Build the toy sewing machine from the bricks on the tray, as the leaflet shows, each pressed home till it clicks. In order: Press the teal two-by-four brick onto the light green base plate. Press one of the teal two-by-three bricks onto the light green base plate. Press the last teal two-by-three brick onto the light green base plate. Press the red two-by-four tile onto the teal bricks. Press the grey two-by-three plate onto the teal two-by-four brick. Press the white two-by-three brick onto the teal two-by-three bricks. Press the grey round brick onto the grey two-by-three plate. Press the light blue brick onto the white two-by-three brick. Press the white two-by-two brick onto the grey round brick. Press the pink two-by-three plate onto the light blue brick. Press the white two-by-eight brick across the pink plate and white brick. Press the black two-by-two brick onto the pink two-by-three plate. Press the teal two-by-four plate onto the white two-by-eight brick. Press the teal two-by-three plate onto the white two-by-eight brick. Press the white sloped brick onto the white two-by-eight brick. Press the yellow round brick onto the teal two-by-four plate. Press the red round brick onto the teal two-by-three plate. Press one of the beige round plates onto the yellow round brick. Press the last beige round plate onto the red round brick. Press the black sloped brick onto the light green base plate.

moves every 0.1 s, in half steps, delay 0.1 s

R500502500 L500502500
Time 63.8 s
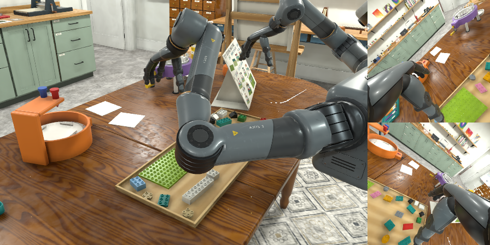C527 R572580544499600500429500570096t517487622i529606624m506607625r482607621e664573559 L492585486500600499571500430096t517513622i529394623m506393625r482393621e512585392

hold
R499504496498498501500
R498506491494498501500
R498508485489498501500
R497510479487496503500e504496499
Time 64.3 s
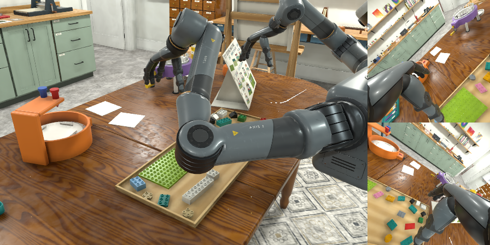C527 R572581542498600495428502569096t517487622i529606624m506607625r482607621e663574559 L492585486500600499571500430096t517513622i529394623m506393625r482393621e512585392

R496512474483494504500e506500499
R496512468476494504500e506502499
R495512462472494503500e508502500
R496508458468494504500e506504499
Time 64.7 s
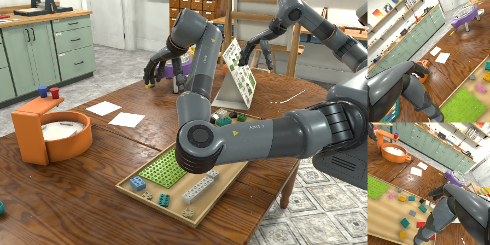C527 R570583535496598479425511565096t517487622i529606623m506607625r482607621e665574559 L492585486500600499571500430096t517513622i529394623m506393625r482393621e512586392

R495504452464494505500e506512501
R496500448459494506500e508510500
R497494446453496507500e513508499
R497486446447498507500e511512499
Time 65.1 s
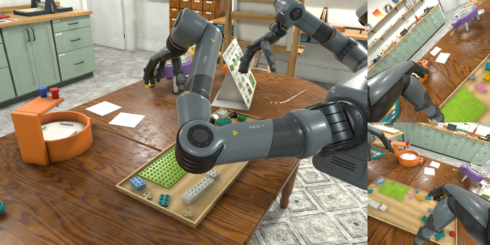C527 R569582522493586450421526556096t517487622i529606623m506607625r482607621e667577559 L492585486500600499571500430096t517513622i529394623m506393625r482393621e512586392

R495478445443500506500e515512499
R496468450439502506500e513510499 Le499500506
R494454457433506504500e515512498
R491444469427510503500e517512498
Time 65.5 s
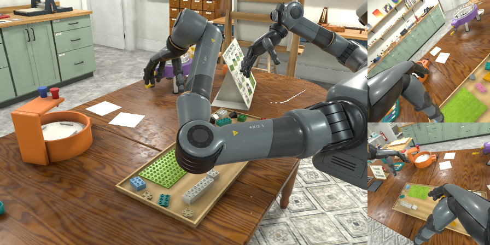C527 R568573510489554417421545540096t517487622i529606623m506607625r482607621e670579558 L492585486500600499571500430096t517513622i529394623m506393625r482393621e512586392

R490436483424514500500e515514499
R488428499420516499500e517512498
R483422520414520497500e519514497
R476422546411524493500e517516496
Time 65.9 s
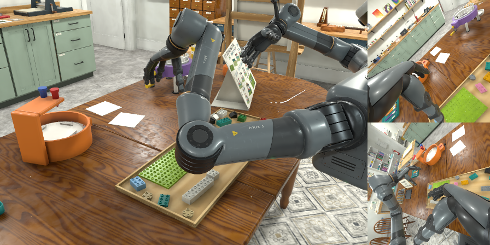C527 R565555509477498403425564517096t517487622i529606623m506607625r482607621e674582558 L492585486500600499571500430096t517513622i529394623m506393625r482393621e512586392

R472428571408526490500e517512496
R470440598404528487500e524512494
R468458622401532482500e524512494
R467480642400534479500e520512495
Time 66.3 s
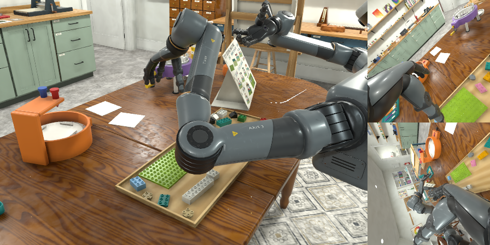C527 R557540531455441433432571483096t517487622i529606623m506607625r482607621e679585556 L492585486500600499571500430096t517513622i529394623m506393625r482393621e512586392

R469508657399534477500e522510493
R472538664399534475500e518510494
R476564649405530475500e516512494
R476582616414524475500e507506498
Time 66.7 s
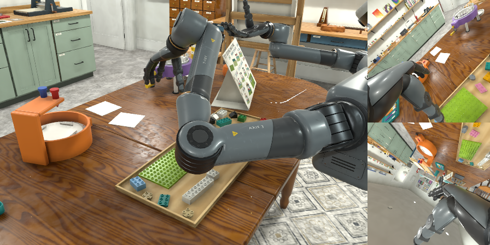C527 R551546567434425499435558450096t517487622i529606623m506607625r482607621e683588555 L492585486500600499571500430096t517513622i529394623m506393625r482393621e512586392

R471590575426518476500e500502500
R463586534434512475500e493500502
R458574504436506474500e482502506
R454564487433500471500e478500507
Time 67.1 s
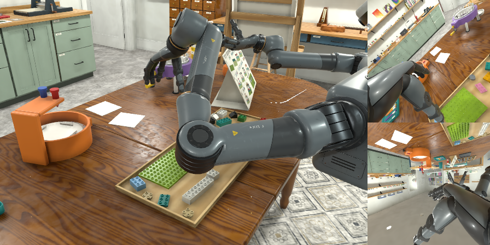C527 R543565578424449540439537430096t517487622i529606623m506607625r482607621e681589555 L492585486500600499571500430096t517513622i529394623m506393625r482393621e512586392

R455556473430496466500e469498509
R461552457425492461500e467500508
R480554462414494456500e474502506
R520556501408504455500e496512499
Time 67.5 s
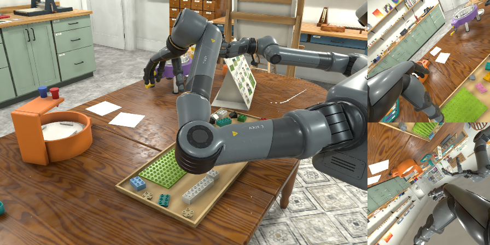C527 R535579572415501553448506415096t517487622i529606623m506607625r482607621e675590557 L492585486500600499571500430096t517513622i529394623m506393625r482393621e512586392

R565554563410522457500e520518493
R599550607415538461500e534522488
R618546616420548466500e541518485
R628544608423552471500e546514482
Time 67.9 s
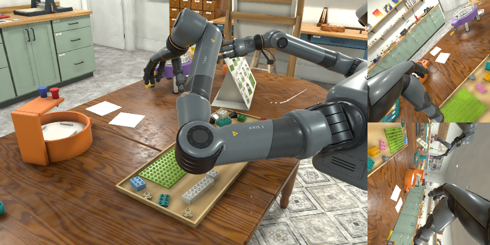C527 R555592590438559551425473439096t517487622i529606623m506607625r482607621e682595554 L492585486500600499571500430096t517513622i529394623m506393625r482393621e512586392

R632538592426554476500e544510482
R637534579429556478500e542508481
R636530566433554481500e537506482
R633524553436554482500e535500484
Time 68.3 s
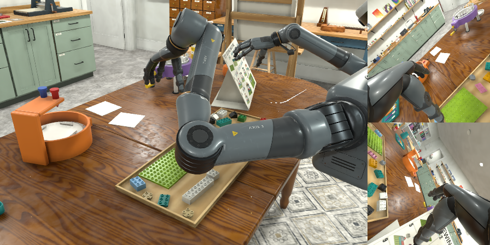C527 R586600606466590528406467492096t517487622i529606623m506607625r482607621e692598550 L492585486500600499571500430096t517513622i529394623m506393625r482393621e512586392

R630520542440554483500e535498482
R624514531446552487500e533500481
R616510522451550488500e531496483
R609506517453546489500e529494482
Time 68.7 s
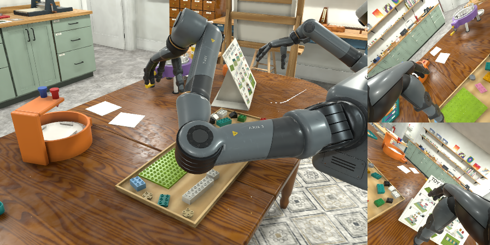C527 R611603612480598501409481536096t517487622i529606623m506607625r482607621e698599546 L492585486500600499571500430096t517513622i529394623m506393625r482393621e512586392

R600504510459544492500e524492487
R589502506463540491500e522492487
R582500504467536492500e519488490
R572498501471532493500e517490490
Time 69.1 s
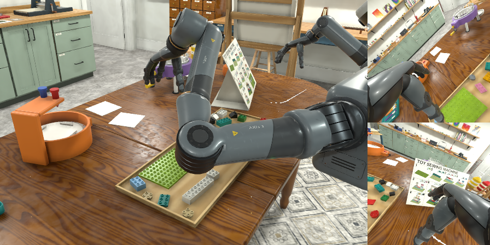C527 R634603612481595474427504568096t517487622i529606623m506607625r482607621e705598542 L492585486500600499571500430096t517513622i529394623m506393625r482393621e512586392

R560500500477530494500e515492491
R550498498481524493500e512490493
R542498498485518494500
R532498497488514497500
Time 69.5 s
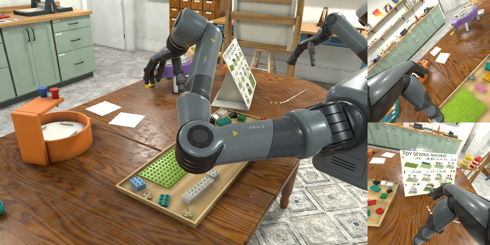C527 R645602611478590463442518579096t517487622i529606623m506607625r482607621e708597540 L492585486500600499571500430096t517513622i529394623m506393625r482393621e512586392

R521500499490510498500
R511502499494506499500
hold
R500502500
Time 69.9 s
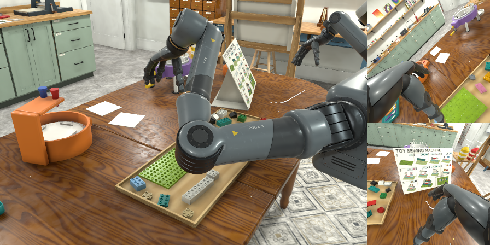C527 R648602611477589460446523581096t517487622i529606623m506607625r482607621e709597539 L492585486500600499571500430096t517513622i529394623m506393625r482393621e512586392

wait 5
R500504500
hold
hold
hold
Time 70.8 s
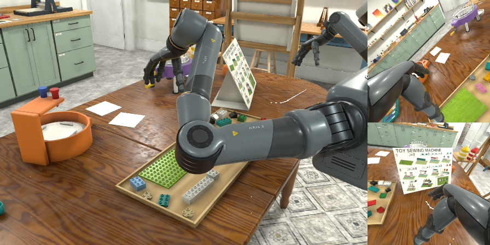C527 R648602611477589460446523581096t517487622i529606623m506607625r482607621e709597539 L492585486500600499571500430096t517513622i529394623m506393625r482393621e512586392

R500498498 L500498500
R500488498e500486502 L500490500e500482500
R500476500e500470502 L500478498e500468498
R500464500e500460502 L500464498e500460502
R500456500e497456503 L500456498e499458506
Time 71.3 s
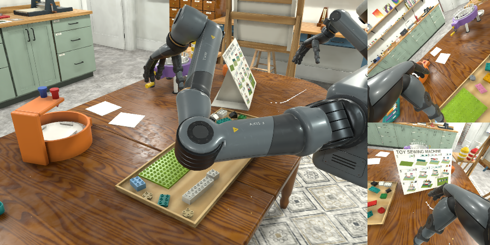C527 R648598611477589460446523581096t517487622i529606623m506607625r482607621e709592540 L492581486500600499571500430096t517513622i529394623m506393625r482393621e512580392

R500454500e497454503 L500454500e499456506
R500460500e500456502 L500458500e499456504
R500468500e500462500 L500468500e500462502
R502470500e500462500 L500468500e500464502
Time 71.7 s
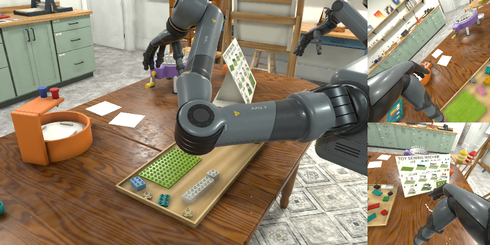C527 R648588611477589460446522581096t517487622i529606623m506607625r482607621e708583540 L492571486500600499571500430096t517513622i529394623m506393625r482393621e512572392

R500464498e500460500 L500464500e500460502
R500462498e500458502 L500462500e500458502
R500466500e500460500 L500466498e500460500
R500464500e500458502 L500464498e500460502
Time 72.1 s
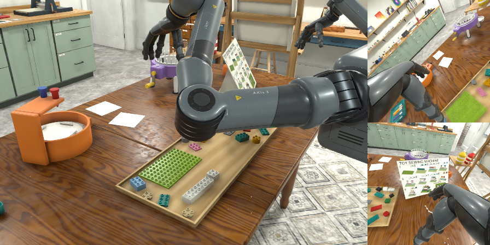C527 R648580611477589460446523581096t517487622i529606623m506607625r482607621e708574540 L492563486500600499571500430096t517513622i529394623m506393625r482393621e512563392

R500468500e500462500 L500468500e500464502
R500468500e500462500 L500468500e500462502
R500466500e500460500 L500466500e500460502
R500466500e500460500 L500466500e500460500
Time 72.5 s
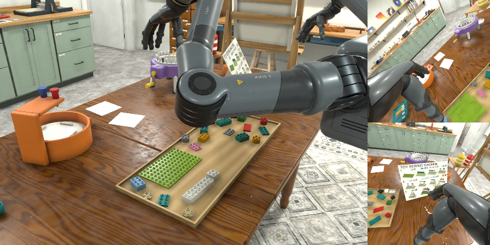C527 R648572611477589460446523581096t517487622i529606623m506607625r482607621e708566540 L492555486500600499571500430096t517513622i529394623m506393625r482393621e512555392

R500474500e500466498 L500474500e500464498
R500488498e500478498 L500488500e499476498
hold
hold
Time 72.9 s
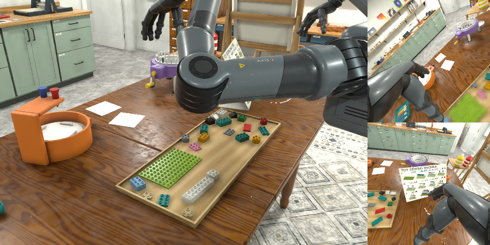C527 R648567610477589460446523581096t517487622i529606623m506607625r482607621e709562539 L492550486500600499571500430096t517513622i529394623m506393625r482393621e512550392

hold
hold
R500500500
B500500503
B498500512
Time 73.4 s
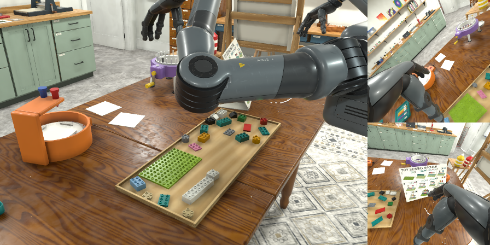C527 R648567611477589460446523581096t517487622i529606623m506607625r482607621e708562540 L492550486500600499571500430096t517513622i529394623m506393625r482393621e512550392

B496500525
R499500498 L499502496 B495500537
R497500495 L498502491 B494500548
R495500497 B493500557
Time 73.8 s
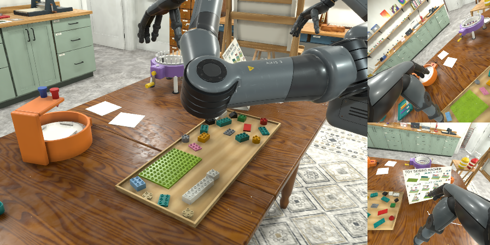C527 R635567610480589458440523576096t517487622i529606623m506607625r482607621e699562545 L490550473500600499577500436096t517513622i529394623m506393625r482393621e519550378

B492499564
B490499570
L500500498 B489499574
R500500498 B490499576
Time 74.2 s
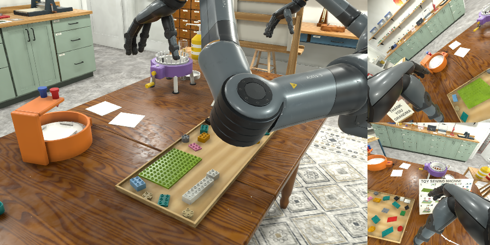C527 R601567603489589455426523563096t517487622i529606623m506607625r482607621e677562553 L487550440500600499588500453096t517513622i529394623m506393625r482393621e536550351

B490499577
B490499577
B490499572
B491499566
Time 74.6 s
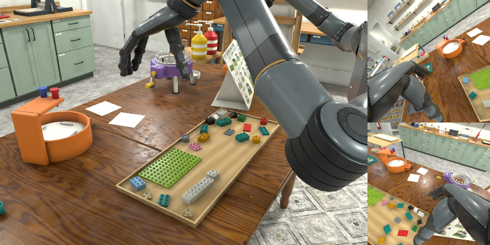C527 R566567587500589454413523544096t517487622i529606623m506607625r482607621e651562556 L493550402500600499597500474096t517513622i529394623m506393625r482393621e561550327

B492499560
R504502501 B493499552
B494500542
L500502502 B495500530
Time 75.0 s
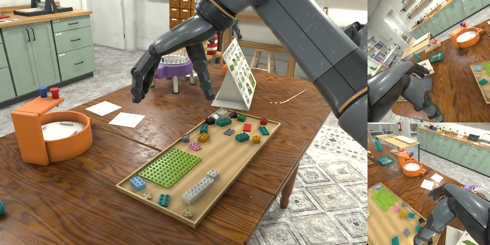C527 R543567570508589455407523528096t517487622i529606623m506607625r482607621e633562554 L503550374500600499600500492096t517513622i529394623m506393625r482393621e581550314

R501502502 L499502504 B497500519
R503502505 B499500509
L499502504
R500504502
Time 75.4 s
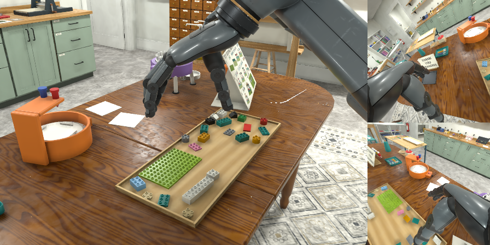C527 R537567565510589455405523523096t517487622i529606623m506607625r482607621e630562554 L507550367500600499600500497096t517513622i529394623m506393625r482393621e586550312

hold
hold
hold
hold
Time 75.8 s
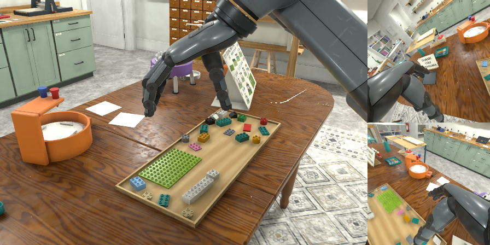C527 R537567565510589455405523523096t517487622i529606623m506607625r482607621e630562554 L507550368500600499600500497096t517513622i529394623m506393625r482393621e586550312

Rr501494501
Rr503467498
Rr505439475
Rr504446454
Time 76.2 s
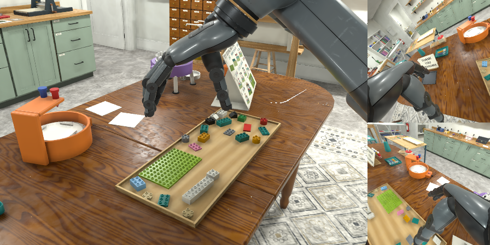C527 R537567565510589455405523523096t517487622i529606623m506607625r485568616e630562554 L507550368500600499600500497096t517513622i529394623m506393625r482393621e586550312

Rr502472452
Rr500493474
hold
Rr500500496
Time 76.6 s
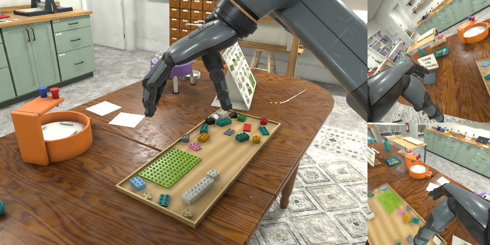C527 R537567565510589455405523523096t517487622i529606623m506607625r487540570e630562554 L507550368500600499600500497096t517513622i529394623m506393625r482393621e586550312

R502510500502502500500t500505501i500496501m500495500
R506526501504506501500t500510502i499490501m500489500
R512546501508512502500t500514502i499488501m500488500r500500499
R516564502510516502500t500511501i499488500m500488500
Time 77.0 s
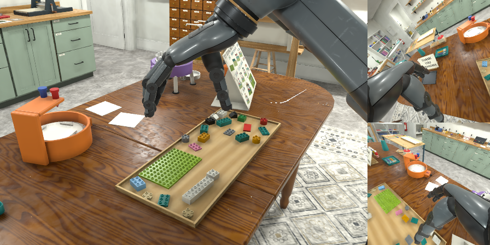C527 R538572565507590458406521528084t517496623i528596625m506597625r487540567e633566553 L507550368500600499600500497096t517513622i529394623m506393625r482393621e586550312

R518576502512518501500t500507500i499489500m500488500
R518580500514520501500i499489500m500488500
R518580500514520501500t500504498i499489500m500488500
R518578502514520501500t500509500i500496500m500495500
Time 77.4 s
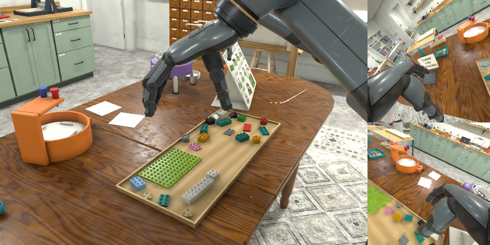C527 R542589566501594467412516544061t517504624i527581625m506582625r487540567e644576549 L507550368500600499600500497096t517513622i529394623m506393625r482393621e586550312

R518580502515520499500t500511500i500496500m500495500
R516580500513520499500t500502500m500498500
R516580500513520499500t500509499i499492499m500493499r500500498
R516580502515520498500t500502500i500499500m500499500r500501500e533516483
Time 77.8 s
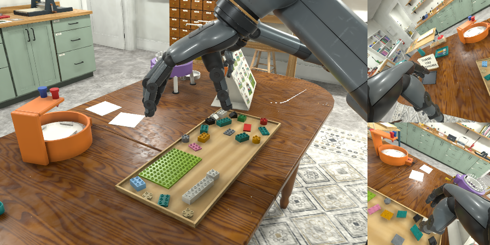C527 R546606567497597477420511558047t517513624i526576625m506577624r487540566e652582544 L507550368500600499600500497096t517513622i529394623m506393625r482393621e586550312

R516580502515520498500i500499500m500499500r500500501e529514484
R516580500513520497500t500501500i500502500m500502500r500500501
R518582502513520497500i500501500
R516580502513520497500m500501500
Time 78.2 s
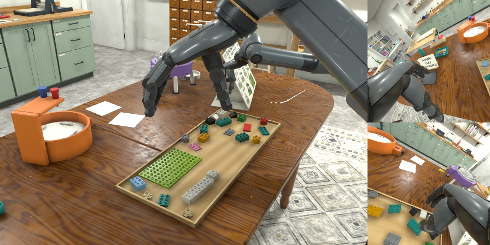C527 R550623568496599489430506571044t517516624i526576625m506577624r487540567e658587540 L507550368500600499600500497096t517513622i529394623m506393625r482393621e586550312

R516580502512520495500
R514580501512520495500
R512572503512518495500e498520485
R508554502509512496500
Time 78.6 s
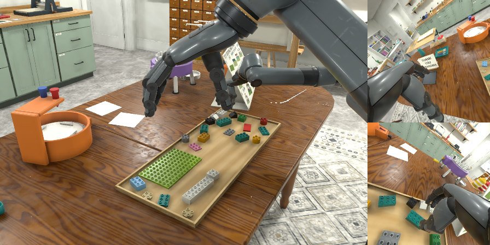C527 R553640569499600498441501581044t517517623i526577625m506577624r487540567e658593536 L507550368500600499600500497096t517513622i529394623m506393625r482393621e586550312

R506536499504506499500
hold
hold
hold
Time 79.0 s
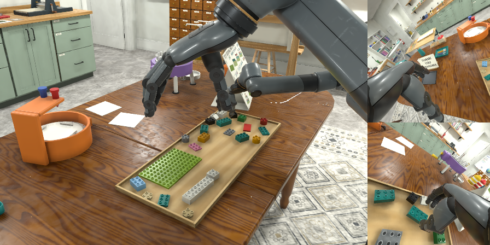C527 R554644569499600500443500582044t517517623i526577625m506577624r487540567e658594534 L507550368500600499600500497096t517513622i529394623m506393625r482393621e586550312

hold
R494518501500500498500t500502500i500499500m500499500
R490536500t500506500i500497500m500497500r500500498
R494544501t500502500i500499500m500499500r500500499
R498544500t500499500r500500501
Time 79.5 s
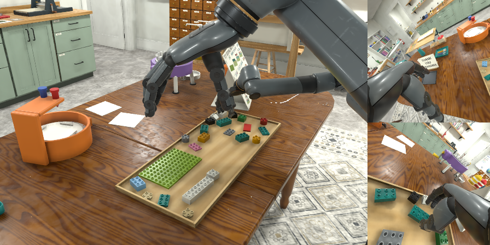C527 R552649568500600500443500582039t517520624i526575625m506575624r487540566e656596533 L507550368500600499600500497096t517513622i529394623m506393625r482393621e586550312

R500534500r500500501
R500524500
R500514500
R500508500500502500500
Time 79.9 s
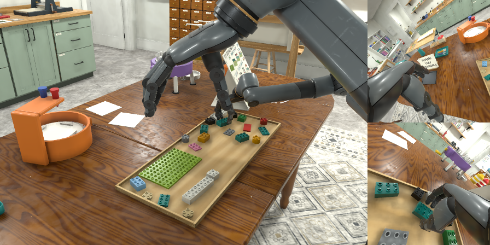C527 R552655568500600500443500582041t517518624i526575625m506576624r487540567e655598532 L507550368500600499600500497096t517513622i529394623m506393625r482393621e586550312

R500506500
hold
hold
Rt500503500i500497500m500498500
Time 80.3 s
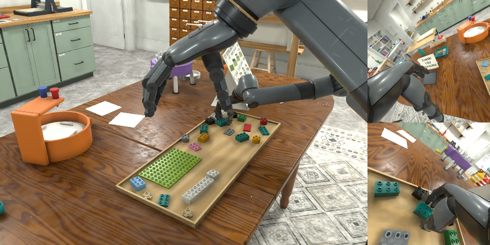C527 R552656569500600500444500583041t517518624i526575625m506576624r487540567e655598532 L507550368500600499600500497096t517513622i529394623m506393625r482393621e586550312

Rt500505500i500495500m500495500
hold
Rt500504500i500495500m500495500
Rt500504500i500495500m500495500
Rt500504500i500495500m500495500
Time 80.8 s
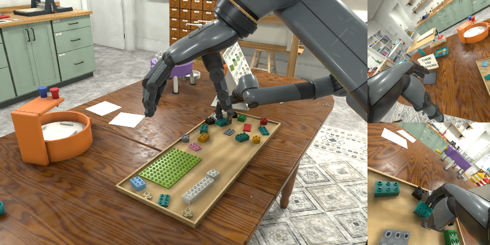C527 R552656569500600500444500583030t517523624i526569625m506570624r487540567e655598532 L507550368500600499600500497096t517513622i529394623m506393625r482393621e586550312

Rt500501500i500499500m500500499
Rt501511497i500495498m500496498r500500498
Rt502522494i499490497m500491497r500500497
Rt502528491i499486496m500487496r500500497
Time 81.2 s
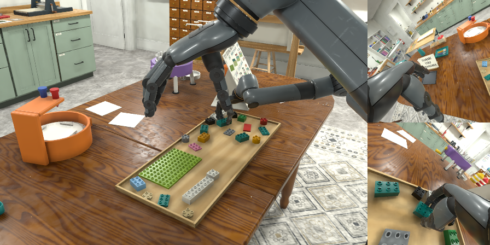C527 R552656569500600500444500583027t517524623i525568624m506568624r487540566e655598532 L507550368500600499600500497096t517513622i529394623m506393625r482393621e586550312

R500500500r500500497
R500496500t503527491i499485496m500487495r500500497
R500492500r500500497
R500482500r500500497
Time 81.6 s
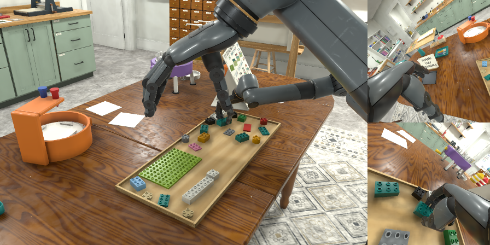C527 R552655569500600500444500583026t516525623i525567625m506568624r487540562e655598532 L507550368500600499600500497096t517513622i529394623m506393625r482393621e586550312

R500470500e505484514
R500458500r500501497
R500454500
R500470500
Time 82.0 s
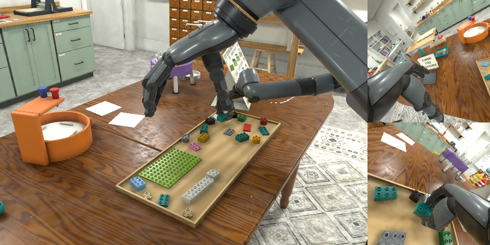C527 R552647569500600500444500583026t516525623i525567625m506568624r487541558e656595534 L507550368500600499600500497096t517513622i529394623m506393625r482393621e586550312

R500492498t504527491r500501499
R500500500
hold
hold
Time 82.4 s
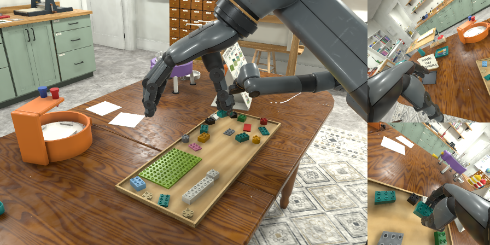C527 R552645568500600500444500583026t517525623i525567625m506568624r487542557e656595535 L507550368500600499600500497096t517513622i529394623m506393625r482393621e586550312

hold
R488502483500498500500
R474502463500494500500
R459502440500492500500
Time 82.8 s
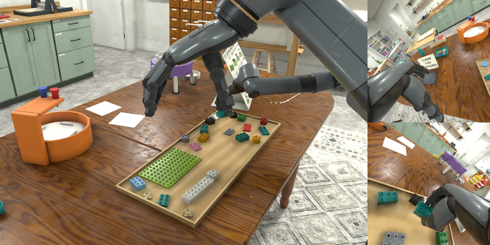C527 R551645566500600500443500582026t517525623i525567625m506568624r487542557e655595535 L507550368500600499600500497096t517513622i529394623m506393625r482393621e586550312

R448504425500492502500
R442504418500490502500e453516497
R444502418500490500500
R445502421500490500500
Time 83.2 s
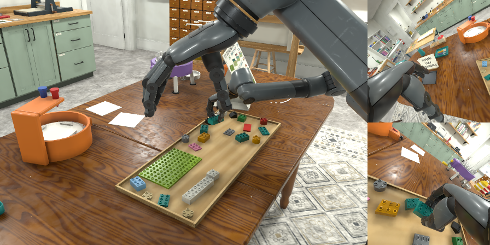C527 R538645547500600500437500578026t517525623i525567625m506568624r487542557e644600533 L507550368500600499600500497096t517513622i529394623m506393625r482393621e586550312

R444504418498490501500
R444504418498490501500
R443502420500490500500
R445502421500490500500
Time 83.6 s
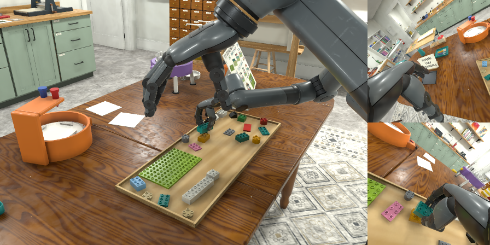C527 R527645532499600500432500573026t517525623i525567625m506568624r487542557e635603530 L507550368500600499600500497096t517513622i529394623m506393625r482393621e586550312

R444504418500490502500e437510478
R445506421498490501500
R443506420498490501500
R444504418500490502500
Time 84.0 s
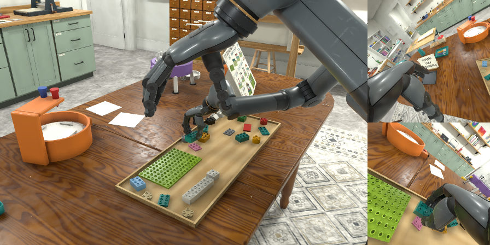C527 R513646512499600499426500567026t517525623i525567625m506568624r487542557e618607523 L507550368500600499600500497096t517513622i529394623m506393625r482393621e586550312

R444504418500490502500
R443506420500490502500
R444506418500490500500
R446506419500492500500e436492458
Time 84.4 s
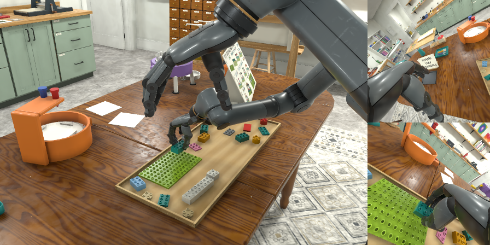C527 R500647494499600499421499561026t517525623i525567625m506568624r487542557e604608513 L507550368500600499600500497096t517513622i529394623m506393625r482393621e586550312

R445506421500492502500e440488458
R447506423500490502500
R453510431498490501500
R470516455
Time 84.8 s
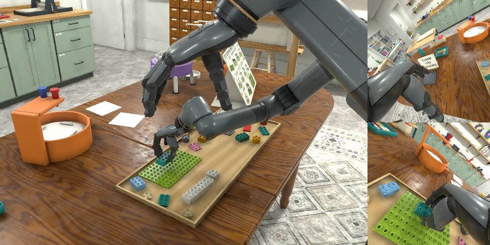C527 R488648477499600499417499556026t517525623i525567625m506568624r487542557e592605503 L507550368500600499600500497096t517513622i529394623m506393625r482393621e586550312

R485520478500498502500
hold
R500506500
hold
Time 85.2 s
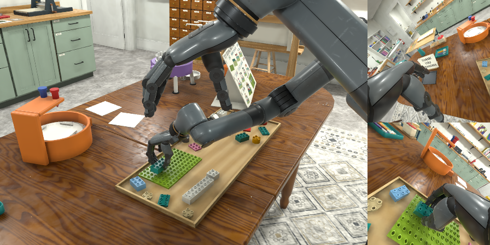C527 R486651474498600499417499555026t517525623i525567625m506568624r487542557e590605500 L507550368500600499600500497096t517513622i529394623m506393625r482393621e586550312

hold
R492506500502502499500
R485508501505504497500
R490508498
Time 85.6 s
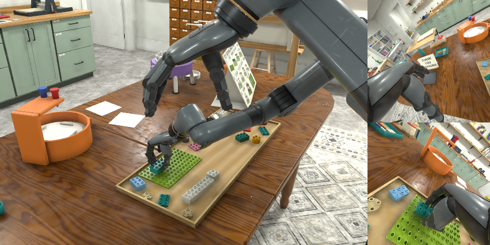C527 R485652474499600501417499556026t517525623i525567625m506568624r487542557e588604498 L507550368500600499600500497096t517513622i529394623m506393625r482393621e586550312

R496508499
R500508502
R500510500500500500500
R500510500
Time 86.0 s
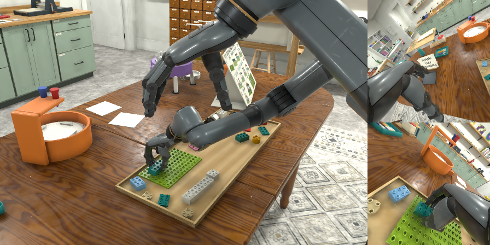C527 R485653474499600501418499557026t517525623i525567625m506568624r487542557e588604498 L507550368500600499600500497096t517513622i529394623m506393625r482393621e586550312

R500508500
R500508500
R500508500
hold
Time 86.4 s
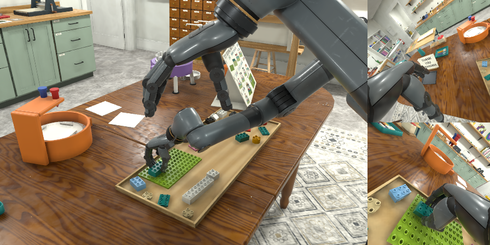C527 R484654474499600501418499557026t517525623i525567625m506568624r487542557e588604497 L507550368500600499600500497096t517513622i529394623m506393625r482393621e586550312

hold
R500518500
R500530500
R502536500
R501540502
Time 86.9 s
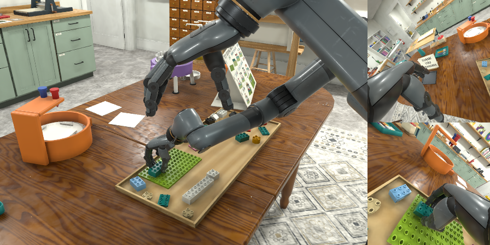C527 R484655474498600501418498557026t517525623i525567625m506567624r487542557e588604497 L508550368500600499600500497096t517513622i529394623m506393625r482393621e586550312

hold
R501538502
hold
R501534502
R501520502
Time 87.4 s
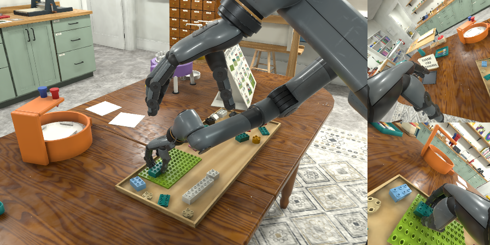C527 R484655474498600501418498556026t517525623i525567625m506567624r487542557e588604497 L508550368500600499600500497096t517513622i529394623m506393625r482393621e586550312

R502506500
R502504500
R502504500
hold
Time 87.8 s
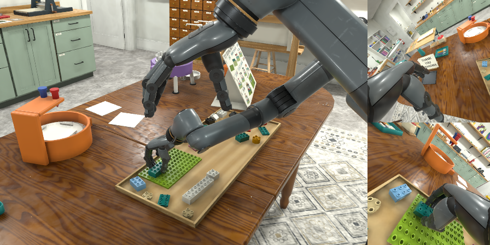C527 R484655474499600501418499557026t517525623i525567625m506567624r487542557e588604497 L507550368500600499600500497096t517513622i529394623m506393625r482393621e586551312

hold
R500504500
Rt502519495i499491497m500491497
Rt500504499i500498499m500498499
Rt500499500i500501500m500501500
Rt500499500i500501500m500501500
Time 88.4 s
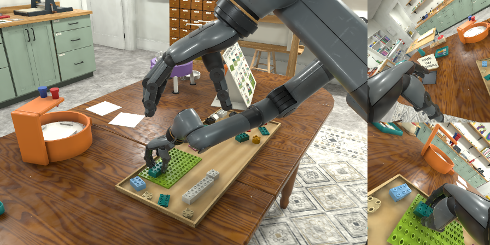C527 R484655474499600501418499557028t517524623i525568624m506568624r487542557e588604497 L507550368500600499600500497096t517513622i529394623m506393625r482393621e586550312

Rt500499500i500502500m500502500
Rt500498500i500502500m500502500
Rt500495500i501505500m500506500r500499502
Rm500504500r500499505
Rt500498500r500499505
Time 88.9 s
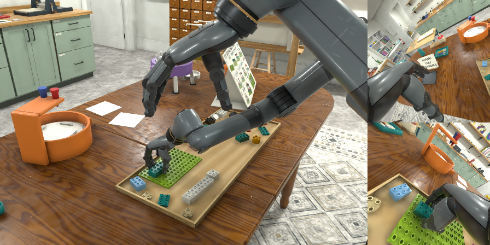C527 R485655474499600501418499557038t517519623i526574625m506574624r487541559e588604497 L507550368500600499600500497096t517513622i529394623m506393625r482393621e586550312

Rr500499506
R500496500r500499505
R500480500
R506468510500498500500r500500502
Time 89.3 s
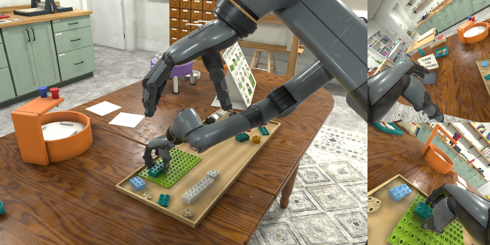C527 R485653474499600501418499557039t517519623i526574625m506574624r487540566e588604497 L507550368500600499600500497096t517513622i529394623m506393625r482393621e586550312

R520466534500494500500e519500542
R535474558500492500500t500499500i500501500m500501500e536502562
R543484575500488500500
R551492587500486498500
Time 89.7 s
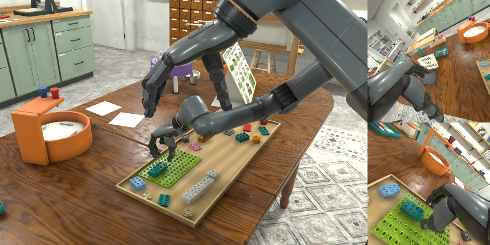C527 R491647485499600501414499551040t517518623i526575625m506575624r487540567e596605509 L507550368500600499600500497096t517513622i529394623m506393625r482393621e586550312

R554494590500486498500
R553494587500486500500
R551496587500486500500
R552496589500484500500
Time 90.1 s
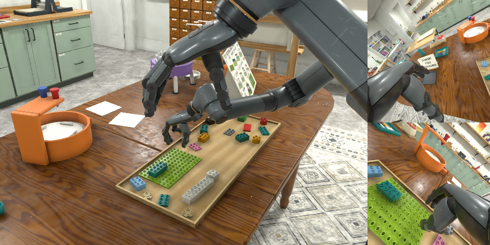C527 R503645505499600501409499542041t517518623i526575625m506575624r487540567e611604524 L507550368500600499600500497096t517513622i529394623m506393625r482393621e586550312

R553496587500486500500e569470564
R553496587500486500500e568464560
R552494589500486498500
R553494587499486498500
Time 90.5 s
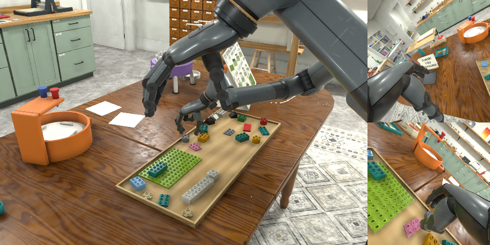C527 R515643524500600501405499531041t517518623i526575625m506575624r487540567e626597536 L507550368500600499600500497096t517513622i529394623m506393625r482393621e586550312

R555496588498486500500
R551498587500486500500
R549498584500486500500
R542502572500488500500
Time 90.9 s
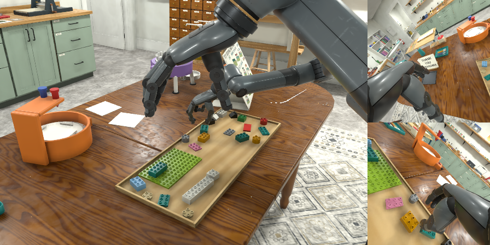C527 R526642543500600500402500520041t517518623i526575625m506575624r487540567e640586544 L507550368500600499600500497096t517513622i529394623m506393625r482393621e586550312

R528512546
R513518524500498498500
R504512509
hold
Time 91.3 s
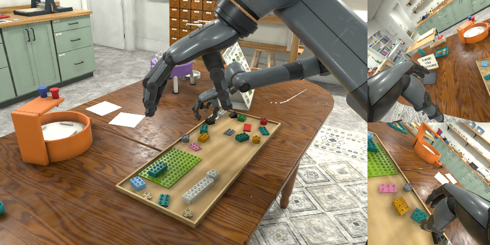C527 R530644550500600500401500517041t517518623i526575625m506575624r487540567e643583546 L507550368500600499600500497096t517513622i529394623m506393625r482393621e586550312

hold
R500520498t500499500i500501500m500502500
R499536498500502502500i500502500
R499544498
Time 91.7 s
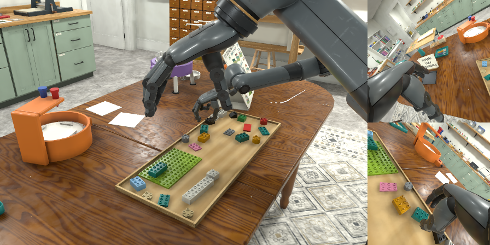C527 R530648550500600500401500517043t517517623i526576625m506577624r487540567e642585545 L507550368500600499600500497096t517513622i529394623m506393625r482393621e586550312

R498544500
R500536500
R500524500
R500514500
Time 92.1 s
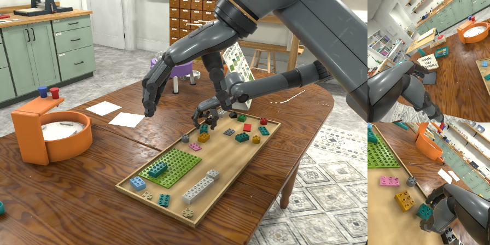C527 R530655550500600500402500517043t517517623i526577625m506577624r487540567e642588543 L507550368500600499600500497096t517513622i529394623m506393625r482393621e586550312

R500508498
R500504500
R500504500
Rt500503500i500497500m500498500
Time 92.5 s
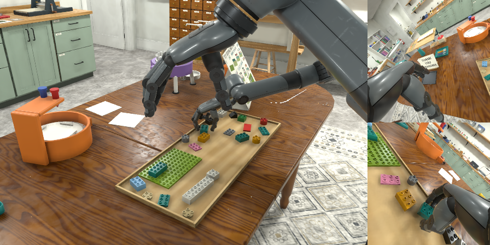C527 R530656549500600500402500517043t517517623i526577625m506577624r487540567e641589542 L507550368500600499600500497096t517513622i529394623m506393625r482393621e586550312

Rt500505500i500495500m500496500
Rm500496500
Rt500504500i500495500m500496500
Rt500503500i500495500m500496500
Rt500503500i500496500m500496500
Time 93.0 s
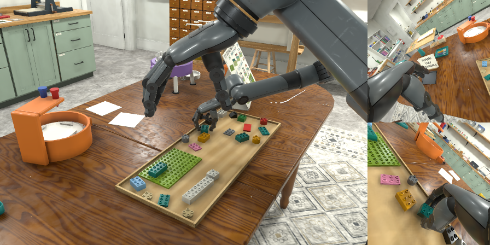C527 R530656549500600500402500517032t517523623i526571625m506572624r487540567e641589542 L507550368500600499600500497096t517513622i529394623m506393625r482393621e586550312

Rt500503500i500495500m500496500
Rt500499500i500499500m500501500
Rt501510498i500496499m500496499r500500499
Rt502521494i499491497m500492497r500500497
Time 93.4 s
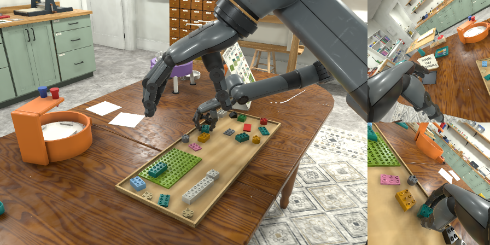C527 R530656549500600500402500518029t517523623i525568625m506570624r487540566e641589542 L507550368500600499600500497096t517513622i529394623m506393625r482393621e586550312

Rt503528491i499487496m500487495
R500496500r500500497
R500490500i499485496m500487496r500500497
R500480500r500500497
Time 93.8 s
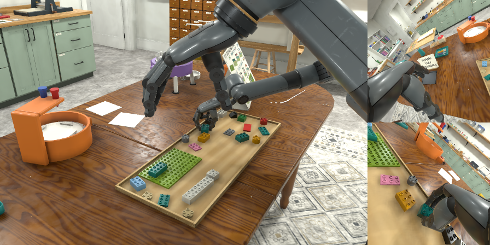C527 R530655550500600500402500518026t517526623i525568624m506569624r487540562e642589542 L507550368500600499600500497096t517513622i529394623m506393625r482393621e586550312

R500472498r500500497
R502460500
R502454500t503527491i499486496r500501497
R500470498
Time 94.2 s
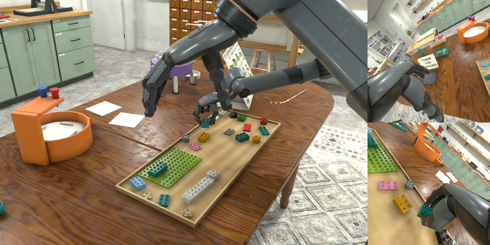C527 R530646550500600500402500518026t517526623i525567625m506568624r487541559e643585545 L507550368500600499600500497096t517513622i529394623m506393625r482393621e586550312

hold
Rm500487495r500501499
hold
R499502498
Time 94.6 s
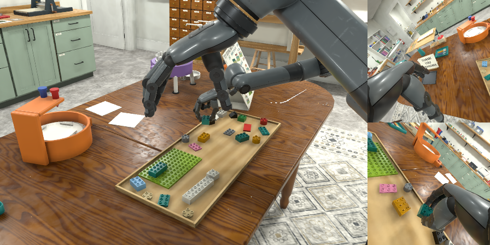C527 R530645549500600500402500518026t517526623i525567625m506568624r487542557e643584545 L507550368500600499600500497096t517513622i529394623m506393625r482393621e586550312

R488502481500504500500
R476502457500508500500
R461504433500514500500
R451504416500518500500
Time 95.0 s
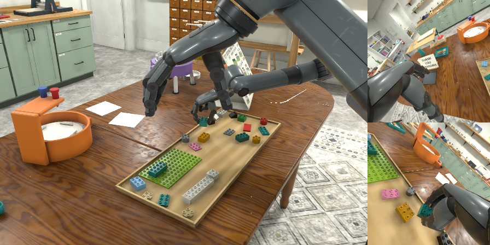C527 R525645541500600500403500524026t517526623i525567625m506568624r487542557e638590542 L507550368500600499600500497096t517513622i529394623m506393625r482393621e586550312

R446502409500518500500
R446502409500518500500
R448504409500518502500e432538457
R448504409501518502500e431532452
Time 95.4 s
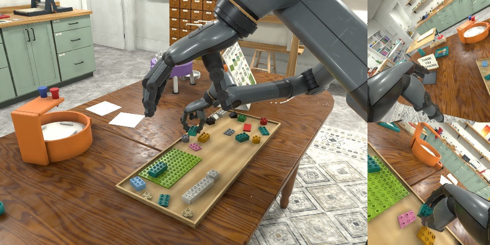C527 R513645521499600500407499537026t517526623i525567625m506568624r487542557e624600532 L507550368500600499600500497096t517513622i529394623m506393625r482393621e586550312

R448504409500520500500e427528445
R446504409500520500500
R448504409500518500500
R448504409500518502500
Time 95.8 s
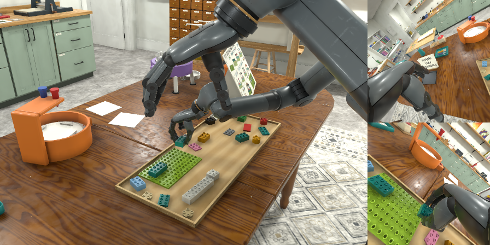C527 R501646501499600500414499551026t517526623i525567625m506568624r487542557e608606519 L507550368500600499600500497096t517513622i529394623m506393625r482393621e586550312

R454510419500516502500
R462518435500512500500
R477526461500508500500
R493528486
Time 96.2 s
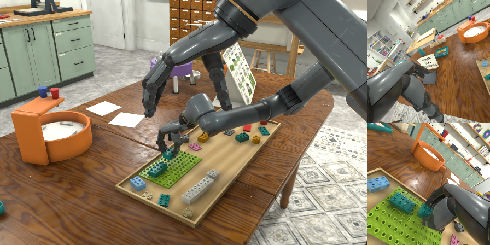C527 R493649486499600501419498559026t517526623i525567625m506568624r487542557e597607507 L507550368500600499600500497096t517513622i529394623m506393625r482393621e586550312

R500520498
hold
hold
hold
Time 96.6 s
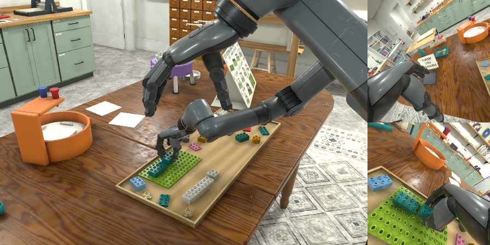C527 R493651486498600501419498559026t517526623i525567625m506568624r487542557e598607506 L507550368500600499600500497096t517513622i529394623m506393625r482393621e586550312

R493504494502500500500
R490508491504502501500
R494510492
R499512498
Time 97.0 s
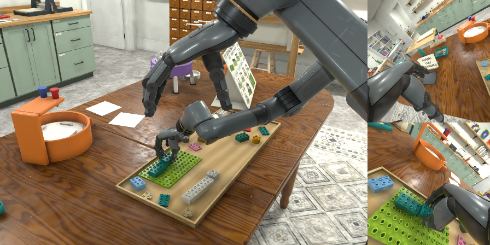C527 R492653485498600503420497560026t517526623i525567625m506568624r487542557e596607504 L507550368500600499600500497096t517513622i529394623m506393625r482393621e586550312

R500510500
R500508500
R500508500
hold
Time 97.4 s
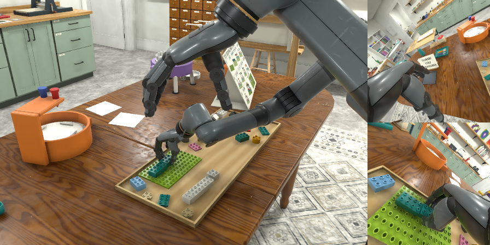C527 R492654485498600503420497560026t516526623i525567624m506568624r487542557e596607504 L507550368500600499600500497096t517513622i529394623m506393625r482393621e586550312

R500508500
hold
hold
R502506500
R504506499500502500500
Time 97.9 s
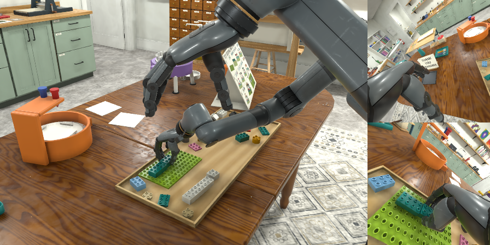C527 R492654485498600503420497560026t516526623i525567625m506568624r487542557e596607504 L507550368500600499600500497096t517513622i529394623m506393625r482393621e586550312

hold
R502508500
R500518500
R500526500e497498503
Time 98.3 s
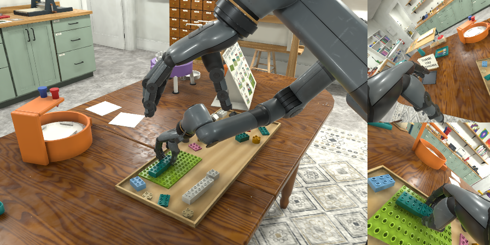C527 R492654485497600503420496560026t516526623i525567624m506568624r487542557e596607504 L507550368500600499600500497096t517513622i529394623m506393625r482393621e586550312

R500530502
R500534502
R500532500
hold
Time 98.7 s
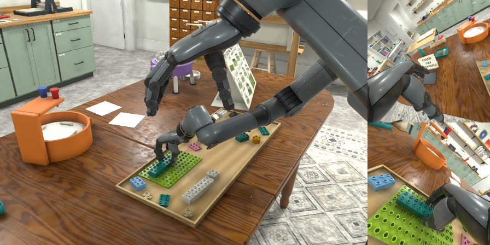C527 R492655485497600503420496560026t516526623i525567624m506568624r487542557e596607504 L508550368500600499600500497096t517513622i529394623m506393625r482393621e586550312

hold
R500530502
R501516502
R501504502
R500502500
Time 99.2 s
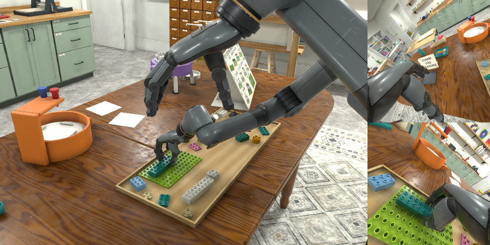C527 R492655485498600502420497561026t516526623i525567624m506568624r487542557e596607504 L507550368500600499600500497096t517513622i529394623m506393625r482393621e586551312

R500502500
hold
hold
Rt502520494i499489497m500490497r500501499
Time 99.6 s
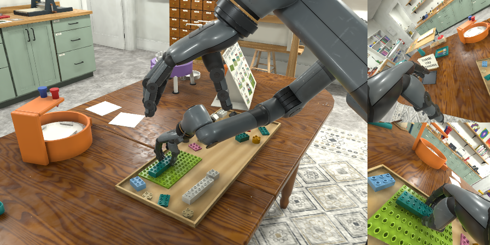C527 R492655485498600503420497560027t516525623i525568625m506569624r486543556e596607504 L507550368500600499600500497096t517513622i529394623m506393625r482393621e586550312

Rt501507499i500496499m500497499r500501500
Rt500499500i500501500m500501500r500499500
Rt500499500i500501500m500501500r500499501
Rt500499500i500502500m500502500
Rt500498500i500502500m500502500
Rt500495500i500505500m500505500r500500501
Rm500504500r500499505
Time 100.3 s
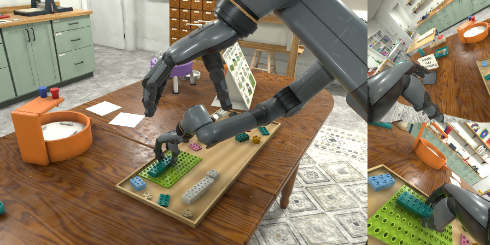C527 R492655485498600503420497560034t516521623i526572625m506573625r487542558e596607504 L507550368500600499600500497096t517513622i529394623m506393625r482393621e586550312

Rm500502500r500499505
Rt501499500r500499506
R500500500r500499505
R502484500
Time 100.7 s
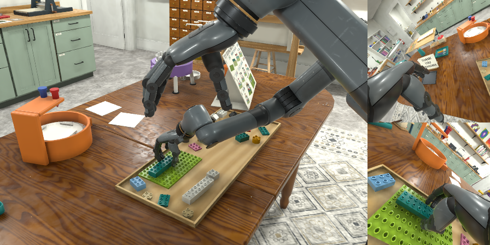C527 R492655485498600503420497560040t517519623i526574625m506575625r487540565e596607504 L507550368500600499600500497096t517513622i529394623m506393625r482393621e586550312

R509468506
R532464520500504500500
R555468536500508500500t500498500i500503500m500502500
R572480549500510498500
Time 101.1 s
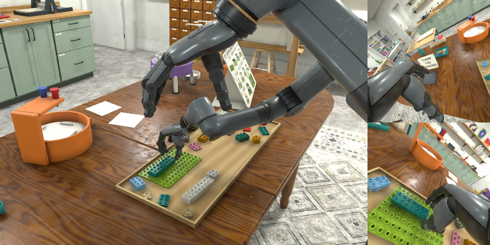C527 R498647489498600503422497563041t517518623i526575625m506575625r487540566e602608509 L507550368500600499600500497096t517513622i529394623m506393625r482393621e586550312

R583490557499512498500i500502500e571510544
R585496558498512500500e576506543
R588498559500514498500e581502539
R588498559500514498500
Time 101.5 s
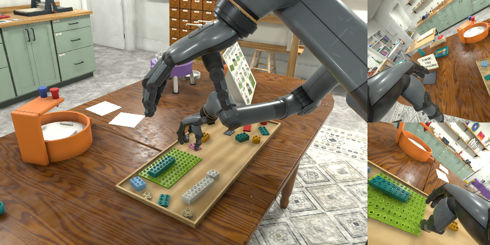C527 R517645501498600502428497570044t517517623i526577625m506577625r487540566e619610518 L507550368500600499600500497096t517513622i529394623m506393625r482393621e586550312

R587498556499514498500
R587498556499512498500
R587498558500512498500
R587498558500514498500e587480522
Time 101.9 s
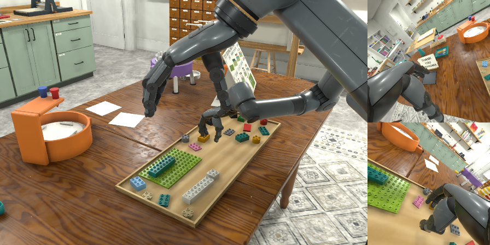C527 R536644514499600501435498576044t517517623i526577625m506577625r487540566e638609523 L507550368500600499600500497096t517513622i529394623m506393625r482393621e586550312

R587498556500514500500e588474520
R587498556500512500500
R585498558499512498500
R583500556499512498500
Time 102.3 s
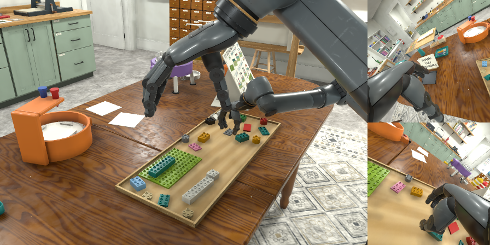C527 R555642526499600500443499582044t517517623i526577625m506577625r487540566e658602526 L507550368500600499600500497096t517513622i529394623m506393625r482393621e586550312

R576504550500512498500
R552512533500508500500
R525518516500504500500e525486498
R509516506e507492504
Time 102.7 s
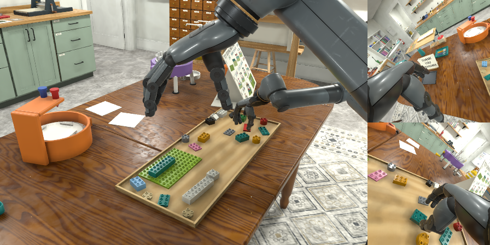C527 R567644534499600500448500585044t517517623i526577625m506577625r487540566e671597524 L507550368500600499600500497096t517513622i529394623m506393625r482393621e586550312

hold
hold
hold
R498518500500502500500
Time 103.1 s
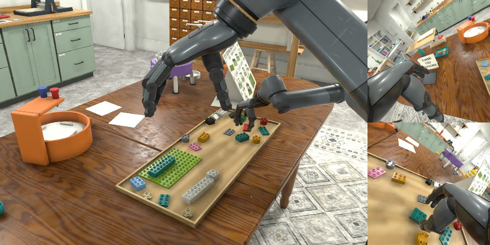C527 R568645534500600500448500586044t517517623i526577625m506577625r487540566e671597524 L507550368500600499600500497096t517513622i529394623m506393625r482393621e586550312

R496536499
R496542499
R499538498
R500530500
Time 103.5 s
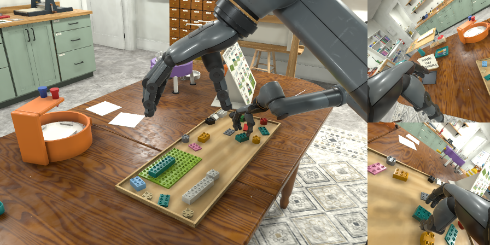C527 R567652534500600500449500586044t517517623i526577625m506577625r487540566e670599523 L507550368500600499600500497096t517513622i529394623m506393625r482393621e586550312

R500522500
R500516500
R500510500
hold
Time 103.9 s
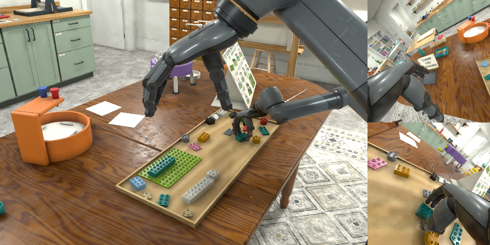C527 R567656534500600500449500586044t517517623i526577625m506577625r487540566e670600522 L507550368500600499600500497096t517513622i529394623m506393625r482393621e586550312

hold
R500502500t500503500i500497500m500497500
Rt500505500i500495500m500495500
Ri500495500m500495500
Rt500504500i500495500m500495500
Rt500503500i500495500m500495500
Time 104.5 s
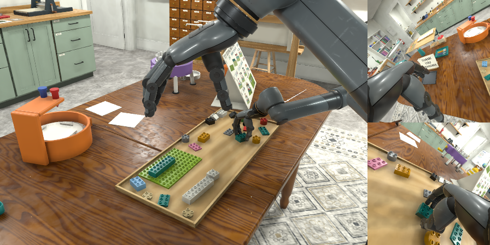C527 R567656534500600500449500586035t517521623i526573625m506572625r487540566e670600522 L507550368500600499600500497096t517513622i529394623m506393625r482393621e586550312

Rt500503500i500495500m500495500
Rt500500501i500495500m500495500
Rt500504499i500498499m500498499
Rt501516496i500494498m500494497r500501498
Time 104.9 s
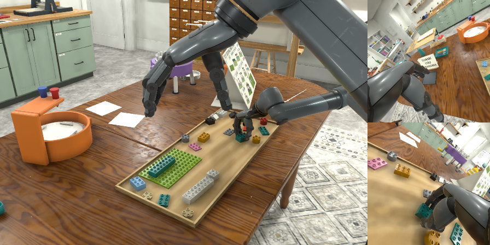C527 R567656534500600500449500586029t517521624i525567625m506567625r487540566e670600522 L507550368500600499600500497096t517513622i529394623m506393625r482393621e586550312

Rt502526492i499489497m500490496r500500497
Rt503527491i499487496m500488495r500500497
R500498500t503527492i499485496m500486495r500500497
R500492500r500500497
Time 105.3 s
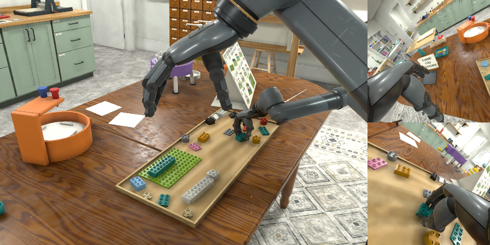C527 R567656534500600500449500586026t517525623i525567624m506567624r487540563e670600522 L507550368500600499600500497096t517513622i529394623m506393625r482393621e586550312

R500480500r500500497
R502470500t503527491r500500497e499490512
R502460500e499488514
R500454500r500501498e498490510
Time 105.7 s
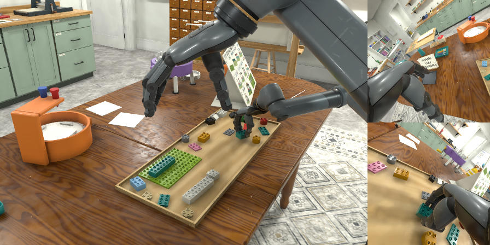C527 R567650534500600500449500586026t516525623i525567625m506567624r487540559e670598524 L507550368500600499600500497096t517513622i529394623m506393625r482393621e586551312

R500470498
R500492500500500498500
Rr500501499
R500502500
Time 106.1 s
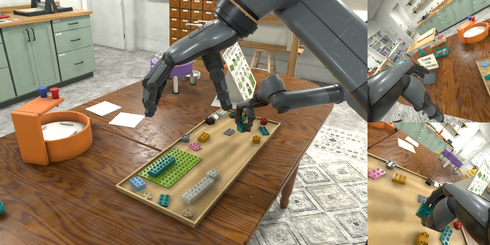C527 R567645534500600500449500586026t516525623i525567625m506567624r487541558e670597524 L507550368500600499600500497096t517513622i529394623m506393625r482393621e586550312

R499502498
R482502489500496500500
R462502480500492502500
R440504469500490502500
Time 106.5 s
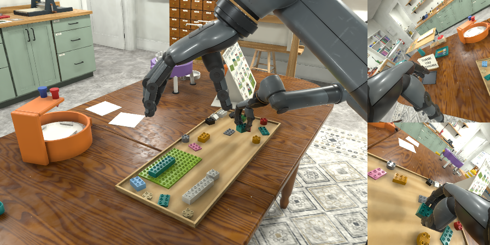C527 R564644532500600500447500585026t516525623i525567625m506567624r487542557e666599525 L507550368500600499600500497096t517513622i529394623m506393625r482393621e586550312

R424504459498486500500
R415504452498484500500e417524510
R415504452500484502500e416520506
R416502455500484502500e420520499
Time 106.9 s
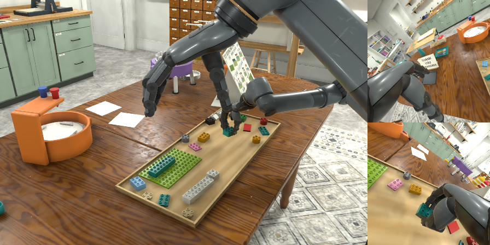C527 R547645523500600500439500579026t516525623i525567625m506567624r487542557e648605526 L507550368500600499600500497096t517513622i529394623m506393625r482393621e586550312

R418502455500484502500e421516495
R418502455500484502500e422512491
R417502453499484504500e420508489
R415502452497484503500
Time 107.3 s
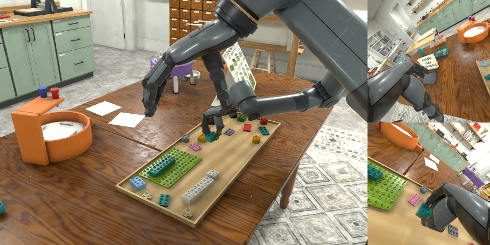C527 R529645513499600499429500571026t516525623i525567625m506567624r487542557e630608524 L507550368500600499600500497096t517513622i529394623m506393625r482393621e586550312

R415502452498482501500
R416502455500484502500
R420504456500484502500
R429512462500486502500
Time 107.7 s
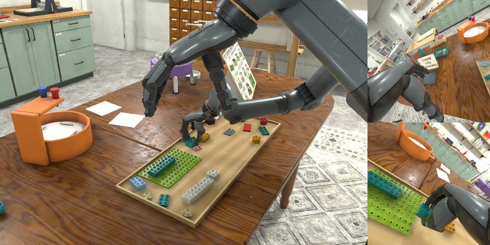C527 R510646503499600498421500561026t516525623i525567625m506567624r487542557e613608519 L507550368500600499600500497096t517513622i529394623m506393625r482393621e586550312

R446520470497490503500
R469526482
R491526494500498502500
R500516500
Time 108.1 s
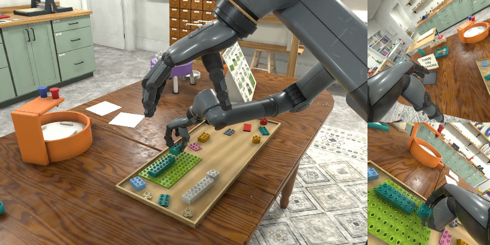C527 R500650497498600497417500556026t516525623i525567625m506567624r487542557e607608515 L507550368500600499600500497096t517513622i529394623m506393625r482393621e586550312

R502508500t504527491r500501499
hold
hold
R497506495502500499500
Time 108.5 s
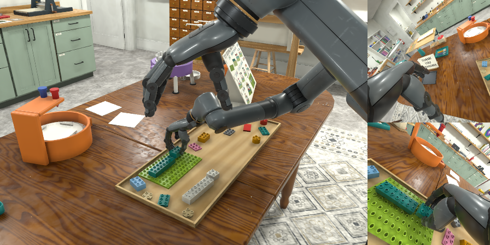C527 R500651497498600497417499556026t517525623i525567625m506567624r486543556e607608515 L507550368500600499600500497096t517513622i529394623m506393625r482393621e586550312

R494510492507500498500
R496510493505500497500
R499512498
R500512500
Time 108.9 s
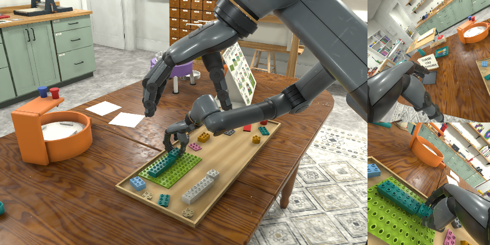C527 R499653496499600500417499556026t517525623i525567625m506567624r486543556e605608513 L507550368500600499600500497096t517513622i529394623m506393625r482393621e586550312

R500510500
R500508500
R500508500
hold
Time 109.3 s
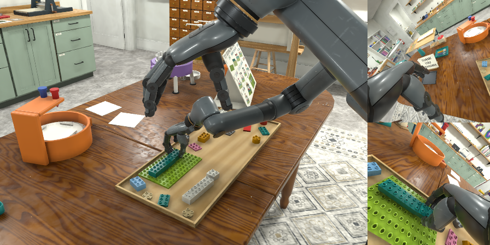C527 R499654496499600500417499556026t517525623i525567625m506567624r486543556e605608513 L507550368500600499600500497096t517513622i529394623m506393625r482393621e586550312

hold
R500518502
R501528502e501498504
R501532502
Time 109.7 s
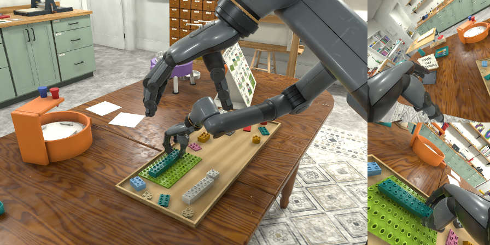C527 R499654496499600500417499556026t517524623i525566625m506566624r486543556e605608513 L507550368500600499600500497096t517513622i529394623m506393625r482393621e586550312

R500534502
R501534502
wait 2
R501530502
R501518502
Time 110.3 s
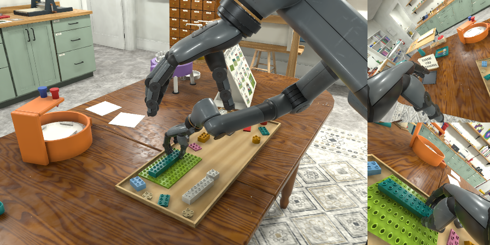C527 R499655496498600500417498556026t516524623i525566624m506566624r486543556e605608513 L508550367500600499600500497096t517513622i529394623m506393625r482393621e586550312

R501506502
R502504500
R502504500
hold
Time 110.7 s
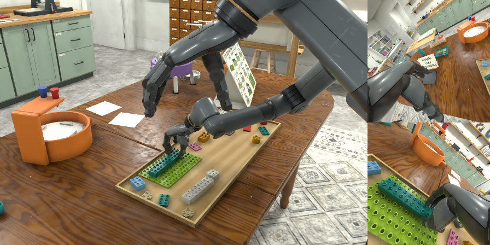C527 R499655496499600500417499556026t517524623i525566624m506566624r486543556e605608514 L507550368500600499600500497096t517513622i529394623m506393625r482393621e586550312

hold
Rt502521494i499490497m500490496
Rt501507499i500496499m500497499
Rt500499500i500501500m500501500
Rt500499500i500501500m500501500
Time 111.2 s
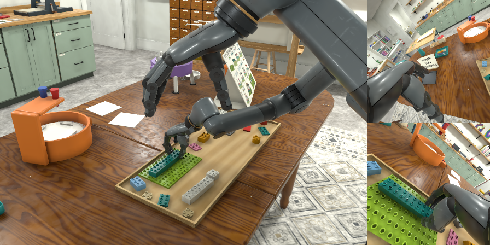C527 R499655496499600500417499556028t517523623i525568625m506567624r486543556e605608514 L507550368500600499600500497096t517513622i529394623m506393625r482393621e586550312

Rt500498500i500502500m500502500
Rt500498500i500502500m500502500
Rt500495500i501506500m500506500r500499502
Rt500493500i501508500m500508500r500499505
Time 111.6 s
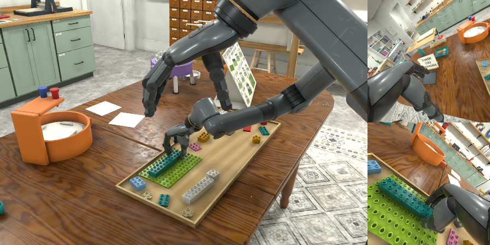C527 R499655496499600500417499556034t517520623i526571625m506571624r486543557e605608514 L507550368500600499600500497096t517513622i529394623m506393625r482393621e586550312

Rt500495500m500506500r500499505
Rt500498500i500503500r500499505
R500500500t500501500r500499505
R500494500r500499504
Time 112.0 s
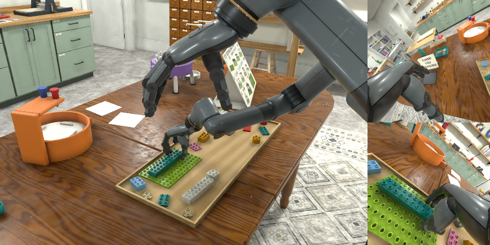C527 R499655496499600500417499556045t517516623i526577625m506577625r487541563e605608514 L507550368500600499600500497096t517513622i529394623m506393625r482393621e586550312

R500484500r500499503
R500472500
R500466502
R500476502
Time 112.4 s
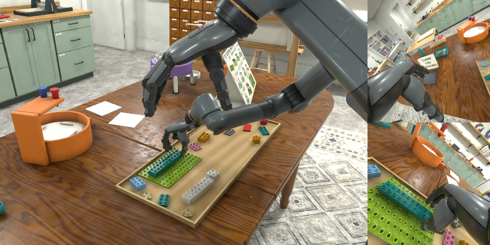C527 R499650496499600500417499556044t517517623i526577625m506577625r487540566e605607514 L507550368500600499600500497096t517513622i529394623m506393625r482393621e586550312

hold
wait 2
Rt500499501i500501501
Rt500493502i501508502m500491497
Rt500483501i501516501m500475480
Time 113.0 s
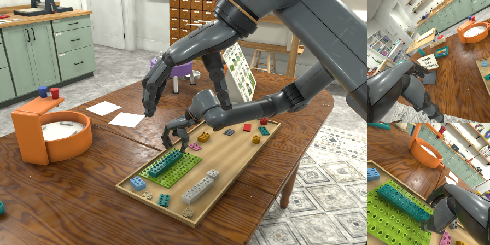C527 R499648496499600500417499556044t517516623i526578625m506577625r487540566e605607515 L507550368500600499600500497096t517513622i529394623m506393625r482393621e586550312

Rt500478499i502522499m500469461
Rt500478497i502519497m500481462
Rm500494474
Rm500499489
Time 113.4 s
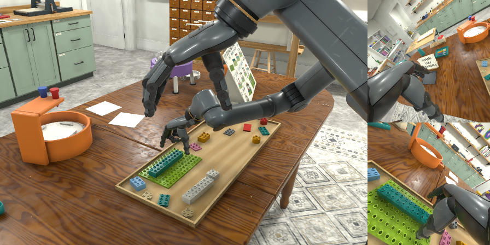C527 R499648496499600500417499556063t516494624i529602625m506545587r487540566e605607515 L507550368500600499600500497096t517513622i529394623m506393625r482393621e586550312

Rm500499494
hold
R511502507500498500500t501505501i500496500
R527502523t500511502i499491500
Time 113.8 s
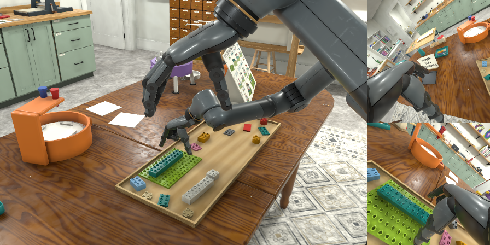C527 R499648496499600500417499556069t516487622i529602625m506544575r487540566e606607515 L507550368500600499600500497096t517513622i529394623m506393625r482393621e586550312

R550502541500498500500t500511502i499490500
R568502558500496500500t500511499i500493498
R579502565500494500500t500511493i499493492e584486554
R580502567500494500500t500511489i499489485e587478555
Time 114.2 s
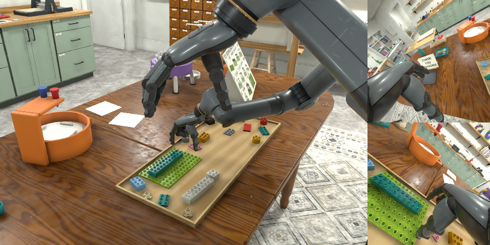C527 R511648506499600500416499554048t517502623i527589625m506544575r487540566e621606524 L507550368500600499600500497096t517513622i529394623m506393625r482393621e586550312

R580504567500494500500t500512486i499489486
R581504565500496498500t500510491i499493493
R581502565500496498500t500505499i500497500r500500499
R580502567500494500500t500499498i500500499r500500501
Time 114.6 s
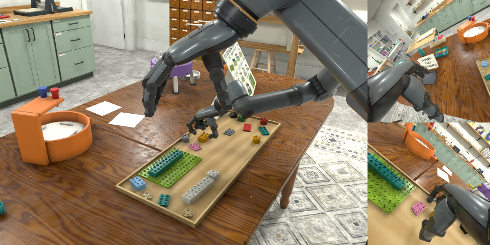C527 R529648521499600500413499550027t517516609i527576610m506544575r487540566e641600533 L507550368500600499600500497096t517513622i529394623m506393625r482393621e586550312

R580502567500494500500t500501498i500499498r500500501
R579502565500496498500
R580504567500496498500t500500501i500497499e583442516
R580504567500496500500t500506499i499492498m500500498r500500497e580438511
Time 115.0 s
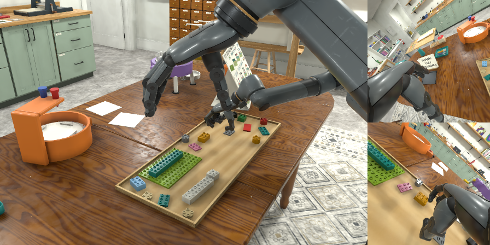C527 R547648536500600500411500546026t517517608i527575609m506544575r487540567e661589537 L507550368500600499600500497096t517513622i529394623m506393625r482393621e586550312

R580502567500496500500t500501499i500500501m500500501r500500499
R580502567500494500500i500502501m500500501
R579506565r500500501
R575508564502496499500r500500501
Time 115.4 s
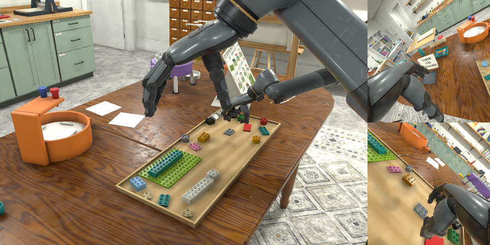C527 R565648550499600500410500543023t517519607i526573609m506544575r487540566e676576537 L507550368500600499600500497096t517513622i529394623m506393625r482393621e586551312

R559512552i500501500
R536518529500498500500
R515518514
hold
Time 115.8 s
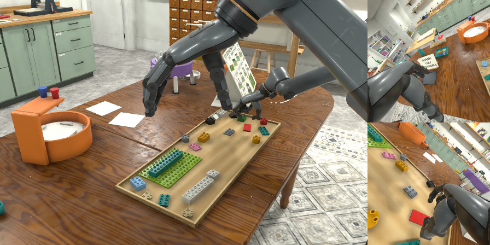C527 R576650559500600500409500541024t517518607i526574609m506544575r487540567e681571535 L507550368500600499600500497096t517513622i529394623m506393625r482393621e586551312

R500504500
hold
hold
R500518498
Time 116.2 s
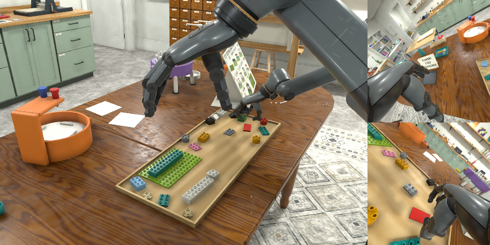C527 R576651560500600500409500541024t517518607i526574609m506544575r487540567e681571535 L507550368500600499600500497096t517513622i529394623m506393625r482393621e586551312

R500536500
R500544500
R500544500
R500536500
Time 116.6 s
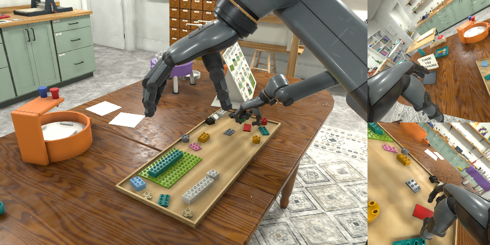C527 R576659560500600500409500541024t517518607i526574609m506544575r487540567e680577534 L507550368500600499600500497096t517513622i529394623m506393625r482393621e586551312

R500524500
R502516500
R500512500
hold
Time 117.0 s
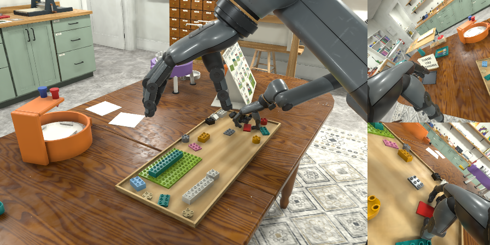C527 R576662560500600500409500541024t517518607i526574609m506544575r487540567e679579533 L507550368500600499600500497096t517513622i529394623m506393625r482393621e586550312

Rt500500501
Rt500504501i499495501
hold
R502512500
Rt500504500i499495500
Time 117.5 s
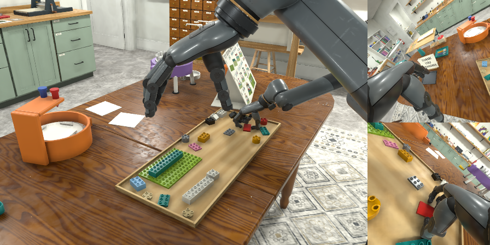C527 R576662559500600500409500541020t517520607i526570609m506544575r487540567e679579533 L507550368500600499600500497096t517513622i529394623m506393625r482393621e586551312

Ri499495500
Ri500495500
Rt501499501i500499500
Rt501505500i500495498m500500498r500500499
Rt501511497i499489495m500500497r500500497
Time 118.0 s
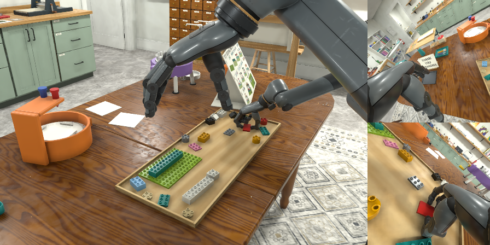C527 R576662559500600500409500541016t517522607i526566609m506544575r487540567e679579533 L507550368500600499600500497096t517513622i529394623m506393625r482393621e586551312

Rt502516496i499486493m500500497
R501508502m500500497r500500497
R500500502t502516495i499483492m500500497r500500497
R500490502m500500497r500500497
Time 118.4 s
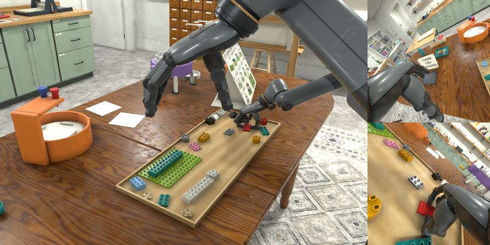C527 R576662559500600500409500541014t517524607i526566609m506544571r487540563e679579533 L507550368500600499600500497096t517513622i529394623m506393625r482393621e586551312

R500478500m500500497r500500497
R500464498e507462514
R500452498t503516493m500500497r500501497e508450518
R500460500e507462512
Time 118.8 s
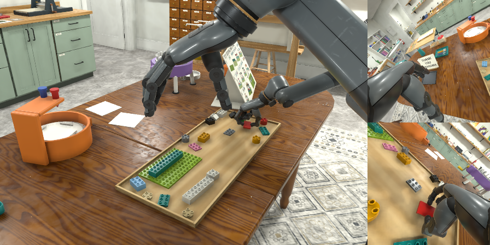C527 R576657560500600500409500541014t516524608i526565609m506544568r487540560e680575534 L507550368500600499600500497096t517513622i529394623m506393625r482393621e586550312

R500482500m500500497e505480505
R500498500500498498500r500501499e501492502
hold
hold
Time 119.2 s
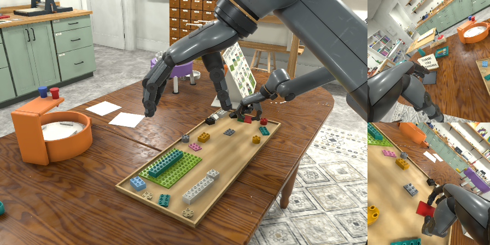C527 R576651560501600501408500540014t516524608i526565609m506544564r487542557e681570536 L507550368500600499600500497096t517513622i529394623m506393625r482393621e586550312

hold
R482502483500504500500
R459500465500506500500
R441500448500508500500
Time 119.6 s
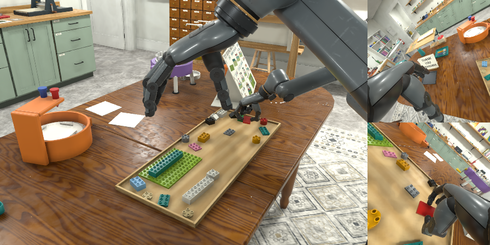C527 R572651556501600500409500542014t516524608i526565609m506544564r487542557e679575536 L507550368500600499600500497096t517513622i529394623m506393625r482393621e586550312

R425500436500508498500
R420500431500510498500
R421498429500510498500
R421498429498510500500e419554501
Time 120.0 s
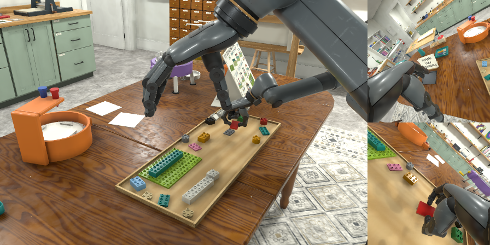C527 R555651541502600501413501549014t516524608i526565609m506544564r487542557e665589535 L507550368500600499600500497096t517513622i529394623m506393625r482393621e586550312

R420498431498510500500e414550497
R420500431500510498500e410550488
R421500429500510498500
R420500431500510500500
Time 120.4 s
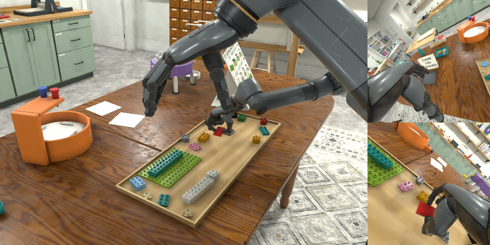C527 R538650526503600500417502556014t516524608i526565609m506544564r487542557e645600532 L507550368500600499600500497096t517513622i529394623m506393625r482393621e586550312

R420498431500510500500
R422498431499510498500
R420500431499510498500
R420500431500510500500
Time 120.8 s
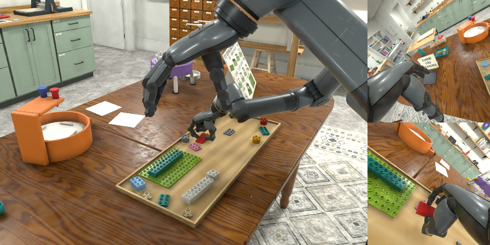C527 R520650510504600500422503563014t516524608i526565609m506544564r487542557e623608523 L507550368500600499600500497096t517513622i529394623m506393625r482393621e586550312

R421498429500510500500
R423498429500510500500e407498450
R422500431500510500500
R426502434498508500500
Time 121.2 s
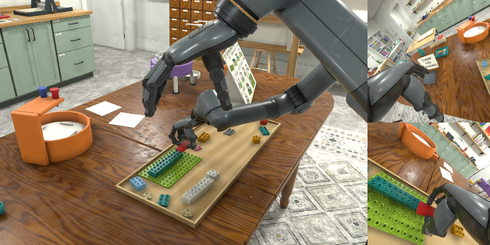C527 R503649495505600500427504569014t516524608i526565609m506544564r487542557e603608511 L507550368500600499600500497096t517513622i529394623m506393625r482393621e586550312

R429504437498508500500
R453512457500506500500
R477518478
R493514494
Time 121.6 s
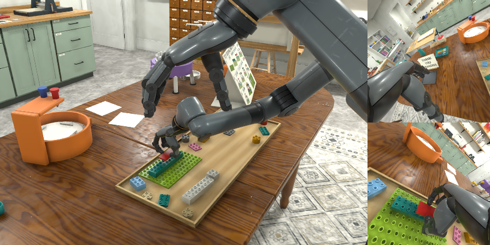C527 R491651485506600499430504572014t516524608i526565609m506544564r487542557e591605501 L507550367500600499600500497096t517513622i529394623m506393625r482393621e586550312

hold
hold
hold
R499506498500504500500
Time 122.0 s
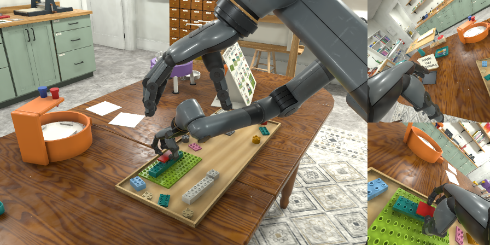C527 R491652485505600499430504572014t516524608i526565609m506544564r487542557e591605501 L507550368500600499600500497096t517513622i529394623m506393625r482393621e586550312

R499510498502506499500
R499514498
R500518500
R500514500
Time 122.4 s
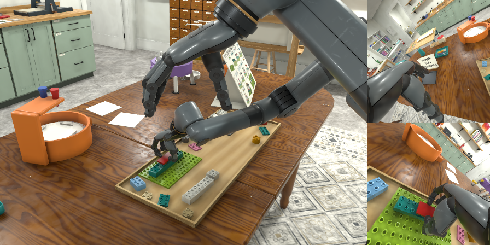C527 R491654485505600500432504573014t516525608i526566609m506544564r487542557e590605499 L507550368500600499600500497096t517513622i529394623m506393625r482393621e586550312

R502512500
hold
hold
R502510499500496498500
R505506497500492498500
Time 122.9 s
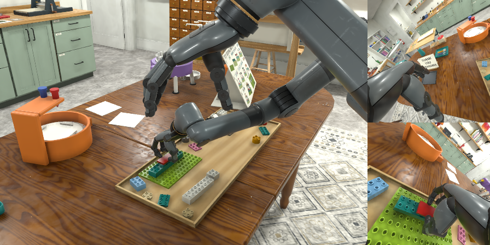C527 R491654485505600500431503573014t516525608i526566610m506544564r487542557e590605499 L507550368500600499600500497096t517513622i529394623m506393625r482393621e586550312

hold
R502508499500496500500
hold
R502510499
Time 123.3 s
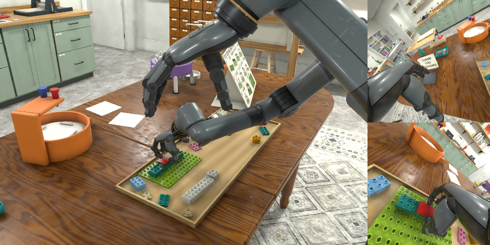C527 R492654484505600501429504570014t516525608i526566610m506544564r487542557e591605500 L507550368500600499600500497096t517513622i529394623m506393625r482393621e586550312

R500520500498502500500t504516493m500501499r500501499
R500532500
R500538500500502498500
R500542502t503515494
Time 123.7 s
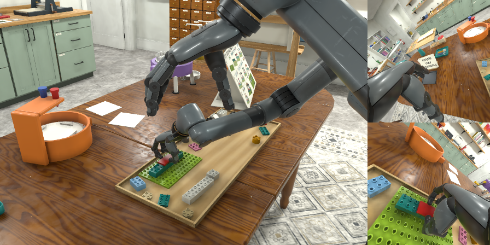C527 R492655484504600500430503571014t516525607i526566609m506545563r486543556e591605499 L508549368500600499600500497096t517513622i529394623m506393625r482393621e586550312

R500540502
hold
hold
R499530504
R501516502
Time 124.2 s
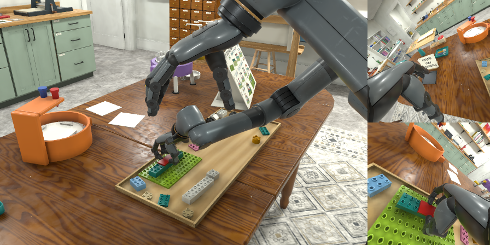C527 R491656484504600500430503571014t515525607i526565607m506545563r486543556e591606499 L508550368500600499600500497096t517513622i529394623m506393625r482393621e586551312

R501500502
R501498502
hold
hold
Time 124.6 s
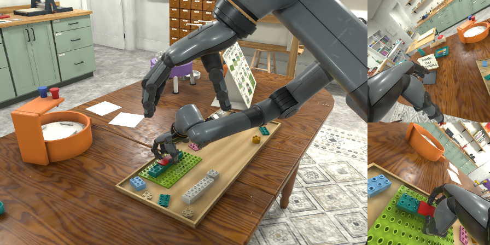C527 R491655484506600500430504571013t515525608i526565609m506545563r486543556e591606499 L506550368500600499600500497096t517513622i529394623m506393625r482393621e586551312

hold
hold
hold
hold
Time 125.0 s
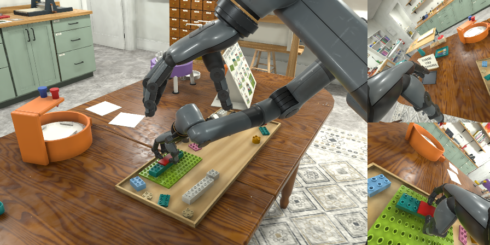C527 R492655484506600500430504571013t515525608i526565609m506545563r486543556e591606499 L507550368500600499600500497096t517513622i529394623m506393625r482393621e586550312

R500504502
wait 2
Rt503512496i499488494
Rt501504499i500495499
Rt500499500i500501500
Rt500498500
Rt500497500i500501499
Rt500497500i500502500
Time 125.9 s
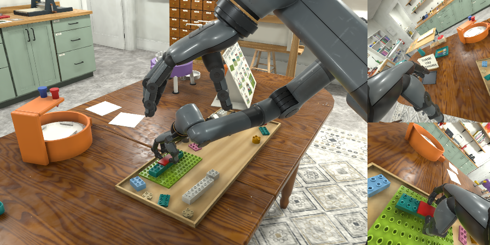C527 R492655485506600500430504571016t515524608i526567609m506545563r486543556e591606499 L507550368500600499600500497096t517513622i529394623m506393625r482393621e586550312

Rt500494500i500507500m500499502r500499502
Rt502492500i501510500m500499505r500499505
Rt502495500i501507500m500500506r500499505
Rm500500506r500499505
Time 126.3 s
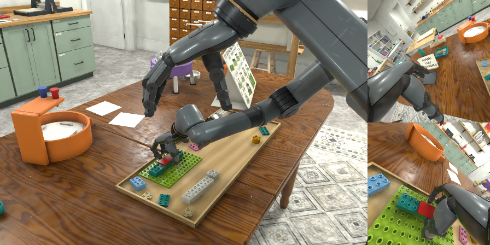C527 R492656485506600500430504571027t516516608i527575609m506544567r487542560e591606499 L507550368500600499600500497096t517513622i529394623m506393625r482393621e586550312

R498500500t501501500m500500506r500499505
R500492500m500499505r500499505
R500486500
R500484500e498494510
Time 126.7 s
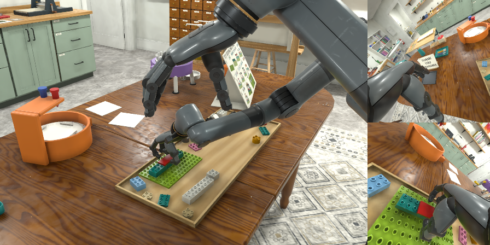C527 R492654485506600500430504571027t517516608i527576609m506544574r487540566e591606500 L507550368500600499600500497096t517513622i529394623m506393625r482393621e586550312

R500486500
R500492500
hold
hold
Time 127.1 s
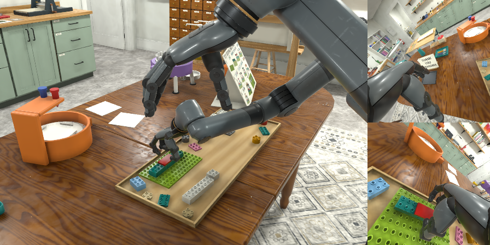C527 R492651485506600500430504571027t517517608i527576609m506543574r487540567e591605501 L507550368500600499600500497096t517513622i529394623m506393625r482393621e586550312

hold
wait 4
R508500500499500506500t500505500i499495500
R516496502499502512500
R512498503500502510500i499495500
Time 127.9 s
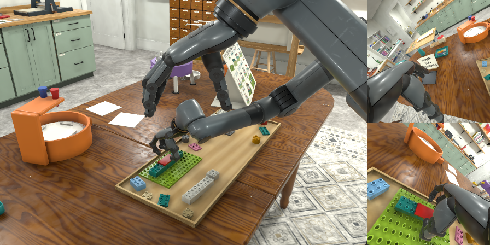C527 R492651484503600500430502571023t517519608i526574609m506543574r487540567e594606502 L507550368500600499600500497096t517513622i529394623m506393625r482393621e586550312

Rt500502500i499495500
R500504500t500502500i499495500
Rt500502500i499495500
R500512500t500503500i500495500
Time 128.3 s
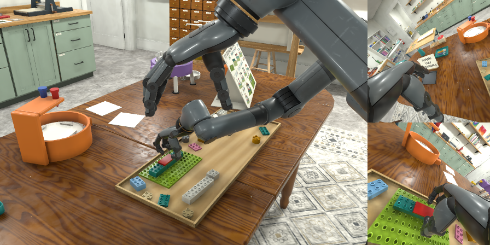C527 R493651485500600500430500572016t517523608i526567609m506543574r487540567e594607503 L507550368500600499600500497096t517513622i529394623m506393625r482393621e586550312

R502520500t500503500i500495500
R502524500t500504500i500495500
R500526500t500504500i500495500
R498526500t500504499i500495500
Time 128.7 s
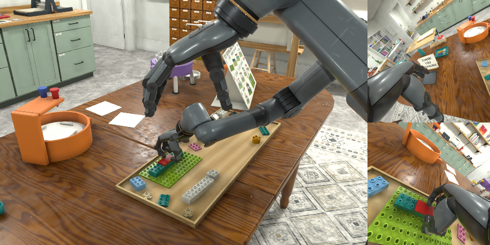C527 R493654485499600500430500572009t517527608i525561608m506543574r487540567e595607502 L507550368500600499600500497096t517513622i529394623m506393625r482393621e586550312

R502530499t500503499
R504530499t500499500i500497502
hold
hold
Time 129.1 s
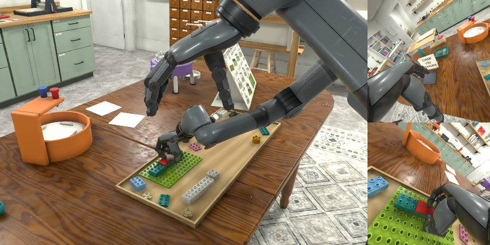C527 R493655485498600500430498572006t517528608i525556606m506543574r487540567e595607502 L508550368500600499600500497096t517513622i529394623m506393625r482393621e586550312

R504524499i500499503
R504508499i500499503
R504488499i500499503
R504476499i500498502
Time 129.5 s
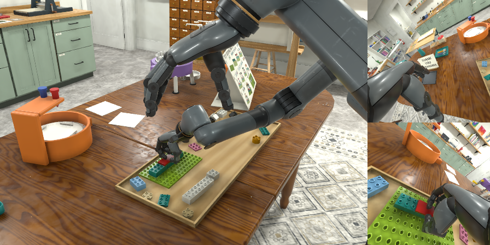C527 R493654485499600500430500572005t517527608i525553608m506543574r487540567e595607502 L507550368500600499600500497096t517513622i529394623m506393625r482393621e586551312

R500470500i499497501
R500470500i500501501
R500472500t500501499i501508500
R500484500t500502500i501512500
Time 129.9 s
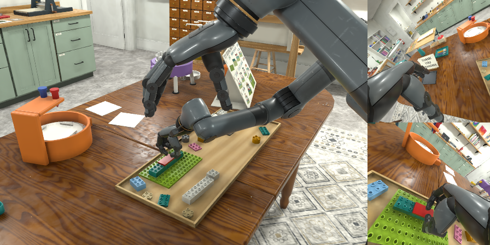C527 R493648484500600500430500572005t517527608i524553610m506543574r487540567e594607502 L507550368500600499600500497096t517513622i529394623m506393625r482393621e586550312

hold
Rt500501500
hold
hold
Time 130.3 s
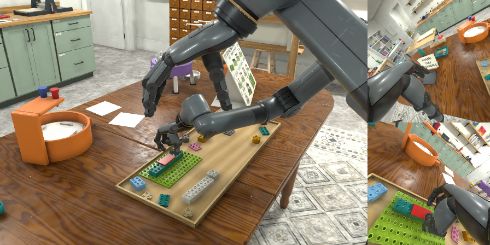C527 R493646485500600500430500572009t517529608i525564609m506543574r487540567e594607502 L507550368500600499600500497096t517513622i529394623m506393625r482393621e586550312

hold
R518502519t500495500i500505499e515500522
R537504540t500491500i501511499
R557504559t500489500i501511500
R569504571
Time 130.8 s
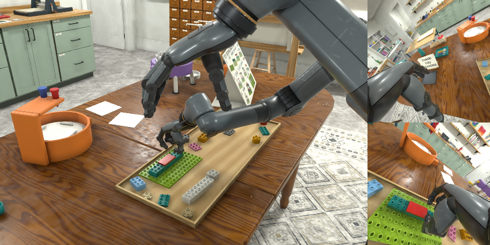C527 R499646490500600500430500572019t517522608i526571609m506543574r487540567e602608509 L507550368500600499600500497096t517513622i529394623m506393625r482393621e586550312

R574504576
R574504576
R576504576
R576506576e585486550
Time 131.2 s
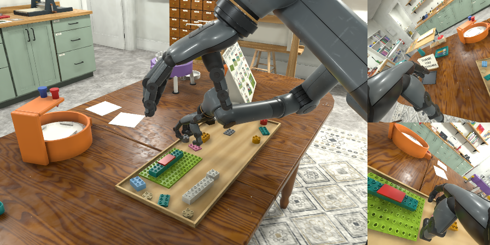C527 R515647507499600499430500572027t517517608i527576609m506543574r487540567e621609520 L507550368500600499600500497096t517513622i529394623m506393625r482393621e586550312

R574506576e583480547
R574504576e585476539
R574504576
R574504576502500499500
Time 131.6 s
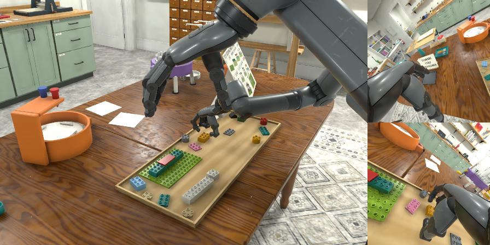C527 R532647524500600499430500572027t517516608i527576609m506543574r487540567e640604529 L507550368500600499600500497096t517513622i529394623m506393625r482393621e586550312

R574506574
R574506576
R571506573500500500500
R566508568e568460509
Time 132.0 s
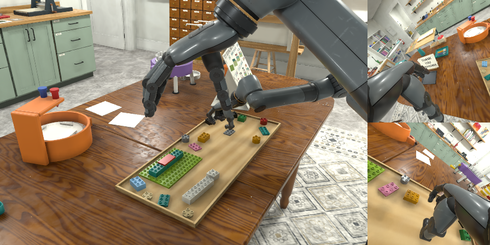C527 R548648541500600500430500572027t517516608i527576609m506543574r487540567e658597532 L507550368500600499600500497096t517513622i529394623m506393625r482393621e586550312

R546516546e544472505
R523522524e521488499
R508516510
hold
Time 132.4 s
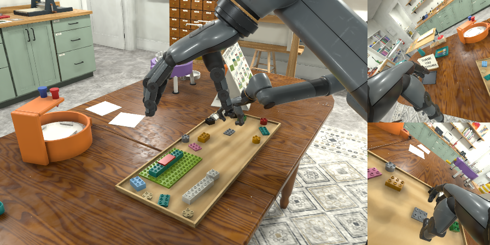C527 R557650549500600500430500572027t517516608i527576609m506543574r487540567e664593532 L507550368500600499600500497096t517513622i529394623m506393625r482393621e586550312

hold
hold
R499518498500502500500
R497536495500504500500
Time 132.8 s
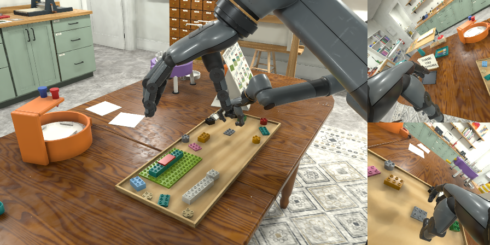C527 R557652549500600500431500572027t517516608i527576609m506543574r487540567e664594532 L507550368500600499600500497096t517513622i529394623m506393625r482393621e586550312

R497542497500504500500
R498542500
R500534500
R502524500
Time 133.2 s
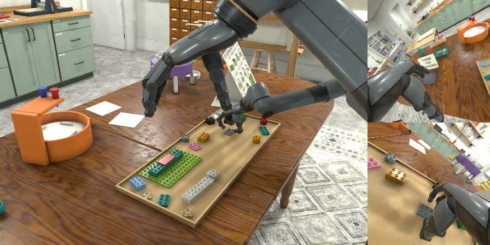C527 R556660549501600500432500573027t517516608i527576609m506543574r487540567e662597529 L507550368500600499600500497096t517513622i529394623m506393625r482393621e586550312

R500516500
R500512500
hold
R500508500i500501500
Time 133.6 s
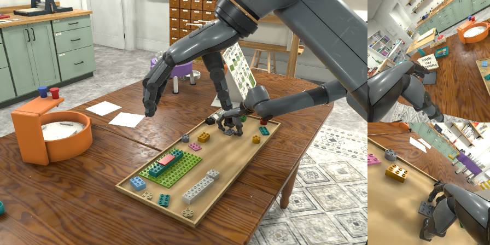C527 R556662549500600500432500573026t517517607i527575609m506543574r487540567e662598528 L507550368500600499600500497096t517513622i529394623m506393625r482393621e586550312

Rt500503500i500498500
Rt500505500i499495500
hold
Ri499496501
Rt500503501i499496501
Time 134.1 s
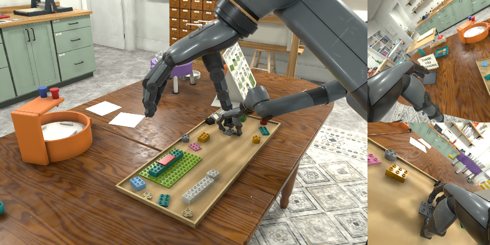C527 R556662549500600500432500573020t517520607i526571608m506543574r487540567e662598529 L507550368500600499600500497096t517513622i529394623m506393625r482393621e586550312

Ri499496501
Rt500503500i499495500
Rt500503500i499495500
Rt501501500i500498499
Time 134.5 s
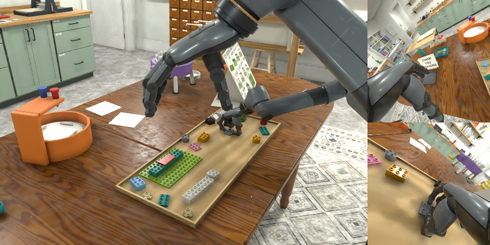C527 R556662549500600500432500573016t517523607i526566609m506543574r487540567e662598529 L507550368500600499600500497096t517513622i529394623m506393625r482393621e586550312

Rt501507498i499493497m500500498r500500498
Rt502514496i499487494m500500497r500500497
Rt502515495i499485493m500500497r500500497
Rt502517494i499483492m500500497r500500497
R502500500m500500497r500500497
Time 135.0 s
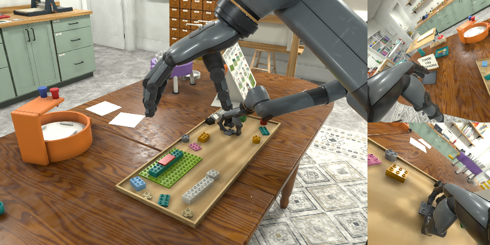C527 R556662549500600500432500573014t517524607i526566609m506543571r487540563e662598529 L507550368500600499600500497096t517513622i529394623m506393625r482393621e586550312

R502492500m500500497r500500497
R500480500m500500497r500500497
R500470500e505484514
R500458500m500500497r500501497e506480518
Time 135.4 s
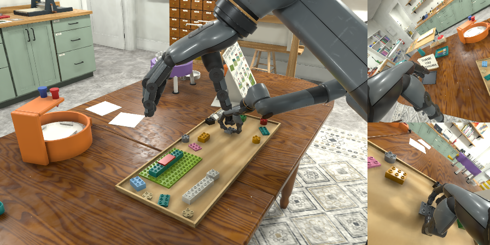C527 R556657549500600500432500573014t516525608i526566609m506544567r487540559e663596530 L507550368500600499600500497096t517513622i529394623m506393625r482393621e586550312

R500454500
R500470500
R500492500m500501498r500501499
hold
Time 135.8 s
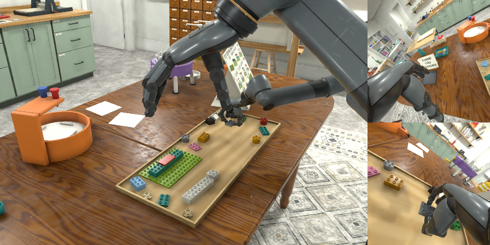C527 R557651549500600500432500573014t516525608i526566609m506544565r487542557e664594532 L507550368500600499600500497096t517513622i529394623m506393625r482393621e586550312

hold
R485502484
R467500465
R451500449
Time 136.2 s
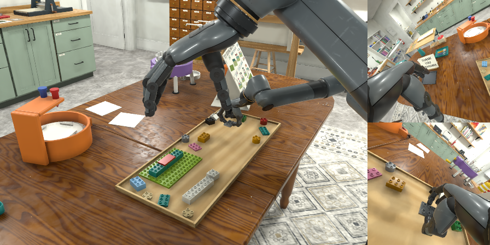C527 R553651545500600500432500573014t516525608i526566609m506545563r487542557e660596531 L507550368500600499600500497096t517513622i529394623m506393625r482393621e586550312

R438502435
R431500429
R433500430500498500500e424528490
R433500430e423524487
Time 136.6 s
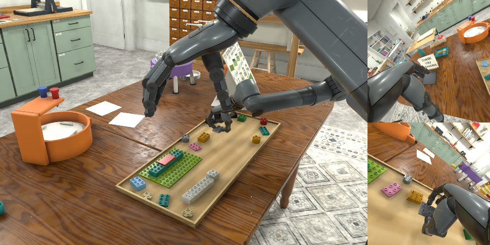C527 R539650530500600500432500573014t516525608i526566609m506545563r486542557e645603529 L507550368500600499600500497096t517513622i529394623m506393625r482393621e586550312

R433498430
R433500430
R431500427
R431500427500498500500
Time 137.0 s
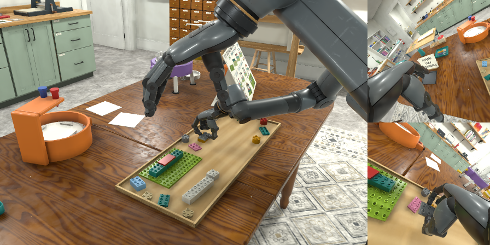C527 R524650515500600500431500573014t516525608i526566609m506545563r487542557e627609522 L507550368500600499600500497096t517513622i529394623m506393625r482393621e586550312

R431500429
R433498430
R433498430e423496460
R433500430498498500500
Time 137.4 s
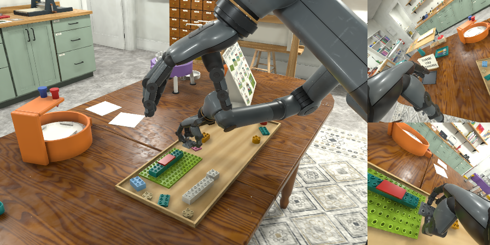C527 R508649499501600501431500572014t516525608i526566609m506545563r487542557e610610513 L507550368500600499600500497096t517513622i529394623m506393625r482393621e586550312

R433500430
R433500428
R433500430
R434504432
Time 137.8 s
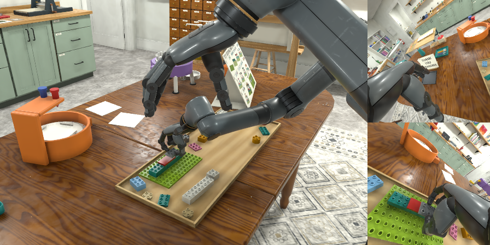C527 R495649485501600500430501572014t516525608i526566609m506545563r487542557e598608504 L507550368500600499600500497096t517513622i529394623m506393625r482393621e586550312

R441508438
R463514460
R482516481
R495512495
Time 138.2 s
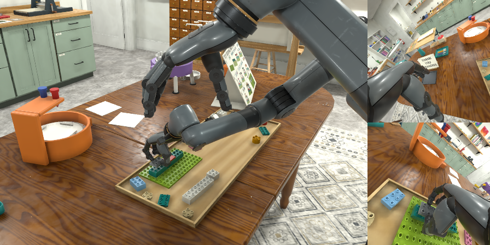C527 R484651474501600500430501572014t516525608i526566609m506545563r487542557e585602492 L507550368500600499600500497096t517513622i529394623m506393625r482393621e586550312

hold
hold
hold
R500506502499498496500
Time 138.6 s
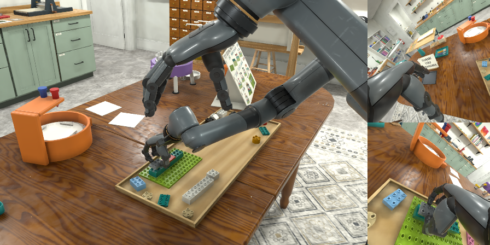C527 R484652474501600500430501572014t516525608i526566609m506545563r487542557e585602492 L507550368500600499600500497096t517513622i529394623m506393625r482393621e586550312

R498510501498498491500t505517493r500501500
R498514500
R500516500
R500514500
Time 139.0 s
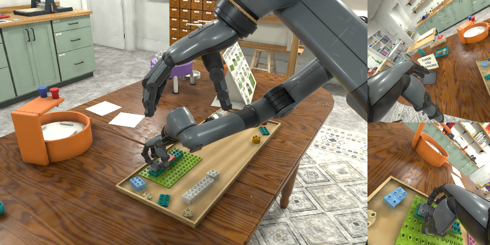C527 R484654474504600499430504571014t517525608i526566609m506545563r486543557e584602491 L507550368500600499600500497096t517513622i529394623m506393625r482393621e586550312

R500512500
hold
hold
R502510500500496498500
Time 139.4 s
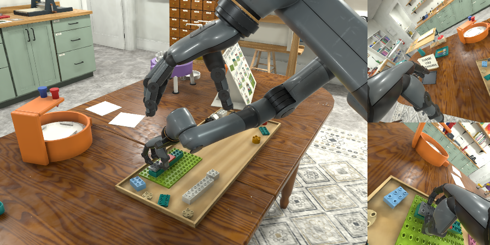C527 R484654474504600499430504571014t516525608i526566609m506545563r486543557e584602490 L507550368500600499600500497096t517513622i529394623m506393625r482393621e586550312

R504508501500494498500
R504510501500496500500
R502512500
R502520500
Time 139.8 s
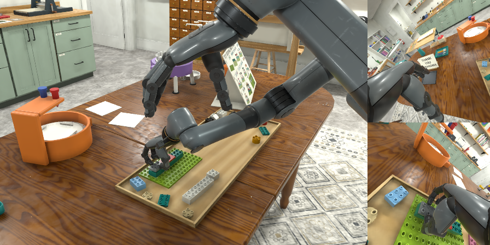C527 R484654474504600499428504569014t517525608i526566610m506545563r486543557e584602491 L507550368500600499600500497096t517513622i529394623m506393625r482393621e586550312

R500530500500502498500
R500536500
R500536502499502498500
Rt503516494
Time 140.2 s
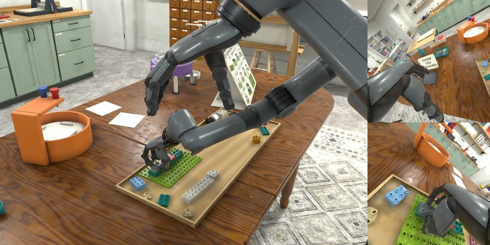C527 R484655474504600499428503570014t516525607i526567609m506545563r486543557e584602490 L508549368500600499600500497096t517513622i529394623m506393625r482393621e586550312

R501534502
hold
R501528502
R501516502
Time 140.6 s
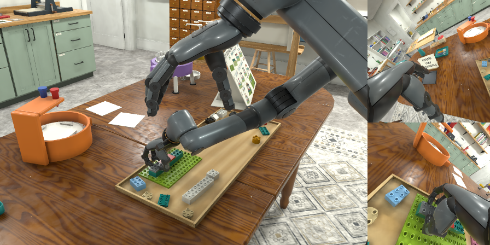C527 R484656474504600498429504570014t516525606i526566608m506545563r486543557e584602490 L508550368500600499600500497096t517513622i529394623m506393625r482393621e586550312

R501504502e500498510
R500502502e498498510
R500502502
hold
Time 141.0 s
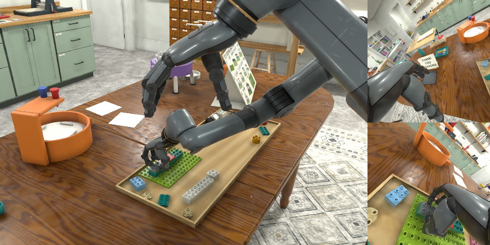C527 R484655474505600498429505570013t516526607i526566609m506545563r486543557e584602491 L507550368500600499600500497096t517513622i529394623m506393625r482393621e586551312

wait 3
Rt501508497i499491496
Rt500500499i500499500
Rt500499500i500501500
Rt500498500i500501500
Rt500497500i500502499
Rt500496501i500502500
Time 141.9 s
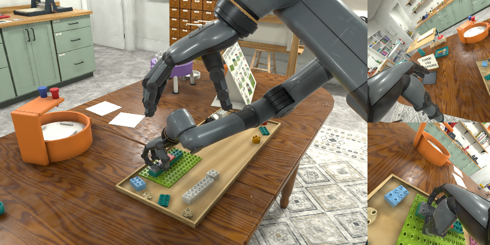C527 R484655474505600498429505570016t516524607i526568609m506545563r486543557e584602491 L507550368500600499600500497096t517513622i529394623m506393625r482393621e586550312

Rt501492501i501510500m500499504r500498504
Rt501494500i501508500m500499507r500498506
Rm500500508r500498507
Ri500501500m500500506r500499505
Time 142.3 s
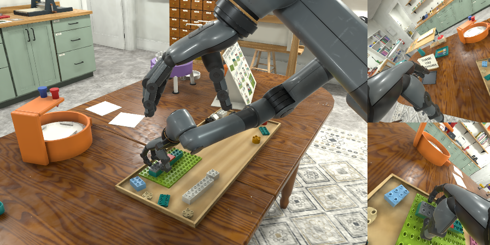C527 R484655474505600499429505570027t517516608i527576609m506543569r487541561e584602491 L507550368500600499600500497096t517513622i529394623m506393625r482393621e586550312

R503494505m500500504r500499504
R506482510
R516478529t501500500m500500502
R532482555502502500500
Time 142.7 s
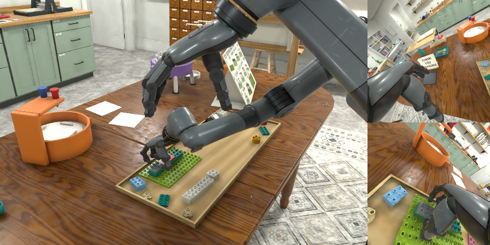C527 R485652475505600498428504570028t517516607i527577609m506543574r487540566e586603494 L507550368500600499600500497096t517513622i529394623m506393625r482393621e586550312

R545488577t500505500i499495500
R549494586t500505500
R550496589500500502500i500495500
R551496587t500503500i500496500e559506562
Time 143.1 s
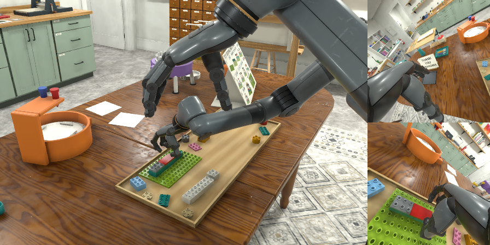C527 R495650492504600499429504570021t517520608i526572609m506543575r487540566e598607507 L507550368500600499600500497096t517513622i529394623m506393625r482393621e586550312

R551496587500502500500e557500559
R549498586t500502500
R550498589502502500500t500499500i500498499
R551496587t500502499i499495498m500500498r500501499
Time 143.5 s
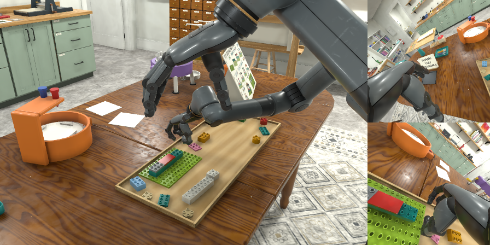C527 R506648511503600499430503571017t517523608i526569609m506543575r487540566e611607519 L507550368500600499600500497096t517513622i529394623m506393625r482393621e586550312

R551496587t500499500i500499500m500501500r500501500
R549496586t500503499i500498499m500500499r500500499
R549496586500502500500t500501500i500503501m500500501r500500501e558480541
R551496587500502502500e558476539
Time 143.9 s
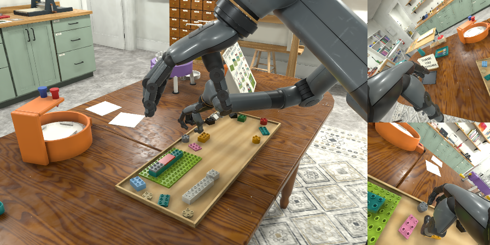C527 R516647528503600499430502571015t517523607i526566608m506544574r487541566e621606526 L507550368500600499600500497096t517513622i529394623m506393625r482393621e586550312

R551496587r500500501e558478533
R551496587502502500500e553478527
R549496586502502500500e552476525
R550496589e550474523
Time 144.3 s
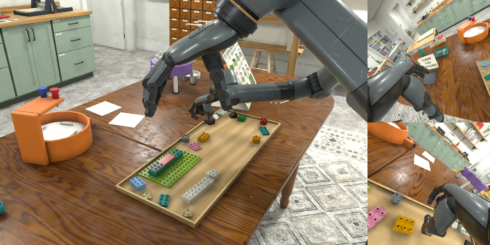C527 R528646550502600500431501572015t517524607i526569609m506544575r487540567e637599534 L507550368500600499600500497096t517513622i529394623m506393625r482393621e586550312

R549496586e547474520
R549496586501502502500e543474519
R551496587
R551496587
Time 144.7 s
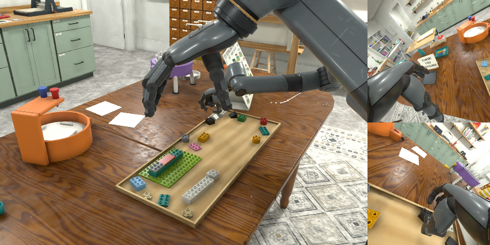C527 R539644569501600500431501573015t517524607i526569609m506544575r487540567e647594538 L507550368500600499600500497096t517513622i529394623m506393625r482393621e586551312

R549498584
R545500583501502502500
R536506564
R522516536
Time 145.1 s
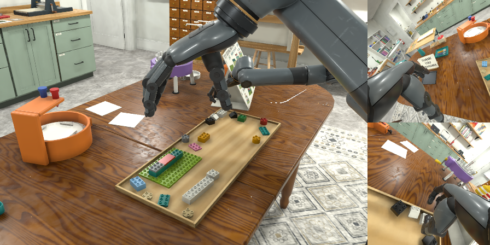C527 R550644588500600500432500573015t517524607i526569609m506544575r487540567e652590540 L507550368500600499600500497096t517513622i529394623m506393625r482393621e586550312

R510516517
hold
R500504500
hold
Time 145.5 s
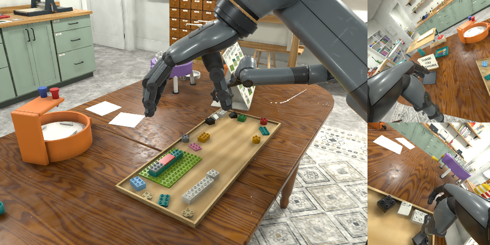C527 R552646591500600500432500573015t517524607i526569609m506544575r487540567e652590540 L507550368500600499600500497096t517513622i529394623m506393625r482393621e586550312

hold
R503518497500502500500
R503536495498504500500
R501544496
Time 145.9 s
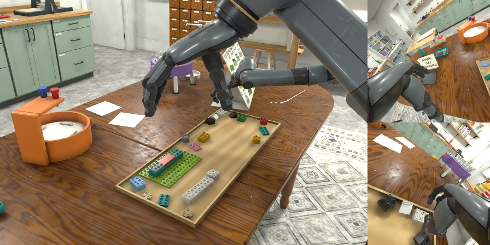C527 R552649590500600500433500574015t517524607i526569609m506544575r487540567e652592539 L507550368500600499600500497096t517513622i529394623m506393625r482393621e586550312

R500542498
R500534498e497504497
R500524500
R500516500
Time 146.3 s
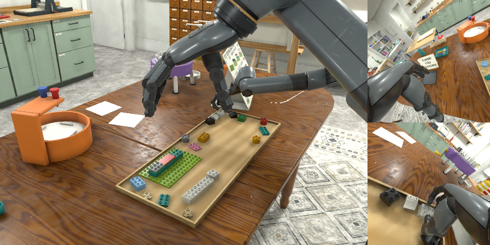C527 R552656590500600499433500574015t517524607i526569609m506544575r487540567e650594537 L507550368500600499600500497096t517513622i529394623m506393625r482393621e586550312

R502512500
R500506500
hold
hold
Rt500502500i500497500
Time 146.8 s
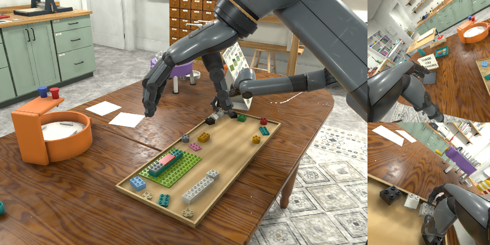C527 R552658590500600499433500574015t517524607i526569609m506544575r487540567e650594537 L507550368500600499600500497096t517513622i529394623m506393625r482393621e586550312

Rt500504500i500495500
Ri500495500
Rt500501500i500499499
Rt501503499i500496498m500500497r500500497
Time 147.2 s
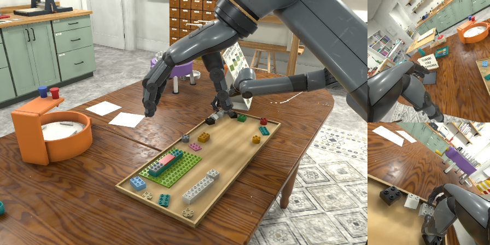C527 R552658590500600499433500574014t517525608i526567610m506544575r487540567e650594537 L507550368500600499600500497096t517513622i529394623m506393625r482393621e586550312

hold
R500502500t501504498m500500497r500500497
R500496500m500500497r500500497
R500488500t500504499m500500497r500500497
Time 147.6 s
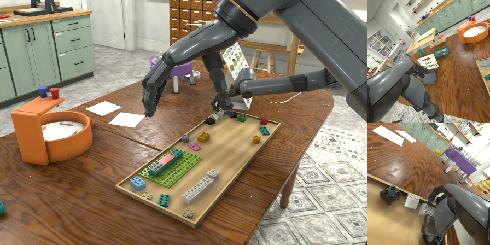C527 R552657590500600499433500574014t518525607i526567609m506544571r487541563e650594537 L507550368500600499600500497096t517513622i529394623m506393625r482393621e586550312

R500478500m500500497r500500497
R500470500
R500458500m500500497r500501498
R500454500
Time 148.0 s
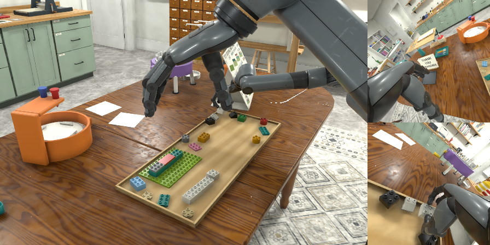C527 R552652590500600499433500574014t517525608i526567609m506544568r487541560e651592538 L507550368500600499600500497096t517513622i529394623m506393625r482393621e586550312

R500470500
hold
hold
R500502502
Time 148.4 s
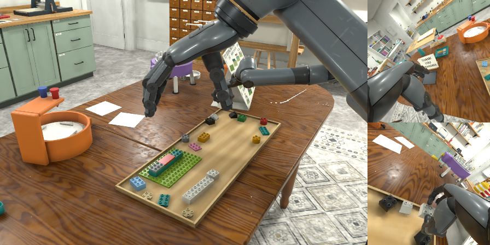C527 R552646590500600499433500574014t517525608i526567609m506544566r487541559e653590539 L507550368500600499600500497096t517513622i529394623m506393625r482393621e586550312

R499502498
R492502484
R482502463
R469502441500498500500
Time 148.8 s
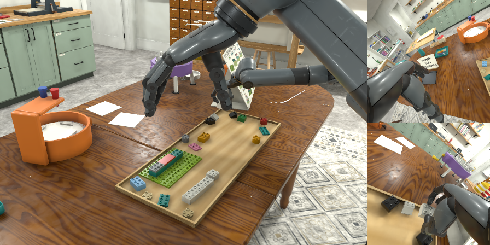C527 R550646586500600499433500574014t517525608i526567609m506544566r487541559e652591539 L507550368500600499600500497096t517513622i529394623m506393625r482393621e586550312

R461504424
R458504420500498500500
R457504415500496500500e475516492
R458506418e473514493
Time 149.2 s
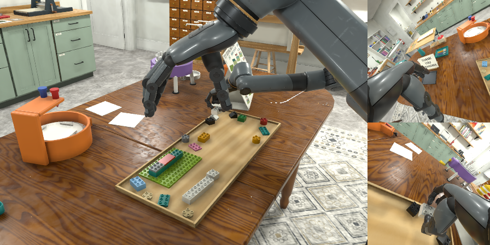C527 R541646569500600500432500573014t517525608i526567609m506544566r487541559e648596536 L507550368500600499600500497096t517513622i529394623m506393625r482393621e586550312

R460510420500498500500
R462520427500496500500
R466530436
R479532460
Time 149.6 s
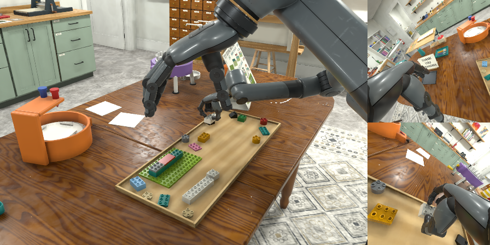C527 R534649554500600500430500572014t517525608i526567609m506544566r487541559e643599534 L507550368500600499600500497096t517513622i529394623m506393625r482393621e586550312

R490528481
R497524495
R500522500
R502518500
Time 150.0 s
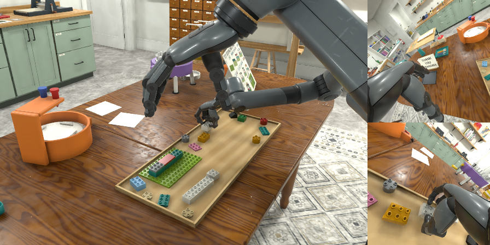C527 R532655550500600500430500572014t517525608i526567609m506544566r487541559e639603530 L507550368500600499600500497096t517513622i529394623m506393625r482393621e586550312

R500514500
R500510500
R500508500
hold
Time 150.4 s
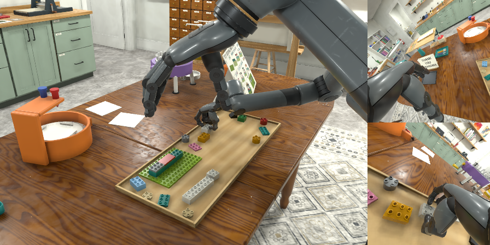C527 R532657550500600500430500572014t517525608i526567609m506544566r487541559e639603530 L507550368500600499600500497096t517513622i529394623m506393625r482393621e586550312

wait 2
Rt500502499i500498499
Rt500499500i500499500
Ri500501500
Rt500498500i500502500
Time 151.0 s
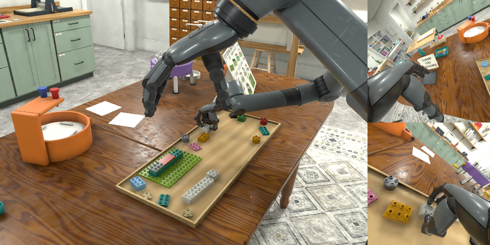C527 R532657550500600500430500572014t517525608i526567609m506544566r487541559e639603530 L507550368500600499600500497096t517513622i529394623m506393625r482393621e586550312

Rt500497500i500504500m500500501r500500501
Rm500500505r500499504
Rm500500506r500499505
Rm500500506r500499505
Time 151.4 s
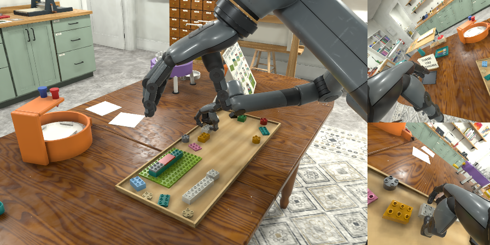C527 R532657550500600500430500572019t517522608i526571609m506544570r487541562e639603530 L507550368500600499600500497096t517513622i529394623m506393625r482393621e586550312

R500498500m500500504r500500504
R500490500
R502470500
R502442500
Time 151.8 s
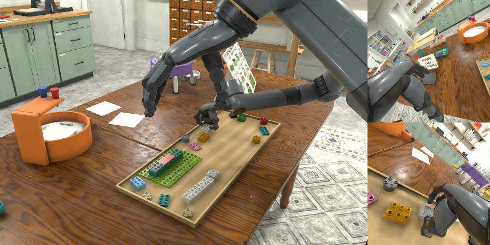C527 R532654550500600500430500572019t517522608i526571609m506544574r487541566e640603531 L507550368500600499600500497096t517513622i529394623m506393625r482393621e586550312

R500444498e502482519
R500472498
hold
hold
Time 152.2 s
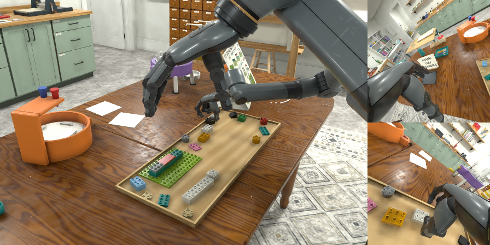C527 R532646550500600500430500572019t517522608i526571609m506544574r487541566e640600533 L507550368500600499600500497096t517513622i529394623m506393625r482393621e586550312

hold
Rt500498504i500504505m500500505
Rt499489512i501515513m500506523
Rt500478515i502527514m500529543
Rt500471509i502528507m500552541
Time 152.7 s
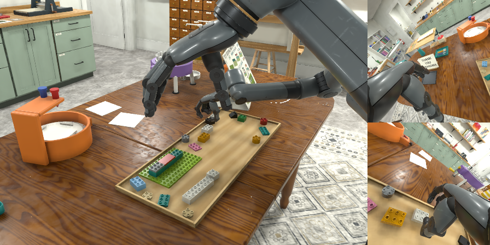C527 R532646550500600500430500572033t517515617i527582620m506546591r487541566e640600533 L507550368500600499600500497096t517513622i529394623m506393625r482393621e586550312

Rm500551524
Rt500489499m500535506
Rt500495499i500502499m500517500
hold
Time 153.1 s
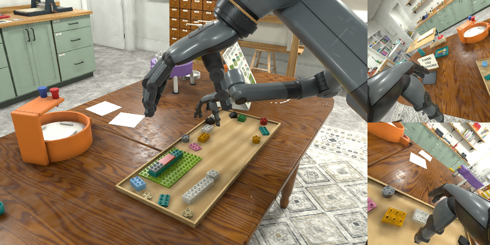C527 R532646550500600500430500572096t517489622i529605624m506603625r487541566e640600533 L507550368500600499600500497096t517513622i529394623m506393625r482393621e586550312

hold
Rt500508502i500498501m500497500
R500502500500498500500t500514502i499494500m500491500
R500502502500496500500t500516501i499489500m500488500
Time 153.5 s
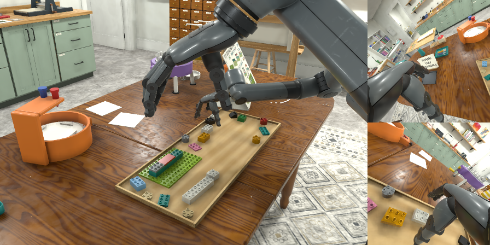C527 R532646550500600500430500572095t517492623i529602625m506605625r487541566e640600533 L507550368500600499600500497096t517513622i529394623m506393625r482393621e586550312

R500500502500494500500t500511500i499490499m500488500
R500500502500492500500t500510500i499490500m500488500
R500500500500492500500t500512500i499489500m500488500
R502502500500490500500t500508500i499488500m500488500
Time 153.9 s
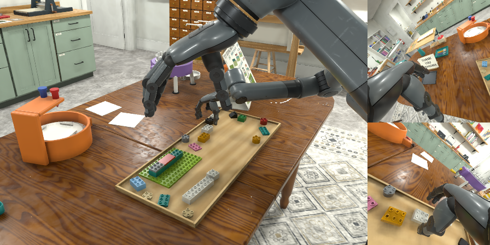C527 R532646551500600500427500568063t517508624i527587625m506589625r487541566e641599534 L507550368500600499600500497096t517513622i529394623m506393625r482393621e586550312

R501500502500488500500i500496500m500494500
R500500502500490500500t500502500i500496500m500495500
R500502502500490500500t500499500i500499500m500499500
R501502502500490500500t500504499i500496499m500497499r500500499
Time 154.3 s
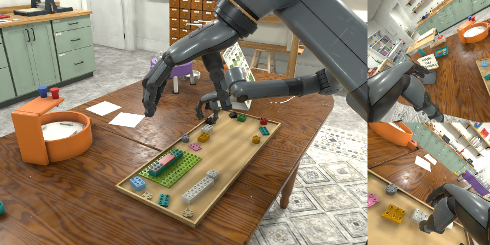C527 R532646551500600500421500562048t517515624i526579625m506579625r487541566e642598535 L507550368500600499600500497096t517513622i529394623m506393625r482393621e586550312

R502500500500490500500t500500499i500499500m500499500r500500501
R500500500500492500500t500504500i500498500m500497500r500500499
R500502500500494500500t500500501i500501500m500499500r500500501
hold
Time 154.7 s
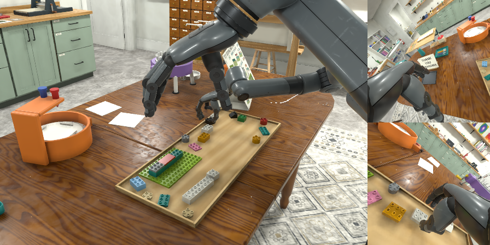C527 R532646551500600500417500556043t517517623i526576625m506577624r487541566e643596536 L507550368500600499600500497096t517513622i529394623m506393625r482393621e586550312

R500502500500498500500t500499500i500501500
hold
hold
R502518500500502502500
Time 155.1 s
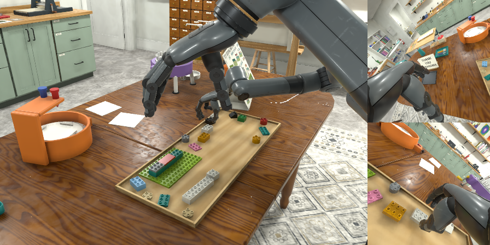C527 R532646551500600500417500555044t517516624i526577625m506577624r487541567e643596537 L507550368500600499600500497096t517513622i529394623m506393625r482393621e586550312

R502536500
R502544500500502500500
R500542500
R500532500
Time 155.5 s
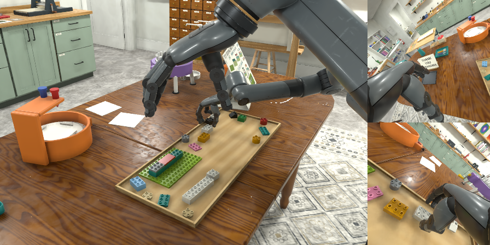C527 R532651551500600500417500556044t517516624i526577625m506577624r487541567e643598535 L507550368500600499600500497096t517513622i529394623m506393625r482393621e586550312

R500522498
R500514500
R500510500
hold
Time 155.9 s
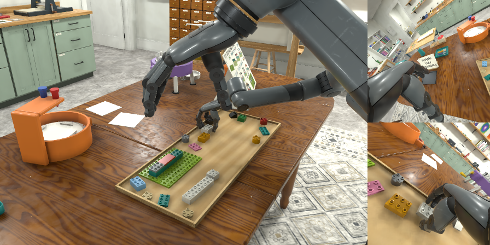C527 R532657551500600500417500556044t517516624i526577625m506577624r487541567e643600533 L507550368500600499600500497096t517513622i529394623m506393625r482393621e586550312

hold
Rt500503500i500497500m500498500
Rt500505500i500495500m500495500
Rt500505500
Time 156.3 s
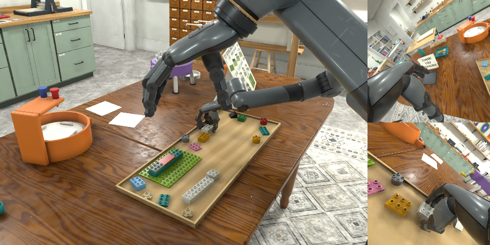C527 R532657551500600500417500556040t517519624i526575625m506575624r487541567e643600533 L507550368500600499600500497096t517513622i529394623m506393625r482393621e586550312

Rt500505500i500495500m500496500
Rt500504500i500495500m500496500
Rt500504500i500495500m500496500
Rt500504500i500495500m500496500
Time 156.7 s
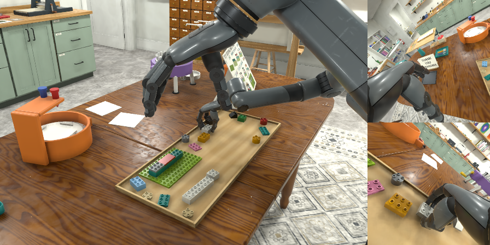C527 R532657551500600500417500556030t517523624i526570625m506570624r487541567e643600533 L507550368500600499600500497096t517513622i529394623m506393625r482393621e586550312

Rt500499500i500501500m500498500
Rt501511498i500496499m500496499r500500499
Rt502522494i499490497m500492497r500500497
Rt503530490i499486496m500488495
R500498500t503527491i499485496m500487495r500500497
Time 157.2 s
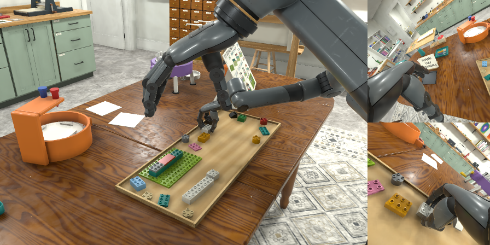C527 R532657551500600500417500556026t517526624i525568625m506568624r487541565e643600533 L507550368500600499600500497096t517513622i529394623m506393625r482393621e586550312

R500490500t503528491i499484496m500486495r500500497
R500480500r500500497
R500470500r500500497
R502458500
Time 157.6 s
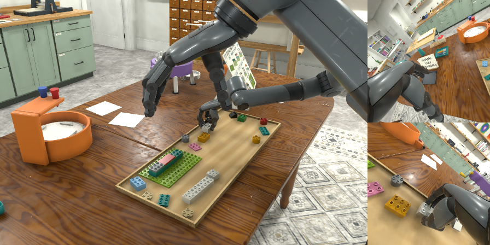C527 R532654551500600500417500556026t516526624i525568625m506568624r487541561e643599534 L507550368500600499600500497096t517513622i529394623m506393625r482393621e586550312

R502454500t503528490r500500497e503478519
R500472500
R500492500
Rt504528490r500501499
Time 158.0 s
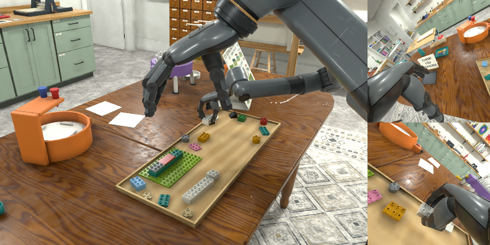C527 R532646551500600500417500556026t516526623i525568625m506568624r487541558e644596536 L507550368500600499600500497096t517513622i529394623m506393625r482393621e586550312

hold
R499502498
R488502481r500501499
R476502457
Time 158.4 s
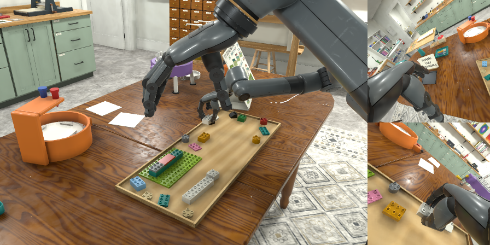C527 R532646551500600500417500556026t516526623i525568625m506568624r487542557e643597536 L507550368500600499600500497096t517513622i529394623m506393625r482393621e586550312

R461500433
R450498418500500502500
R447498413
R448500411
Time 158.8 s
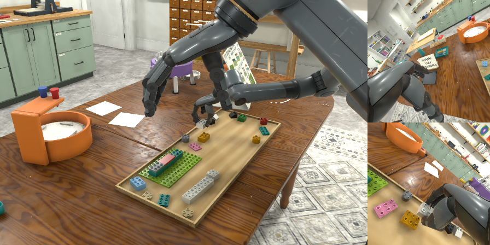C527 R523645535499600500417499556026t516526623i525568625m506568624r486542557e632602531 L507550368500600499600500497096t517513622i529394623m506393625r482393621e586550312

R447500413498502501500
R446500410e436516468
R447500413
R447498413500500502500
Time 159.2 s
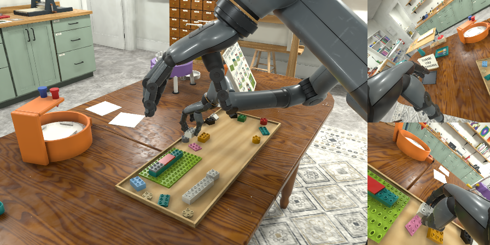C527 R511645516498600499418499557026t516526623i525568625m506568624r486542557e618606523 L507550368500600499600500497096t517513622i529394623m506393625r482393621e586550312

R451500416
R455504423
R470512447500500502500
R484518473
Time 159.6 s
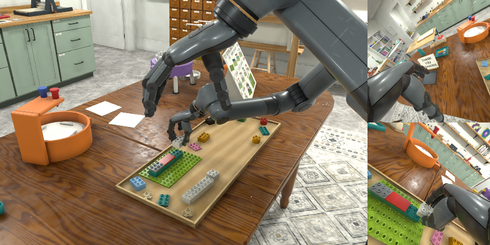C527 R501645498497600499418498557026t517526623i525568625m506568624r486542557e607608514 L507550368500600499600500497096t517513622i529394623m506393625r482393621e586550312

R496514491
R500506498
hold
R500502500
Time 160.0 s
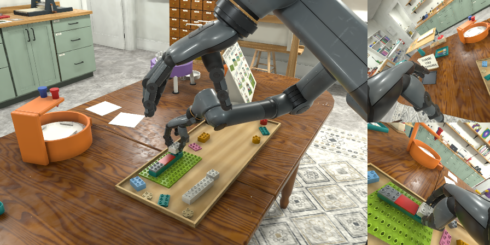C527 R499647496497600499418498557026t516526623i525568625m506568624r486542557e606608513 L507550368500600499600500497096t517513622i529394623m506393625r482393621e586550312

hold
R500504502
R499510504502500499500
R500516502
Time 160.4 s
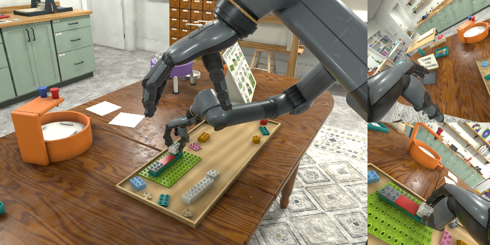C527 R499647496497600499418498557026t517526623i525568625m506568624r486542557e606608513 L507550368500600499600500497096t517513622i529394623m506393625r482393621e586550312

R500516500
R500514500
R500510500
hold
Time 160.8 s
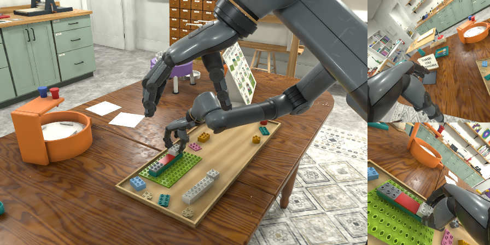C527 R499650496497600500418498557026t516526623i525568625m506568624r486542557e606609513 L507550368500600499600500497096t517513622i529394623m506393625r482393621e586550312

hold
hold
R500506498500498498500
hold
R500508498500498500500
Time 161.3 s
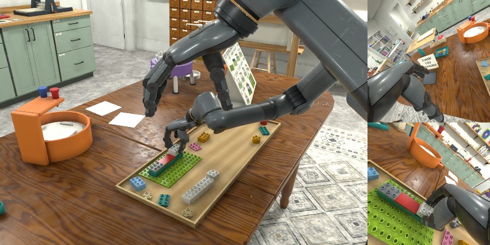C527 R499650496497600500417498556026t516526623i525568625m506568624r486542557e606609513 L507550368500600499600500497096t517513622i529394623m506393625r482393621e586550312

R502508499
R502518500
R500526500
R500532500
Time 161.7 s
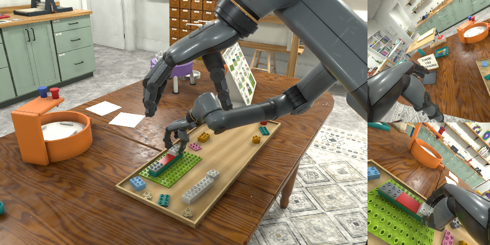C527 R499650496496600500417497556026t516526623i525568625m506568624r486542557e607609513 L507550368500600499600500497096t517513622i529394623m506393625r482393621e586550312

R500536502
R502532500e499500504
hold
hold
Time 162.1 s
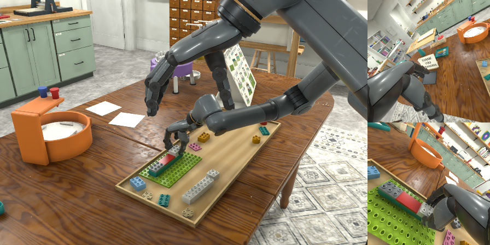C527 R499651496496600500417496556025t516526623i525568625m506568624r486542557e606608513 L508550368500600499600500497096t517513622i529394623m506393625r482393621e586550312

R502528500
R502516500
R502504500
R500502500
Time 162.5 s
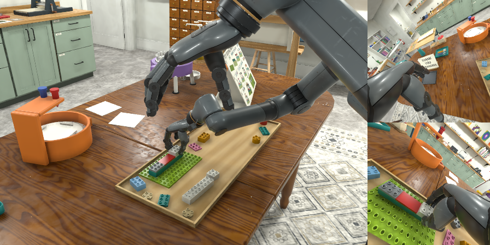C527 R499651496497600500417497556026t516526623i525568625m506568624r486542557e606609513 L507550368500600499600500497096t517513622i529394623m506393625r482393621e586551312

hold
hold
hold
hold
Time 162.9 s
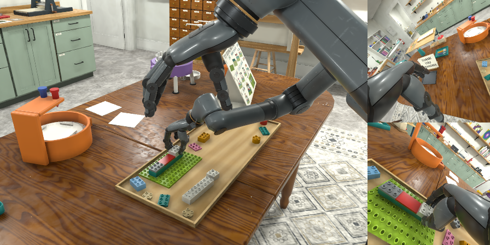C527 R499651496497600500417498556026t516526623i525568625m506568624r486542557e606609513 L507550368500600499600500497096t517513622i529394623m506393625r482393621e586550312

Rt502520494i499490497m500491497
Rt501506499i500497499m500497499
Rt500499500i500501500m500501500
Rt500499500i500501500m500501500
Rt500499500i500502500m500502500
Rt500498500i500502500m500502500
Rt500494500i501506500m500506500r500499502
Rt500492500i501507500m500506500r500499505
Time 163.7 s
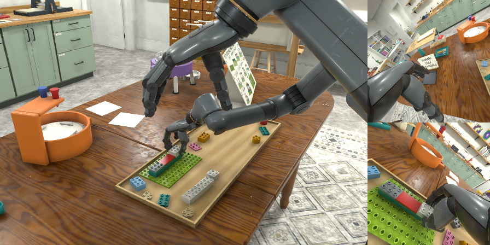C527 R499651496497600500417498556033t516522623i526571625m506571624r486542557e606609513 L507550368500600499600500497096t517513622i529394623m506393625r482393621e586550312

Rt500495500r500499505
Ri500502500r500499506
R500498500r500499505
R501482502
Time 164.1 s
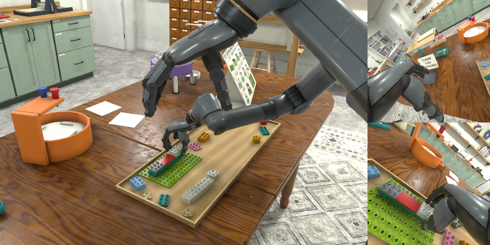C527 R499651496497600500417498556044t516516623i526577625m506577625r487541564e606608513 L507550368500600499600500497096t517513622i529394623m506393625r482393621e586550312

R502466507500494500500r500500502
R504464516500476500500
R508474527500460500500
R512486534500450500500
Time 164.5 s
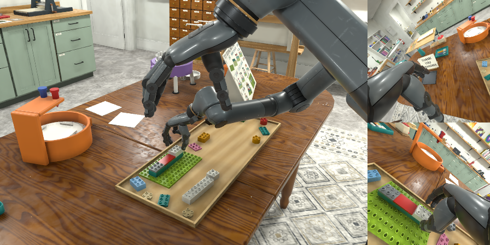C527 R500644498497600500411498545044t516516623i526577625m506577625r487540566e609606520 L507550368500600499600500497096t517513622i529394623m506393625r482393621e586550312

R513496538500444500500
R511500538500444500500
R511502538500444500500
R513502538500444500500
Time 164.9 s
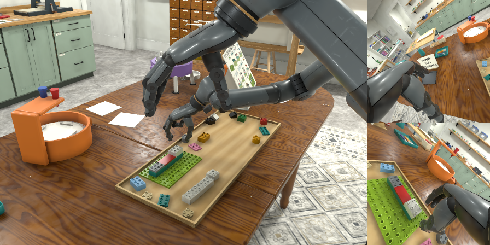C527 R503643507498600499400498505044t516516623i526577625m506577625r487540566e615598532 L507550368500600499600500497096t517513622i529394623m506393625r482393621e586550312

R513502540502444500500
R511502540502444500500
R511502540500442500500
R511504540500442498500
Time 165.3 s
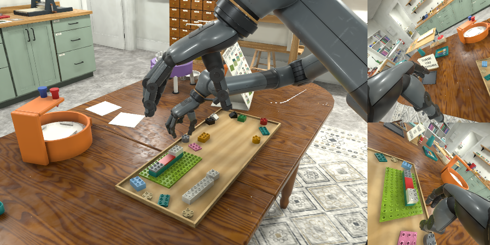C527 R505643515499600500407499463044t516516623i526577625m506577625r487540566e615587541 L507550368500600499600500497096t517513622i529394623m506393625r482393621e586550312

R511502540500444498500
R511502540500444500500
R511502538502444500500
R511504538502444499500
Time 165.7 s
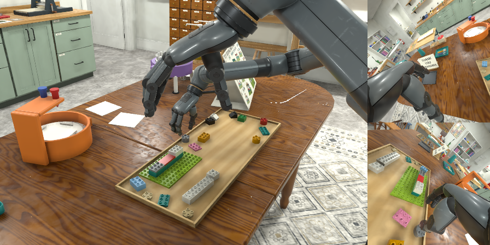C527 R508643523500600500432499427044t516516623i526577625m506577625r487540566e609582542 L507550368500600499600500497096t517513622i529394623m506393625r482393621e586550312

R508508533500450498500
R505516522500466500500
R503520511502482500500
R503514505
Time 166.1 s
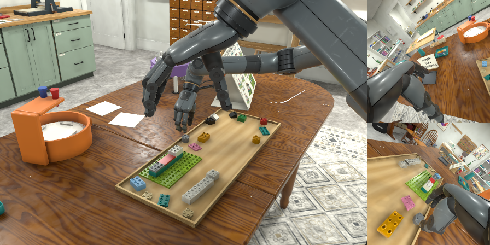C527 R510645529500600499458499409044t516516623i526577625m506577625r487540566e602582539 L507550368500600499600500497096t517513622i529394623m506393625r482393621e586550312

hold
hold
hold
R498520501t501501500i500499500
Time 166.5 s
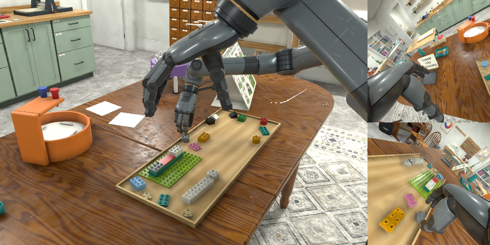C527 R510646530500600500459500409044t516516623i526577625m506577625r487540566e602582539 L507550368500600499600500497096t517513622i529394623m506393625r482393621e586550312

R497536503499502498500m500499500
R498534501t500501500
R500526500
R500522500
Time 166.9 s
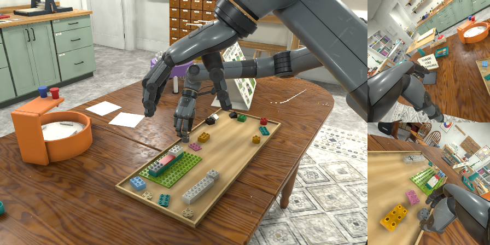C527 R510652530501600499458500409043t517517623i526576625m506576624r487540566e600584537 L507550368500600499600500497096t517513622i529394623m506393625r482393621e586550312

R500518500
R500512500
R498510500
R496506493
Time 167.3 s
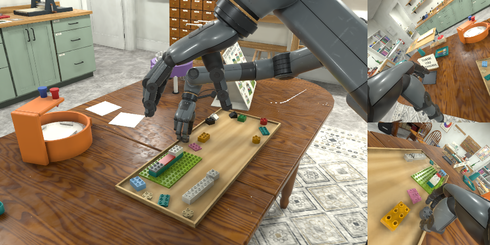C527 R510655530501600499458500409043t517517623i526576625m506576624r487540566e599585535 L507550368500600499600500497096t517513622i529394623m506393625r482393621e586550312

R492502484
R491502479
R491502479
R490502481
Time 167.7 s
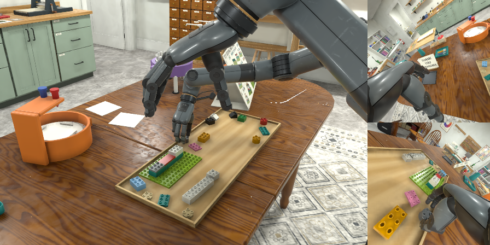C527 R508655526501600499458500409043t517517623i526576625m506576624r487540566e598585534 L507550368500600499600500497096t517513622i529394623m506393625r482393621e586550312

R492502482
R495504488
R499508496
R500512500
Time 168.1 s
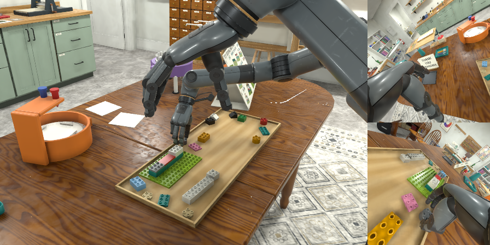C527 R507656523501600499458500409043t517517623i526576625m506576624r487540566e597586533 L507550368500600499600500497096t517513622i529394623m506393625r482393621e586550312

R500514502
hold
R500504500
hold
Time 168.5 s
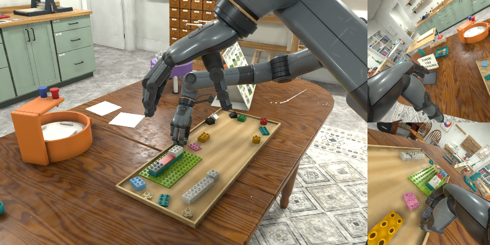C527 R506657523501600499458500409043t517517623i526576625m506576624r487540566e596586533 L507550368500600499600500497096t517513622i529394623m506393625r482393621e586550312

Rt500505500i499495500m500495500
hold
Ri499494500m500495500
Rt500504500i499494500m500495500
Ri499494500m500495500
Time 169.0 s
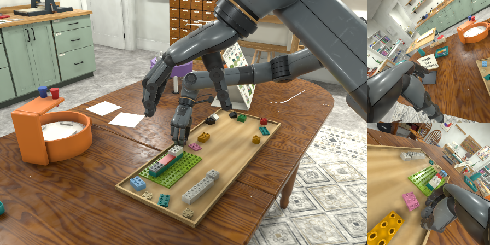C527 R507657523501600499458500409032t517522623i526570625m506570625r487540566e597586533 L507550368500600499600500497096t517513622i529394623m506393625r482393621e586550312

Rt500504500i499494500m500495500
Rt500499500i499494500m500500499
Rt500501500i500498500m500499500
Rt501512497i500495498m500495498r500500499
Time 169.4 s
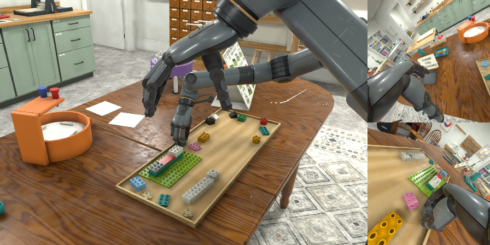C527 R507657523501600499458500409027t517523624i525565625m506567625r487540566e596586533 L507550368500600499600500497096t517513622i529394623m506393625r482393621e586550312

Rt502522495i499492497m500490497r500500497
R500500500t502519495m500492497
R500494500t502520495i499490497m500491497r500500497
R500486500t502519495r500500497
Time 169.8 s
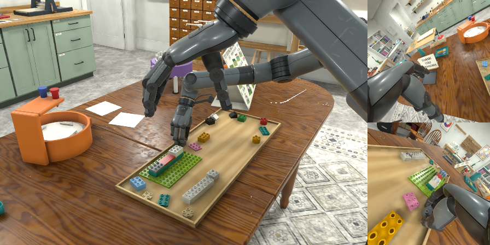C527 R507657523501600499458500409024t517525623i525564625m506566624r487540564e597586533 L507550368500600499600500497096t517513622i529394623m506393625r482393621e586550312

R500476500r500500497
R500464500r500500497
R500454500
R502460500r500501497
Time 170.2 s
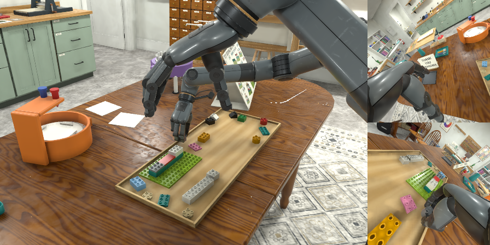C527 R506650524501600500458500409024t517525623i525564625m506566624r487540560e599584536 L507550368500600499600500497096t517513622i529394623m506393625r482393621e586550312

R502482500t502520494m500490496
hold
Rt502521494i499489497r500501499
Ri499489496m500489496
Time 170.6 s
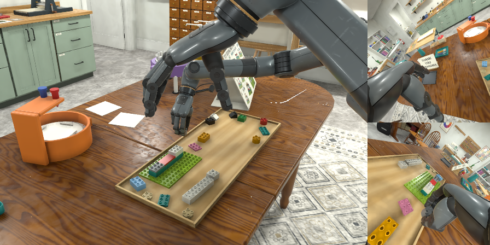C527 R507646524501600500458500409024t517525623i525564625m506566624r487541557e599583537 L507550368500600499600500497096t517513622i529394623m506393625r482393621e586550312

R495500486500498500500t502522493i499488496r500501499
R486492466500496500500t502523493
R476486440500494502500m500488495e480494491
R468482420500492502500t503524492
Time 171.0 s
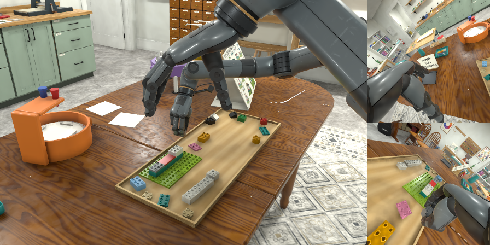C527 R504645519501600499460500408023t516525623i525564625m506566624r486543556e596583535 L507550368500600499600500497096t517513622i529394623m506393625r482393621e586550312

R463482407500490502500i499488496
R460486404500488502500
R458494401498488501500t503525492i499487496m500487495
R459502399498490501500t503526492
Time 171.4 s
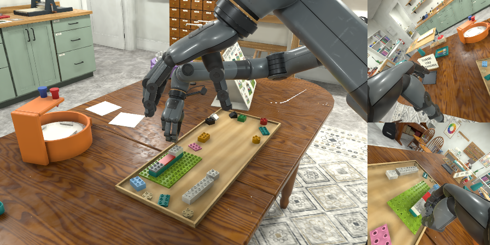C527 R496641498499600499468499405023t516525623i525564625m506566624r486543556e587584526 L507550368500600499600500497096t517513622i529394623m506393625r482393621e586550312

R462506404500490502500
R461510406500490502500t503527491i499486495
R469516426500492502500
R482522454
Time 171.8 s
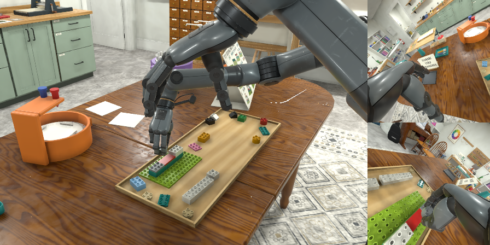C527 R487643477499600498475498403023t516525623i525564625m506566624r486543556e576583513 L507550368500600499600500497096t517513622i529394623m506393625r482393621e586550312

R494520482
R499510498
hold
hold
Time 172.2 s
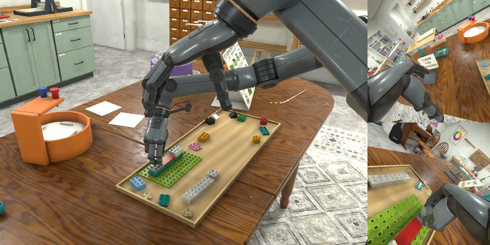C527 R486646474499600498476498403023t516525623i525564624m506566624r486543556e575584511 L507550368500600499600500497096t517513622i529394623m506393625r482393621e586550312

R498502500500498500500
hold
hold
hold
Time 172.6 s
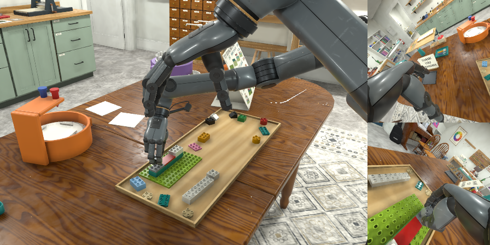C527 R486646473499600498477498403023t516525623i525564624m506566624r486543556e575584510 L507550368500600499600500497096t517513622i529394623m506393625r482393621e586550312

R501504502502502500500
R501508504
R501510504502500500500
R500512500
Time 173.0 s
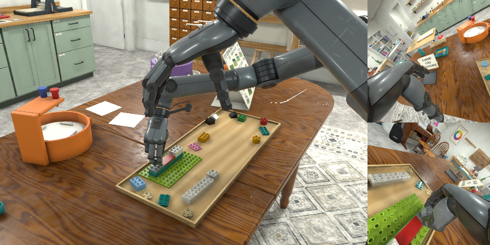C527 R486646474499600499476499403023t516525623i525564624m506566624r486543556e575584510 L507550368500600499600500497096t517513622i529394623m506393625r482393621e586550312

R500514500
R500514500
R500512500
R500508500
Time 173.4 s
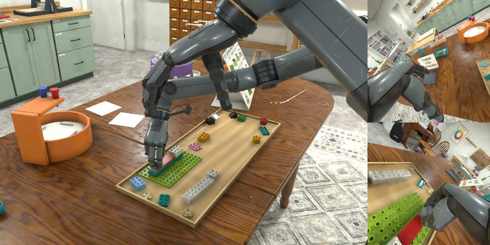C527 R486649474499600499476499403023t516525623i525564624m506566624r486543556e575584509 L507550368500600499600500497096t517513622i529394623m506393625r482393621e586550312

hold
hold
R500516500t505527491m500486494
R500524500500502500500
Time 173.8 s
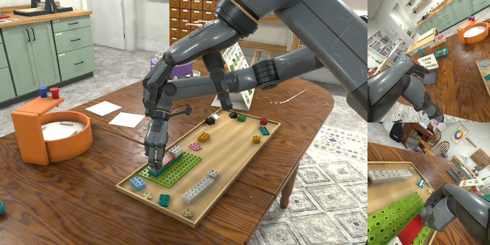C527 R486649474498600499476499403023t516525623i525563624m506566624r486543556e575584509 L507550368500600499600500497096t517513622i529394623m506393625r482393621e586550312

R500528502
R500530502
R500530502t503528491m500488496
hold
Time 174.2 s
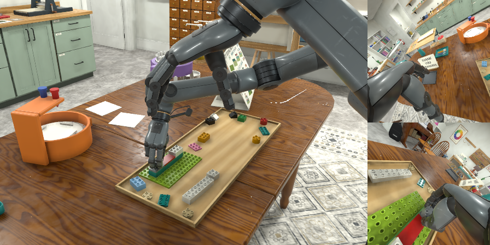C527 R486650474497600499476499403023t516525623i525563624m506565623r486543556e575585508 L508550368500600499600500497096t517513622i529394623m506393625r482393621e586550312

hold
R500528502
R500518502
R500506502
R500504502
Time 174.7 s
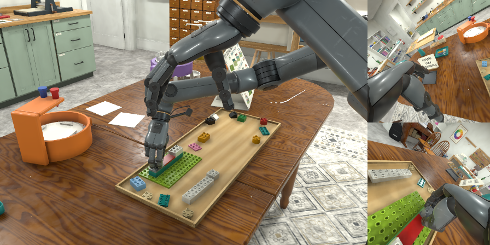C527 R486650474498600499476499403023t516525623i525563624m506565623r486543556e575585509 L507550368500600499600500497096t517513622i529394623m506393625r482393621e586550312

hold
hold
R498514501501500494500
R496524501502500490500
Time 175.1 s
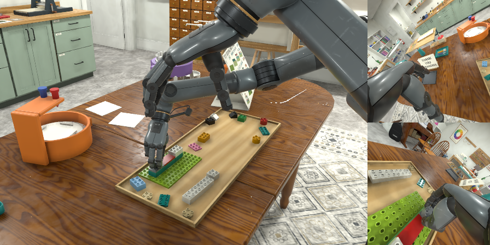C527 R486650474499600499476499403023t516525623i525563624m506565623r486543556e574584508 L507550368500600499600500497096t517513622i529394623m506393625r482393621e586550312

R498530500
R500534502
R501536502
hold
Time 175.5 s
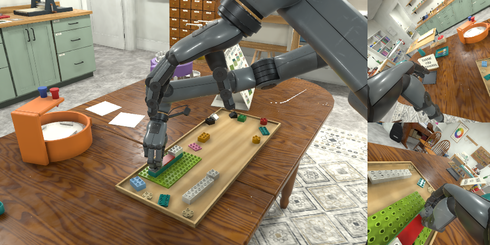C527 R486650474501600500476500403023t516524623i525562624m506564622r486543556e572583505 L508549368500600499600500497096t517513622i529394623m506393625r482393621e586550312

hold
R501532504
R501520504
R501506504
R501504502
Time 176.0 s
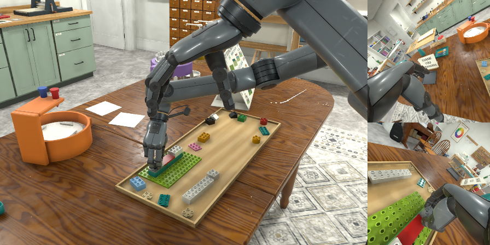C527 R486650474501600500476500403023t516524623i525563624m506565623r486543556e573583507 L507550368500600499600500497096t517513622i529394623m506393625r482393621e586550312

hold
hold
hold
hold
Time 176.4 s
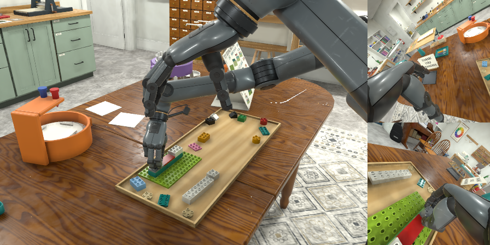C527 R486650474502600500476501403023t516524623i525563624m506565623r486543556e573583507 L507550368500600499600500497096t517513622i529394623m506393625r482393621e586550312

R500506500500500498500t502519495i499492497m500492497
Rt500504499i500498499m500498499
Rt500499500i500501500m500501500
Rt500499500i500501500m500501500
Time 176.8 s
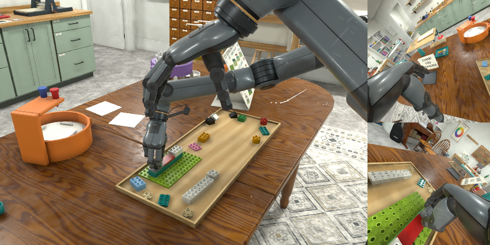C527 R486650474502600500475501403027t516522623i525564624m506566623r486543556e573583506 L507550368500600499600500497096t517513622i529394623m506393625r482393621e586550312

Rt500499500i500502500m500502501
Rt500498500i500502500m500503501
Rt501495500i501509500m500508501r500499502
Rm500511502r500498506
Rt501498500m500512502r500497507
Rt500501500m500510502r500499506
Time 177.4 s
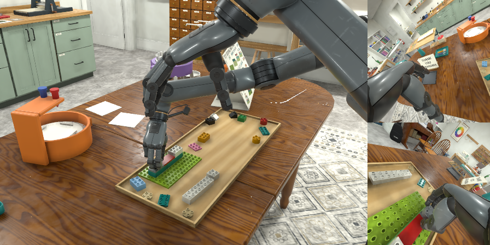C527 R486650474502600500475501403038t516518623i526573624m506571623r487541560e573583507 L507550368500600499600500497096t517513622i529394623m506393625r482393621e586550312

R500502500t500501500m500509502r500500504
R500496500m500507502r500500503
R500484500m500505502r500500502e501490515
R500470500
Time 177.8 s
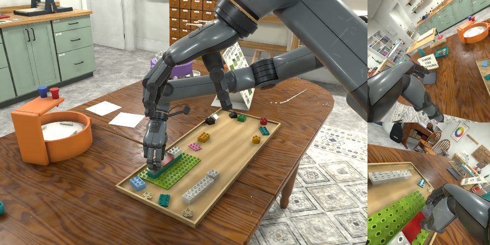C527 R486649474503600500475501403042t516519623i526574624m506580625r487540566e573582508 L507550368500600499600500497096t517513622i529394623m506393625r482393621e586550312

R500466500m500496500
R500480502m500494499
Rm500494499
hold
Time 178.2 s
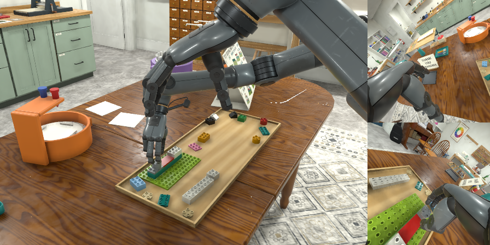C527 R486643474503600501475501403040t516519623i526574624m506577625r487540566e573581510 L507550368500600499600500497096t517513622i529394623m506393625r482393621e586550312

hold
R499500498500498502500t500503500i500497500m500496500
R497498495499498506500t500504500i500496500m500495500
R497500495t500504500m500495500
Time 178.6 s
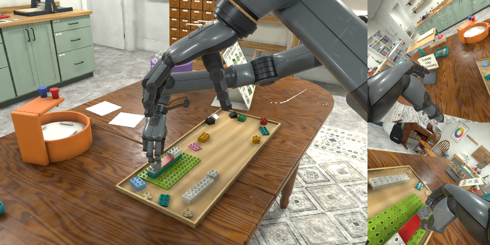C527 R485642474501600500476500403036t517520623i526572624m506573625r487540566e573581510 L507550368500600499600500497096t517513622i529394623m506393625r482393621e586550312

Rt500504500i500497500m500495500
Rt500504500i500497500m500495500
Rt500504500i500497500m500495500
R500510500t500504500i500497500m500495500
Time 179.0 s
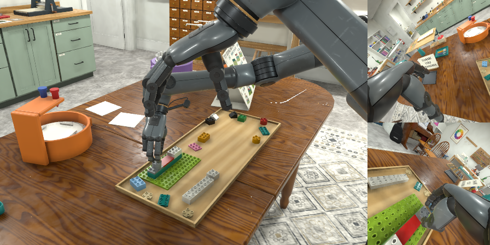C527 R485643473500600500476500403026t517525623i525568624m506566625r487540566e574582510 L507550368500600499600500497096t517513622i529394623m506393625r482393621e586550312

R500520500t500504500i500497500m500495500
R500524500t500504500i500497500m500495500
R500526502t500504500i500497500m500496500
R501530504t500504500i500497501m500497501
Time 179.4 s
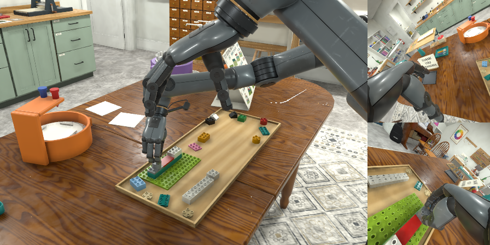C527 R485645473499600499476499403016t517529623i525565624m506559623r487540566e573582508 L507550368500600499600500497096t517513622i529394623m506393625r482393621e586550312

R502534509502500499500t500504500i500497500m500498501
Rt500505500i500495500m500499502
Rt500506500i500499500
R501532511t500506500m500500503
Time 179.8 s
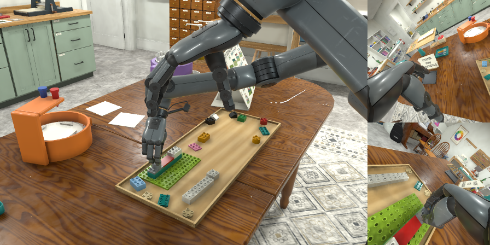C527 R485645472498600499477499403010t517532624i525562625m506554622r487540566e573582508 L508550367500600499600500497096t517513622i529394623m506393625r482393621e586550312

R501530511t500507500m500500503
R502516509t500508499m500500503
R502500509t499509499m500500503
R501488506t500505499i500497499m500504502
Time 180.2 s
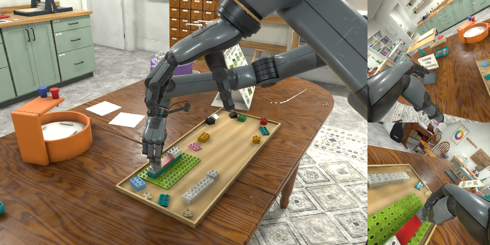C527 R485645473499600500477500403005t517537625i525564625m506552623r487540566e574582509 L507550368500600499600500497096t517513622i529394623m506393625r482393621e586550312

R499478504t500507498i500495499m500501500
R502470499t500501498i500498499m500502499
R502470499t500492500i500502500m500507500
R500482500t500486501i500505501m500511501
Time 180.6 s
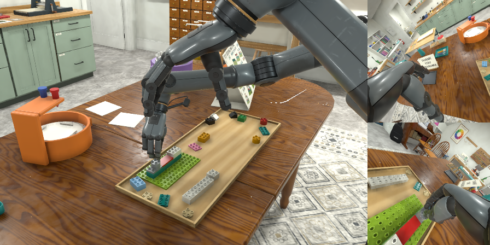C527 R485640474500600500476500403000t517543623i525560624m506554624r487540566e574582511 L507550368500600499600500497096t517513622i529394623m506393625r482393621e586550312

Rt500488501
hold
Ri500501500
hold
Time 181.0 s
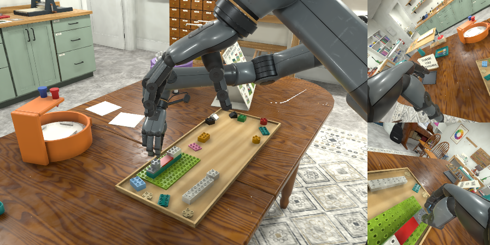C527 R485638474500600500476500403019t517529624i525565625m506565625r487540566e574581512 L507550368500600499600500497096t517513622i529394623m506393625r482393621e586550312

hold
R494504490500510500500t500498500i500502500m500502500
R484506480498520500500t500493500i501507500m500507500
R477508470498532500500t500490500i501510500m500510500
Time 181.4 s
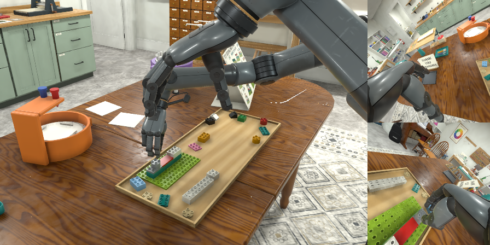C527 R484638472500600500472500404022t517528624i525566625m506566625r487540566e574582511 L507550368500600499600500497096t517513622i529394623m506393625r482393621e586550312

R468510461500544500500
R465514456500548500500
R467518457498548500500t500498500e496510483
R467522457500548500500
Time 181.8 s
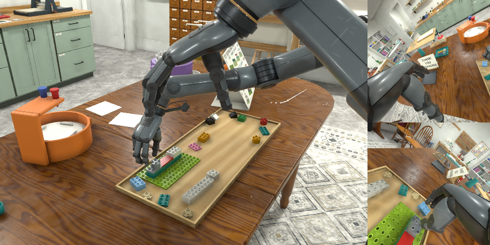C527 R477640464501600500443500418040t517519624i526575625m506575625r487540566e573584507 L507550368500600499600500497096t517513622i529394623m506393625r482393621e586550312

R470524462500544502500
R478522472500530502500
R487520485500518502500
R494512492
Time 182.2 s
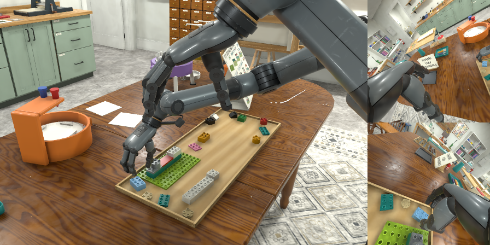C527 R472645456501600500423500437041t517518624i526575625m506575625r487540566e573586501 L507550368500600499600500497096t517513622i529394623m506393625r482393621e586550312

R500508500
hold
hold
R493518502t500501500i500499500m500499500
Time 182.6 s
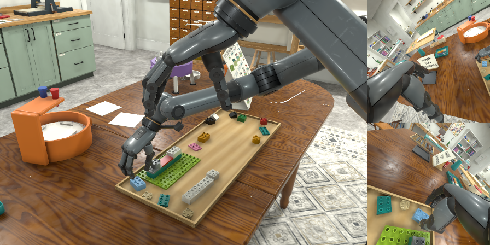C527 R471646456500600500421500438041t517518624i526575625m506575625r487540566e573587501 L507550368500600499600500497096t517513622i529394623m506393625r482393621e586550312

R488536505502500499500
R491544504
R498544501
R500536500
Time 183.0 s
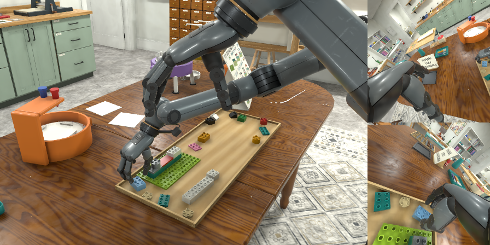C527 R470653457501600500421501438039t517519624i526575625m506575625r487540566e571586495 L507550368500600499600500497096t517513622i529394623m506393625r482393621e586550312

R500524500
R500514500
R500510500
hold
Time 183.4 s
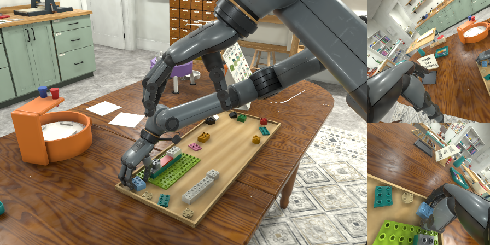C527 R470657457501600500421501438039t517519624i526574625m506574625r487540566e571587493 L507550368500600499600500497096t517513622i529394623m506393625r482393621e586550312

hold
Rt500503500i500496500m500496500
Rt500505500i499494500m500494500
Rt500505500i499494500m500494500
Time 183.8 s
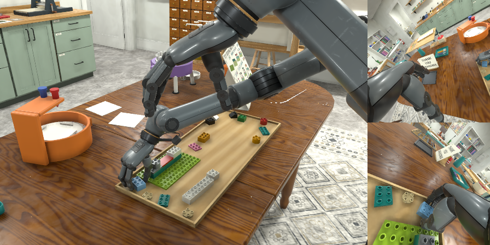C527 R470658457501600501421501438033t517522624i526571625m506571625r487540566e571587493 L507550368500600499600500497096t517513622i529394623m506393625r482393621e586550312

Rt500504500i499493500m500494500
Rt500499500i500498500m500497500
Rt501510498i500494498m500495498r500500499
Rt502522494i499490497m500491496r500500497
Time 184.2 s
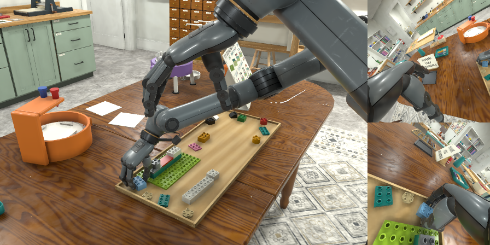C527 R470657457501600501421501438028t517522624i525567625m506567625r487540566e571587493 L507550368500600499600500497096t517513622i529394623m506393625r482393621e586550312

Rt503530490i499487495m500488494
Ri499487496m500488495r500500497
R498496500t503529491i499485496m500487495r500500497
R498490500r500500497
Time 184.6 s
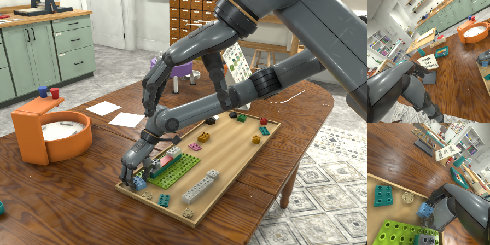C527 R470657457501600501421501438026t517525623i525567625m506567624r487540562e571586493 L507550368500600499600500497096t517513622i529394623m506393625r482393621e586550312

R500480500r500500497
R500472500
R500458500i499485495r500501497
R500452500
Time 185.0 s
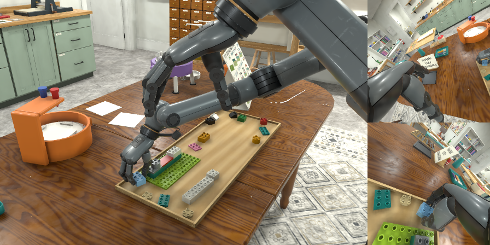C527 R470650457500600501421501438026t516525623i525567625m506567624r487540559e571586497 L507550368500600499600500497096t517513622i529394623m506393625r482393621e586550312

R502470500
Rr500501499
hold
hold
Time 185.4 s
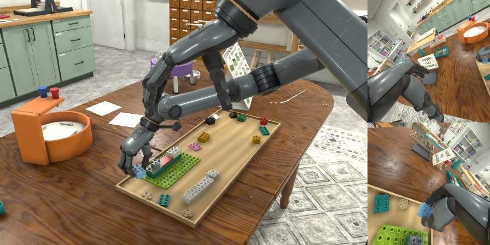C527 R470646457500600501421501438026t516525623i525567625m506567624r487542557e572586499 L507550368500600499600500497096t517513622i529394623m506393625r482393621e586550312

R508494510498510500500
R517484523498522500500
R529474540500536500500
R537470550500546500500
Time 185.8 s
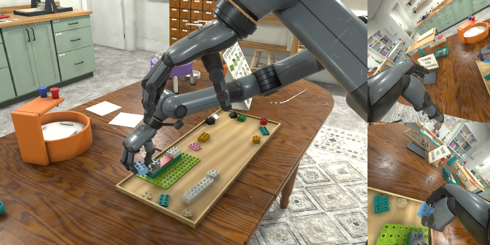C527 R473643462500600500412500452026t516525623i525567625m506567624r487542557e577589506 L507550368500600499600500497096t517513622i529394623m506393625r482393621e586550312

R538478553498550500500
R538488553498552500500e546522540
R538498553499550498500
R538504553500550498500
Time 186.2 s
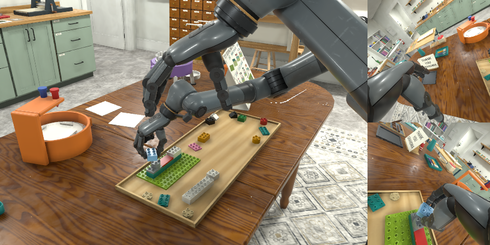C527 R482639473500600499401500489026t516525623i525567625m506567624r487542557e588595515 L507550368500600499600500497096t517513622i529394623m506393625r482393621e586550312

R540504555500552498500
R538504555499550498500
R538504555500550498500
R538506553500550498500
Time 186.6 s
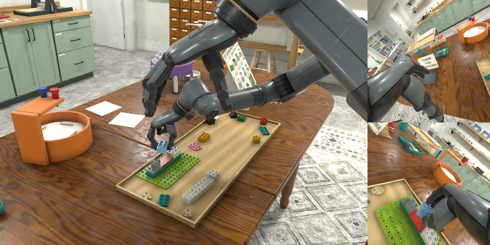C527 R490639485500600499404500527026t516525623i525567625m506567624r487542557e596600518 L507550368500600499600500497096t517513622i529394623m506393625r482393621e586550312

R537508550500548500500
R532512545500544498500
R521516530500530498500
R509520513500514498500
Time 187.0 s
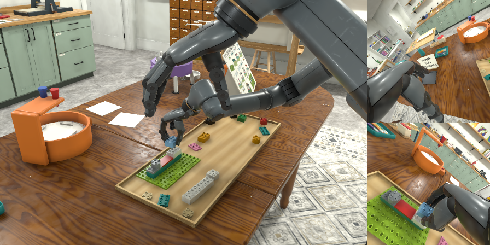C527 R497640495499600499417500555026t516525623i525567625m506567624r487542557e601604517 L507550368500600499600500497096t517513622i529394623m506393625r482393621e586550312

R503514505
hold
R500504500
hold
hold
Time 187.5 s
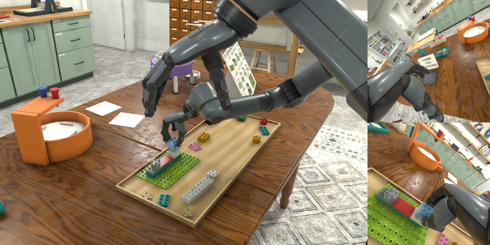C527 R497642495500600499418500557026t516525623i525567625m506567624r487542557e601604517 L507550368500600499600500497096t517513622i529394623m506393625r482393621e586550312

R501506496502502499500
R499508494503504497500t505529490r500501499
R499510494
R499510498
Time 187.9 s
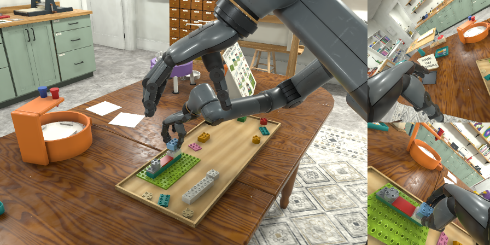C527 R497643494501600500419501558026t517525623i525567625m506567624r486543556e600604516 L507550368500600499600500497096t517513622i529394623m506393625r482393621e586550312

R500512500
R502512500e501496506
R502510500
R500506500
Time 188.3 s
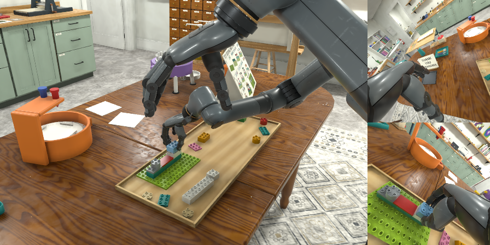C527 R498645495501600500419501558026t517525623i525567625m506567624r486543556e600604516 L507550368500600499600500497096t517513622i529394623m506393625r482393621e586550312

R500508500
R500510500
hold
R500508500
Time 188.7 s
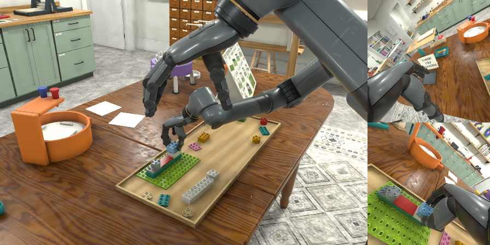C527 R498645494501600500419500558026t517525623i525567625m506567624r486543556e601604516 L507550368500600499600500497096t517513622i529394623m506393625r482393621e586550312

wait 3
R501508502500502500500
hold
R501510502
R501520502
R500530500
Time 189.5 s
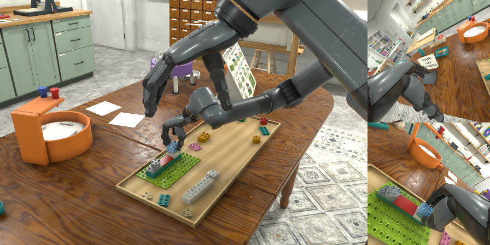C527 R498645494500600500419500559026t517525623i525567625m506567624r486543556e601604516 L507550368500600499600500497096t517513622i529394623m506393625r482393621e586550312

R500534500500500498500
R500536502
Rt503528491
R501534502
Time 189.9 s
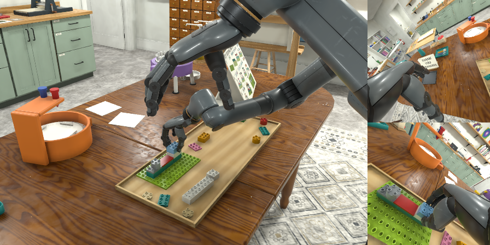C527 R497647494499600501419499558025t516524623i525566624m506566624r486543556e601604516 L508550367500600499600500497096t517513622i529394623m506393625r482393621e586550312

hold
R501532502
R501518502
R501506502
R501504502
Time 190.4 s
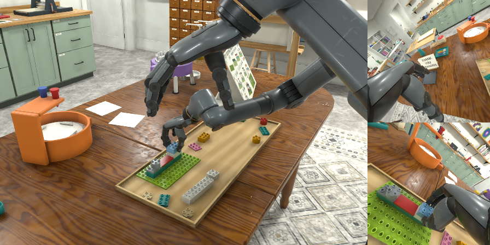C527 R497646494500600501419500559026t516524623i525566624m506566624r486543556e601604516 L507550368500600499600500497096t517513622i529394623m506393625r482393621e586550312

hold
hold
Rt502522494i499489497m500490496
Rt501508499i500496499m500496499
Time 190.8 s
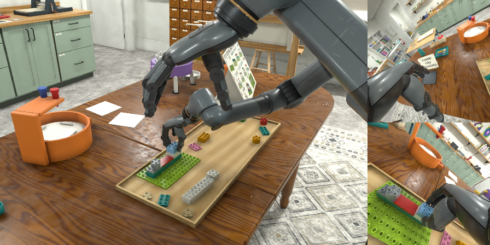C527 R497646495501600501419500559027t516524623i525566624m506567624r486543556e601604516 L507550368500600499600500497096t517513622i529394623m506393625r482393621e586550312

Rt500499500i500501500m500501500
Rt500499500
Rt500499500i500502500m500502500
Rt500498500i500502500m500502500
Rt500495500i501506500m500506500r500499502
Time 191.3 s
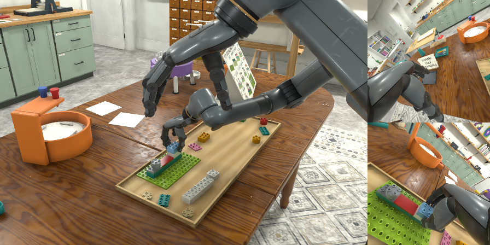C527 R498647495501600501419500559031t516521624i526569625m506569624r486543556e601604516 L507550368500600499600500497096t517513622i529394623m506393625r482393621e586550312

Rt500493500i501508500m500508500r500499505
Rt501496500m500506500r500499505
Rr500499505
R500498498r500499505
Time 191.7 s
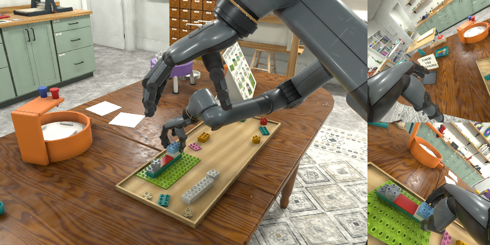C527 R498647495501600501419500559044t517516624i526577625m506577624r487541562e601604516 L507550368500600499600500497096t517513622i529394623m506393625r482393621e586550312

R500482498r500499505
R505466495
R525458483500502500500
R547462468500506500500
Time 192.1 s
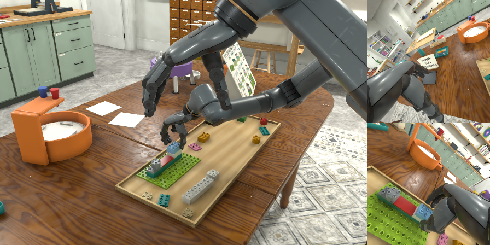C527 R500640493501600501419500559045t517516623i526577625m506577624r487540566e601604516 L507550368500600499600500497096t517513622i529394623m506393625r482393621e586550312

R565484452500508500500e527516498
R578508441500508500500e537522493
R583520440500510500500e541526485
R583524440498510500500e540526481
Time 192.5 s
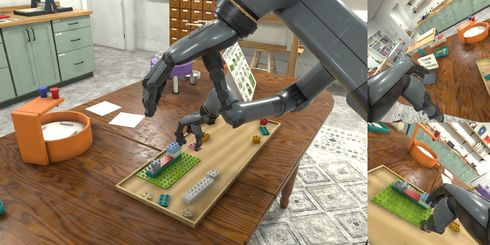C527 R516639481499600501423499564045t517516623i526577625m506577624r487540566e609609515 L507550368500600499600500497096t517513622i529394623m506393625r482393621e586550312

R580528442499510498500e538524479
R573528448500508498500
R550528463500506498500
R525528481
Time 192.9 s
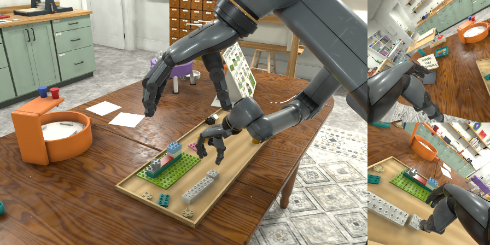C527 R530644471500600501427499569045t517516623i526577625m506577624r487540566e617613511 L507550368500600499600500497096t517513622i529394623m506393625r482393621e586550312

R508520492
hold
hold
hold
R499518498
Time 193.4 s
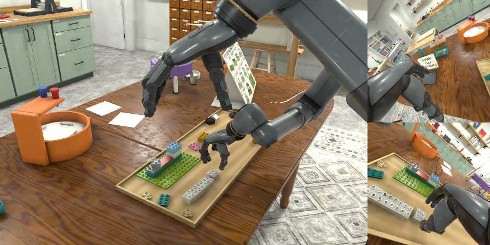C527 R532646470500600500427500569045t517516623i526577625m506577624r487540566e618614510 L507550368500600499600500497096t517513622i529394623m506393625r482393621e586550312

R497534497498498501500
R499538498
R500536500
R500528500500500500500
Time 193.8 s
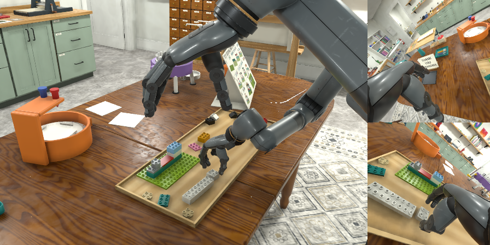C527 R531653469500600499427500568045t517516623i526577625m506577624r487540566e619614510 L507550368500600499600500497096t517513622i529394623m506393625r482393621e586550312

R500520500
R500514500
R500510500
hold
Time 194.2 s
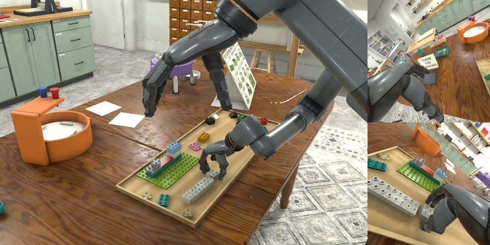C527 R531656469500600500427500568045t517516623i526577625m506577624r487540566e620615509 L507550368500600499600500497096t517513622i529394623m506393625r482393621e586550312

hold
Rt500503500i500497500m500497500
Rt500505500i500495500m500495500
Rt500505500
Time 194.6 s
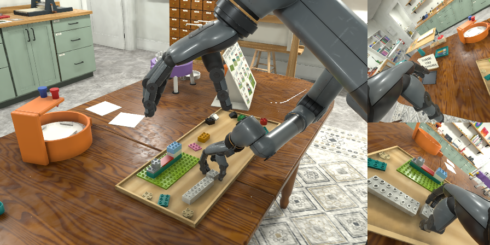C527 R531657469500600500427500568042t517517624i526575625m506575624r487540566e620615509 L507550368500600499600500497096t517513622i529394623m506393625r482393621e586550312

Rt500504500i500495500m500495500
Rt500504500i500495500m500495500
Rt500504500i500495500m500495500
Rt500504500i500495500m500495500
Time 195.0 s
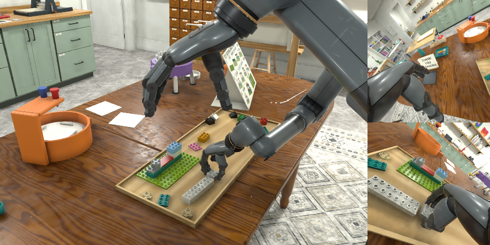C527 R531657469500600500427500568030t517522624i526569625m506568625r487540566e620615509 L507550368500600499600500497096t517513622i529394623m506393625r482393621e586550312

Rt500504499i500498499m500498499
Rt501515496i500494498m500494497r500500498
Rt502526493i499489497m500490496r500500497
Rt503528491i499487496m500488495r500500497
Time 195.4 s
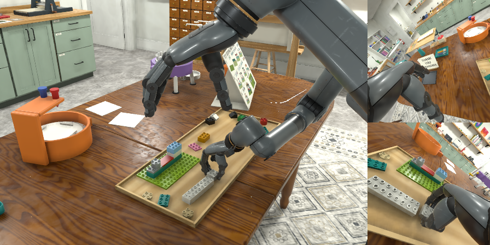C527 R531657469500600500427500568027t517525623i525568624m506567624r487540565e620615509 L507550368500600499600500497096t517513622i529394623m506393625r482393621e586550312

R500498500i499486496m500486495r500500497
R500492500t503527491i499485496r500500497
R500480500r500500497e492496506
R500470500r500500497
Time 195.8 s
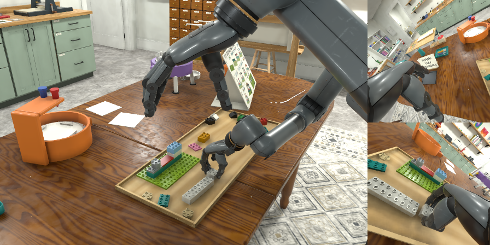C527 R531654469500600500427500568026t517525623i525567624m506567624r487541561e619614510 L507550368500600499600500497096t517513622i529394623m506393625r482393621e586550312

R500458500
R502454500r500501497
R500470500
R500492500
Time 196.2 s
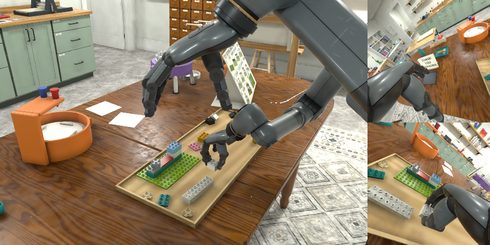C527 R531645469500600499427500568026t517525623i525567624m506567624r487541557e618614510 L507550368500600499600500497096t517513622i529394623m506393625r482393621e586550312

Rr500501499
hold
R496502501
R479498501500498500500
R458494504500496500500
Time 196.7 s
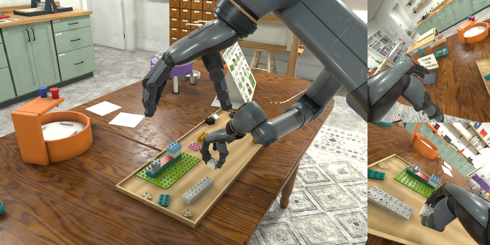C527 R530645469500600499427500568026t517525623i525567624m506567624r486542557e616614510 L507550368500600499600500497096t517513622i529394623m506393625r482393621e586550312

R433492506500494500500e449484498
R412488507500492502500
R405486510500492502500
R403484509498490501500
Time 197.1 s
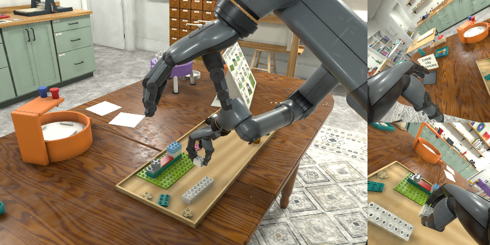C527 R514643471500600499423500564026t517525623i525567624m506567624r486542557e604610508 L507550368500600499600500497096t517513622i529394623m506393625r482393621e586550312

R403484507498490501500
R405486508500492502500
R409490509500492502500e437464487
R418498509500492502500e446464487
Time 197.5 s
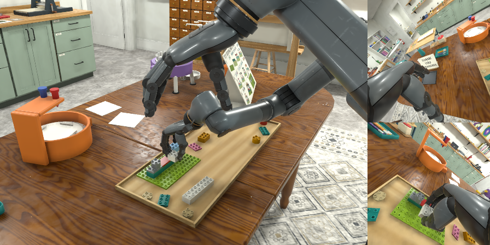C527 R493640472500600499419501559026t517525623i525567624m506567624r486542557e589603504 L507550368500600499600500497096t517513622i529394623m506393625r482393621e586550312

R445508507
R473514502499498504500
R492512500
hold
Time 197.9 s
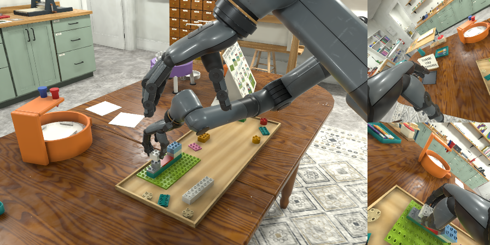C527 R483641473499600498417501556026t517525623i525567624m506567624r486542557e585600501 L507550368500600499600500497096t517513622i529394623m506393625r482393621e586550312

hold
hold
R498506500500500498500
R498510500501500496500
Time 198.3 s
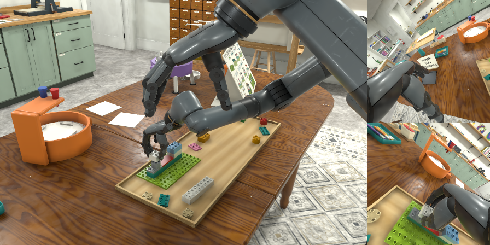C527 R483641473499600498417500556026t517525623i525567624m506567624r486542557e585600501 L507550368500600499600500497096t517513622i529394623m506393625r482393621e586550312

R500512500
R500512500
R500510500
R500508500
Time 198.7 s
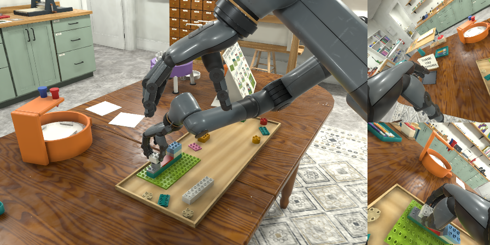C527 R483643473501600499417501556026t517525623i525567624m506567624r486542557e584600501 L507550368500600499600500497096t517513622i529394623m506393625r482393621e586550312

hold
hold
hold
R500516500
R500526500
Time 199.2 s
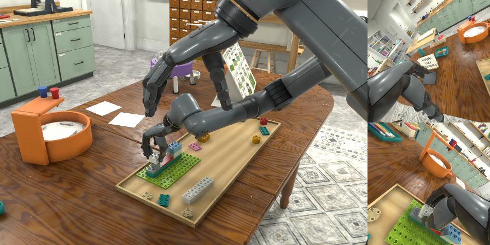C527 R483643473500600499417501556026t517525623i525567624m506567624r486542557e585600500 L507550368500600499600500497096t517513622i529394623m506393625r482393621e586550312

R502530500500502498500
R500528500
hold
R502528500
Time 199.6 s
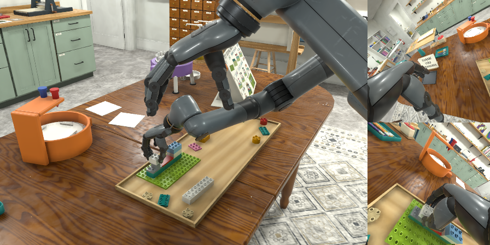C527 R483645473500600499418500557026t516525623i525567624m506567624r486542557e584600500 L508550368500600499600500497096t517513622i529394623m506393625r482393621e586550312

hold
R501526502
R502516500
R502506500
R502504500
hold
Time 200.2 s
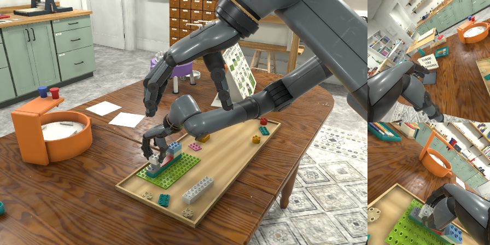C527 R483644473501600499418501557026t516525623i525567624m506567624r486542557e584600500 L507550368500600499600500497096t517513622i529394623m506393625r482393621e586550312

hold
Rt502521494i499489497m500490496
Rt501507499i500496499m500496499
Rt500499500i500501500m500501500
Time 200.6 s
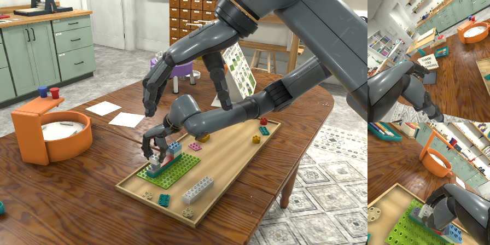C527 R483644473501600499418501557027t516524623i525567624m506567624r486542557e585600500 L507550368500600499600500497096t517513622i529394623m506393625r482393621e586550312

Rt500499500i500501500m500501500
Rt500499500i500502500m500502500
Rt500498500i500502500m500502500
Rt500495500i501506500m500505500r500499502
Rt500493500i501507500m500507500r500499505
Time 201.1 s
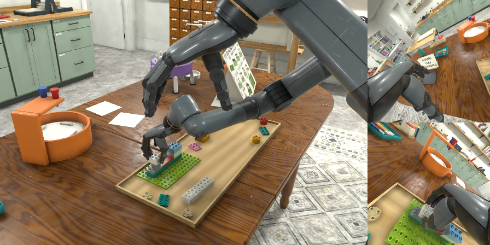C527 R483645473501600499418502557032t516522623i526570625m506570624r486542557e585600500 L507550368500600499600500497096t517513622i529394623m506393625r482393621e586550312

Rt501495500r500498506
Rt501498500r500499506
R498500500r500499505
R498492500
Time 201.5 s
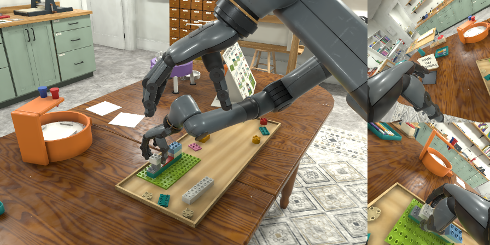C527 R483645473501600499418502557044t517516623i526577625m506577624r487540564e584600500 L507550368500600499600500497096t517513622i529394623m506393625r482393621e586550312

R500484500r500500502
R500472502
R500466502
R500476500
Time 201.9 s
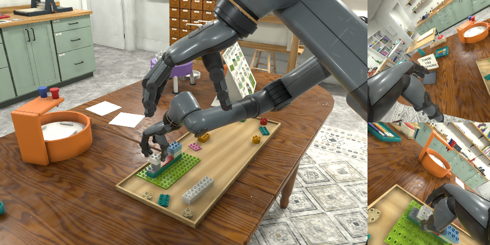C527 R483640474501600499418501557044t517516623i526577625m506577624r487540566e584599501 L507550368500600499600500497096t517513622i529394623m506393625r482393621e586550312

hold
hold
hold
Rt500499500i500502500
Rt500493501i501509502m500491497
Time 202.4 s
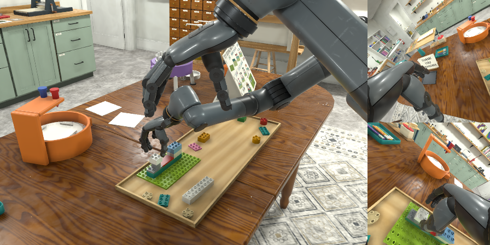C527 R483638474501600499418502557045t517516623i526577625m506577624r487540566e584599501 L507550368500600499600500497096t517513622i529394623m506393625r482393621e586550312

Rt500483501i502518502m500475480
Rt500477500i502520500m500469461
Rt500480498i502518497m500481462
Rt500487497m500494474
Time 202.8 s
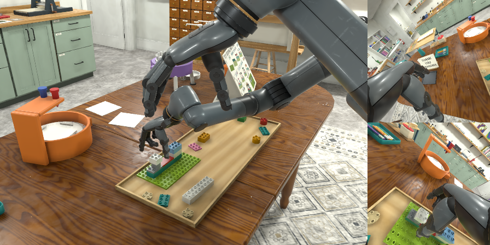C527 R483638473501600499418502557063t517493624i528601625m506545587r487540566e584599501 L507550368500600499600500497096t517513622i529394623m506393625r482393621e586550312

Rm500499489
Rm500499495
hold
Rt500502501i500499500
R506502508502494500500t500513502i499494501
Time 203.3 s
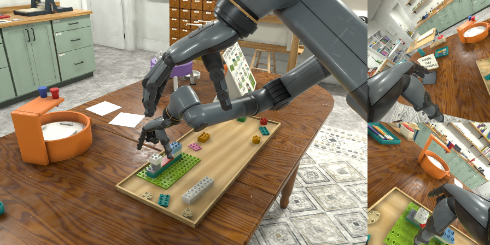C527 R483638473501600499418502557071t517488622i529605624m506544576r487540566e584599501 L507550368500600499600500497096t517513622i529394623m506393625r482393621e586550312

R516504520502486500500t500517499i499489501
R530506538500474500500t500515496i499486499e537506559
R542506554500464500500t500511489i499487494e555504579
R550508564500458500500t500512486i499488488
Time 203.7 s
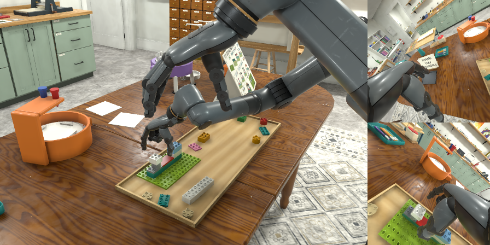C527 R487638479501600500410501544045t517506620i528590624m506544575r487540566e592600512 L507550368500600499600500497096t517513622i529394623m506393625r482393621e586550312

R552508566500454502500i499488486
R552508564500454500500t500502500i500497499m500500499
R550506564500456500500t501508499i500492499m500500497r500500498
R550508564500456500500t500500499i500499498m500500499r500500501
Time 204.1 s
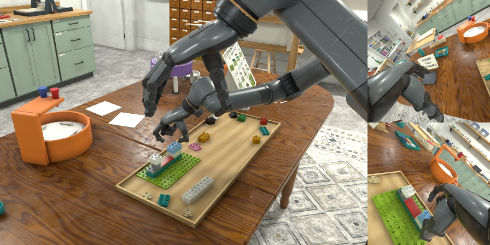C527 R499639494501600500401501512030t517515611i527579614m506544575r487540566e607598529 L507550368500600499600500497096t517513622i529394623m506393625r482393621e586550312

R550510564500456500500t501505498i500495496m500500499r500500499
R550514564500456502500t500509498i499491496m500500497r500500497
R549522561500458502500t501516495i499486492r500500497
R544530556500462500500t499497499i500503499m500500502r500500502
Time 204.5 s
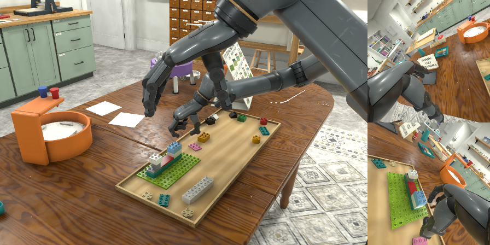C527 R510642507500600501402500478016t518524608i526569609m506544572r487540564e620588542 L507550368500600499600500497096t517513622i529394623m506393625r482393621e586550312

R536538548500468500500t500489501i501510502
R522538534500478500500
R512532519500488500500
R505518505t500498500
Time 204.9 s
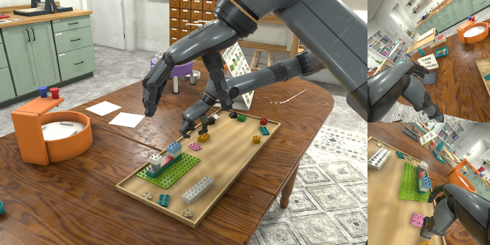C527 R517649516499600500409500458026t518517608i527575609m506544574r487540567e623583545 L507550368500600499600500497096t517513622i529394623m506393625r482393621e586550312

R502510500
hold
hold
R500504500
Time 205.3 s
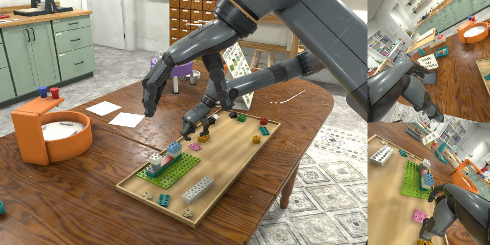C527 R517651517500600500410500457027t518516608i527576609m506544574r487540567e623584545 L507550368500600499600500497096t517513622i529394623m506393625r482393621e586550312

R500518502500498498500
R500534502
R500542500
R502544500
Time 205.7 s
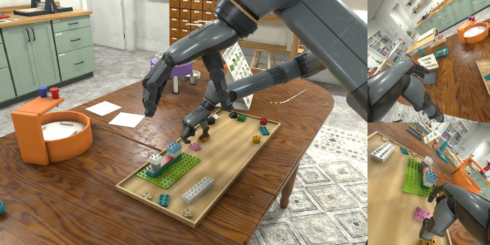C527 R517657517501600500410501456027t518516608i527576609m506544574r487540567e622586544 L507550368500600499600500497096t517513622i529394623m506393625r482393621e586550312

R500536500
R500524502
R500516500
R500512500
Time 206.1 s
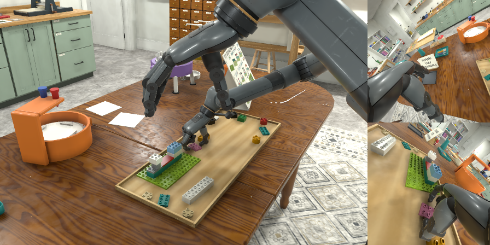C527 R517662517501600500410501456027t518516608i527575609m506544574r487540567e622588542 L507550368500600499600500497096t517513622i529394623m506393625r482393621e586550312

hold
Ri500501500
Rt500503500i500497500
Rt500505500i500495500
hold
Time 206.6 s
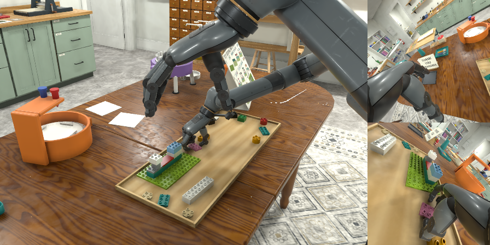C527 R517662517500600500410500456024t518518607i526573609m506544574r487540567e621588542 L507550368500600499600500497096t517513622i529394623m506393625r482393621e586550312

Rt500504500i500495500
Ri500495500
Ri500495500
Rt500503501i500496501
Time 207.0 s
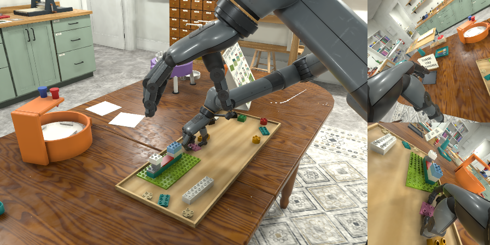C527 R517662517500600500410501456018t518521607i526567608m506544574r487540567e621588542 L507550368500600499600500497096t517513622i529394623m506393625r482393621e586550312

Rt500504501i500496501
Rt500502500i500498499
Rt501508498i500492496m500500498r500500497
Rt501514495i499487492m500500497
Rt501515495i499486493m500500497r500500497
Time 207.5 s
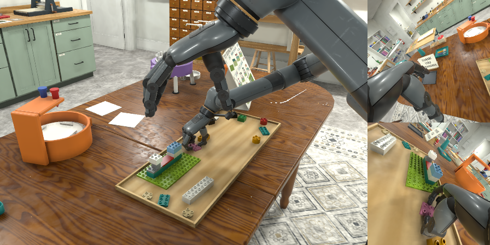C527 R517662517500600500410501456015t518524607i526566609m506544573r487540565e622588542 L507550368500600499600500497096t517513622i529394623m506393625r482393621e586550312

Rt502517494i499483492m500500497r500500497
R500500500m500500497r500500497
R500492500m500500497r500500497
R500480502m500500497r500500497
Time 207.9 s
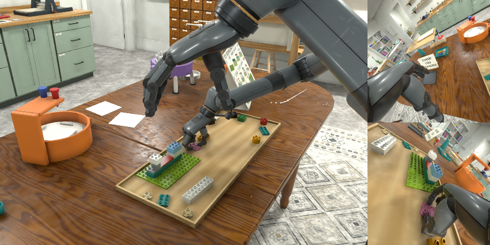C527 R517662517501600500410501456014t517524608i526566609m506544569r487540561e622588542 L507550368500600499600500497096t517513622i529394623m506393625r482393621e586550312

R502470500
R502458499m500500497r500501498
R500452500
R500470500m500500497r500501498
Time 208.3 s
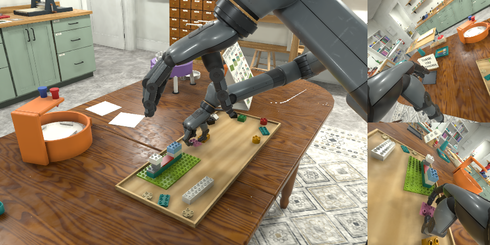C527 R517655517500600501410501456014t517524608i526566610m506544566r487541559e623585544 L507550368500600499600500497096t517513622i529394623m506393625r482393621e586550312

hold
hold
Rm500501499r500501499
R499502498
R492494492498512500500
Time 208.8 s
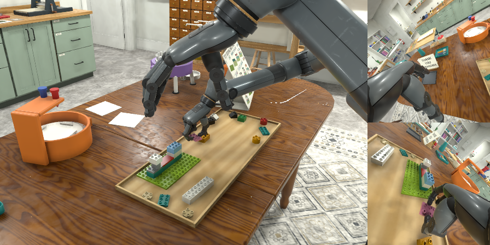C527 R517651517501600501410501456014t517525608i526566610m506545563r487542556e623583545 L507550368500600499600500497096t517513622i529394623m506393625r482393621e586550312

R485486484498526500500
R480480474500542500500
R475474467500552500500
R472472464500556500500
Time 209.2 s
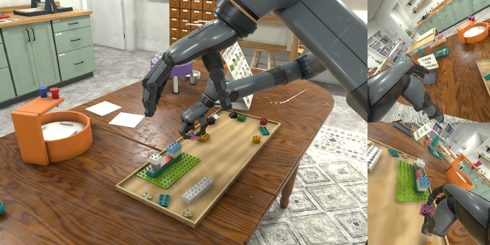C527 R514647513501600500402501479015t517525608i526566610m506545563r486542556e622590541 L507550368500600499600500497096t517513622i529394623m506393625r482393621e586550312

R469472466502556500500
R469476466502556500500
R470480464500558500500
R470490464500558498500e443528447
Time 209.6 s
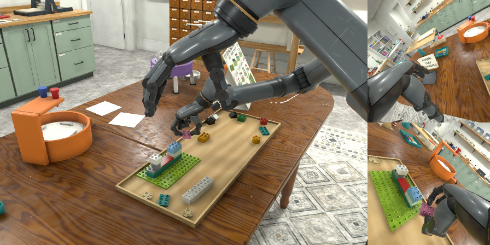C527 R507641505500600500402500522014t516524608i526565609m506545563r486542556e614600530 L507550368500600499600500497096t517513622i529394623m506393625r482393621e586550312

R469498466500556498500
R469502466500554498500
R473506467500552498500
R481512477502538500500
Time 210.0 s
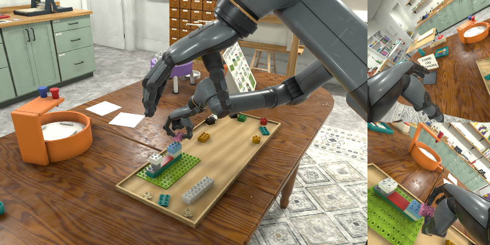C527 R500640498501600499420501560014t516525609i526565609m506545563r486542556e601604516 L507550368500600499600500497096t517513622i529394623m506393625r482393621e586550312

R491516485502520500500
R495512495502508500500
R500506500
hold
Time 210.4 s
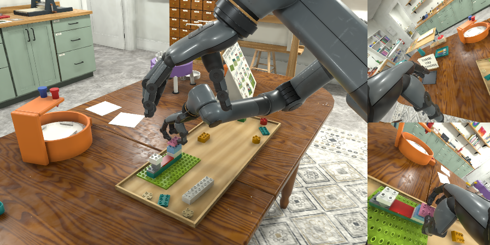C527 R498642495501600500430500571014t516525609i526565609m506545563r486542556e599605512 L507550368500600499600500497096t517513622i529394623m506393625r482393621e586550312

hold
R498506501490498506500
R497508503483498512500
R499512504487500509500
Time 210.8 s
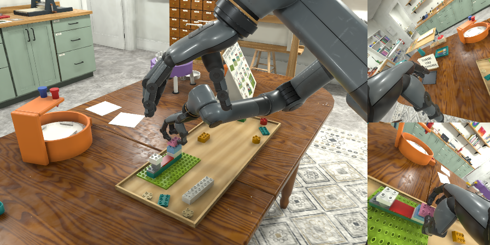C527 R498643495498600496429501571014t516525609i526565609m506545563r486542556e601606513 L507550368500600499600500497096t517513622i529394623m506393625r482393621e586550312

R500516500495500505500
R500514500t505517492
R500510500
R500510500
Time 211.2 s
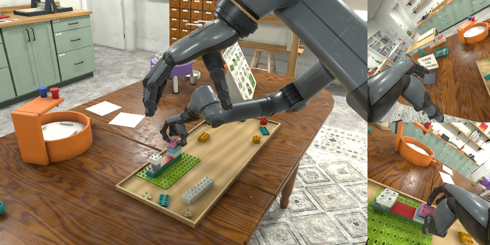C527 R498644495494599492429501570014t516525608i526566610m506545563r486542556e603607514 L507550368500600499600500497096t517513622i529394623m506393625r482393621e586550312

hold
hold
R500508498
R501506496500502498500
R501506494
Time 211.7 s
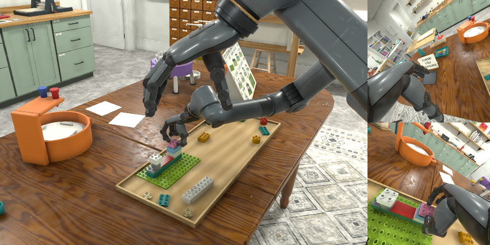C527 R498644495494600492430501571014t517525608i526566610m506545563r486542556e603607513 L507550368500600499600500497096t517513622i529394623m506393625r482393621e586550312

hold
R500506498
R500510498
R500518500
R500528500
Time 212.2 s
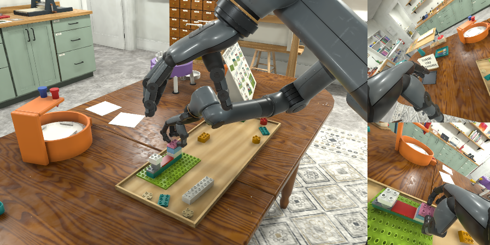C527 R498644494494600492430501571014t517525608i526566610m506545563r486542556e603607513 L507550368500600499600500497096t517513622i529394623m506393625r482393621e586550312

R500534500
R500534502
R500534502t503516494
hold
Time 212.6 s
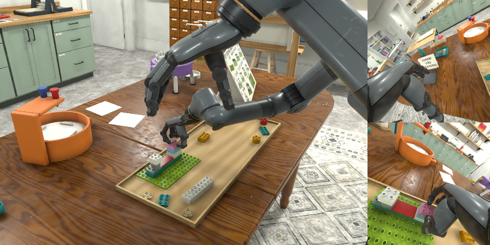C527 R498646494493599492430500571015t517525607i526566609m506545563r486542556e603607513 L508550367500600499600500497096t517513622i529394623m506393625r482393621e586550312

hold
R500528502
R500514502
R500500502e496494507
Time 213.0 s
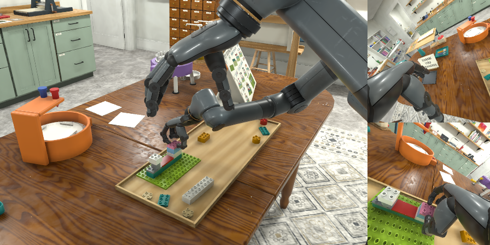C527 R498646494493599492430501571015t516525608i526566609m506545563r486542556e603607513 L508550367500600499600500497096t517513622i529394623m506393625r482393621e586550312

R500498502
hold
hold
Rt502513496i499487494
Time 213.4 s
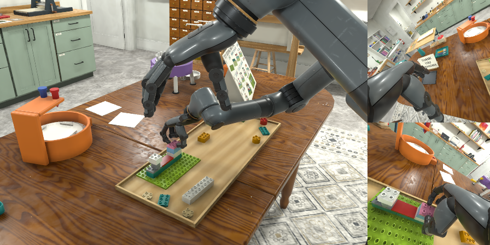C527 R498646495494600492430502571014t516525608i526566610m506545563r486542556e603607513 L507550368500600499600500497096t517513622i529394623m506393625r482393621e586550312

Rt501504498i500495498
Rt500499500i500501500
Rt500498500
Rt500497500i500502500
Rt500497500i500503500
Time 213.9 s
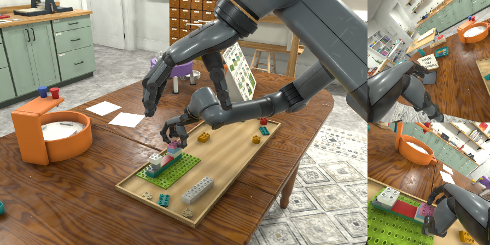C527 R498645495494600492430502571017t516523608i526567610m506545563r486542556e603607513 L507550368500600499600500497096t517513622i529394623m506393625r482393621e586550312

Rt500495500i501508500m500499502r500499502
Rt501494500i501509499m500499506r500499505
Rt501496499r500499505
Ri500502500m500500506r500499506
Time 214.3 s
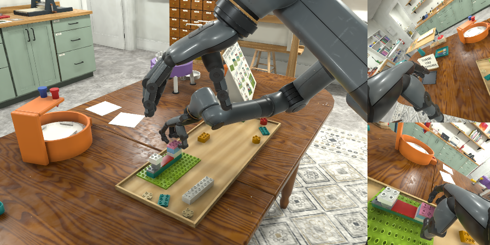C527 R498646495494600492430502571027t517517608i527576609m506544568r487541560e603607513 L507550368500600499600500497096t517513622i529394623m506393625r482393621e586550312

R500500500m500500506r500499505
R500492500m500500505r500499504
R500482500m500500503r500500503
R500466500
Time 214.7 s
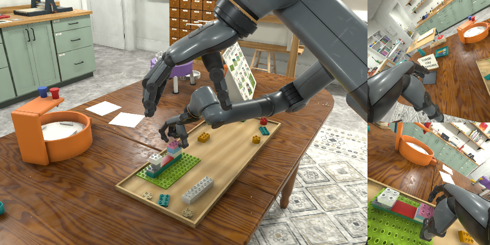C527 R498643495494600492430502571027t517516607i527576609m506544574r487540566e602606514 L507550368500600499600500497096t517513622i529394623m506393625r482393621e586550312

R500456500
R500470500
R500492500
hold
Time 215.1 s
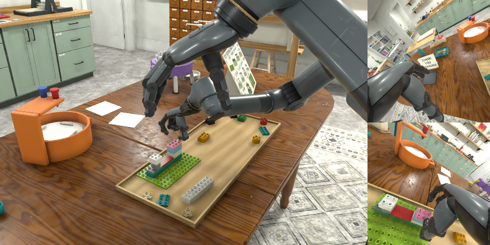C527 R498637495494600492430502571027t517516607i527576609m506544574r487540567e601606514 L507550368500600499600500497096t517513622i529394623m506393625r482393621e586550312

hold
hold
Rt500498504i500504505m500500505
Rt500491512i501513513m500502521
Rt500481515i502523514m500523541
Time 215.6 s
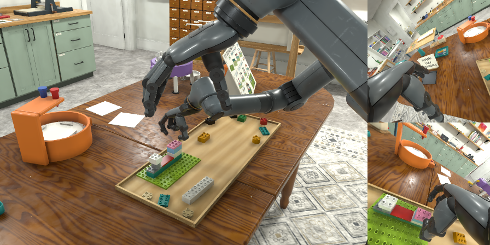C527 R498637495494600492430502571033t517513613i527582617m506543583r487540567e601606514 L507550368500600499600500497096t517513622i529394623m506393625r482393621e586550312

Rt500475509i502524507m500555542
Ri501514501m500553526
Ri501505499m500538507
Rm500517500
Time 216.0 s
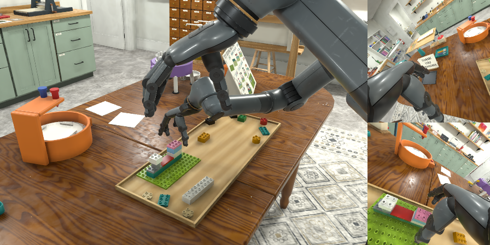C527 R498637495494600492430502571096t517489622i529606624m506600625r487540567e601606514 L507550368500600499600500497096t517513622i529394623m506393625r482393621e586550312

Rt500498500
Rm500503499
hold
Re506514477
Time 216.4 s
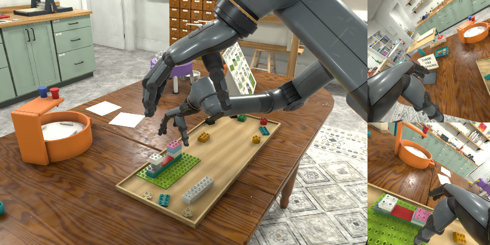C527 R498637495494600492430502571096t517487622i529606623m506607625r487540567e601606514 L507550368500600499600500497096t517513622i529394623m506393625r482393621e586550312

Re510528451
R500502500e510530441
Re507526438
Re508524436
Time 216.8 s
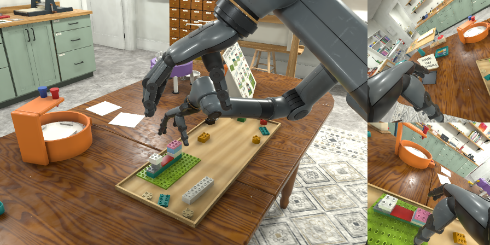C527 R498637494495600492430502571096t517487622i529606623m506607624r487540567e603612502 L507550368500600499600500497096t517513622i529394623m506393625r482393621e586550312

R500502502e505518437
Re502510457
hold
hold
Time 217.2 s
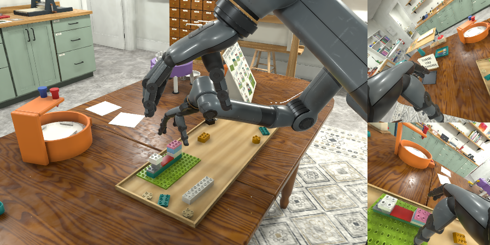C527 R498637495495600492430502571096t517487622i529606623m506607624r487540567e604614493 L507550368500600499600500497096t517513622i529394623m506393625r482393621e586550312

hold
R504498493t500505501i500496501m500494500
R508496483502498500500t500510501i499490501m500489500e502500509
R514494468t500514502i499488501m500487501e502498515
R518492459502498499500i499488500m500487500e504500507
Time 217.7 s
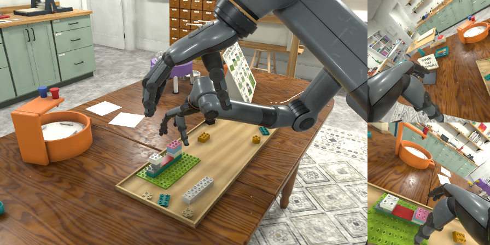C527 R499636493495600492429502570093t517491623i528600625m506601624r487540567e604614494 L507550368500600499600500497096t517513622i529394623m506393625r482393621e586550312

R523496450503496497500i499489500m500488500e503500503
R526500445i499489500m500488500e502500507
R526504445502496499500t500503498i499489500m500488500e504502501
R524508446503494497500t500507499i500496500m500495500
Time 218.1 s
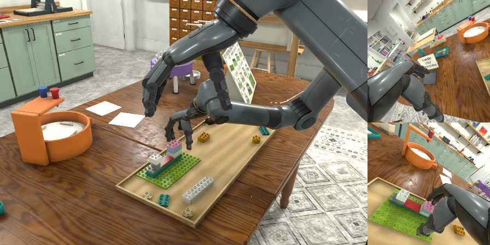C527 R504635481496600495428501569064t517503624i527583625m506583625r487540567e606615495 L507550368500600499600500497096t517513622i529394623m506393625r482393621e586550312

R524512446t500509500i500496500m500496500e503504488
R524516444500496498500t500510500i500497500e499498504
R524518446502494499500t500505500i500495499m500495499r500500499e500498502
R525518448503496497500t500499500i500499500m500499500r500499500e501502488
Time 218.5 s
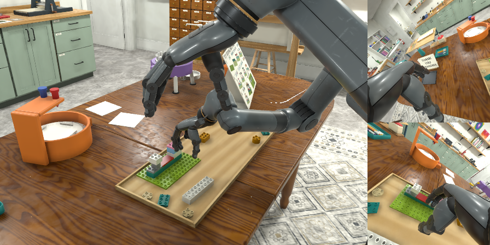C527 R510637469497600496425500566048t517513624i526577625m506577625r487540567e607615494 L507550368500600499600500497096t517513622i529394623m506393625r482393621e586550312

R526518447503496497500t500502500r500499500e499502487
R524518446502496499500t500509499i500497500m500497500r500500499e492498500
R523520448502496499500t500502500i500501500m500501500r500501500e492498498
R522520452501496496500t499500500i500501500e497500487
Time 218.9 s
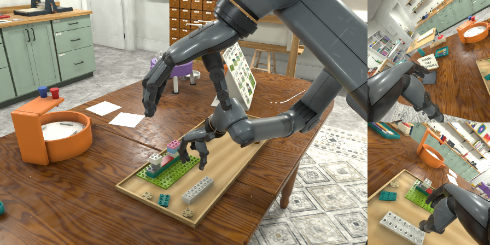C527 R515641457499600499423500564040t517518624i526575625m506575625r487540566e606615493 L507550368500600499600500497096t517513622i529394623m506393625r482393621e586550312

R518520461500496498500t500498500r500500501e499502485
R513520470e494498499
R508520483500498498500e489494510
R501516496e491494510
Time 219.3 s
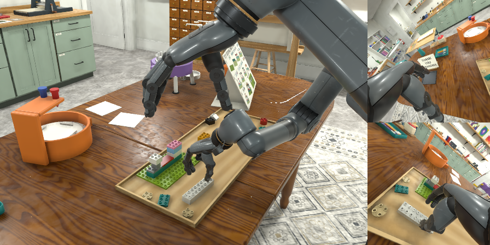C527 R518644450499600500422500562044t517517624i526577625m506577625r487540567e606615492 L507550368500600499600500497096t517513622i529394623m506393625r482393621e586550312

R500510500e494498507
hold
hold
hold
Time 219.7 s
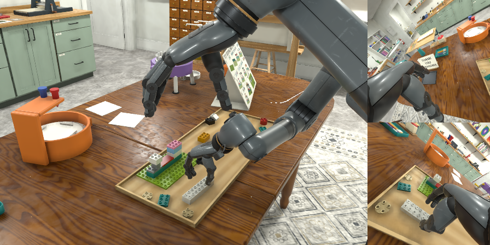C527 R519646449500600500421500562044t517517624i526577625m506577625r487540567e605615493 L507550368500600499600500497096t517513622i529394623m506393625r482393621e586550312

R498518501
R495534503500502502500
R498538501
R500536500
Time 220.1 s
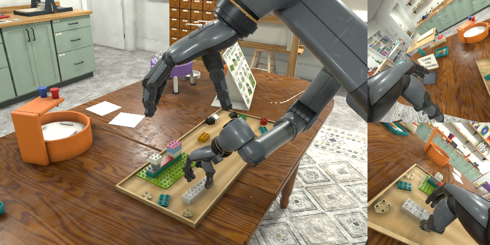C527 R518652450500600500422500563044t517517624i526577625m506577625r487540567e606615493 L507550368500600499600500497096t517513622i529394623m506393625r482393621e586550312

R500528500
R500520500
R500514500
R500510500
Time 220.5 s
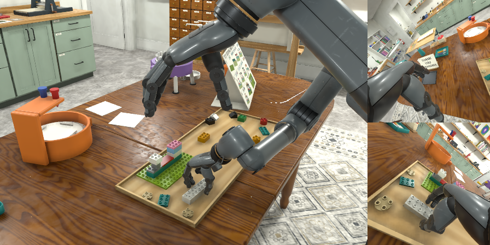C527 R518656450500600500422500562044t517517624i526577625m506577625r487540567e607615493 L507550368500600499600500497096t517513622i529394623m506393625r482393621e586550312

hold
hold
Rt500503500i500497500m500497500
Rt500505500i500495500m500495500
Rt500505500i500495500m500495500
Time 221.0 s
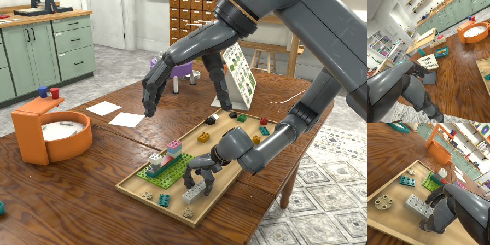C527 R518657450500600500422500563043t517517624i526576625m506576625r487540567e607615493 L507550368500600499600500497096t517513622i529394623m506393625r482393621e586550312

Rt500505500i500495500m500495500
Rt500504500i500495500m500495500
Rt500504500i500495500m500495500
Rt500499500i499495500m500495500
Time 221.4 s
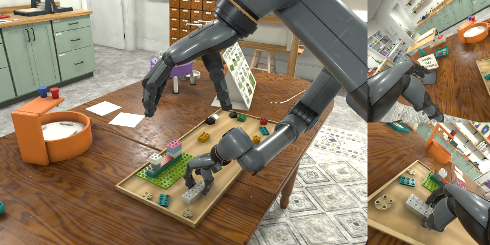C527 R518656450500600500422500563030t517523624i526569625m506569625r487540567e607615493 L507550368500600499600500497096t517513622i529394623m506393625r482393621e586550312

Rt500505499i500497499m500498499
Rt501517496i499493498m500494497r500500497
Rt503528491i499489496m500490495
Rt503529490i499487496m500488495r500500497
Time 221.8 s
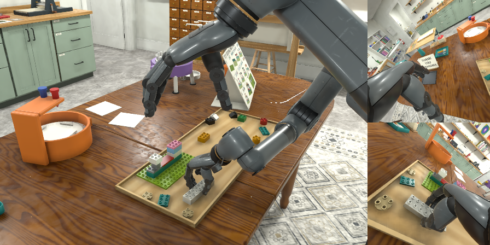C527 R518656450500600500422500563027t517524623i525567625m506568624r487540565e607615493 L507550368500600499600500497096t517513622i529394623m506393625r482393621e586550312

R500498500t503528491i499486496m500487495r500500497
R500490500r500500497
R500480500r500500497
R502470500r500500497
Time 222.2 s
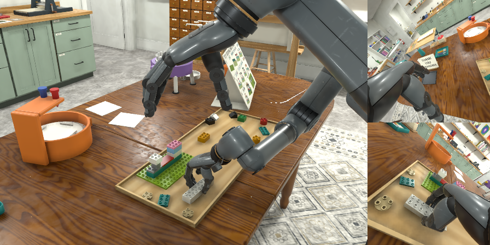C527 R518655450499600500422500563026t516525623i525567624m506568624r487540561e606615493 L507550368500600499600500497096t517513622i529394623m506393625r482393621e586550312

R502460500
R500454500r500501497
R500470500e487494503
R500492500
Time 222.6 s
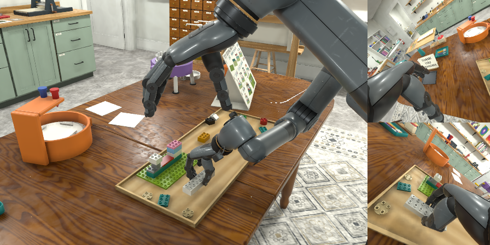C527 R518647450499600500422500563026t516525623i525567624m506568624r487541559e605615493 L507550368500600499600500497096t517513622i529394623m506393625r482393621e586550312

Rt504528491r500501499
hold
R498500501
R488496514
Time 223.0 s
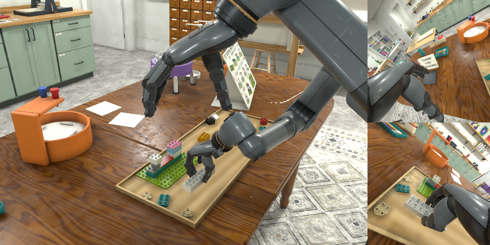C527 R518645450500600500422500563026t517525623i525568625m506568624r487542557e604614493 L507550368500600499600500497096t517513622i529394623m506393625r482393621e586550312

R476490529500498500500
R459482548
R450476562500498502500
R444474567500496502500
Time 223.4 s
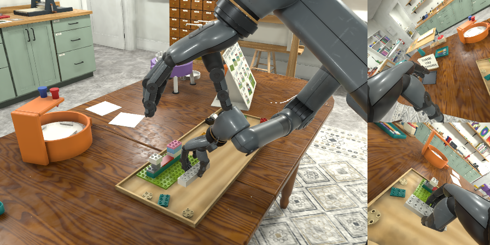C527 R511642458500600500421500562026t517525623i525568625m506568624r487542557e601612497 L507550368500600499600500497096t517513622i529394623m506393625r482393621e586550312

R444474567498496501500
R444474567
R444476569500498502500e472474530
R445482565500496502500
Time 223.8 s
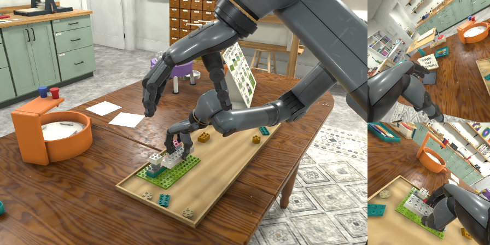C527 R499636472499600498420500560026t517525623i525568625m506568624r487542557e596607503 L507550368500600499600500497096t517513622i529394623m506393625r482393621e586550312

R453492558
R470506538500498502500
R486514517
R497512505
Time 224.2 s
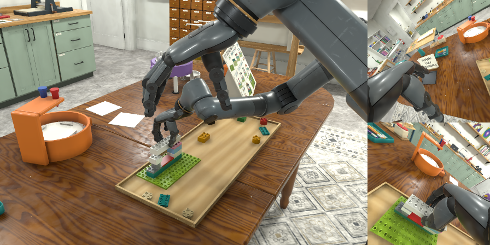C527 R490635483499600498419500558026t517525623i525568625m506568624r487542557e593605506 L507550368500600499600500497096t517513622i529394623m506393625r482393621e586550312

hold
hold
R500502500
hold
R500504500
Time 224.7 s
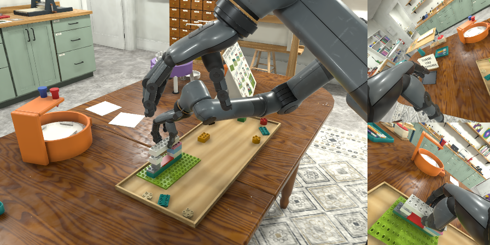C527 R490636483498600498419500558026t517525623i525568625m506568624r487542557e593605506 L507550368500600499600500497096t517513622i529394623m506393625r482393621e586550312

R499508498
R500514498500500498500
R500514500
R500512500
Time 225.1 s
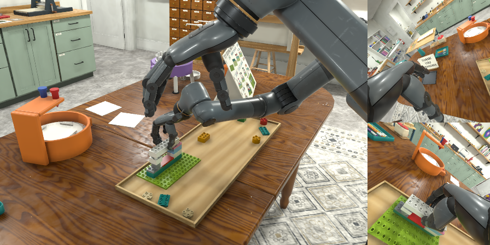C527 R490638483499600498419500558026t517525623i525568625m506568624r487542557e593605505 L507550368500600499600500497096t517513622i529394623m506393625r482393621e586550312

R500508500
hold
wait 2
R500506500500498500500
hold
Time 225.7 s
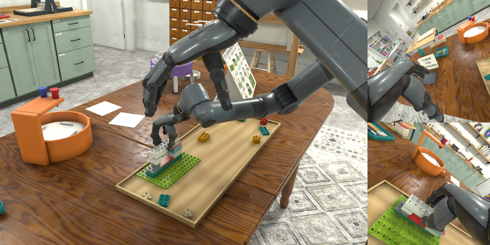C527 R490639483499600498419500558026t517525623i525568625m506568624r487542557e593605505 L507550368500600499600500497096t517513622i529394623m506393625r482393621e586550312

R500506500500502500500
R500508500500506500500
R500518500
R500530500500498500500
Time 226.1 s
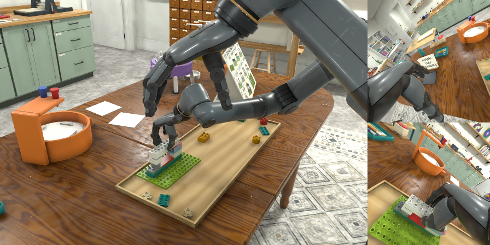C527 R490639483498600498420500559026t516525623i525567624m506568624r487542557e593605505 L507550368500600499600500497096t517513622i529394623m506393625r482393621e586550312

R502536500
R500540502
hold
R500536502
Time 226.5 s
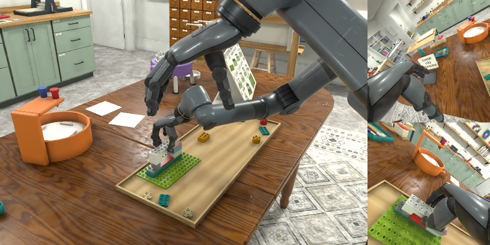C527 R490640483497600498419498558025t516525623i525567624m506567624r487542557e593605505 L508549368500600499600500497096t517513622i529394623m506393625r482393621e586550312

hold
R500532502
R501518502
R500504500
R500502500
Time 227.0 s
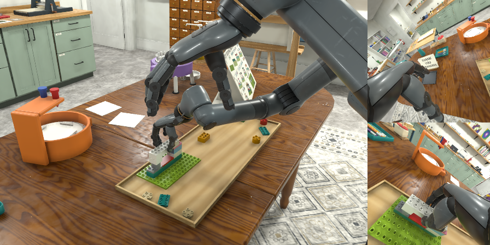C527 R490640483498600498419499558026t517525623i525567624m506567624r487542557e593605505 L507550368500600499600500497096t517513622i529394623m506393625r482393621e586551312

hold
hold
hold
hold
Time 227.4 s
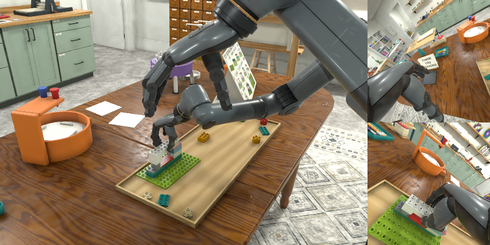C527 R490639483498600498419500558026t517525623i525567624m506567624r487542557e593605505 L507550368500600499600500497096t517513622i529394623m506393625r482393621e586550312

hold
Rt501515496i499493498m500493498
Rt500501500i500499500m500499500
Rt500499500i500501500m500501500
Rt500499500i500502500m500502500
Rt500499500i500502500m500502500
Rt500498500i500502500m500502500
Rt500492500i501507500m500507500r500499504
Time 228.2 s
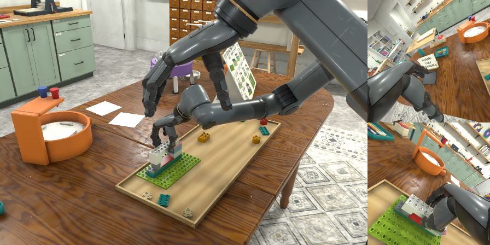C527 R490640483499600498419500558032t516522624i526570625m506570624r487542557e593605505 L507550368500600499600500497096t517513622i529394623m506393625r482393621e586550312

Rt500493500r500498506
Rt500496500r500498506
Rr500500506
R500492502r500500504
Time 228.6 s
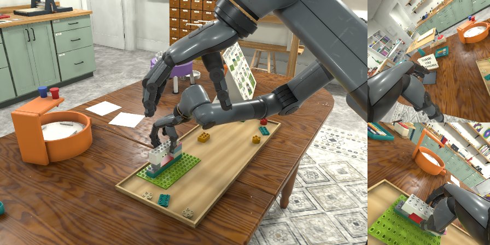C527 R490640483499600498419500558044t516516624i526577625m506577624r487540563e593605505 L507550368500600499600500497096t517513622i529394623m506393625r482393621e586550312

R501474502
R510464517500502500500r500500501
R524466543500506498500e515494531
R537478569500508498500t501503500i500499500m500499500
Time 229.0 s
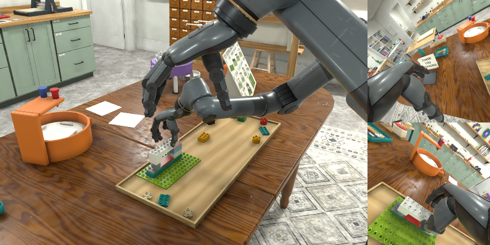C527 R492633488499600498420500560044t516516624i526577625m506577624r487540566e595605508 L507550368500600499600500497096t517513622i529394623m506393625r482393621e586550312

R545492583500510500500t501507500i500497500m500497500r500500498
R548504590500512500500t500503500i500499500m500499500r500500501
R548512590500512498500t500499500r500500501
R548516588502512499500
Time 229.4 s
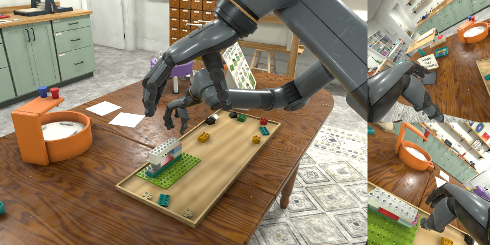C527 R503632507499600498425500567039t517520624i526575625m506575624r487540567e606606517 L507550368500600499600500497096t517513622i529394623m506393625r482393621e586550312

R548518588502512500500e556498539
R548518588500510500500t500499500e554494538
R548516590500510498500
R546516588500512498500
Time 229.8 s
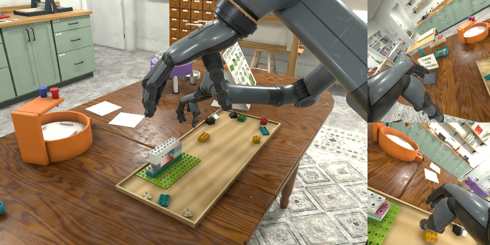C527 R513636526499600499431500572041t517518624i526576625m506576624r487540567e619606525 L507550368500600499600500497096t517513622i529394623m506393625r482393621e586550312

R548518588500512500500
R548518588502512500500
R548516590502512499500
R548518590500512498500e544484521
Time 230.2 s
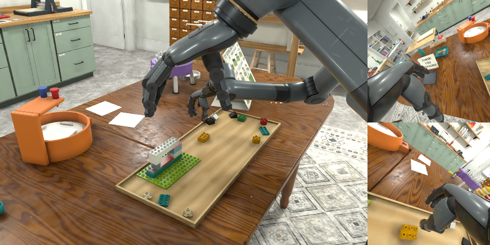C527 R524639546499600499438500578041t517518624i526576625m506576624r487540567e630604529 L507550368500600499600500497096t517513622i529394623m506393625r482393621e586550312

R548518590500512500500e542484521
R548518588502512500500e539486516
R545520583502512500500
R535522566500508500500
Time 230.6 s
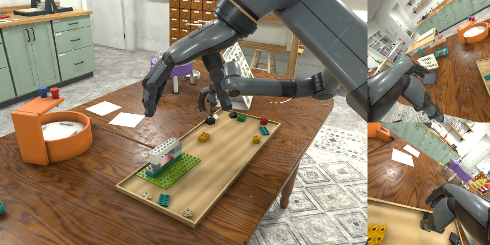C527 R534642565499600500445500584041t517518624i526576625m506576624r487540567e638601532 L507550368500600499600500497096t517513622i529394623m506393625r482393621e586550312

R521524538500504498500
R508520516
R503512503502502500500
hold
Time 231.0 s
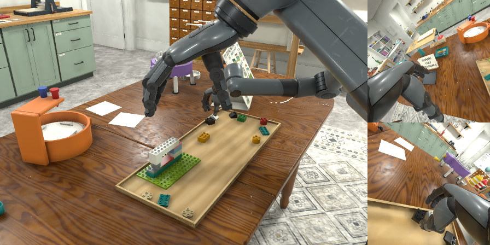C527 R537646570500600500447500585041t517518624i526576625m506576624r487540567e640601532 L507550368500600499600500497096t517513622i529394623m506393625r482393621e586550312

R500502498500500500500
R500502500
hold
R498510500
R494526499
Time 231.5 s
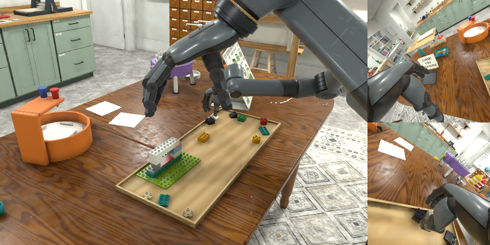C527 R537646570500600500447500585041t517518624i526576625m506576624r487540567e640602532 L507550368500600499600500497096t517513622i529394623m506393625r482393621e586550312

R494532499
R498526501
R500522500
R500520500
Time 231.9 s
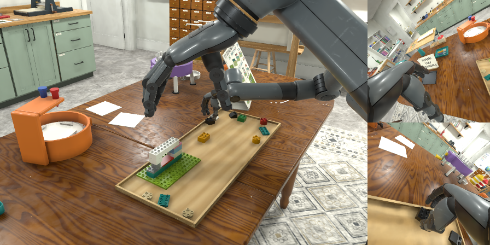C527 R537652570500600500447500585041t517518624i526576625m506576624r487540567e639603530 L507550368500600499600500497096t517513622i529394623m506393625r482393621e586550312

R500516500
R500510500500502500500
R503506495
R510504484
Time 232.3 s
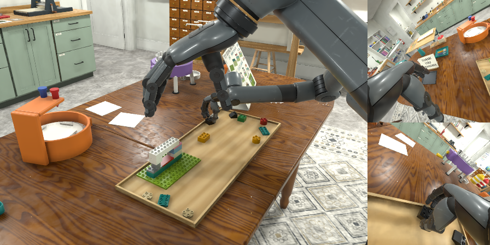C527 R537654570500600500448500585041t517518624i526576625m506576624r487540567e639604530 L507550368500600499600500497096t517513622i529394623m506393625r482393621e586550312

R516504477
R516502475
R513504481
R504506491
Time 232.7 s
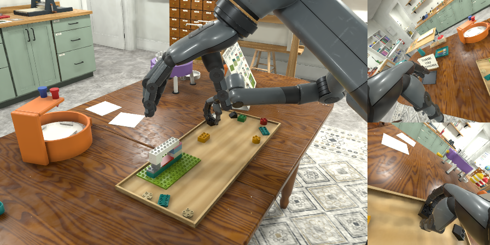C527 R540654565500600500448500585041t517518624i526576625m506576624r487540567e642605528 L507550368500600499600500497096t517513622i529394623m506393625r482393621e586550312

R500512498
R500514500
R500512500
Re500494508
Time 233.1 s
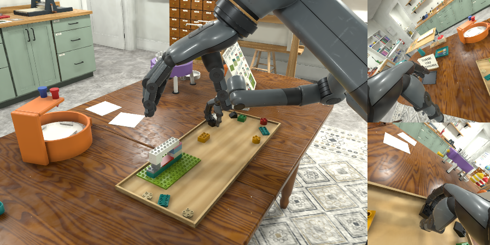C527 R540657565500600500448500585041t517518624i526576625m506576624r487540567e642605527 L507550368500600499600500497096t517513622i529394623m506393625r482393621e586550312

hold
hold
Rt500505500i500495500m500496500
hold
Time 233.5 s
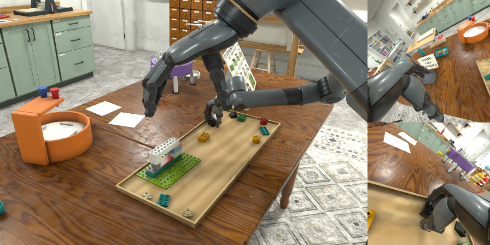C527 R540657565500600500448500585041t517518624i526576625m506575624r487540567e642604528 L507550368500600499600500497096t517513622i529394623m506393625r482393621e586550312

Rt500505500i500495500m500496500
Rt500504500i500495500m500496500
Rt500504500i500495500m500496500
Rt500499500i500495500m500496500
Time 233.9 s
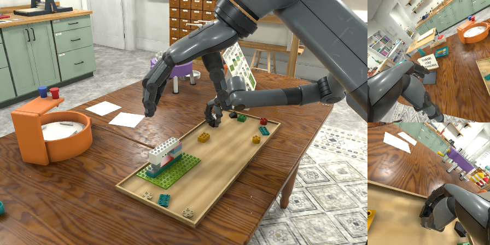C527 R540657565500600500448500585030t517523624i526569625m506570624r487540567e642604528 L507550368500600499600500497096t517513622i529394623m506393625r482393621e586550312

Rt500505499i500497500m500498500
Rt501517496i499493498m500494498r500500497
Rt503528491i499489496m500490496
Rt503529490i499487495m500488495r500500497
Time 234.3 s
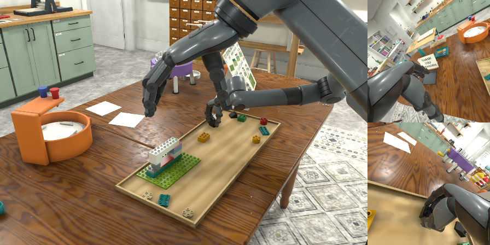C527 R540657565500600500448500585027t516525623i525567625m506568625r487540565e642604528 L507550368500600499600500497096t517513622i529394623m506393625r482393621e586550312

R500500500t503529491i499485496m500487495r500500497
R500496500t503528491m500486495r500500497
R500486500r500500497
R502476500r500500497
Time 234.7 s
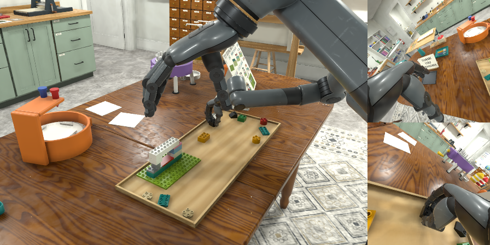C527 R540656565500600500448500585026t516526623i525568625m506568624r487540561e643604529 L507550368500600499600500497096t517513622i529394623m506393625r482393621e586550312

R502464500
R500454500i499485495r500501498
R500460500
R500482500
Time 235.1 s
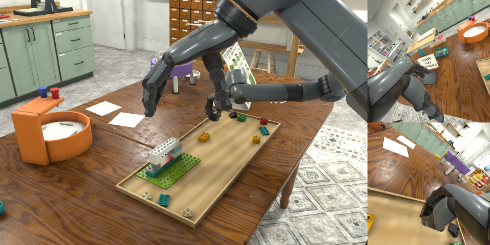C527 R540647565500600500448500585026t516526623i525567625m506568624r487541558e643603530 L507550368500600499600500497096t517513622i529394623m506393625r482393621e586550312

Rr500501498
hold
hold
R490498481500496500500
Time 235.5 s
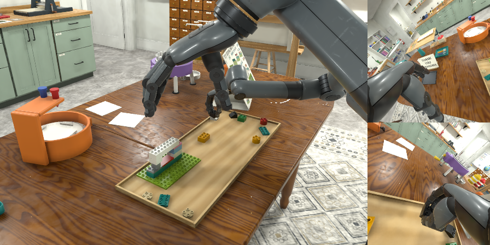C527 R540646565500600500448500585026t516526623i525567625m506568624r487542556e643602530 L507550368500600499600500497096t517513622i529394623m506393625r482393621e586550312

R479492462500494500500
R465488440500490500500
R457486424500488500500
R452482418500488500500e462506495
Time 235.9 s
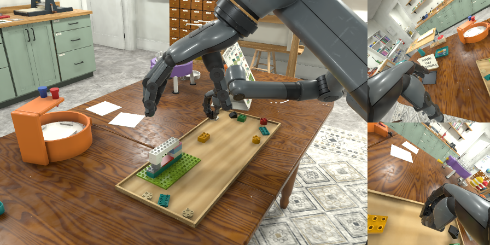C527 R534643555500600500443500582026t516526623i525567625m506568624r487542556e638604529 L507550368500600499600500497096t517513622i529394623m506393625r482393621e586550312

R452482418500486500500e458504496
R454482419498486500500e457506491
R453482416498488501500e452508486
R452482418500488502500e450506486
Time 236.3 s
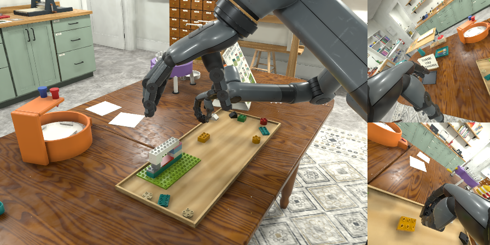C527 R524639537500600500435500576026t516526623i525567625m506568624r487542556e628606527 L507550368500600499600500497096t517513622i529394623m506393625r482393621e586550312

R452484418500486502500
R454484419500486500500t505528491r500501500
R454484419498488500500
R454482419498488501500
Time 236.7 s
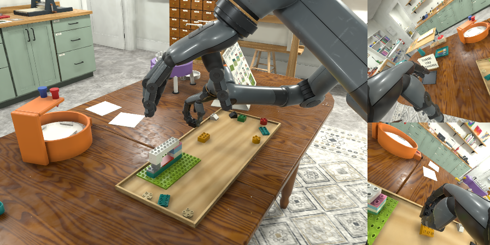C527 R515635521499600500429499570026t516526623i525567625m506568624r486542556e620607524 L507550368500600499600500497096t517513622i529394623m506393625r482393621e586550312

R456484421500486502500
R461494431500488502500
R468506447500492500500
R483518469
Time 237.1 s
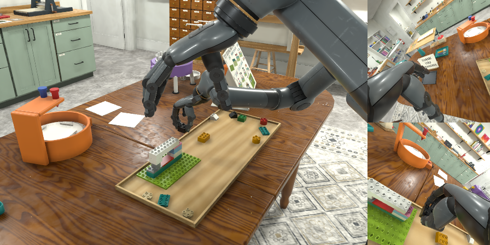C527 R504632502499600499422499563026t518525623i525567625m506568624r486543556e606607516 L507550368500600499600500497096t517513622i529394623m506393625r482393621e586550312

R495524488498498501500
hold
R501506502
Re496494507
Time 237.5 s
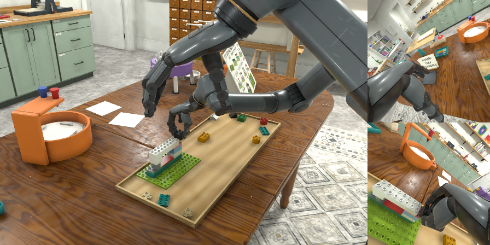C527 R503635500498600498421500562026t518525623i525567625m506568624r486543556e607608515 L507550368500600499600500497096t517513622i529394623m506393625r482393621e586550312

hold
Rt502528490
R500502498502498500500
R495506495505496497500
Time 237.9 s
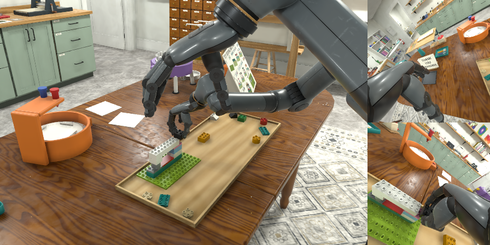C527 R503636500498600499421499561026t517525623i525567625m506568624r486543556e607607516 L507550368500600499600500497096t517513622i529394623m506393625r482393621e586550312

R491510494505494495500
R491512494
R497512497500498500500
R500510500
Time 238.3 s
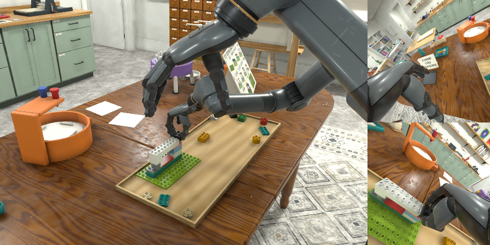C527 R501637499500600501419499559026t517526623i525567625m506568624r486543556e605607515 L507550368500600499600500497096t517513622i529394623m506393625r482393621e586550312

R502508500
R502508500
hold
R500506500
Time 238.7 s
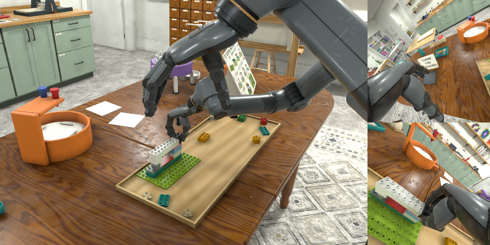C527 R501638499500600501419499559026t517526623i525567625m506568624r486543556e605607515 L507550368500600499600500497096t517513622i529394623m506393625r482393621e586550312

hold
hold
R499504498500504500500
R499504498500508500500
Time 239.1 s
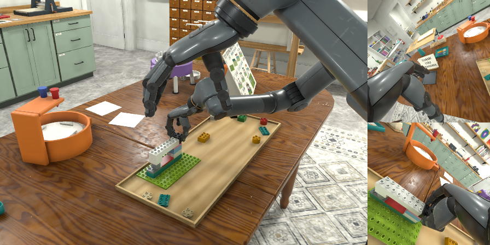C527 R501638499500600501419499559026t516526623i525567625m506568624r486543556e605607515 L507550368500600499600500497096t517513622i529394623m506393625r482393621e586550312

R499504498500508498500
R499504498
R499506498500502500500
R500508500
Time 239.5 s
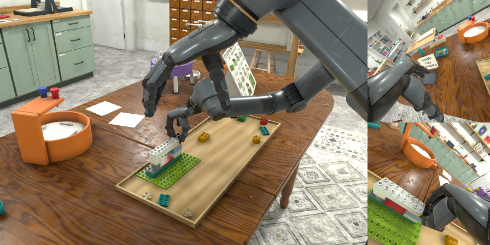C527 R501639498500600501422499563026t516526623i525567625m506568624r486543556e604607514 L507550368500600499600500497096t517513622i529394623m506393625r482393621e586550312

R500514500500498500500
R500520502500494500500
R500520502
R501522502
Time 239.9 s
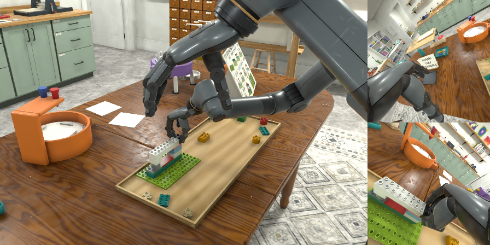C527 R501639498500600502421499561026t516525623i525567624m506568624r486543556e605607514 L507550368500600499600500497096t517513622i529394623m506393625r482393621e586550312

hold
R500522502
hold
R500520500
R500512500
R500504500
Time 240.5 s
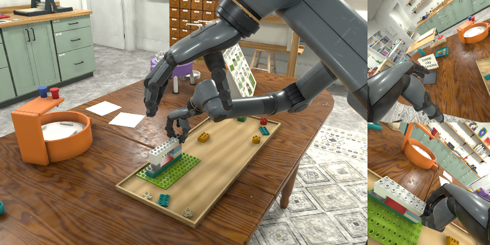C527 R501639498500600502421499561026t516525623i525567624m506568624r486543556e605607514 L507550368500600499600500497096t517513622i529394623m506393625r482393621e586550312

R500502500
Rt504528491m500487495
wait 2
Rt503522494i499489497m500490496
Rt501508499i500496499m500497499
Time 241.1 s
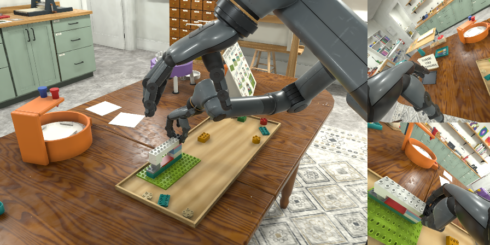C527 R501639498500600501421499561027t517524624i525568624m506568624r486543556e605607514 L507550368500600499600500497096t517513622i529394623m506393625r482393621e586550312

Rt500499500i500501500m500501500
Rt500499500i500501500m500501500
Rt500499500i500502500m500502500
Rt500498500i500502500m500502500
Rt500495500i501505500m500506500r500499502
Rt500493500i501507500m500506500r500499505
Rt500495500r500499505
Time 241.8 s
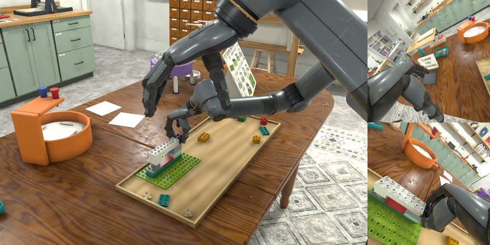C527 R501640498500600501421499561037t517520624i526573625m506574624r487542557e605607514 L507550368500600499600500497096t517513622i529394623m506393625r482393621e586550312

Rm500502500r500499505
Rr500499505
Rr500499504
Rr500499503
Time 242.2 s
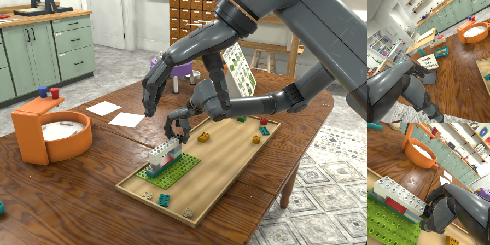C527 R501640498500600501421499561044t517516624i526577625m506577624r487541564e605607514 L507550368500600499600500497096t517513622i529394623m506393625r482393621e586550312

R500494502
R500484502
R500470500
R500464498
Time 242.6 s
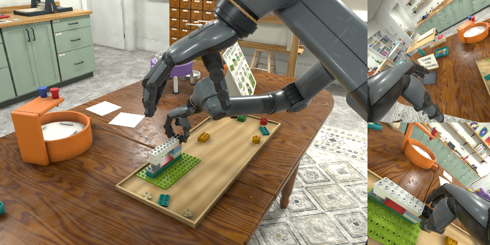C527 R501637499500600501421499561044t517516624i526577625m506577624r487540566e604607514 L507550368500600499600500497096t517513622i529394623m506393625r482393621e586550312

R502478500
hold
hold
hold
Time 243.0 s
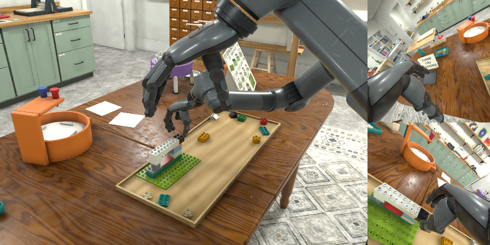C527 R501633499500600501421499561044t517516624i526577625m506577624r487540566e603606515 L507550368500600499600500497096t517513622i529394623m506393625r482393621e586550312

Ri500502500
Rt500493501i501508502m500491497
Rt500483501i502517502m500475480
Rt500477499i502523499m500469461
Rt501479497i502517497m500481462
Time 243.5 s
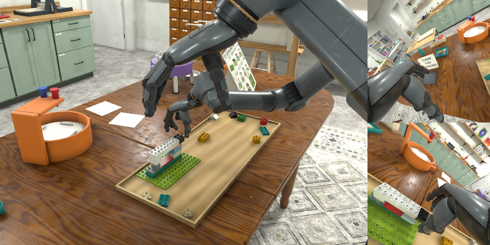C527 R501633499500600501421499561056t516500625i528595626m506551602r487540566e603606515 L507550368500600499600500497096t517513622i529394623m506393625r482393621e586550312

Ri501510497m500494474
Rm500499489
Rm500499495
hold
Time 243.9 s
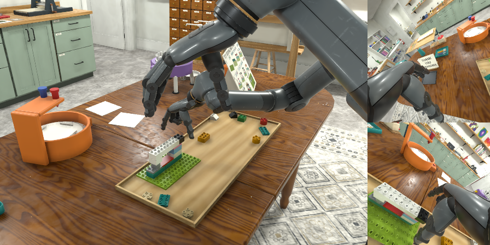C527 R501633499500600501421499561070t517488622i529605623m506544576r487540566e603606515 L507550368500600499600500497096t517513622i529394623m506393625r482393621e586550312

Rt500502501i500499501
R505502503500496500500t499512502i499490502
R516504510500490500500t499511502
R535506519500482500500
R551508529500474500500t500504500i500497500e562496548
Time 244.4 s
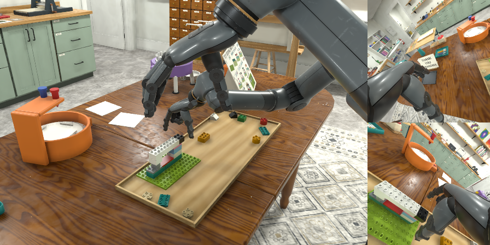C527 R504633500500600501417499556055t517498624i528596625m506544576r487540566e608607518 L507550368500600499600500497096t517513622i529394623m506393625r482393621e586550312

R560510533500468500500i500497500e577488556
R564512534500464500500t500503500i500497500
R563512536500464500500t500504498i500497500
R563512536500464500500t500504497i500497499
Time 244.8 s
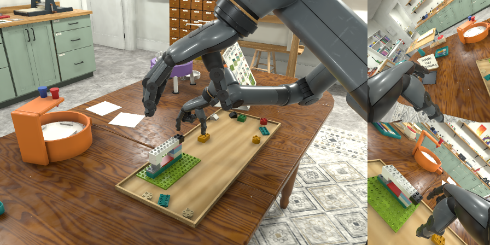C527 R517635507500600502406499534050t517502624i528592625m506544576r487540566e627603529 L507550368500600499600500497096t517513622i529394623m506393625r482393621e586550312

R562510534500466500500t500504494i500497498
R564512534500466500500t500504493i500496495
R564512534498466500500t500504493i500495493
R563512536498466500500t500504493i500496493
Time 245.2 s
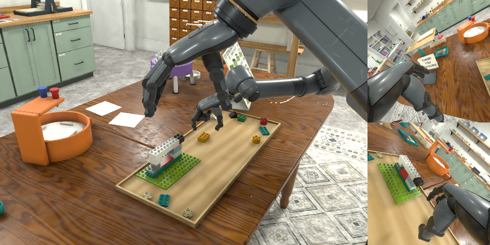C527 R529637514500600502401499511042t517507618i527587623m506544576r487540566e640597536 L507550368500600499600500497096t517513622i529394623m506393625r482393621e586550312

R563512536500466500500t500505493i500496493
R564512534500466500500t500505494i500496493
R562512534500466498500t500505496i500496493
R563512536500464498500t500505498i500495496
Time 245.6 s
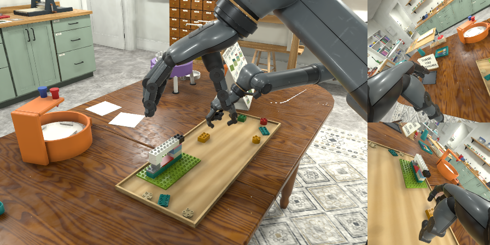C527 R545639523499600501402499481031t517515608i527580612m506544576r487540566e658581544 L507550368500600499600500497096t517513622i529394623m506393625r482393621e586550312

R563512538500464500500t500505500i500495499
R563514536500466500500t500505500i500495500
R561514536500466498500i500495500
R561514536500466498500i500495500
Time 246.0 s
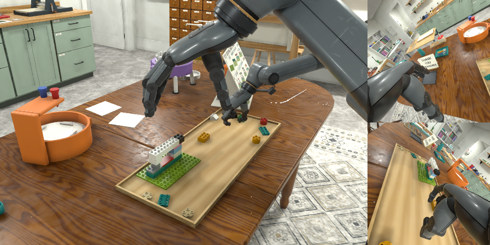C527 R559641531499600501411500455022t517520608i526574609m506544576r487540566e665565547 L507550368500600499600500497096t517513622i529394623m506393625r482393621e586550312

R561512536500464498500t500501500i500495500
R563512536500464498500t500502500i500495500
R563512536500464498500t500502500i500495500
R564514534500464498500t500503500i500495500
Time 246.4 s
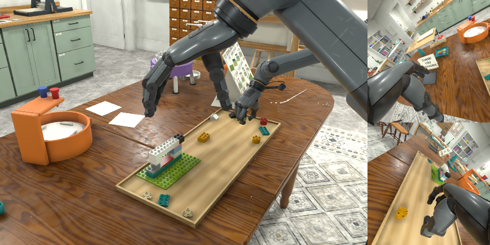C527 R573643538499600501426500433016t517523608i526567609m506544576r487540566e671563544 L507550368500600499600500497096t517513622i529394623m506393625r482393621e586550312

R564514534500464498500t500503500i500495500
R565514537500466498500t500503500i500495500
R558518533500468498500t500503500i500495500
R549522527499472496500t500504500i500495500
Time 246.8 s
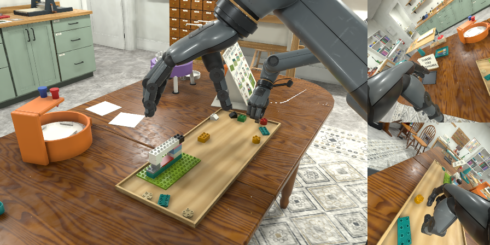C527 R587645546499600501446500416009t518527608i525561609m506544576r487540566e675565542 L507550368500600499600500497096t517513622i529394623m506393625r482393621e586550312

R535522519501480496500t500504500i500495500
R516520510t500504500i500495500
R505514503t500503500i500494500
Rt500504500i500495500
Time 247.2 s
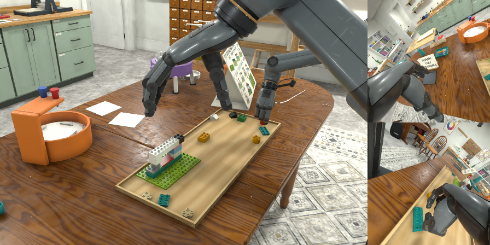C527 R593649550500600500456500410002t518531608i525555609m506544576r487540566e674566542 L507550368500600499600500497096t517513622i529394623m506393625r482393621e586550312

Rt500504500
Rt500505500
Rt500505500
R502514500t500505500
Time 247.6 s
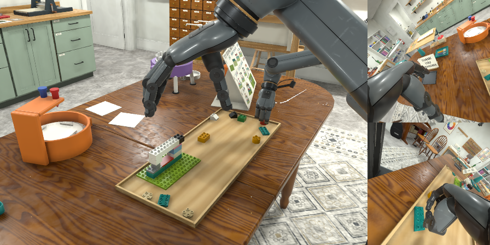C527 R593649550500600501456501410000t518536608i524551609m506544576r487540566e674566542 L507550368500600499600500497096t517513622i529394623m506393625r482393621e586550312

R502530500t500505500
R502538500t500501499i500498499m500500499e491510502
R502542500t500502498i500497498m500500497r500500499e491510502
R500536500r500500497
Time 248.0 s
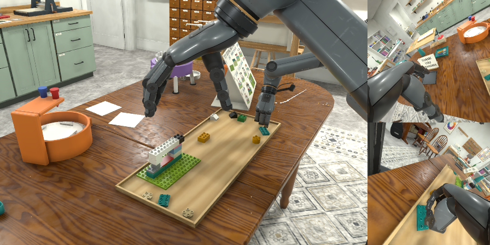C527 R594655550501600500456501410000t517539608i524551610m506544575r487540566e672569542 L507550368500600499600500497096t517513622i529394623m506393625r482393621e586550312

R500526500m500500497
R500518500m500500497r500500497
R502516500m500500497r500501498
Rr500501498
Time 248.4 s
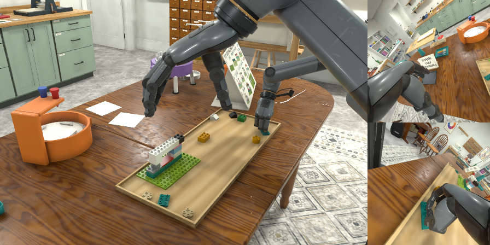C527 R593659549500600501456501410000t517539607i524549607m506544571r487540563e671571542 L507550367500600499600500497096t517513622i529394623m506393625r482393621e586550312

R501514502498500500500t501505498i500497499
R495514503t502507498i500495499m500500497r500501498
R485514502r500500497
R475514502m500500497r500500497
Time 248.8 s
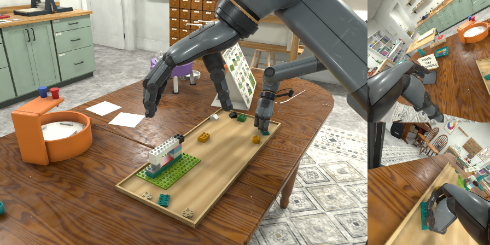C527 R593660549501600500456500410000t517539607i524549607m506544568r487542561e670571543 L507550367500600499600500497096t517513622i529394623m506393625r482393621e586550312

R468514503i500496498m500500497r500501497
R477514503
Rm500501498
R498512501
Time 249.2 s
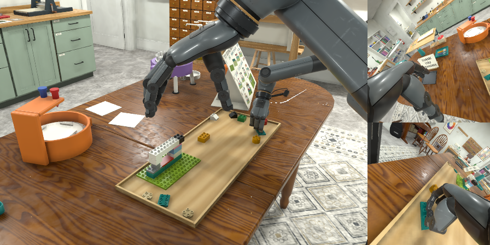C527 R588660549501600500456500410000t517539607i524549607m506544565r486542557e667572544 L507550368500600499600500497096t517513622i529394623m506393625r482393621e586550312

R498508501
R498504501
R498498500
R498488500t501503499i500499499m500500501
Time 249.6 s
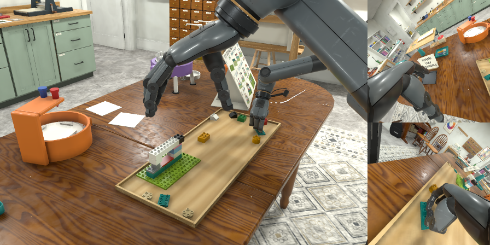C527 R588659549501600500456500410000t517540607i524549608m506545564r486543557e667572544 L507550368500600499600500497096t517513622i529394623m506393625r482393621e586550312

R500476500t501492501i501510501m500499505r500499504
R502476500500492500500t500481501i502520501m500498508r500497507
R500488498500476500500t500480501i502522501m500499508r500499506e485484513
R500498500500466500500t500486501i502515500m500500506r500500506
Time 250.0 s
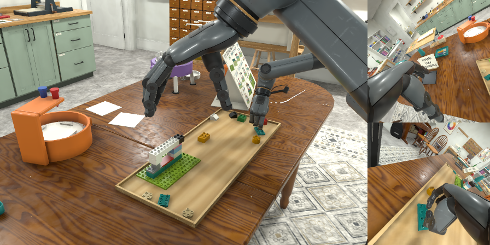C527 R588655549500600500461500408009t517528608i526564609m506543570r487540562e666570545 L507550368500600499600500497096t517513622i529394623m506393625r482393621e586550312

R500502502500464500500t500493500r500500504
R502502500500464500500t500497499
R502500500500464500500i500501500
R502500500500464500500
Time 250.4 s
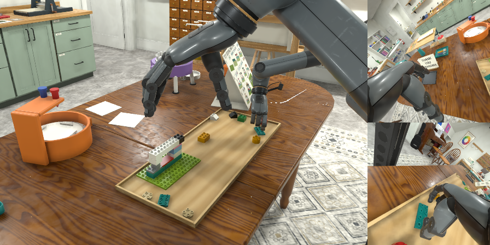C527 R588654550500600500488500401025t517518608i527575609m506544574r487540567e661570547 L507550368500600499600500497096t517513622i529394623m506393625r482393621e586550312

R500500500502464500500
R500498500502464500500
R502500500500464498500
R502500500500464498500
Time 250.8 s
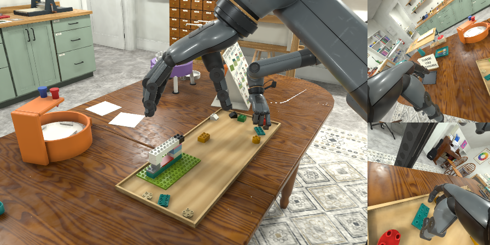C527 R588654550500600500515500401025t517518607i527575609m506544575r487540567e655569549 L507550368500600499600500497096t517513622i529394623m506393625r482393621e586550312

R500500500500464500500
R500500500500466500500e477488509
R502500500500466500500
R502500500500464500500
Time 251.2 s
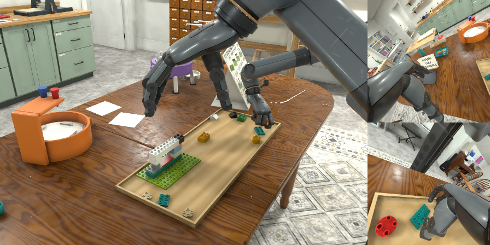C527 R588653550500600500541500409025t517518607i527575609m506544575r487540567e650568551 L507550368500600499600500497096t517513622i529394623m506393625r482393621e586550312

R502500500500464500500
R502500500502464500500
R500500498502464500500
R500500498500474500500
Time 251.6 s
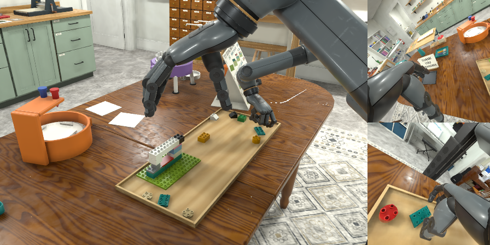C527 R589653550500600500565500424025t517518607i527575609m506544575r487540567e647568551 L507550368500600499600500497096t517513622i529394623m506393625r482393621e586550312

R500500500500490500500
hold
hold
R500502500500498500500
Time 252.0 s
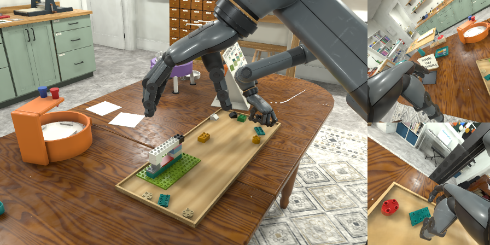C527 R589652550500600500571500430025t517518607i527575609m506544575r487540567e646567552 L507550368500600499600500497096t517513622i529394623m506393625r482393621e586550312

R500502500500484500500
R500500500500470500500
R500500500500466500500
R502500499500464500500
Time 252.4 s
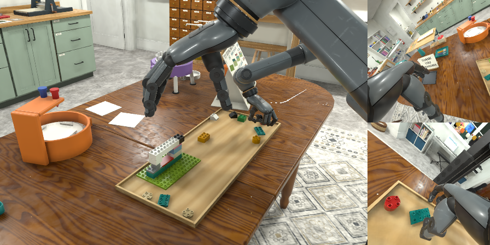C527 R589652550500600499583500444025t517518607i527575609m506544575r487540567e644567552 L507550368500600499600500497096t517513622i529394623m506393625r482393621e586550312

R502500500502464500500
R502500500502464500500
R502500500500464500500
R500500500500464500500
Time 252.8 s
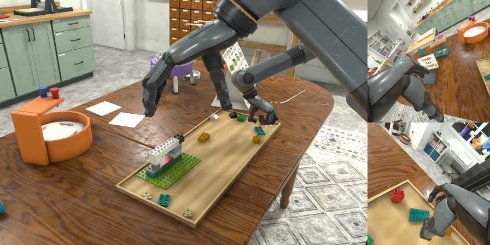C527 R589651550500600500595500469025t517518607i527575609m506544575r487540567e642565553 L507550368500600499600500497096t517513622i529394623m506393625r482393621e586550312

R500500500500464500500
R502498500502468500500
R502500499502480500500
hold
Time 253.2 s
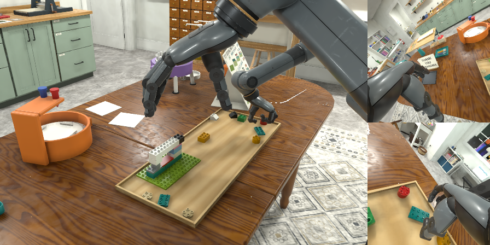C527 R590651550500600500600500491025t517518607i527575609m506544575r487540567e642563553 L507550368500600499600500497096t517513622i529394623m506393625r482393621e586550312

hold
hold
R495518503t500499500i500501500
R495534505
R497542503
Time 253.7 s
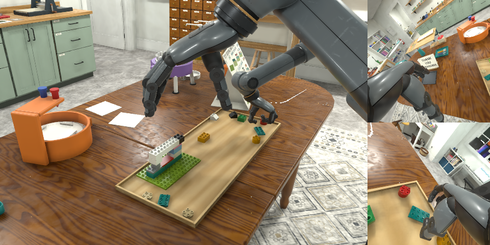C527 R589653550500600500600500491026t517517607i527575609m506544575r487540567e641566552 L507550368500600499600500497096t517513622i529394623m506393625r482393621e586550312

R498538501
R500530500
R500522500
R500516500
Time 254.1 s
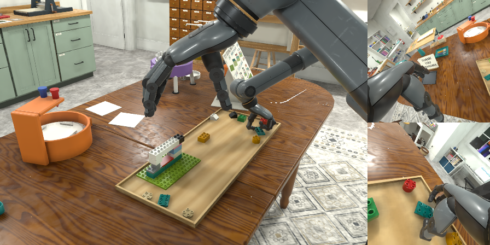C527 R589660551500600500600500491026t517517607i527576609m506544575r487540567e640571551 L507550368500600499600500497096t517513622i529394623m506393625r482393621e586550312

R500512500
R500510500
hold
Rt500502500i500498501
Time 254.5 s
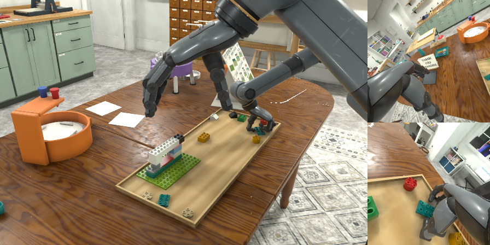C527 R589661551500600501600500491026t517517607i527575608m506544575r487540567e639571551 L507550368500600499600500497096t517513622i529394623m506393625r482393621e586550312

Rt500505500i499496501
hold
Ri499496501
Rt500502500i499496501
hold
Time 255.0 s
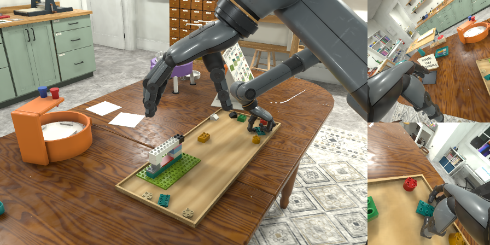C527 R589661551501600501600500491020t517521607i526571608m506544575r487540567e639571551 L507550368500600499600500497096t517513622i529394623m506393625r482393621e586550312

Rt500502500i500496501
R498508500t500503500i500496501
Rt500503501
Rt500499501i500501501
Rt501505499i500495499m500500499r500500498
Rt501511497i499489496m500500497r500500497
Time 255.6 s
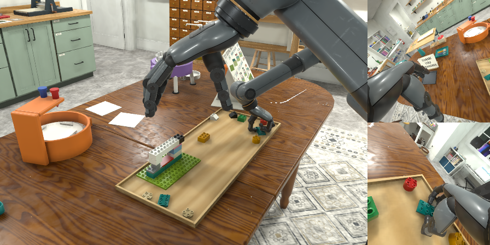C527 R589661551500600501600500491015t517524607i526568608m506544574r487540567e639571551 L507550368500600499600500497096t517513622i529394623m506393625r482393621e586550312

Rt502515495i499485494r500500497
R498502500i499486494m500500497r500500497
R498492500t502515495i499484494m500500497r500500497
R500480500t502516494i499484493m500500497r500500497
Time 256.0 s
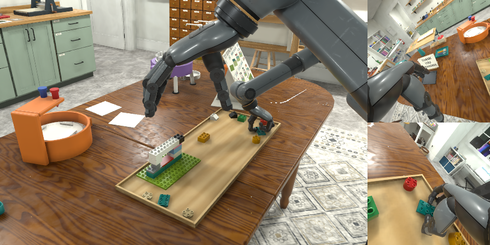C527 R589661551500600500600500491014t517525608i526567609m506544570r487540562e640571551 L507550368500600499600500497096t517513622i529394623m506393625r482393621e586550312

R500470500m500500497r500500497
R502458500
R500452500m500500497r500501497
R500472498498500500500
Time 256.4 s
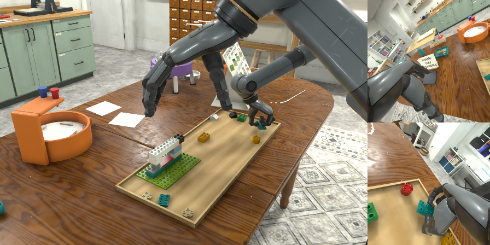C527 R589651551500600500600500491014t516526608i526567609m506544567r487541559e641564553 L507550368500600499600500497096t517513622i529394623m506393625r482393621e586550312

R500494500m500500497r500501498
hold
hold
R488500491500514500500m500501499r500501499
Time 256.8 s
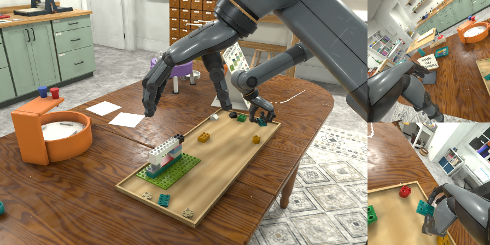C527 R589650551500600500600500491014t516526608i526567609m506544564r487542557e641563553 L507550368500600499600500497096t517513622i529394623m506393625r482393621e586550312

R476496482500528500500e479502501
R463494474500542500500e473500502
R452492470500552500500e476514498
R448492467498556500500
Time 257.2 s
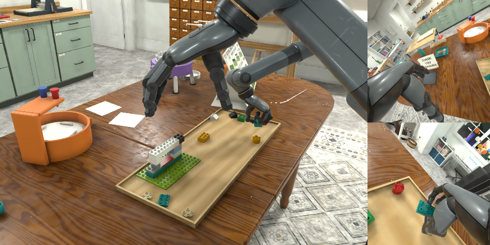C527 R581649545500600500592500461014t516526608i526567609m506545563r486543556e636566553 L507550368500600499600500497096t517513622i529394623m506393625r482393621e586550312

R450490467498558500500
R451490465500558502500
R449492465500558502500
R450492467498556500500
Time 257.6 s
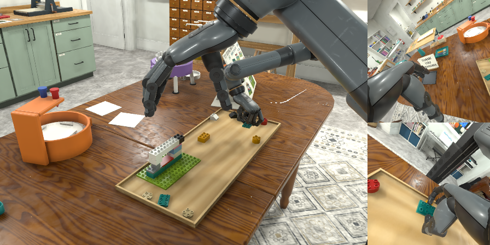C527 R570646538500600501567501426014t516526608i526567609m506545563r486543556e633571551 L507550368500600499600500497096t517513622i529394623m506393625r482393621e586550312

R450490467498556500500
R448490467500558502500
R451492465500556502500e506518493
R451492465500556502500e508520492
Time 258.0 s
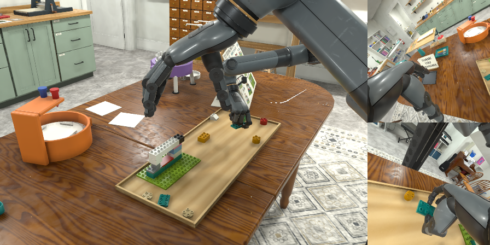C527 R559644530500600501529501404014t516526608i526567609m506545563r486543556e633575550 L507550368500600499600500497096t517513622i529394623m506393625r482393621e586550312

R451492465500558502500e505512495
R451490465500558500500e509508496
R451490465500556500500e507508498
R450490467500556502500
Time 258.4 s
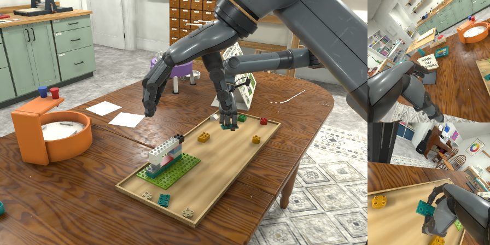C527 R548642523501600502486502401014t516526608i526567609m506545563r486543556e634578549 L507550368500600499600500497096t517513622i529394623m506393625r482393621e586550312

R451492465500556502500
R451492465500556502500
R451492465500556502500
R451492465500556502500
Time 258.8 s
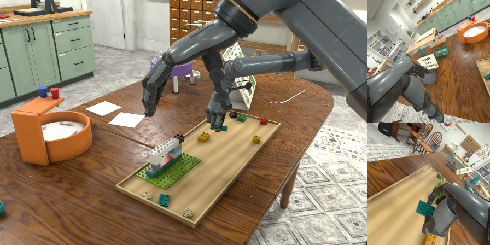C527 R537640515501600501446502416014t516526608i526567609m506545563r486543556e634580548 L507550368500600499600500497096t517513622i529394623m506393625r482393621e586550312

R449490463501558502500
R451490463502556500500
R451492465500556500500
R451492465500556502500e475546469
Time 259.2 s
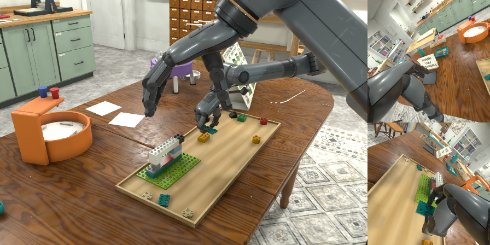C527 R526637508503600501415503447014t516526608i526567609m506545563r486543556e630585545 L507550368500600499600500497096t517513622i529394623m506393625r482393621e586550312

R449492465501556502500e467554459
R451492465502556500500
R451494465502556500500
R449494465502558500500t505516493
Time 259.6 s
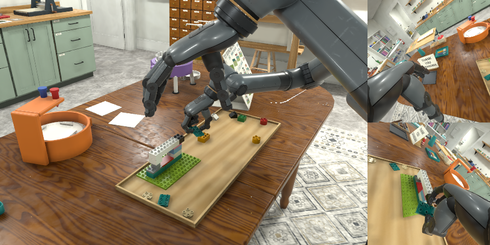C527 R515635500503600500401503488014t516526608i526567609m506545563r486543556e621597535 L507550368500600499600500497096t517513622i529394623m506393625r482393621e586550312

R449496465502558499500
R451498465502556499500
R451500465502556500500
R449500465502558500500
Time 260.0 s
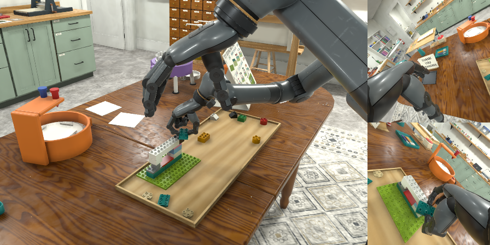C527 R503634492503600499405503531014t516526608i526567609m506545563r486543556e607604521 L507550368500600499600500497096t517513622i529394623m506393625r482393621e586550312

R449502465502558499500
R450504467500556498500
R456506469500550500500
R470512478502534500500
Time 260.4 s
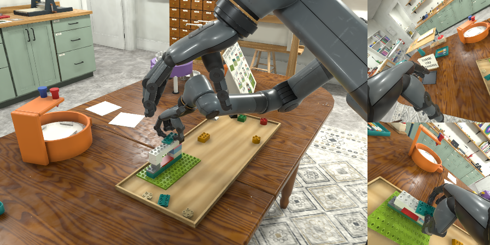C527 R493634485503600498426504568014t516526608i526567609m506545563r486543556e591604505 L507550368500600499600500497096t517513622i529394623m506393625r482393621e586550312

R486518488502516500500
R497514497502506500500
hold
hold
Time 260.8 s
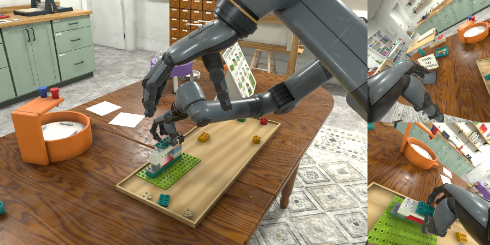C527 R491636483503600499432503573014t516526608i526567609m506545563r486543556e589603501 L507550368500600499600500497096t517513622i529394623m506393625r482393621e586550312

hold
R498506500495496503500
R498510501491494504500
R498510501493496502500
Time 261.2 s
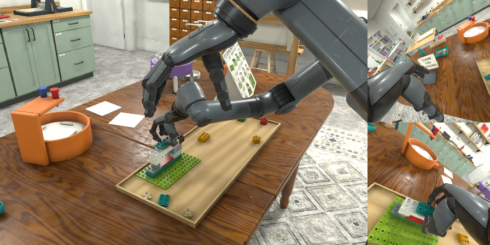C527 R490637483501600496430504571014t516526608i526567609m506545563r486543556e590604502 L507550368500600499600500497096t517513622i529394623m506393625r482393621e586550312

R500508502
R500508500
R500508500
hold
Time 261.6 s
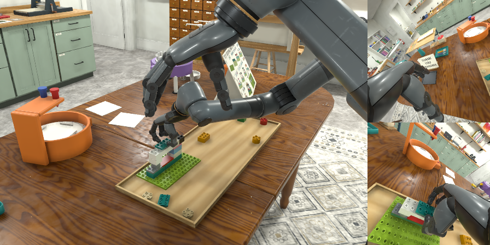C527 R490638483501600495430505571014t516525608i526567609m506545563r486543556e590604502 L507550368500600499600500497096t517513622i529394623m506393625r482393621e586550312

R500508500
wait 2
R500508498
R503506497e499498506
R503508495
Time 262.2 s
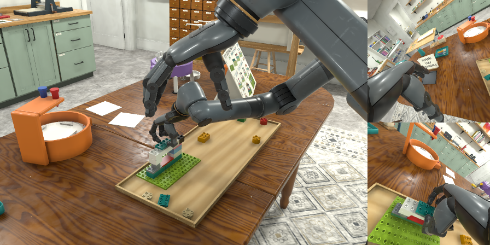C527 R490638483501600494430505571014t516526608i526567609m506545563r486543556e590604503 L507550368500600499600500497096t517513622i529394623m506393625r482393621e586550312

R500510498
R500518498
R500530500
R500536500
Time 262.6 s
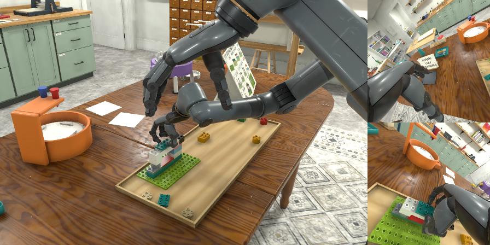C527 R490638483500600495430504571014t516525608i526567608m506545563r486543556e590604503 L507550368500600499600500497096t517513622i529394623m506393625r482393621e586550312

R500540500
R500536500t503516494
hold
hold
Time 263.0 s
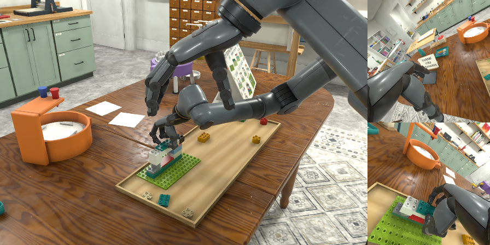C527 R490640483499600495430503571014t516525606i526568608m506545563r486543556e591604503 L508550368500600499600500497096t517513622i529394623m506393625r482393621e586550312

R500530502
R500516502
R500500502
R500498502
hold
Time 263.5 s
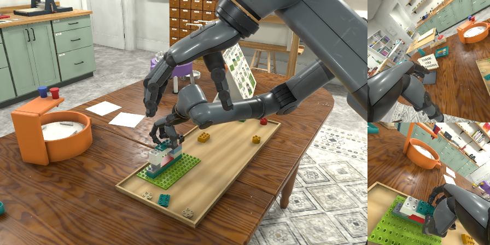C527 R490639483501600494430505571014t516525607i526567609m506545563r486543556e590604503 L507550368500600499600500497096t517513622i529394623m506393625r482393621e586551312

hold
hold
hold
Rt502511496i499490495
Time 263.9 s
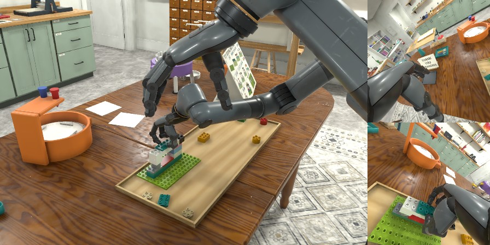C527 R490639483501600495430505571014t516525607i526567609m506545563r486543556e590604503 L507550368500600499600500497096t517513622i529394623m506393625r482393621e586550312

Rt501503499i500497499
Rt500499500i500501500
Rt500498500i500502500
Rt500497500i500503500
Rt500497500i500503500
Rt500493500i500507500m500499503r500499502
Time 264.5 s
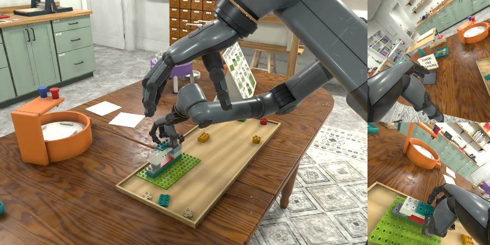C527 R490639483501600495430505571018t516523607i526570609m506545563r486543556e590604503 L507550368500600499600500497096t517513622i529394623m506393625r482393621e586550312

Rt501494500m500499507r500499505
Rm500498507r500500506
Rm500500506r500499506
R500498498m500500505r500499505
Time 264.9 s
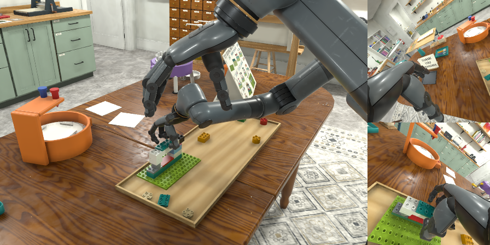C527 R490639483501600495430505571026t517517607i527576609m506543571r487541563e591604503 L507550368500600499600500497096t517513622i529394623m506393625r482393621e586550312

R500482490500496500500r500499504
R500470473500490500500
R504474441502482500500
R507490415504474501500i500499500
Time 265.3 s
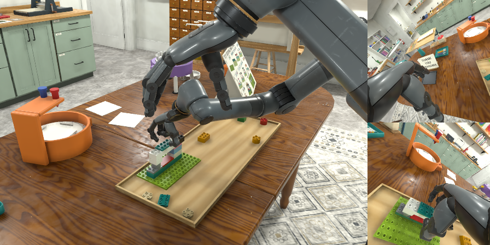C527 R491634476501600495424504565027t517517607i527576609m506543574r487540567e589604501 L507550368500600499600500497096t517513622i529394623m506393625r482393621e586550312

R505512404504470501500t501503500i500497499r500500499e491498479
R504530402504468501500t500501500i500499500r500499500e491500477
R505544406501470502500t500503500i500497500r500500499e494504474
R506548411501470502500t500501500i500500501r500500501
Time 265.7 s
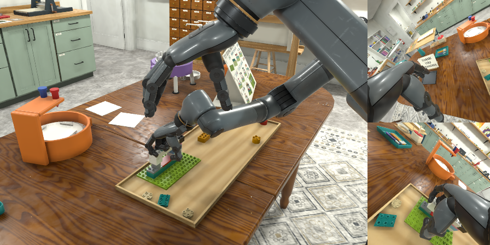C527 R492639456501600498411502546024t517518607i526574609m506543574r487540566e588604496 L507550368500600499600500497096t517513622i529394623m506393625r482393621e586550312

R505548413501472502500
R505546423501476502500t500499500i500501500
R504542450500484502500
R502532476500492502500
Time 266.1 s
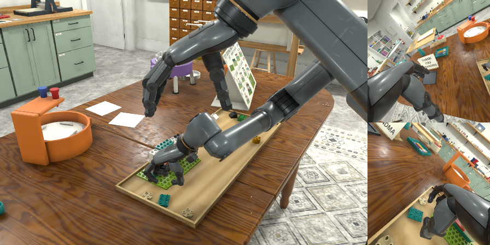C527 R493649440500600500405500530023t517519607i526574609m506543574r487540567e587605489 L507550368500600499600500497096t517513622i529394623m506393625r482393621e586550312

R501518494
hold
hold
hold
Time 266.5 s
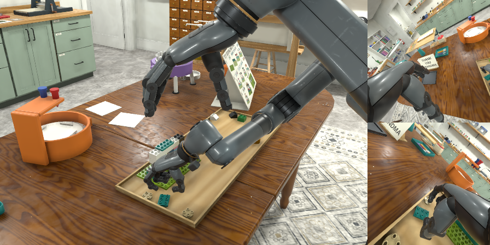C527 R493651439500600500404500529024t517518607i526574609m506543574r487540567e587605489 L507550368500600499600500497096t517513622i529394623m506393625r482393621e586550312

R498518501
R495536503499500498500
R496544501
R498540500
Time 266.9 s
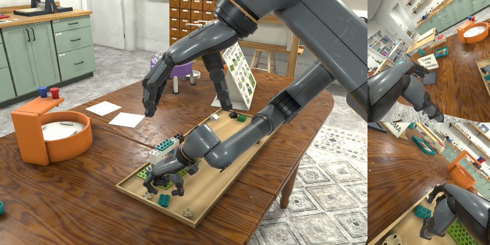C527 R492657439501600499404501529024t517518607i526574609m506543574r487540567e587605488 L507550368500600499600500497096t517513622i529394623m506393625r482393621e586550312

R502532500
R502524500
R500516500
R500512500
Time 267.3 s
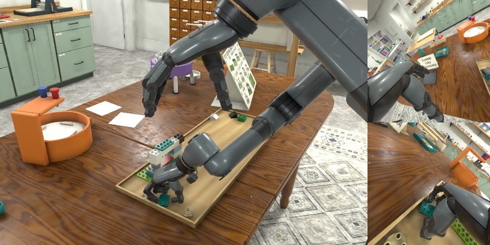C527 R492662439501600499404501529024t517518607i526574609m506543574r487540567e588606487 L507550368500600499600500497096t517513622i529394623m506393625r482393621e586550312

R500508500
hold
Rt500503500i500498500
Rt500505500i499496500
hold
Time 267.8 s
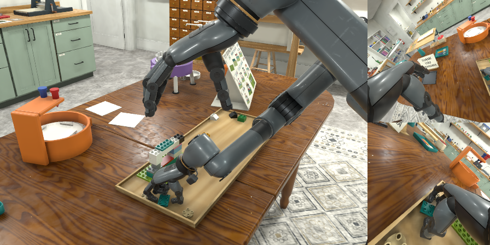C527 R492662439500600499404500529022t517520607i526573608m506543574r487540567e588606487 L507550368500600499600500497096t517513622i529394623m506393625r482393621e586550312

Ri499496500
Ri499496501
Rt500502501i499496501
Ri500500501
Rt501504499i500496498m500500499r500500499
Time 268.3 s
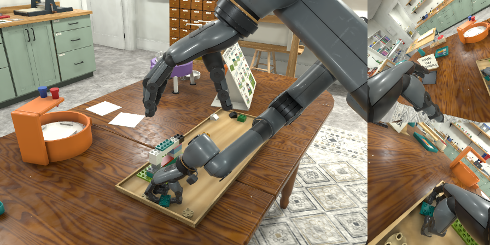C527 R492662439500600499404500529016t517523608i526567609m506543574r487540567e588606486 L507550368500600499600500497096t517513622i529394623m506393625r482393621e586550312

Rt501511496i499490495m500500497r500500497
Rt502515494i499485492
Rt502514495i499486493m500500497r500500497e496496507
R500500500t502516495i499484493m500500497r500500497
R500490500m500500497r500500497e493492513
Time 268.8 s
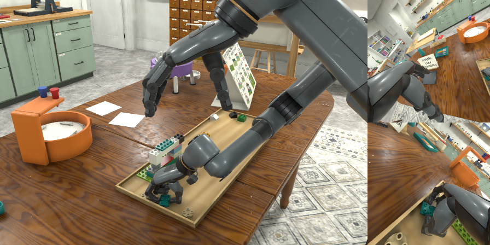C527 R492662439501600499404501529014t517525607i526567608m506543571r487540563e587605487 L507550368500600499600500497096t517513622i529394623m506393625r482393621e586550312

R500478500m500500497r500500497e492492515
R500468502m500500497r500500497
R500458500
R500452500t503516493m500500497r500501498
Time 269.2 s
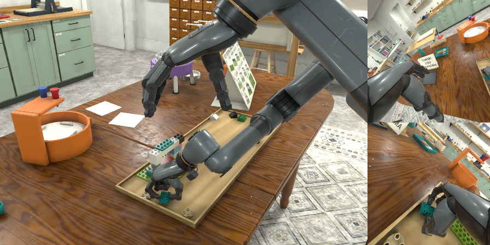C527 R492656439501600499404501529014t516525608i526566609m506543567r487540559e586604490 L507550368500600499600500497096t517513622i529394623m506393625r482393621e586550312

R500470502
R500492502
Rm500501499r500501499
hold
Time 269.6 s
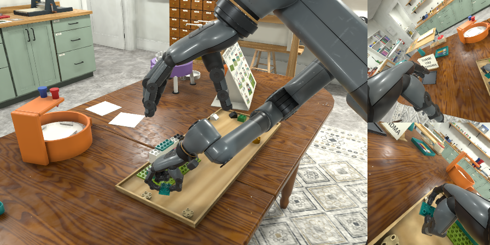C527 R492651439501600499404501529014t516525608i526566609m506544564r487541558e586604490 L507550368500600499600500497096t517513622i529394623m506393625r482393621e586550312

R501500502
R502492519500504500500
R505482540500510498500
R507470562500516498500
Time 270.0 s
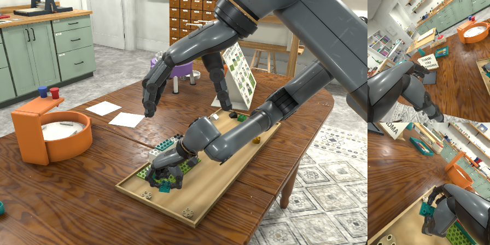C527 R493648443501600499405501532014t516525608i526566609m506544564r487542557e587604493 L507550368500600499600500497096t517513622i529394623m506393625r482393621e586550312

R509460579500520498500
R510458583500522498500e510496542
R510456585501522496500e506492541
R510458587501522496500e507494537
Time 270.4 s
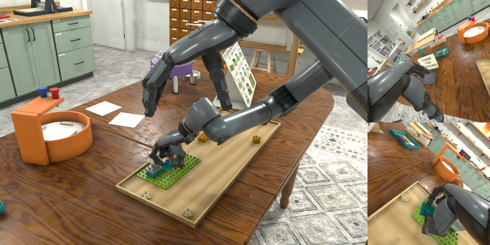C527 R495639461502600499412502547014t516525608i526566609m506544564r487542557e590604501 L507550368500600499600500497096t517513622i529394623m506393625r482393621e586550312

R509460589499524496500e508494533
R510472593499526496500e513494532
R510484595501526496500e515494532
R510498595501524496500
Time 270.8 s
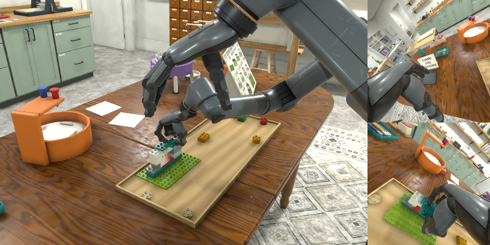C527 R497632481504600498422505563014t516525608i526566609m506544564r487542557e593603509 L507550368500600499600500497096t517513622i529394623m506393625r482393621e586550312

R509510589499522498500
R506518559499516498500
R503522528500508498500
R502516509
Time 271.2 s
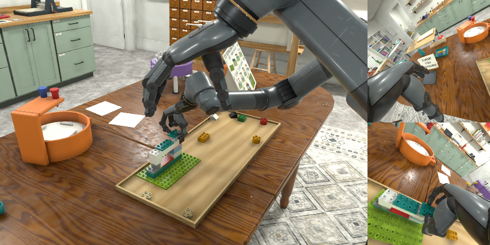C527 R499635495506600496430507571014t516525608i526566609m506544564r487542557e596603512 L507550368500600499600500497096t517513622i529394623m506393625r482393621e586550312

hold
R500502500
hold
hold
R497506497503502497500
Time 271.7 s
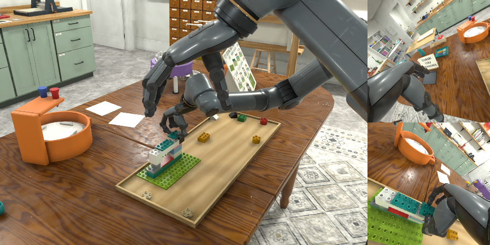C527 R499636495506600497430506572014t516525608i526566609m506544564r487542557e596603512 L507550368500600499600500497096t517513622i529394623m506393625r482393621e586550312

R495508497505502495500
R497510497503500497500
R500512498
R500512500
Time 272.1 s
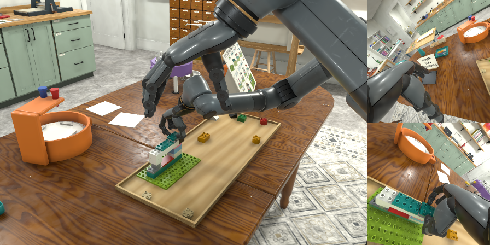C527 R498637495508600499431507572014t516525608i526566609m506544564r487542557e595603511 L507550368500600499600500497096t517513622i529394623m506393625r482393621e586550312

R500510500
R500508500
hold
R500508500
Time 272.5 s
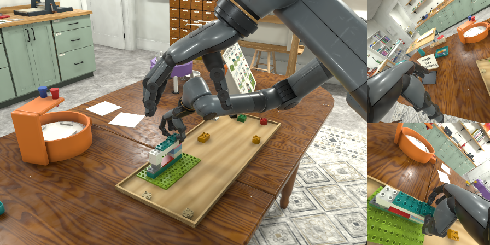C527 R498638495508600499431507572014t516525608i526566609m506544564r487542557e595603511 L507550368500600499600500497096t517513622i529394623m506393625r482393621e586550312

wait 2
R502506499
R503506497500502498500t505516493r500501499
hold
R500508498500500500500
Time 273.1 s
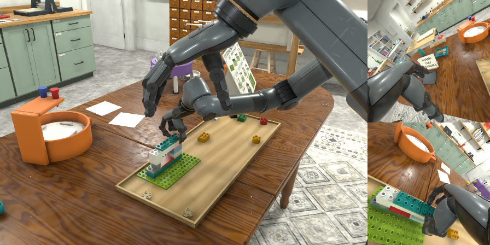C527 R498638494509600499432507573014t516525608i526566609m506544564r486543557e595603511 L507550368500600499600500497096t517513622i529394623m506393625r482393621e586550312

R500518500
R500526502
R500532502
R500536502
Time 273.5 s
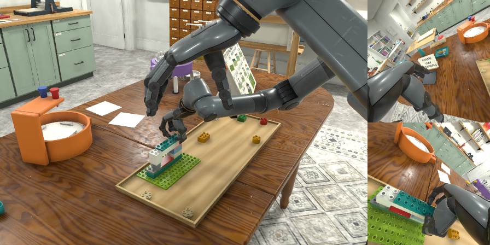C527 R498639494507600499431506572014t516525607i526567609m506544564r486543556e595604510 L508550368500600499600500497096t517513622i529394623m506393625r482393621e586550312

R500532502t503516494
hold
hold
R500526502
R500514502
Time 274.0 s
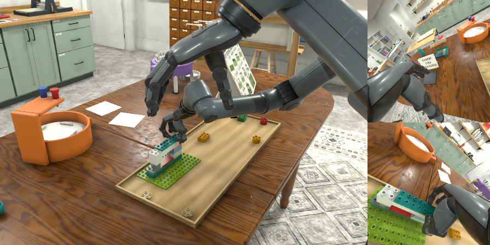C527 R498640494507600498432506573014t516525607i526566608m506544564r486543556e595604510 L508550367500600499600500497096t517513622i529394623m506393625r482393621e586550312

R500502502
R500500502
hold
hold
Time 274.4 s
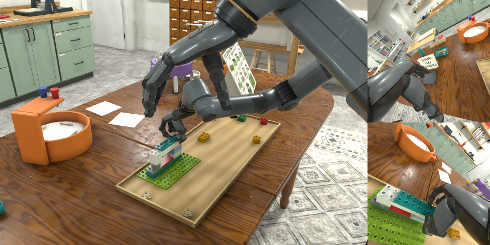C527 R498639494509600498432507573013t516525607i526566608m506544564r486543556e595604510 L507550368500600499600500497096t517513622i529394623m506393625r482393621e586550312

hold
hold
R500502502
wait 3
Rt501508497i499492497
Rt500500499i500499500
Rt500499500i500501500
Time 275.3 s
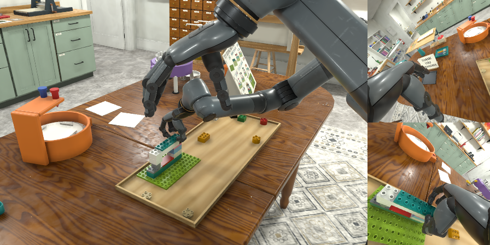C527 R498639494509600498432507573014t516525608i526567609m506544564r486543556e595604510 L507550368500600499600500497096t517513622i529394623m506393625r482393621e586550312

Rt500498500i500502500
Rt500497500
Rt500496501i500502500
Rt501492501i501509500m500499504r500498504
Rt501494500m500500506r500497506
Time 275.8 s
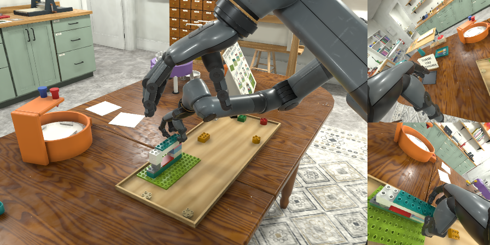C527 R498639495509600499431507572019t516521608i526569609m506544564r486543556e595604510 L507550368500600499600500497096t517513622i529394623m506393625r482393621e586550312

Ri500505500m500500506r500498507
Rm500500506r500499506
R500498500m500500505r500500504
R500488500
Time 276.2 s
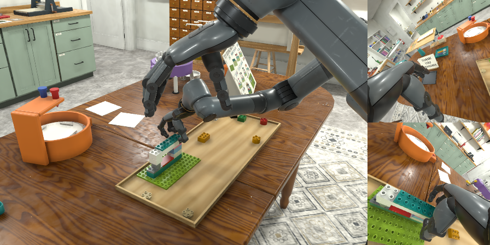C527 R498639495509600499431507572027t517516608i527576609m506544572r487540565e595604510 L507550368500600499600500497096t517513622i529394623m506393625r482393621e586550312

R500474500r500500501
R500460500m500500501e489488510
R500464500
R500484500
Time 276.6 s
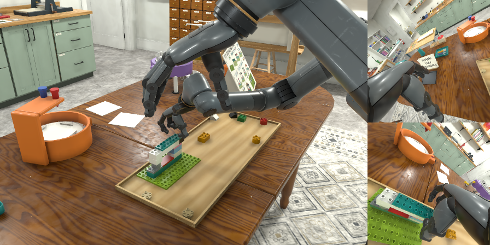C527 R498632495508600499431507573027t517516608i527576609m506544575r487540566e593602512 L507550368500600499600500497096t517513622i529394623m506393625r482393621e586550312

R500498500
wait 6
Rt500500501i500501502
Rt500496507i500507509
Rt500486514i501518515
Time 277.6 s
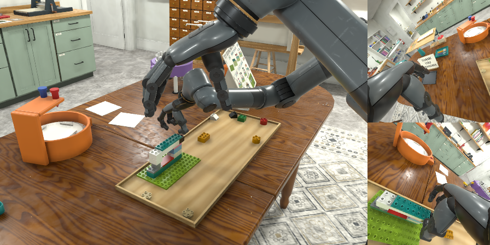C527 R498631494508600499431507572028t517516609i527577611m506544575r487540566e593602512 L507550368500600499600500497096t517513622i529394623m506393625r482393621e586550312

Rt500476513i502522512
Rt500477506i501516505
hold
Rt501494499i501504499
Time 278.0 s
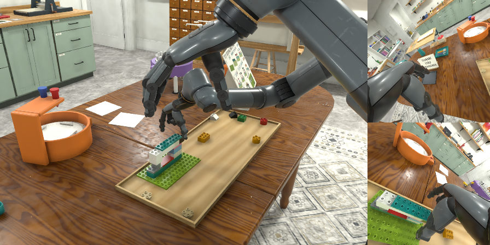C527 R498631494508600499431507572066t516491623i529602625m506544575r487540566e593602512 L507550368500600499600500497096t517513622i529394623m506393625r482393621e586550312

hold
hold
Re501506488
R500500500e505522462
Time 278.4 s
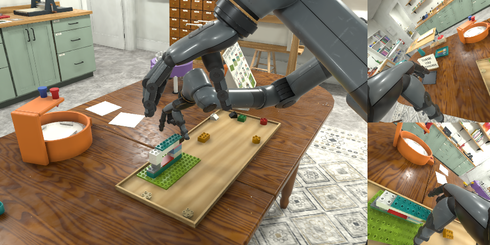C527 R498631495508600499431507572071t517487622i529605624m506544575r487540566e593602511 L507550368500600499600500497096t517513622i529394623m506393625r482393621e586550312

Re508530444
Re507528438
Re507524438
R500502502e506518435
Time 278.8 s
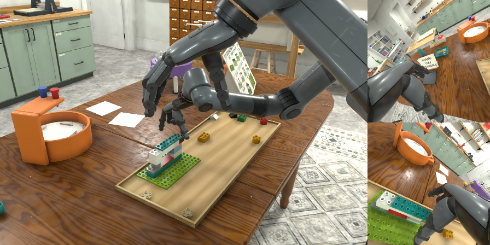C527 R498631494509600498431507572071t517487622i529605624m506544575r487540566e595609498 L507550368500600499600500497096t517513622i529394623m506393625r482393621e586550312

Re503514437
R500504500502500500500
hold
hold
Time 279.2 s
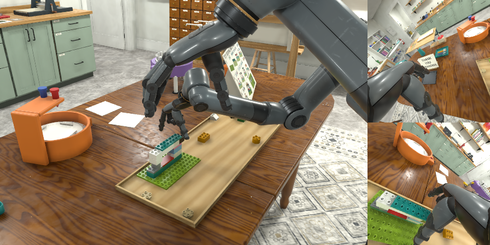C527 R498631494509600499431507572071t517487622i529605624m506544575r487540566e596611490 L507550368500600499600500497096t517513622i529394623m506393625r482393621e586550312

hold
R511502521500488500500t500504501i500497501
R522502545500476500500t500509502i499489501
R535506568500464500500t500514502i499485501e550512558
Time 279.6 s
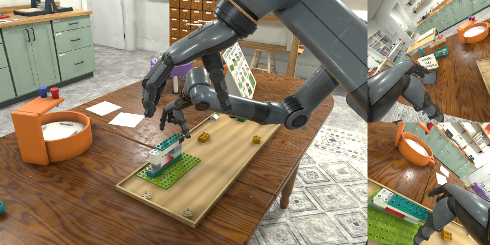C527 R501631499509600500425507566065t517491623i528600625m506544575r487540566e599612493 L507550367500600499600500497096t517513622i529394623m506393625r482393621e586550312

R543512585498456500500i499488500e561510569
R545514593498452500500i499489500
R545514593498450500500i499488500
R546514590500450500500i499489500
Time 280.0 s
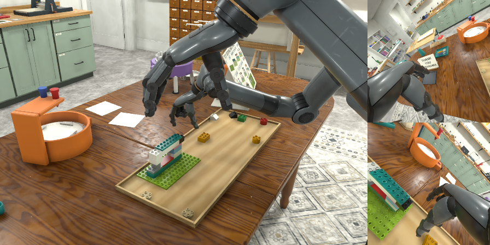C527 R510634518510600501407509535044t518503626i527583625m506544575r487540566e613613508 L507550368500600499600500497096t517513622i529394623m506393625r482393621e586550312

R545514592500452500500t499503498i499495500
R545514592500452500500t499507499i500497500
R545514592500452500500t500509500
R545514592500452498500t500510500
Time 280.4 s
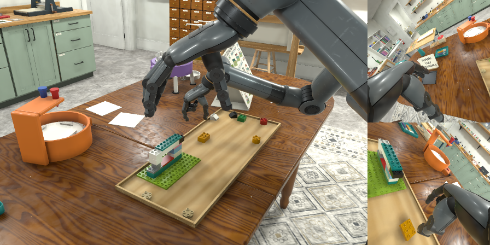C527 R520637539509600505400509498035t517509624i526577625m506544575r487540566e624609521 L507550368500600499600500497096t517513622i529394623m506393625r482393621e586550312

R545516592500452498500t500501500i500495499
R543516591500452498500t500509499i499487498m500500498r500500498
R543516591500452498500t500501500i500501500m500500501r500500501
R545514592500450498500t500505499i500501500m500499500r500500501
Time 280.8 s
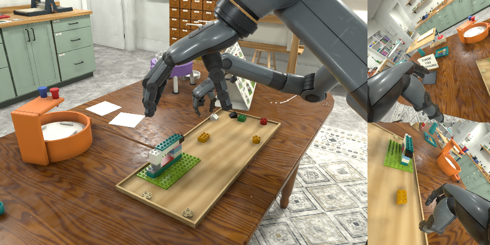C527 R530640559508599508408511462023t517517624i526569624m506544574r487540566e627601532 L507550368500600499600500497096t517513622i529394623m506393625r482393621e586550312

R544514589500452498500t500499500i501507501m500500501
R542518587500454498500
R540520580502458499500t500499500
R526522554502470499500
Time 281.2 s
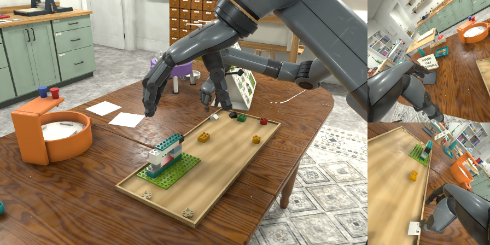C527 R540643578506599510427511433027t517516623i526575625m506544575r487540567e622592540 L507550368500600499600500497096t517513622i529394623m506393625r482393621e586550312

R514522528502484499500
R506514510
R501506502
R500502500500500500500
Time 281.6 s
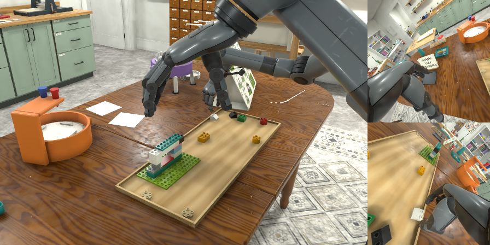C527 R541646582506599511432512428027t517516623i526576625m506544575r487540567e620590540 L507550368500600499600500497096t517513622i529394623m506393625r482393621e586550312

hold
R500506500
R500520500
R501534502500502500500
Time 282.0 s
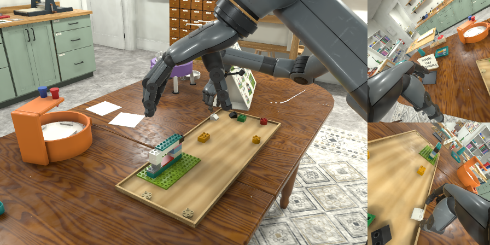C527 R542647581506599510432512428027t517516623i526576625m506544575r487540567e619590540 L507550368500600499600500497096t517513622i529394623m506393625r482393621e586550312

R500538502
R500536500
R500530500
R500522500
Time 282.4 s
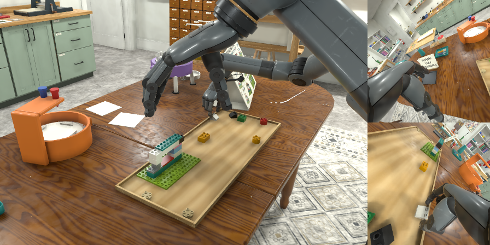C527 R542655582506599510431511428027t517516623i526576625m506544575r487540567e617591539 L507550368500600499600500497096t517513622i529394623m506393625r482393621e586550312

R500514500
R500510500
hold
hold
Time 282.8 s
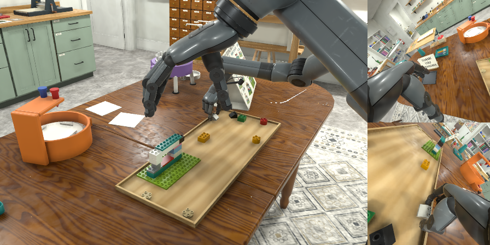C527 R542657582506599510431512428027t517516623i526576625m506544575r487540567e616591538 L507550368500600499600500497096t517513622i529394623m506393625r482393621e586550312

Rt500503500i500497500
Rt500505500i500495500
Rt500505500i500495500
Rt500504500i500495500
Rt500504500i500495500
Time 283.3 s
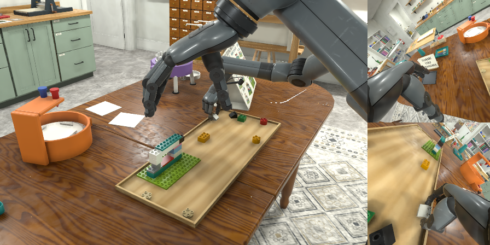C527 R542656582506599510431512428019t517521623i526570625m506544575r487540567e616591538 L507550368500600499600500497096t517513622i529394623m506393625r482393621e586550312

Ri500495500
Rt500499500i500499500
Rt501510498i499489497m500500498r500500499
Rt502521495i498480493m500500497r500500497
Rt503528491i498474489m500500497
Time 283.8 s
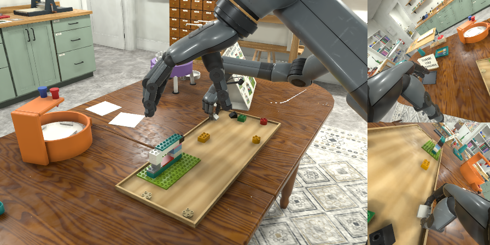C527 R542656582506599510431512428016t517523623i525566625m506544574r487540566e616591538 L507550368500600499600500497096t517513622i529394623m506393625r482393621e586550312

Rm500500497r500500497
R500498500t504528491i498473489m500500497r500500497
R500492500m500500497r500500497
R500480502m500500497r500500497
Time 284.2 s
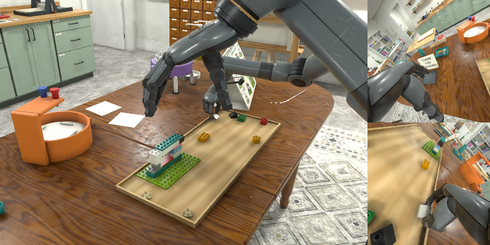C527 R542656581506599510431512428013t515525623i525566625m506544570r487540562e617591538 L507550368500600499600500497096t517513622i529394623m506393625r482393621e586550312

R500470502
R500458500t506527491m500500497r500501497
R500454498
R500470500m500500497r500501498
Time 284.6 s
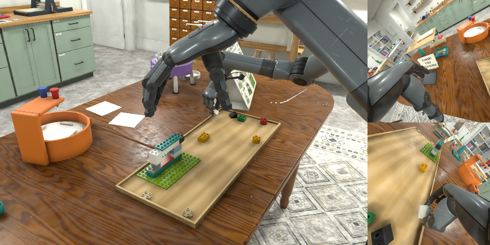C527 R542648582506599511431512428013t514525623i525566625m506544566r487541559e620590540 L507550368500600499600500497096t517513622i529394623m506393625r482393621e586550312

R500492500
hold
Ri498472488m500501499r500501499
R499502496500502500500
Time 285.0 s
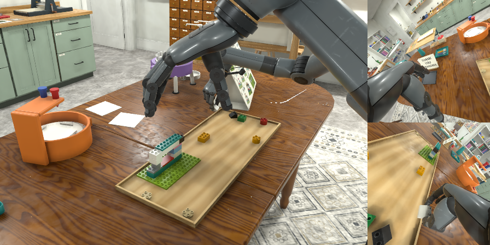C527 R542645582506599511431512428013t514525623i525566625m506544564r487541557e620590540 L507550368500600499600500497096t517513622i529394623m506393625r482393621e586550312

R489496479500510500500
R476492457500520500500t508527491r500501500
R465486434500532502500
R455482415498540501500e524542469
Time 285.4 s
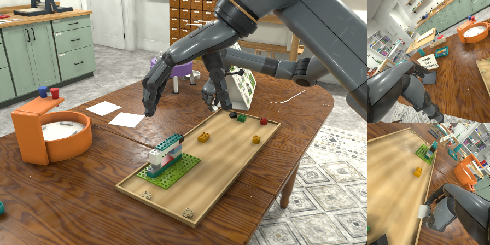C527 R538644575507599510424512436014t515525623i525566625m506545564r486543556e624594538 L507550368500600499600500497096t517513622i529394623m506393625r482393621e586550312

R453480408498542501500
R451482408498542501500
R450482409498542501500
R450480409500542502500
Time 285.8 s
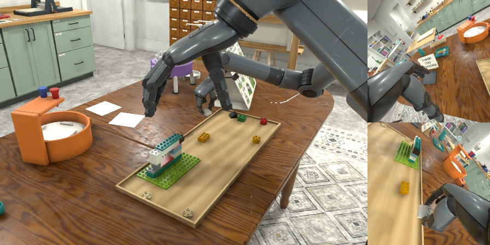C527 R527639555509599507407511464014t516525623i525566625m506545564r486543557e625602530 L507550368500600499600500497096t517513622i529394623m506393625r482393621e586550312

R452480410500542502500
R452482410498542501500
R451482408498544500500
R452482410500544500500
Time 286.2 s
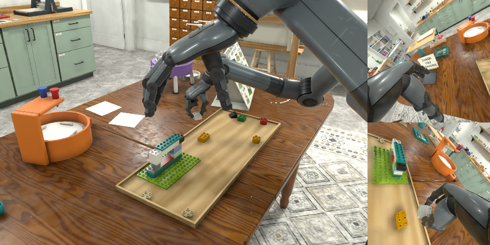C527 R516635535510599504401510496014t516525623i525566625m506545564r486543557e619608522 L507550368500600499600500497096t517513622i529394623m506393625r482393621e586550312

R452480410500542502500
R450482409500542502500
R450484409500544500500
R451484408500544500500
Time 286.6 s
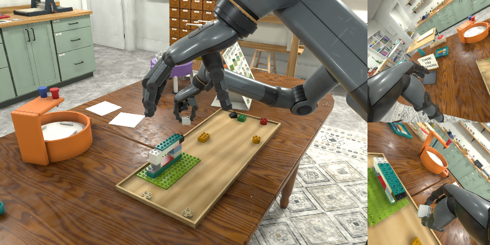C527 R506630515510600501405509529014t516525623i525566625m506545564r486543557e607610510 L507550368500600499600500497096t517513622i529394623m506393625r482393621e586550312

R451490408500542500500
R452496410500542500500
R451500408500544500500
R451502406500544500500e429464445
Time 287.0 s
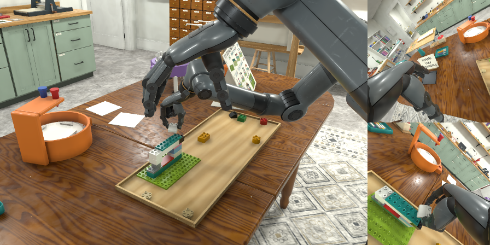C527 R495628495510600498419509558014t516525623i525566625m506545564r486543557e592607495 L507550368500600499600500497096t517513622i529394623m506393625r482393621e586550312

R453506408500542500500e428450466
R456512419500538500500e432444473
R470518445500526500500e453458482
R486522474500514502500e476478496
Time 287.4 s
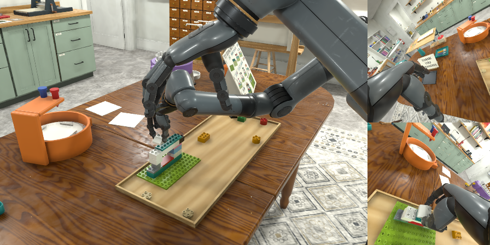C527 R485629476509600497440508580014t516525623i525566625m506545564r486543557e578597488 L507550368500600499600500497096t517513622i529394623m506393625r482393621e586550312

R496516493e493492504
hold
hold
hold
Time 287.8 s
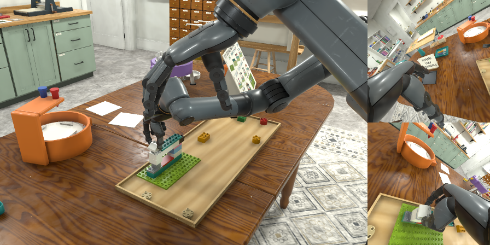C527 R483631474508600496443507582014t516525623i525566625m506545564r486543557e577596489 L507550368500600499600500497096t517513622i529394623m506393625r482393621e586550312

R502506499501494496500
R502510499504490493500
R502512499
R502512500t508528491
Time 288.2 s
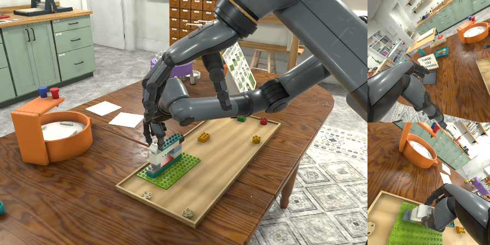C527 R484632474511599498440508580014t516525623i525566625m506545564r486543557e577596489 L507550368500600499600500497096t517513622i529394623m506393625r482393621e586550312

R500510500
R500508500
hold
hold
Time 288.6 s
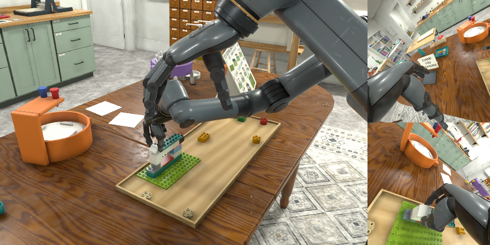C527 R484633474511599498440508580014t518525623i525566625m506545564r486543557e577596489 L507550368500600499600500497096t517513622i529394623m506393625r482393621e586550312

R500508500498486500500
R501506502498476500500
R501508502500482498500t505528491
R501510502500494498500
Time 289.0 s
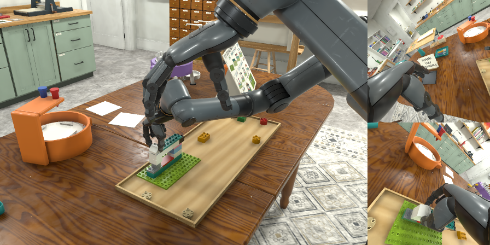C527 R484633474511599499432508573015t519524623i525566625m506545564r486543557e579597491 L507550368500600499600500497096t517513622i529394623m506393625r482393621e586550312

R500518500500506500500
R500526500500512500500
R502532500
R500536500
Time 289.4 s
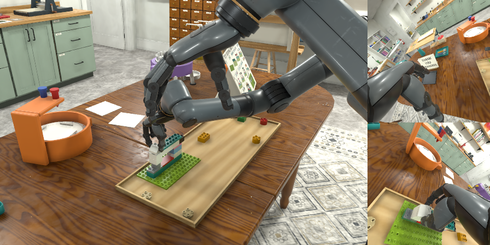C527 R484633474510600499435507575014t517525623i525566625m506545564r486543557e578597490 L508550368500600499600500497096t517513622i529394623m506393625r482393621e586550312

R500536502499502496500t503527491i498473489
hold
hold
R502530500
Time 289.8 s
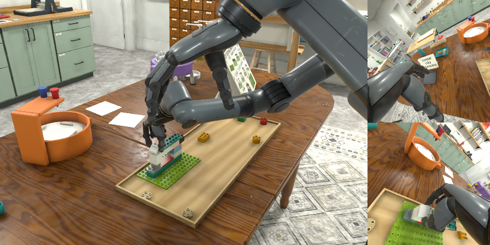C527 R484634474510600499435507576014t515524623i525565624m506545564r486543557e578596490 L508550368500600499600500497096t517513622i529394623m506393625r482393621e586550312

R504520501499508496500
R504510501499514496500
R504508501501512496500
hold
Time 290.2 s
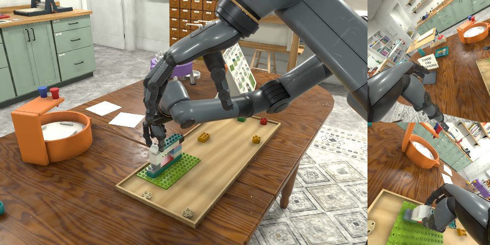C527 R484634474510599498440508580014t513524623i525564624m506545564r486543557e577596488 L507550368500600499600500497096t517513622i529394623m506393625r482393621e586550312

hold
hold
R501518502497500495500
R500528502498500493500
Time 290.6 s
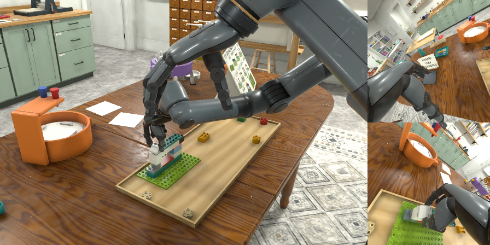C527 R484634474511599498441508581014t513524623i525564624m506545564r486543557e577596488 L507550368500600499600500497096t517513622i529394623m506393625r482393621e586550312

R500532502
R501536502
R501538502
hold
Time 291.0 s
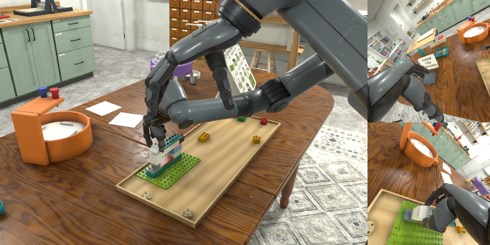C527 R484634474511599498441508581014t513523623i525563623m506545564r486543557e577595487 L508550368500600499600500497096t517513622i529394623m506393625r482393621e586550312

hold
R501534502
R501520502499504494500
R503508503499506494500
R501506502499504496500
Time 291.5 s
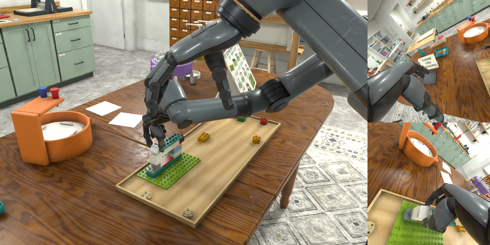C527 R484634474513599497443509582014t512523623i525563624m506545564r486543557e576595487 L507550368500600499600500497096t517513622i529394623m506393625r482393621e586550312

hold
R504508501
hold
Rt505522495i498481493
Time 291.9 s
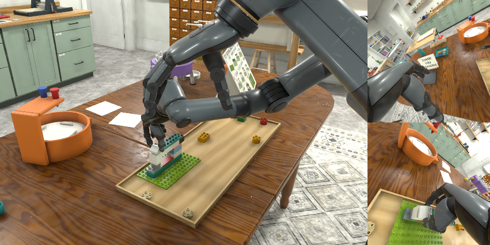C527 R484634474513599497444510582014t513523623i525563624m506545564r486543557e576595487 L507550368500600499600500497096t517513622i529394623m506393625r482393621e586550312

Rt502508499i500493498
Rt500499500i500501500
Rt500499500i500501500
Rt500499499i500502500
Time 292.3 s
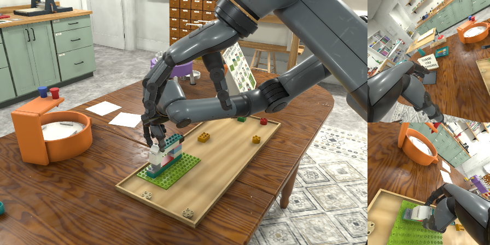C527 R484634474514599497444510582018t512521623i525565624m506545564r486543557e576595487 L507550368500600499600500497096t517513622i529394623m506393625r482393621e586550312

Rt500499500i500502500
Rt501496500i500506500m500500502r500499501
Rt504494501i501509501m500499505r500499505
Rt504496501m500498507r500499505
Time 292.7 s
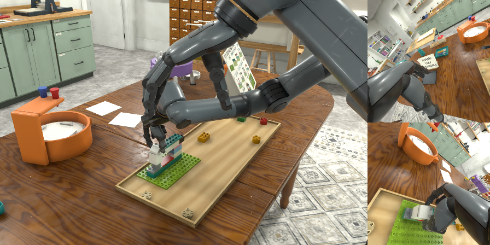C527 R484635474514599497444511582024t513517623i526571624m506544566r487542558e576595487 L507550368500600499600500497096t517513622i529394623m506393625r482393621e586550312

Rt503499500m500499507r500499505
Ri500502500m500500506r500499505
Rt501501500r500499504
R500500500r500499503
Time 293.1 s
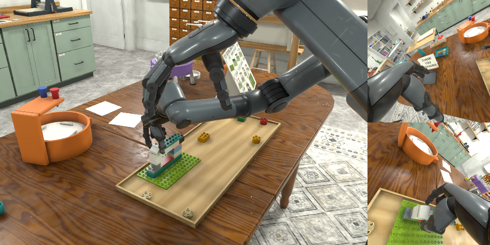C527 R484634474514599497444511582027t516516623i526576625m506543574r487541565e576595487 L507550368500600499600500497096t517513622i529394623m506393625r482393621e586550312

R500492500
R500484500
R500472500
R500466500m500500501
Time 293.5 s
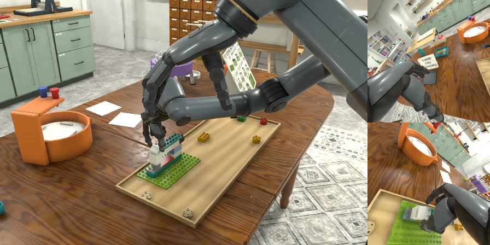C527 R484631474514599497444511582027t517517624i526576625m506544574r487540566e576594487 L507550368500600499600500497096t517513622i529394623m506393625r482393621e586550312

R500478500
hold
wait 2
Rt500497501i500504501m500500504
Rt500488501i501514502m500502520
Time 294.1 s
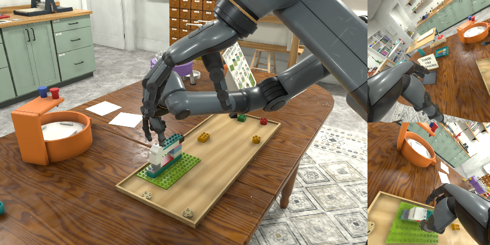C527 R484628474514599497444511582027t517516624i526576625m506543575r487540566e575593487 L507550368500600499600500497096t517513622i529394623m506393625r482393621e586550312

Rt500479500i502524500m500523541
Rt501478498i502523497m500555542
Rt500482497i501514497m500553526
Ri501506498m500537507
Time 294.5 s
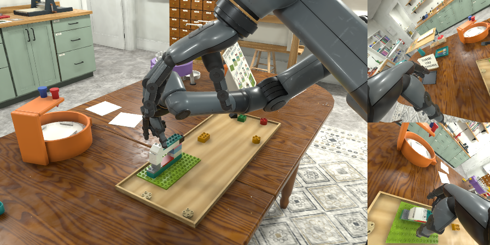C527 R484628474514599497444511582080t517494624i529601625m506580623r487540566e575593487 L507550368500600499600500497096t517513622i529394623m506393625r482393621e586550312

Rm500517500
Rm500508499
Rt500502501i500497501m500498499
Rt500508502i499491502m500490500
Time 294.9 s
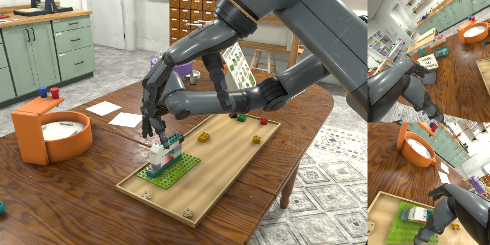C527 R484628474514599497444511582096t516487622i529606623m506606625r487540566e575593487 L507550368500600499600500497096t517513622i529394623m506393625r482393621e586550312

R500500500500498502500t500511502i499489501m500488500
R500498500501494502500t500513501i499488500m500488500
R500498500501492502500i499491499m500488500
R502498499501490504500i499490500m500488500
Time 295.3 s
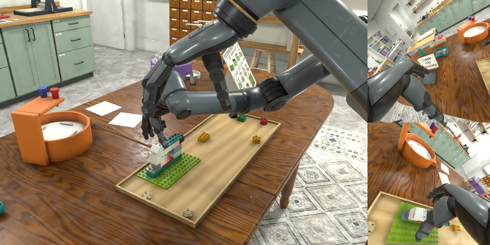C527 R484627474513599498441509580076t516499624i528591625m506591625r487540566e576594488 L507550368500600499600500497096t517513622i529394623m506393625r482393621e586550312

R503496497501488506500i499488500m500488500
R501496496501486506500t500503498i499490500m500495500e507504520
R500496498501486504500t500509500i500496500m500496500
R500496500501486504500t500511500i500498500
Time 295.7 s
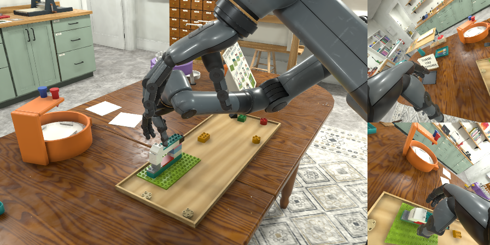C527 R484626474509600499434506575057t517505624i526578625m506579625r487540566e578596492 L507550368500600499600500497096t517513622i529394623m506393625r482393621e586550312

R500496498501486506500t500502500i500498500
R500494498501486506500t501509499i499493499m500493498r500500498
R501494496501486506500t500503500i500499500m500499500r500500501
R500494498499486506500t500502500r500500501
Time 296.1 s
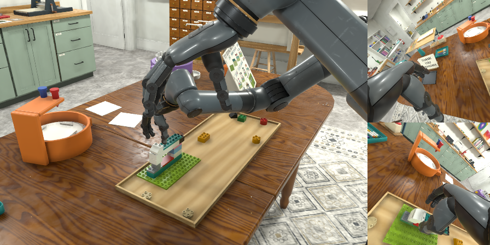C527 R484624473505600501426503567043t517515623i526574624m506574624r487540566e580597495 L507550368500600499600500497096t517513622i529394623m506393625r482393621e586550312

R502498500499488506500t499501500m500503501
R500498500499490504500
R500498498499492504500t500501500i500501500
R500500498500494502500
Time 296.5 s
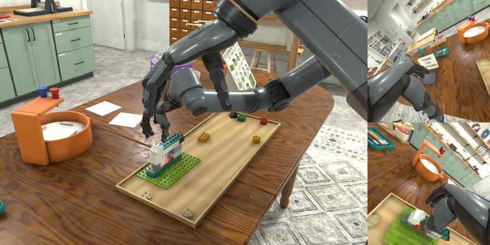C527 R484623473501600500420501560044t517516624i526576625m506577625r487540567e582599497 L507550368500600499600500497096t517513622i529394623m506393625r482393621e586550312

hold
R500502500500498500500
hold
hold
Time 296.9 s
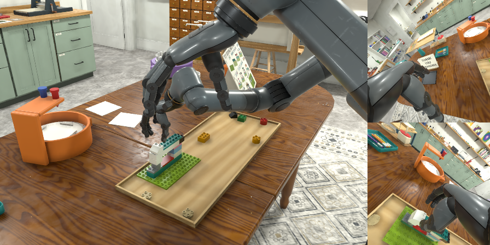C527 R484623473500600500418500558044t517516624i526577625m506577625r487540567e583599498 L507550368500600499600500497096t517513622i529394623m506393625r482393621e586550312

R501518502500500502500
R501534502
R501542502
R500542500
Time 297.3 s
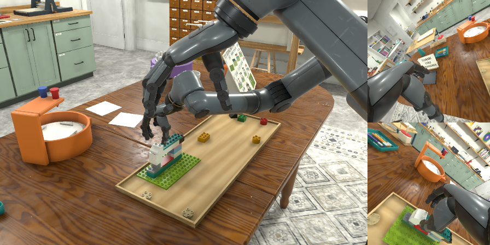C527 R484627473500600500418500558044t517516624i526577625m506577625r487540567e584600498 L507550368500600499600500497096t517513622i529394623m506393625r482393621e586550312

R500536500
R500524498
R500514498
R500508500
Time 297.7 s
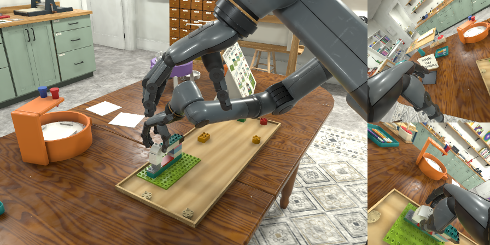C527 R484634473500600500418500558044t517516624i526577625m506577625r487540567e586602497 L507550368500600499600500497096t517513622i529394623m506393625r482393621e586550312

hold
hold
R500502500t500503500i500497500m500497500
Rt500505500i499495500m500495500
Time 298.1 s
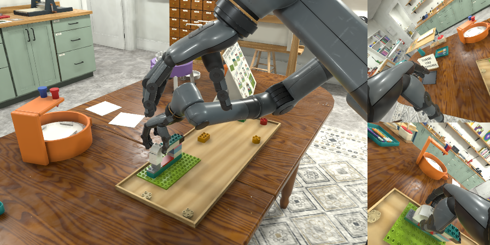C527 R484634473500600500418500558043t517517624i526576625m506576625r487540567e586602497 L507550368500600499600500497096t517513622i529394623m506393625r482393621e586550312

Rt500505500i499495500m500495500
Rt500504500i499495500m500495500
Rt500504500i499494500m500495500
Rt500504500i499494500m500495500
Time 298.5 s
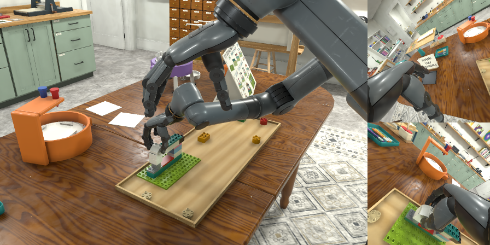C527 R484634473500600500418500558031t517522624i526569625m506569625r487540567e586602497 L507550368500600499600500497096t517513622i529394623m506393625r482393621e586550312

Rt500501500i499494500m500494500
Rt500505499i500497499m500497499
Rt501517496i499493498m500493497r500500498
Rt503528492i499489496m500490495r500500497
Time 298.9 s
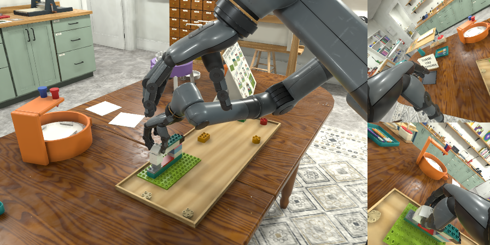C527 R484634473499600500418500558028t517522624i525567625m506567625r487540567e586602497 L507550368500600499600500497096t517513622i529394623m506393625r482393621e586550312

Rt503529491i499486496m500487495r500500497
Rt503529490i499485495m500486494r500500497
Rr500500497
Rr500500497
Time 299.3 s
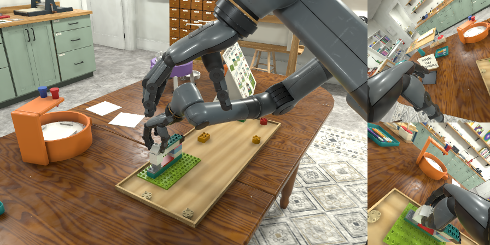C527 R484634473500600500418500558026t516525623i525567625m506567624r487540562e586602497 L507550368500600499600500497096t517513622i529394623m506393625r482393621e586550312

Ri499484495r500500497
hold
Rr500501497
hold
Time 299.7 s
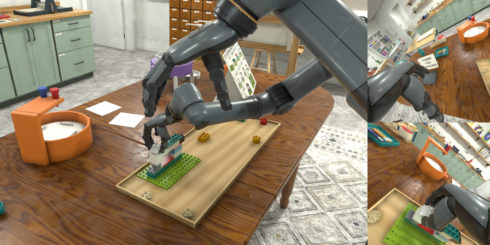C527 R484634473500600500418500558026t516525623i525567625m506567624r487541559e586602497 L507550368500600499600500497096t517513622i529394623m506393625r482393621e586550312

R500500500
R498498500t504528490r500501499
R498498501
R498502501
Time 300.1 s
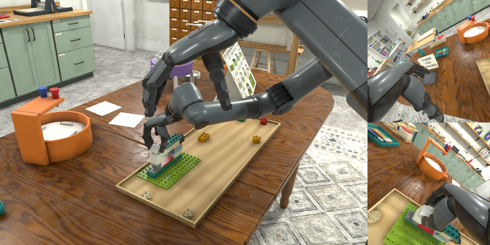C527 R484634473500600500418500558026t516525623i525567625m506567624r487542557e585601497 L507550368500600499600500497096t517513622i529394623m506393625r482393621e586550312

hold
R500506500
R500508500
R500508500
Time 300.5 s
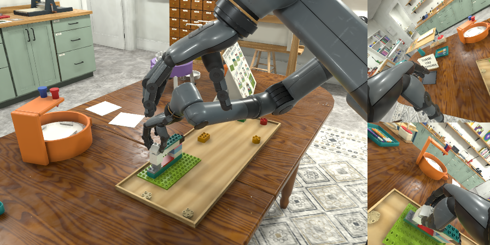C527 R484635473500600500418500558026t516525623i525567625m506567624r487542557e585601497 L507550368500600499600500497096t517513622i529394623m506393625r482393621e586550312

hold
hold
R500514500
R500524500
R500528500
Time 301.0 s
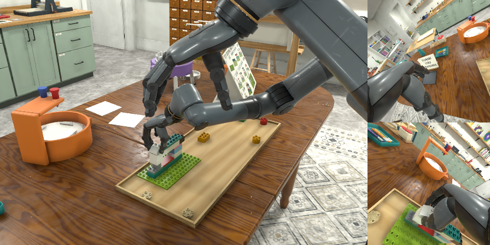C527 R484636473499600500418499558026t516525623i525567625m506567624r487542557e586602497 L507550368500600499600500497096t517513622i529394623m506393625r482393621e586550312

R500530500
hold
hold
hold
R500526500
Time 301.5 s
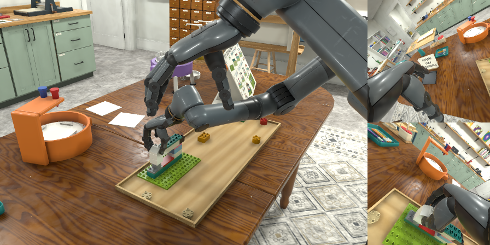C527 R483636473498600500418499558025t516525623i525566624m506567624r487542557e586602497 L508550368500600499600500497096t517513622i529394623m506393625r482393621e586550312

R500514500
R500504500
R500502500
hold
hold
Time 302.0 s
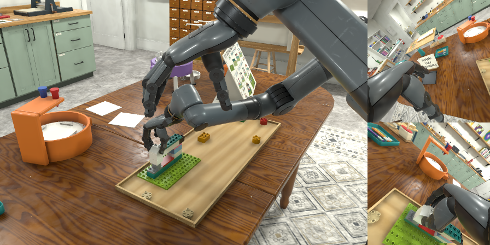C527 R483636473500600500418500558026t516525623i525566624m506567624r487542557e585602497 L507550368500600499600500497096t517513622i529394623m506393625r482393621e586550312

Rt502522494i499489497m500489496r500501500
Rt501508499i500496499m500496499r500501500
Rt500499500i500501500m500501500r500499500
Rt500499500i500501500r500499500
Rt500499500i500502500m500502500
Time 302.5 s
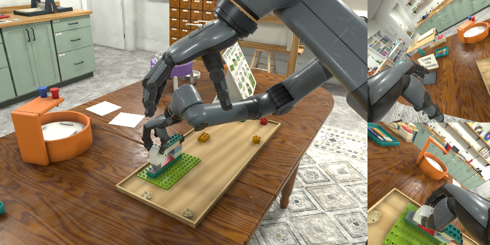C527 R483636473499600500418500558029t516523623i525568625m506568624r487542557e585602497 L507550368500600499600500497096t517513622i529394623m506393625r482393621e586550312

Rt500498500i500502500m500502500
Rt500495500i501506500m500506500r500500502
Rt501493500i501508500m500507500r500499505
Rt501496500r500498506
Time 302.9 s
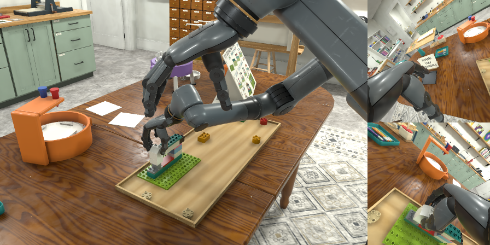C527 R484636473500600500418500558040t516518623i526574625m506574624r487541559e586602497 L507550368500600499600500497096t517513622i529394623m506393625r482393621e586550312

Rm500503500r500499506
R500500500r500500505
R500492500
R500482500
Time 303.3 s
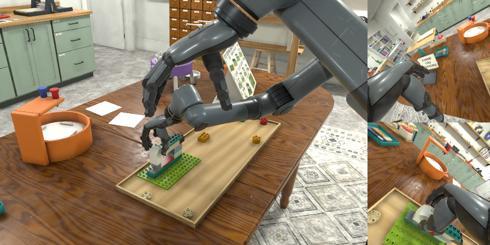C527 R484635473500600500418500558045t517516623i526577625m506577624r487540566e585602497 L507550368500600499600500497096t517513622i529394623m506393625r482393621e586550312

R500472500e491492510
R500466500
R502478500
hold
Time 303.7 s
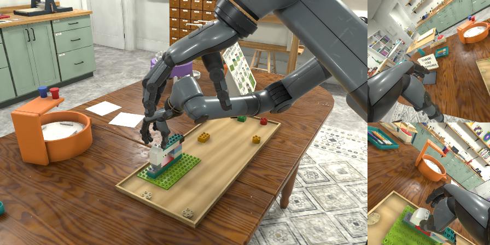C527 R484629473499600500418500558045t517516623i526577625m506577624r487541566e584600498 L507550368500600499600500497096t517513622i529394623m506393625r482393621e586550312

R500502500
hold
R501500502500498500500
R514494510500492500500
R531490518500486500500
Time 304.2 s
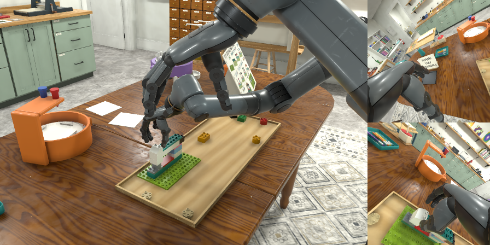C527 R485628474500600500417500556045t517516623i526577625m506577624r487541566e585601500 L507550368500600499600500497096t517513622i529394623m506393625r482393621e586550312

R554492530500476500500
R575498545500466500500
R585506550500460500500
R585510550500460500500
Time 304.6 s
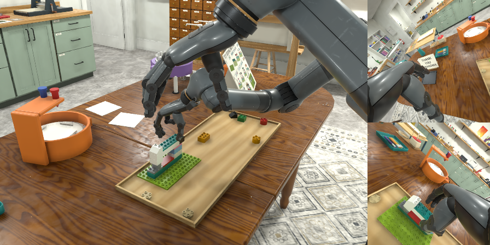C527 R500627482499600500406499535045t517516623i526577625m506577624r487541566e601606513 L507550368500600499600500497096t517513622i529394623m506393625r482393621e586551312

R583514549500460500500
R585516550500460500500e600486572
R587518550500460498500
R585520550500462498500
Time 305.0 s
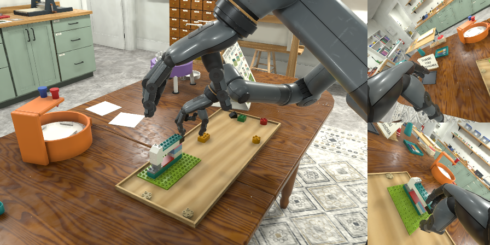C527 R518630493500600500400500505045t517516623i526577625m506577624r487541566e623604528 L507550368500600499600500497096t517513622i529394623m506393625r482393621e586550312

R583520549500462500500
R581520549500462500500
R583520549500460500500
R583520549500460500500
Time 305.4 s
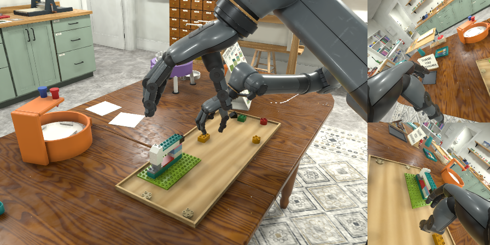C527 R536634504499600500403499475045t517516623i526577625m506577624r487541566e645594538 L507550368500600499600500497096t517513622i529394623m506393625r482393621e586550312

R585520550500462498500
R582520551500462498500
R581520549500462500500
R582522551502462500500e559442504
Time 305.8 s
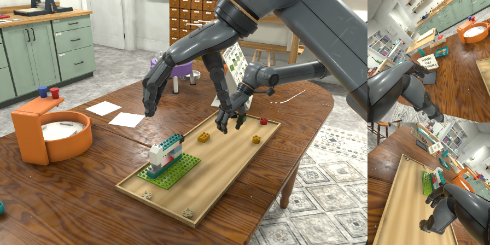C527 R555637515499600500415499447045t517516623i526577625m506577624r487541566e662578543 L507550368500600499600500497096t517513622i529394623m506393625r482393621e586550312

R582522551502462499500e550456496
R582522551500462498500
R577522548500464498500
R570526544500466498500
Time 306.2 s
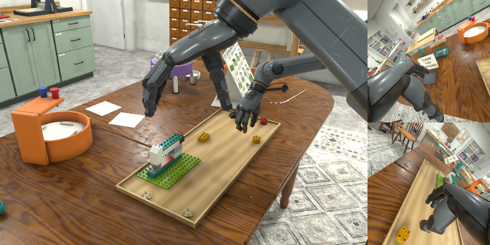C527 R573641525499600500433499425045t517516623i526577625m506577624r487541566e672571541 L507550368500600499600500497096t517513622i529394623m506393625r482393621e586550312

R548528530500478498500
R525526516500490498500
R508516508500496498500
R501508502
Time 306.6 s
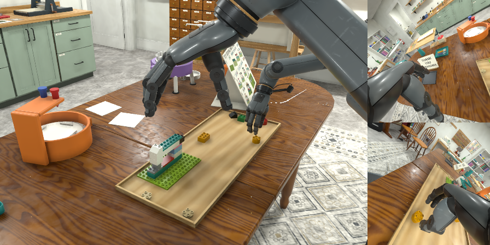C527 R580645530499600500442499418045t517516623i526577625m506577624r487541566e674571540 L507550368500600499600500497096t517513622i529394623m506393625r482393621e586550312

hold
hold
R504518499500498498500
R509536498
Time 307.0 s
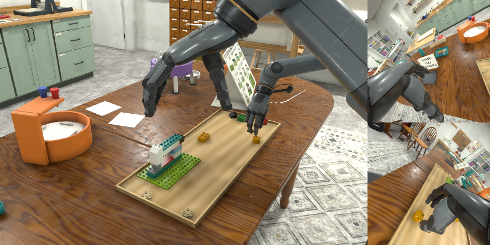C527 R580647529500600500443500418045t517516623i526577625m506577624r487541566e674571540 L507550368500600499600500497096t517513622i529394623m506393625r482393621e586550312

R506544499
R502544500
R500534500
R500522500
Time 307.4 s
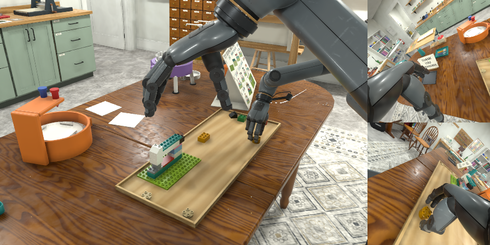C527 R581656529500600500443500418045t517516623i526577625m506577624r487541566e672574540 L507550368500600499600500497096t517513622i529394623m506393625r482393621e586550312

R500514500
R500510500
hold
hold
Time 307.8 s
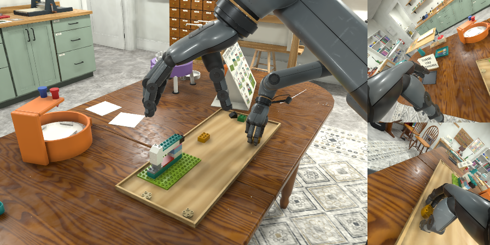C527 R581657529500600500443500418045t517516623i526577625m506577624r487541566e672575540 L507550368500600499600500497096t517513622i529394623m506393625r482393621e586550312

Rt500503500i500497500m500497500
Rt500505500i500495500m500495500
Ri500495500m500495500
Rt500504500i500495500m500495500
Rt500503500i500495500m500495500
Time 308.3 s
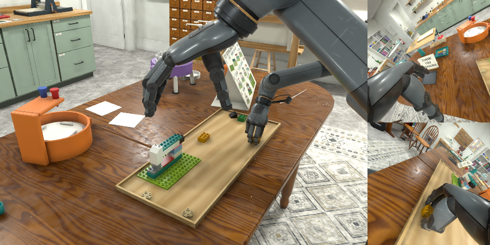C527 R581657529500600500443500418034t517521623i526572625m506571624r487541566e672575540 L507550368500600499600500497096t517513622i529394623m506393625r482393621e586550312

Rt500503500i500495500m500495500
Rt500503500i500495500m500495500
Rt500503500i500495500m500495500
Rt499500500i500499500m500499500
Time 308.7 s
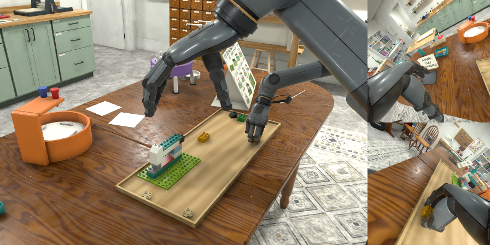C527 R581657529500600500443500418027t517523624i525566625m506566625r487541566e672575540 L507550368500600499600500497096t517513622i529394623m506393625r482393621e586550312

Rt501511498i500495498m500496498r500500499
Rt502522494i499491497m500492496r500500497
Rt503529491i499487496m500488495
Rt503527491m500488495r500500497
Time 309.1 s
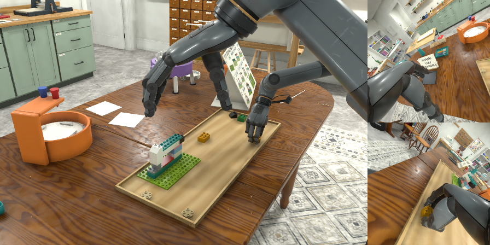C527 R581657529500600500443500418024t517525623i525566624m506565624r487541564e672575540 L507550368500600499600500497096t517513622i529394623m506393625r482393621e586550312

R500498500t503527491i499485496m500486495r500500497
R500490500r500500497
R500480500i499485495r500500497
R500472498
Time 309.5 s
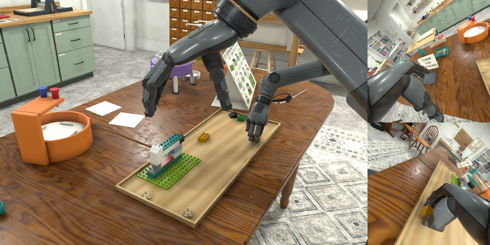C527 R581655529500600500443500418023t517525623i525565625m506565625r487541560e673574540 L507550368500600499600500497096t517513622i529394623m506393625r482393621e586550312

R500460498r500501497
R500454500
R500470500
Rr500501499
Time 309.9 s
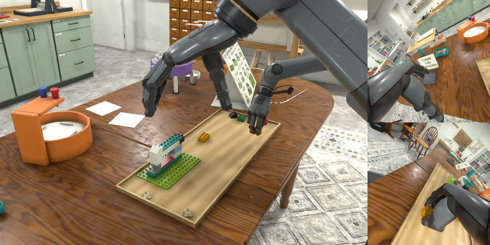C527 R581646529500600500443500418023t517525623i525565625m506565625r487542557e675571540 L507550368500600499600500497096t517513622i529394623m506393625r482393621e586550312

hold
hold
R500502500
R497500497
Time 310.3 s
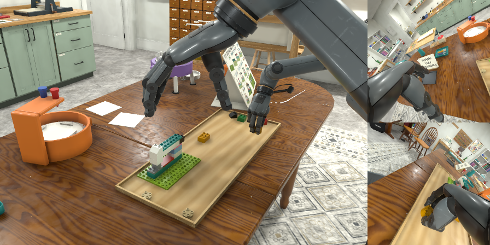C527 R581646529500600500443500418023t517525623i525565625m506565625r486542557e675571540 L507550368500600499600500497096t517513622i529394623m506393625r482393621e586550312

R482496489500508500500
R462492480498516500500e483498512
R440486469498524500500
R422482458500532500500
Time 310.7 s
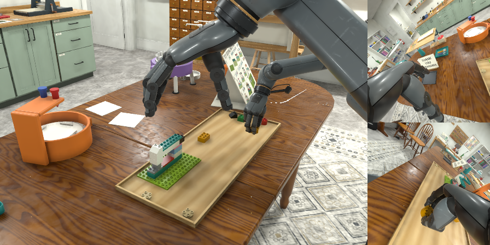C527 R573644525501600500434500425023t517525623i525565625m506565625r486542557e671571542 L507550368500600499600500497096t517513622i529394623m506393625r482393621e586550312

R416480457500534500500
R414478454498534501500
R414478454498536501500
R414480454500536502500e443550496
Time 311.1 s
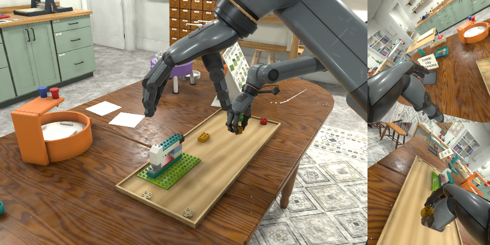C527 R554639516501600499417501445023t517525623i525565625m506565625r486542557e659576545 L507550368500600499600500497096t517513622i529394623m506393625r482393621e586550312

R416480455500534502500e437560487
R414480454500536502500
R414480454500536502500
R416480455500536502500
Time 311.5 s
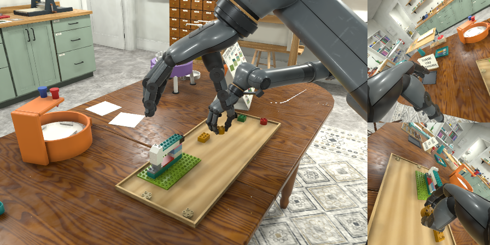C527 R535635506500600499405500469023t517525623i525565625m506565624r486542557e643590542 L507550368500600499600500497096t517513622i529394623m506393625r482393621e586550312

R416480455500534500500
R414480454500534500500
R414480454500536502500
R416482455500536502500
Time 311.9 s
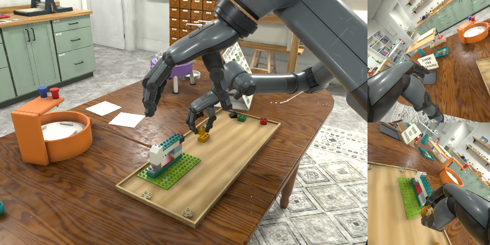C527 R517630496500600499400500496023t517525623i525565625m506565624r486542557e622599533 L507550368500600499600500497096t517513622i529394623m506393625r482393621e586550312

R414488456500534502500
R414492456500534500500
R416498455500534500500
R426504459500532502500
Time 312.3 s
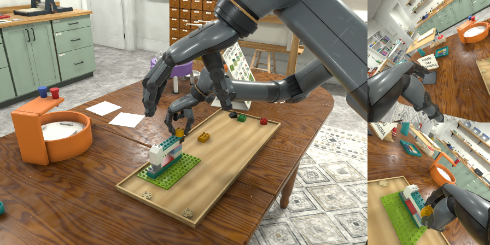C527 R500627487500600499402500519023t517525623i525565625m506565624r486542557e606602523 L507550368500600499600500497096t517513622i529394623m506393625r482393621e586550312

R451512473500522502500
R476518488500510500500
R493514496
hold
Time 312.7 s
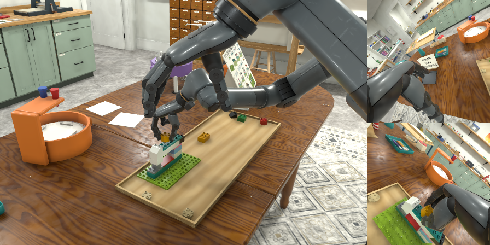C527 R490630482499600499405500532023t517525623i525565625m506565624r486542557e594602513 L507550368500600499600500497096t517513622i529394623m506393625r482393621e586550312

hold
hold
R500506502507502498500
R497510503509502496500
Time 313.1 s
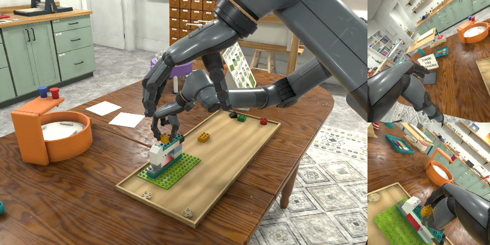C527 R491630482500600501405500533023t517525623i525565625m506565624r486542557e594602513 L507550368500600499600500497096t517513622i529394623m506393625r482393621e586550312

R496516501507502498500
R498520501
R500516500t504528490m500487494
R502510500
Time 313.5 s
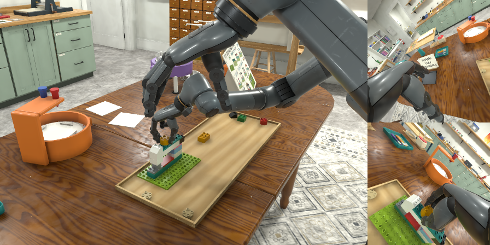C527 R490633483501600504406500533023t517525623i525565624m506565624r486542557e593602512 L507550368500600499600500497096t517513622i529394623m506393625r482393621e586550312

hold
hold
R502508499
R503506497499498498500
R503506497
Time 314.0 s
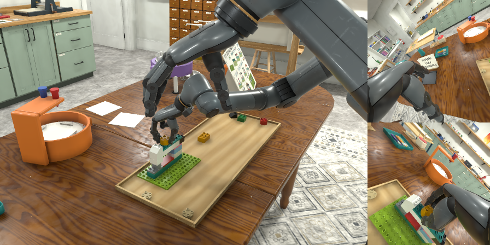C527 R490633483501600504406500533023t517526623i525565624m506565624r486542557e593602512 L507550368500600499600500497096t517513622i529394623m506393625r482393621e586550312

hold
R502506499
R502510499
R500516500
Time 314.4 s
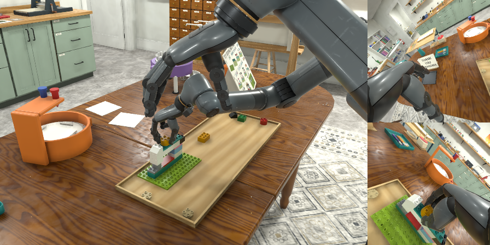C527 R490633482501600503405500532023t517526623i525565624m506565624r486542557e594602512 L507550368500600499600500497096t517513622i529394623m506393625r482393621e586550312

R500524500
R500528500
R500528500
R500528500500500498500
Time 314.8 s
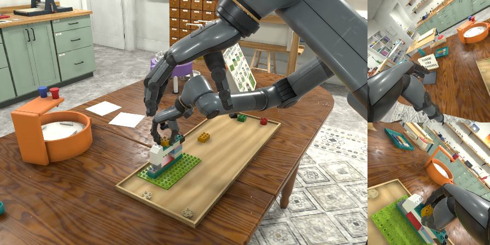C527 R490634482500600503405499533023t517525623i525565624m506564624r486542557e594602511 L508550368500600499600500497096t517513622i529394623m506393625r482393621e586550312

Rt503528491
hold
hold
R502516500
R502506500
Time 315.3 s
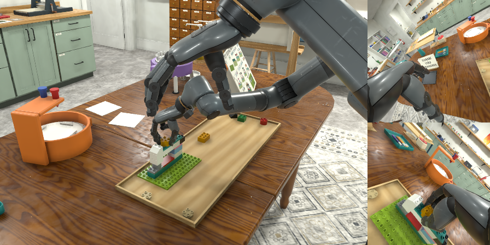C527 R490634482500600503405499533023t516525623i525565624m506565624r486542557e594602511 L507550368500600499600500497096t517513622i529394623m506393625r482393621e586550312

R500504500
hold
hold
R500504500t501514497i499493498m500493498
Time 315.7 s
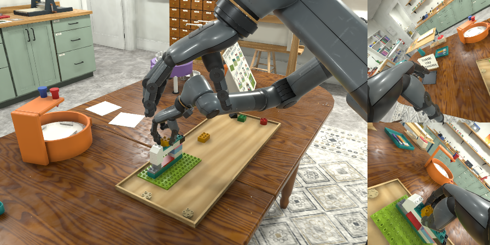C527 R490634482501600503405500533024t516525623i525565624m506565624r486542557e594602511 L507550368500600499600500497096t517513622i529394623m506393625r482393621e586550312

Rt500499500i500499500m500499500
Ri500501500m500501500
Rt500499500i500502500m500502500
Rt500499500i500502500m500502500
Rt500498500i500502500m500502500
Rt500492500i501508500m500510500r500499504
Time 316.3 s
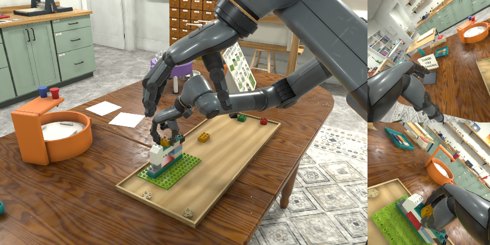C527 R490634482501600503405500533029t516522623i525568624m506567624r486542557e594602511 L507550368500600499600500497096t517513622i529394623m506393625r482393621e586550312

Rt500494500i501508500r500499505
Rr500499505
Ri500503500r500499505
Rr500499505
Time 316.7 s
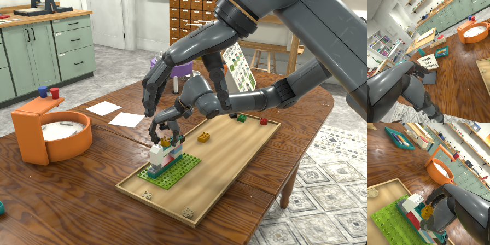C527 R490634482501600503405500532044t516516623i526576624m506577624r487541562e594602511 L507550368500600499600500497096t517513622i529394623m506393625r482393621e586550312

hold
R502490500
R502472500
R516460512500496500500e503490523
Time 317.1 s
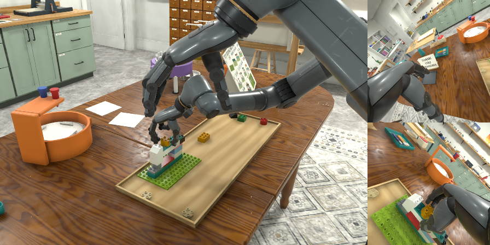C527 R491632482501600503405500533045t516516623i526577624m506577624r487540566e593602512 L507550368500600499600500497096t517513622i529394623m506393625r482393621e586550312

R537458532500490500500
R560474550500484500500t501503500i500499500m500499500
R573496561500478500500t501507500i500497500m500497500r500500498
R580510567500476500500t500502500i500499500m500499500r500500501
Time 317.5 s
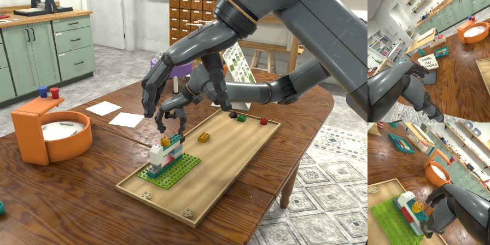C527 R500625490500600503403500524043t517517623i526576624m506577624r487540566e605602523 L507550368500600499600500497096t517513622i529394623m506393625r482393621e586550312

R584516568500476500500t500499500r500500501
R583518566498478500500
R580520567499478498500
R582520568500476498500
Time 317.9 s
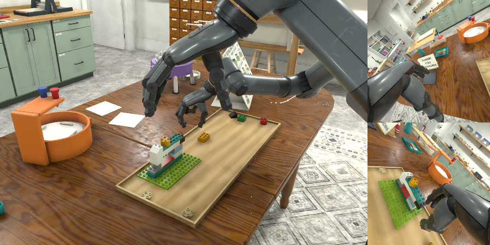C527 R518628505500600503400500506041t517518623i526576624m506576624r487540567e628598535 L507550368500600499600500497096t517513622i529394623m506393625r482393621e586550312

R580518567500476500500
R580518567500478500500
R582518568500478500500
R580518567500478500500
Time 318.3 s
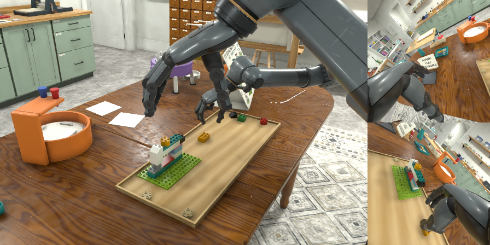C527 R536631520499600503401500488041t517518623i526576624m506576624r487540567e651589541 L507550368500600499600500497096t517513622i529394623m506393625r482393621e586550312

R580518567500478498500
R580518567500478498500
R580518569500478500500
R578520569500476500500
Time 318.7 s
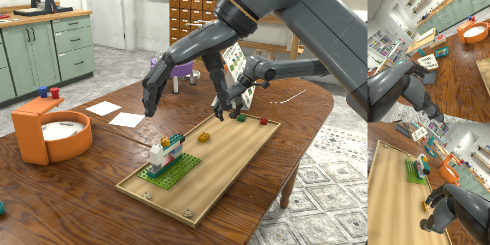C527 R554635535499600502404500471041t517518623i526576624m506576624r487540567e668577541 L507550368500600499600500497096t517513622i529394623m506393625r482393621e586550312

R580520567500476498500
R580520567500478498500
R582520570500478498500
R582520570499476498500
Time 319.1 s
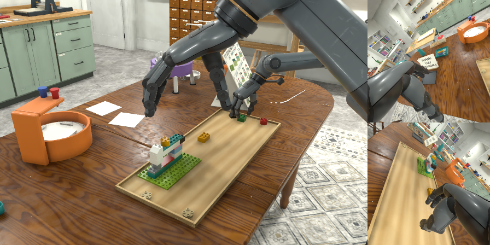C527 R572638550498600502411499454041t517518623i526576624m506576624r487540567e677572538 L507550368500600499600500497096t517513622i529394623m506393625r482393621e586550312

R582520568499476498500
R579520565500476498500
R577524564501478496500
R561524552501482496500
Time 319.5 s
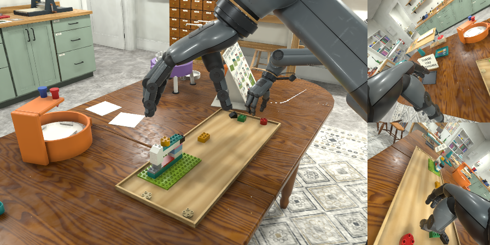C527 R590642564498600501421499439041t517518623i526576624m506576624r487540567e680573536 L507550368500600499600500497096t517513622i529394623m506393625r482393621e586550312

R537528532500488498500
R517524514
hold
hold
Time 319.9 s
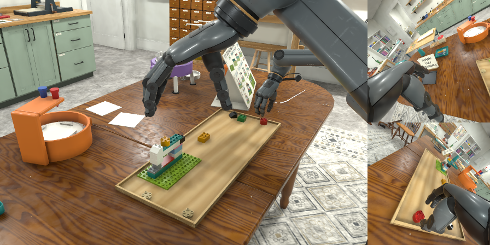C527 R597646570499600500426500433042t517518623i526576624m506576624r487540567e679574536 L507550368500600499600500497096t517513622i529394623m506393625r482393621e586550312

hold
hold
R502520500499500498500
R504534499499498498500
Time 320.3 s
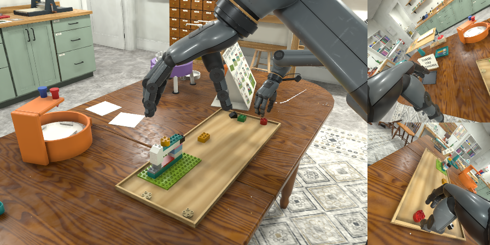C527 R597646570500600501426500433042t517518623i526576624m506576624r487540567e678574536 L507550368500600499600500497096t517513622i529394623m506393625r482393621e586550312

R502534499
R500526500
R500522500
R500518500
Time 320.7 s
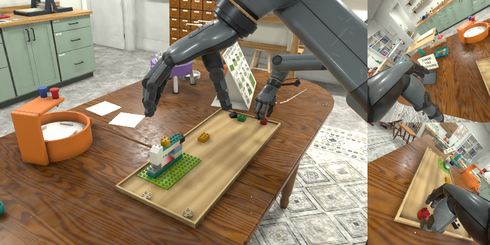C527 R598653570501600500426500433042t517518623i526576624m506576624r487540567e677577536 L507550368500600499600500497096t517513622i529394623m506393625r482393621e586550312

R500514500
R498508500
R493504494
R488502489
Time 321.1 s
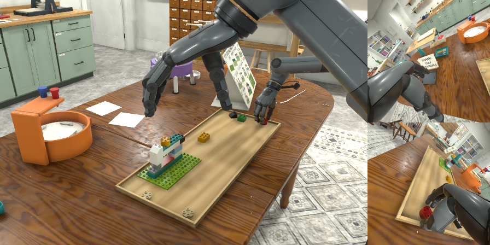C527 R598655570500600500426500433042t517517623i526576624m506576624r487540567e676578536 L507550368500600499600500497096t517513622i529394623m506393625r482393621e586550312

R487502486
R485502486
R488504489t501508500
R493508494t501509500
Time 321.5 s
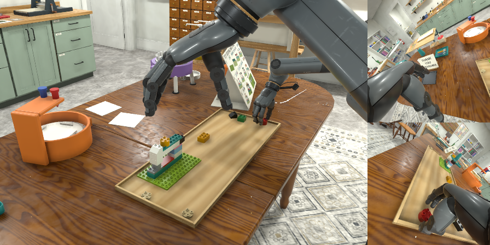C527 R595655568501600500426501433048t516511624i526576624m506576624r487540567e676578536 L507550368500600499600500497096t517513622i529394623m506393625r482393621e586550312

R497512497t501510500
R499516498t501512499
Rt501505500i500498500m500497500
Rt501502500i500496500m500495500
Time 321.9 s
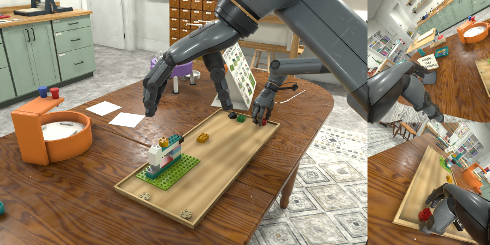C527 R595656567501600501426502433048t516512624i526576624m506576624r487540567e675578536 L507550368500600499600500497096t517513622i529394623m506393625r482393621e586550312

Ri500496500m500495500
Rt501502500i500496500m500495500
Rt501502500i500496500m500495500
R500514500i500496500m500495500
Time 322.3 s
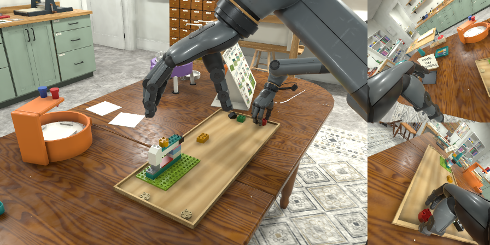C527 R595656567501600501426502433044t516509623i526571624m506569624r487540567e675578536 L507550367500600499600500497096t517513622i529394623m506393625r482393621e586550312

Ri500496500m500495500
Ri500496500m500495500
Ri500496500m500495500
Ri500496500m500495500
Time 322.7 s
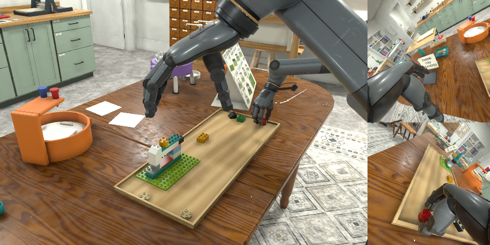C527 R595656567501600501426502433039t516509623i525566624m506563625r487540567e675578536 L507550367500600499600500497096t517513622i529394623m506393625r482393621e586550312

Ri500496500m500495500
Ri500495500m500495500
Ri500495500m500495500
Ri500495500m500495500
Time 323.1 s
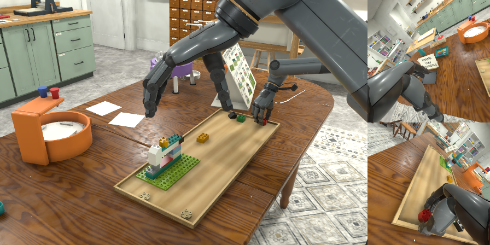C527 R595656567501600501426502433033t516509623i525560625m506557625r487540567e675578536 L507550367500600499600500497096t517513622i529394623m506393625r482393621e586550312

Ri500495500m500495500
Ri500495500
Ri500495500m500499500
Rt501516499i500496498m500495497r500500499
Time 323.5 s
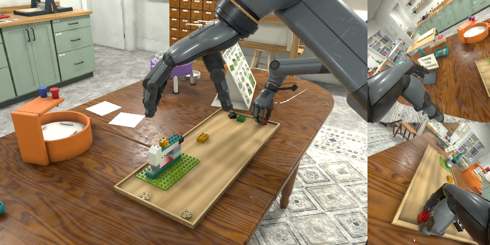C527 R595656567501600501426502433028t516509623i524554625m506552625r487540567e675578536 L507550367500600499600500497096t517513622i529394623m506393625r482393621e586550312

Rt502527497i499492496m500491495r500500497
Rt503536493i499489494m500488493
Rr500500497
R499508498t504536492i499487495m500486493r500500497
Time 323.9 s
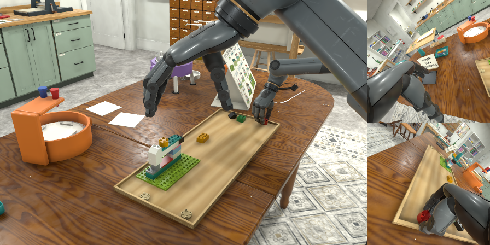C527 R595656567501600501426502433024t516512623i524553624m506551624r487540564e675578536 L507550368500600499600500497096t517513622i529394623m506393625r482393621e586550312

R499502498r500500497e501494502
R497490497r500500497
R497474497i499486494m500486492r500500497
R499458498
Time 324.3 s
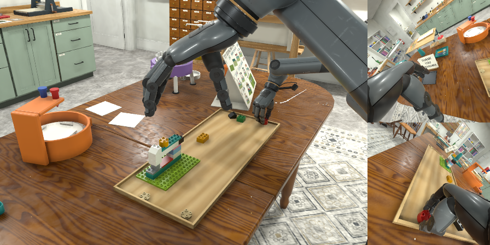C527 R595654567501600500426501433023t516513623i524554625m506551625r487540560e676576536 L507550368500600499600500497096t517513622i529394623m506393625r482393621e586550312

R502452499t503526495i499488495m500488493r500501497
R502470499t502525496i499489496m500489494
R500492500
Ri499489495r500501499
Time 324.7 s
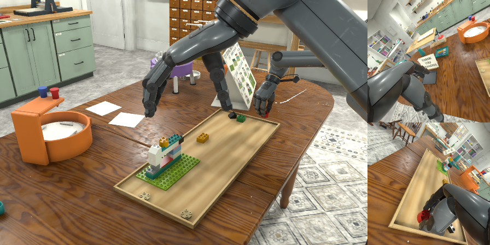C527 R595646567500600500426501433023t516513623i524554625m506551625r487541557e678574536 L507550367500600499600500497096t517513622i529394623m506393625r482393621e586550312

Rr500502499
R500506500
R500526500
R500546502
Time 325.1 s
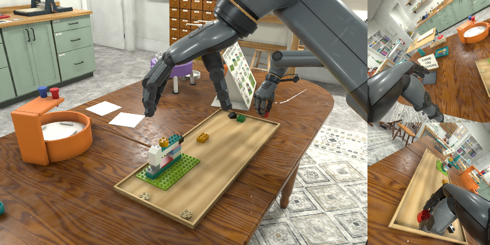C527 R595647567500600500426500433024t516513624i524554625m506551625r486543556e677575536 L507550368500600499600500497096t517513622i529394623m506393625r482393621e586550312

R498546501500500502500
R500536500
R500524500
R500514500t501519498i499492497m500491495
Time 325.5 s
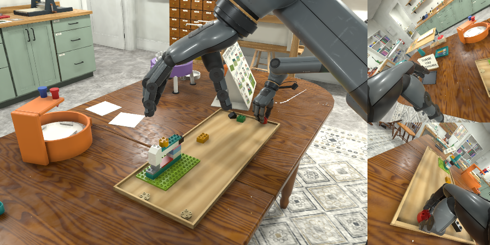C527 R595655567500600500426500433023t517513624i524554625m506551625r486543556e676578536 L507550368500600499600500497096t517513622i529394623m506393625r482393621e586550312

Rt500507500i500497499m500497499
R502514500t500499500i500501500m500501500
Ri500501500m500501500
Rt500498500i500502500m500501500
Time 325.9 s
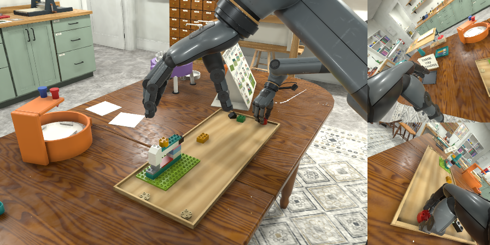C527 R594655567500600501426501433026t516511623i524556625m506553626r486543556e675578536 L507550367500600499600500497096t517513622i529394623m506393625r482393621e586550312

Rt500498500i500502500m500502500
Rt500495500i501508500m500507499r500499502
Rt501492500i502516500m500515499r500498506
Rt501492500m500517499r500497506
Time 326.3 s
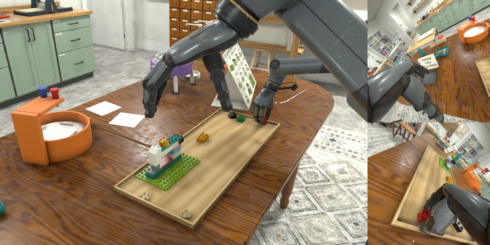C527 R594655567500600501426501433032t516511623i525561625m506558625r486542557e675578536 L507550367500600499600500497096t517513622i529394623m506393625r482393621e586550312

Ri501512500m500516500r500498506
R503514503m500509500r500499505
Rt501493500
R505512503
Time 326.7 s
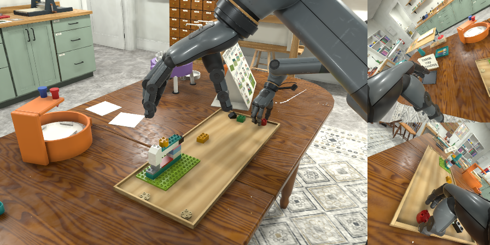C527 R594655567500600501426501433051t517509623i526576625m506576625r487540565e675578536 L507550367500600499600500497096t517513622i529394623m506393625r482393621e586550312

R505506503e504494501
R505498503r500500501
R501484502t500498501
R500470500t500504501
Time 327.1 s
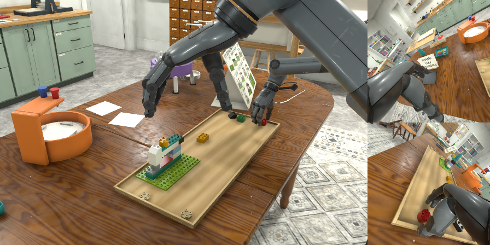C527 R595654568500600500426500433057t517503623i526576625m506577625r487540566e676577536 L507550368500600499600500497096t517513622i529394623m506393625r482393621e586550312

R500462498t500507500
R500462498t499508500
R500478498t499506500
Rt500505500
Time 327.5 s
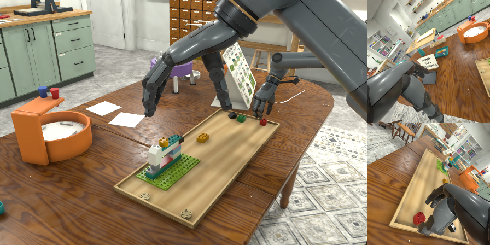C527 R595646567500600500426500433050t517510624i526576625m506577625r487540567e678574536 L507550368500600499600500497096t517513622i529394623m506393625r482393621e586550312

R500502502t500505500
Rt500505500
hold
R505502505500502500500
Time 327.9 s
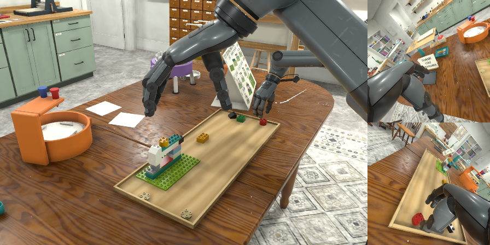C527 R595646567500600500426500433045t517516624i526576625m506577625r487540567e678574536 L507550368500600499600500497096t517513622i529394623m506393625r482393621e586550312

R512502511500504500500
R514502512500504498500
R512502509500504498500
R507502506
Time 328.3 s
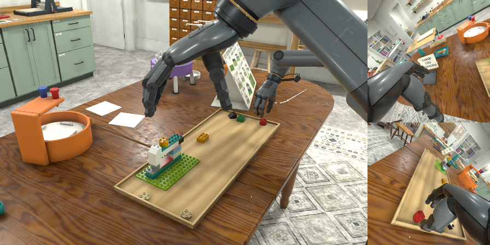C527 R597646569500600500424500435043t517517624i526576625m506577625r487540567e679574536 L507550368500600499600500497096t517513622i529394623m506393625r482393621e586550312

hold
hold
R497518497500498502500
R497534495500496502500
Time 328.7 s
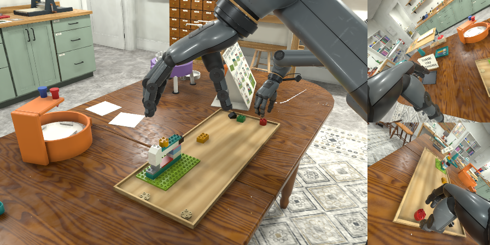C527 R597646570500600500424500435043t517517624i526576625m506577625r487540567e679575535 L507550368500600499600500497096t517513622i529394623m506393625r482393621e586550312

R499534496
R498524500
R500520500e497498503
R500516500
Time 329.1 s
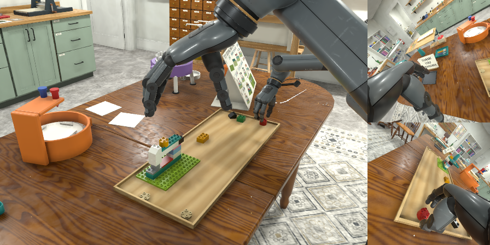C527 R597652569500600500425500434043t517517624i526576625m506577625r487540567e677577536 L507550368500600499600500497096t517513622i529394623m506393625r482393621e586550312

R500514498
R499510498
R490504491
R481502485
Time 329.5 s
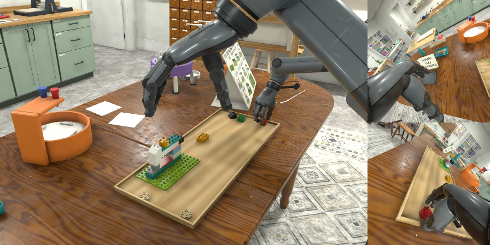C527 R597655568500600500425500434043t517517624i526576625m506577625r487540567e677577536 L507550368500600499600500497096t517513622i529394623m506393625r482393621e586550312

R486504488
R497508495
R500512500
R500514502
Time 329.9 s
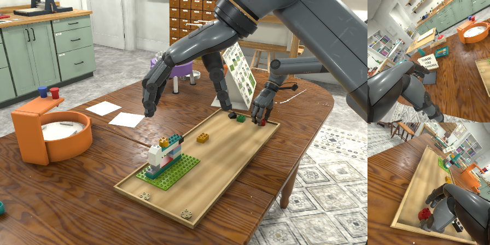C527 R594655566500600500425500434043t517517624i526576625m506577625r487540567e676578536 L507550368500600499600500497096t517513622i529394623m506393625r482393621e586550312

R500510500
hold
hold
Rt500503500i500496500m500497500
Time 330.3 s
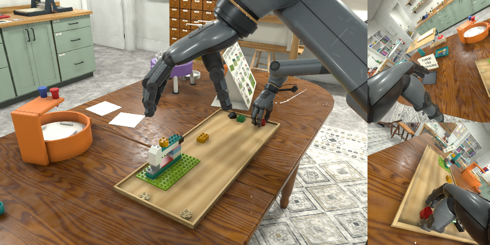C527 R594657566500600500425500434042t517518624i526576625m506577625r487540567e676578536 L507550368500600499600500497096t517513622i529394623m506393625r482393621e586550312

Rt500505500i499494500m500494500
Ri499494500
Rt500505500i499494500m500494500
Rt500505500i499494500m500494500
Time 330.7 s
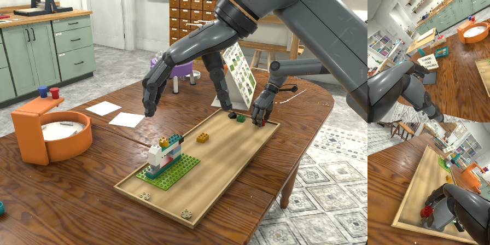C527 R594657566500600500425500434031t517523624i526569625m506570625r487540567e676578536 L507550368500600499600500497096t517513622i529394623m506393625r482393621e586550312

Rt500505500i499493500m500494500
Rt500500499i500498499m500494499
Rt501511497i500494498m500495498r500500499
Rt502523493i499490497m500492496r500500497
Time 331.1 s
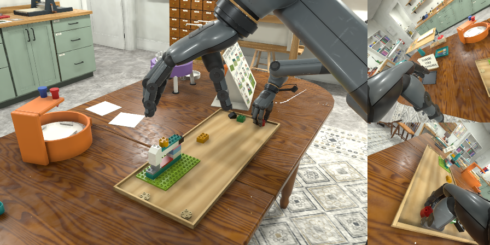C527 R594657566500600500425500434026t517523624i525566625m506565625r487540567e676578536 L507550368500600499600500497096t517513622i529394623m506393625r482393621e586550312

Rt503532490i499486496m500489495
Rt503529490m500488494r500500497
R500498500i499484495m500486494r500500497
R500490500r500500497
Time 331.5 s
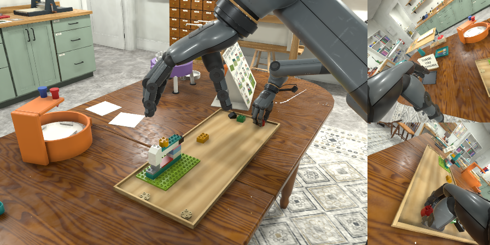C527 R594656566500600500425500434023t516527623i525566625m506566624r487540563e676578536 L507550368500600499600500497096t517513622i529394623m506393625r482393621e586550312

R500480500r500500497
R500472500
R502460500r500501497
R500454500
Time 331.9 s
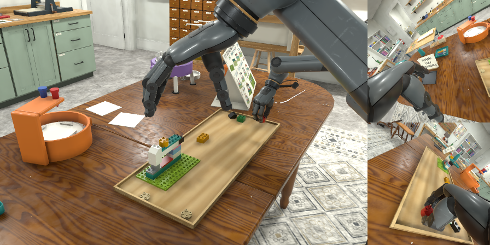C527 R594650567500600500425500434023t516527623i525566625m506566624r487540559e678576536 L507550368500600499600500497096t517513622i529394623m506393625r482393621e586550312

R500470500
Rr500501499
hold
hold
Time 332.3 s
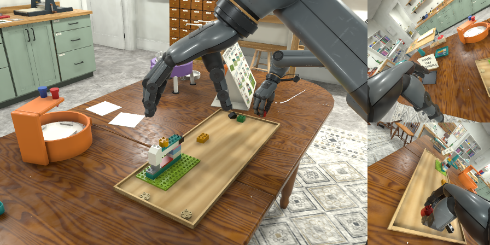C527 R594645567500600500425500434023t516527623i525566625m506566624r487542557e679574536 L507550368500600499600500497096t517513622i529394623m506393625r482393621e586550312

R481498485500504500500r500501499
R461494468500510500500
R440488450500514500500e494492509
R426486441498518500500e486490513
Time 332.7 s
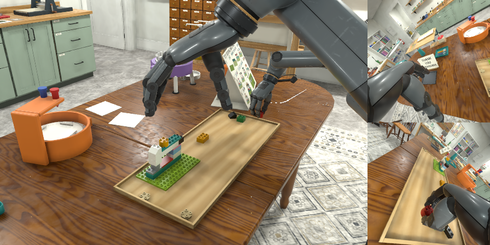C527 R586644560500600500421500439023t516527623i525566625m506566624r486543556e678574537 L507550368500600499600500497096t517513622i529394623m506393625r482393621e586550312

R419486437498520500500
R419484437500520502500
R419484435500520502500
R419484435500518502500
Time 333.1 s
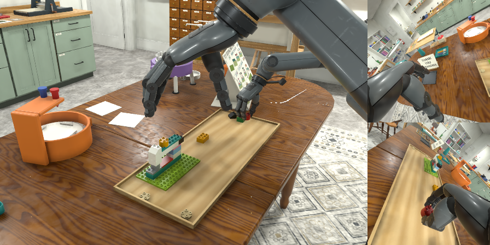C527 R569640546501600500412500452023t516527623i525566625m506566624r486543556e672573540 L507550368500600499600500497096t517513622i529394623m506393625r482393621e586550312

R419484435500518502500
R419484435498520501500
R419484437498520501500
R419484437500520502500
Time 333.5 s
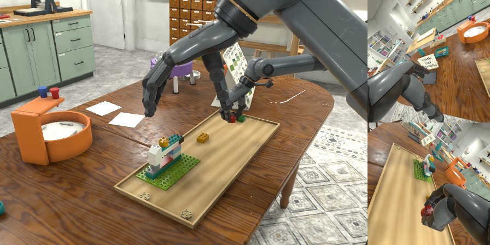C527 R550637532500600499406500465023t516527623i525566625m506566624r486543556e660577544 L507550368500600499600500497096t517513622i529394623m506393625r482393621e586550312

R419486435500520502500
R417484434500520502500
R419484437500520500500
R421486437500520500500
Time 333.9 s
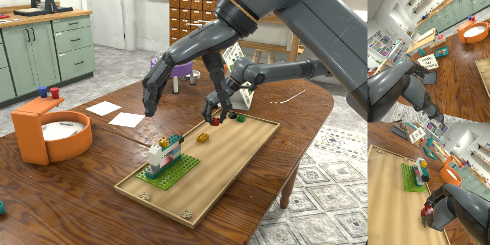C527 R532633518500600499402500480023t516527623i525566625m506566624r486543556e643586544 L507550368500600499600500497096t517513622i529394623m506393625r482393621e586550312

R419486437500520502500
R419484435500520502500
R419484435498518501500
R419486437498518501500
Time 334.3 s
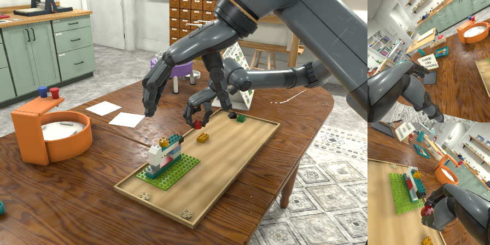C527 R514629504499600499400499495023t516527623i525566625m506566624r486543556e623595537 L507550368500600499600500497096t517513622i529394623m506393625r482393621e586550312

R422492440500520500500
R429498443500518500500
R452508461500512502500
R476516480
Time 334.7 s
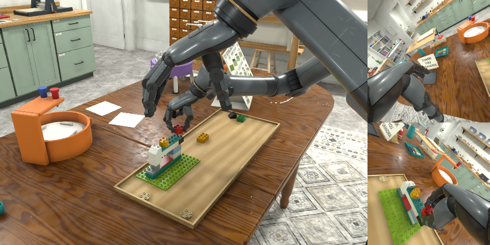C527 R499628492499600499400499508023t516527623i525566625m506566624r486543556e606599527 L507550368500600499600500497096t517513622i529394623m506393625r482393621e586550312

R493514494
hold
hold
Rt505528491
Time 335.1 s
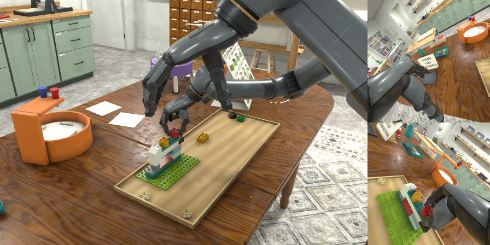C527 R498630492499600498400499508023t516527623i525566625m506566624r486543556e605599526 L507550368500600499600500497096t517513622i529394623m506393625r482393621e586550312

R498504500502500500500
R492506498505500497500
R486508497508500494500
R488510497507500496500
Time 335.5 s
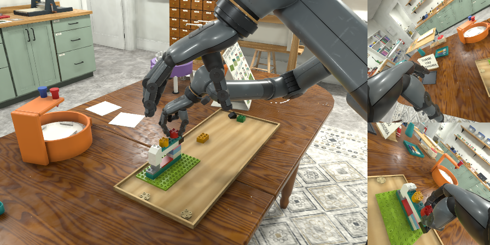C527 R497631491501600502400501508023t518526624i525566625m506566624r486543556e602599525 L507550368500600499600500497096t517513622i529394623m506393625r482393621e586550312

R496512499
R500510500
R502508500
R500508500t502528490m500487495
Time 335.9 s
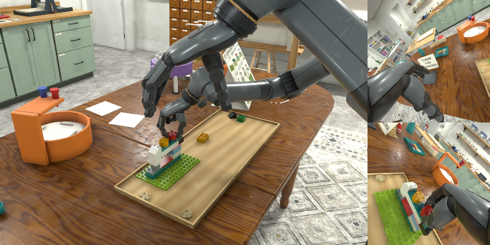C527 R496632491501600503400501508023t518526624i525566625m506566624r486543556e602599524 L507550368500600499600500497096t517513622i529394623m506393625r482393621e586550312

R500508500
R500508500
R500508500
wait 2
R500508502
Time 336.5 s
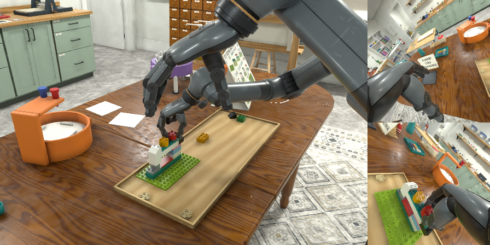C527 R496633491501600503400501508023t517526624i525566625m506566624r486543556e602599524 L507550368500600499600500497096t517513622i529394623m506393625r482393621e586550312

R499506504
R499508504
R500510502
R500518500
R500526500
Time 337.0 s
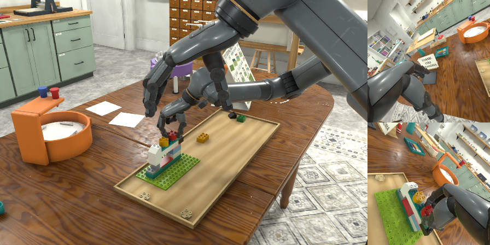C527 R496633491501600503400500508023t516526624i525565625m506566624r486543556e602599524 L507550368500600499600500497096t517513622i529394623m506393625r482393621e586550312

R500530500
R502534500
R501536502
hold
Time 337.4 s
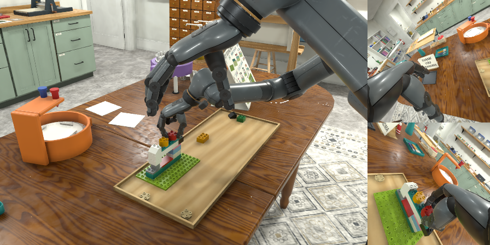C527 R496633491499600503400499508023t516526624i525565624m506565624r486543556e602599524 L508550368500600499600500497096t517513622i529394623m506393625r482393621e586550312

hold
R501532502
R502522500
R502512500
R502510500
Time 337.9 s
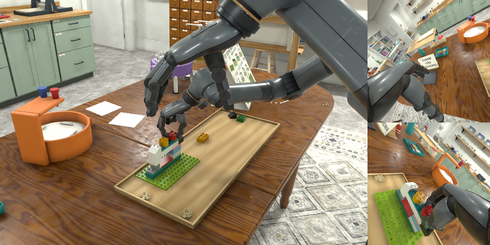C527 R496633491500600503400500508023t516526624i525565624m506565624r486543556e602599524 L507550368500600499600500497096t517513622i529394623m506393625r482393621e586550312

R502510500
hold
hold
R500518500497500495500
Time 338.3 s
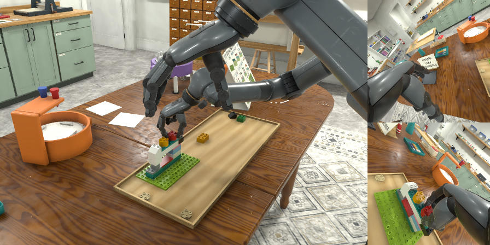C527 R496633491500600503400500508023t516526624i525565625m506565624r486543556e602599524 L507550368500600499600500497096t517513622i529394623m506393625r482393621e586550312

R500528502495500495500
R500534502
R502540500
R502540500499500494500
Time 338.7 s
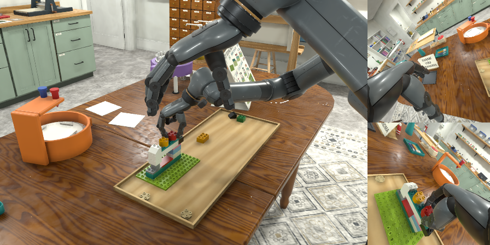C527 R496633491500600501400500508023t516525624i525565624m506565624r486543556e602599524 L508549368500600499600500497096t517513622i529394623m506393625r482393621e586550312

hold
hold
R501538502
R501524502
R502512500
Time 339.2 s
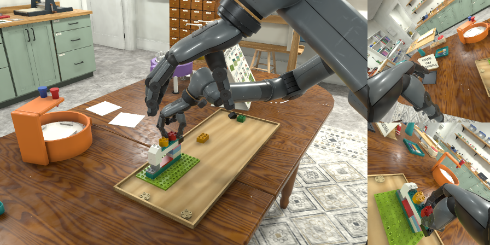C527 R496633491501600501400501509023t516525624i525565624m506565624r486543556e602599524 L508550368500600499600500497096t517513622i529394623m506393625r482393621e586550312

R502510500
R502510500
hold
hold
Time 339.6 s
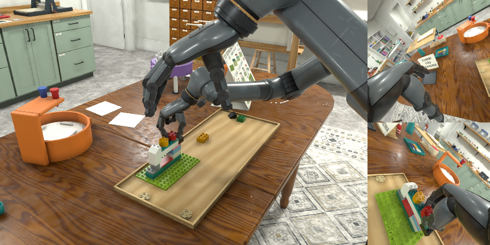C527 R496633491502600501400502509023t516525624i525565624m506565624r486543556e602599524 L507550368500600499600500497096t517513622i529394623m506393625r482393621e586550312

Rt502523493i499489497m500491496
Rt501508498i500496499m500497499
R502510500t500499500i500501500m500501500
Rt500499500i500501500m500501500
Rt500499500i500502500m500502500
Rt500498500i500503500m500502500
Rt500495500i501507501m500505500r500499502
Rt500492500i501513501m500510500r500499505
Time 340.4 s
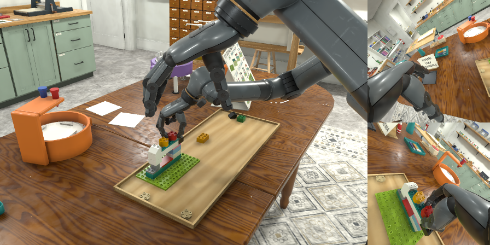C527 R496633491502600501400502508031t516521624i525567624m506569624r486542557e602599524 L507550368500600499600500497096t517513622i529394623m506393625r482393621e586550312

Rt501495500i501514501m500508500r500499505
Ri501514500r500499506
Ri500503500r500499505
Ri500497500r500499504
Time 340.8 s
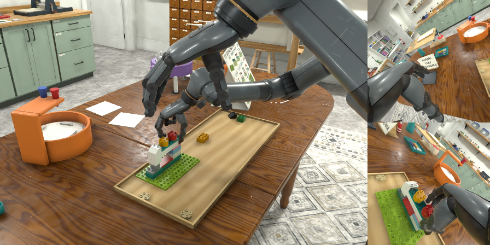C527 R496634492503600501400503508047t517516624i527581625m506577624r487541564e602599524 L507550368500600499600500497096t517513622i529394623m506393625r482393621e586550312

R500498500
R500492500r500500501
R500484500
R500472500
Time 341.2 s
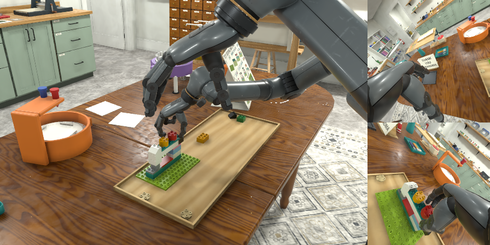C527 R496632492503600501400503508045t517516624i526577625m506577624r487540566e601599524 L507550368500600499600500497096t517513622i529394623m506393625r482393621e586550312

R500464500
R502476500
R502494500
hold
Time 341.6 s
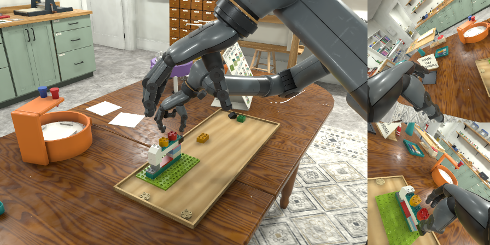C527 R496626492503600501400503508045t517516624i526577625m506577624r487540566e600597525 L507550368500600499600500497096t517513622i529394623m506393625r482393621e586550312

R500502500
Rt500503500i500497500m500498500
R506502499499500504500t500505500i500495500m500495500
R512502501499500506500t500505500i500495500
R510502502499502504500t500504500i499495500m500495500
Rt500504500i499495500m500495500
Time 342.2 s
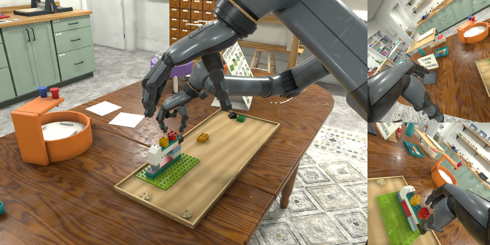C527 R498626492501600500400501509036t517521624i526572625m506573624r487540566e603598525 L507550368500600499600500497096t517513622i529394623m506393625r482393621e586550312

R500506500500500500500t500504500i499495500m500495500
R498508500t500504500i499494500m500495500
R500514500t500505500i499494500m500495500
R500520500t500505500i499494500m500495500
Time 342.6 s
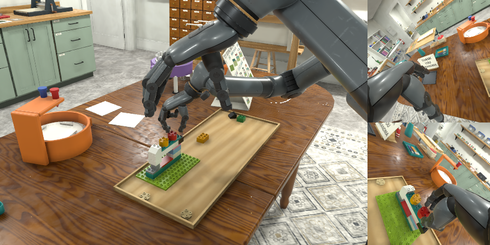C527 R498627492500600500400500509024t517525624i525565625m506566624r487540566e603599525 L507550368500600499600500497096t517513622i529394623m506393625r482393621e586550312

R502524500t500505500i499494500m500495500
R502532500t500505500i499493500m500495500
R504536501t500505500i499493499m500501500
R506542501t500505500i499492499m500502500
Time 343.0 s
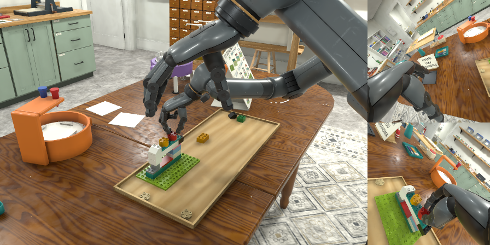C527 R497628492498600500400498509013t517531624i525561626m506561625r487540566e603599525 L507550367500600499600500497096t517513622i529394623m506393625r482393621e586550312

R506544501t499500500i499492499
Ri499492499
Rt500508498i499494498m500497499
R508542500t502520494i499489496m500491497r500500498
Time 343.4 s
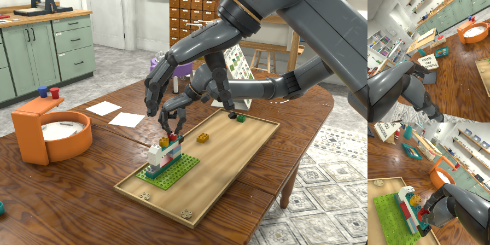C527 R496628492496600500400496509013t517531624i524558626m506563625r487540566e604599525 L508550367500600499600500497096t517513622i529394623m506393625r482393621e586550312

R510528500t503529489i499484493m500487495r500500497
R508510502t504528488i499483493m500489495r500500497
R501494502t503520491i499488495m500495498r500500497
R500480500t503514494i499490496m500498499
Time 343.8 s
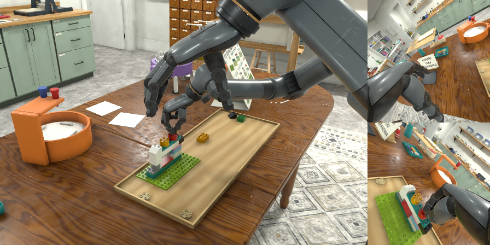C527 R498629492500600500400500509000t516546620i524553624m506553621r487540563e603599525 L507550368500600499600500497096t517513622i529394623m506393625r482393621e586550312

R500470498t502507497i500495497m500501500r500500499
R502470499t501493501i500504499m500507502r500500503
R500484500t501484503i501508500m500511503r500500505
Rt500484503i501510501
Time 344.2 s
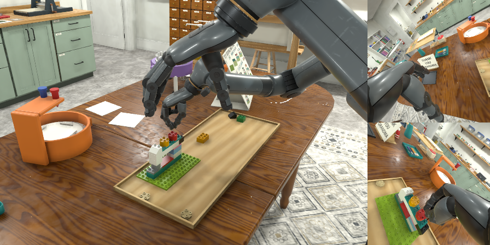C527 R498622492500600500400500509000t517543621i524556623m506557622r487540564e602598526 L507550368500600499600500497096t517513622i529394623m506393625r482393621e586550312

Rt500489502
R500502500
hold
hold
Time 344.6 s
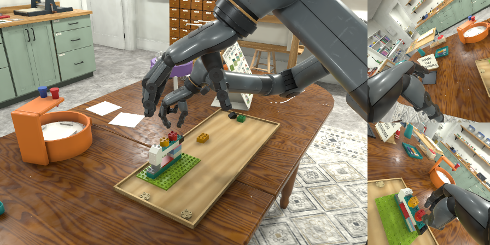C527 R498622492500600500400500509019t517529623i525565625m506565624r487540567e602598526 L507550368500600499600500497096t517513622i529394623m506393625r482393621e586550312

Ri500501500
Rt500495501i501506501m500497498
Rt500483502i502519503m500486486
Rt500471501i503531501m500480469
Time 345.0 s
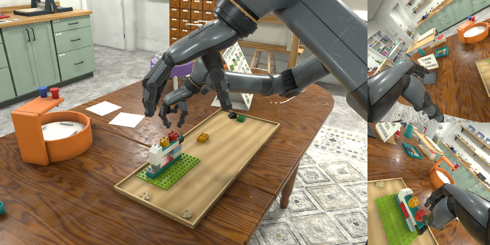C527 R498622492500600500400500509024t517526624i525569625m506562622r487540567e602598526 L507550368500600499600500497096t517513622i529394623m506393625r482393621e586550312

Rt500469499i503531498m500484459
Rt500476496i502521496
Rt500486497
Rt500493498i500503499m500500495
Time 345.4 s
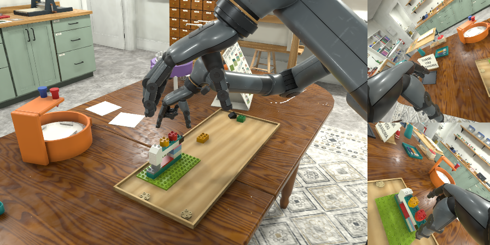C527 R498622492500600500400500509065t517492623i529604624m506543580r487540567e602598526 L507550368500600499600500497096t517513622i529394623m506393625r482393621e586550312

Rm500501496
hold
R500502498t500509502i500498501
R495508486500504500500t500514502i499492501
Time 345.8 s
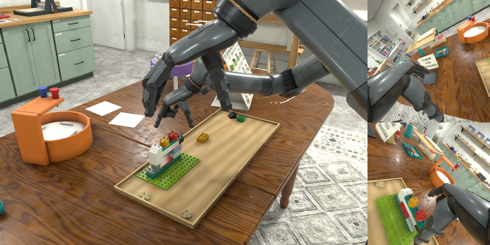C527 R498622492500600500400500509070t517488622i529605624m506544575r487540567e602598526 L507550368500600499600500497096t517513622i529394623m506393625r482393621e586550312

R489514470500510500500t500516498i499488501
R479524450500516500500t500512494i499490500e469508468
R475530436500522500500t500511487i499493498
R472532429500524500500t500511486i499493492
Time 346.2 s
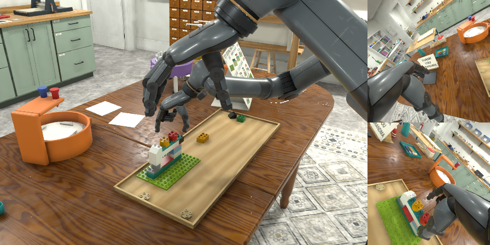C527 R494626484500600500402500518044t517507619i528591625m506544575r487540567e596600518 L507550368500600499600500497096t517513622i529394623m506393625r482393621e586550312

R473532427500524500500t500504493i499489485
R473532427500524500500t500504496i499489486
R472532429500524502500i500499501m500500499
R472536429500522502500t501510497i500495503m500500497r500500498
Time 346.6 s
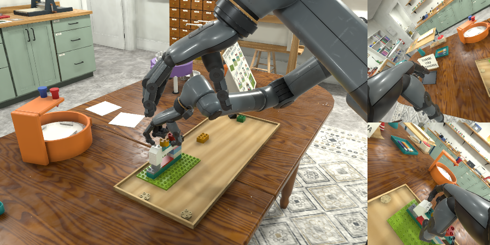C527 R488632468501600500407500536029t517515609i527578611m506544575r487540567e587601503 L507550368500600499600500497096t517513622i529394623m506393625r482393621e586550312

R473540434500522500500t500502499i500500499m500501500r500499500
R474544438500520500500t501505499i500493494m500500499r500500499
R477548443500518500500t500496501i501504498m500500502r500500501e468478447
R482550448500518502500i500502499e468472455
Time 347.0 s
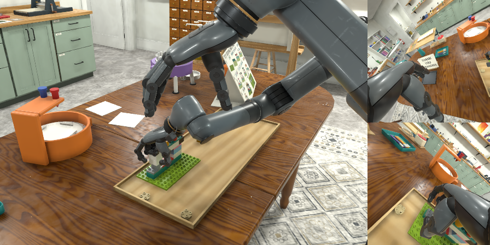C527 R482641453501600500414500551022t518521607i526575611m506544574r487540566e579598488 L507550368500600499600500497096t517513622i529394623m506393625r482393621e586550312

R483548459500516502500t500501500i500499500m500500499r500500499e477476451
R488540472t500498500i500500497m500499500r500500501
R495528486500504500500t500501500i500500499m500499500r500500501
Rt500497500i500500498m500500501r500500501
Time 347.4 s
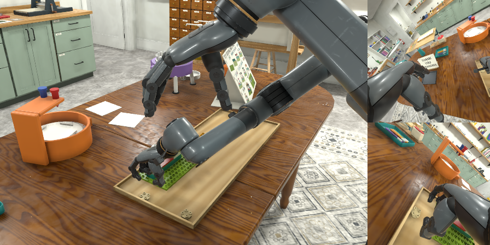C527 R479650446500600501419500558025t518518607i527576610m506543574r487540566e576594479 L507550368500600499600500497096t517513622i529394623m506393625r482393621e586550312

hold
hold
hold
R499504498500486500500
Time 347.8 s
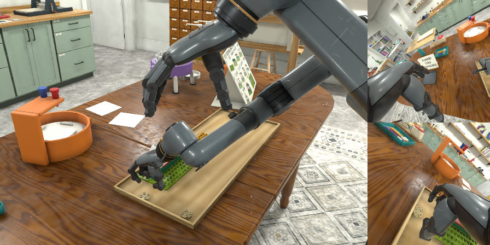C527 R479651446500600501419500559027t518516607i527576608m506544575r487540567e576595479 L507550368500600499600500497096t517513622i529394623m506393625r482393621e586550312

R499504498500472502500
R499502498500458502500
R497500497500448500500
R495500497500444500500
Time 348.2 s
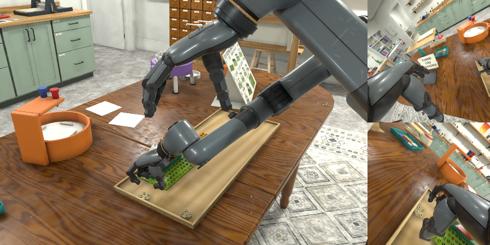C527 R479651445499600501407499538027t518516607i527576608m506544575r487540567e578596486 L507550368500600499600500497096t517513622i529394623m506393625r482393621e586550312

R495500497498444501500
R495502495498444501500
R495502497500444502500e492484539
R497500497500444502500
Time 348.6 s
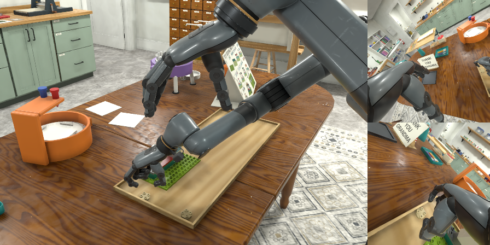C527 R478651444500600500400500501027t518516607i527576608m506544575r487540567e578596493 L507550368500600499600500497096t517513622i529394623m506393625r482393621e586550312

R497500497500444500500
R495500495500444500500
R493500496500444500500
R493500496500446500500
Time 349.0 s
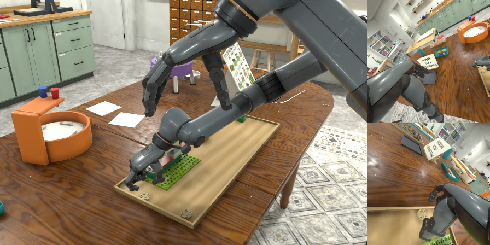C527 R477651443499600500411500454027t518516607i527576608m506544575r487540567e574589499 L507550368500600499600500497096t517513622i529394623m506393625r482393621e586550312

R495500497500448500500
R495502497500456500500
R497502497500468500500
R499502498500484500500
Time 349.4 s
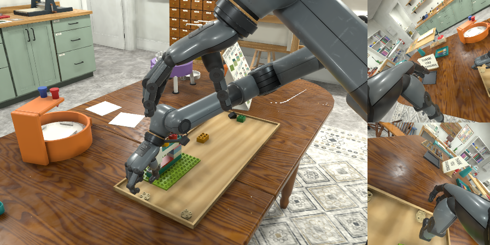C527 R476651442500600500433500425027t518516607i527576608m506544575r487540567e569583495 L507550368500600499600500497096t517513622i529394623m506393625r482393621e586550312

R500502500500496500500
hold
R500502502
R500506502
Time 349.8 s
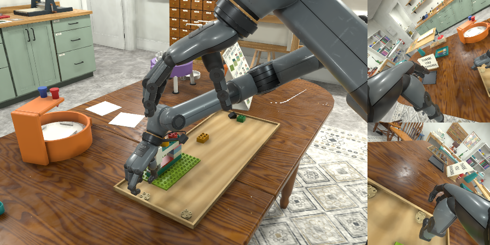C527 R476651442500600500437500423027t518516607i527576608m506544575r487540567e569583495 L507550368500600499600500497096t517513622i529394623m506393625r482393621e586550312

R501520504500498500500
R501534506
R501540504
R500540502
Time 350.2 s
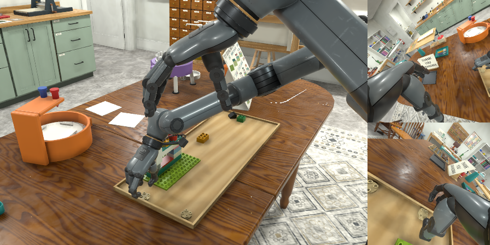C527 R476657443500600499438500422027t518516607i527576608m506544575r487540567e569584492 L507550368500600499600500497096t517513622i529394623m506393625r482393621e586550312

R500532500
R500522500
R498516500
R498512501
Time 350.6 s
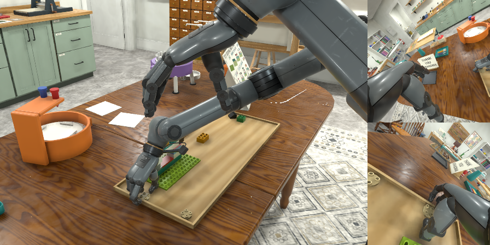C527 R476662443500600499438499422027t518516607i527576608m506544575r487540567e569585488 L507550368500600499600500497096t517513622i529394623m506393625r482393621e586550312

Rt499500500
hold
hold
Rt500505500i500495500
hold
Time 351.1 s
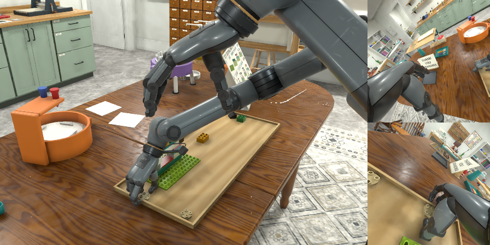C527 R476662443500600500438500422026t518517607i527575609m506544575r487540567e569585487 L507550368500600499600500497096t517513622i529394623m506393625r482393621e586550312

Ri500501500
hold
Rt500503501
hold
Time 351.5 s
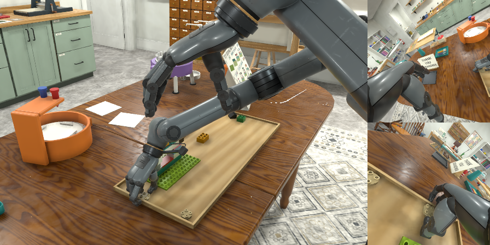C527 R476662443500600500438500422023t518521607i527576609m506544575r487540567e569585487 L507550368500600499600500497096t517513622i529394623m506393625r482393621e586550312

hold
Rt499503500
hold
hold
hold
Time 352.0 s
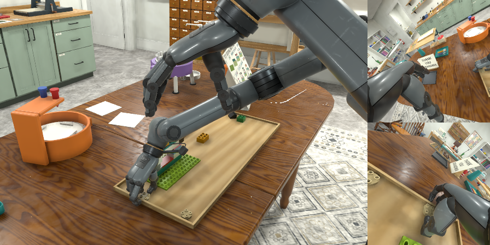C527 R476662443500600500438500422021t517523607i527576609m506544575r487540567e569585488 L507550368500600499600500497096t517513622i529394623m506393625r482393621e586550312

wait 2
Rt500499500i500497500
Rt501506499i500491498m500500497r500500497
Rt501512497i499486495
R500504500t502514496i499485494m500500497r500500497
R500496500t502516496i499485495m500500497r500500497
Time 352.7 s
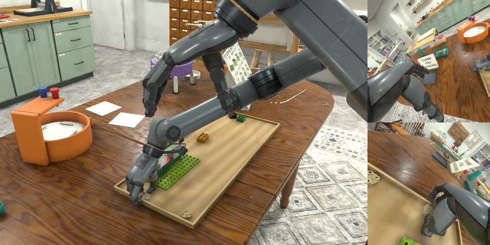C527 R476662443500600500438500422018t517523607i526573608m506544572r487540564e569585487 L507550368500600499600500497096t517513622i529394623m506393625r482393621e586550312

R500486500500500500500m500500497r500500497
R500472500i499485494m500500497r500500497
R500456500t502516494m500500497r500500497
R500444500t503517493i499484493m500500497
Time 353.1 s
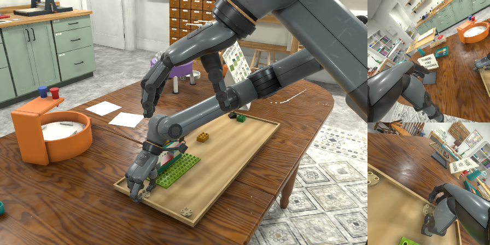C527 R476657443500600501437501422018t517524608i526572609m506544568r487540560e569584492 L506550368500600499600500497096t517513622i529394623m506393625r482393621e586550312

R500454500t503517493m500500497r500501497
R500476498m500500497
Rm500501498
Rm500501498r500501499
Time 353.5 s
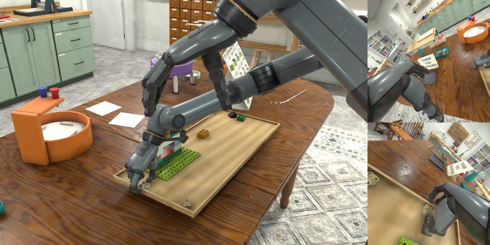C527 R476652443500600500437500422018t516524608i526572609m506544564r487541557e570584496 L507550368500600499600500497096t517513622i529394623m506393625r482393621e586550312

Rr500502499
hold
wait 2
R499520498
R499542496
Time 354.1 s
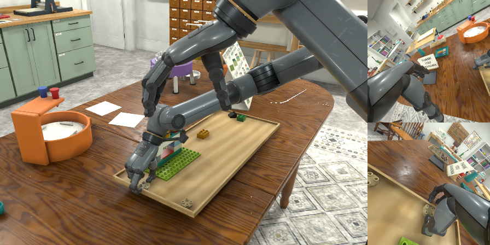C527 R476652443500600500437500422018t516524608i526572609m506545563r486543556e569584494 L507550368500600499600500497096t517513622i529394623m506393625r482393621e586550312

R499544496498498500500
R498528500
R498516500
R500510500500500502500t502513495i499488495
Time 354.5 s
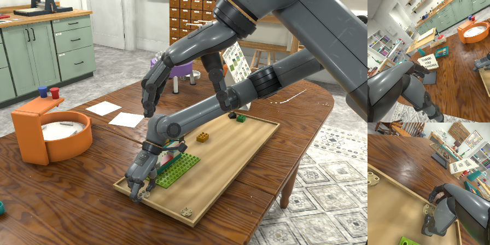C527 R476661442501600500438500422018t516524608i526572609m506545563r486543556e569584488 L506550368500600499600500497096t517513622i529394623m506393625r482393621e586550312

Rt501504499i500495499
Rt500499500i500501500
R500500500t500499500
Rt500498500i500502499
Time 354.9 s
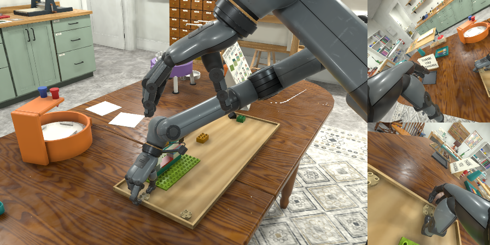C527 R476661442500600500438500422020t516523608i526573610m506545563r486543556e569584488 L507550368500600499600500497096t517513622i529394623m506393625r482393621e586550312

Rt500497500i500502500
Rt500496500i500503500
Rt500496500i500502500m500499504r500499503
Rt501497500m500499507r500499505
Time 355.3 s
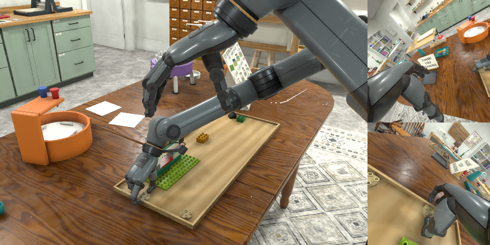C527 R476661442500600499438500422024t516520608i527576610m506545563r486543556e569585488 L507550368500600499600500497096t517513622i529394623m506393625r482393621e586550312

Rm500498507r500499505
R500502500t501499500m500500506r500499505
R500496500m500500505r500499505
R500488500m500501503r500499504
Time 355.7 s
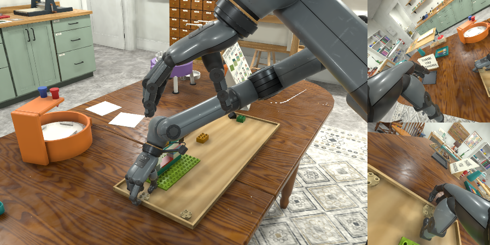C527 R476661442500600499438500422026t517517608i527576609m506543572r487541563e569585488 L507550368500600499600500497096t517513622i529394623m506393625r482393621e586550312

R500478500
R500472502m500500501e497488528
R500464500r500500501
R500460500
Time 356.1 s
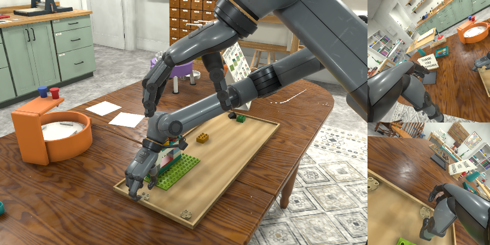C527 R476656443500600500438500422027t517517608i527577609m506544575r487540566e569583494 L507550368500600499600500497096t517513622i529394623m506393625r482393621e586550312

R500476500
hold
hold
hold
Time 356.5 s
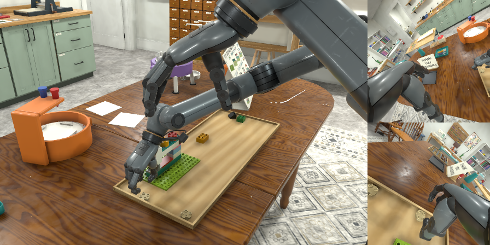C527 R476651442500600500438500422027t517517608i527577609m506543575r487541567e569583496 L507550368500600499600500497096t517513622i529394623m506393625r482393621e586550312

R500502500500510500500t500503500i500497500
R501500502500524500500t500505500i500495500
R503502503500538498500i500495499
R504502501499548498500i500495500
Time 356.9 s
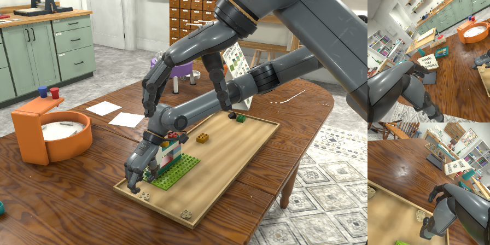C527 R476651443500600500428500430021t517520608i526573609m506543575r487541567e571585498 L507550368500600499600500497096t517513622i529394623m506393625r482393621e586550312

R502500500498550500500t500502500
R502500500500552500500i500498500
R504502501500554500500t500499499i500498499
R503502503500552500500t500502498i499495498m500500498r500500498
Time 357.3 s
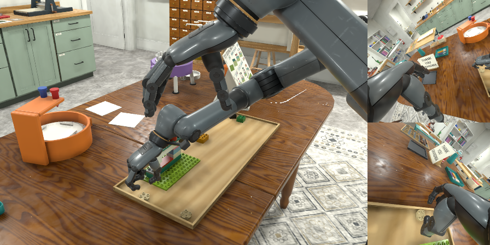C527 R476650443500600500407500463017t517523608i526569609m506543575r487541567e575590498 L507550368500600499600500497096t517513622i529394623m506393625r482393621e586550312

R502500500500552500500t500500499i500499500m500501500r500499500
R502502500500552500500t500503499i500498499m500500499r500500499
R502502500500552500500t500500501i500503501m500500501r500500501
R501502502500552498500e496502468
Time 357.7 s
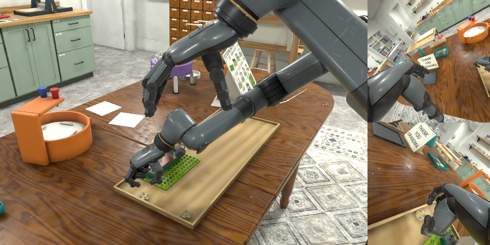C527 R477650444500600499400500502014t518524607i526566608m506544574r487540566e577594492 L507550368500600499600500497096t517513622i529394623m506393625r482393621e586550312

R501502502500552498500
R502502500500552498500
R502500500500554498500
R502500500500550498500
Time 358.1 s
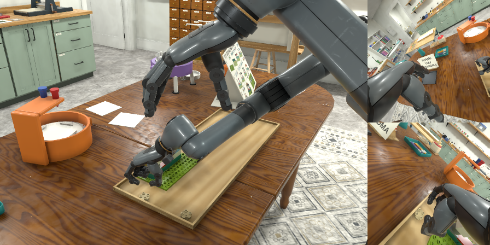C527 R477650444500600499407500537016t517524608i526569609m506544575r487540567e576594486 L507550368500600499600500497096t517513622i529394623m506393625r482393621e586550312

R502502500502540500500
R502504500502528500500
R501504502500516500500
R500502502
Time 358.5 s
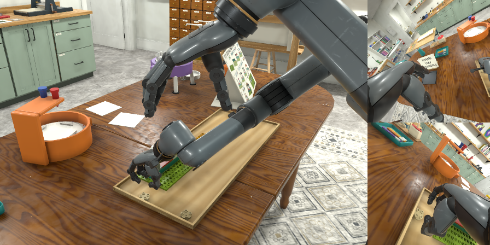C527 R478650444500600500424500565016t517524608i526569609m506544575r487540567e574592476 L507550368500600499600500497096t517513622i529394623m506393625r482393621e586550312

hold
hold
R500502498500488498500t500497500i500503500
R499502498500474500500t500492501i501507500
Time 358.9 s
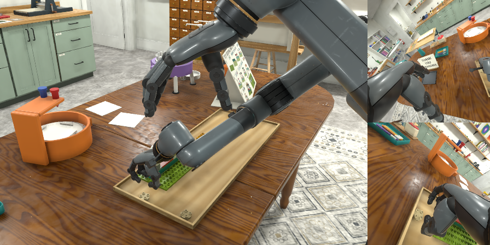C527 R478650444500600500422500563017t517523608i526570609m506544575r487540567e574592477 L507550368500600499600500497096t517513622i529394623m506393625r482393621e586550312

R498504500500460500500
R498504500500450500500t500496500e507508553
R499502498500448502500
R499502498500448502500
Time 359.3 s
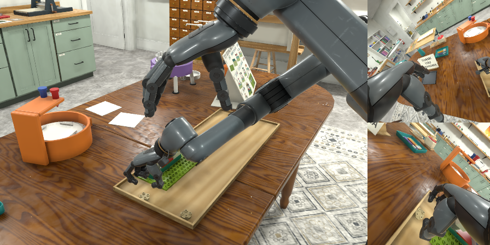C527 R477650444500600500405500533027t517517608i527576609m506544575r487540567e576594486 L507550368500600499600500497096t517513622i529394623m506393625r482393621e586550312

R499504498500446500500
R497502497500446500500
R497502497500448502500
R499502498498448501500
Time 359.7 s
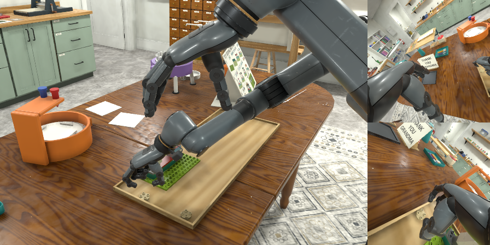C527 R477650443500600501400500492027t517517608i527576609m506544575r487540567e576593494 L507550368500600499600500497096t517513622i529394623m506393625r482393621e586550312

R499502498498446500500
R497502497500448500500
R496502499500448500500e479468518
R496504499500448500500
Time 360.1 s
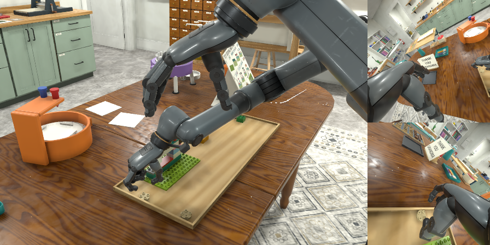C527 R476651442501600500412501453027t517517608i527576609m506544575r487540567e574589499 L507550368500600499600500497096t517513622i529394623m506393625r482393621e586550312

R496502499500446500500
R496504499500448500500
R497502497500460502500
R499502496500472500500
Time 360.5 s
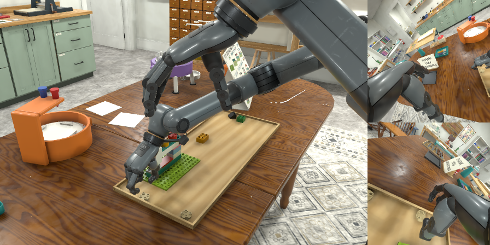C527 R476651442500600500434500425027t517517608i527576609m506544575r487540567e569583496 L507550368500600499600500497096t517513622i529394623m506393625r482393621e586550312

R500504500500484500500
hold
hold
R500502500
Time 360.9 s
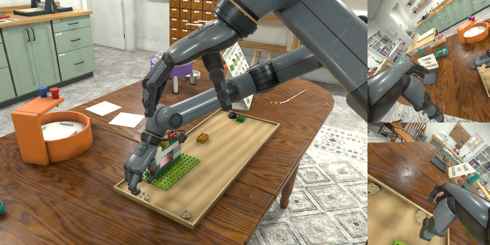C527 R476651442500600500440500420027t517517608i527576609m506544575r487540567e568582494 L507550368500600499600500497096t517513622i529394623m506393625r482393621e586550312

R500504500
R500518502
R499534504502498500500
R499540504
R500538502
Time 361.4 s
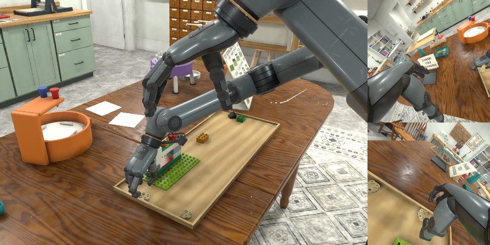C527 R476656442500600501441501419027t517517608i527576609m506544575r487540567e568583490 L507550368500600499600500497096t517513622i529394623m506393625r482393621e586550312

R500530500
R498522500
R498516500
R498512500
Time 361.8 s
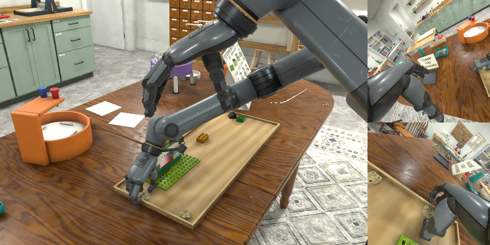C527 R476661443500600501441501419027t517517608i527576609m506544575r487540567e568583487 L507550368500600499600500497096t517513622i529394623m506393625r482393621e586550312

hold
hold
hold
Rt499505500i499495500
R500506500
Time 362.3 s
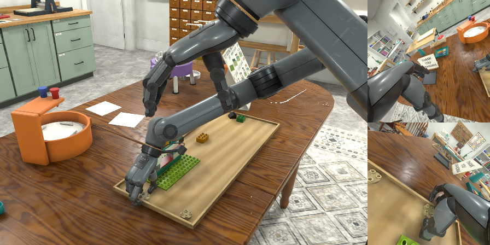C527 R476662442500600501441501419026t518517607i527576609m506544575r487540567e567583485 L507550368500600499600500497096t517513622i529394623m506393625r482393621e586550312

Ri500499500
Ri500501500
Rt500502501
hold
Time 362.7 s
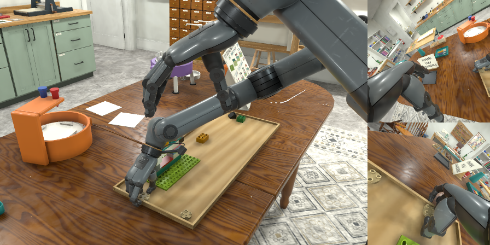C527 R476662442500600501441501419021t517522607i526574609m506544575r487540567e567583485 L507550368500600499600500497096t517513622i529394623m506393625r482393621e586550312

Rt500503500
hold
Rt500499500
Rt501504499i500493498m500500499r500500499
Rt501511497i499487495m500500497r500500497
Rt502516495i499484493
R500502500t502515496i499485494m500500497r500500497
R500494500t502516496i499484494m500500497r500500497
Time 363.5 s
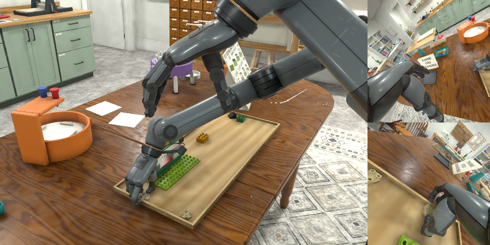C527 R476662442500600501441501420018t517523607i526572608m506544572r487540564e568583485 L507550368500600499600500497096t517513622i529394623m506393625r482393621e586550312

R500484500m500500497r500500497
R498470500m500500497r500500497
R498456500t502516494m500500497r500500497
R500446500m500500497
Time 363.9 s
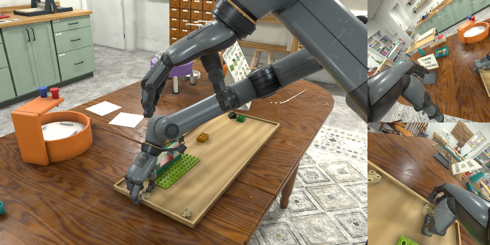C527 R476659443501600501440502420018t517523608i526572609m506544568r487540560e568583490 L506550368500600499600500497096t517513622i529394623m506393625r482393621e586550312

R500454498m500500497r500501498
R500476498m500500497r500501498
Rm500501498
Rt503516493r500501499
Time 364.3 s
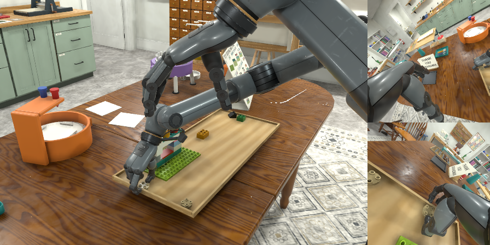C527 R476651443500600501440501420018t516524608i526571609m506544564r487541557e568582494 L507550368500600499600500497096t517513622i529394623m506393625r482393621e586550312

hold
Rr500501499
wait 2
R505482512498500500500e503490530
R510462527498502500500
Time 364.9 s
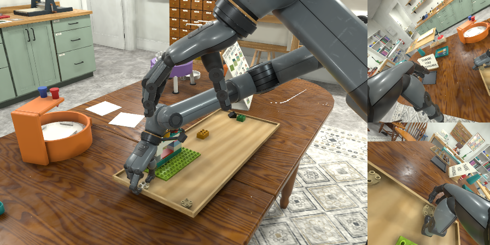C527 R476651443500600501440501420018t516524608i526572609m506545564r486543556e568582496 L507550368500600499600500497096t517513622i529394623m506393625r482393621e586550312

R514458536500504500500
R509476523
hold
hold
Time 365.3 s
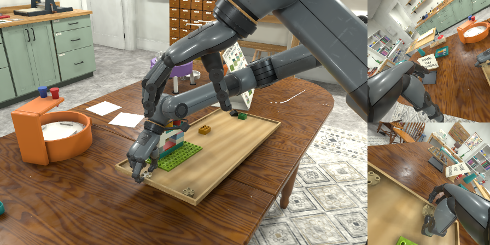C527 R477645448500600501439501421018t516524608i526572610m506545564r486543556e570581503 L507550368500600499600500497096t517513622i529394623m506393625r482393621e586550312

R500502498500500500500
hold
hold
hold
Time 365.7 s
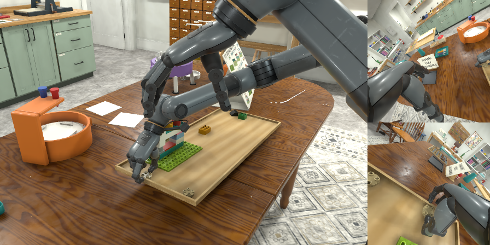C527 R477645448500600501438501421018t516524608i526572610m506545564r486543556e570581503 L507550368500600499600500497096t517513622i529394623m506393625r482393621e586550312

hold
hold
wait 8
Rt504516494
hold
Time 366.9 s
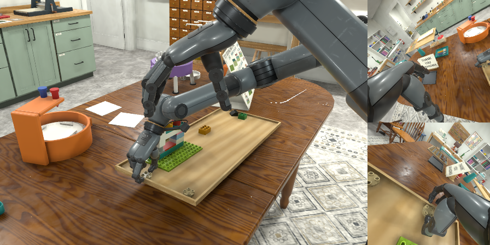C527 R477645448500600501438501421018t516524608i526572610m506545564r486543556e570581503 L507550368500600499600500497096t517513622i529394623m506393625r482393621e586550312

hold
Rt503516493
hold
hold
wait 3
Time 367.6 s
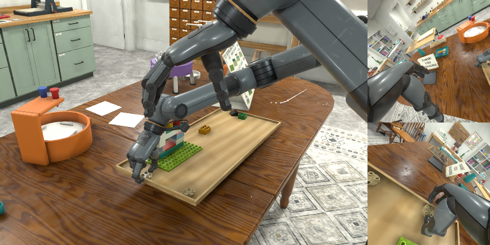C527 R477645448501600501438501421018t517524608i526572610m506545564r486543556e570581503 L507550368500600499600500497096t517513622i529394623m506393625r482393621e586550312

hold
hold
hold
hold
hold
hold
hold
hold
hold
hold
hold
hold
hold
hold
hold
hold
hold
hold
hold
hold
hold
Ri499485493
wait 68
Ri499485494
hold
hold
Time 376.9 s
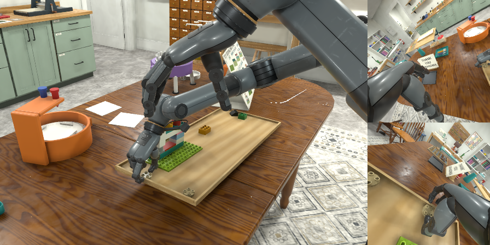C527 R477645448500600501438501421018t517524608i526572610m506545564r486543556e570581503 L507550368500600499600500497096t517513622i529394623m506393625r482393621e586550312

Ri499485493
hold
R500500500
R500504500
R500508498
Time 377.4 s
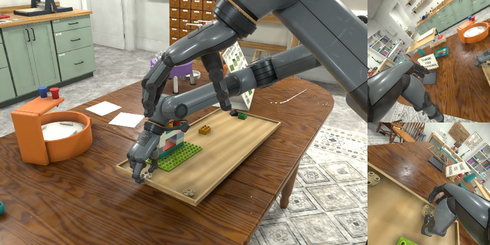C527 R477646448501600501438501421018t517524608i526572610m506545564r486543556e570581503 L507550368500600499600500497096t517513622i529394623m506393625r482393621e586550312

R500512498
R499518498
R499520498t503516493
R500518498
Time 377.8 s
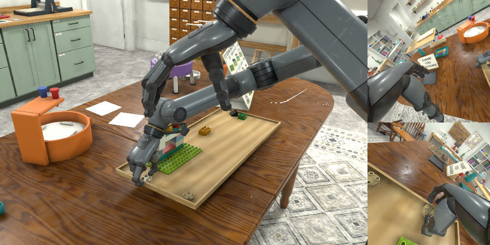C527 R477650447501600501438501421018t517524608i526572610m506545564r486543556e570582500 L507550368500600499600500497096t517513622i529394623m506393625r482393621e586550312

R500518498
R500520500
R500520500
R500518500
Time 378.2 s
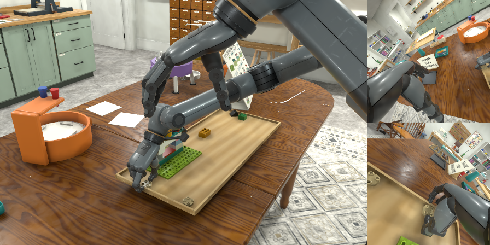C527 R477655447501600501438501421018t517524608i526572610m506545564r486543556e570583497 L507550368500600499600500497096t517513622i529394623m506393625r482393621e586550312

R500514500
R500512500
R500508500
R500506500
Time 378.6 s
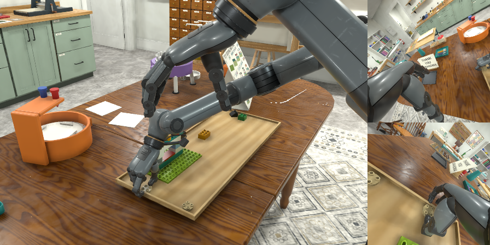C527 R477658447501600501438502421018t517524608i526572610m506545564r486543556e570584495 L507550368500600499600500497096t517513622i529394623m506393625r482393621e586550312

R500504500
R500504500
R500504500
R500502500
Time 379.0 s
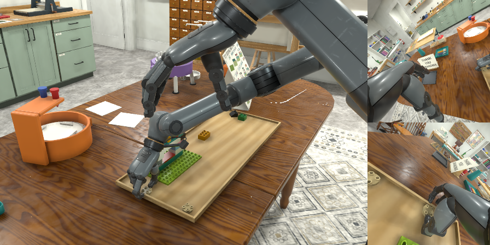C527 R477660447501600501438502421018t517524608i526572610m506545564r486543556e569584494 L507550368500600499600500497096t517513622i529394623m506393625r482393621e586550312

R500500500
R500500500
hold
hold
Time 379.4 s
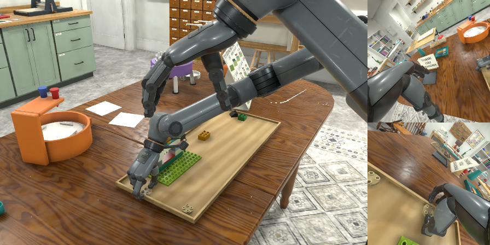C527 R477661447501600502438502421018t517524608i526572610m506545564r486543556e569584493 L507550368500600499600500497096t517513622i529394623m506393625r482393621e586550312

hold
hold
hold
hold
hold
hold
hold
hold
hold
hold
hold
hold
hold
hold
hold
hold
hold
hold
hold
hold
hold
hold
hold
hold
hold
hold
hold
hold
hold
hold
hold
hold
Ri499484492
hold
hold
Rt503516494
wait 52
R500500500
R500502500t502512496i499488494
Rt501504499i500495498
Rt500499500i500501500
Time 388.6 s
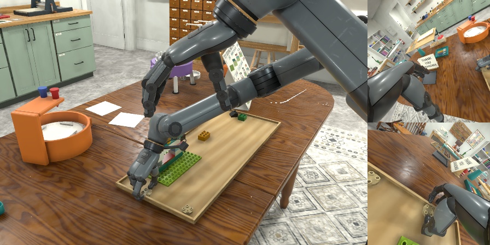C527 R477661447501600502438502421018t517524608i526572610m506545564r486543556e569584493 L507550368500600499600500497096t517513622i529394623m506393625r482393621e586550312

Rt500499500i500501500
R502502500t500498500i500502500
Rt500497500i500503500
Rt500496500i500504500
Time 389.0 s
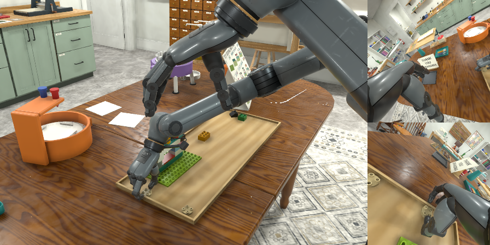C527 R477660447500600501439501421021t517522608i526574610m506545564r486543556e569584493 L507550368500600499600500497096t517513622i529394623m506393625r482393621e586550312

Rt500496500m500499504r500499503
Ri500501499m500500506r500498506
Rm500500506r500498508
Rm500500506
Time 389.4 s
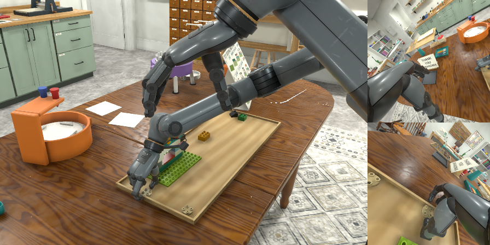C527 R477661447500600501439501421026t517518608i527577609m506544568r487541560e569584493 L507550368500600499600500497096t517513622i529394623m506393625r482393621e586550312

Rt501499500m500499505r500500504
hold
R500494500m500500502r500500502
R500486500
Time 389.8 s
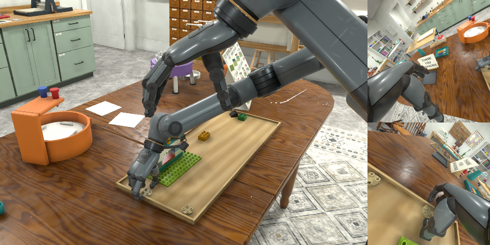C527 R477661447500600501439501421027t517517608i527577609m506543574r487540566e570584494 L507550368500600499600500497096t517513622i529394623m506393625r482393621e586550312

R500476500
R500472500500502500500
R500480500500514500500
R501492502500528500500
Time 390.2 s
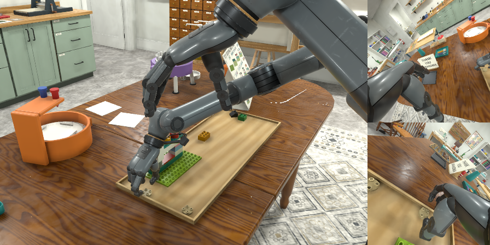C527 R477655447500600501437501422027t518517608i527577609m506544575r487540567e570584498 L507550368500600499600500497096t517513622i529394623m506393625r482393621e586550312

R502496500498540500500
R504496501498552500500
R504496501498556500500
R502496500498558500500
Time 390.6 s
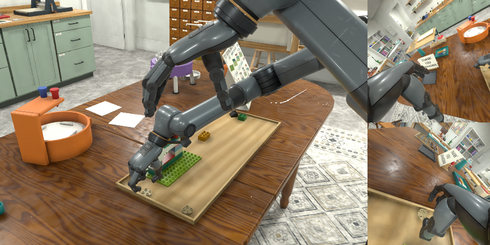C527 R477654448501600501415501448027t518517608i527577609m506544575r487540567e575589502 L507550368500600499600500497096t517513622i529394623m506393625r482393621e586550312

R502496500500556500500e513520491
R501498502500558500500
R501498502500558500500
R502498500500558500500
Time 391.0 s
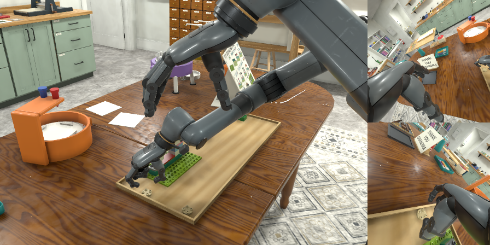C527 R478652448500600500401500489027t518517608i527577609m506544575r487540567e578594498 L507550368500600499600500497096t517513622i529394623m506393625r482393621e586550312

R502496500500556500500
R501496502500558500500
R501498502500558498500e488496458
R502498500500556498500
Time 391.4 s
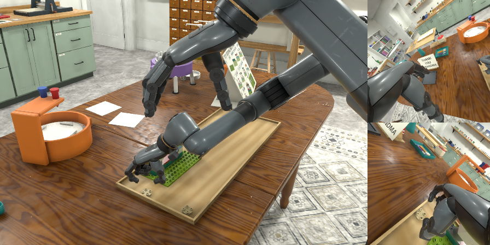C527 R478651448500600500405500532027t518517608i527577609m506544575r487540567e577595489 L507550368500600499600500497096t517513622i529394623m506393625r482393621e586550312

R502498500500546500500
R502500500500534500500
R500502500500518498500
R500502500
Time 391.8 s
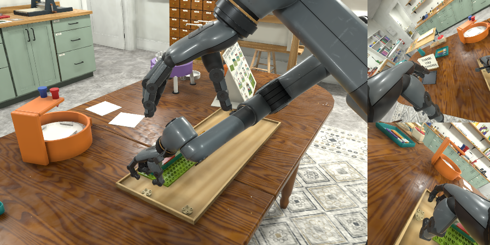C527 R478650449499600499420500560027t518517608i527577609m506544575r487540567e575594482 L507550368500600499600500497096t517513622i529394623m506393625r482393621e586551312

hold
hold
R498518500500502500500
R499536498
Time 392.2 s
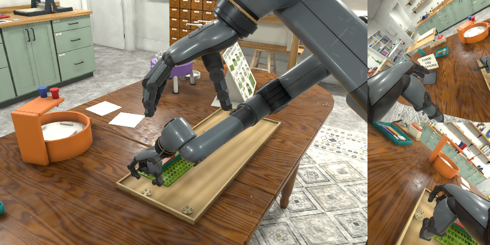C527 R478650449500600500420500561027t518517608i527577609m506544575r487540567e575594481 L507550368500600499600500497096t517513622i529394623m506393625r482393621e586551312

R499544496
R499544498
R500534500
R500526500
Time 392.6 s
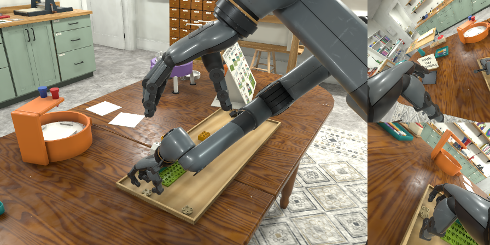C527 R478659448500600500421500561027t518517608i527577609m506544575r487540567e575594477 L507550368500600499600500497096t517513622i529394623m506393625r482393621e586551312

R500518502
R500512500
hold
hold
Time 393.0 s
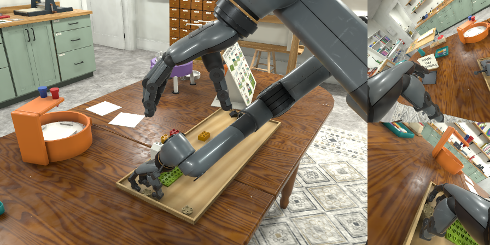C527 R478662448500600500421500561027t518517608i527577609m506544575r487540567e575594476 L507550368500600499600500497096t517513622i529394623m506393625r482393621e586551312

Rt500503500i500497500
Rt500505500i500495500
hold
Ri500495500
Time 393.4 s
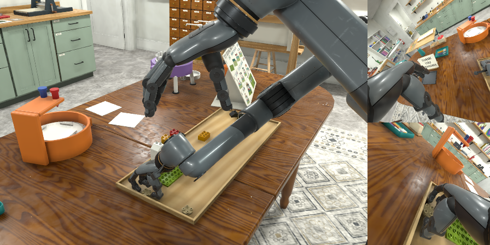C527 R478662448500600500421500561021t518521608i526573609m506544575r487540567e576594476 L507550368500600499600500497096t517513622i529394623m506393625r482393621e586551312

Rt500502500i500495500
Ri500495500
Rt500502500i500496500
Rt500503500i500495500
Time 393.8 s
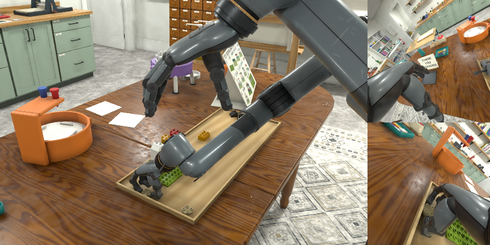C527 R478662448500600500421500561017t518522608i526567609m506544575r487540567e576594476 L507550368500600499600500497096t517513622i529394623m506393625r482393621e586551312

Rt500502499i500498499
Rt500508498i499492497m500500497r500500498
Rt501514495i499487493r500500497
Rt502515495i499486493m500500497r500500497
Rt503517494i499484492m500500497r500500497
R500498500m500500497r500500497
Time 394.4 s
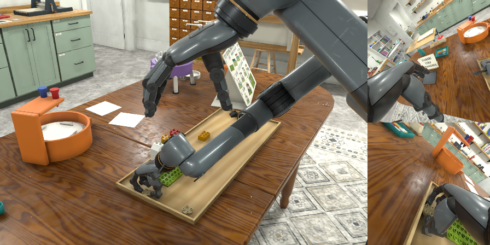C527 R478662448500600500421500561014t517524607i526566608m506544571r487540564e576594476 L507550368500600499600500497096t517513622i529394623m506393625r482393621e586551312

R500490502m500500497r500500497
R498478501t503516494m500500497r500500497
R498468500
R500456500m500500497r500501497
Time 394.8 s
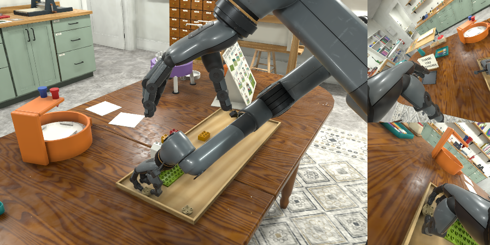C527 R478658448500600500421500561014t516525608i526566609m506544567r487540560e575594478 L507550368500600499600500497096t517513622i529394623m506393625r482393621e586551312

R500452500
R500470500
R500492500m500501498r500501499
hold
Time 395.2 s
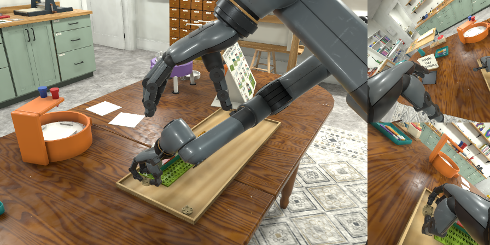C527 R478650448500600500421500561014t516525608i526566609m506544565r487541557e575594481 L507550368500600499600500497096t517513622i529394623m506393625r482393621e586551312

hold
hold
R505486514500502500500e499498522
R511468531500504500500
R515454547498506500500
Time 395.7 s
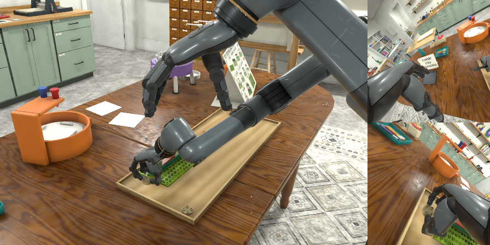C527 R479648450500600500422500562014t516525608i526566609m506545563r487542557e576594485 L507550368500600499600500497096t517513622i529394623m506393625r482393621e586550312

R519444558497506497500
R521440565499508498500
R524444570499508498500
R526452578497508495500t504517492i499484492r500501500
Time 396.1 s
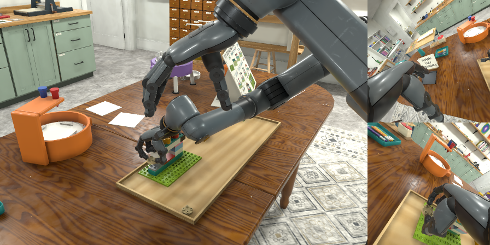C527 R483635463500600498425502566014t516525608i526566609m506545563r487542557e579596497 L507550368500600499600500497096t517513622i529394623m506393625r482393621e586551312

R528462585497510495500e523500557
R529474590497510497500e527500558
R529488583497510497500e529502550
R521504559499508498500
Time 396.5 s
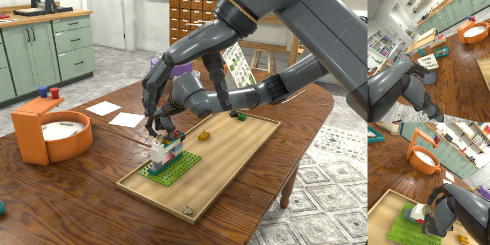C527 R489628482502600495430505571014t516525608i526566609m506545563r486543557e586597510 L507550368500600499600500497096t517513622i529394623m506393625r482393621e586550312

R509514529
R501512511
hold
hold
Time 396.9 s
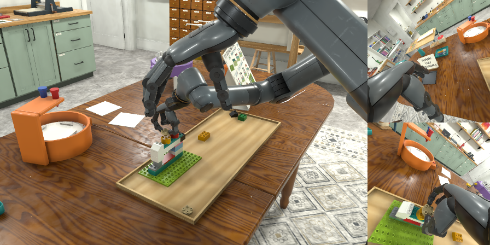C527 R491629488503600494432506573014t516525608i526566609m506545563r486543557e587597511 L507550368500600499600500497096t517513622i529394623m506393625r482393621e586550312

hold
R502506499502500499500
R503510497503500497500
R501514496
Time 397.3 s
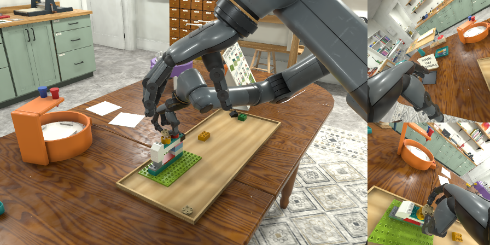C527 R492630487504600496432506573014t516525608i526566609m506545563r486543557e587597511 L507550368500600499600500497096t517513622i529394623m506393625r482393621e586550312

R500516500
R500514500
R500510500
hold
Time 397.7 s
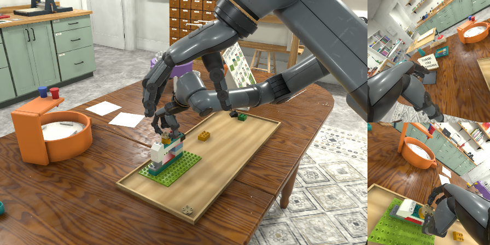C527 R492632487504600496432506573014t516525608i526566609m506545563r486543557e587598511 L507550368500600499600500497096t517513622i529394623m506393625r482393621e586550312

hold
hold
R500506502500498500500
R499506504
R499508504500498500500
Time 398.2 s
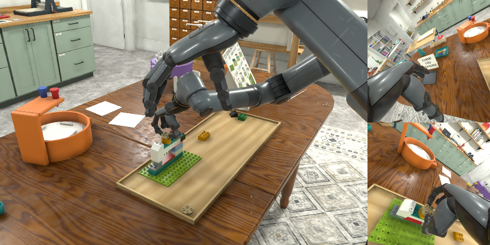C527 R492632487504600496431506572014t517525608i526566609m506545563r486543557e588598511 L507550368500600499600500497096t517513622i529394623m506393625r482393621e586550312

R500510502t505516493
R500516502
R500526500
R500528500500502498500
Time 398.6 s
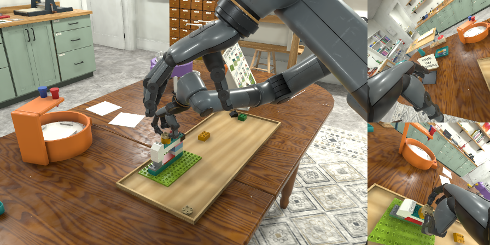C527 R492633487504600496431506572014t517525608i526566609m506545563r486543557e588598511 L507550368500600499600500497096t517513622i529394623m506393625r482393621e586550312

R500528500
R500530500
Rt502516494
hold
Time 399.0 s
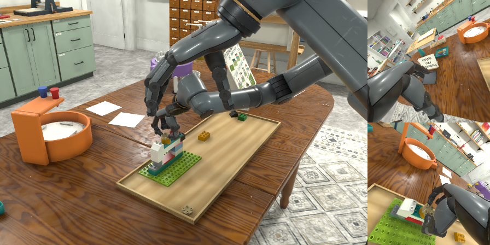C527 R492633487503600496431505573014t517525607i526567609m506545563r486543557e588598510 L508550368500600499600500497096t517513622i529394623m506393625r482393621e586550312

R500526502
R500516502
R500504502
R500502502
hold
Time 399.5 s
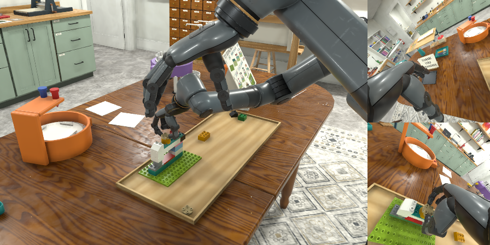C527 R491633487504600496432506573014t517525608i526566609m506545563r486543557e588598510 L507550368500600499600500497096t517513622i529394623m506393625r482393621e586551312

hold
Rt502512496i499487494
Rt501504498i500495498
Rt500499500i500501500
Rt500498500
Rt500497500i500502500
Rt500497501i500503500
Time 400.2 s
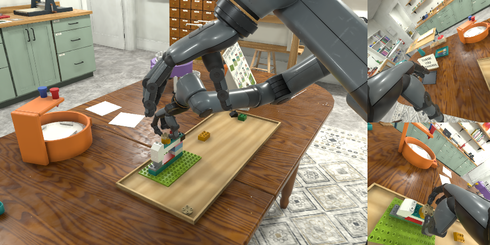C527 R492633487505600496431506573016t516524608i526568609m506545563r486543557e588598510 L507550368500600499600500497096t517513622i529394623m506393625r482393621e586550312

Rt500494502i501507500m500500502r500499501
Rt501493501i501508500m500499505r500499505
Rt501496500m500498507r500497507
Rt500499499i500502500m500499507r500498507
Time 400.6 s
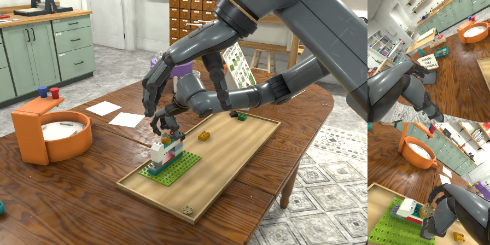C527 R492633488505600496431506573027t517516609i527576609m506544568r487541561e588598510 L507550368500600499600500497096t517513622i529394623m506393625r482393621e586550312

R500500498t500500499m500500506r500499505
R501486494500498500500
R505474487500492500500
R513476464501478502500
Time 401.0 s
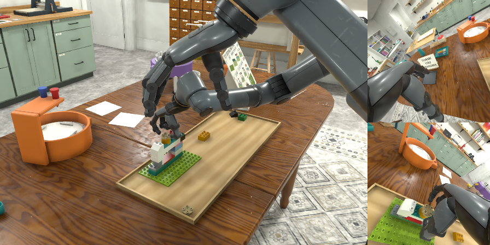C527 R492630486505600496430506571027t517516608i527576609m506543574r487540566e587598511 L507550368500600499600500497096t517513622i529394623m506393625r482393621e586550312

R521490439501466502500t500503500i500497500m500500501
R527508422501458502500t500505500i499495500e511506507
R529526416501454502500t500505500i499495500e513508505
R529536415500454502500i499495500e514510501
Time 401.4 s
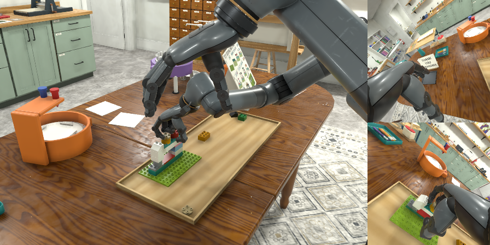C527 R497631471503600499412503547021t517520608i526572609m506543575r487540566e590600512 L507550368500600499600500497096t517513622i529394623m506393625r482393621e586550312

R530536413500454502500t500502500i499495500
R529534415500452502500t500502500i499495500
R529536415500452502500t500502500i499495500
R529536416500454502500t500503500i499495500
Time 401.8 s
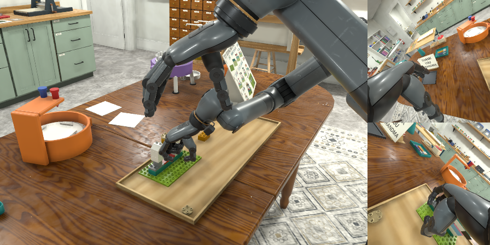C527 R504638452502600500401502512015t517523608i526565609m506543575r487540566e592602511 L507550368500600499600500497096t517513622i529394623m506393625r482393621e586550312

R529536415499454504500t500504500i499495500
R528536418497454503500t500504500i499495500
R526536426498458501500t500504500i499494500e494498492
R516532452498474501500t500504500i499494500e493498494
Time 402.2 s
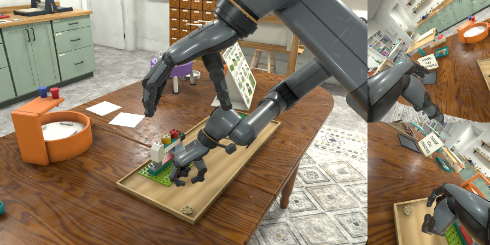C527 R510645434501600500402501478007t517528608i525559609m506543575r487540566e592603508 L507550368500600499600500497096t517513622i529394623m506393625r482393621e586550312

R507528479498488501500t500504499i499494499
R502518492t500503499i499494499
Rt500504500
R500502502500500500500t500504500
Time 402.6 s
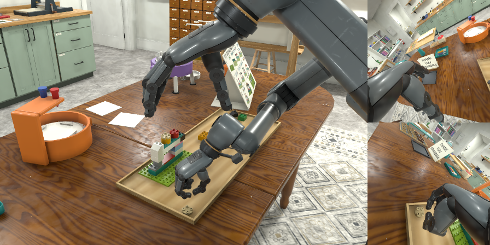C527 R510649431500600500404500473000t517532607i524551609m506543575r487540566e592603507 L507550368500600499600500497096t517513622i529394623m506393625r482393621e586550312

Rt500505500
R500504500t500505500
R502518500t500505500
R502534500502500499500t500505500
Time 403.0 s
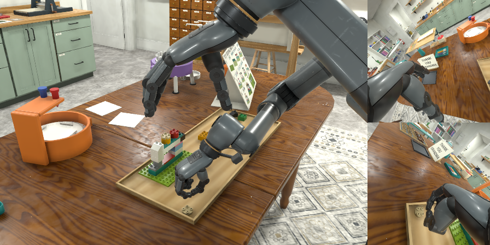C527 R511650431500600500404500473000t517538608i524551609m506543575r487540566e592604507 L507550368500600499600500497096t517513622i529394623m506393625r482393621e586550312

R500542500t500500499
R500540500t501502499i500497499m500500498r500500499
R500532500m500500497r500500497
R500522500t501504498i500495498m500500497
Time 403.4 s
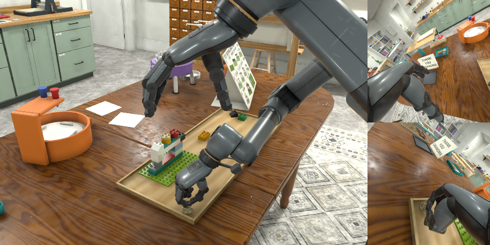C527 R511658431501600501404501473000t517539608i524550609m506544573r487540565e593605505 L507550368500600499600500497096t517513622i529394623m506393625r482393621e586550312

R500516500t500502499i500498499m500500497r500500497
R500512500m500500497
Rr500501498
R503510503500500500500m500500498
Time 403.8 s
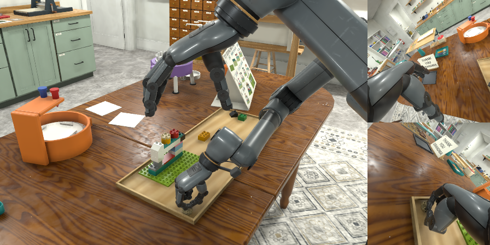C527 R511660431500600500404500473000t517539607i524549608m506544570r487541562e594605505 L507550368500600499600500497096t517513622i529394623m506393625r482393621e586550312

R506510516
R512510534
R516508543i500499500
R512506542
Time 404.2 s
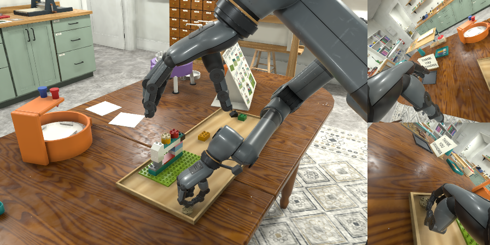C527 R513660436500600500404500472000t517539607i524550608m506544569r487541561e597606510 L507550368500600499600500497096t517513622i529394623m506393625r482393621e586550312

R508506527
hold
R500498498
R500494498
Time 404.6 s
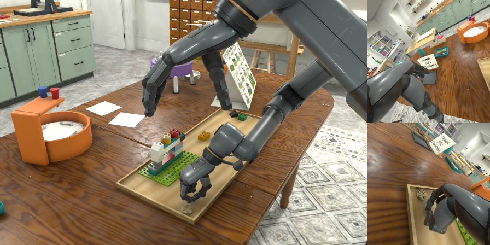C527 R514660440500600500404500473000t517539608i524550609m506544569r487541561e599605512 L507550368500600499600500497096t517513622i529394623m506393625r482393621e586550312

R500492500e492492508
R500490502i500499499
R500480500t500496500i500506500m500500502r500500501
R500474500500498500500t500486501i501516501m500500504r500499504
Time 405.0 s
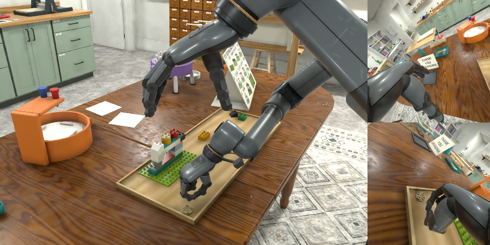C527 R514657440500600500404500473000t517538607i524551608m506544569r487541561e598604513 L507550368500600499600500497096t517513622i529394623m506393625r482393621e586551312

R497478497500486500500t500480500i502523501m500500506r500499505
R495484495500474500500t501484501i502518500
R493488494500468500500t500491501r500500502
R494488492500468500500t500497500
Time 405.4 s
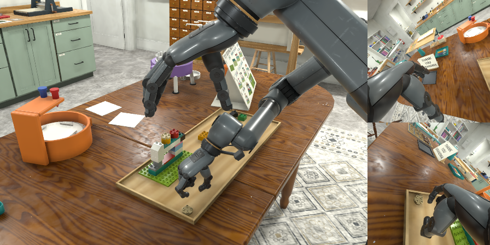C527 R513653439500600501410500457024t517519609i526574609m506543575r487540566e594600516 L507550368500600499600500497096t517513622i529394623m506393625r482393621e586551312

R494488492500468500500
R496490493500472500500
R497494497500482500500
hold
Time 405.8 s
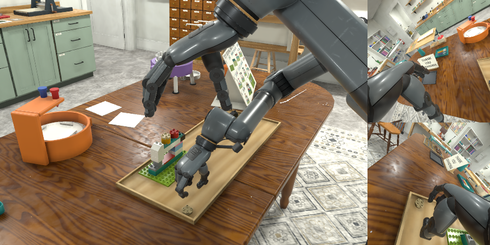C527 R512650437500600501420501440025t517518608i527575609m506544575r487540567e590595519 L507550368500600499600500497096t517513622i529394623m506393625r482393621e586551312

hold
hold
R500502498498514500500t500505499i499495500
R499502496498526500500
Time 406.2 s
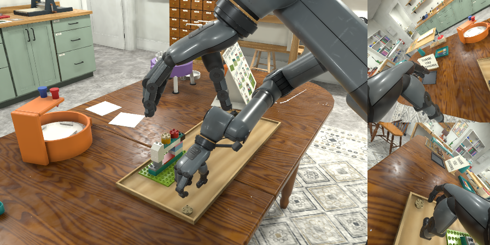C527 R511650437500600500418500443023t517519608i526574609m506544575r487540567e591596518 L507550368500600499600500497096t517513622i529394623m506393625r482393621e586551312

R498502491500538500500i499495500
R498500491500550500500t500502500
R498500491500554500500t500498500i500499500e508528459
R498502491500556498500t501500500i500497499m500500499r500500499e503524455
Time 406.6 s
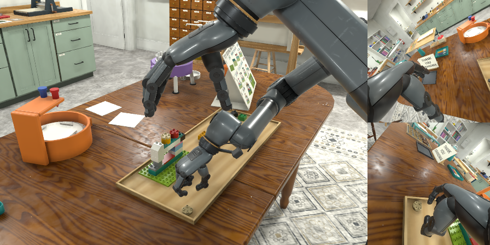C527 R511650435500600500403500474017t517523607i526569609m506544575r487540567e594603511 L507550368500600499600500497096t517513622i529394623m506393625r482393621e586550312

R498502491500556498500t500500501i500500501m500501500r500500501
R499500489502554500500t500501500i500499500m500501500r500499500
R499500489502554500500t499501500i500501500m500500501r500500501
R498502491500554500500t500501500i500501500
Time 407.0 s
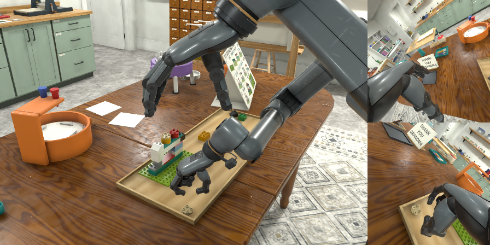C527 R511649433501600499401501516016t517523608i526568609m506544575r487540567e594608499 L507550368500600499600500497096t517513622i529394623m506393625r482393621e586550312

R498502491500554500500
R499502489500554498500e478494447
R499500489500554498500r500500499e468484453
R496500491502554500500e474486446
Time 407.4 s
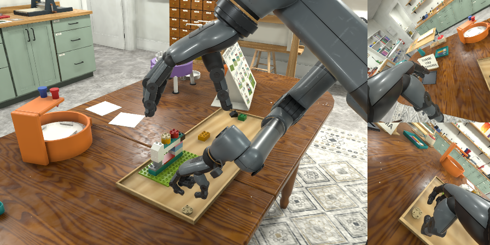C527 R510649431500600499416501554016t517524608i526569609m506544575r487540567e590607487 L507550368500600499600500497096t517513622i529394623m506393625r482393621e586550312

R498500491502554500500e482490438
R498500491500550498500
R500504492500540498500
R499506496500528500500
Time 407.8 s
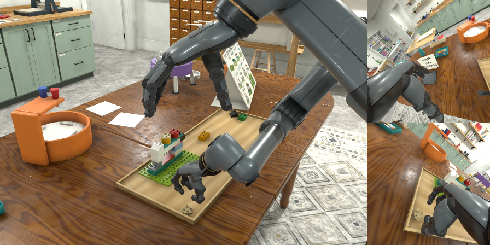C527 R510649429500600500442501581016t517524608i526569609m506544575r487540566e587605475 L507550368500600499600500497096t517513622i529394623m506393625r482393621e586550312

R499504498500514500500
R500502500
hold
hold
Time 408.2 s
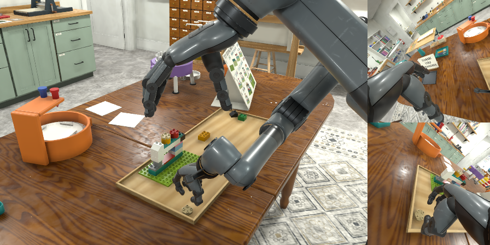C527 R510649429500600500447501585016t517524608i526569609m506544575r487540566e587605472 L507550368500600499600500497096t517513622i529394623m506393625r482393621e586550312

R499518498
R499534498502498500500
R500540500
R500536500
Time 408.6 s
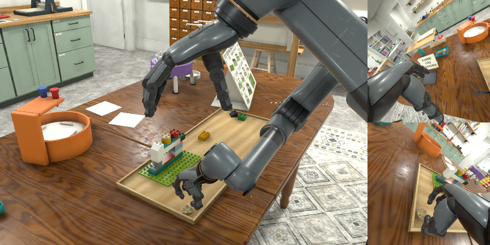C527 R510655429500600501446500584016t517524608i526569609m506544575r487540566e588605471 L507550368500600499600500497096t517513622i529394623m506393625r482393621e586551312

R500530500
R500522500
R500516500
R500512500
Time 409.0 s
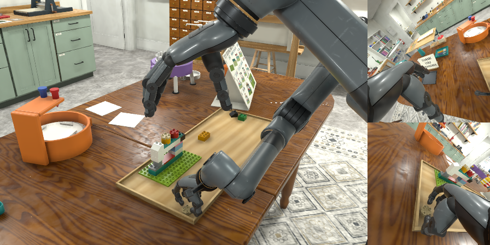C527 R510660429500600501446500584016t517524608i526569609m506544575r487540566e588605470 L507550368500600499600500497096t517513622i529394623m506393625r482393621e586551312

R500508500
hold
Rt500503500i500497500
Rt500505500i500495500
Ri500495500
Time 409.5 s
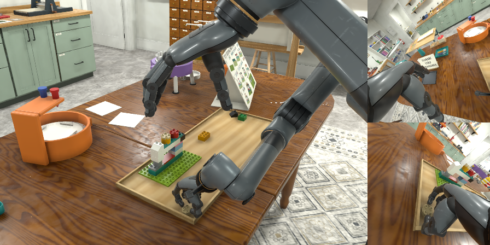C527 R510660429500600500446500584014t517525608i526567610m506544575r487540566e588605470 L507550368500600499600500497096t517513622i529394623m506393625r482393621e586551312

Rt500500499i500499499
Rt501502499i500497498m500500498r500500499
Rt501503499i500496498m500500497r500500497
R500504502m500500497
R492502515t500504499m500500497r500500497
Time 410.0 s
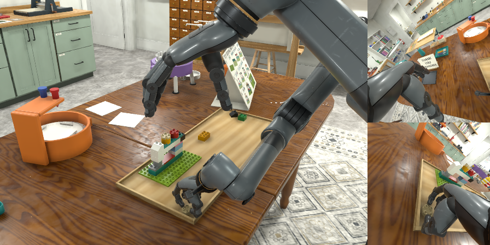C527 R510660429500600500446500584014t517525608i526567609m506544573r487540564e588605470 L507550368500600499600500497096t517513622i529394623m506393625r482393621e586551312

R483500527m500500497r500500497
R480500532m500500497r500500497
R480502530
R487502519500500502500m500500497r500501498
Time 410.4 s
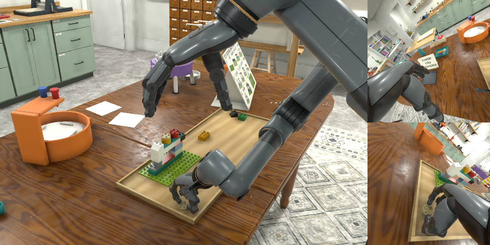C527 R506660435500600500446500584014t517525608i526566609m506544569r487540561e587605474 L507550368500600499600500497096t517513622i529394623m506393625r482393621e586551312

R496500507t501503499i500497499m500500498
Rt500501500i500499500m500500501r500500501
R500500498t500499500i500501500
R500494500t500498500i500502500
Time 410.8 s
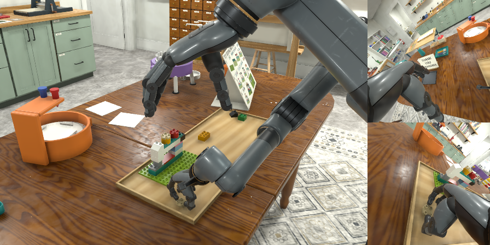C527 R505660436500600500446500584014t517525608i526566609m506544568r487541560e587605474 L507550368500600499600500497096t517513622i529394623m506393625r482393621e586551312

R500484500t500499500i500501500
R500476500t500495500i500505500m500500503r500500503e493494511
R500472500t500493501i501507500m500500504r500500504
R500476500500496500500t501494500m500500504r500500504
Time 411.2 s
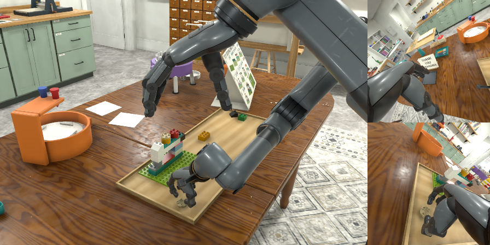C527 R505655436499600500446499584019t517521608i526570609m506544571r487540563e586604476 L507550368500600499600500497096t517513622i529394623m506393625r482393621e586550312

R500482500500492500500m500500503r500500503
R500486500500490500500t500500499
R500488500500492500500
R500492500500494500500
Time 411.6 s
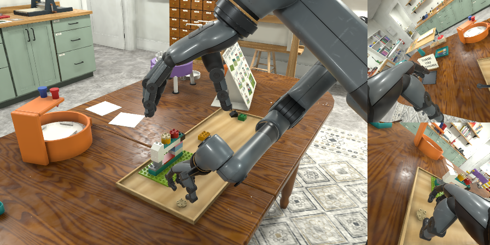C527 R505651436499600500441500581026t517517608i527575609m506544575r487540566e586605478 L507550368500600499600500497096t517513622i529394623m506393625r482393621e586550312

hold
hold
hold
R500504500500490498500t500499500i500501500
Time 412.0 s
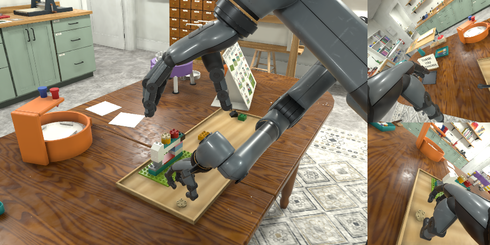C527 R505650436499600500440500580025t517518608i527575609m506544575r487540566e586605479 L507550368500600499600500497096t517513622i529394623m506393625r482393621e586550312

R500506500500478498500
R502508500500474500500
R502508500500478500500
R500516500500486500500
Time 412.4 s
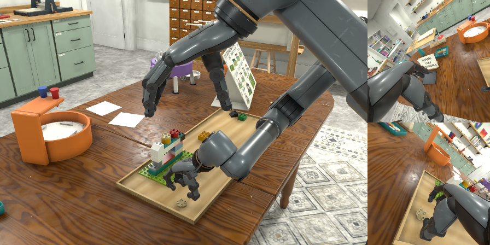C527 R505651436500600500427500569027t517517608i527576609m506544575r487540566e588606483 L507550368500600499600500497096t517513622i529394623m506393625r482393621e586550312

R500528500
R500538500
R500540500
R500534500
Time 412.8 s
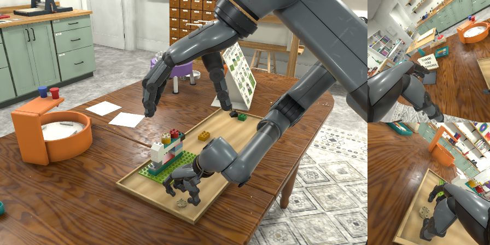C527 R505658436500600501426500567027t517517608i527576609m506544575r487540566e589606483 L507550368500600499600500497096t517513622i529394623m506393625r482393621e586550312

R500524500
R500516500
R500512500
hold
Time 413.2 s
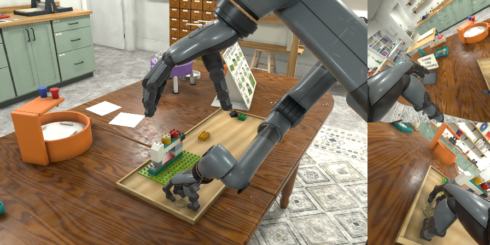C527 R505662436500600501426500567026t517517608i527575609m506544575r487540566e589607482 L507550368500600499600500497096t517513622i529394623m506393625r482393621e586550312

Ri500501500
Rt501503500i500498500
Rt500505500i499495500
hold
Rt500503500i500496500
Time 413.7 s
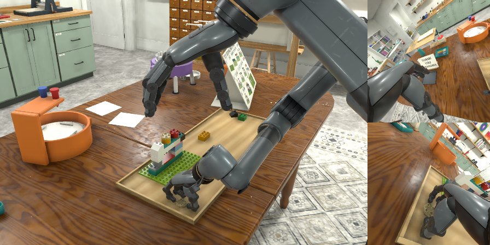C527 R505662436500600500426500567021t517521607i526572608m506544575r487540566e589607482 L507550368500600499600500497096t517513622i529394623m506393625r482393621e586550312

Rt500502500i499496501
Rt500502500i499496501
Rt500502500i500496500
R502506500t500503500i500495500
Rt500502499i500497499
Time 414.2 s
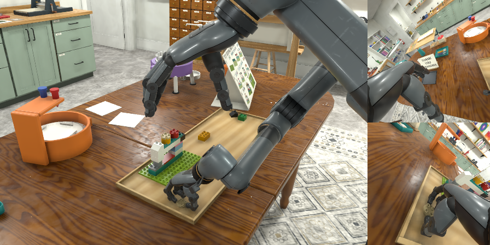C527 R505662436500600500426500567016t517523607i526567609m506544575r487540566e589607482 L507550368500600499600500497096t517513622i529394623m506393625r482393621e586550312

Rt501508498i500492497m500500498r500500498
Rt502514496i499487494m500500497r500500497
Rt502515495i499486493m500500497r500500497
R500504500t502517494i499484492m500500497r500500497
R500498500m500500497r500500497
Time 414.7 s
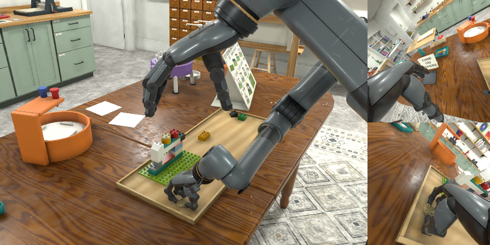C527 R505662436500600500426500567014t517525607i526566608m506544572r487540563e589607482 L507550368500600499600500497096t517513622i529394623m506393625r482393621e586550312

R500490500m500500497r500500497
R500478500m500500497r500500497e493494511
R500468500
R500458500m500500497r500501497
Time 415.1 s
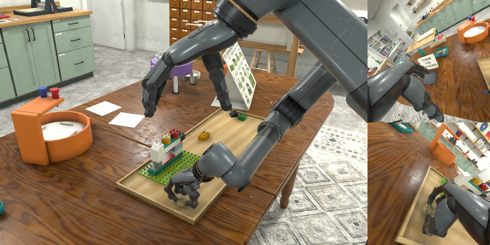C527 R505658436500600500426500567014t516525608i526566609m506544568r487541559e588606484 L507550368500600499600500497096t517513622i529394623m506393625r482393621e586550312

R500454502
R500470500m500500497
R500492500m500501498r500501499
hold
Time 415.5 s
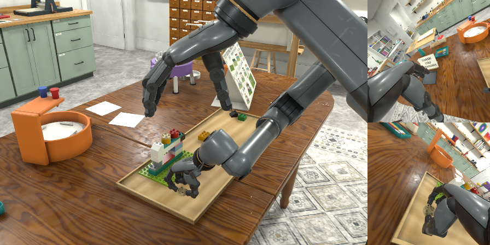C527 R505650436500600500426500567014t516525608i526566609m506544565r487541557e588605484 L507550368500600499600500497096t517513622i529394623m506393625r482393621e586550312

hold
R498492518
R495482538500498500500
R493472560
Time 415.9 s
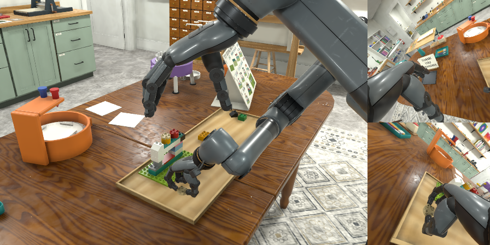C527 R505649439500600500426500567014t516525608i526566609m506545564r486542556e588606487 L507550368500600499600500497096t517513622i529394623m506393625r482393621e586550312

R492464574498498501500
R491460580498496501500e509494564
R491460580e507488564
R491458580500496500500
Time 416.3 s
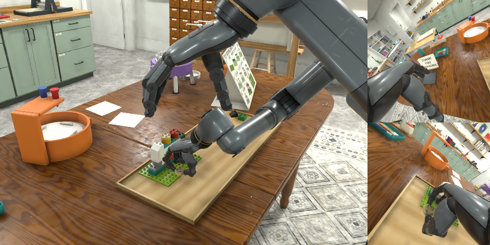C527 R503640455500600499424500565014t516525608i526566609m506545564r486542556e590605500 L507550368500600499600500497096t517513622i529394623m506393625r482393621e586550312

R490458582
R490458582500496500500
R490460582
R492466584498498501500
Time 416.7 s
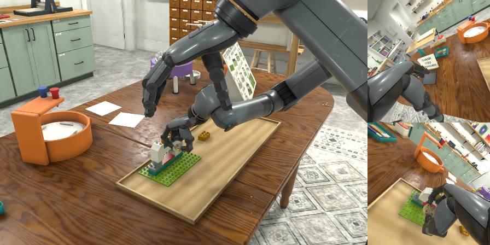C527 R501631473500600498422501563014t516525608i526566609m506545564r486542556e593602511 L507550368500600499600500497096t517513622i529394623m506393625r482393621e586550312

R491476588498496501500e518482552
R491492588e519480550
R491506580500498500500t505516494i499483492r500501500
R493516554
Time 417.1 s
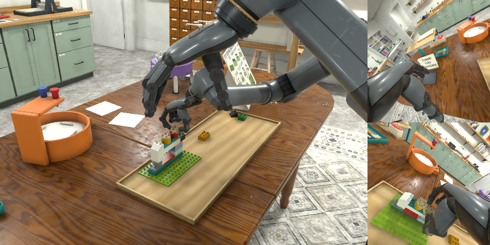C527 R499627492499600497421501561014t516525608i526566609m506545564r486542556e598599521 L507550368500600499600500497096t517513622i529394623m506393625r482393621e586550312

R498520526
R500516508
R500506502
R500502500500500502500
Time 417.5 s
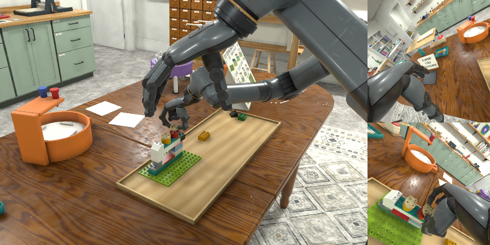C527 R498630497500600497421501561014t517525608i526566609m506545564r486543556e599599522 L507550368500600499600500497096t517513622i529394623m506393625r482393621e586550312

hold
hold
hold
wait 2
R499500498
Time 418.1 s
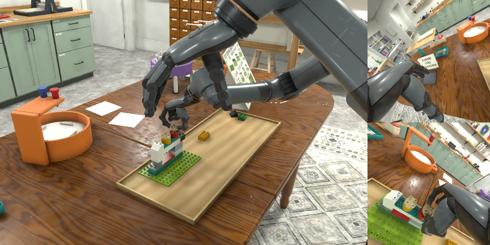C527 R498630497499600497421501561014t517525608i526566609m506545564r486543556e599599522 L507550368500600499600500497096t517513622i529394623m506393625r482393621e586550312

hold
R500502500
hold
hold
R500506502501496494500
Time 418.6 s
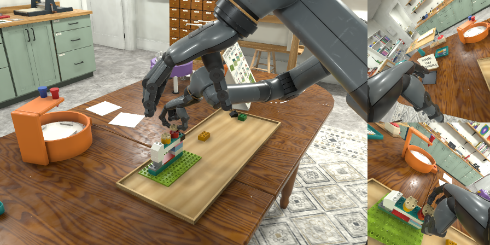C527 R498630497499600497421501561014t517525608i526566609m506545564r486543556e599599522 L507550368500600499600500497096t517513622i529394623m506393625r482393621e586550312

R500510502502492490500
R498512501502494492500
R500516502
R500514500
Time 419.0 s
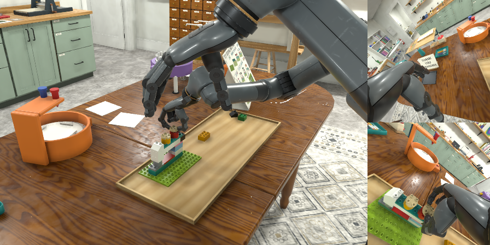C527 R498632497504600498418504558014t517525608i526566609m506545564r486543556e598598522 L507550368500600499600500497096t517513622i529394623m506393625r482393621e586550312

hold
R500508500
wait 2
R500516500
R500526500
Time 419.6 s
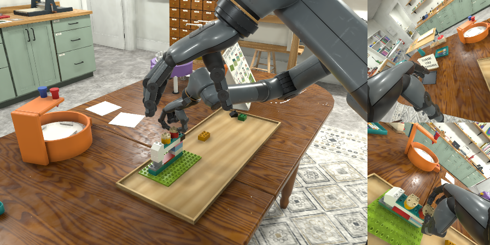C527 R498632497504600498418504558014t517525608i526566609m506545564r486543556e598598522 L507550368500600499600500497096t517513622i529394623m506393625r482393621e586550312

R502530500
R500530500
R500530500
Rt502516494
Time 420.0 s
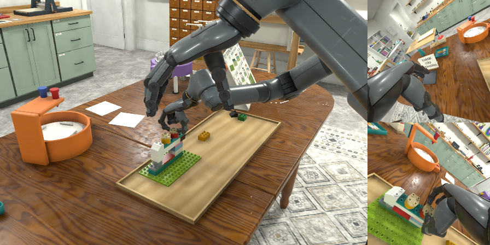C527 R498633497503600498418503558014t517525608i526566609m506545564r486543556e598599522 L508550367500600499600500497096t517513622i529394623m506393625r482393621e586550312

hold
R500526502
R501514502
R502504500
R500502500
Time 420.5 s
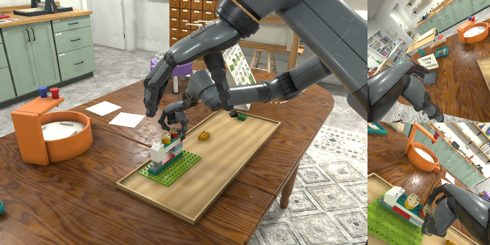C527 R498633497504600498419504558014t517525608i526566609m506545564r486543556e598599522 L507550368500600499600500497096t517513622i529394623m506393625r482393621e586551312

hold
hold
R502504500
hold
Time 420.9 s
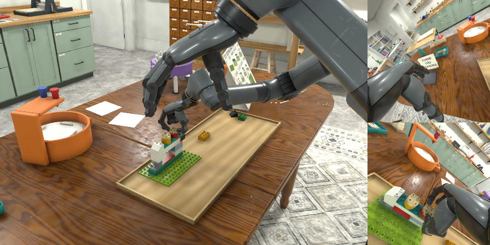C527 R498633497504600498418504558014t517525608i526567609m506545564r486543556e598599522 L507550368500600499600500497096t517513622i529394623m506393625r482393621e586550312

Rt501511496i499489495
Rt501503499i500497499
Rt500499500i500501500
Rt500498500i500501500
Rt500497501i500502500
Rt500497501i500502500
Rt500493501i501508500m500499503r500499502
Rt500493500m500499507r500499505
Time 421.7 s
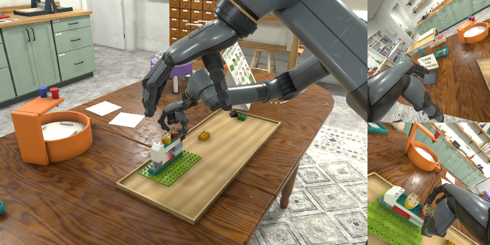C527 R498633497504600498418504558019t517521609i526569610m506545564r486543556e598599522 L507550368500600499600500497096t517513622i529394623m506393625r482393621e586550312

Rt501496499m500499507r500499505
Ri500502499m500500506r500499505
R500498500m500500504r500499505
R500492500m500500503r500499504
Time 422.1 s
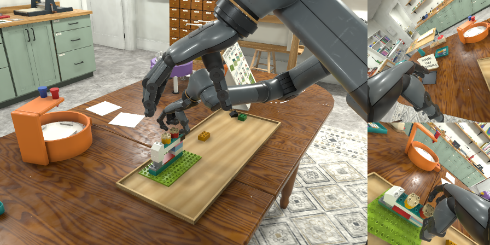C527 R498633497504600498418504558027t517516608i527576609m506544572r487541563e598599522 L507550368500600499600500497096t517513622i529394623m506393625r482393621e586550312

R500480500m500500502r500499503
R500468500
R500464500
R500478500
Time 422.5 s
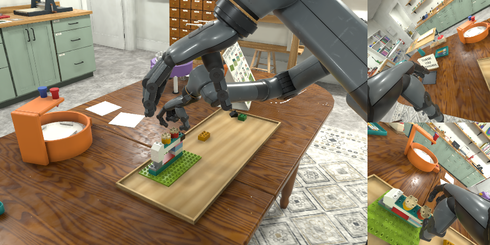C527 R498628498504600498419504558028t517516608i527576609m506544574r487540567e597598522 L507550368500600499600500497096t517513622i529394623m506393625r482393621e586550312

hold
hold
hold
Rt500500502i500501504
Rt500495509i501509511
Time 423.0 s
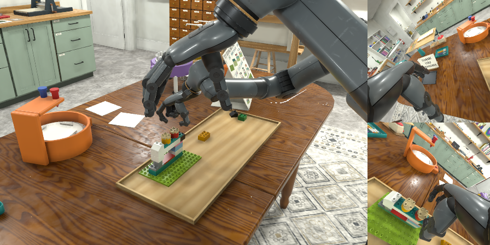C527 R498626498504600498418504558028t517516608i527577610m506544575r487540567e597597522 L507550368500600499600500497096t517513622i529394623m506393625r482393621e586550312

Rt499484514i501519515
Rt500477512i502524510
Rt500478505i501514504
Ri501507499
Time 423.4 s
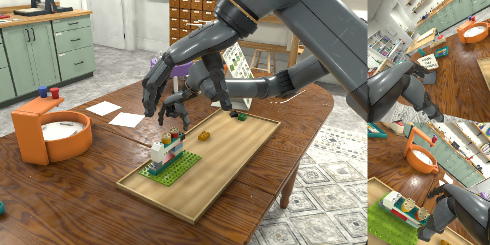C527 R498626498504600498418504558064t517493623i529603625m506544575r487540567e597597522 L507550368500600499600500497096t517513622i529394623m506393625r482393621e586550312

hold
Rt500498499
Ri500503499
Rt500502501i500501500
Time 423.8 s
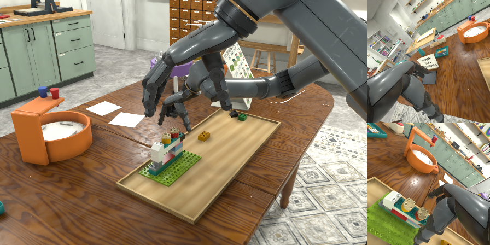C527 R498626497504600498418504558069t517488622i529602625m506544575r487540567e597597522 L507550368500600499600500497096t517513622i529394623m506393625r482393621e586550312

R502496500t500511502i500497500
R503488505500498500500i500496501
R512486517i500495500
R526490535500496500500t500504500i500495500e529490534
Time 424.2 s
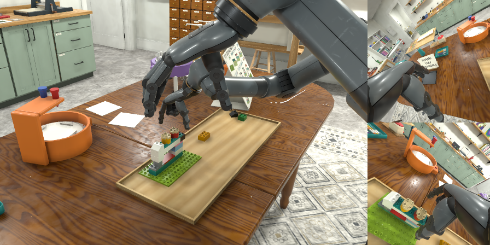C527 R499623499504600498418504557056t517498624i528598625m506544575r487540567e598597524 L507550368500600499600500497096t517513622i529394623m506393625r482393621e586550312

R538498548500492500500t500503500
R543508558502492500500t500503500i500496500
R547514561500492502500t500504500i500496500
R546514563500492502500t500504500i500496500
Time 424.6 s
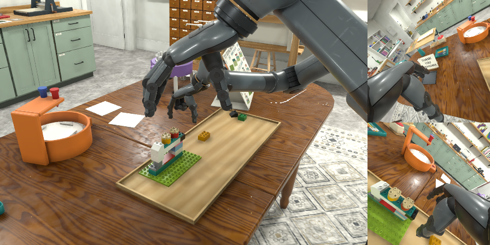C527 R508624511503600499415504552050t517502624i528592625m506544575r487540567e610596533 L507550368500600499600500497096t517513622i529394623m506393625r482393621e586550312

R547512561500492500500t500504500i500496500
R547514561502492500500t500504500i500496500
R546514563502492500500i500496500
R544514562500492500500t500503500i500496500
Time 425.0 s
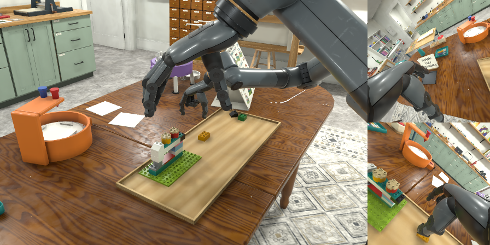C527 R519627525503600499412503547042t517507624i527587625m506544575r487540567e625593539 L507550368500600499600500497096t517513622i529394623m506393625r482393621e586550312

R545514560500492500500t500503500i500496500
R547514561500492500500i500496500
R546512563502492500500i500495500e564470518
R544514562502492500500t500502500i500495500
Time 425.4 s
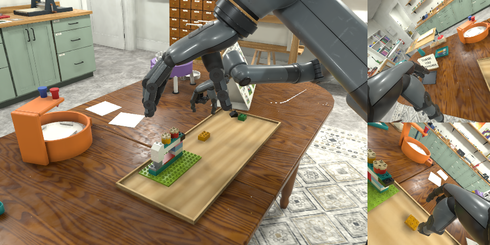C527 R529629539502600500409502541037t517509624i527582625m506544575r487540567e639588543 L507550368500600499600500497096t517513622i529394623m506393625r482393621e586550312

R546514563500492500500i500495500
R547514561500492502500t499502500i499495500
R545514560501492502500t499503500i499495500
R544514562502492500500t500503500i500495500
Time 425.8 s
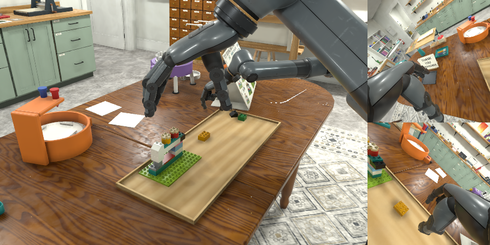C527 R539632552501600500406501535032t517512624i526576625m506544575r487540567e652583544 L507550368500600499600500497096t517513622i529394623m506393625r482393621e586550312

R544514562500492500500t500503500i499494500
R546514563500492500500t500504500i499494500
R547514561500492500500t500505500i499494500
R546514563502492500500t500505500i499494500
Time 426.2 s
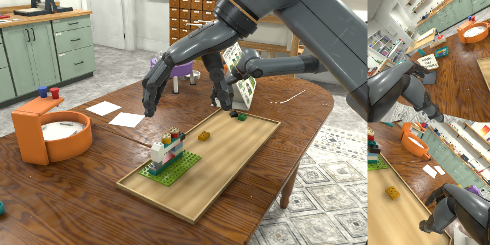C527 R549634566501600500404501528023t517516624i525568625m506544575r487540567e660579544 L507550368500600499600500497096t517513622i529394623m506393625r482393621e586550312

R544514562502492500500t500505500i499494500
R544512562500492500500t500505500i499494500
R546512563500492502500t500505500i499494500
R546514563501492502500t500506500i499494500
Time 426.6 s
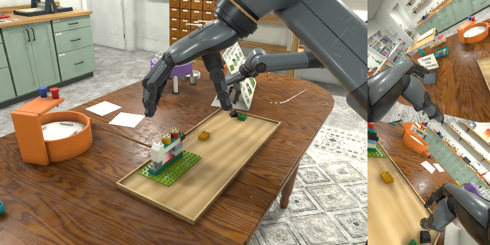C527 R559637580500600500402500522014t517522624i525561625m506544575r487540567e665574544 L507550368500600499600500497096t517513622i529394623m506393625r482393621e586550312

R543518558502494500500t500506500i499493500
R535520550500494500500t500506500i499493500
R524520535t500506499i499493499
R512518517500498500500t500506500
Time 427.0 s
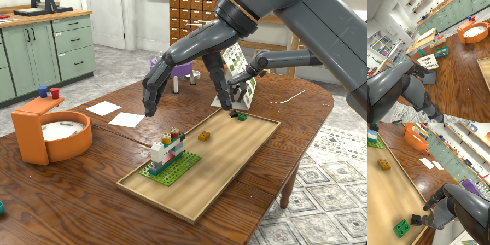C527 R567640590500600500401500517002t517529624i524553626m506544575r487540567e666573544 L507550368500600499600500497096t517513622i529394623m506393625r482393621e586550312

R505514505t500505500
Rt500505500
Rt500506500
Rt500505500
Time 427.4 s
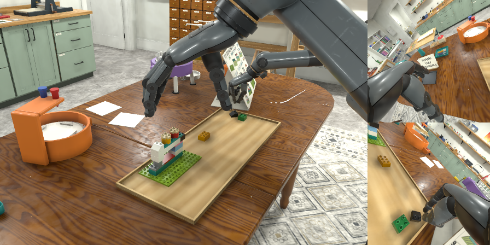C527 R568642591500600500401500517000t517536624i524550625m506544575r487540567e666574544 L507550368500600499600500497096t517513622i529394623m506393625r482393621e586550312

Rt500505500
R502514500t500502500i500499500
R506528501500502498500t501506498i500494498m500500499r500500499
R504540501t501510496i499490496m500500497r500500497
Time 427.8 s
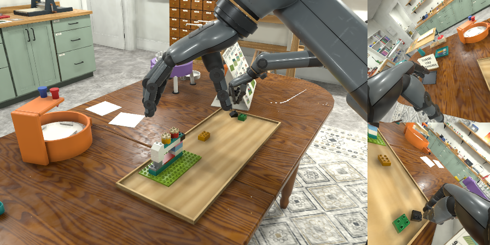C527 R568645591500600500402500517000t517539624i524550625m506544574r487540566e665575543 L507550368500600499600500497096t517513622i529394623m506393625r482393621e586550312

R502546500t501507498i500493498
R500540500t501504499i500497499m500500497r500500497
R500528500m500500497r500500497
R500518500t501504499i500498499r500501498
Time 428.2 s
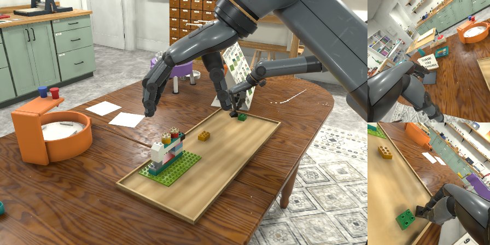C527 R568652591501600500402501517000t516539624i524549625m506544570r487540562e663578543 L507550368500600499600500497096t517513622i529394623m506393625r482393621e586550312

R502514500m500500499
R502512500t501503499i500499500r500500501
Rt501509497i499494497m500500501
R498510501i500493497
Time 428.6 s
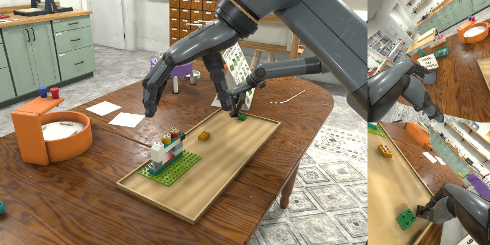C527 R568653591500600500402500518000t516538624i524548624m506544570r487541562e663579543 L507550367500600499600500497096t517513622i529394623m506393625r482393621e586550312

R486510505t502509498m500500499r500500499
R480510507r500501498
R475510508
R482508508m500500499
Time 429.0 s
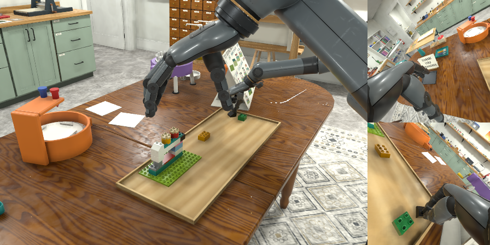C527 R565653592500600500402500518000t515538624i524547624m506544569r487541561e660579543 L507550368500600499600500497096t517513622i529394623m506393625r482393621e586550312

R491508504
R498506501
R500504500
R500500500
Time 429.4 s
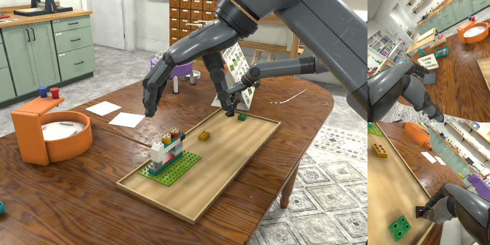C527 R563653593501600500402501518000t515539624i524548624m506544568r487542561e658580544 L507550368500600499600500497096t517513622i529394623m506393625r482393621e586550312

R500494500i500494498
R500486500t502504499i500499500m500500503r500499503
R500474500t501500500i500502500m500500505r500499504e511480507
R500476498501510502500t501494500i501508500m500500505r500499504e516482504
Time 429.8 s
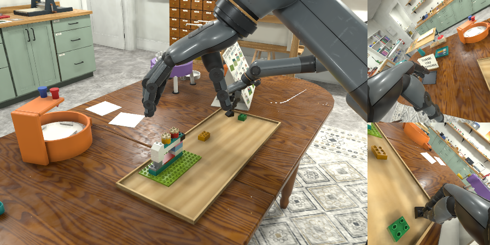C527 R563650593501600500402501518000t516539624i524550625m506544571r487541563e659578545 L507550368500600499600500497096t517513622i529394623m506393625r482393621e586550312

R502490499501524504500t501489500i501513501r500500503e521502491
R502498499501534504500t501485500i502517500m500500502r500500502e521518482
R502500499503536505500t500483500i502518500
R502500499505536505500i501513500
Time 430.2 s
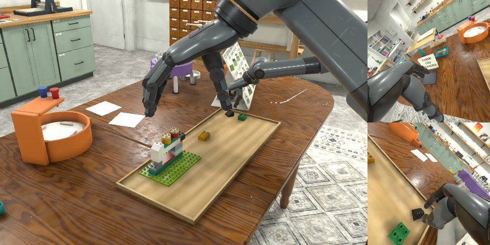C527 R563648593498600502408497539015t517524624i525567625m506544574r487540566e663581541 L507550368500600499600500497096t517513622i529394623m506393625r482393621e586550312

R503500497503536505500
R501500496503536505500
R500500498505536503500
R502502499505536503500
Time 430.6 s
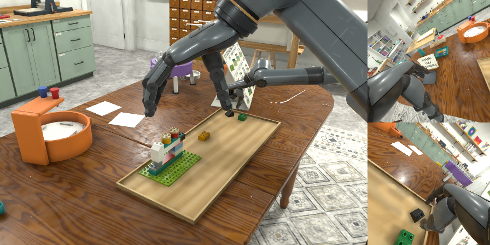C527 R564647592496600507423492563025t517518624i526574625m506544575r487540566e664591534 L507550368500600499600500497096t517513622i529394623m506393625r482393621e586550312

R502502499503538505500
R502500499503536505500
R500500498503536503500
R500502498503536503500
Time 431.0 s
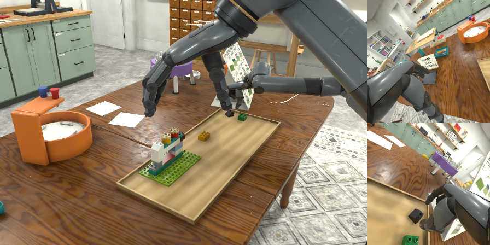C527 R564646592494599511444488582025t517518624i526575625m506544575r487540566e661601526 L507550368500600499600500497096t517513622i529394623m506393625r482393621e586550312

R500502498505536503500
R502502499505536503500e478524480
R502502499503536505500
R502500499503536505500
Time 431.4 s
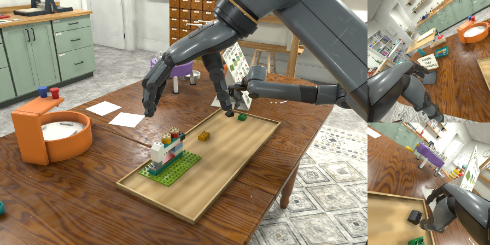C527 R565646592494599516470483594025t517518624i526575625m506544575r487540566e656607520 L507550368500600499600500497096t517513622i529394623m506393625r482393621e586550312

R500500498503536503500
R500502498503536503500
R500502500503536505500
R500502500503526503500
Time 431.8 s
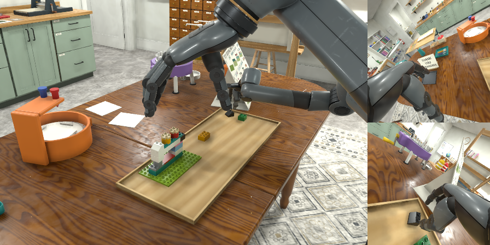C527 R565646592496598520497480598025t517518624i526575625m506544575r487540566e648612516 L507550368500600499600500497096t517513622i529394623m506393625r482393621e586550312

hold
R500502500500502500500
R500500500
Rt500501500i500499500
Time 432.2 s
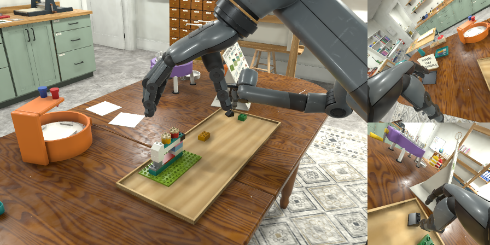C527 R565645592496598521502480598025t517518624i526575625m506544575r487540566e646612516 L507550368500600499600500497096t517513622i529394623m506393625r482393621e586550312

R498504500500492500500t500499500i500502500
R496506499500478500500
R496506499500470500500e536484513
R498506500500468500500
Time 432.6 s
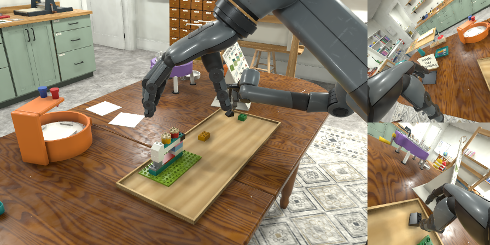C527 R564646592494598520489480597027t516517624i526576625m506544575r487540566e651611517 L507550368500600499600500497096t517513622i529394623m506393625r482393621e586550312

R498512500500476500500
R498524500500490500500
R498532500
R500536500
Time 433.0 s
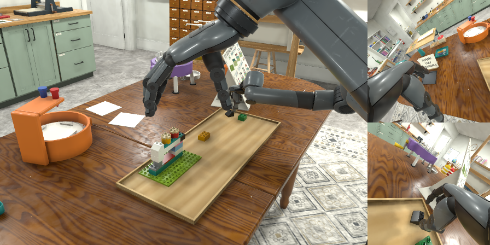C527 R564650592492598519478480595027t516517624i526576625m506544575r487540566e653610517 L507550368500600499600500497096t517513622i529394623m506393625r482393621e586550312

R500532500
R500524500
R500518500
R500512500
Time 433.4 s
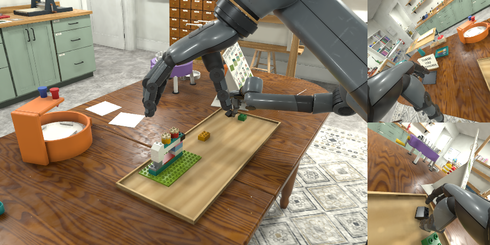C527 R564656592492598519478480596027t516517624i526576625m506544575r487540566e653611516 L507550368500600499600500497096t517513622i529394623m506393625r482393621e586550312

hold
Rt501502500i500498500
Rt500506500i499494500
hold
Rt500505500i499494500
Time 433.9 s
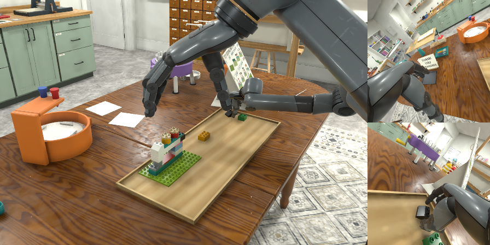C527 R564656591492598519478480596022t517520624i526573625m506544575r487540566e652611516 L507550368500600499600500497096t517513622i529394623m506393625r482393621e586550312

Rt500505500i499493500
Rt500505500i499493500
Rt501502499i500497499
Rt502513497i499487496m500500499r500500499
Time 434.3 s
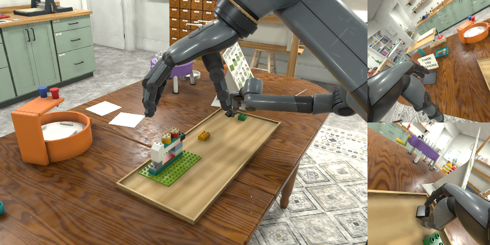C527 R564656592492598519478480595016t516523624i525568626m506544575r487540566e652611516 L507550368500600499600500497096t517513622i529394623m506393625r482393621e586550312

Rt502523493i498477491m500500497r500500497
Rt503529490i498473488
Rm500500497r500500497
R500500500t507529491i498473489m500500497r500500497
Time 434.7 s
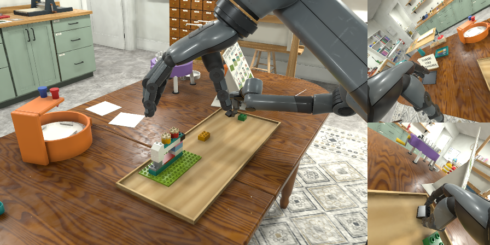C527 R564656592492598519478480595013t513525623i525565624m506544572r487540564e652611516 L507550368500600499600500497096t517513622i529394623m506393625r482393621e586550312

R500494500m500500497
R502484500t508529490m500500497r500500497
R502476500
R500464500t508529490m500500497r500501497
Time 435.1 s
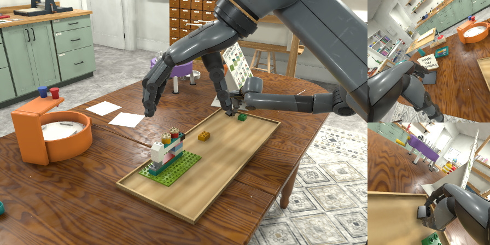C527 R564653591492598519478480595013t513525623i525565625m506544568r487541560e653610516 L507550368500600499600500497096t517513622i529394623m506393625r482393621e586550312

R500452500e508488516
R500462500m500500497r500501498
R500484500
hold
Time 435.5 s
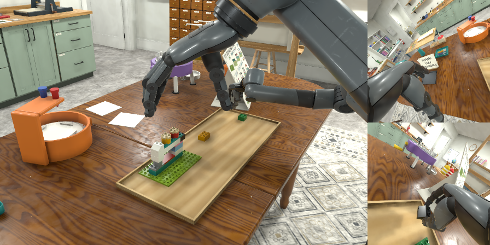C527 R564645591492598519478480596013t514525623i525566625m506544565r487542557e654609519 L507550368500600499600500497096t517513622i529394623m506393625r482393621e586550312

Rt509529490m500501499r500501499
hold
hold
R489500479500496500500
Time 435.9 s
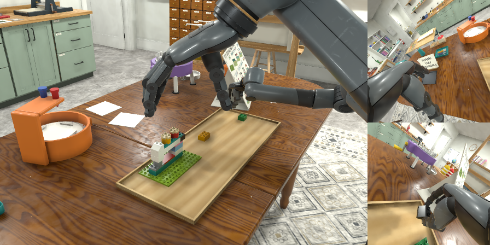C527 R564645592492598519478480596014t515525623i525566625m506545563r486543556e654609519 L507550368500600499600500497096t517513622i529394623m506393625r482393621e586550312

R479500454500494500500
R468498430498492500500
R457496415498490500500
R453496408498488500500e487510486
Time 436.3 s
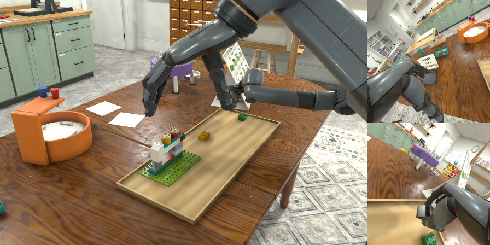C527 R558644580491598518473480594014t515525623i525566625m506545563r486543556e653611515 L507550368500600499600500497096t517513622i529394623m506393625r482393621e586550312

R455498407498488500500e486510488
R457498409499488498500
R455498408499488498500
R453496408498486500500
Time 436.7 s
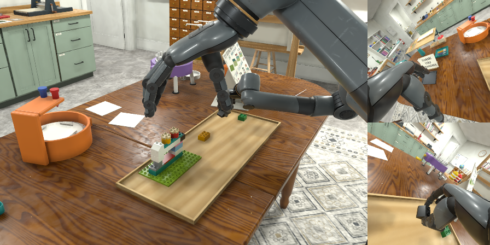C527 R548643560490598516465481592014t515525623i525566625m506545563r486543556e649614511 L507550368500600499600500497096t517513622i529394623m506393625r482393621e586550312

R455496408498488500500
R457496409498488500500e468510486
R455498407498488500500e464508487
R455498408496488499500e461510484
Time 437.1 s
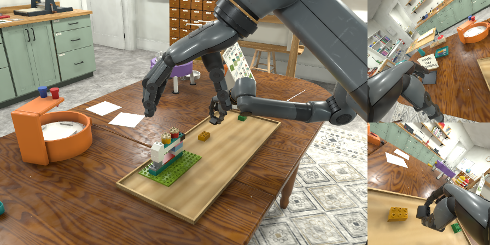C527 R538642539489598515456482588014t515525623i525566625m506545563r486543556e642616508 L507550368500600499600500497096t517513622i529394623m506393625r482393621e586550312

R455498408496488499500
R455496407498486500500
R455496407498486500500
R455496408499488498500
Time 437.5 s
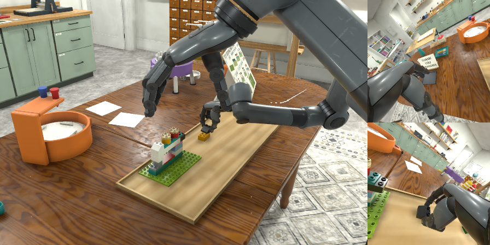C527 R528641518488599512448484584014t515525623i525566625m506545563r486543556e633619502 L507550368500600499600500497096t517513622i529394623m506393625r482393621e586550312

R455500408499488498500e447502474
R456508413498488500500e452500476
R460518420498490500500e461500476
R473536444498492500500
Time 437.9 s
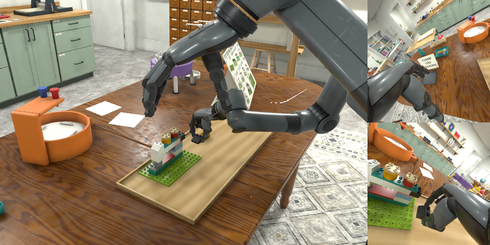C527 R518641499489599510441485579014t515525623i525566625m506545563r486543556e622619496 L507550368500600499600500497096t517513622i529394623m506393625r482393621e586550312

R486548472
R495546488
R499536496
R502522500
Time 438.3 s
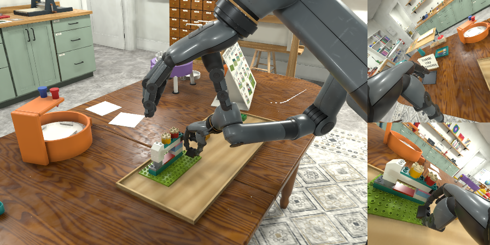C527 R515650492489599510439485578014t515525623i525566625m506545563r486543556e621619494 L507550368500600499600500497096t517513622i529394623m506393625r482393621e586550312

hold
hold
hold
hold
R498506500500494500500
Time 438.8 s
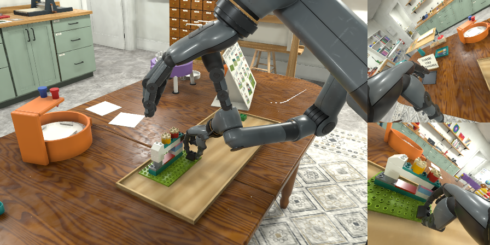C527 R515651493489599509439485578014t515525623i525566625m506545563r486543556e622619494 L507550368500600499600500497096t517513622i529394623m506393625r482393621e586550312

R496508499500490498500
R498512500t509529490
R500514500
R500512500
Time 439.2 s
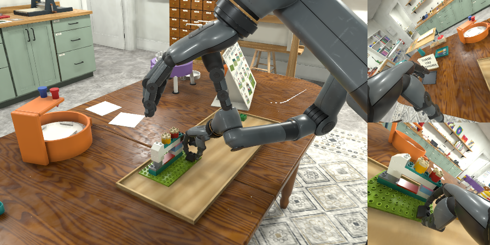C527 R515653492489599509435486575014t516525623i525566625m506545563r486543556e622619495 L507550368500600499600500497096t517513622i529394623m506393625r482393621e586550312

R500506500
hold
Rt505530490
hold
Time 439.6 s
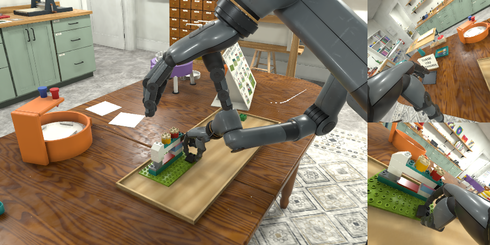C527 R515654493489599509435486575014t518525624i525566625m506545563r486543556e622619495 L507550368500600499600500497096t517513622i529394623m506393625r482393621e586550312

hold
R500504500500496500500
R502500500500490500500
R502500500500488500500
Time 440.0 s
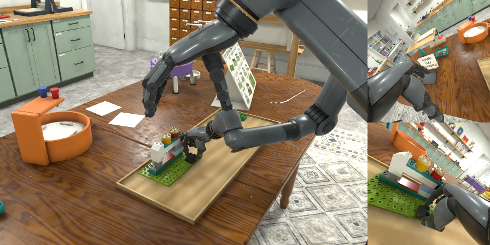C527 R515654492489599509432486572014t517525624i525566625m506545563r486543556e623619496 L507550368500600499600500497096t517513622i529394623m506393625r482393621e586550312

R501502502500490500500
R500504500
R500504500500500500500
R500506500500502500500
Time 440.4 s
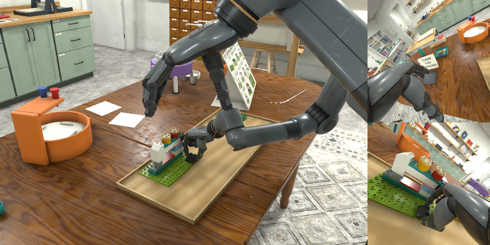C527 R515654493488599508429486569014t517525624i525566625m506545563r486543556e624619498 L507550368500600499600500497096t517513622i529394623m506393625r482393621e586550312

hold
R500506500500502500500
hold
hold
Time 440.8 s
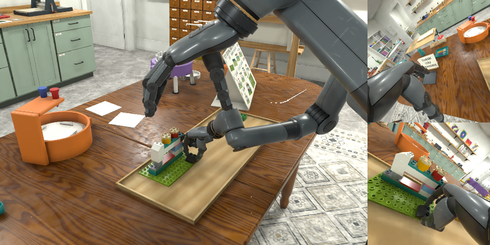C527 R515654493488599508430486570014t517525624i525566625m506545563r486543556e624619497 L507550368500600499600500497096t517513622i529394623m506393625r482393621e586550312

R500514500
R500524500
R500528500
R500528500499502498500
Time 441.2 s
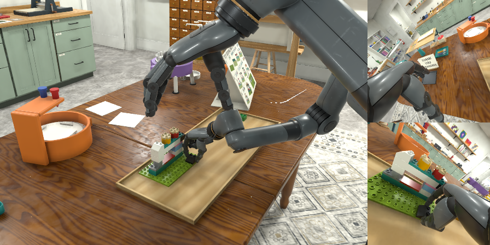C527 R515655493487599509430485570014t517525623i525566625m506545563r486543556e624619497 L507550368500600499600500497096t517513622i529394623m506393625r482393621e586550312

R500528500
Rt503528490
hold
hold
R501514502500508498500
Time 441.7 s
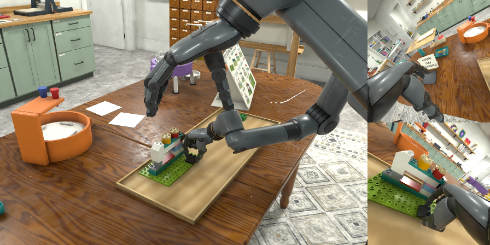C527 R515655492487599508431485571013t516526623i525566625m506545563r486543556e624619496 L507550368500600499600500497096t517513622i529394623m506393625r482393621e586550312

R502502500500516498500
R502500500501514496500
R502502500500506498500
hold
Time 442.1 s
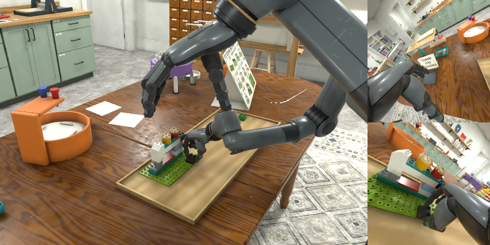C527 R515655492490599509438486577013t514526623i525566625m506545563r486543556e622620494 L506550368500600499600500497096t517513622i529394623m506393625r482393621e586551312

hold
hold
hold
R500502502
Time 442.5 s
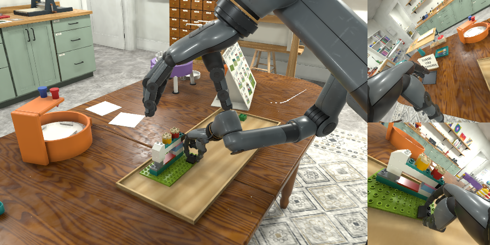C527 R515655492489599509438486577013t513526623i525566625m506545563r486543556e622620494 L507550368500600499600500497096t517513622i529394623m506393625r482393621e586550312

hold
R500502502t508528491i498472488
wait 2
Rt504515497i499485496
Rt499500500i500500501
Rt500499500i500501500
Ri500502499
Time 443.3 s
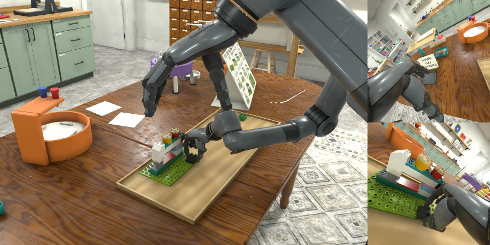C527 R515655493489599509437486577016t513523623i525567626m506545563r486543556e622619494 L507550368500600499600500497096t517513622i529394623m506393625r482393621e586550312

Rt500499499i500502499
Rt500498500i500502500
Rt502494500i501506500m500499504r500499504
Rt503496500i500505500m500500506r500499505
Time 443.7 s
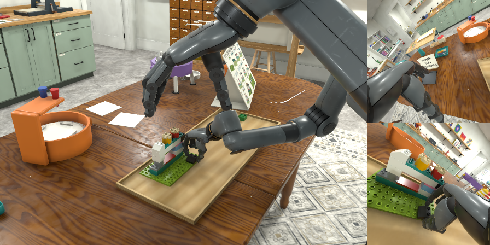C527 R515655493489599509438486577020t513521623i526571625m506544564r487542557e622619494 L507550368500600499600500497096t517513622i529394623m506393625r482393621e586550312

Rt503498500m500500506r500500506
Rm500500506r500499505
R500498500m500500505r500499505
R500490500m500500504e496498507
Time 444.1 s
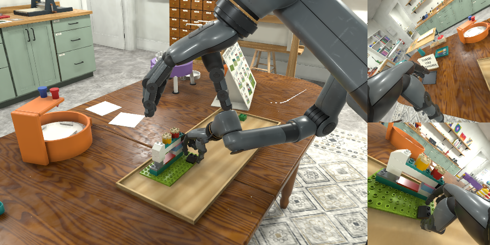C527 R515654493489599509437486577024t516519623i526574625m506544573r487541564e622619494 L507550368500600499600500497096t517513622i529394623m506393625r482393621e586550312

R500474500r500499502
R500454500
R500440500
R500438500
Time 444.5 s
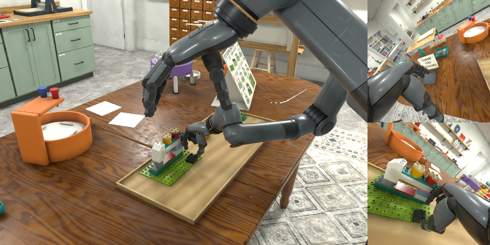C527 R515645493489599509438486577024t516519623i526574625m506544575r487540566e621619495 L507550368500600499600500497096t517513622i529394623m506393625r482393621e586550312

R500440500
R500440500
R500454500
R500480500
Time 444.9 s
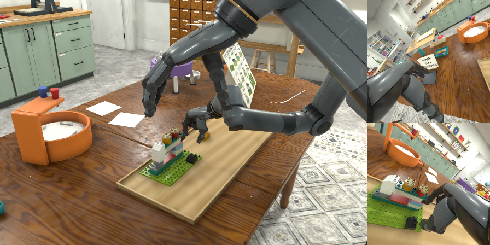C527 R515632493489599509438486577024t516519623i526574625m506544575r487540566e617619494 L507550368500600499600500497096t517513622i529394623m506393625r482393621e586550312

hold
hold
hold
R502492499t501494500i501506500
R508480494500498500500t500488500i501512500e495498505
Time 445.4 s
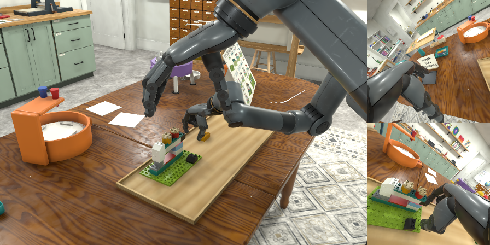C527 R515631493490599509438486577024t516518623i526574625m506544575r487540566e617618494 L507550368500600499600500497096t517513622i529394623m506393625r482393621e586550312

R521474481500494500500t500484500i501516500
R537474468500492500500t500485500i501514500
R550478457500492500500
R558484450500490500500
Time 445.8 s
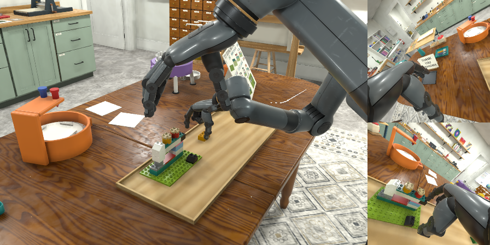C527 R521625487489599509434486574051t517501623i528592625m506544575r487540566e621619493 L507550368500600499600500497096t517513622i529394623m506393625r482393621e586550312

R558490450500488500500
R550494457500490498500
R534502471500494498500
R516508485
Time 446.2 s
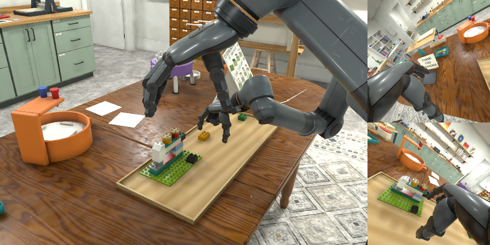C527 R533623477488599508429486569054t517498623i528594625m506544575r487540566e628621492 L507550368500600499600500497096t517513622i529394623m506393625r482393621e586550312

R506508493
hold
hold
hold
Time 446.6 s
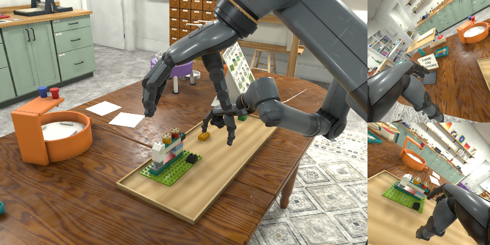C527 R534624476488599508428486568054t517498623i528594625m506544575r487540566e629621492 L507550368500600499600500497096t517513622i529394623m506393625r482393621e586550312

hold
hold
R500504500500498500500
hold
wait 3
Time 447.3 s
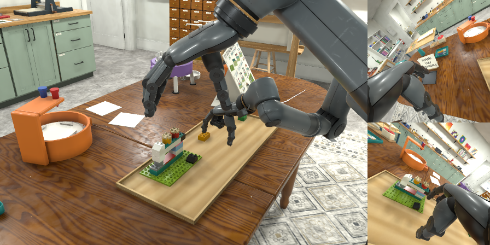C527 R534624476488599508428486568054t517498623i528594625m506544575r487540566e629621492 L507550368500600499600500497096t517513622i529394623m506393625r482393621e586550312

hold
hold
hold
hold
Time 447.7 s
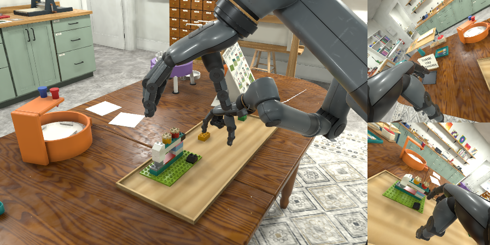C527 R534624476488599508428486568054t517498623i528594625m506544575r487540566e629621492 L507550368500600499600500497096t517513622i529394623m506393625r482393621e586550312

hold
hold
hold
hold
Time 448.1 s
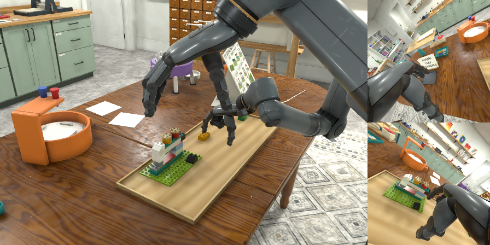C527 R534624476488599508428486568054t517498623i528594625m506544575r487540566e629621492 L507550368500600499600500497096t517513622i529394623m506393625r482393621e586550312

done
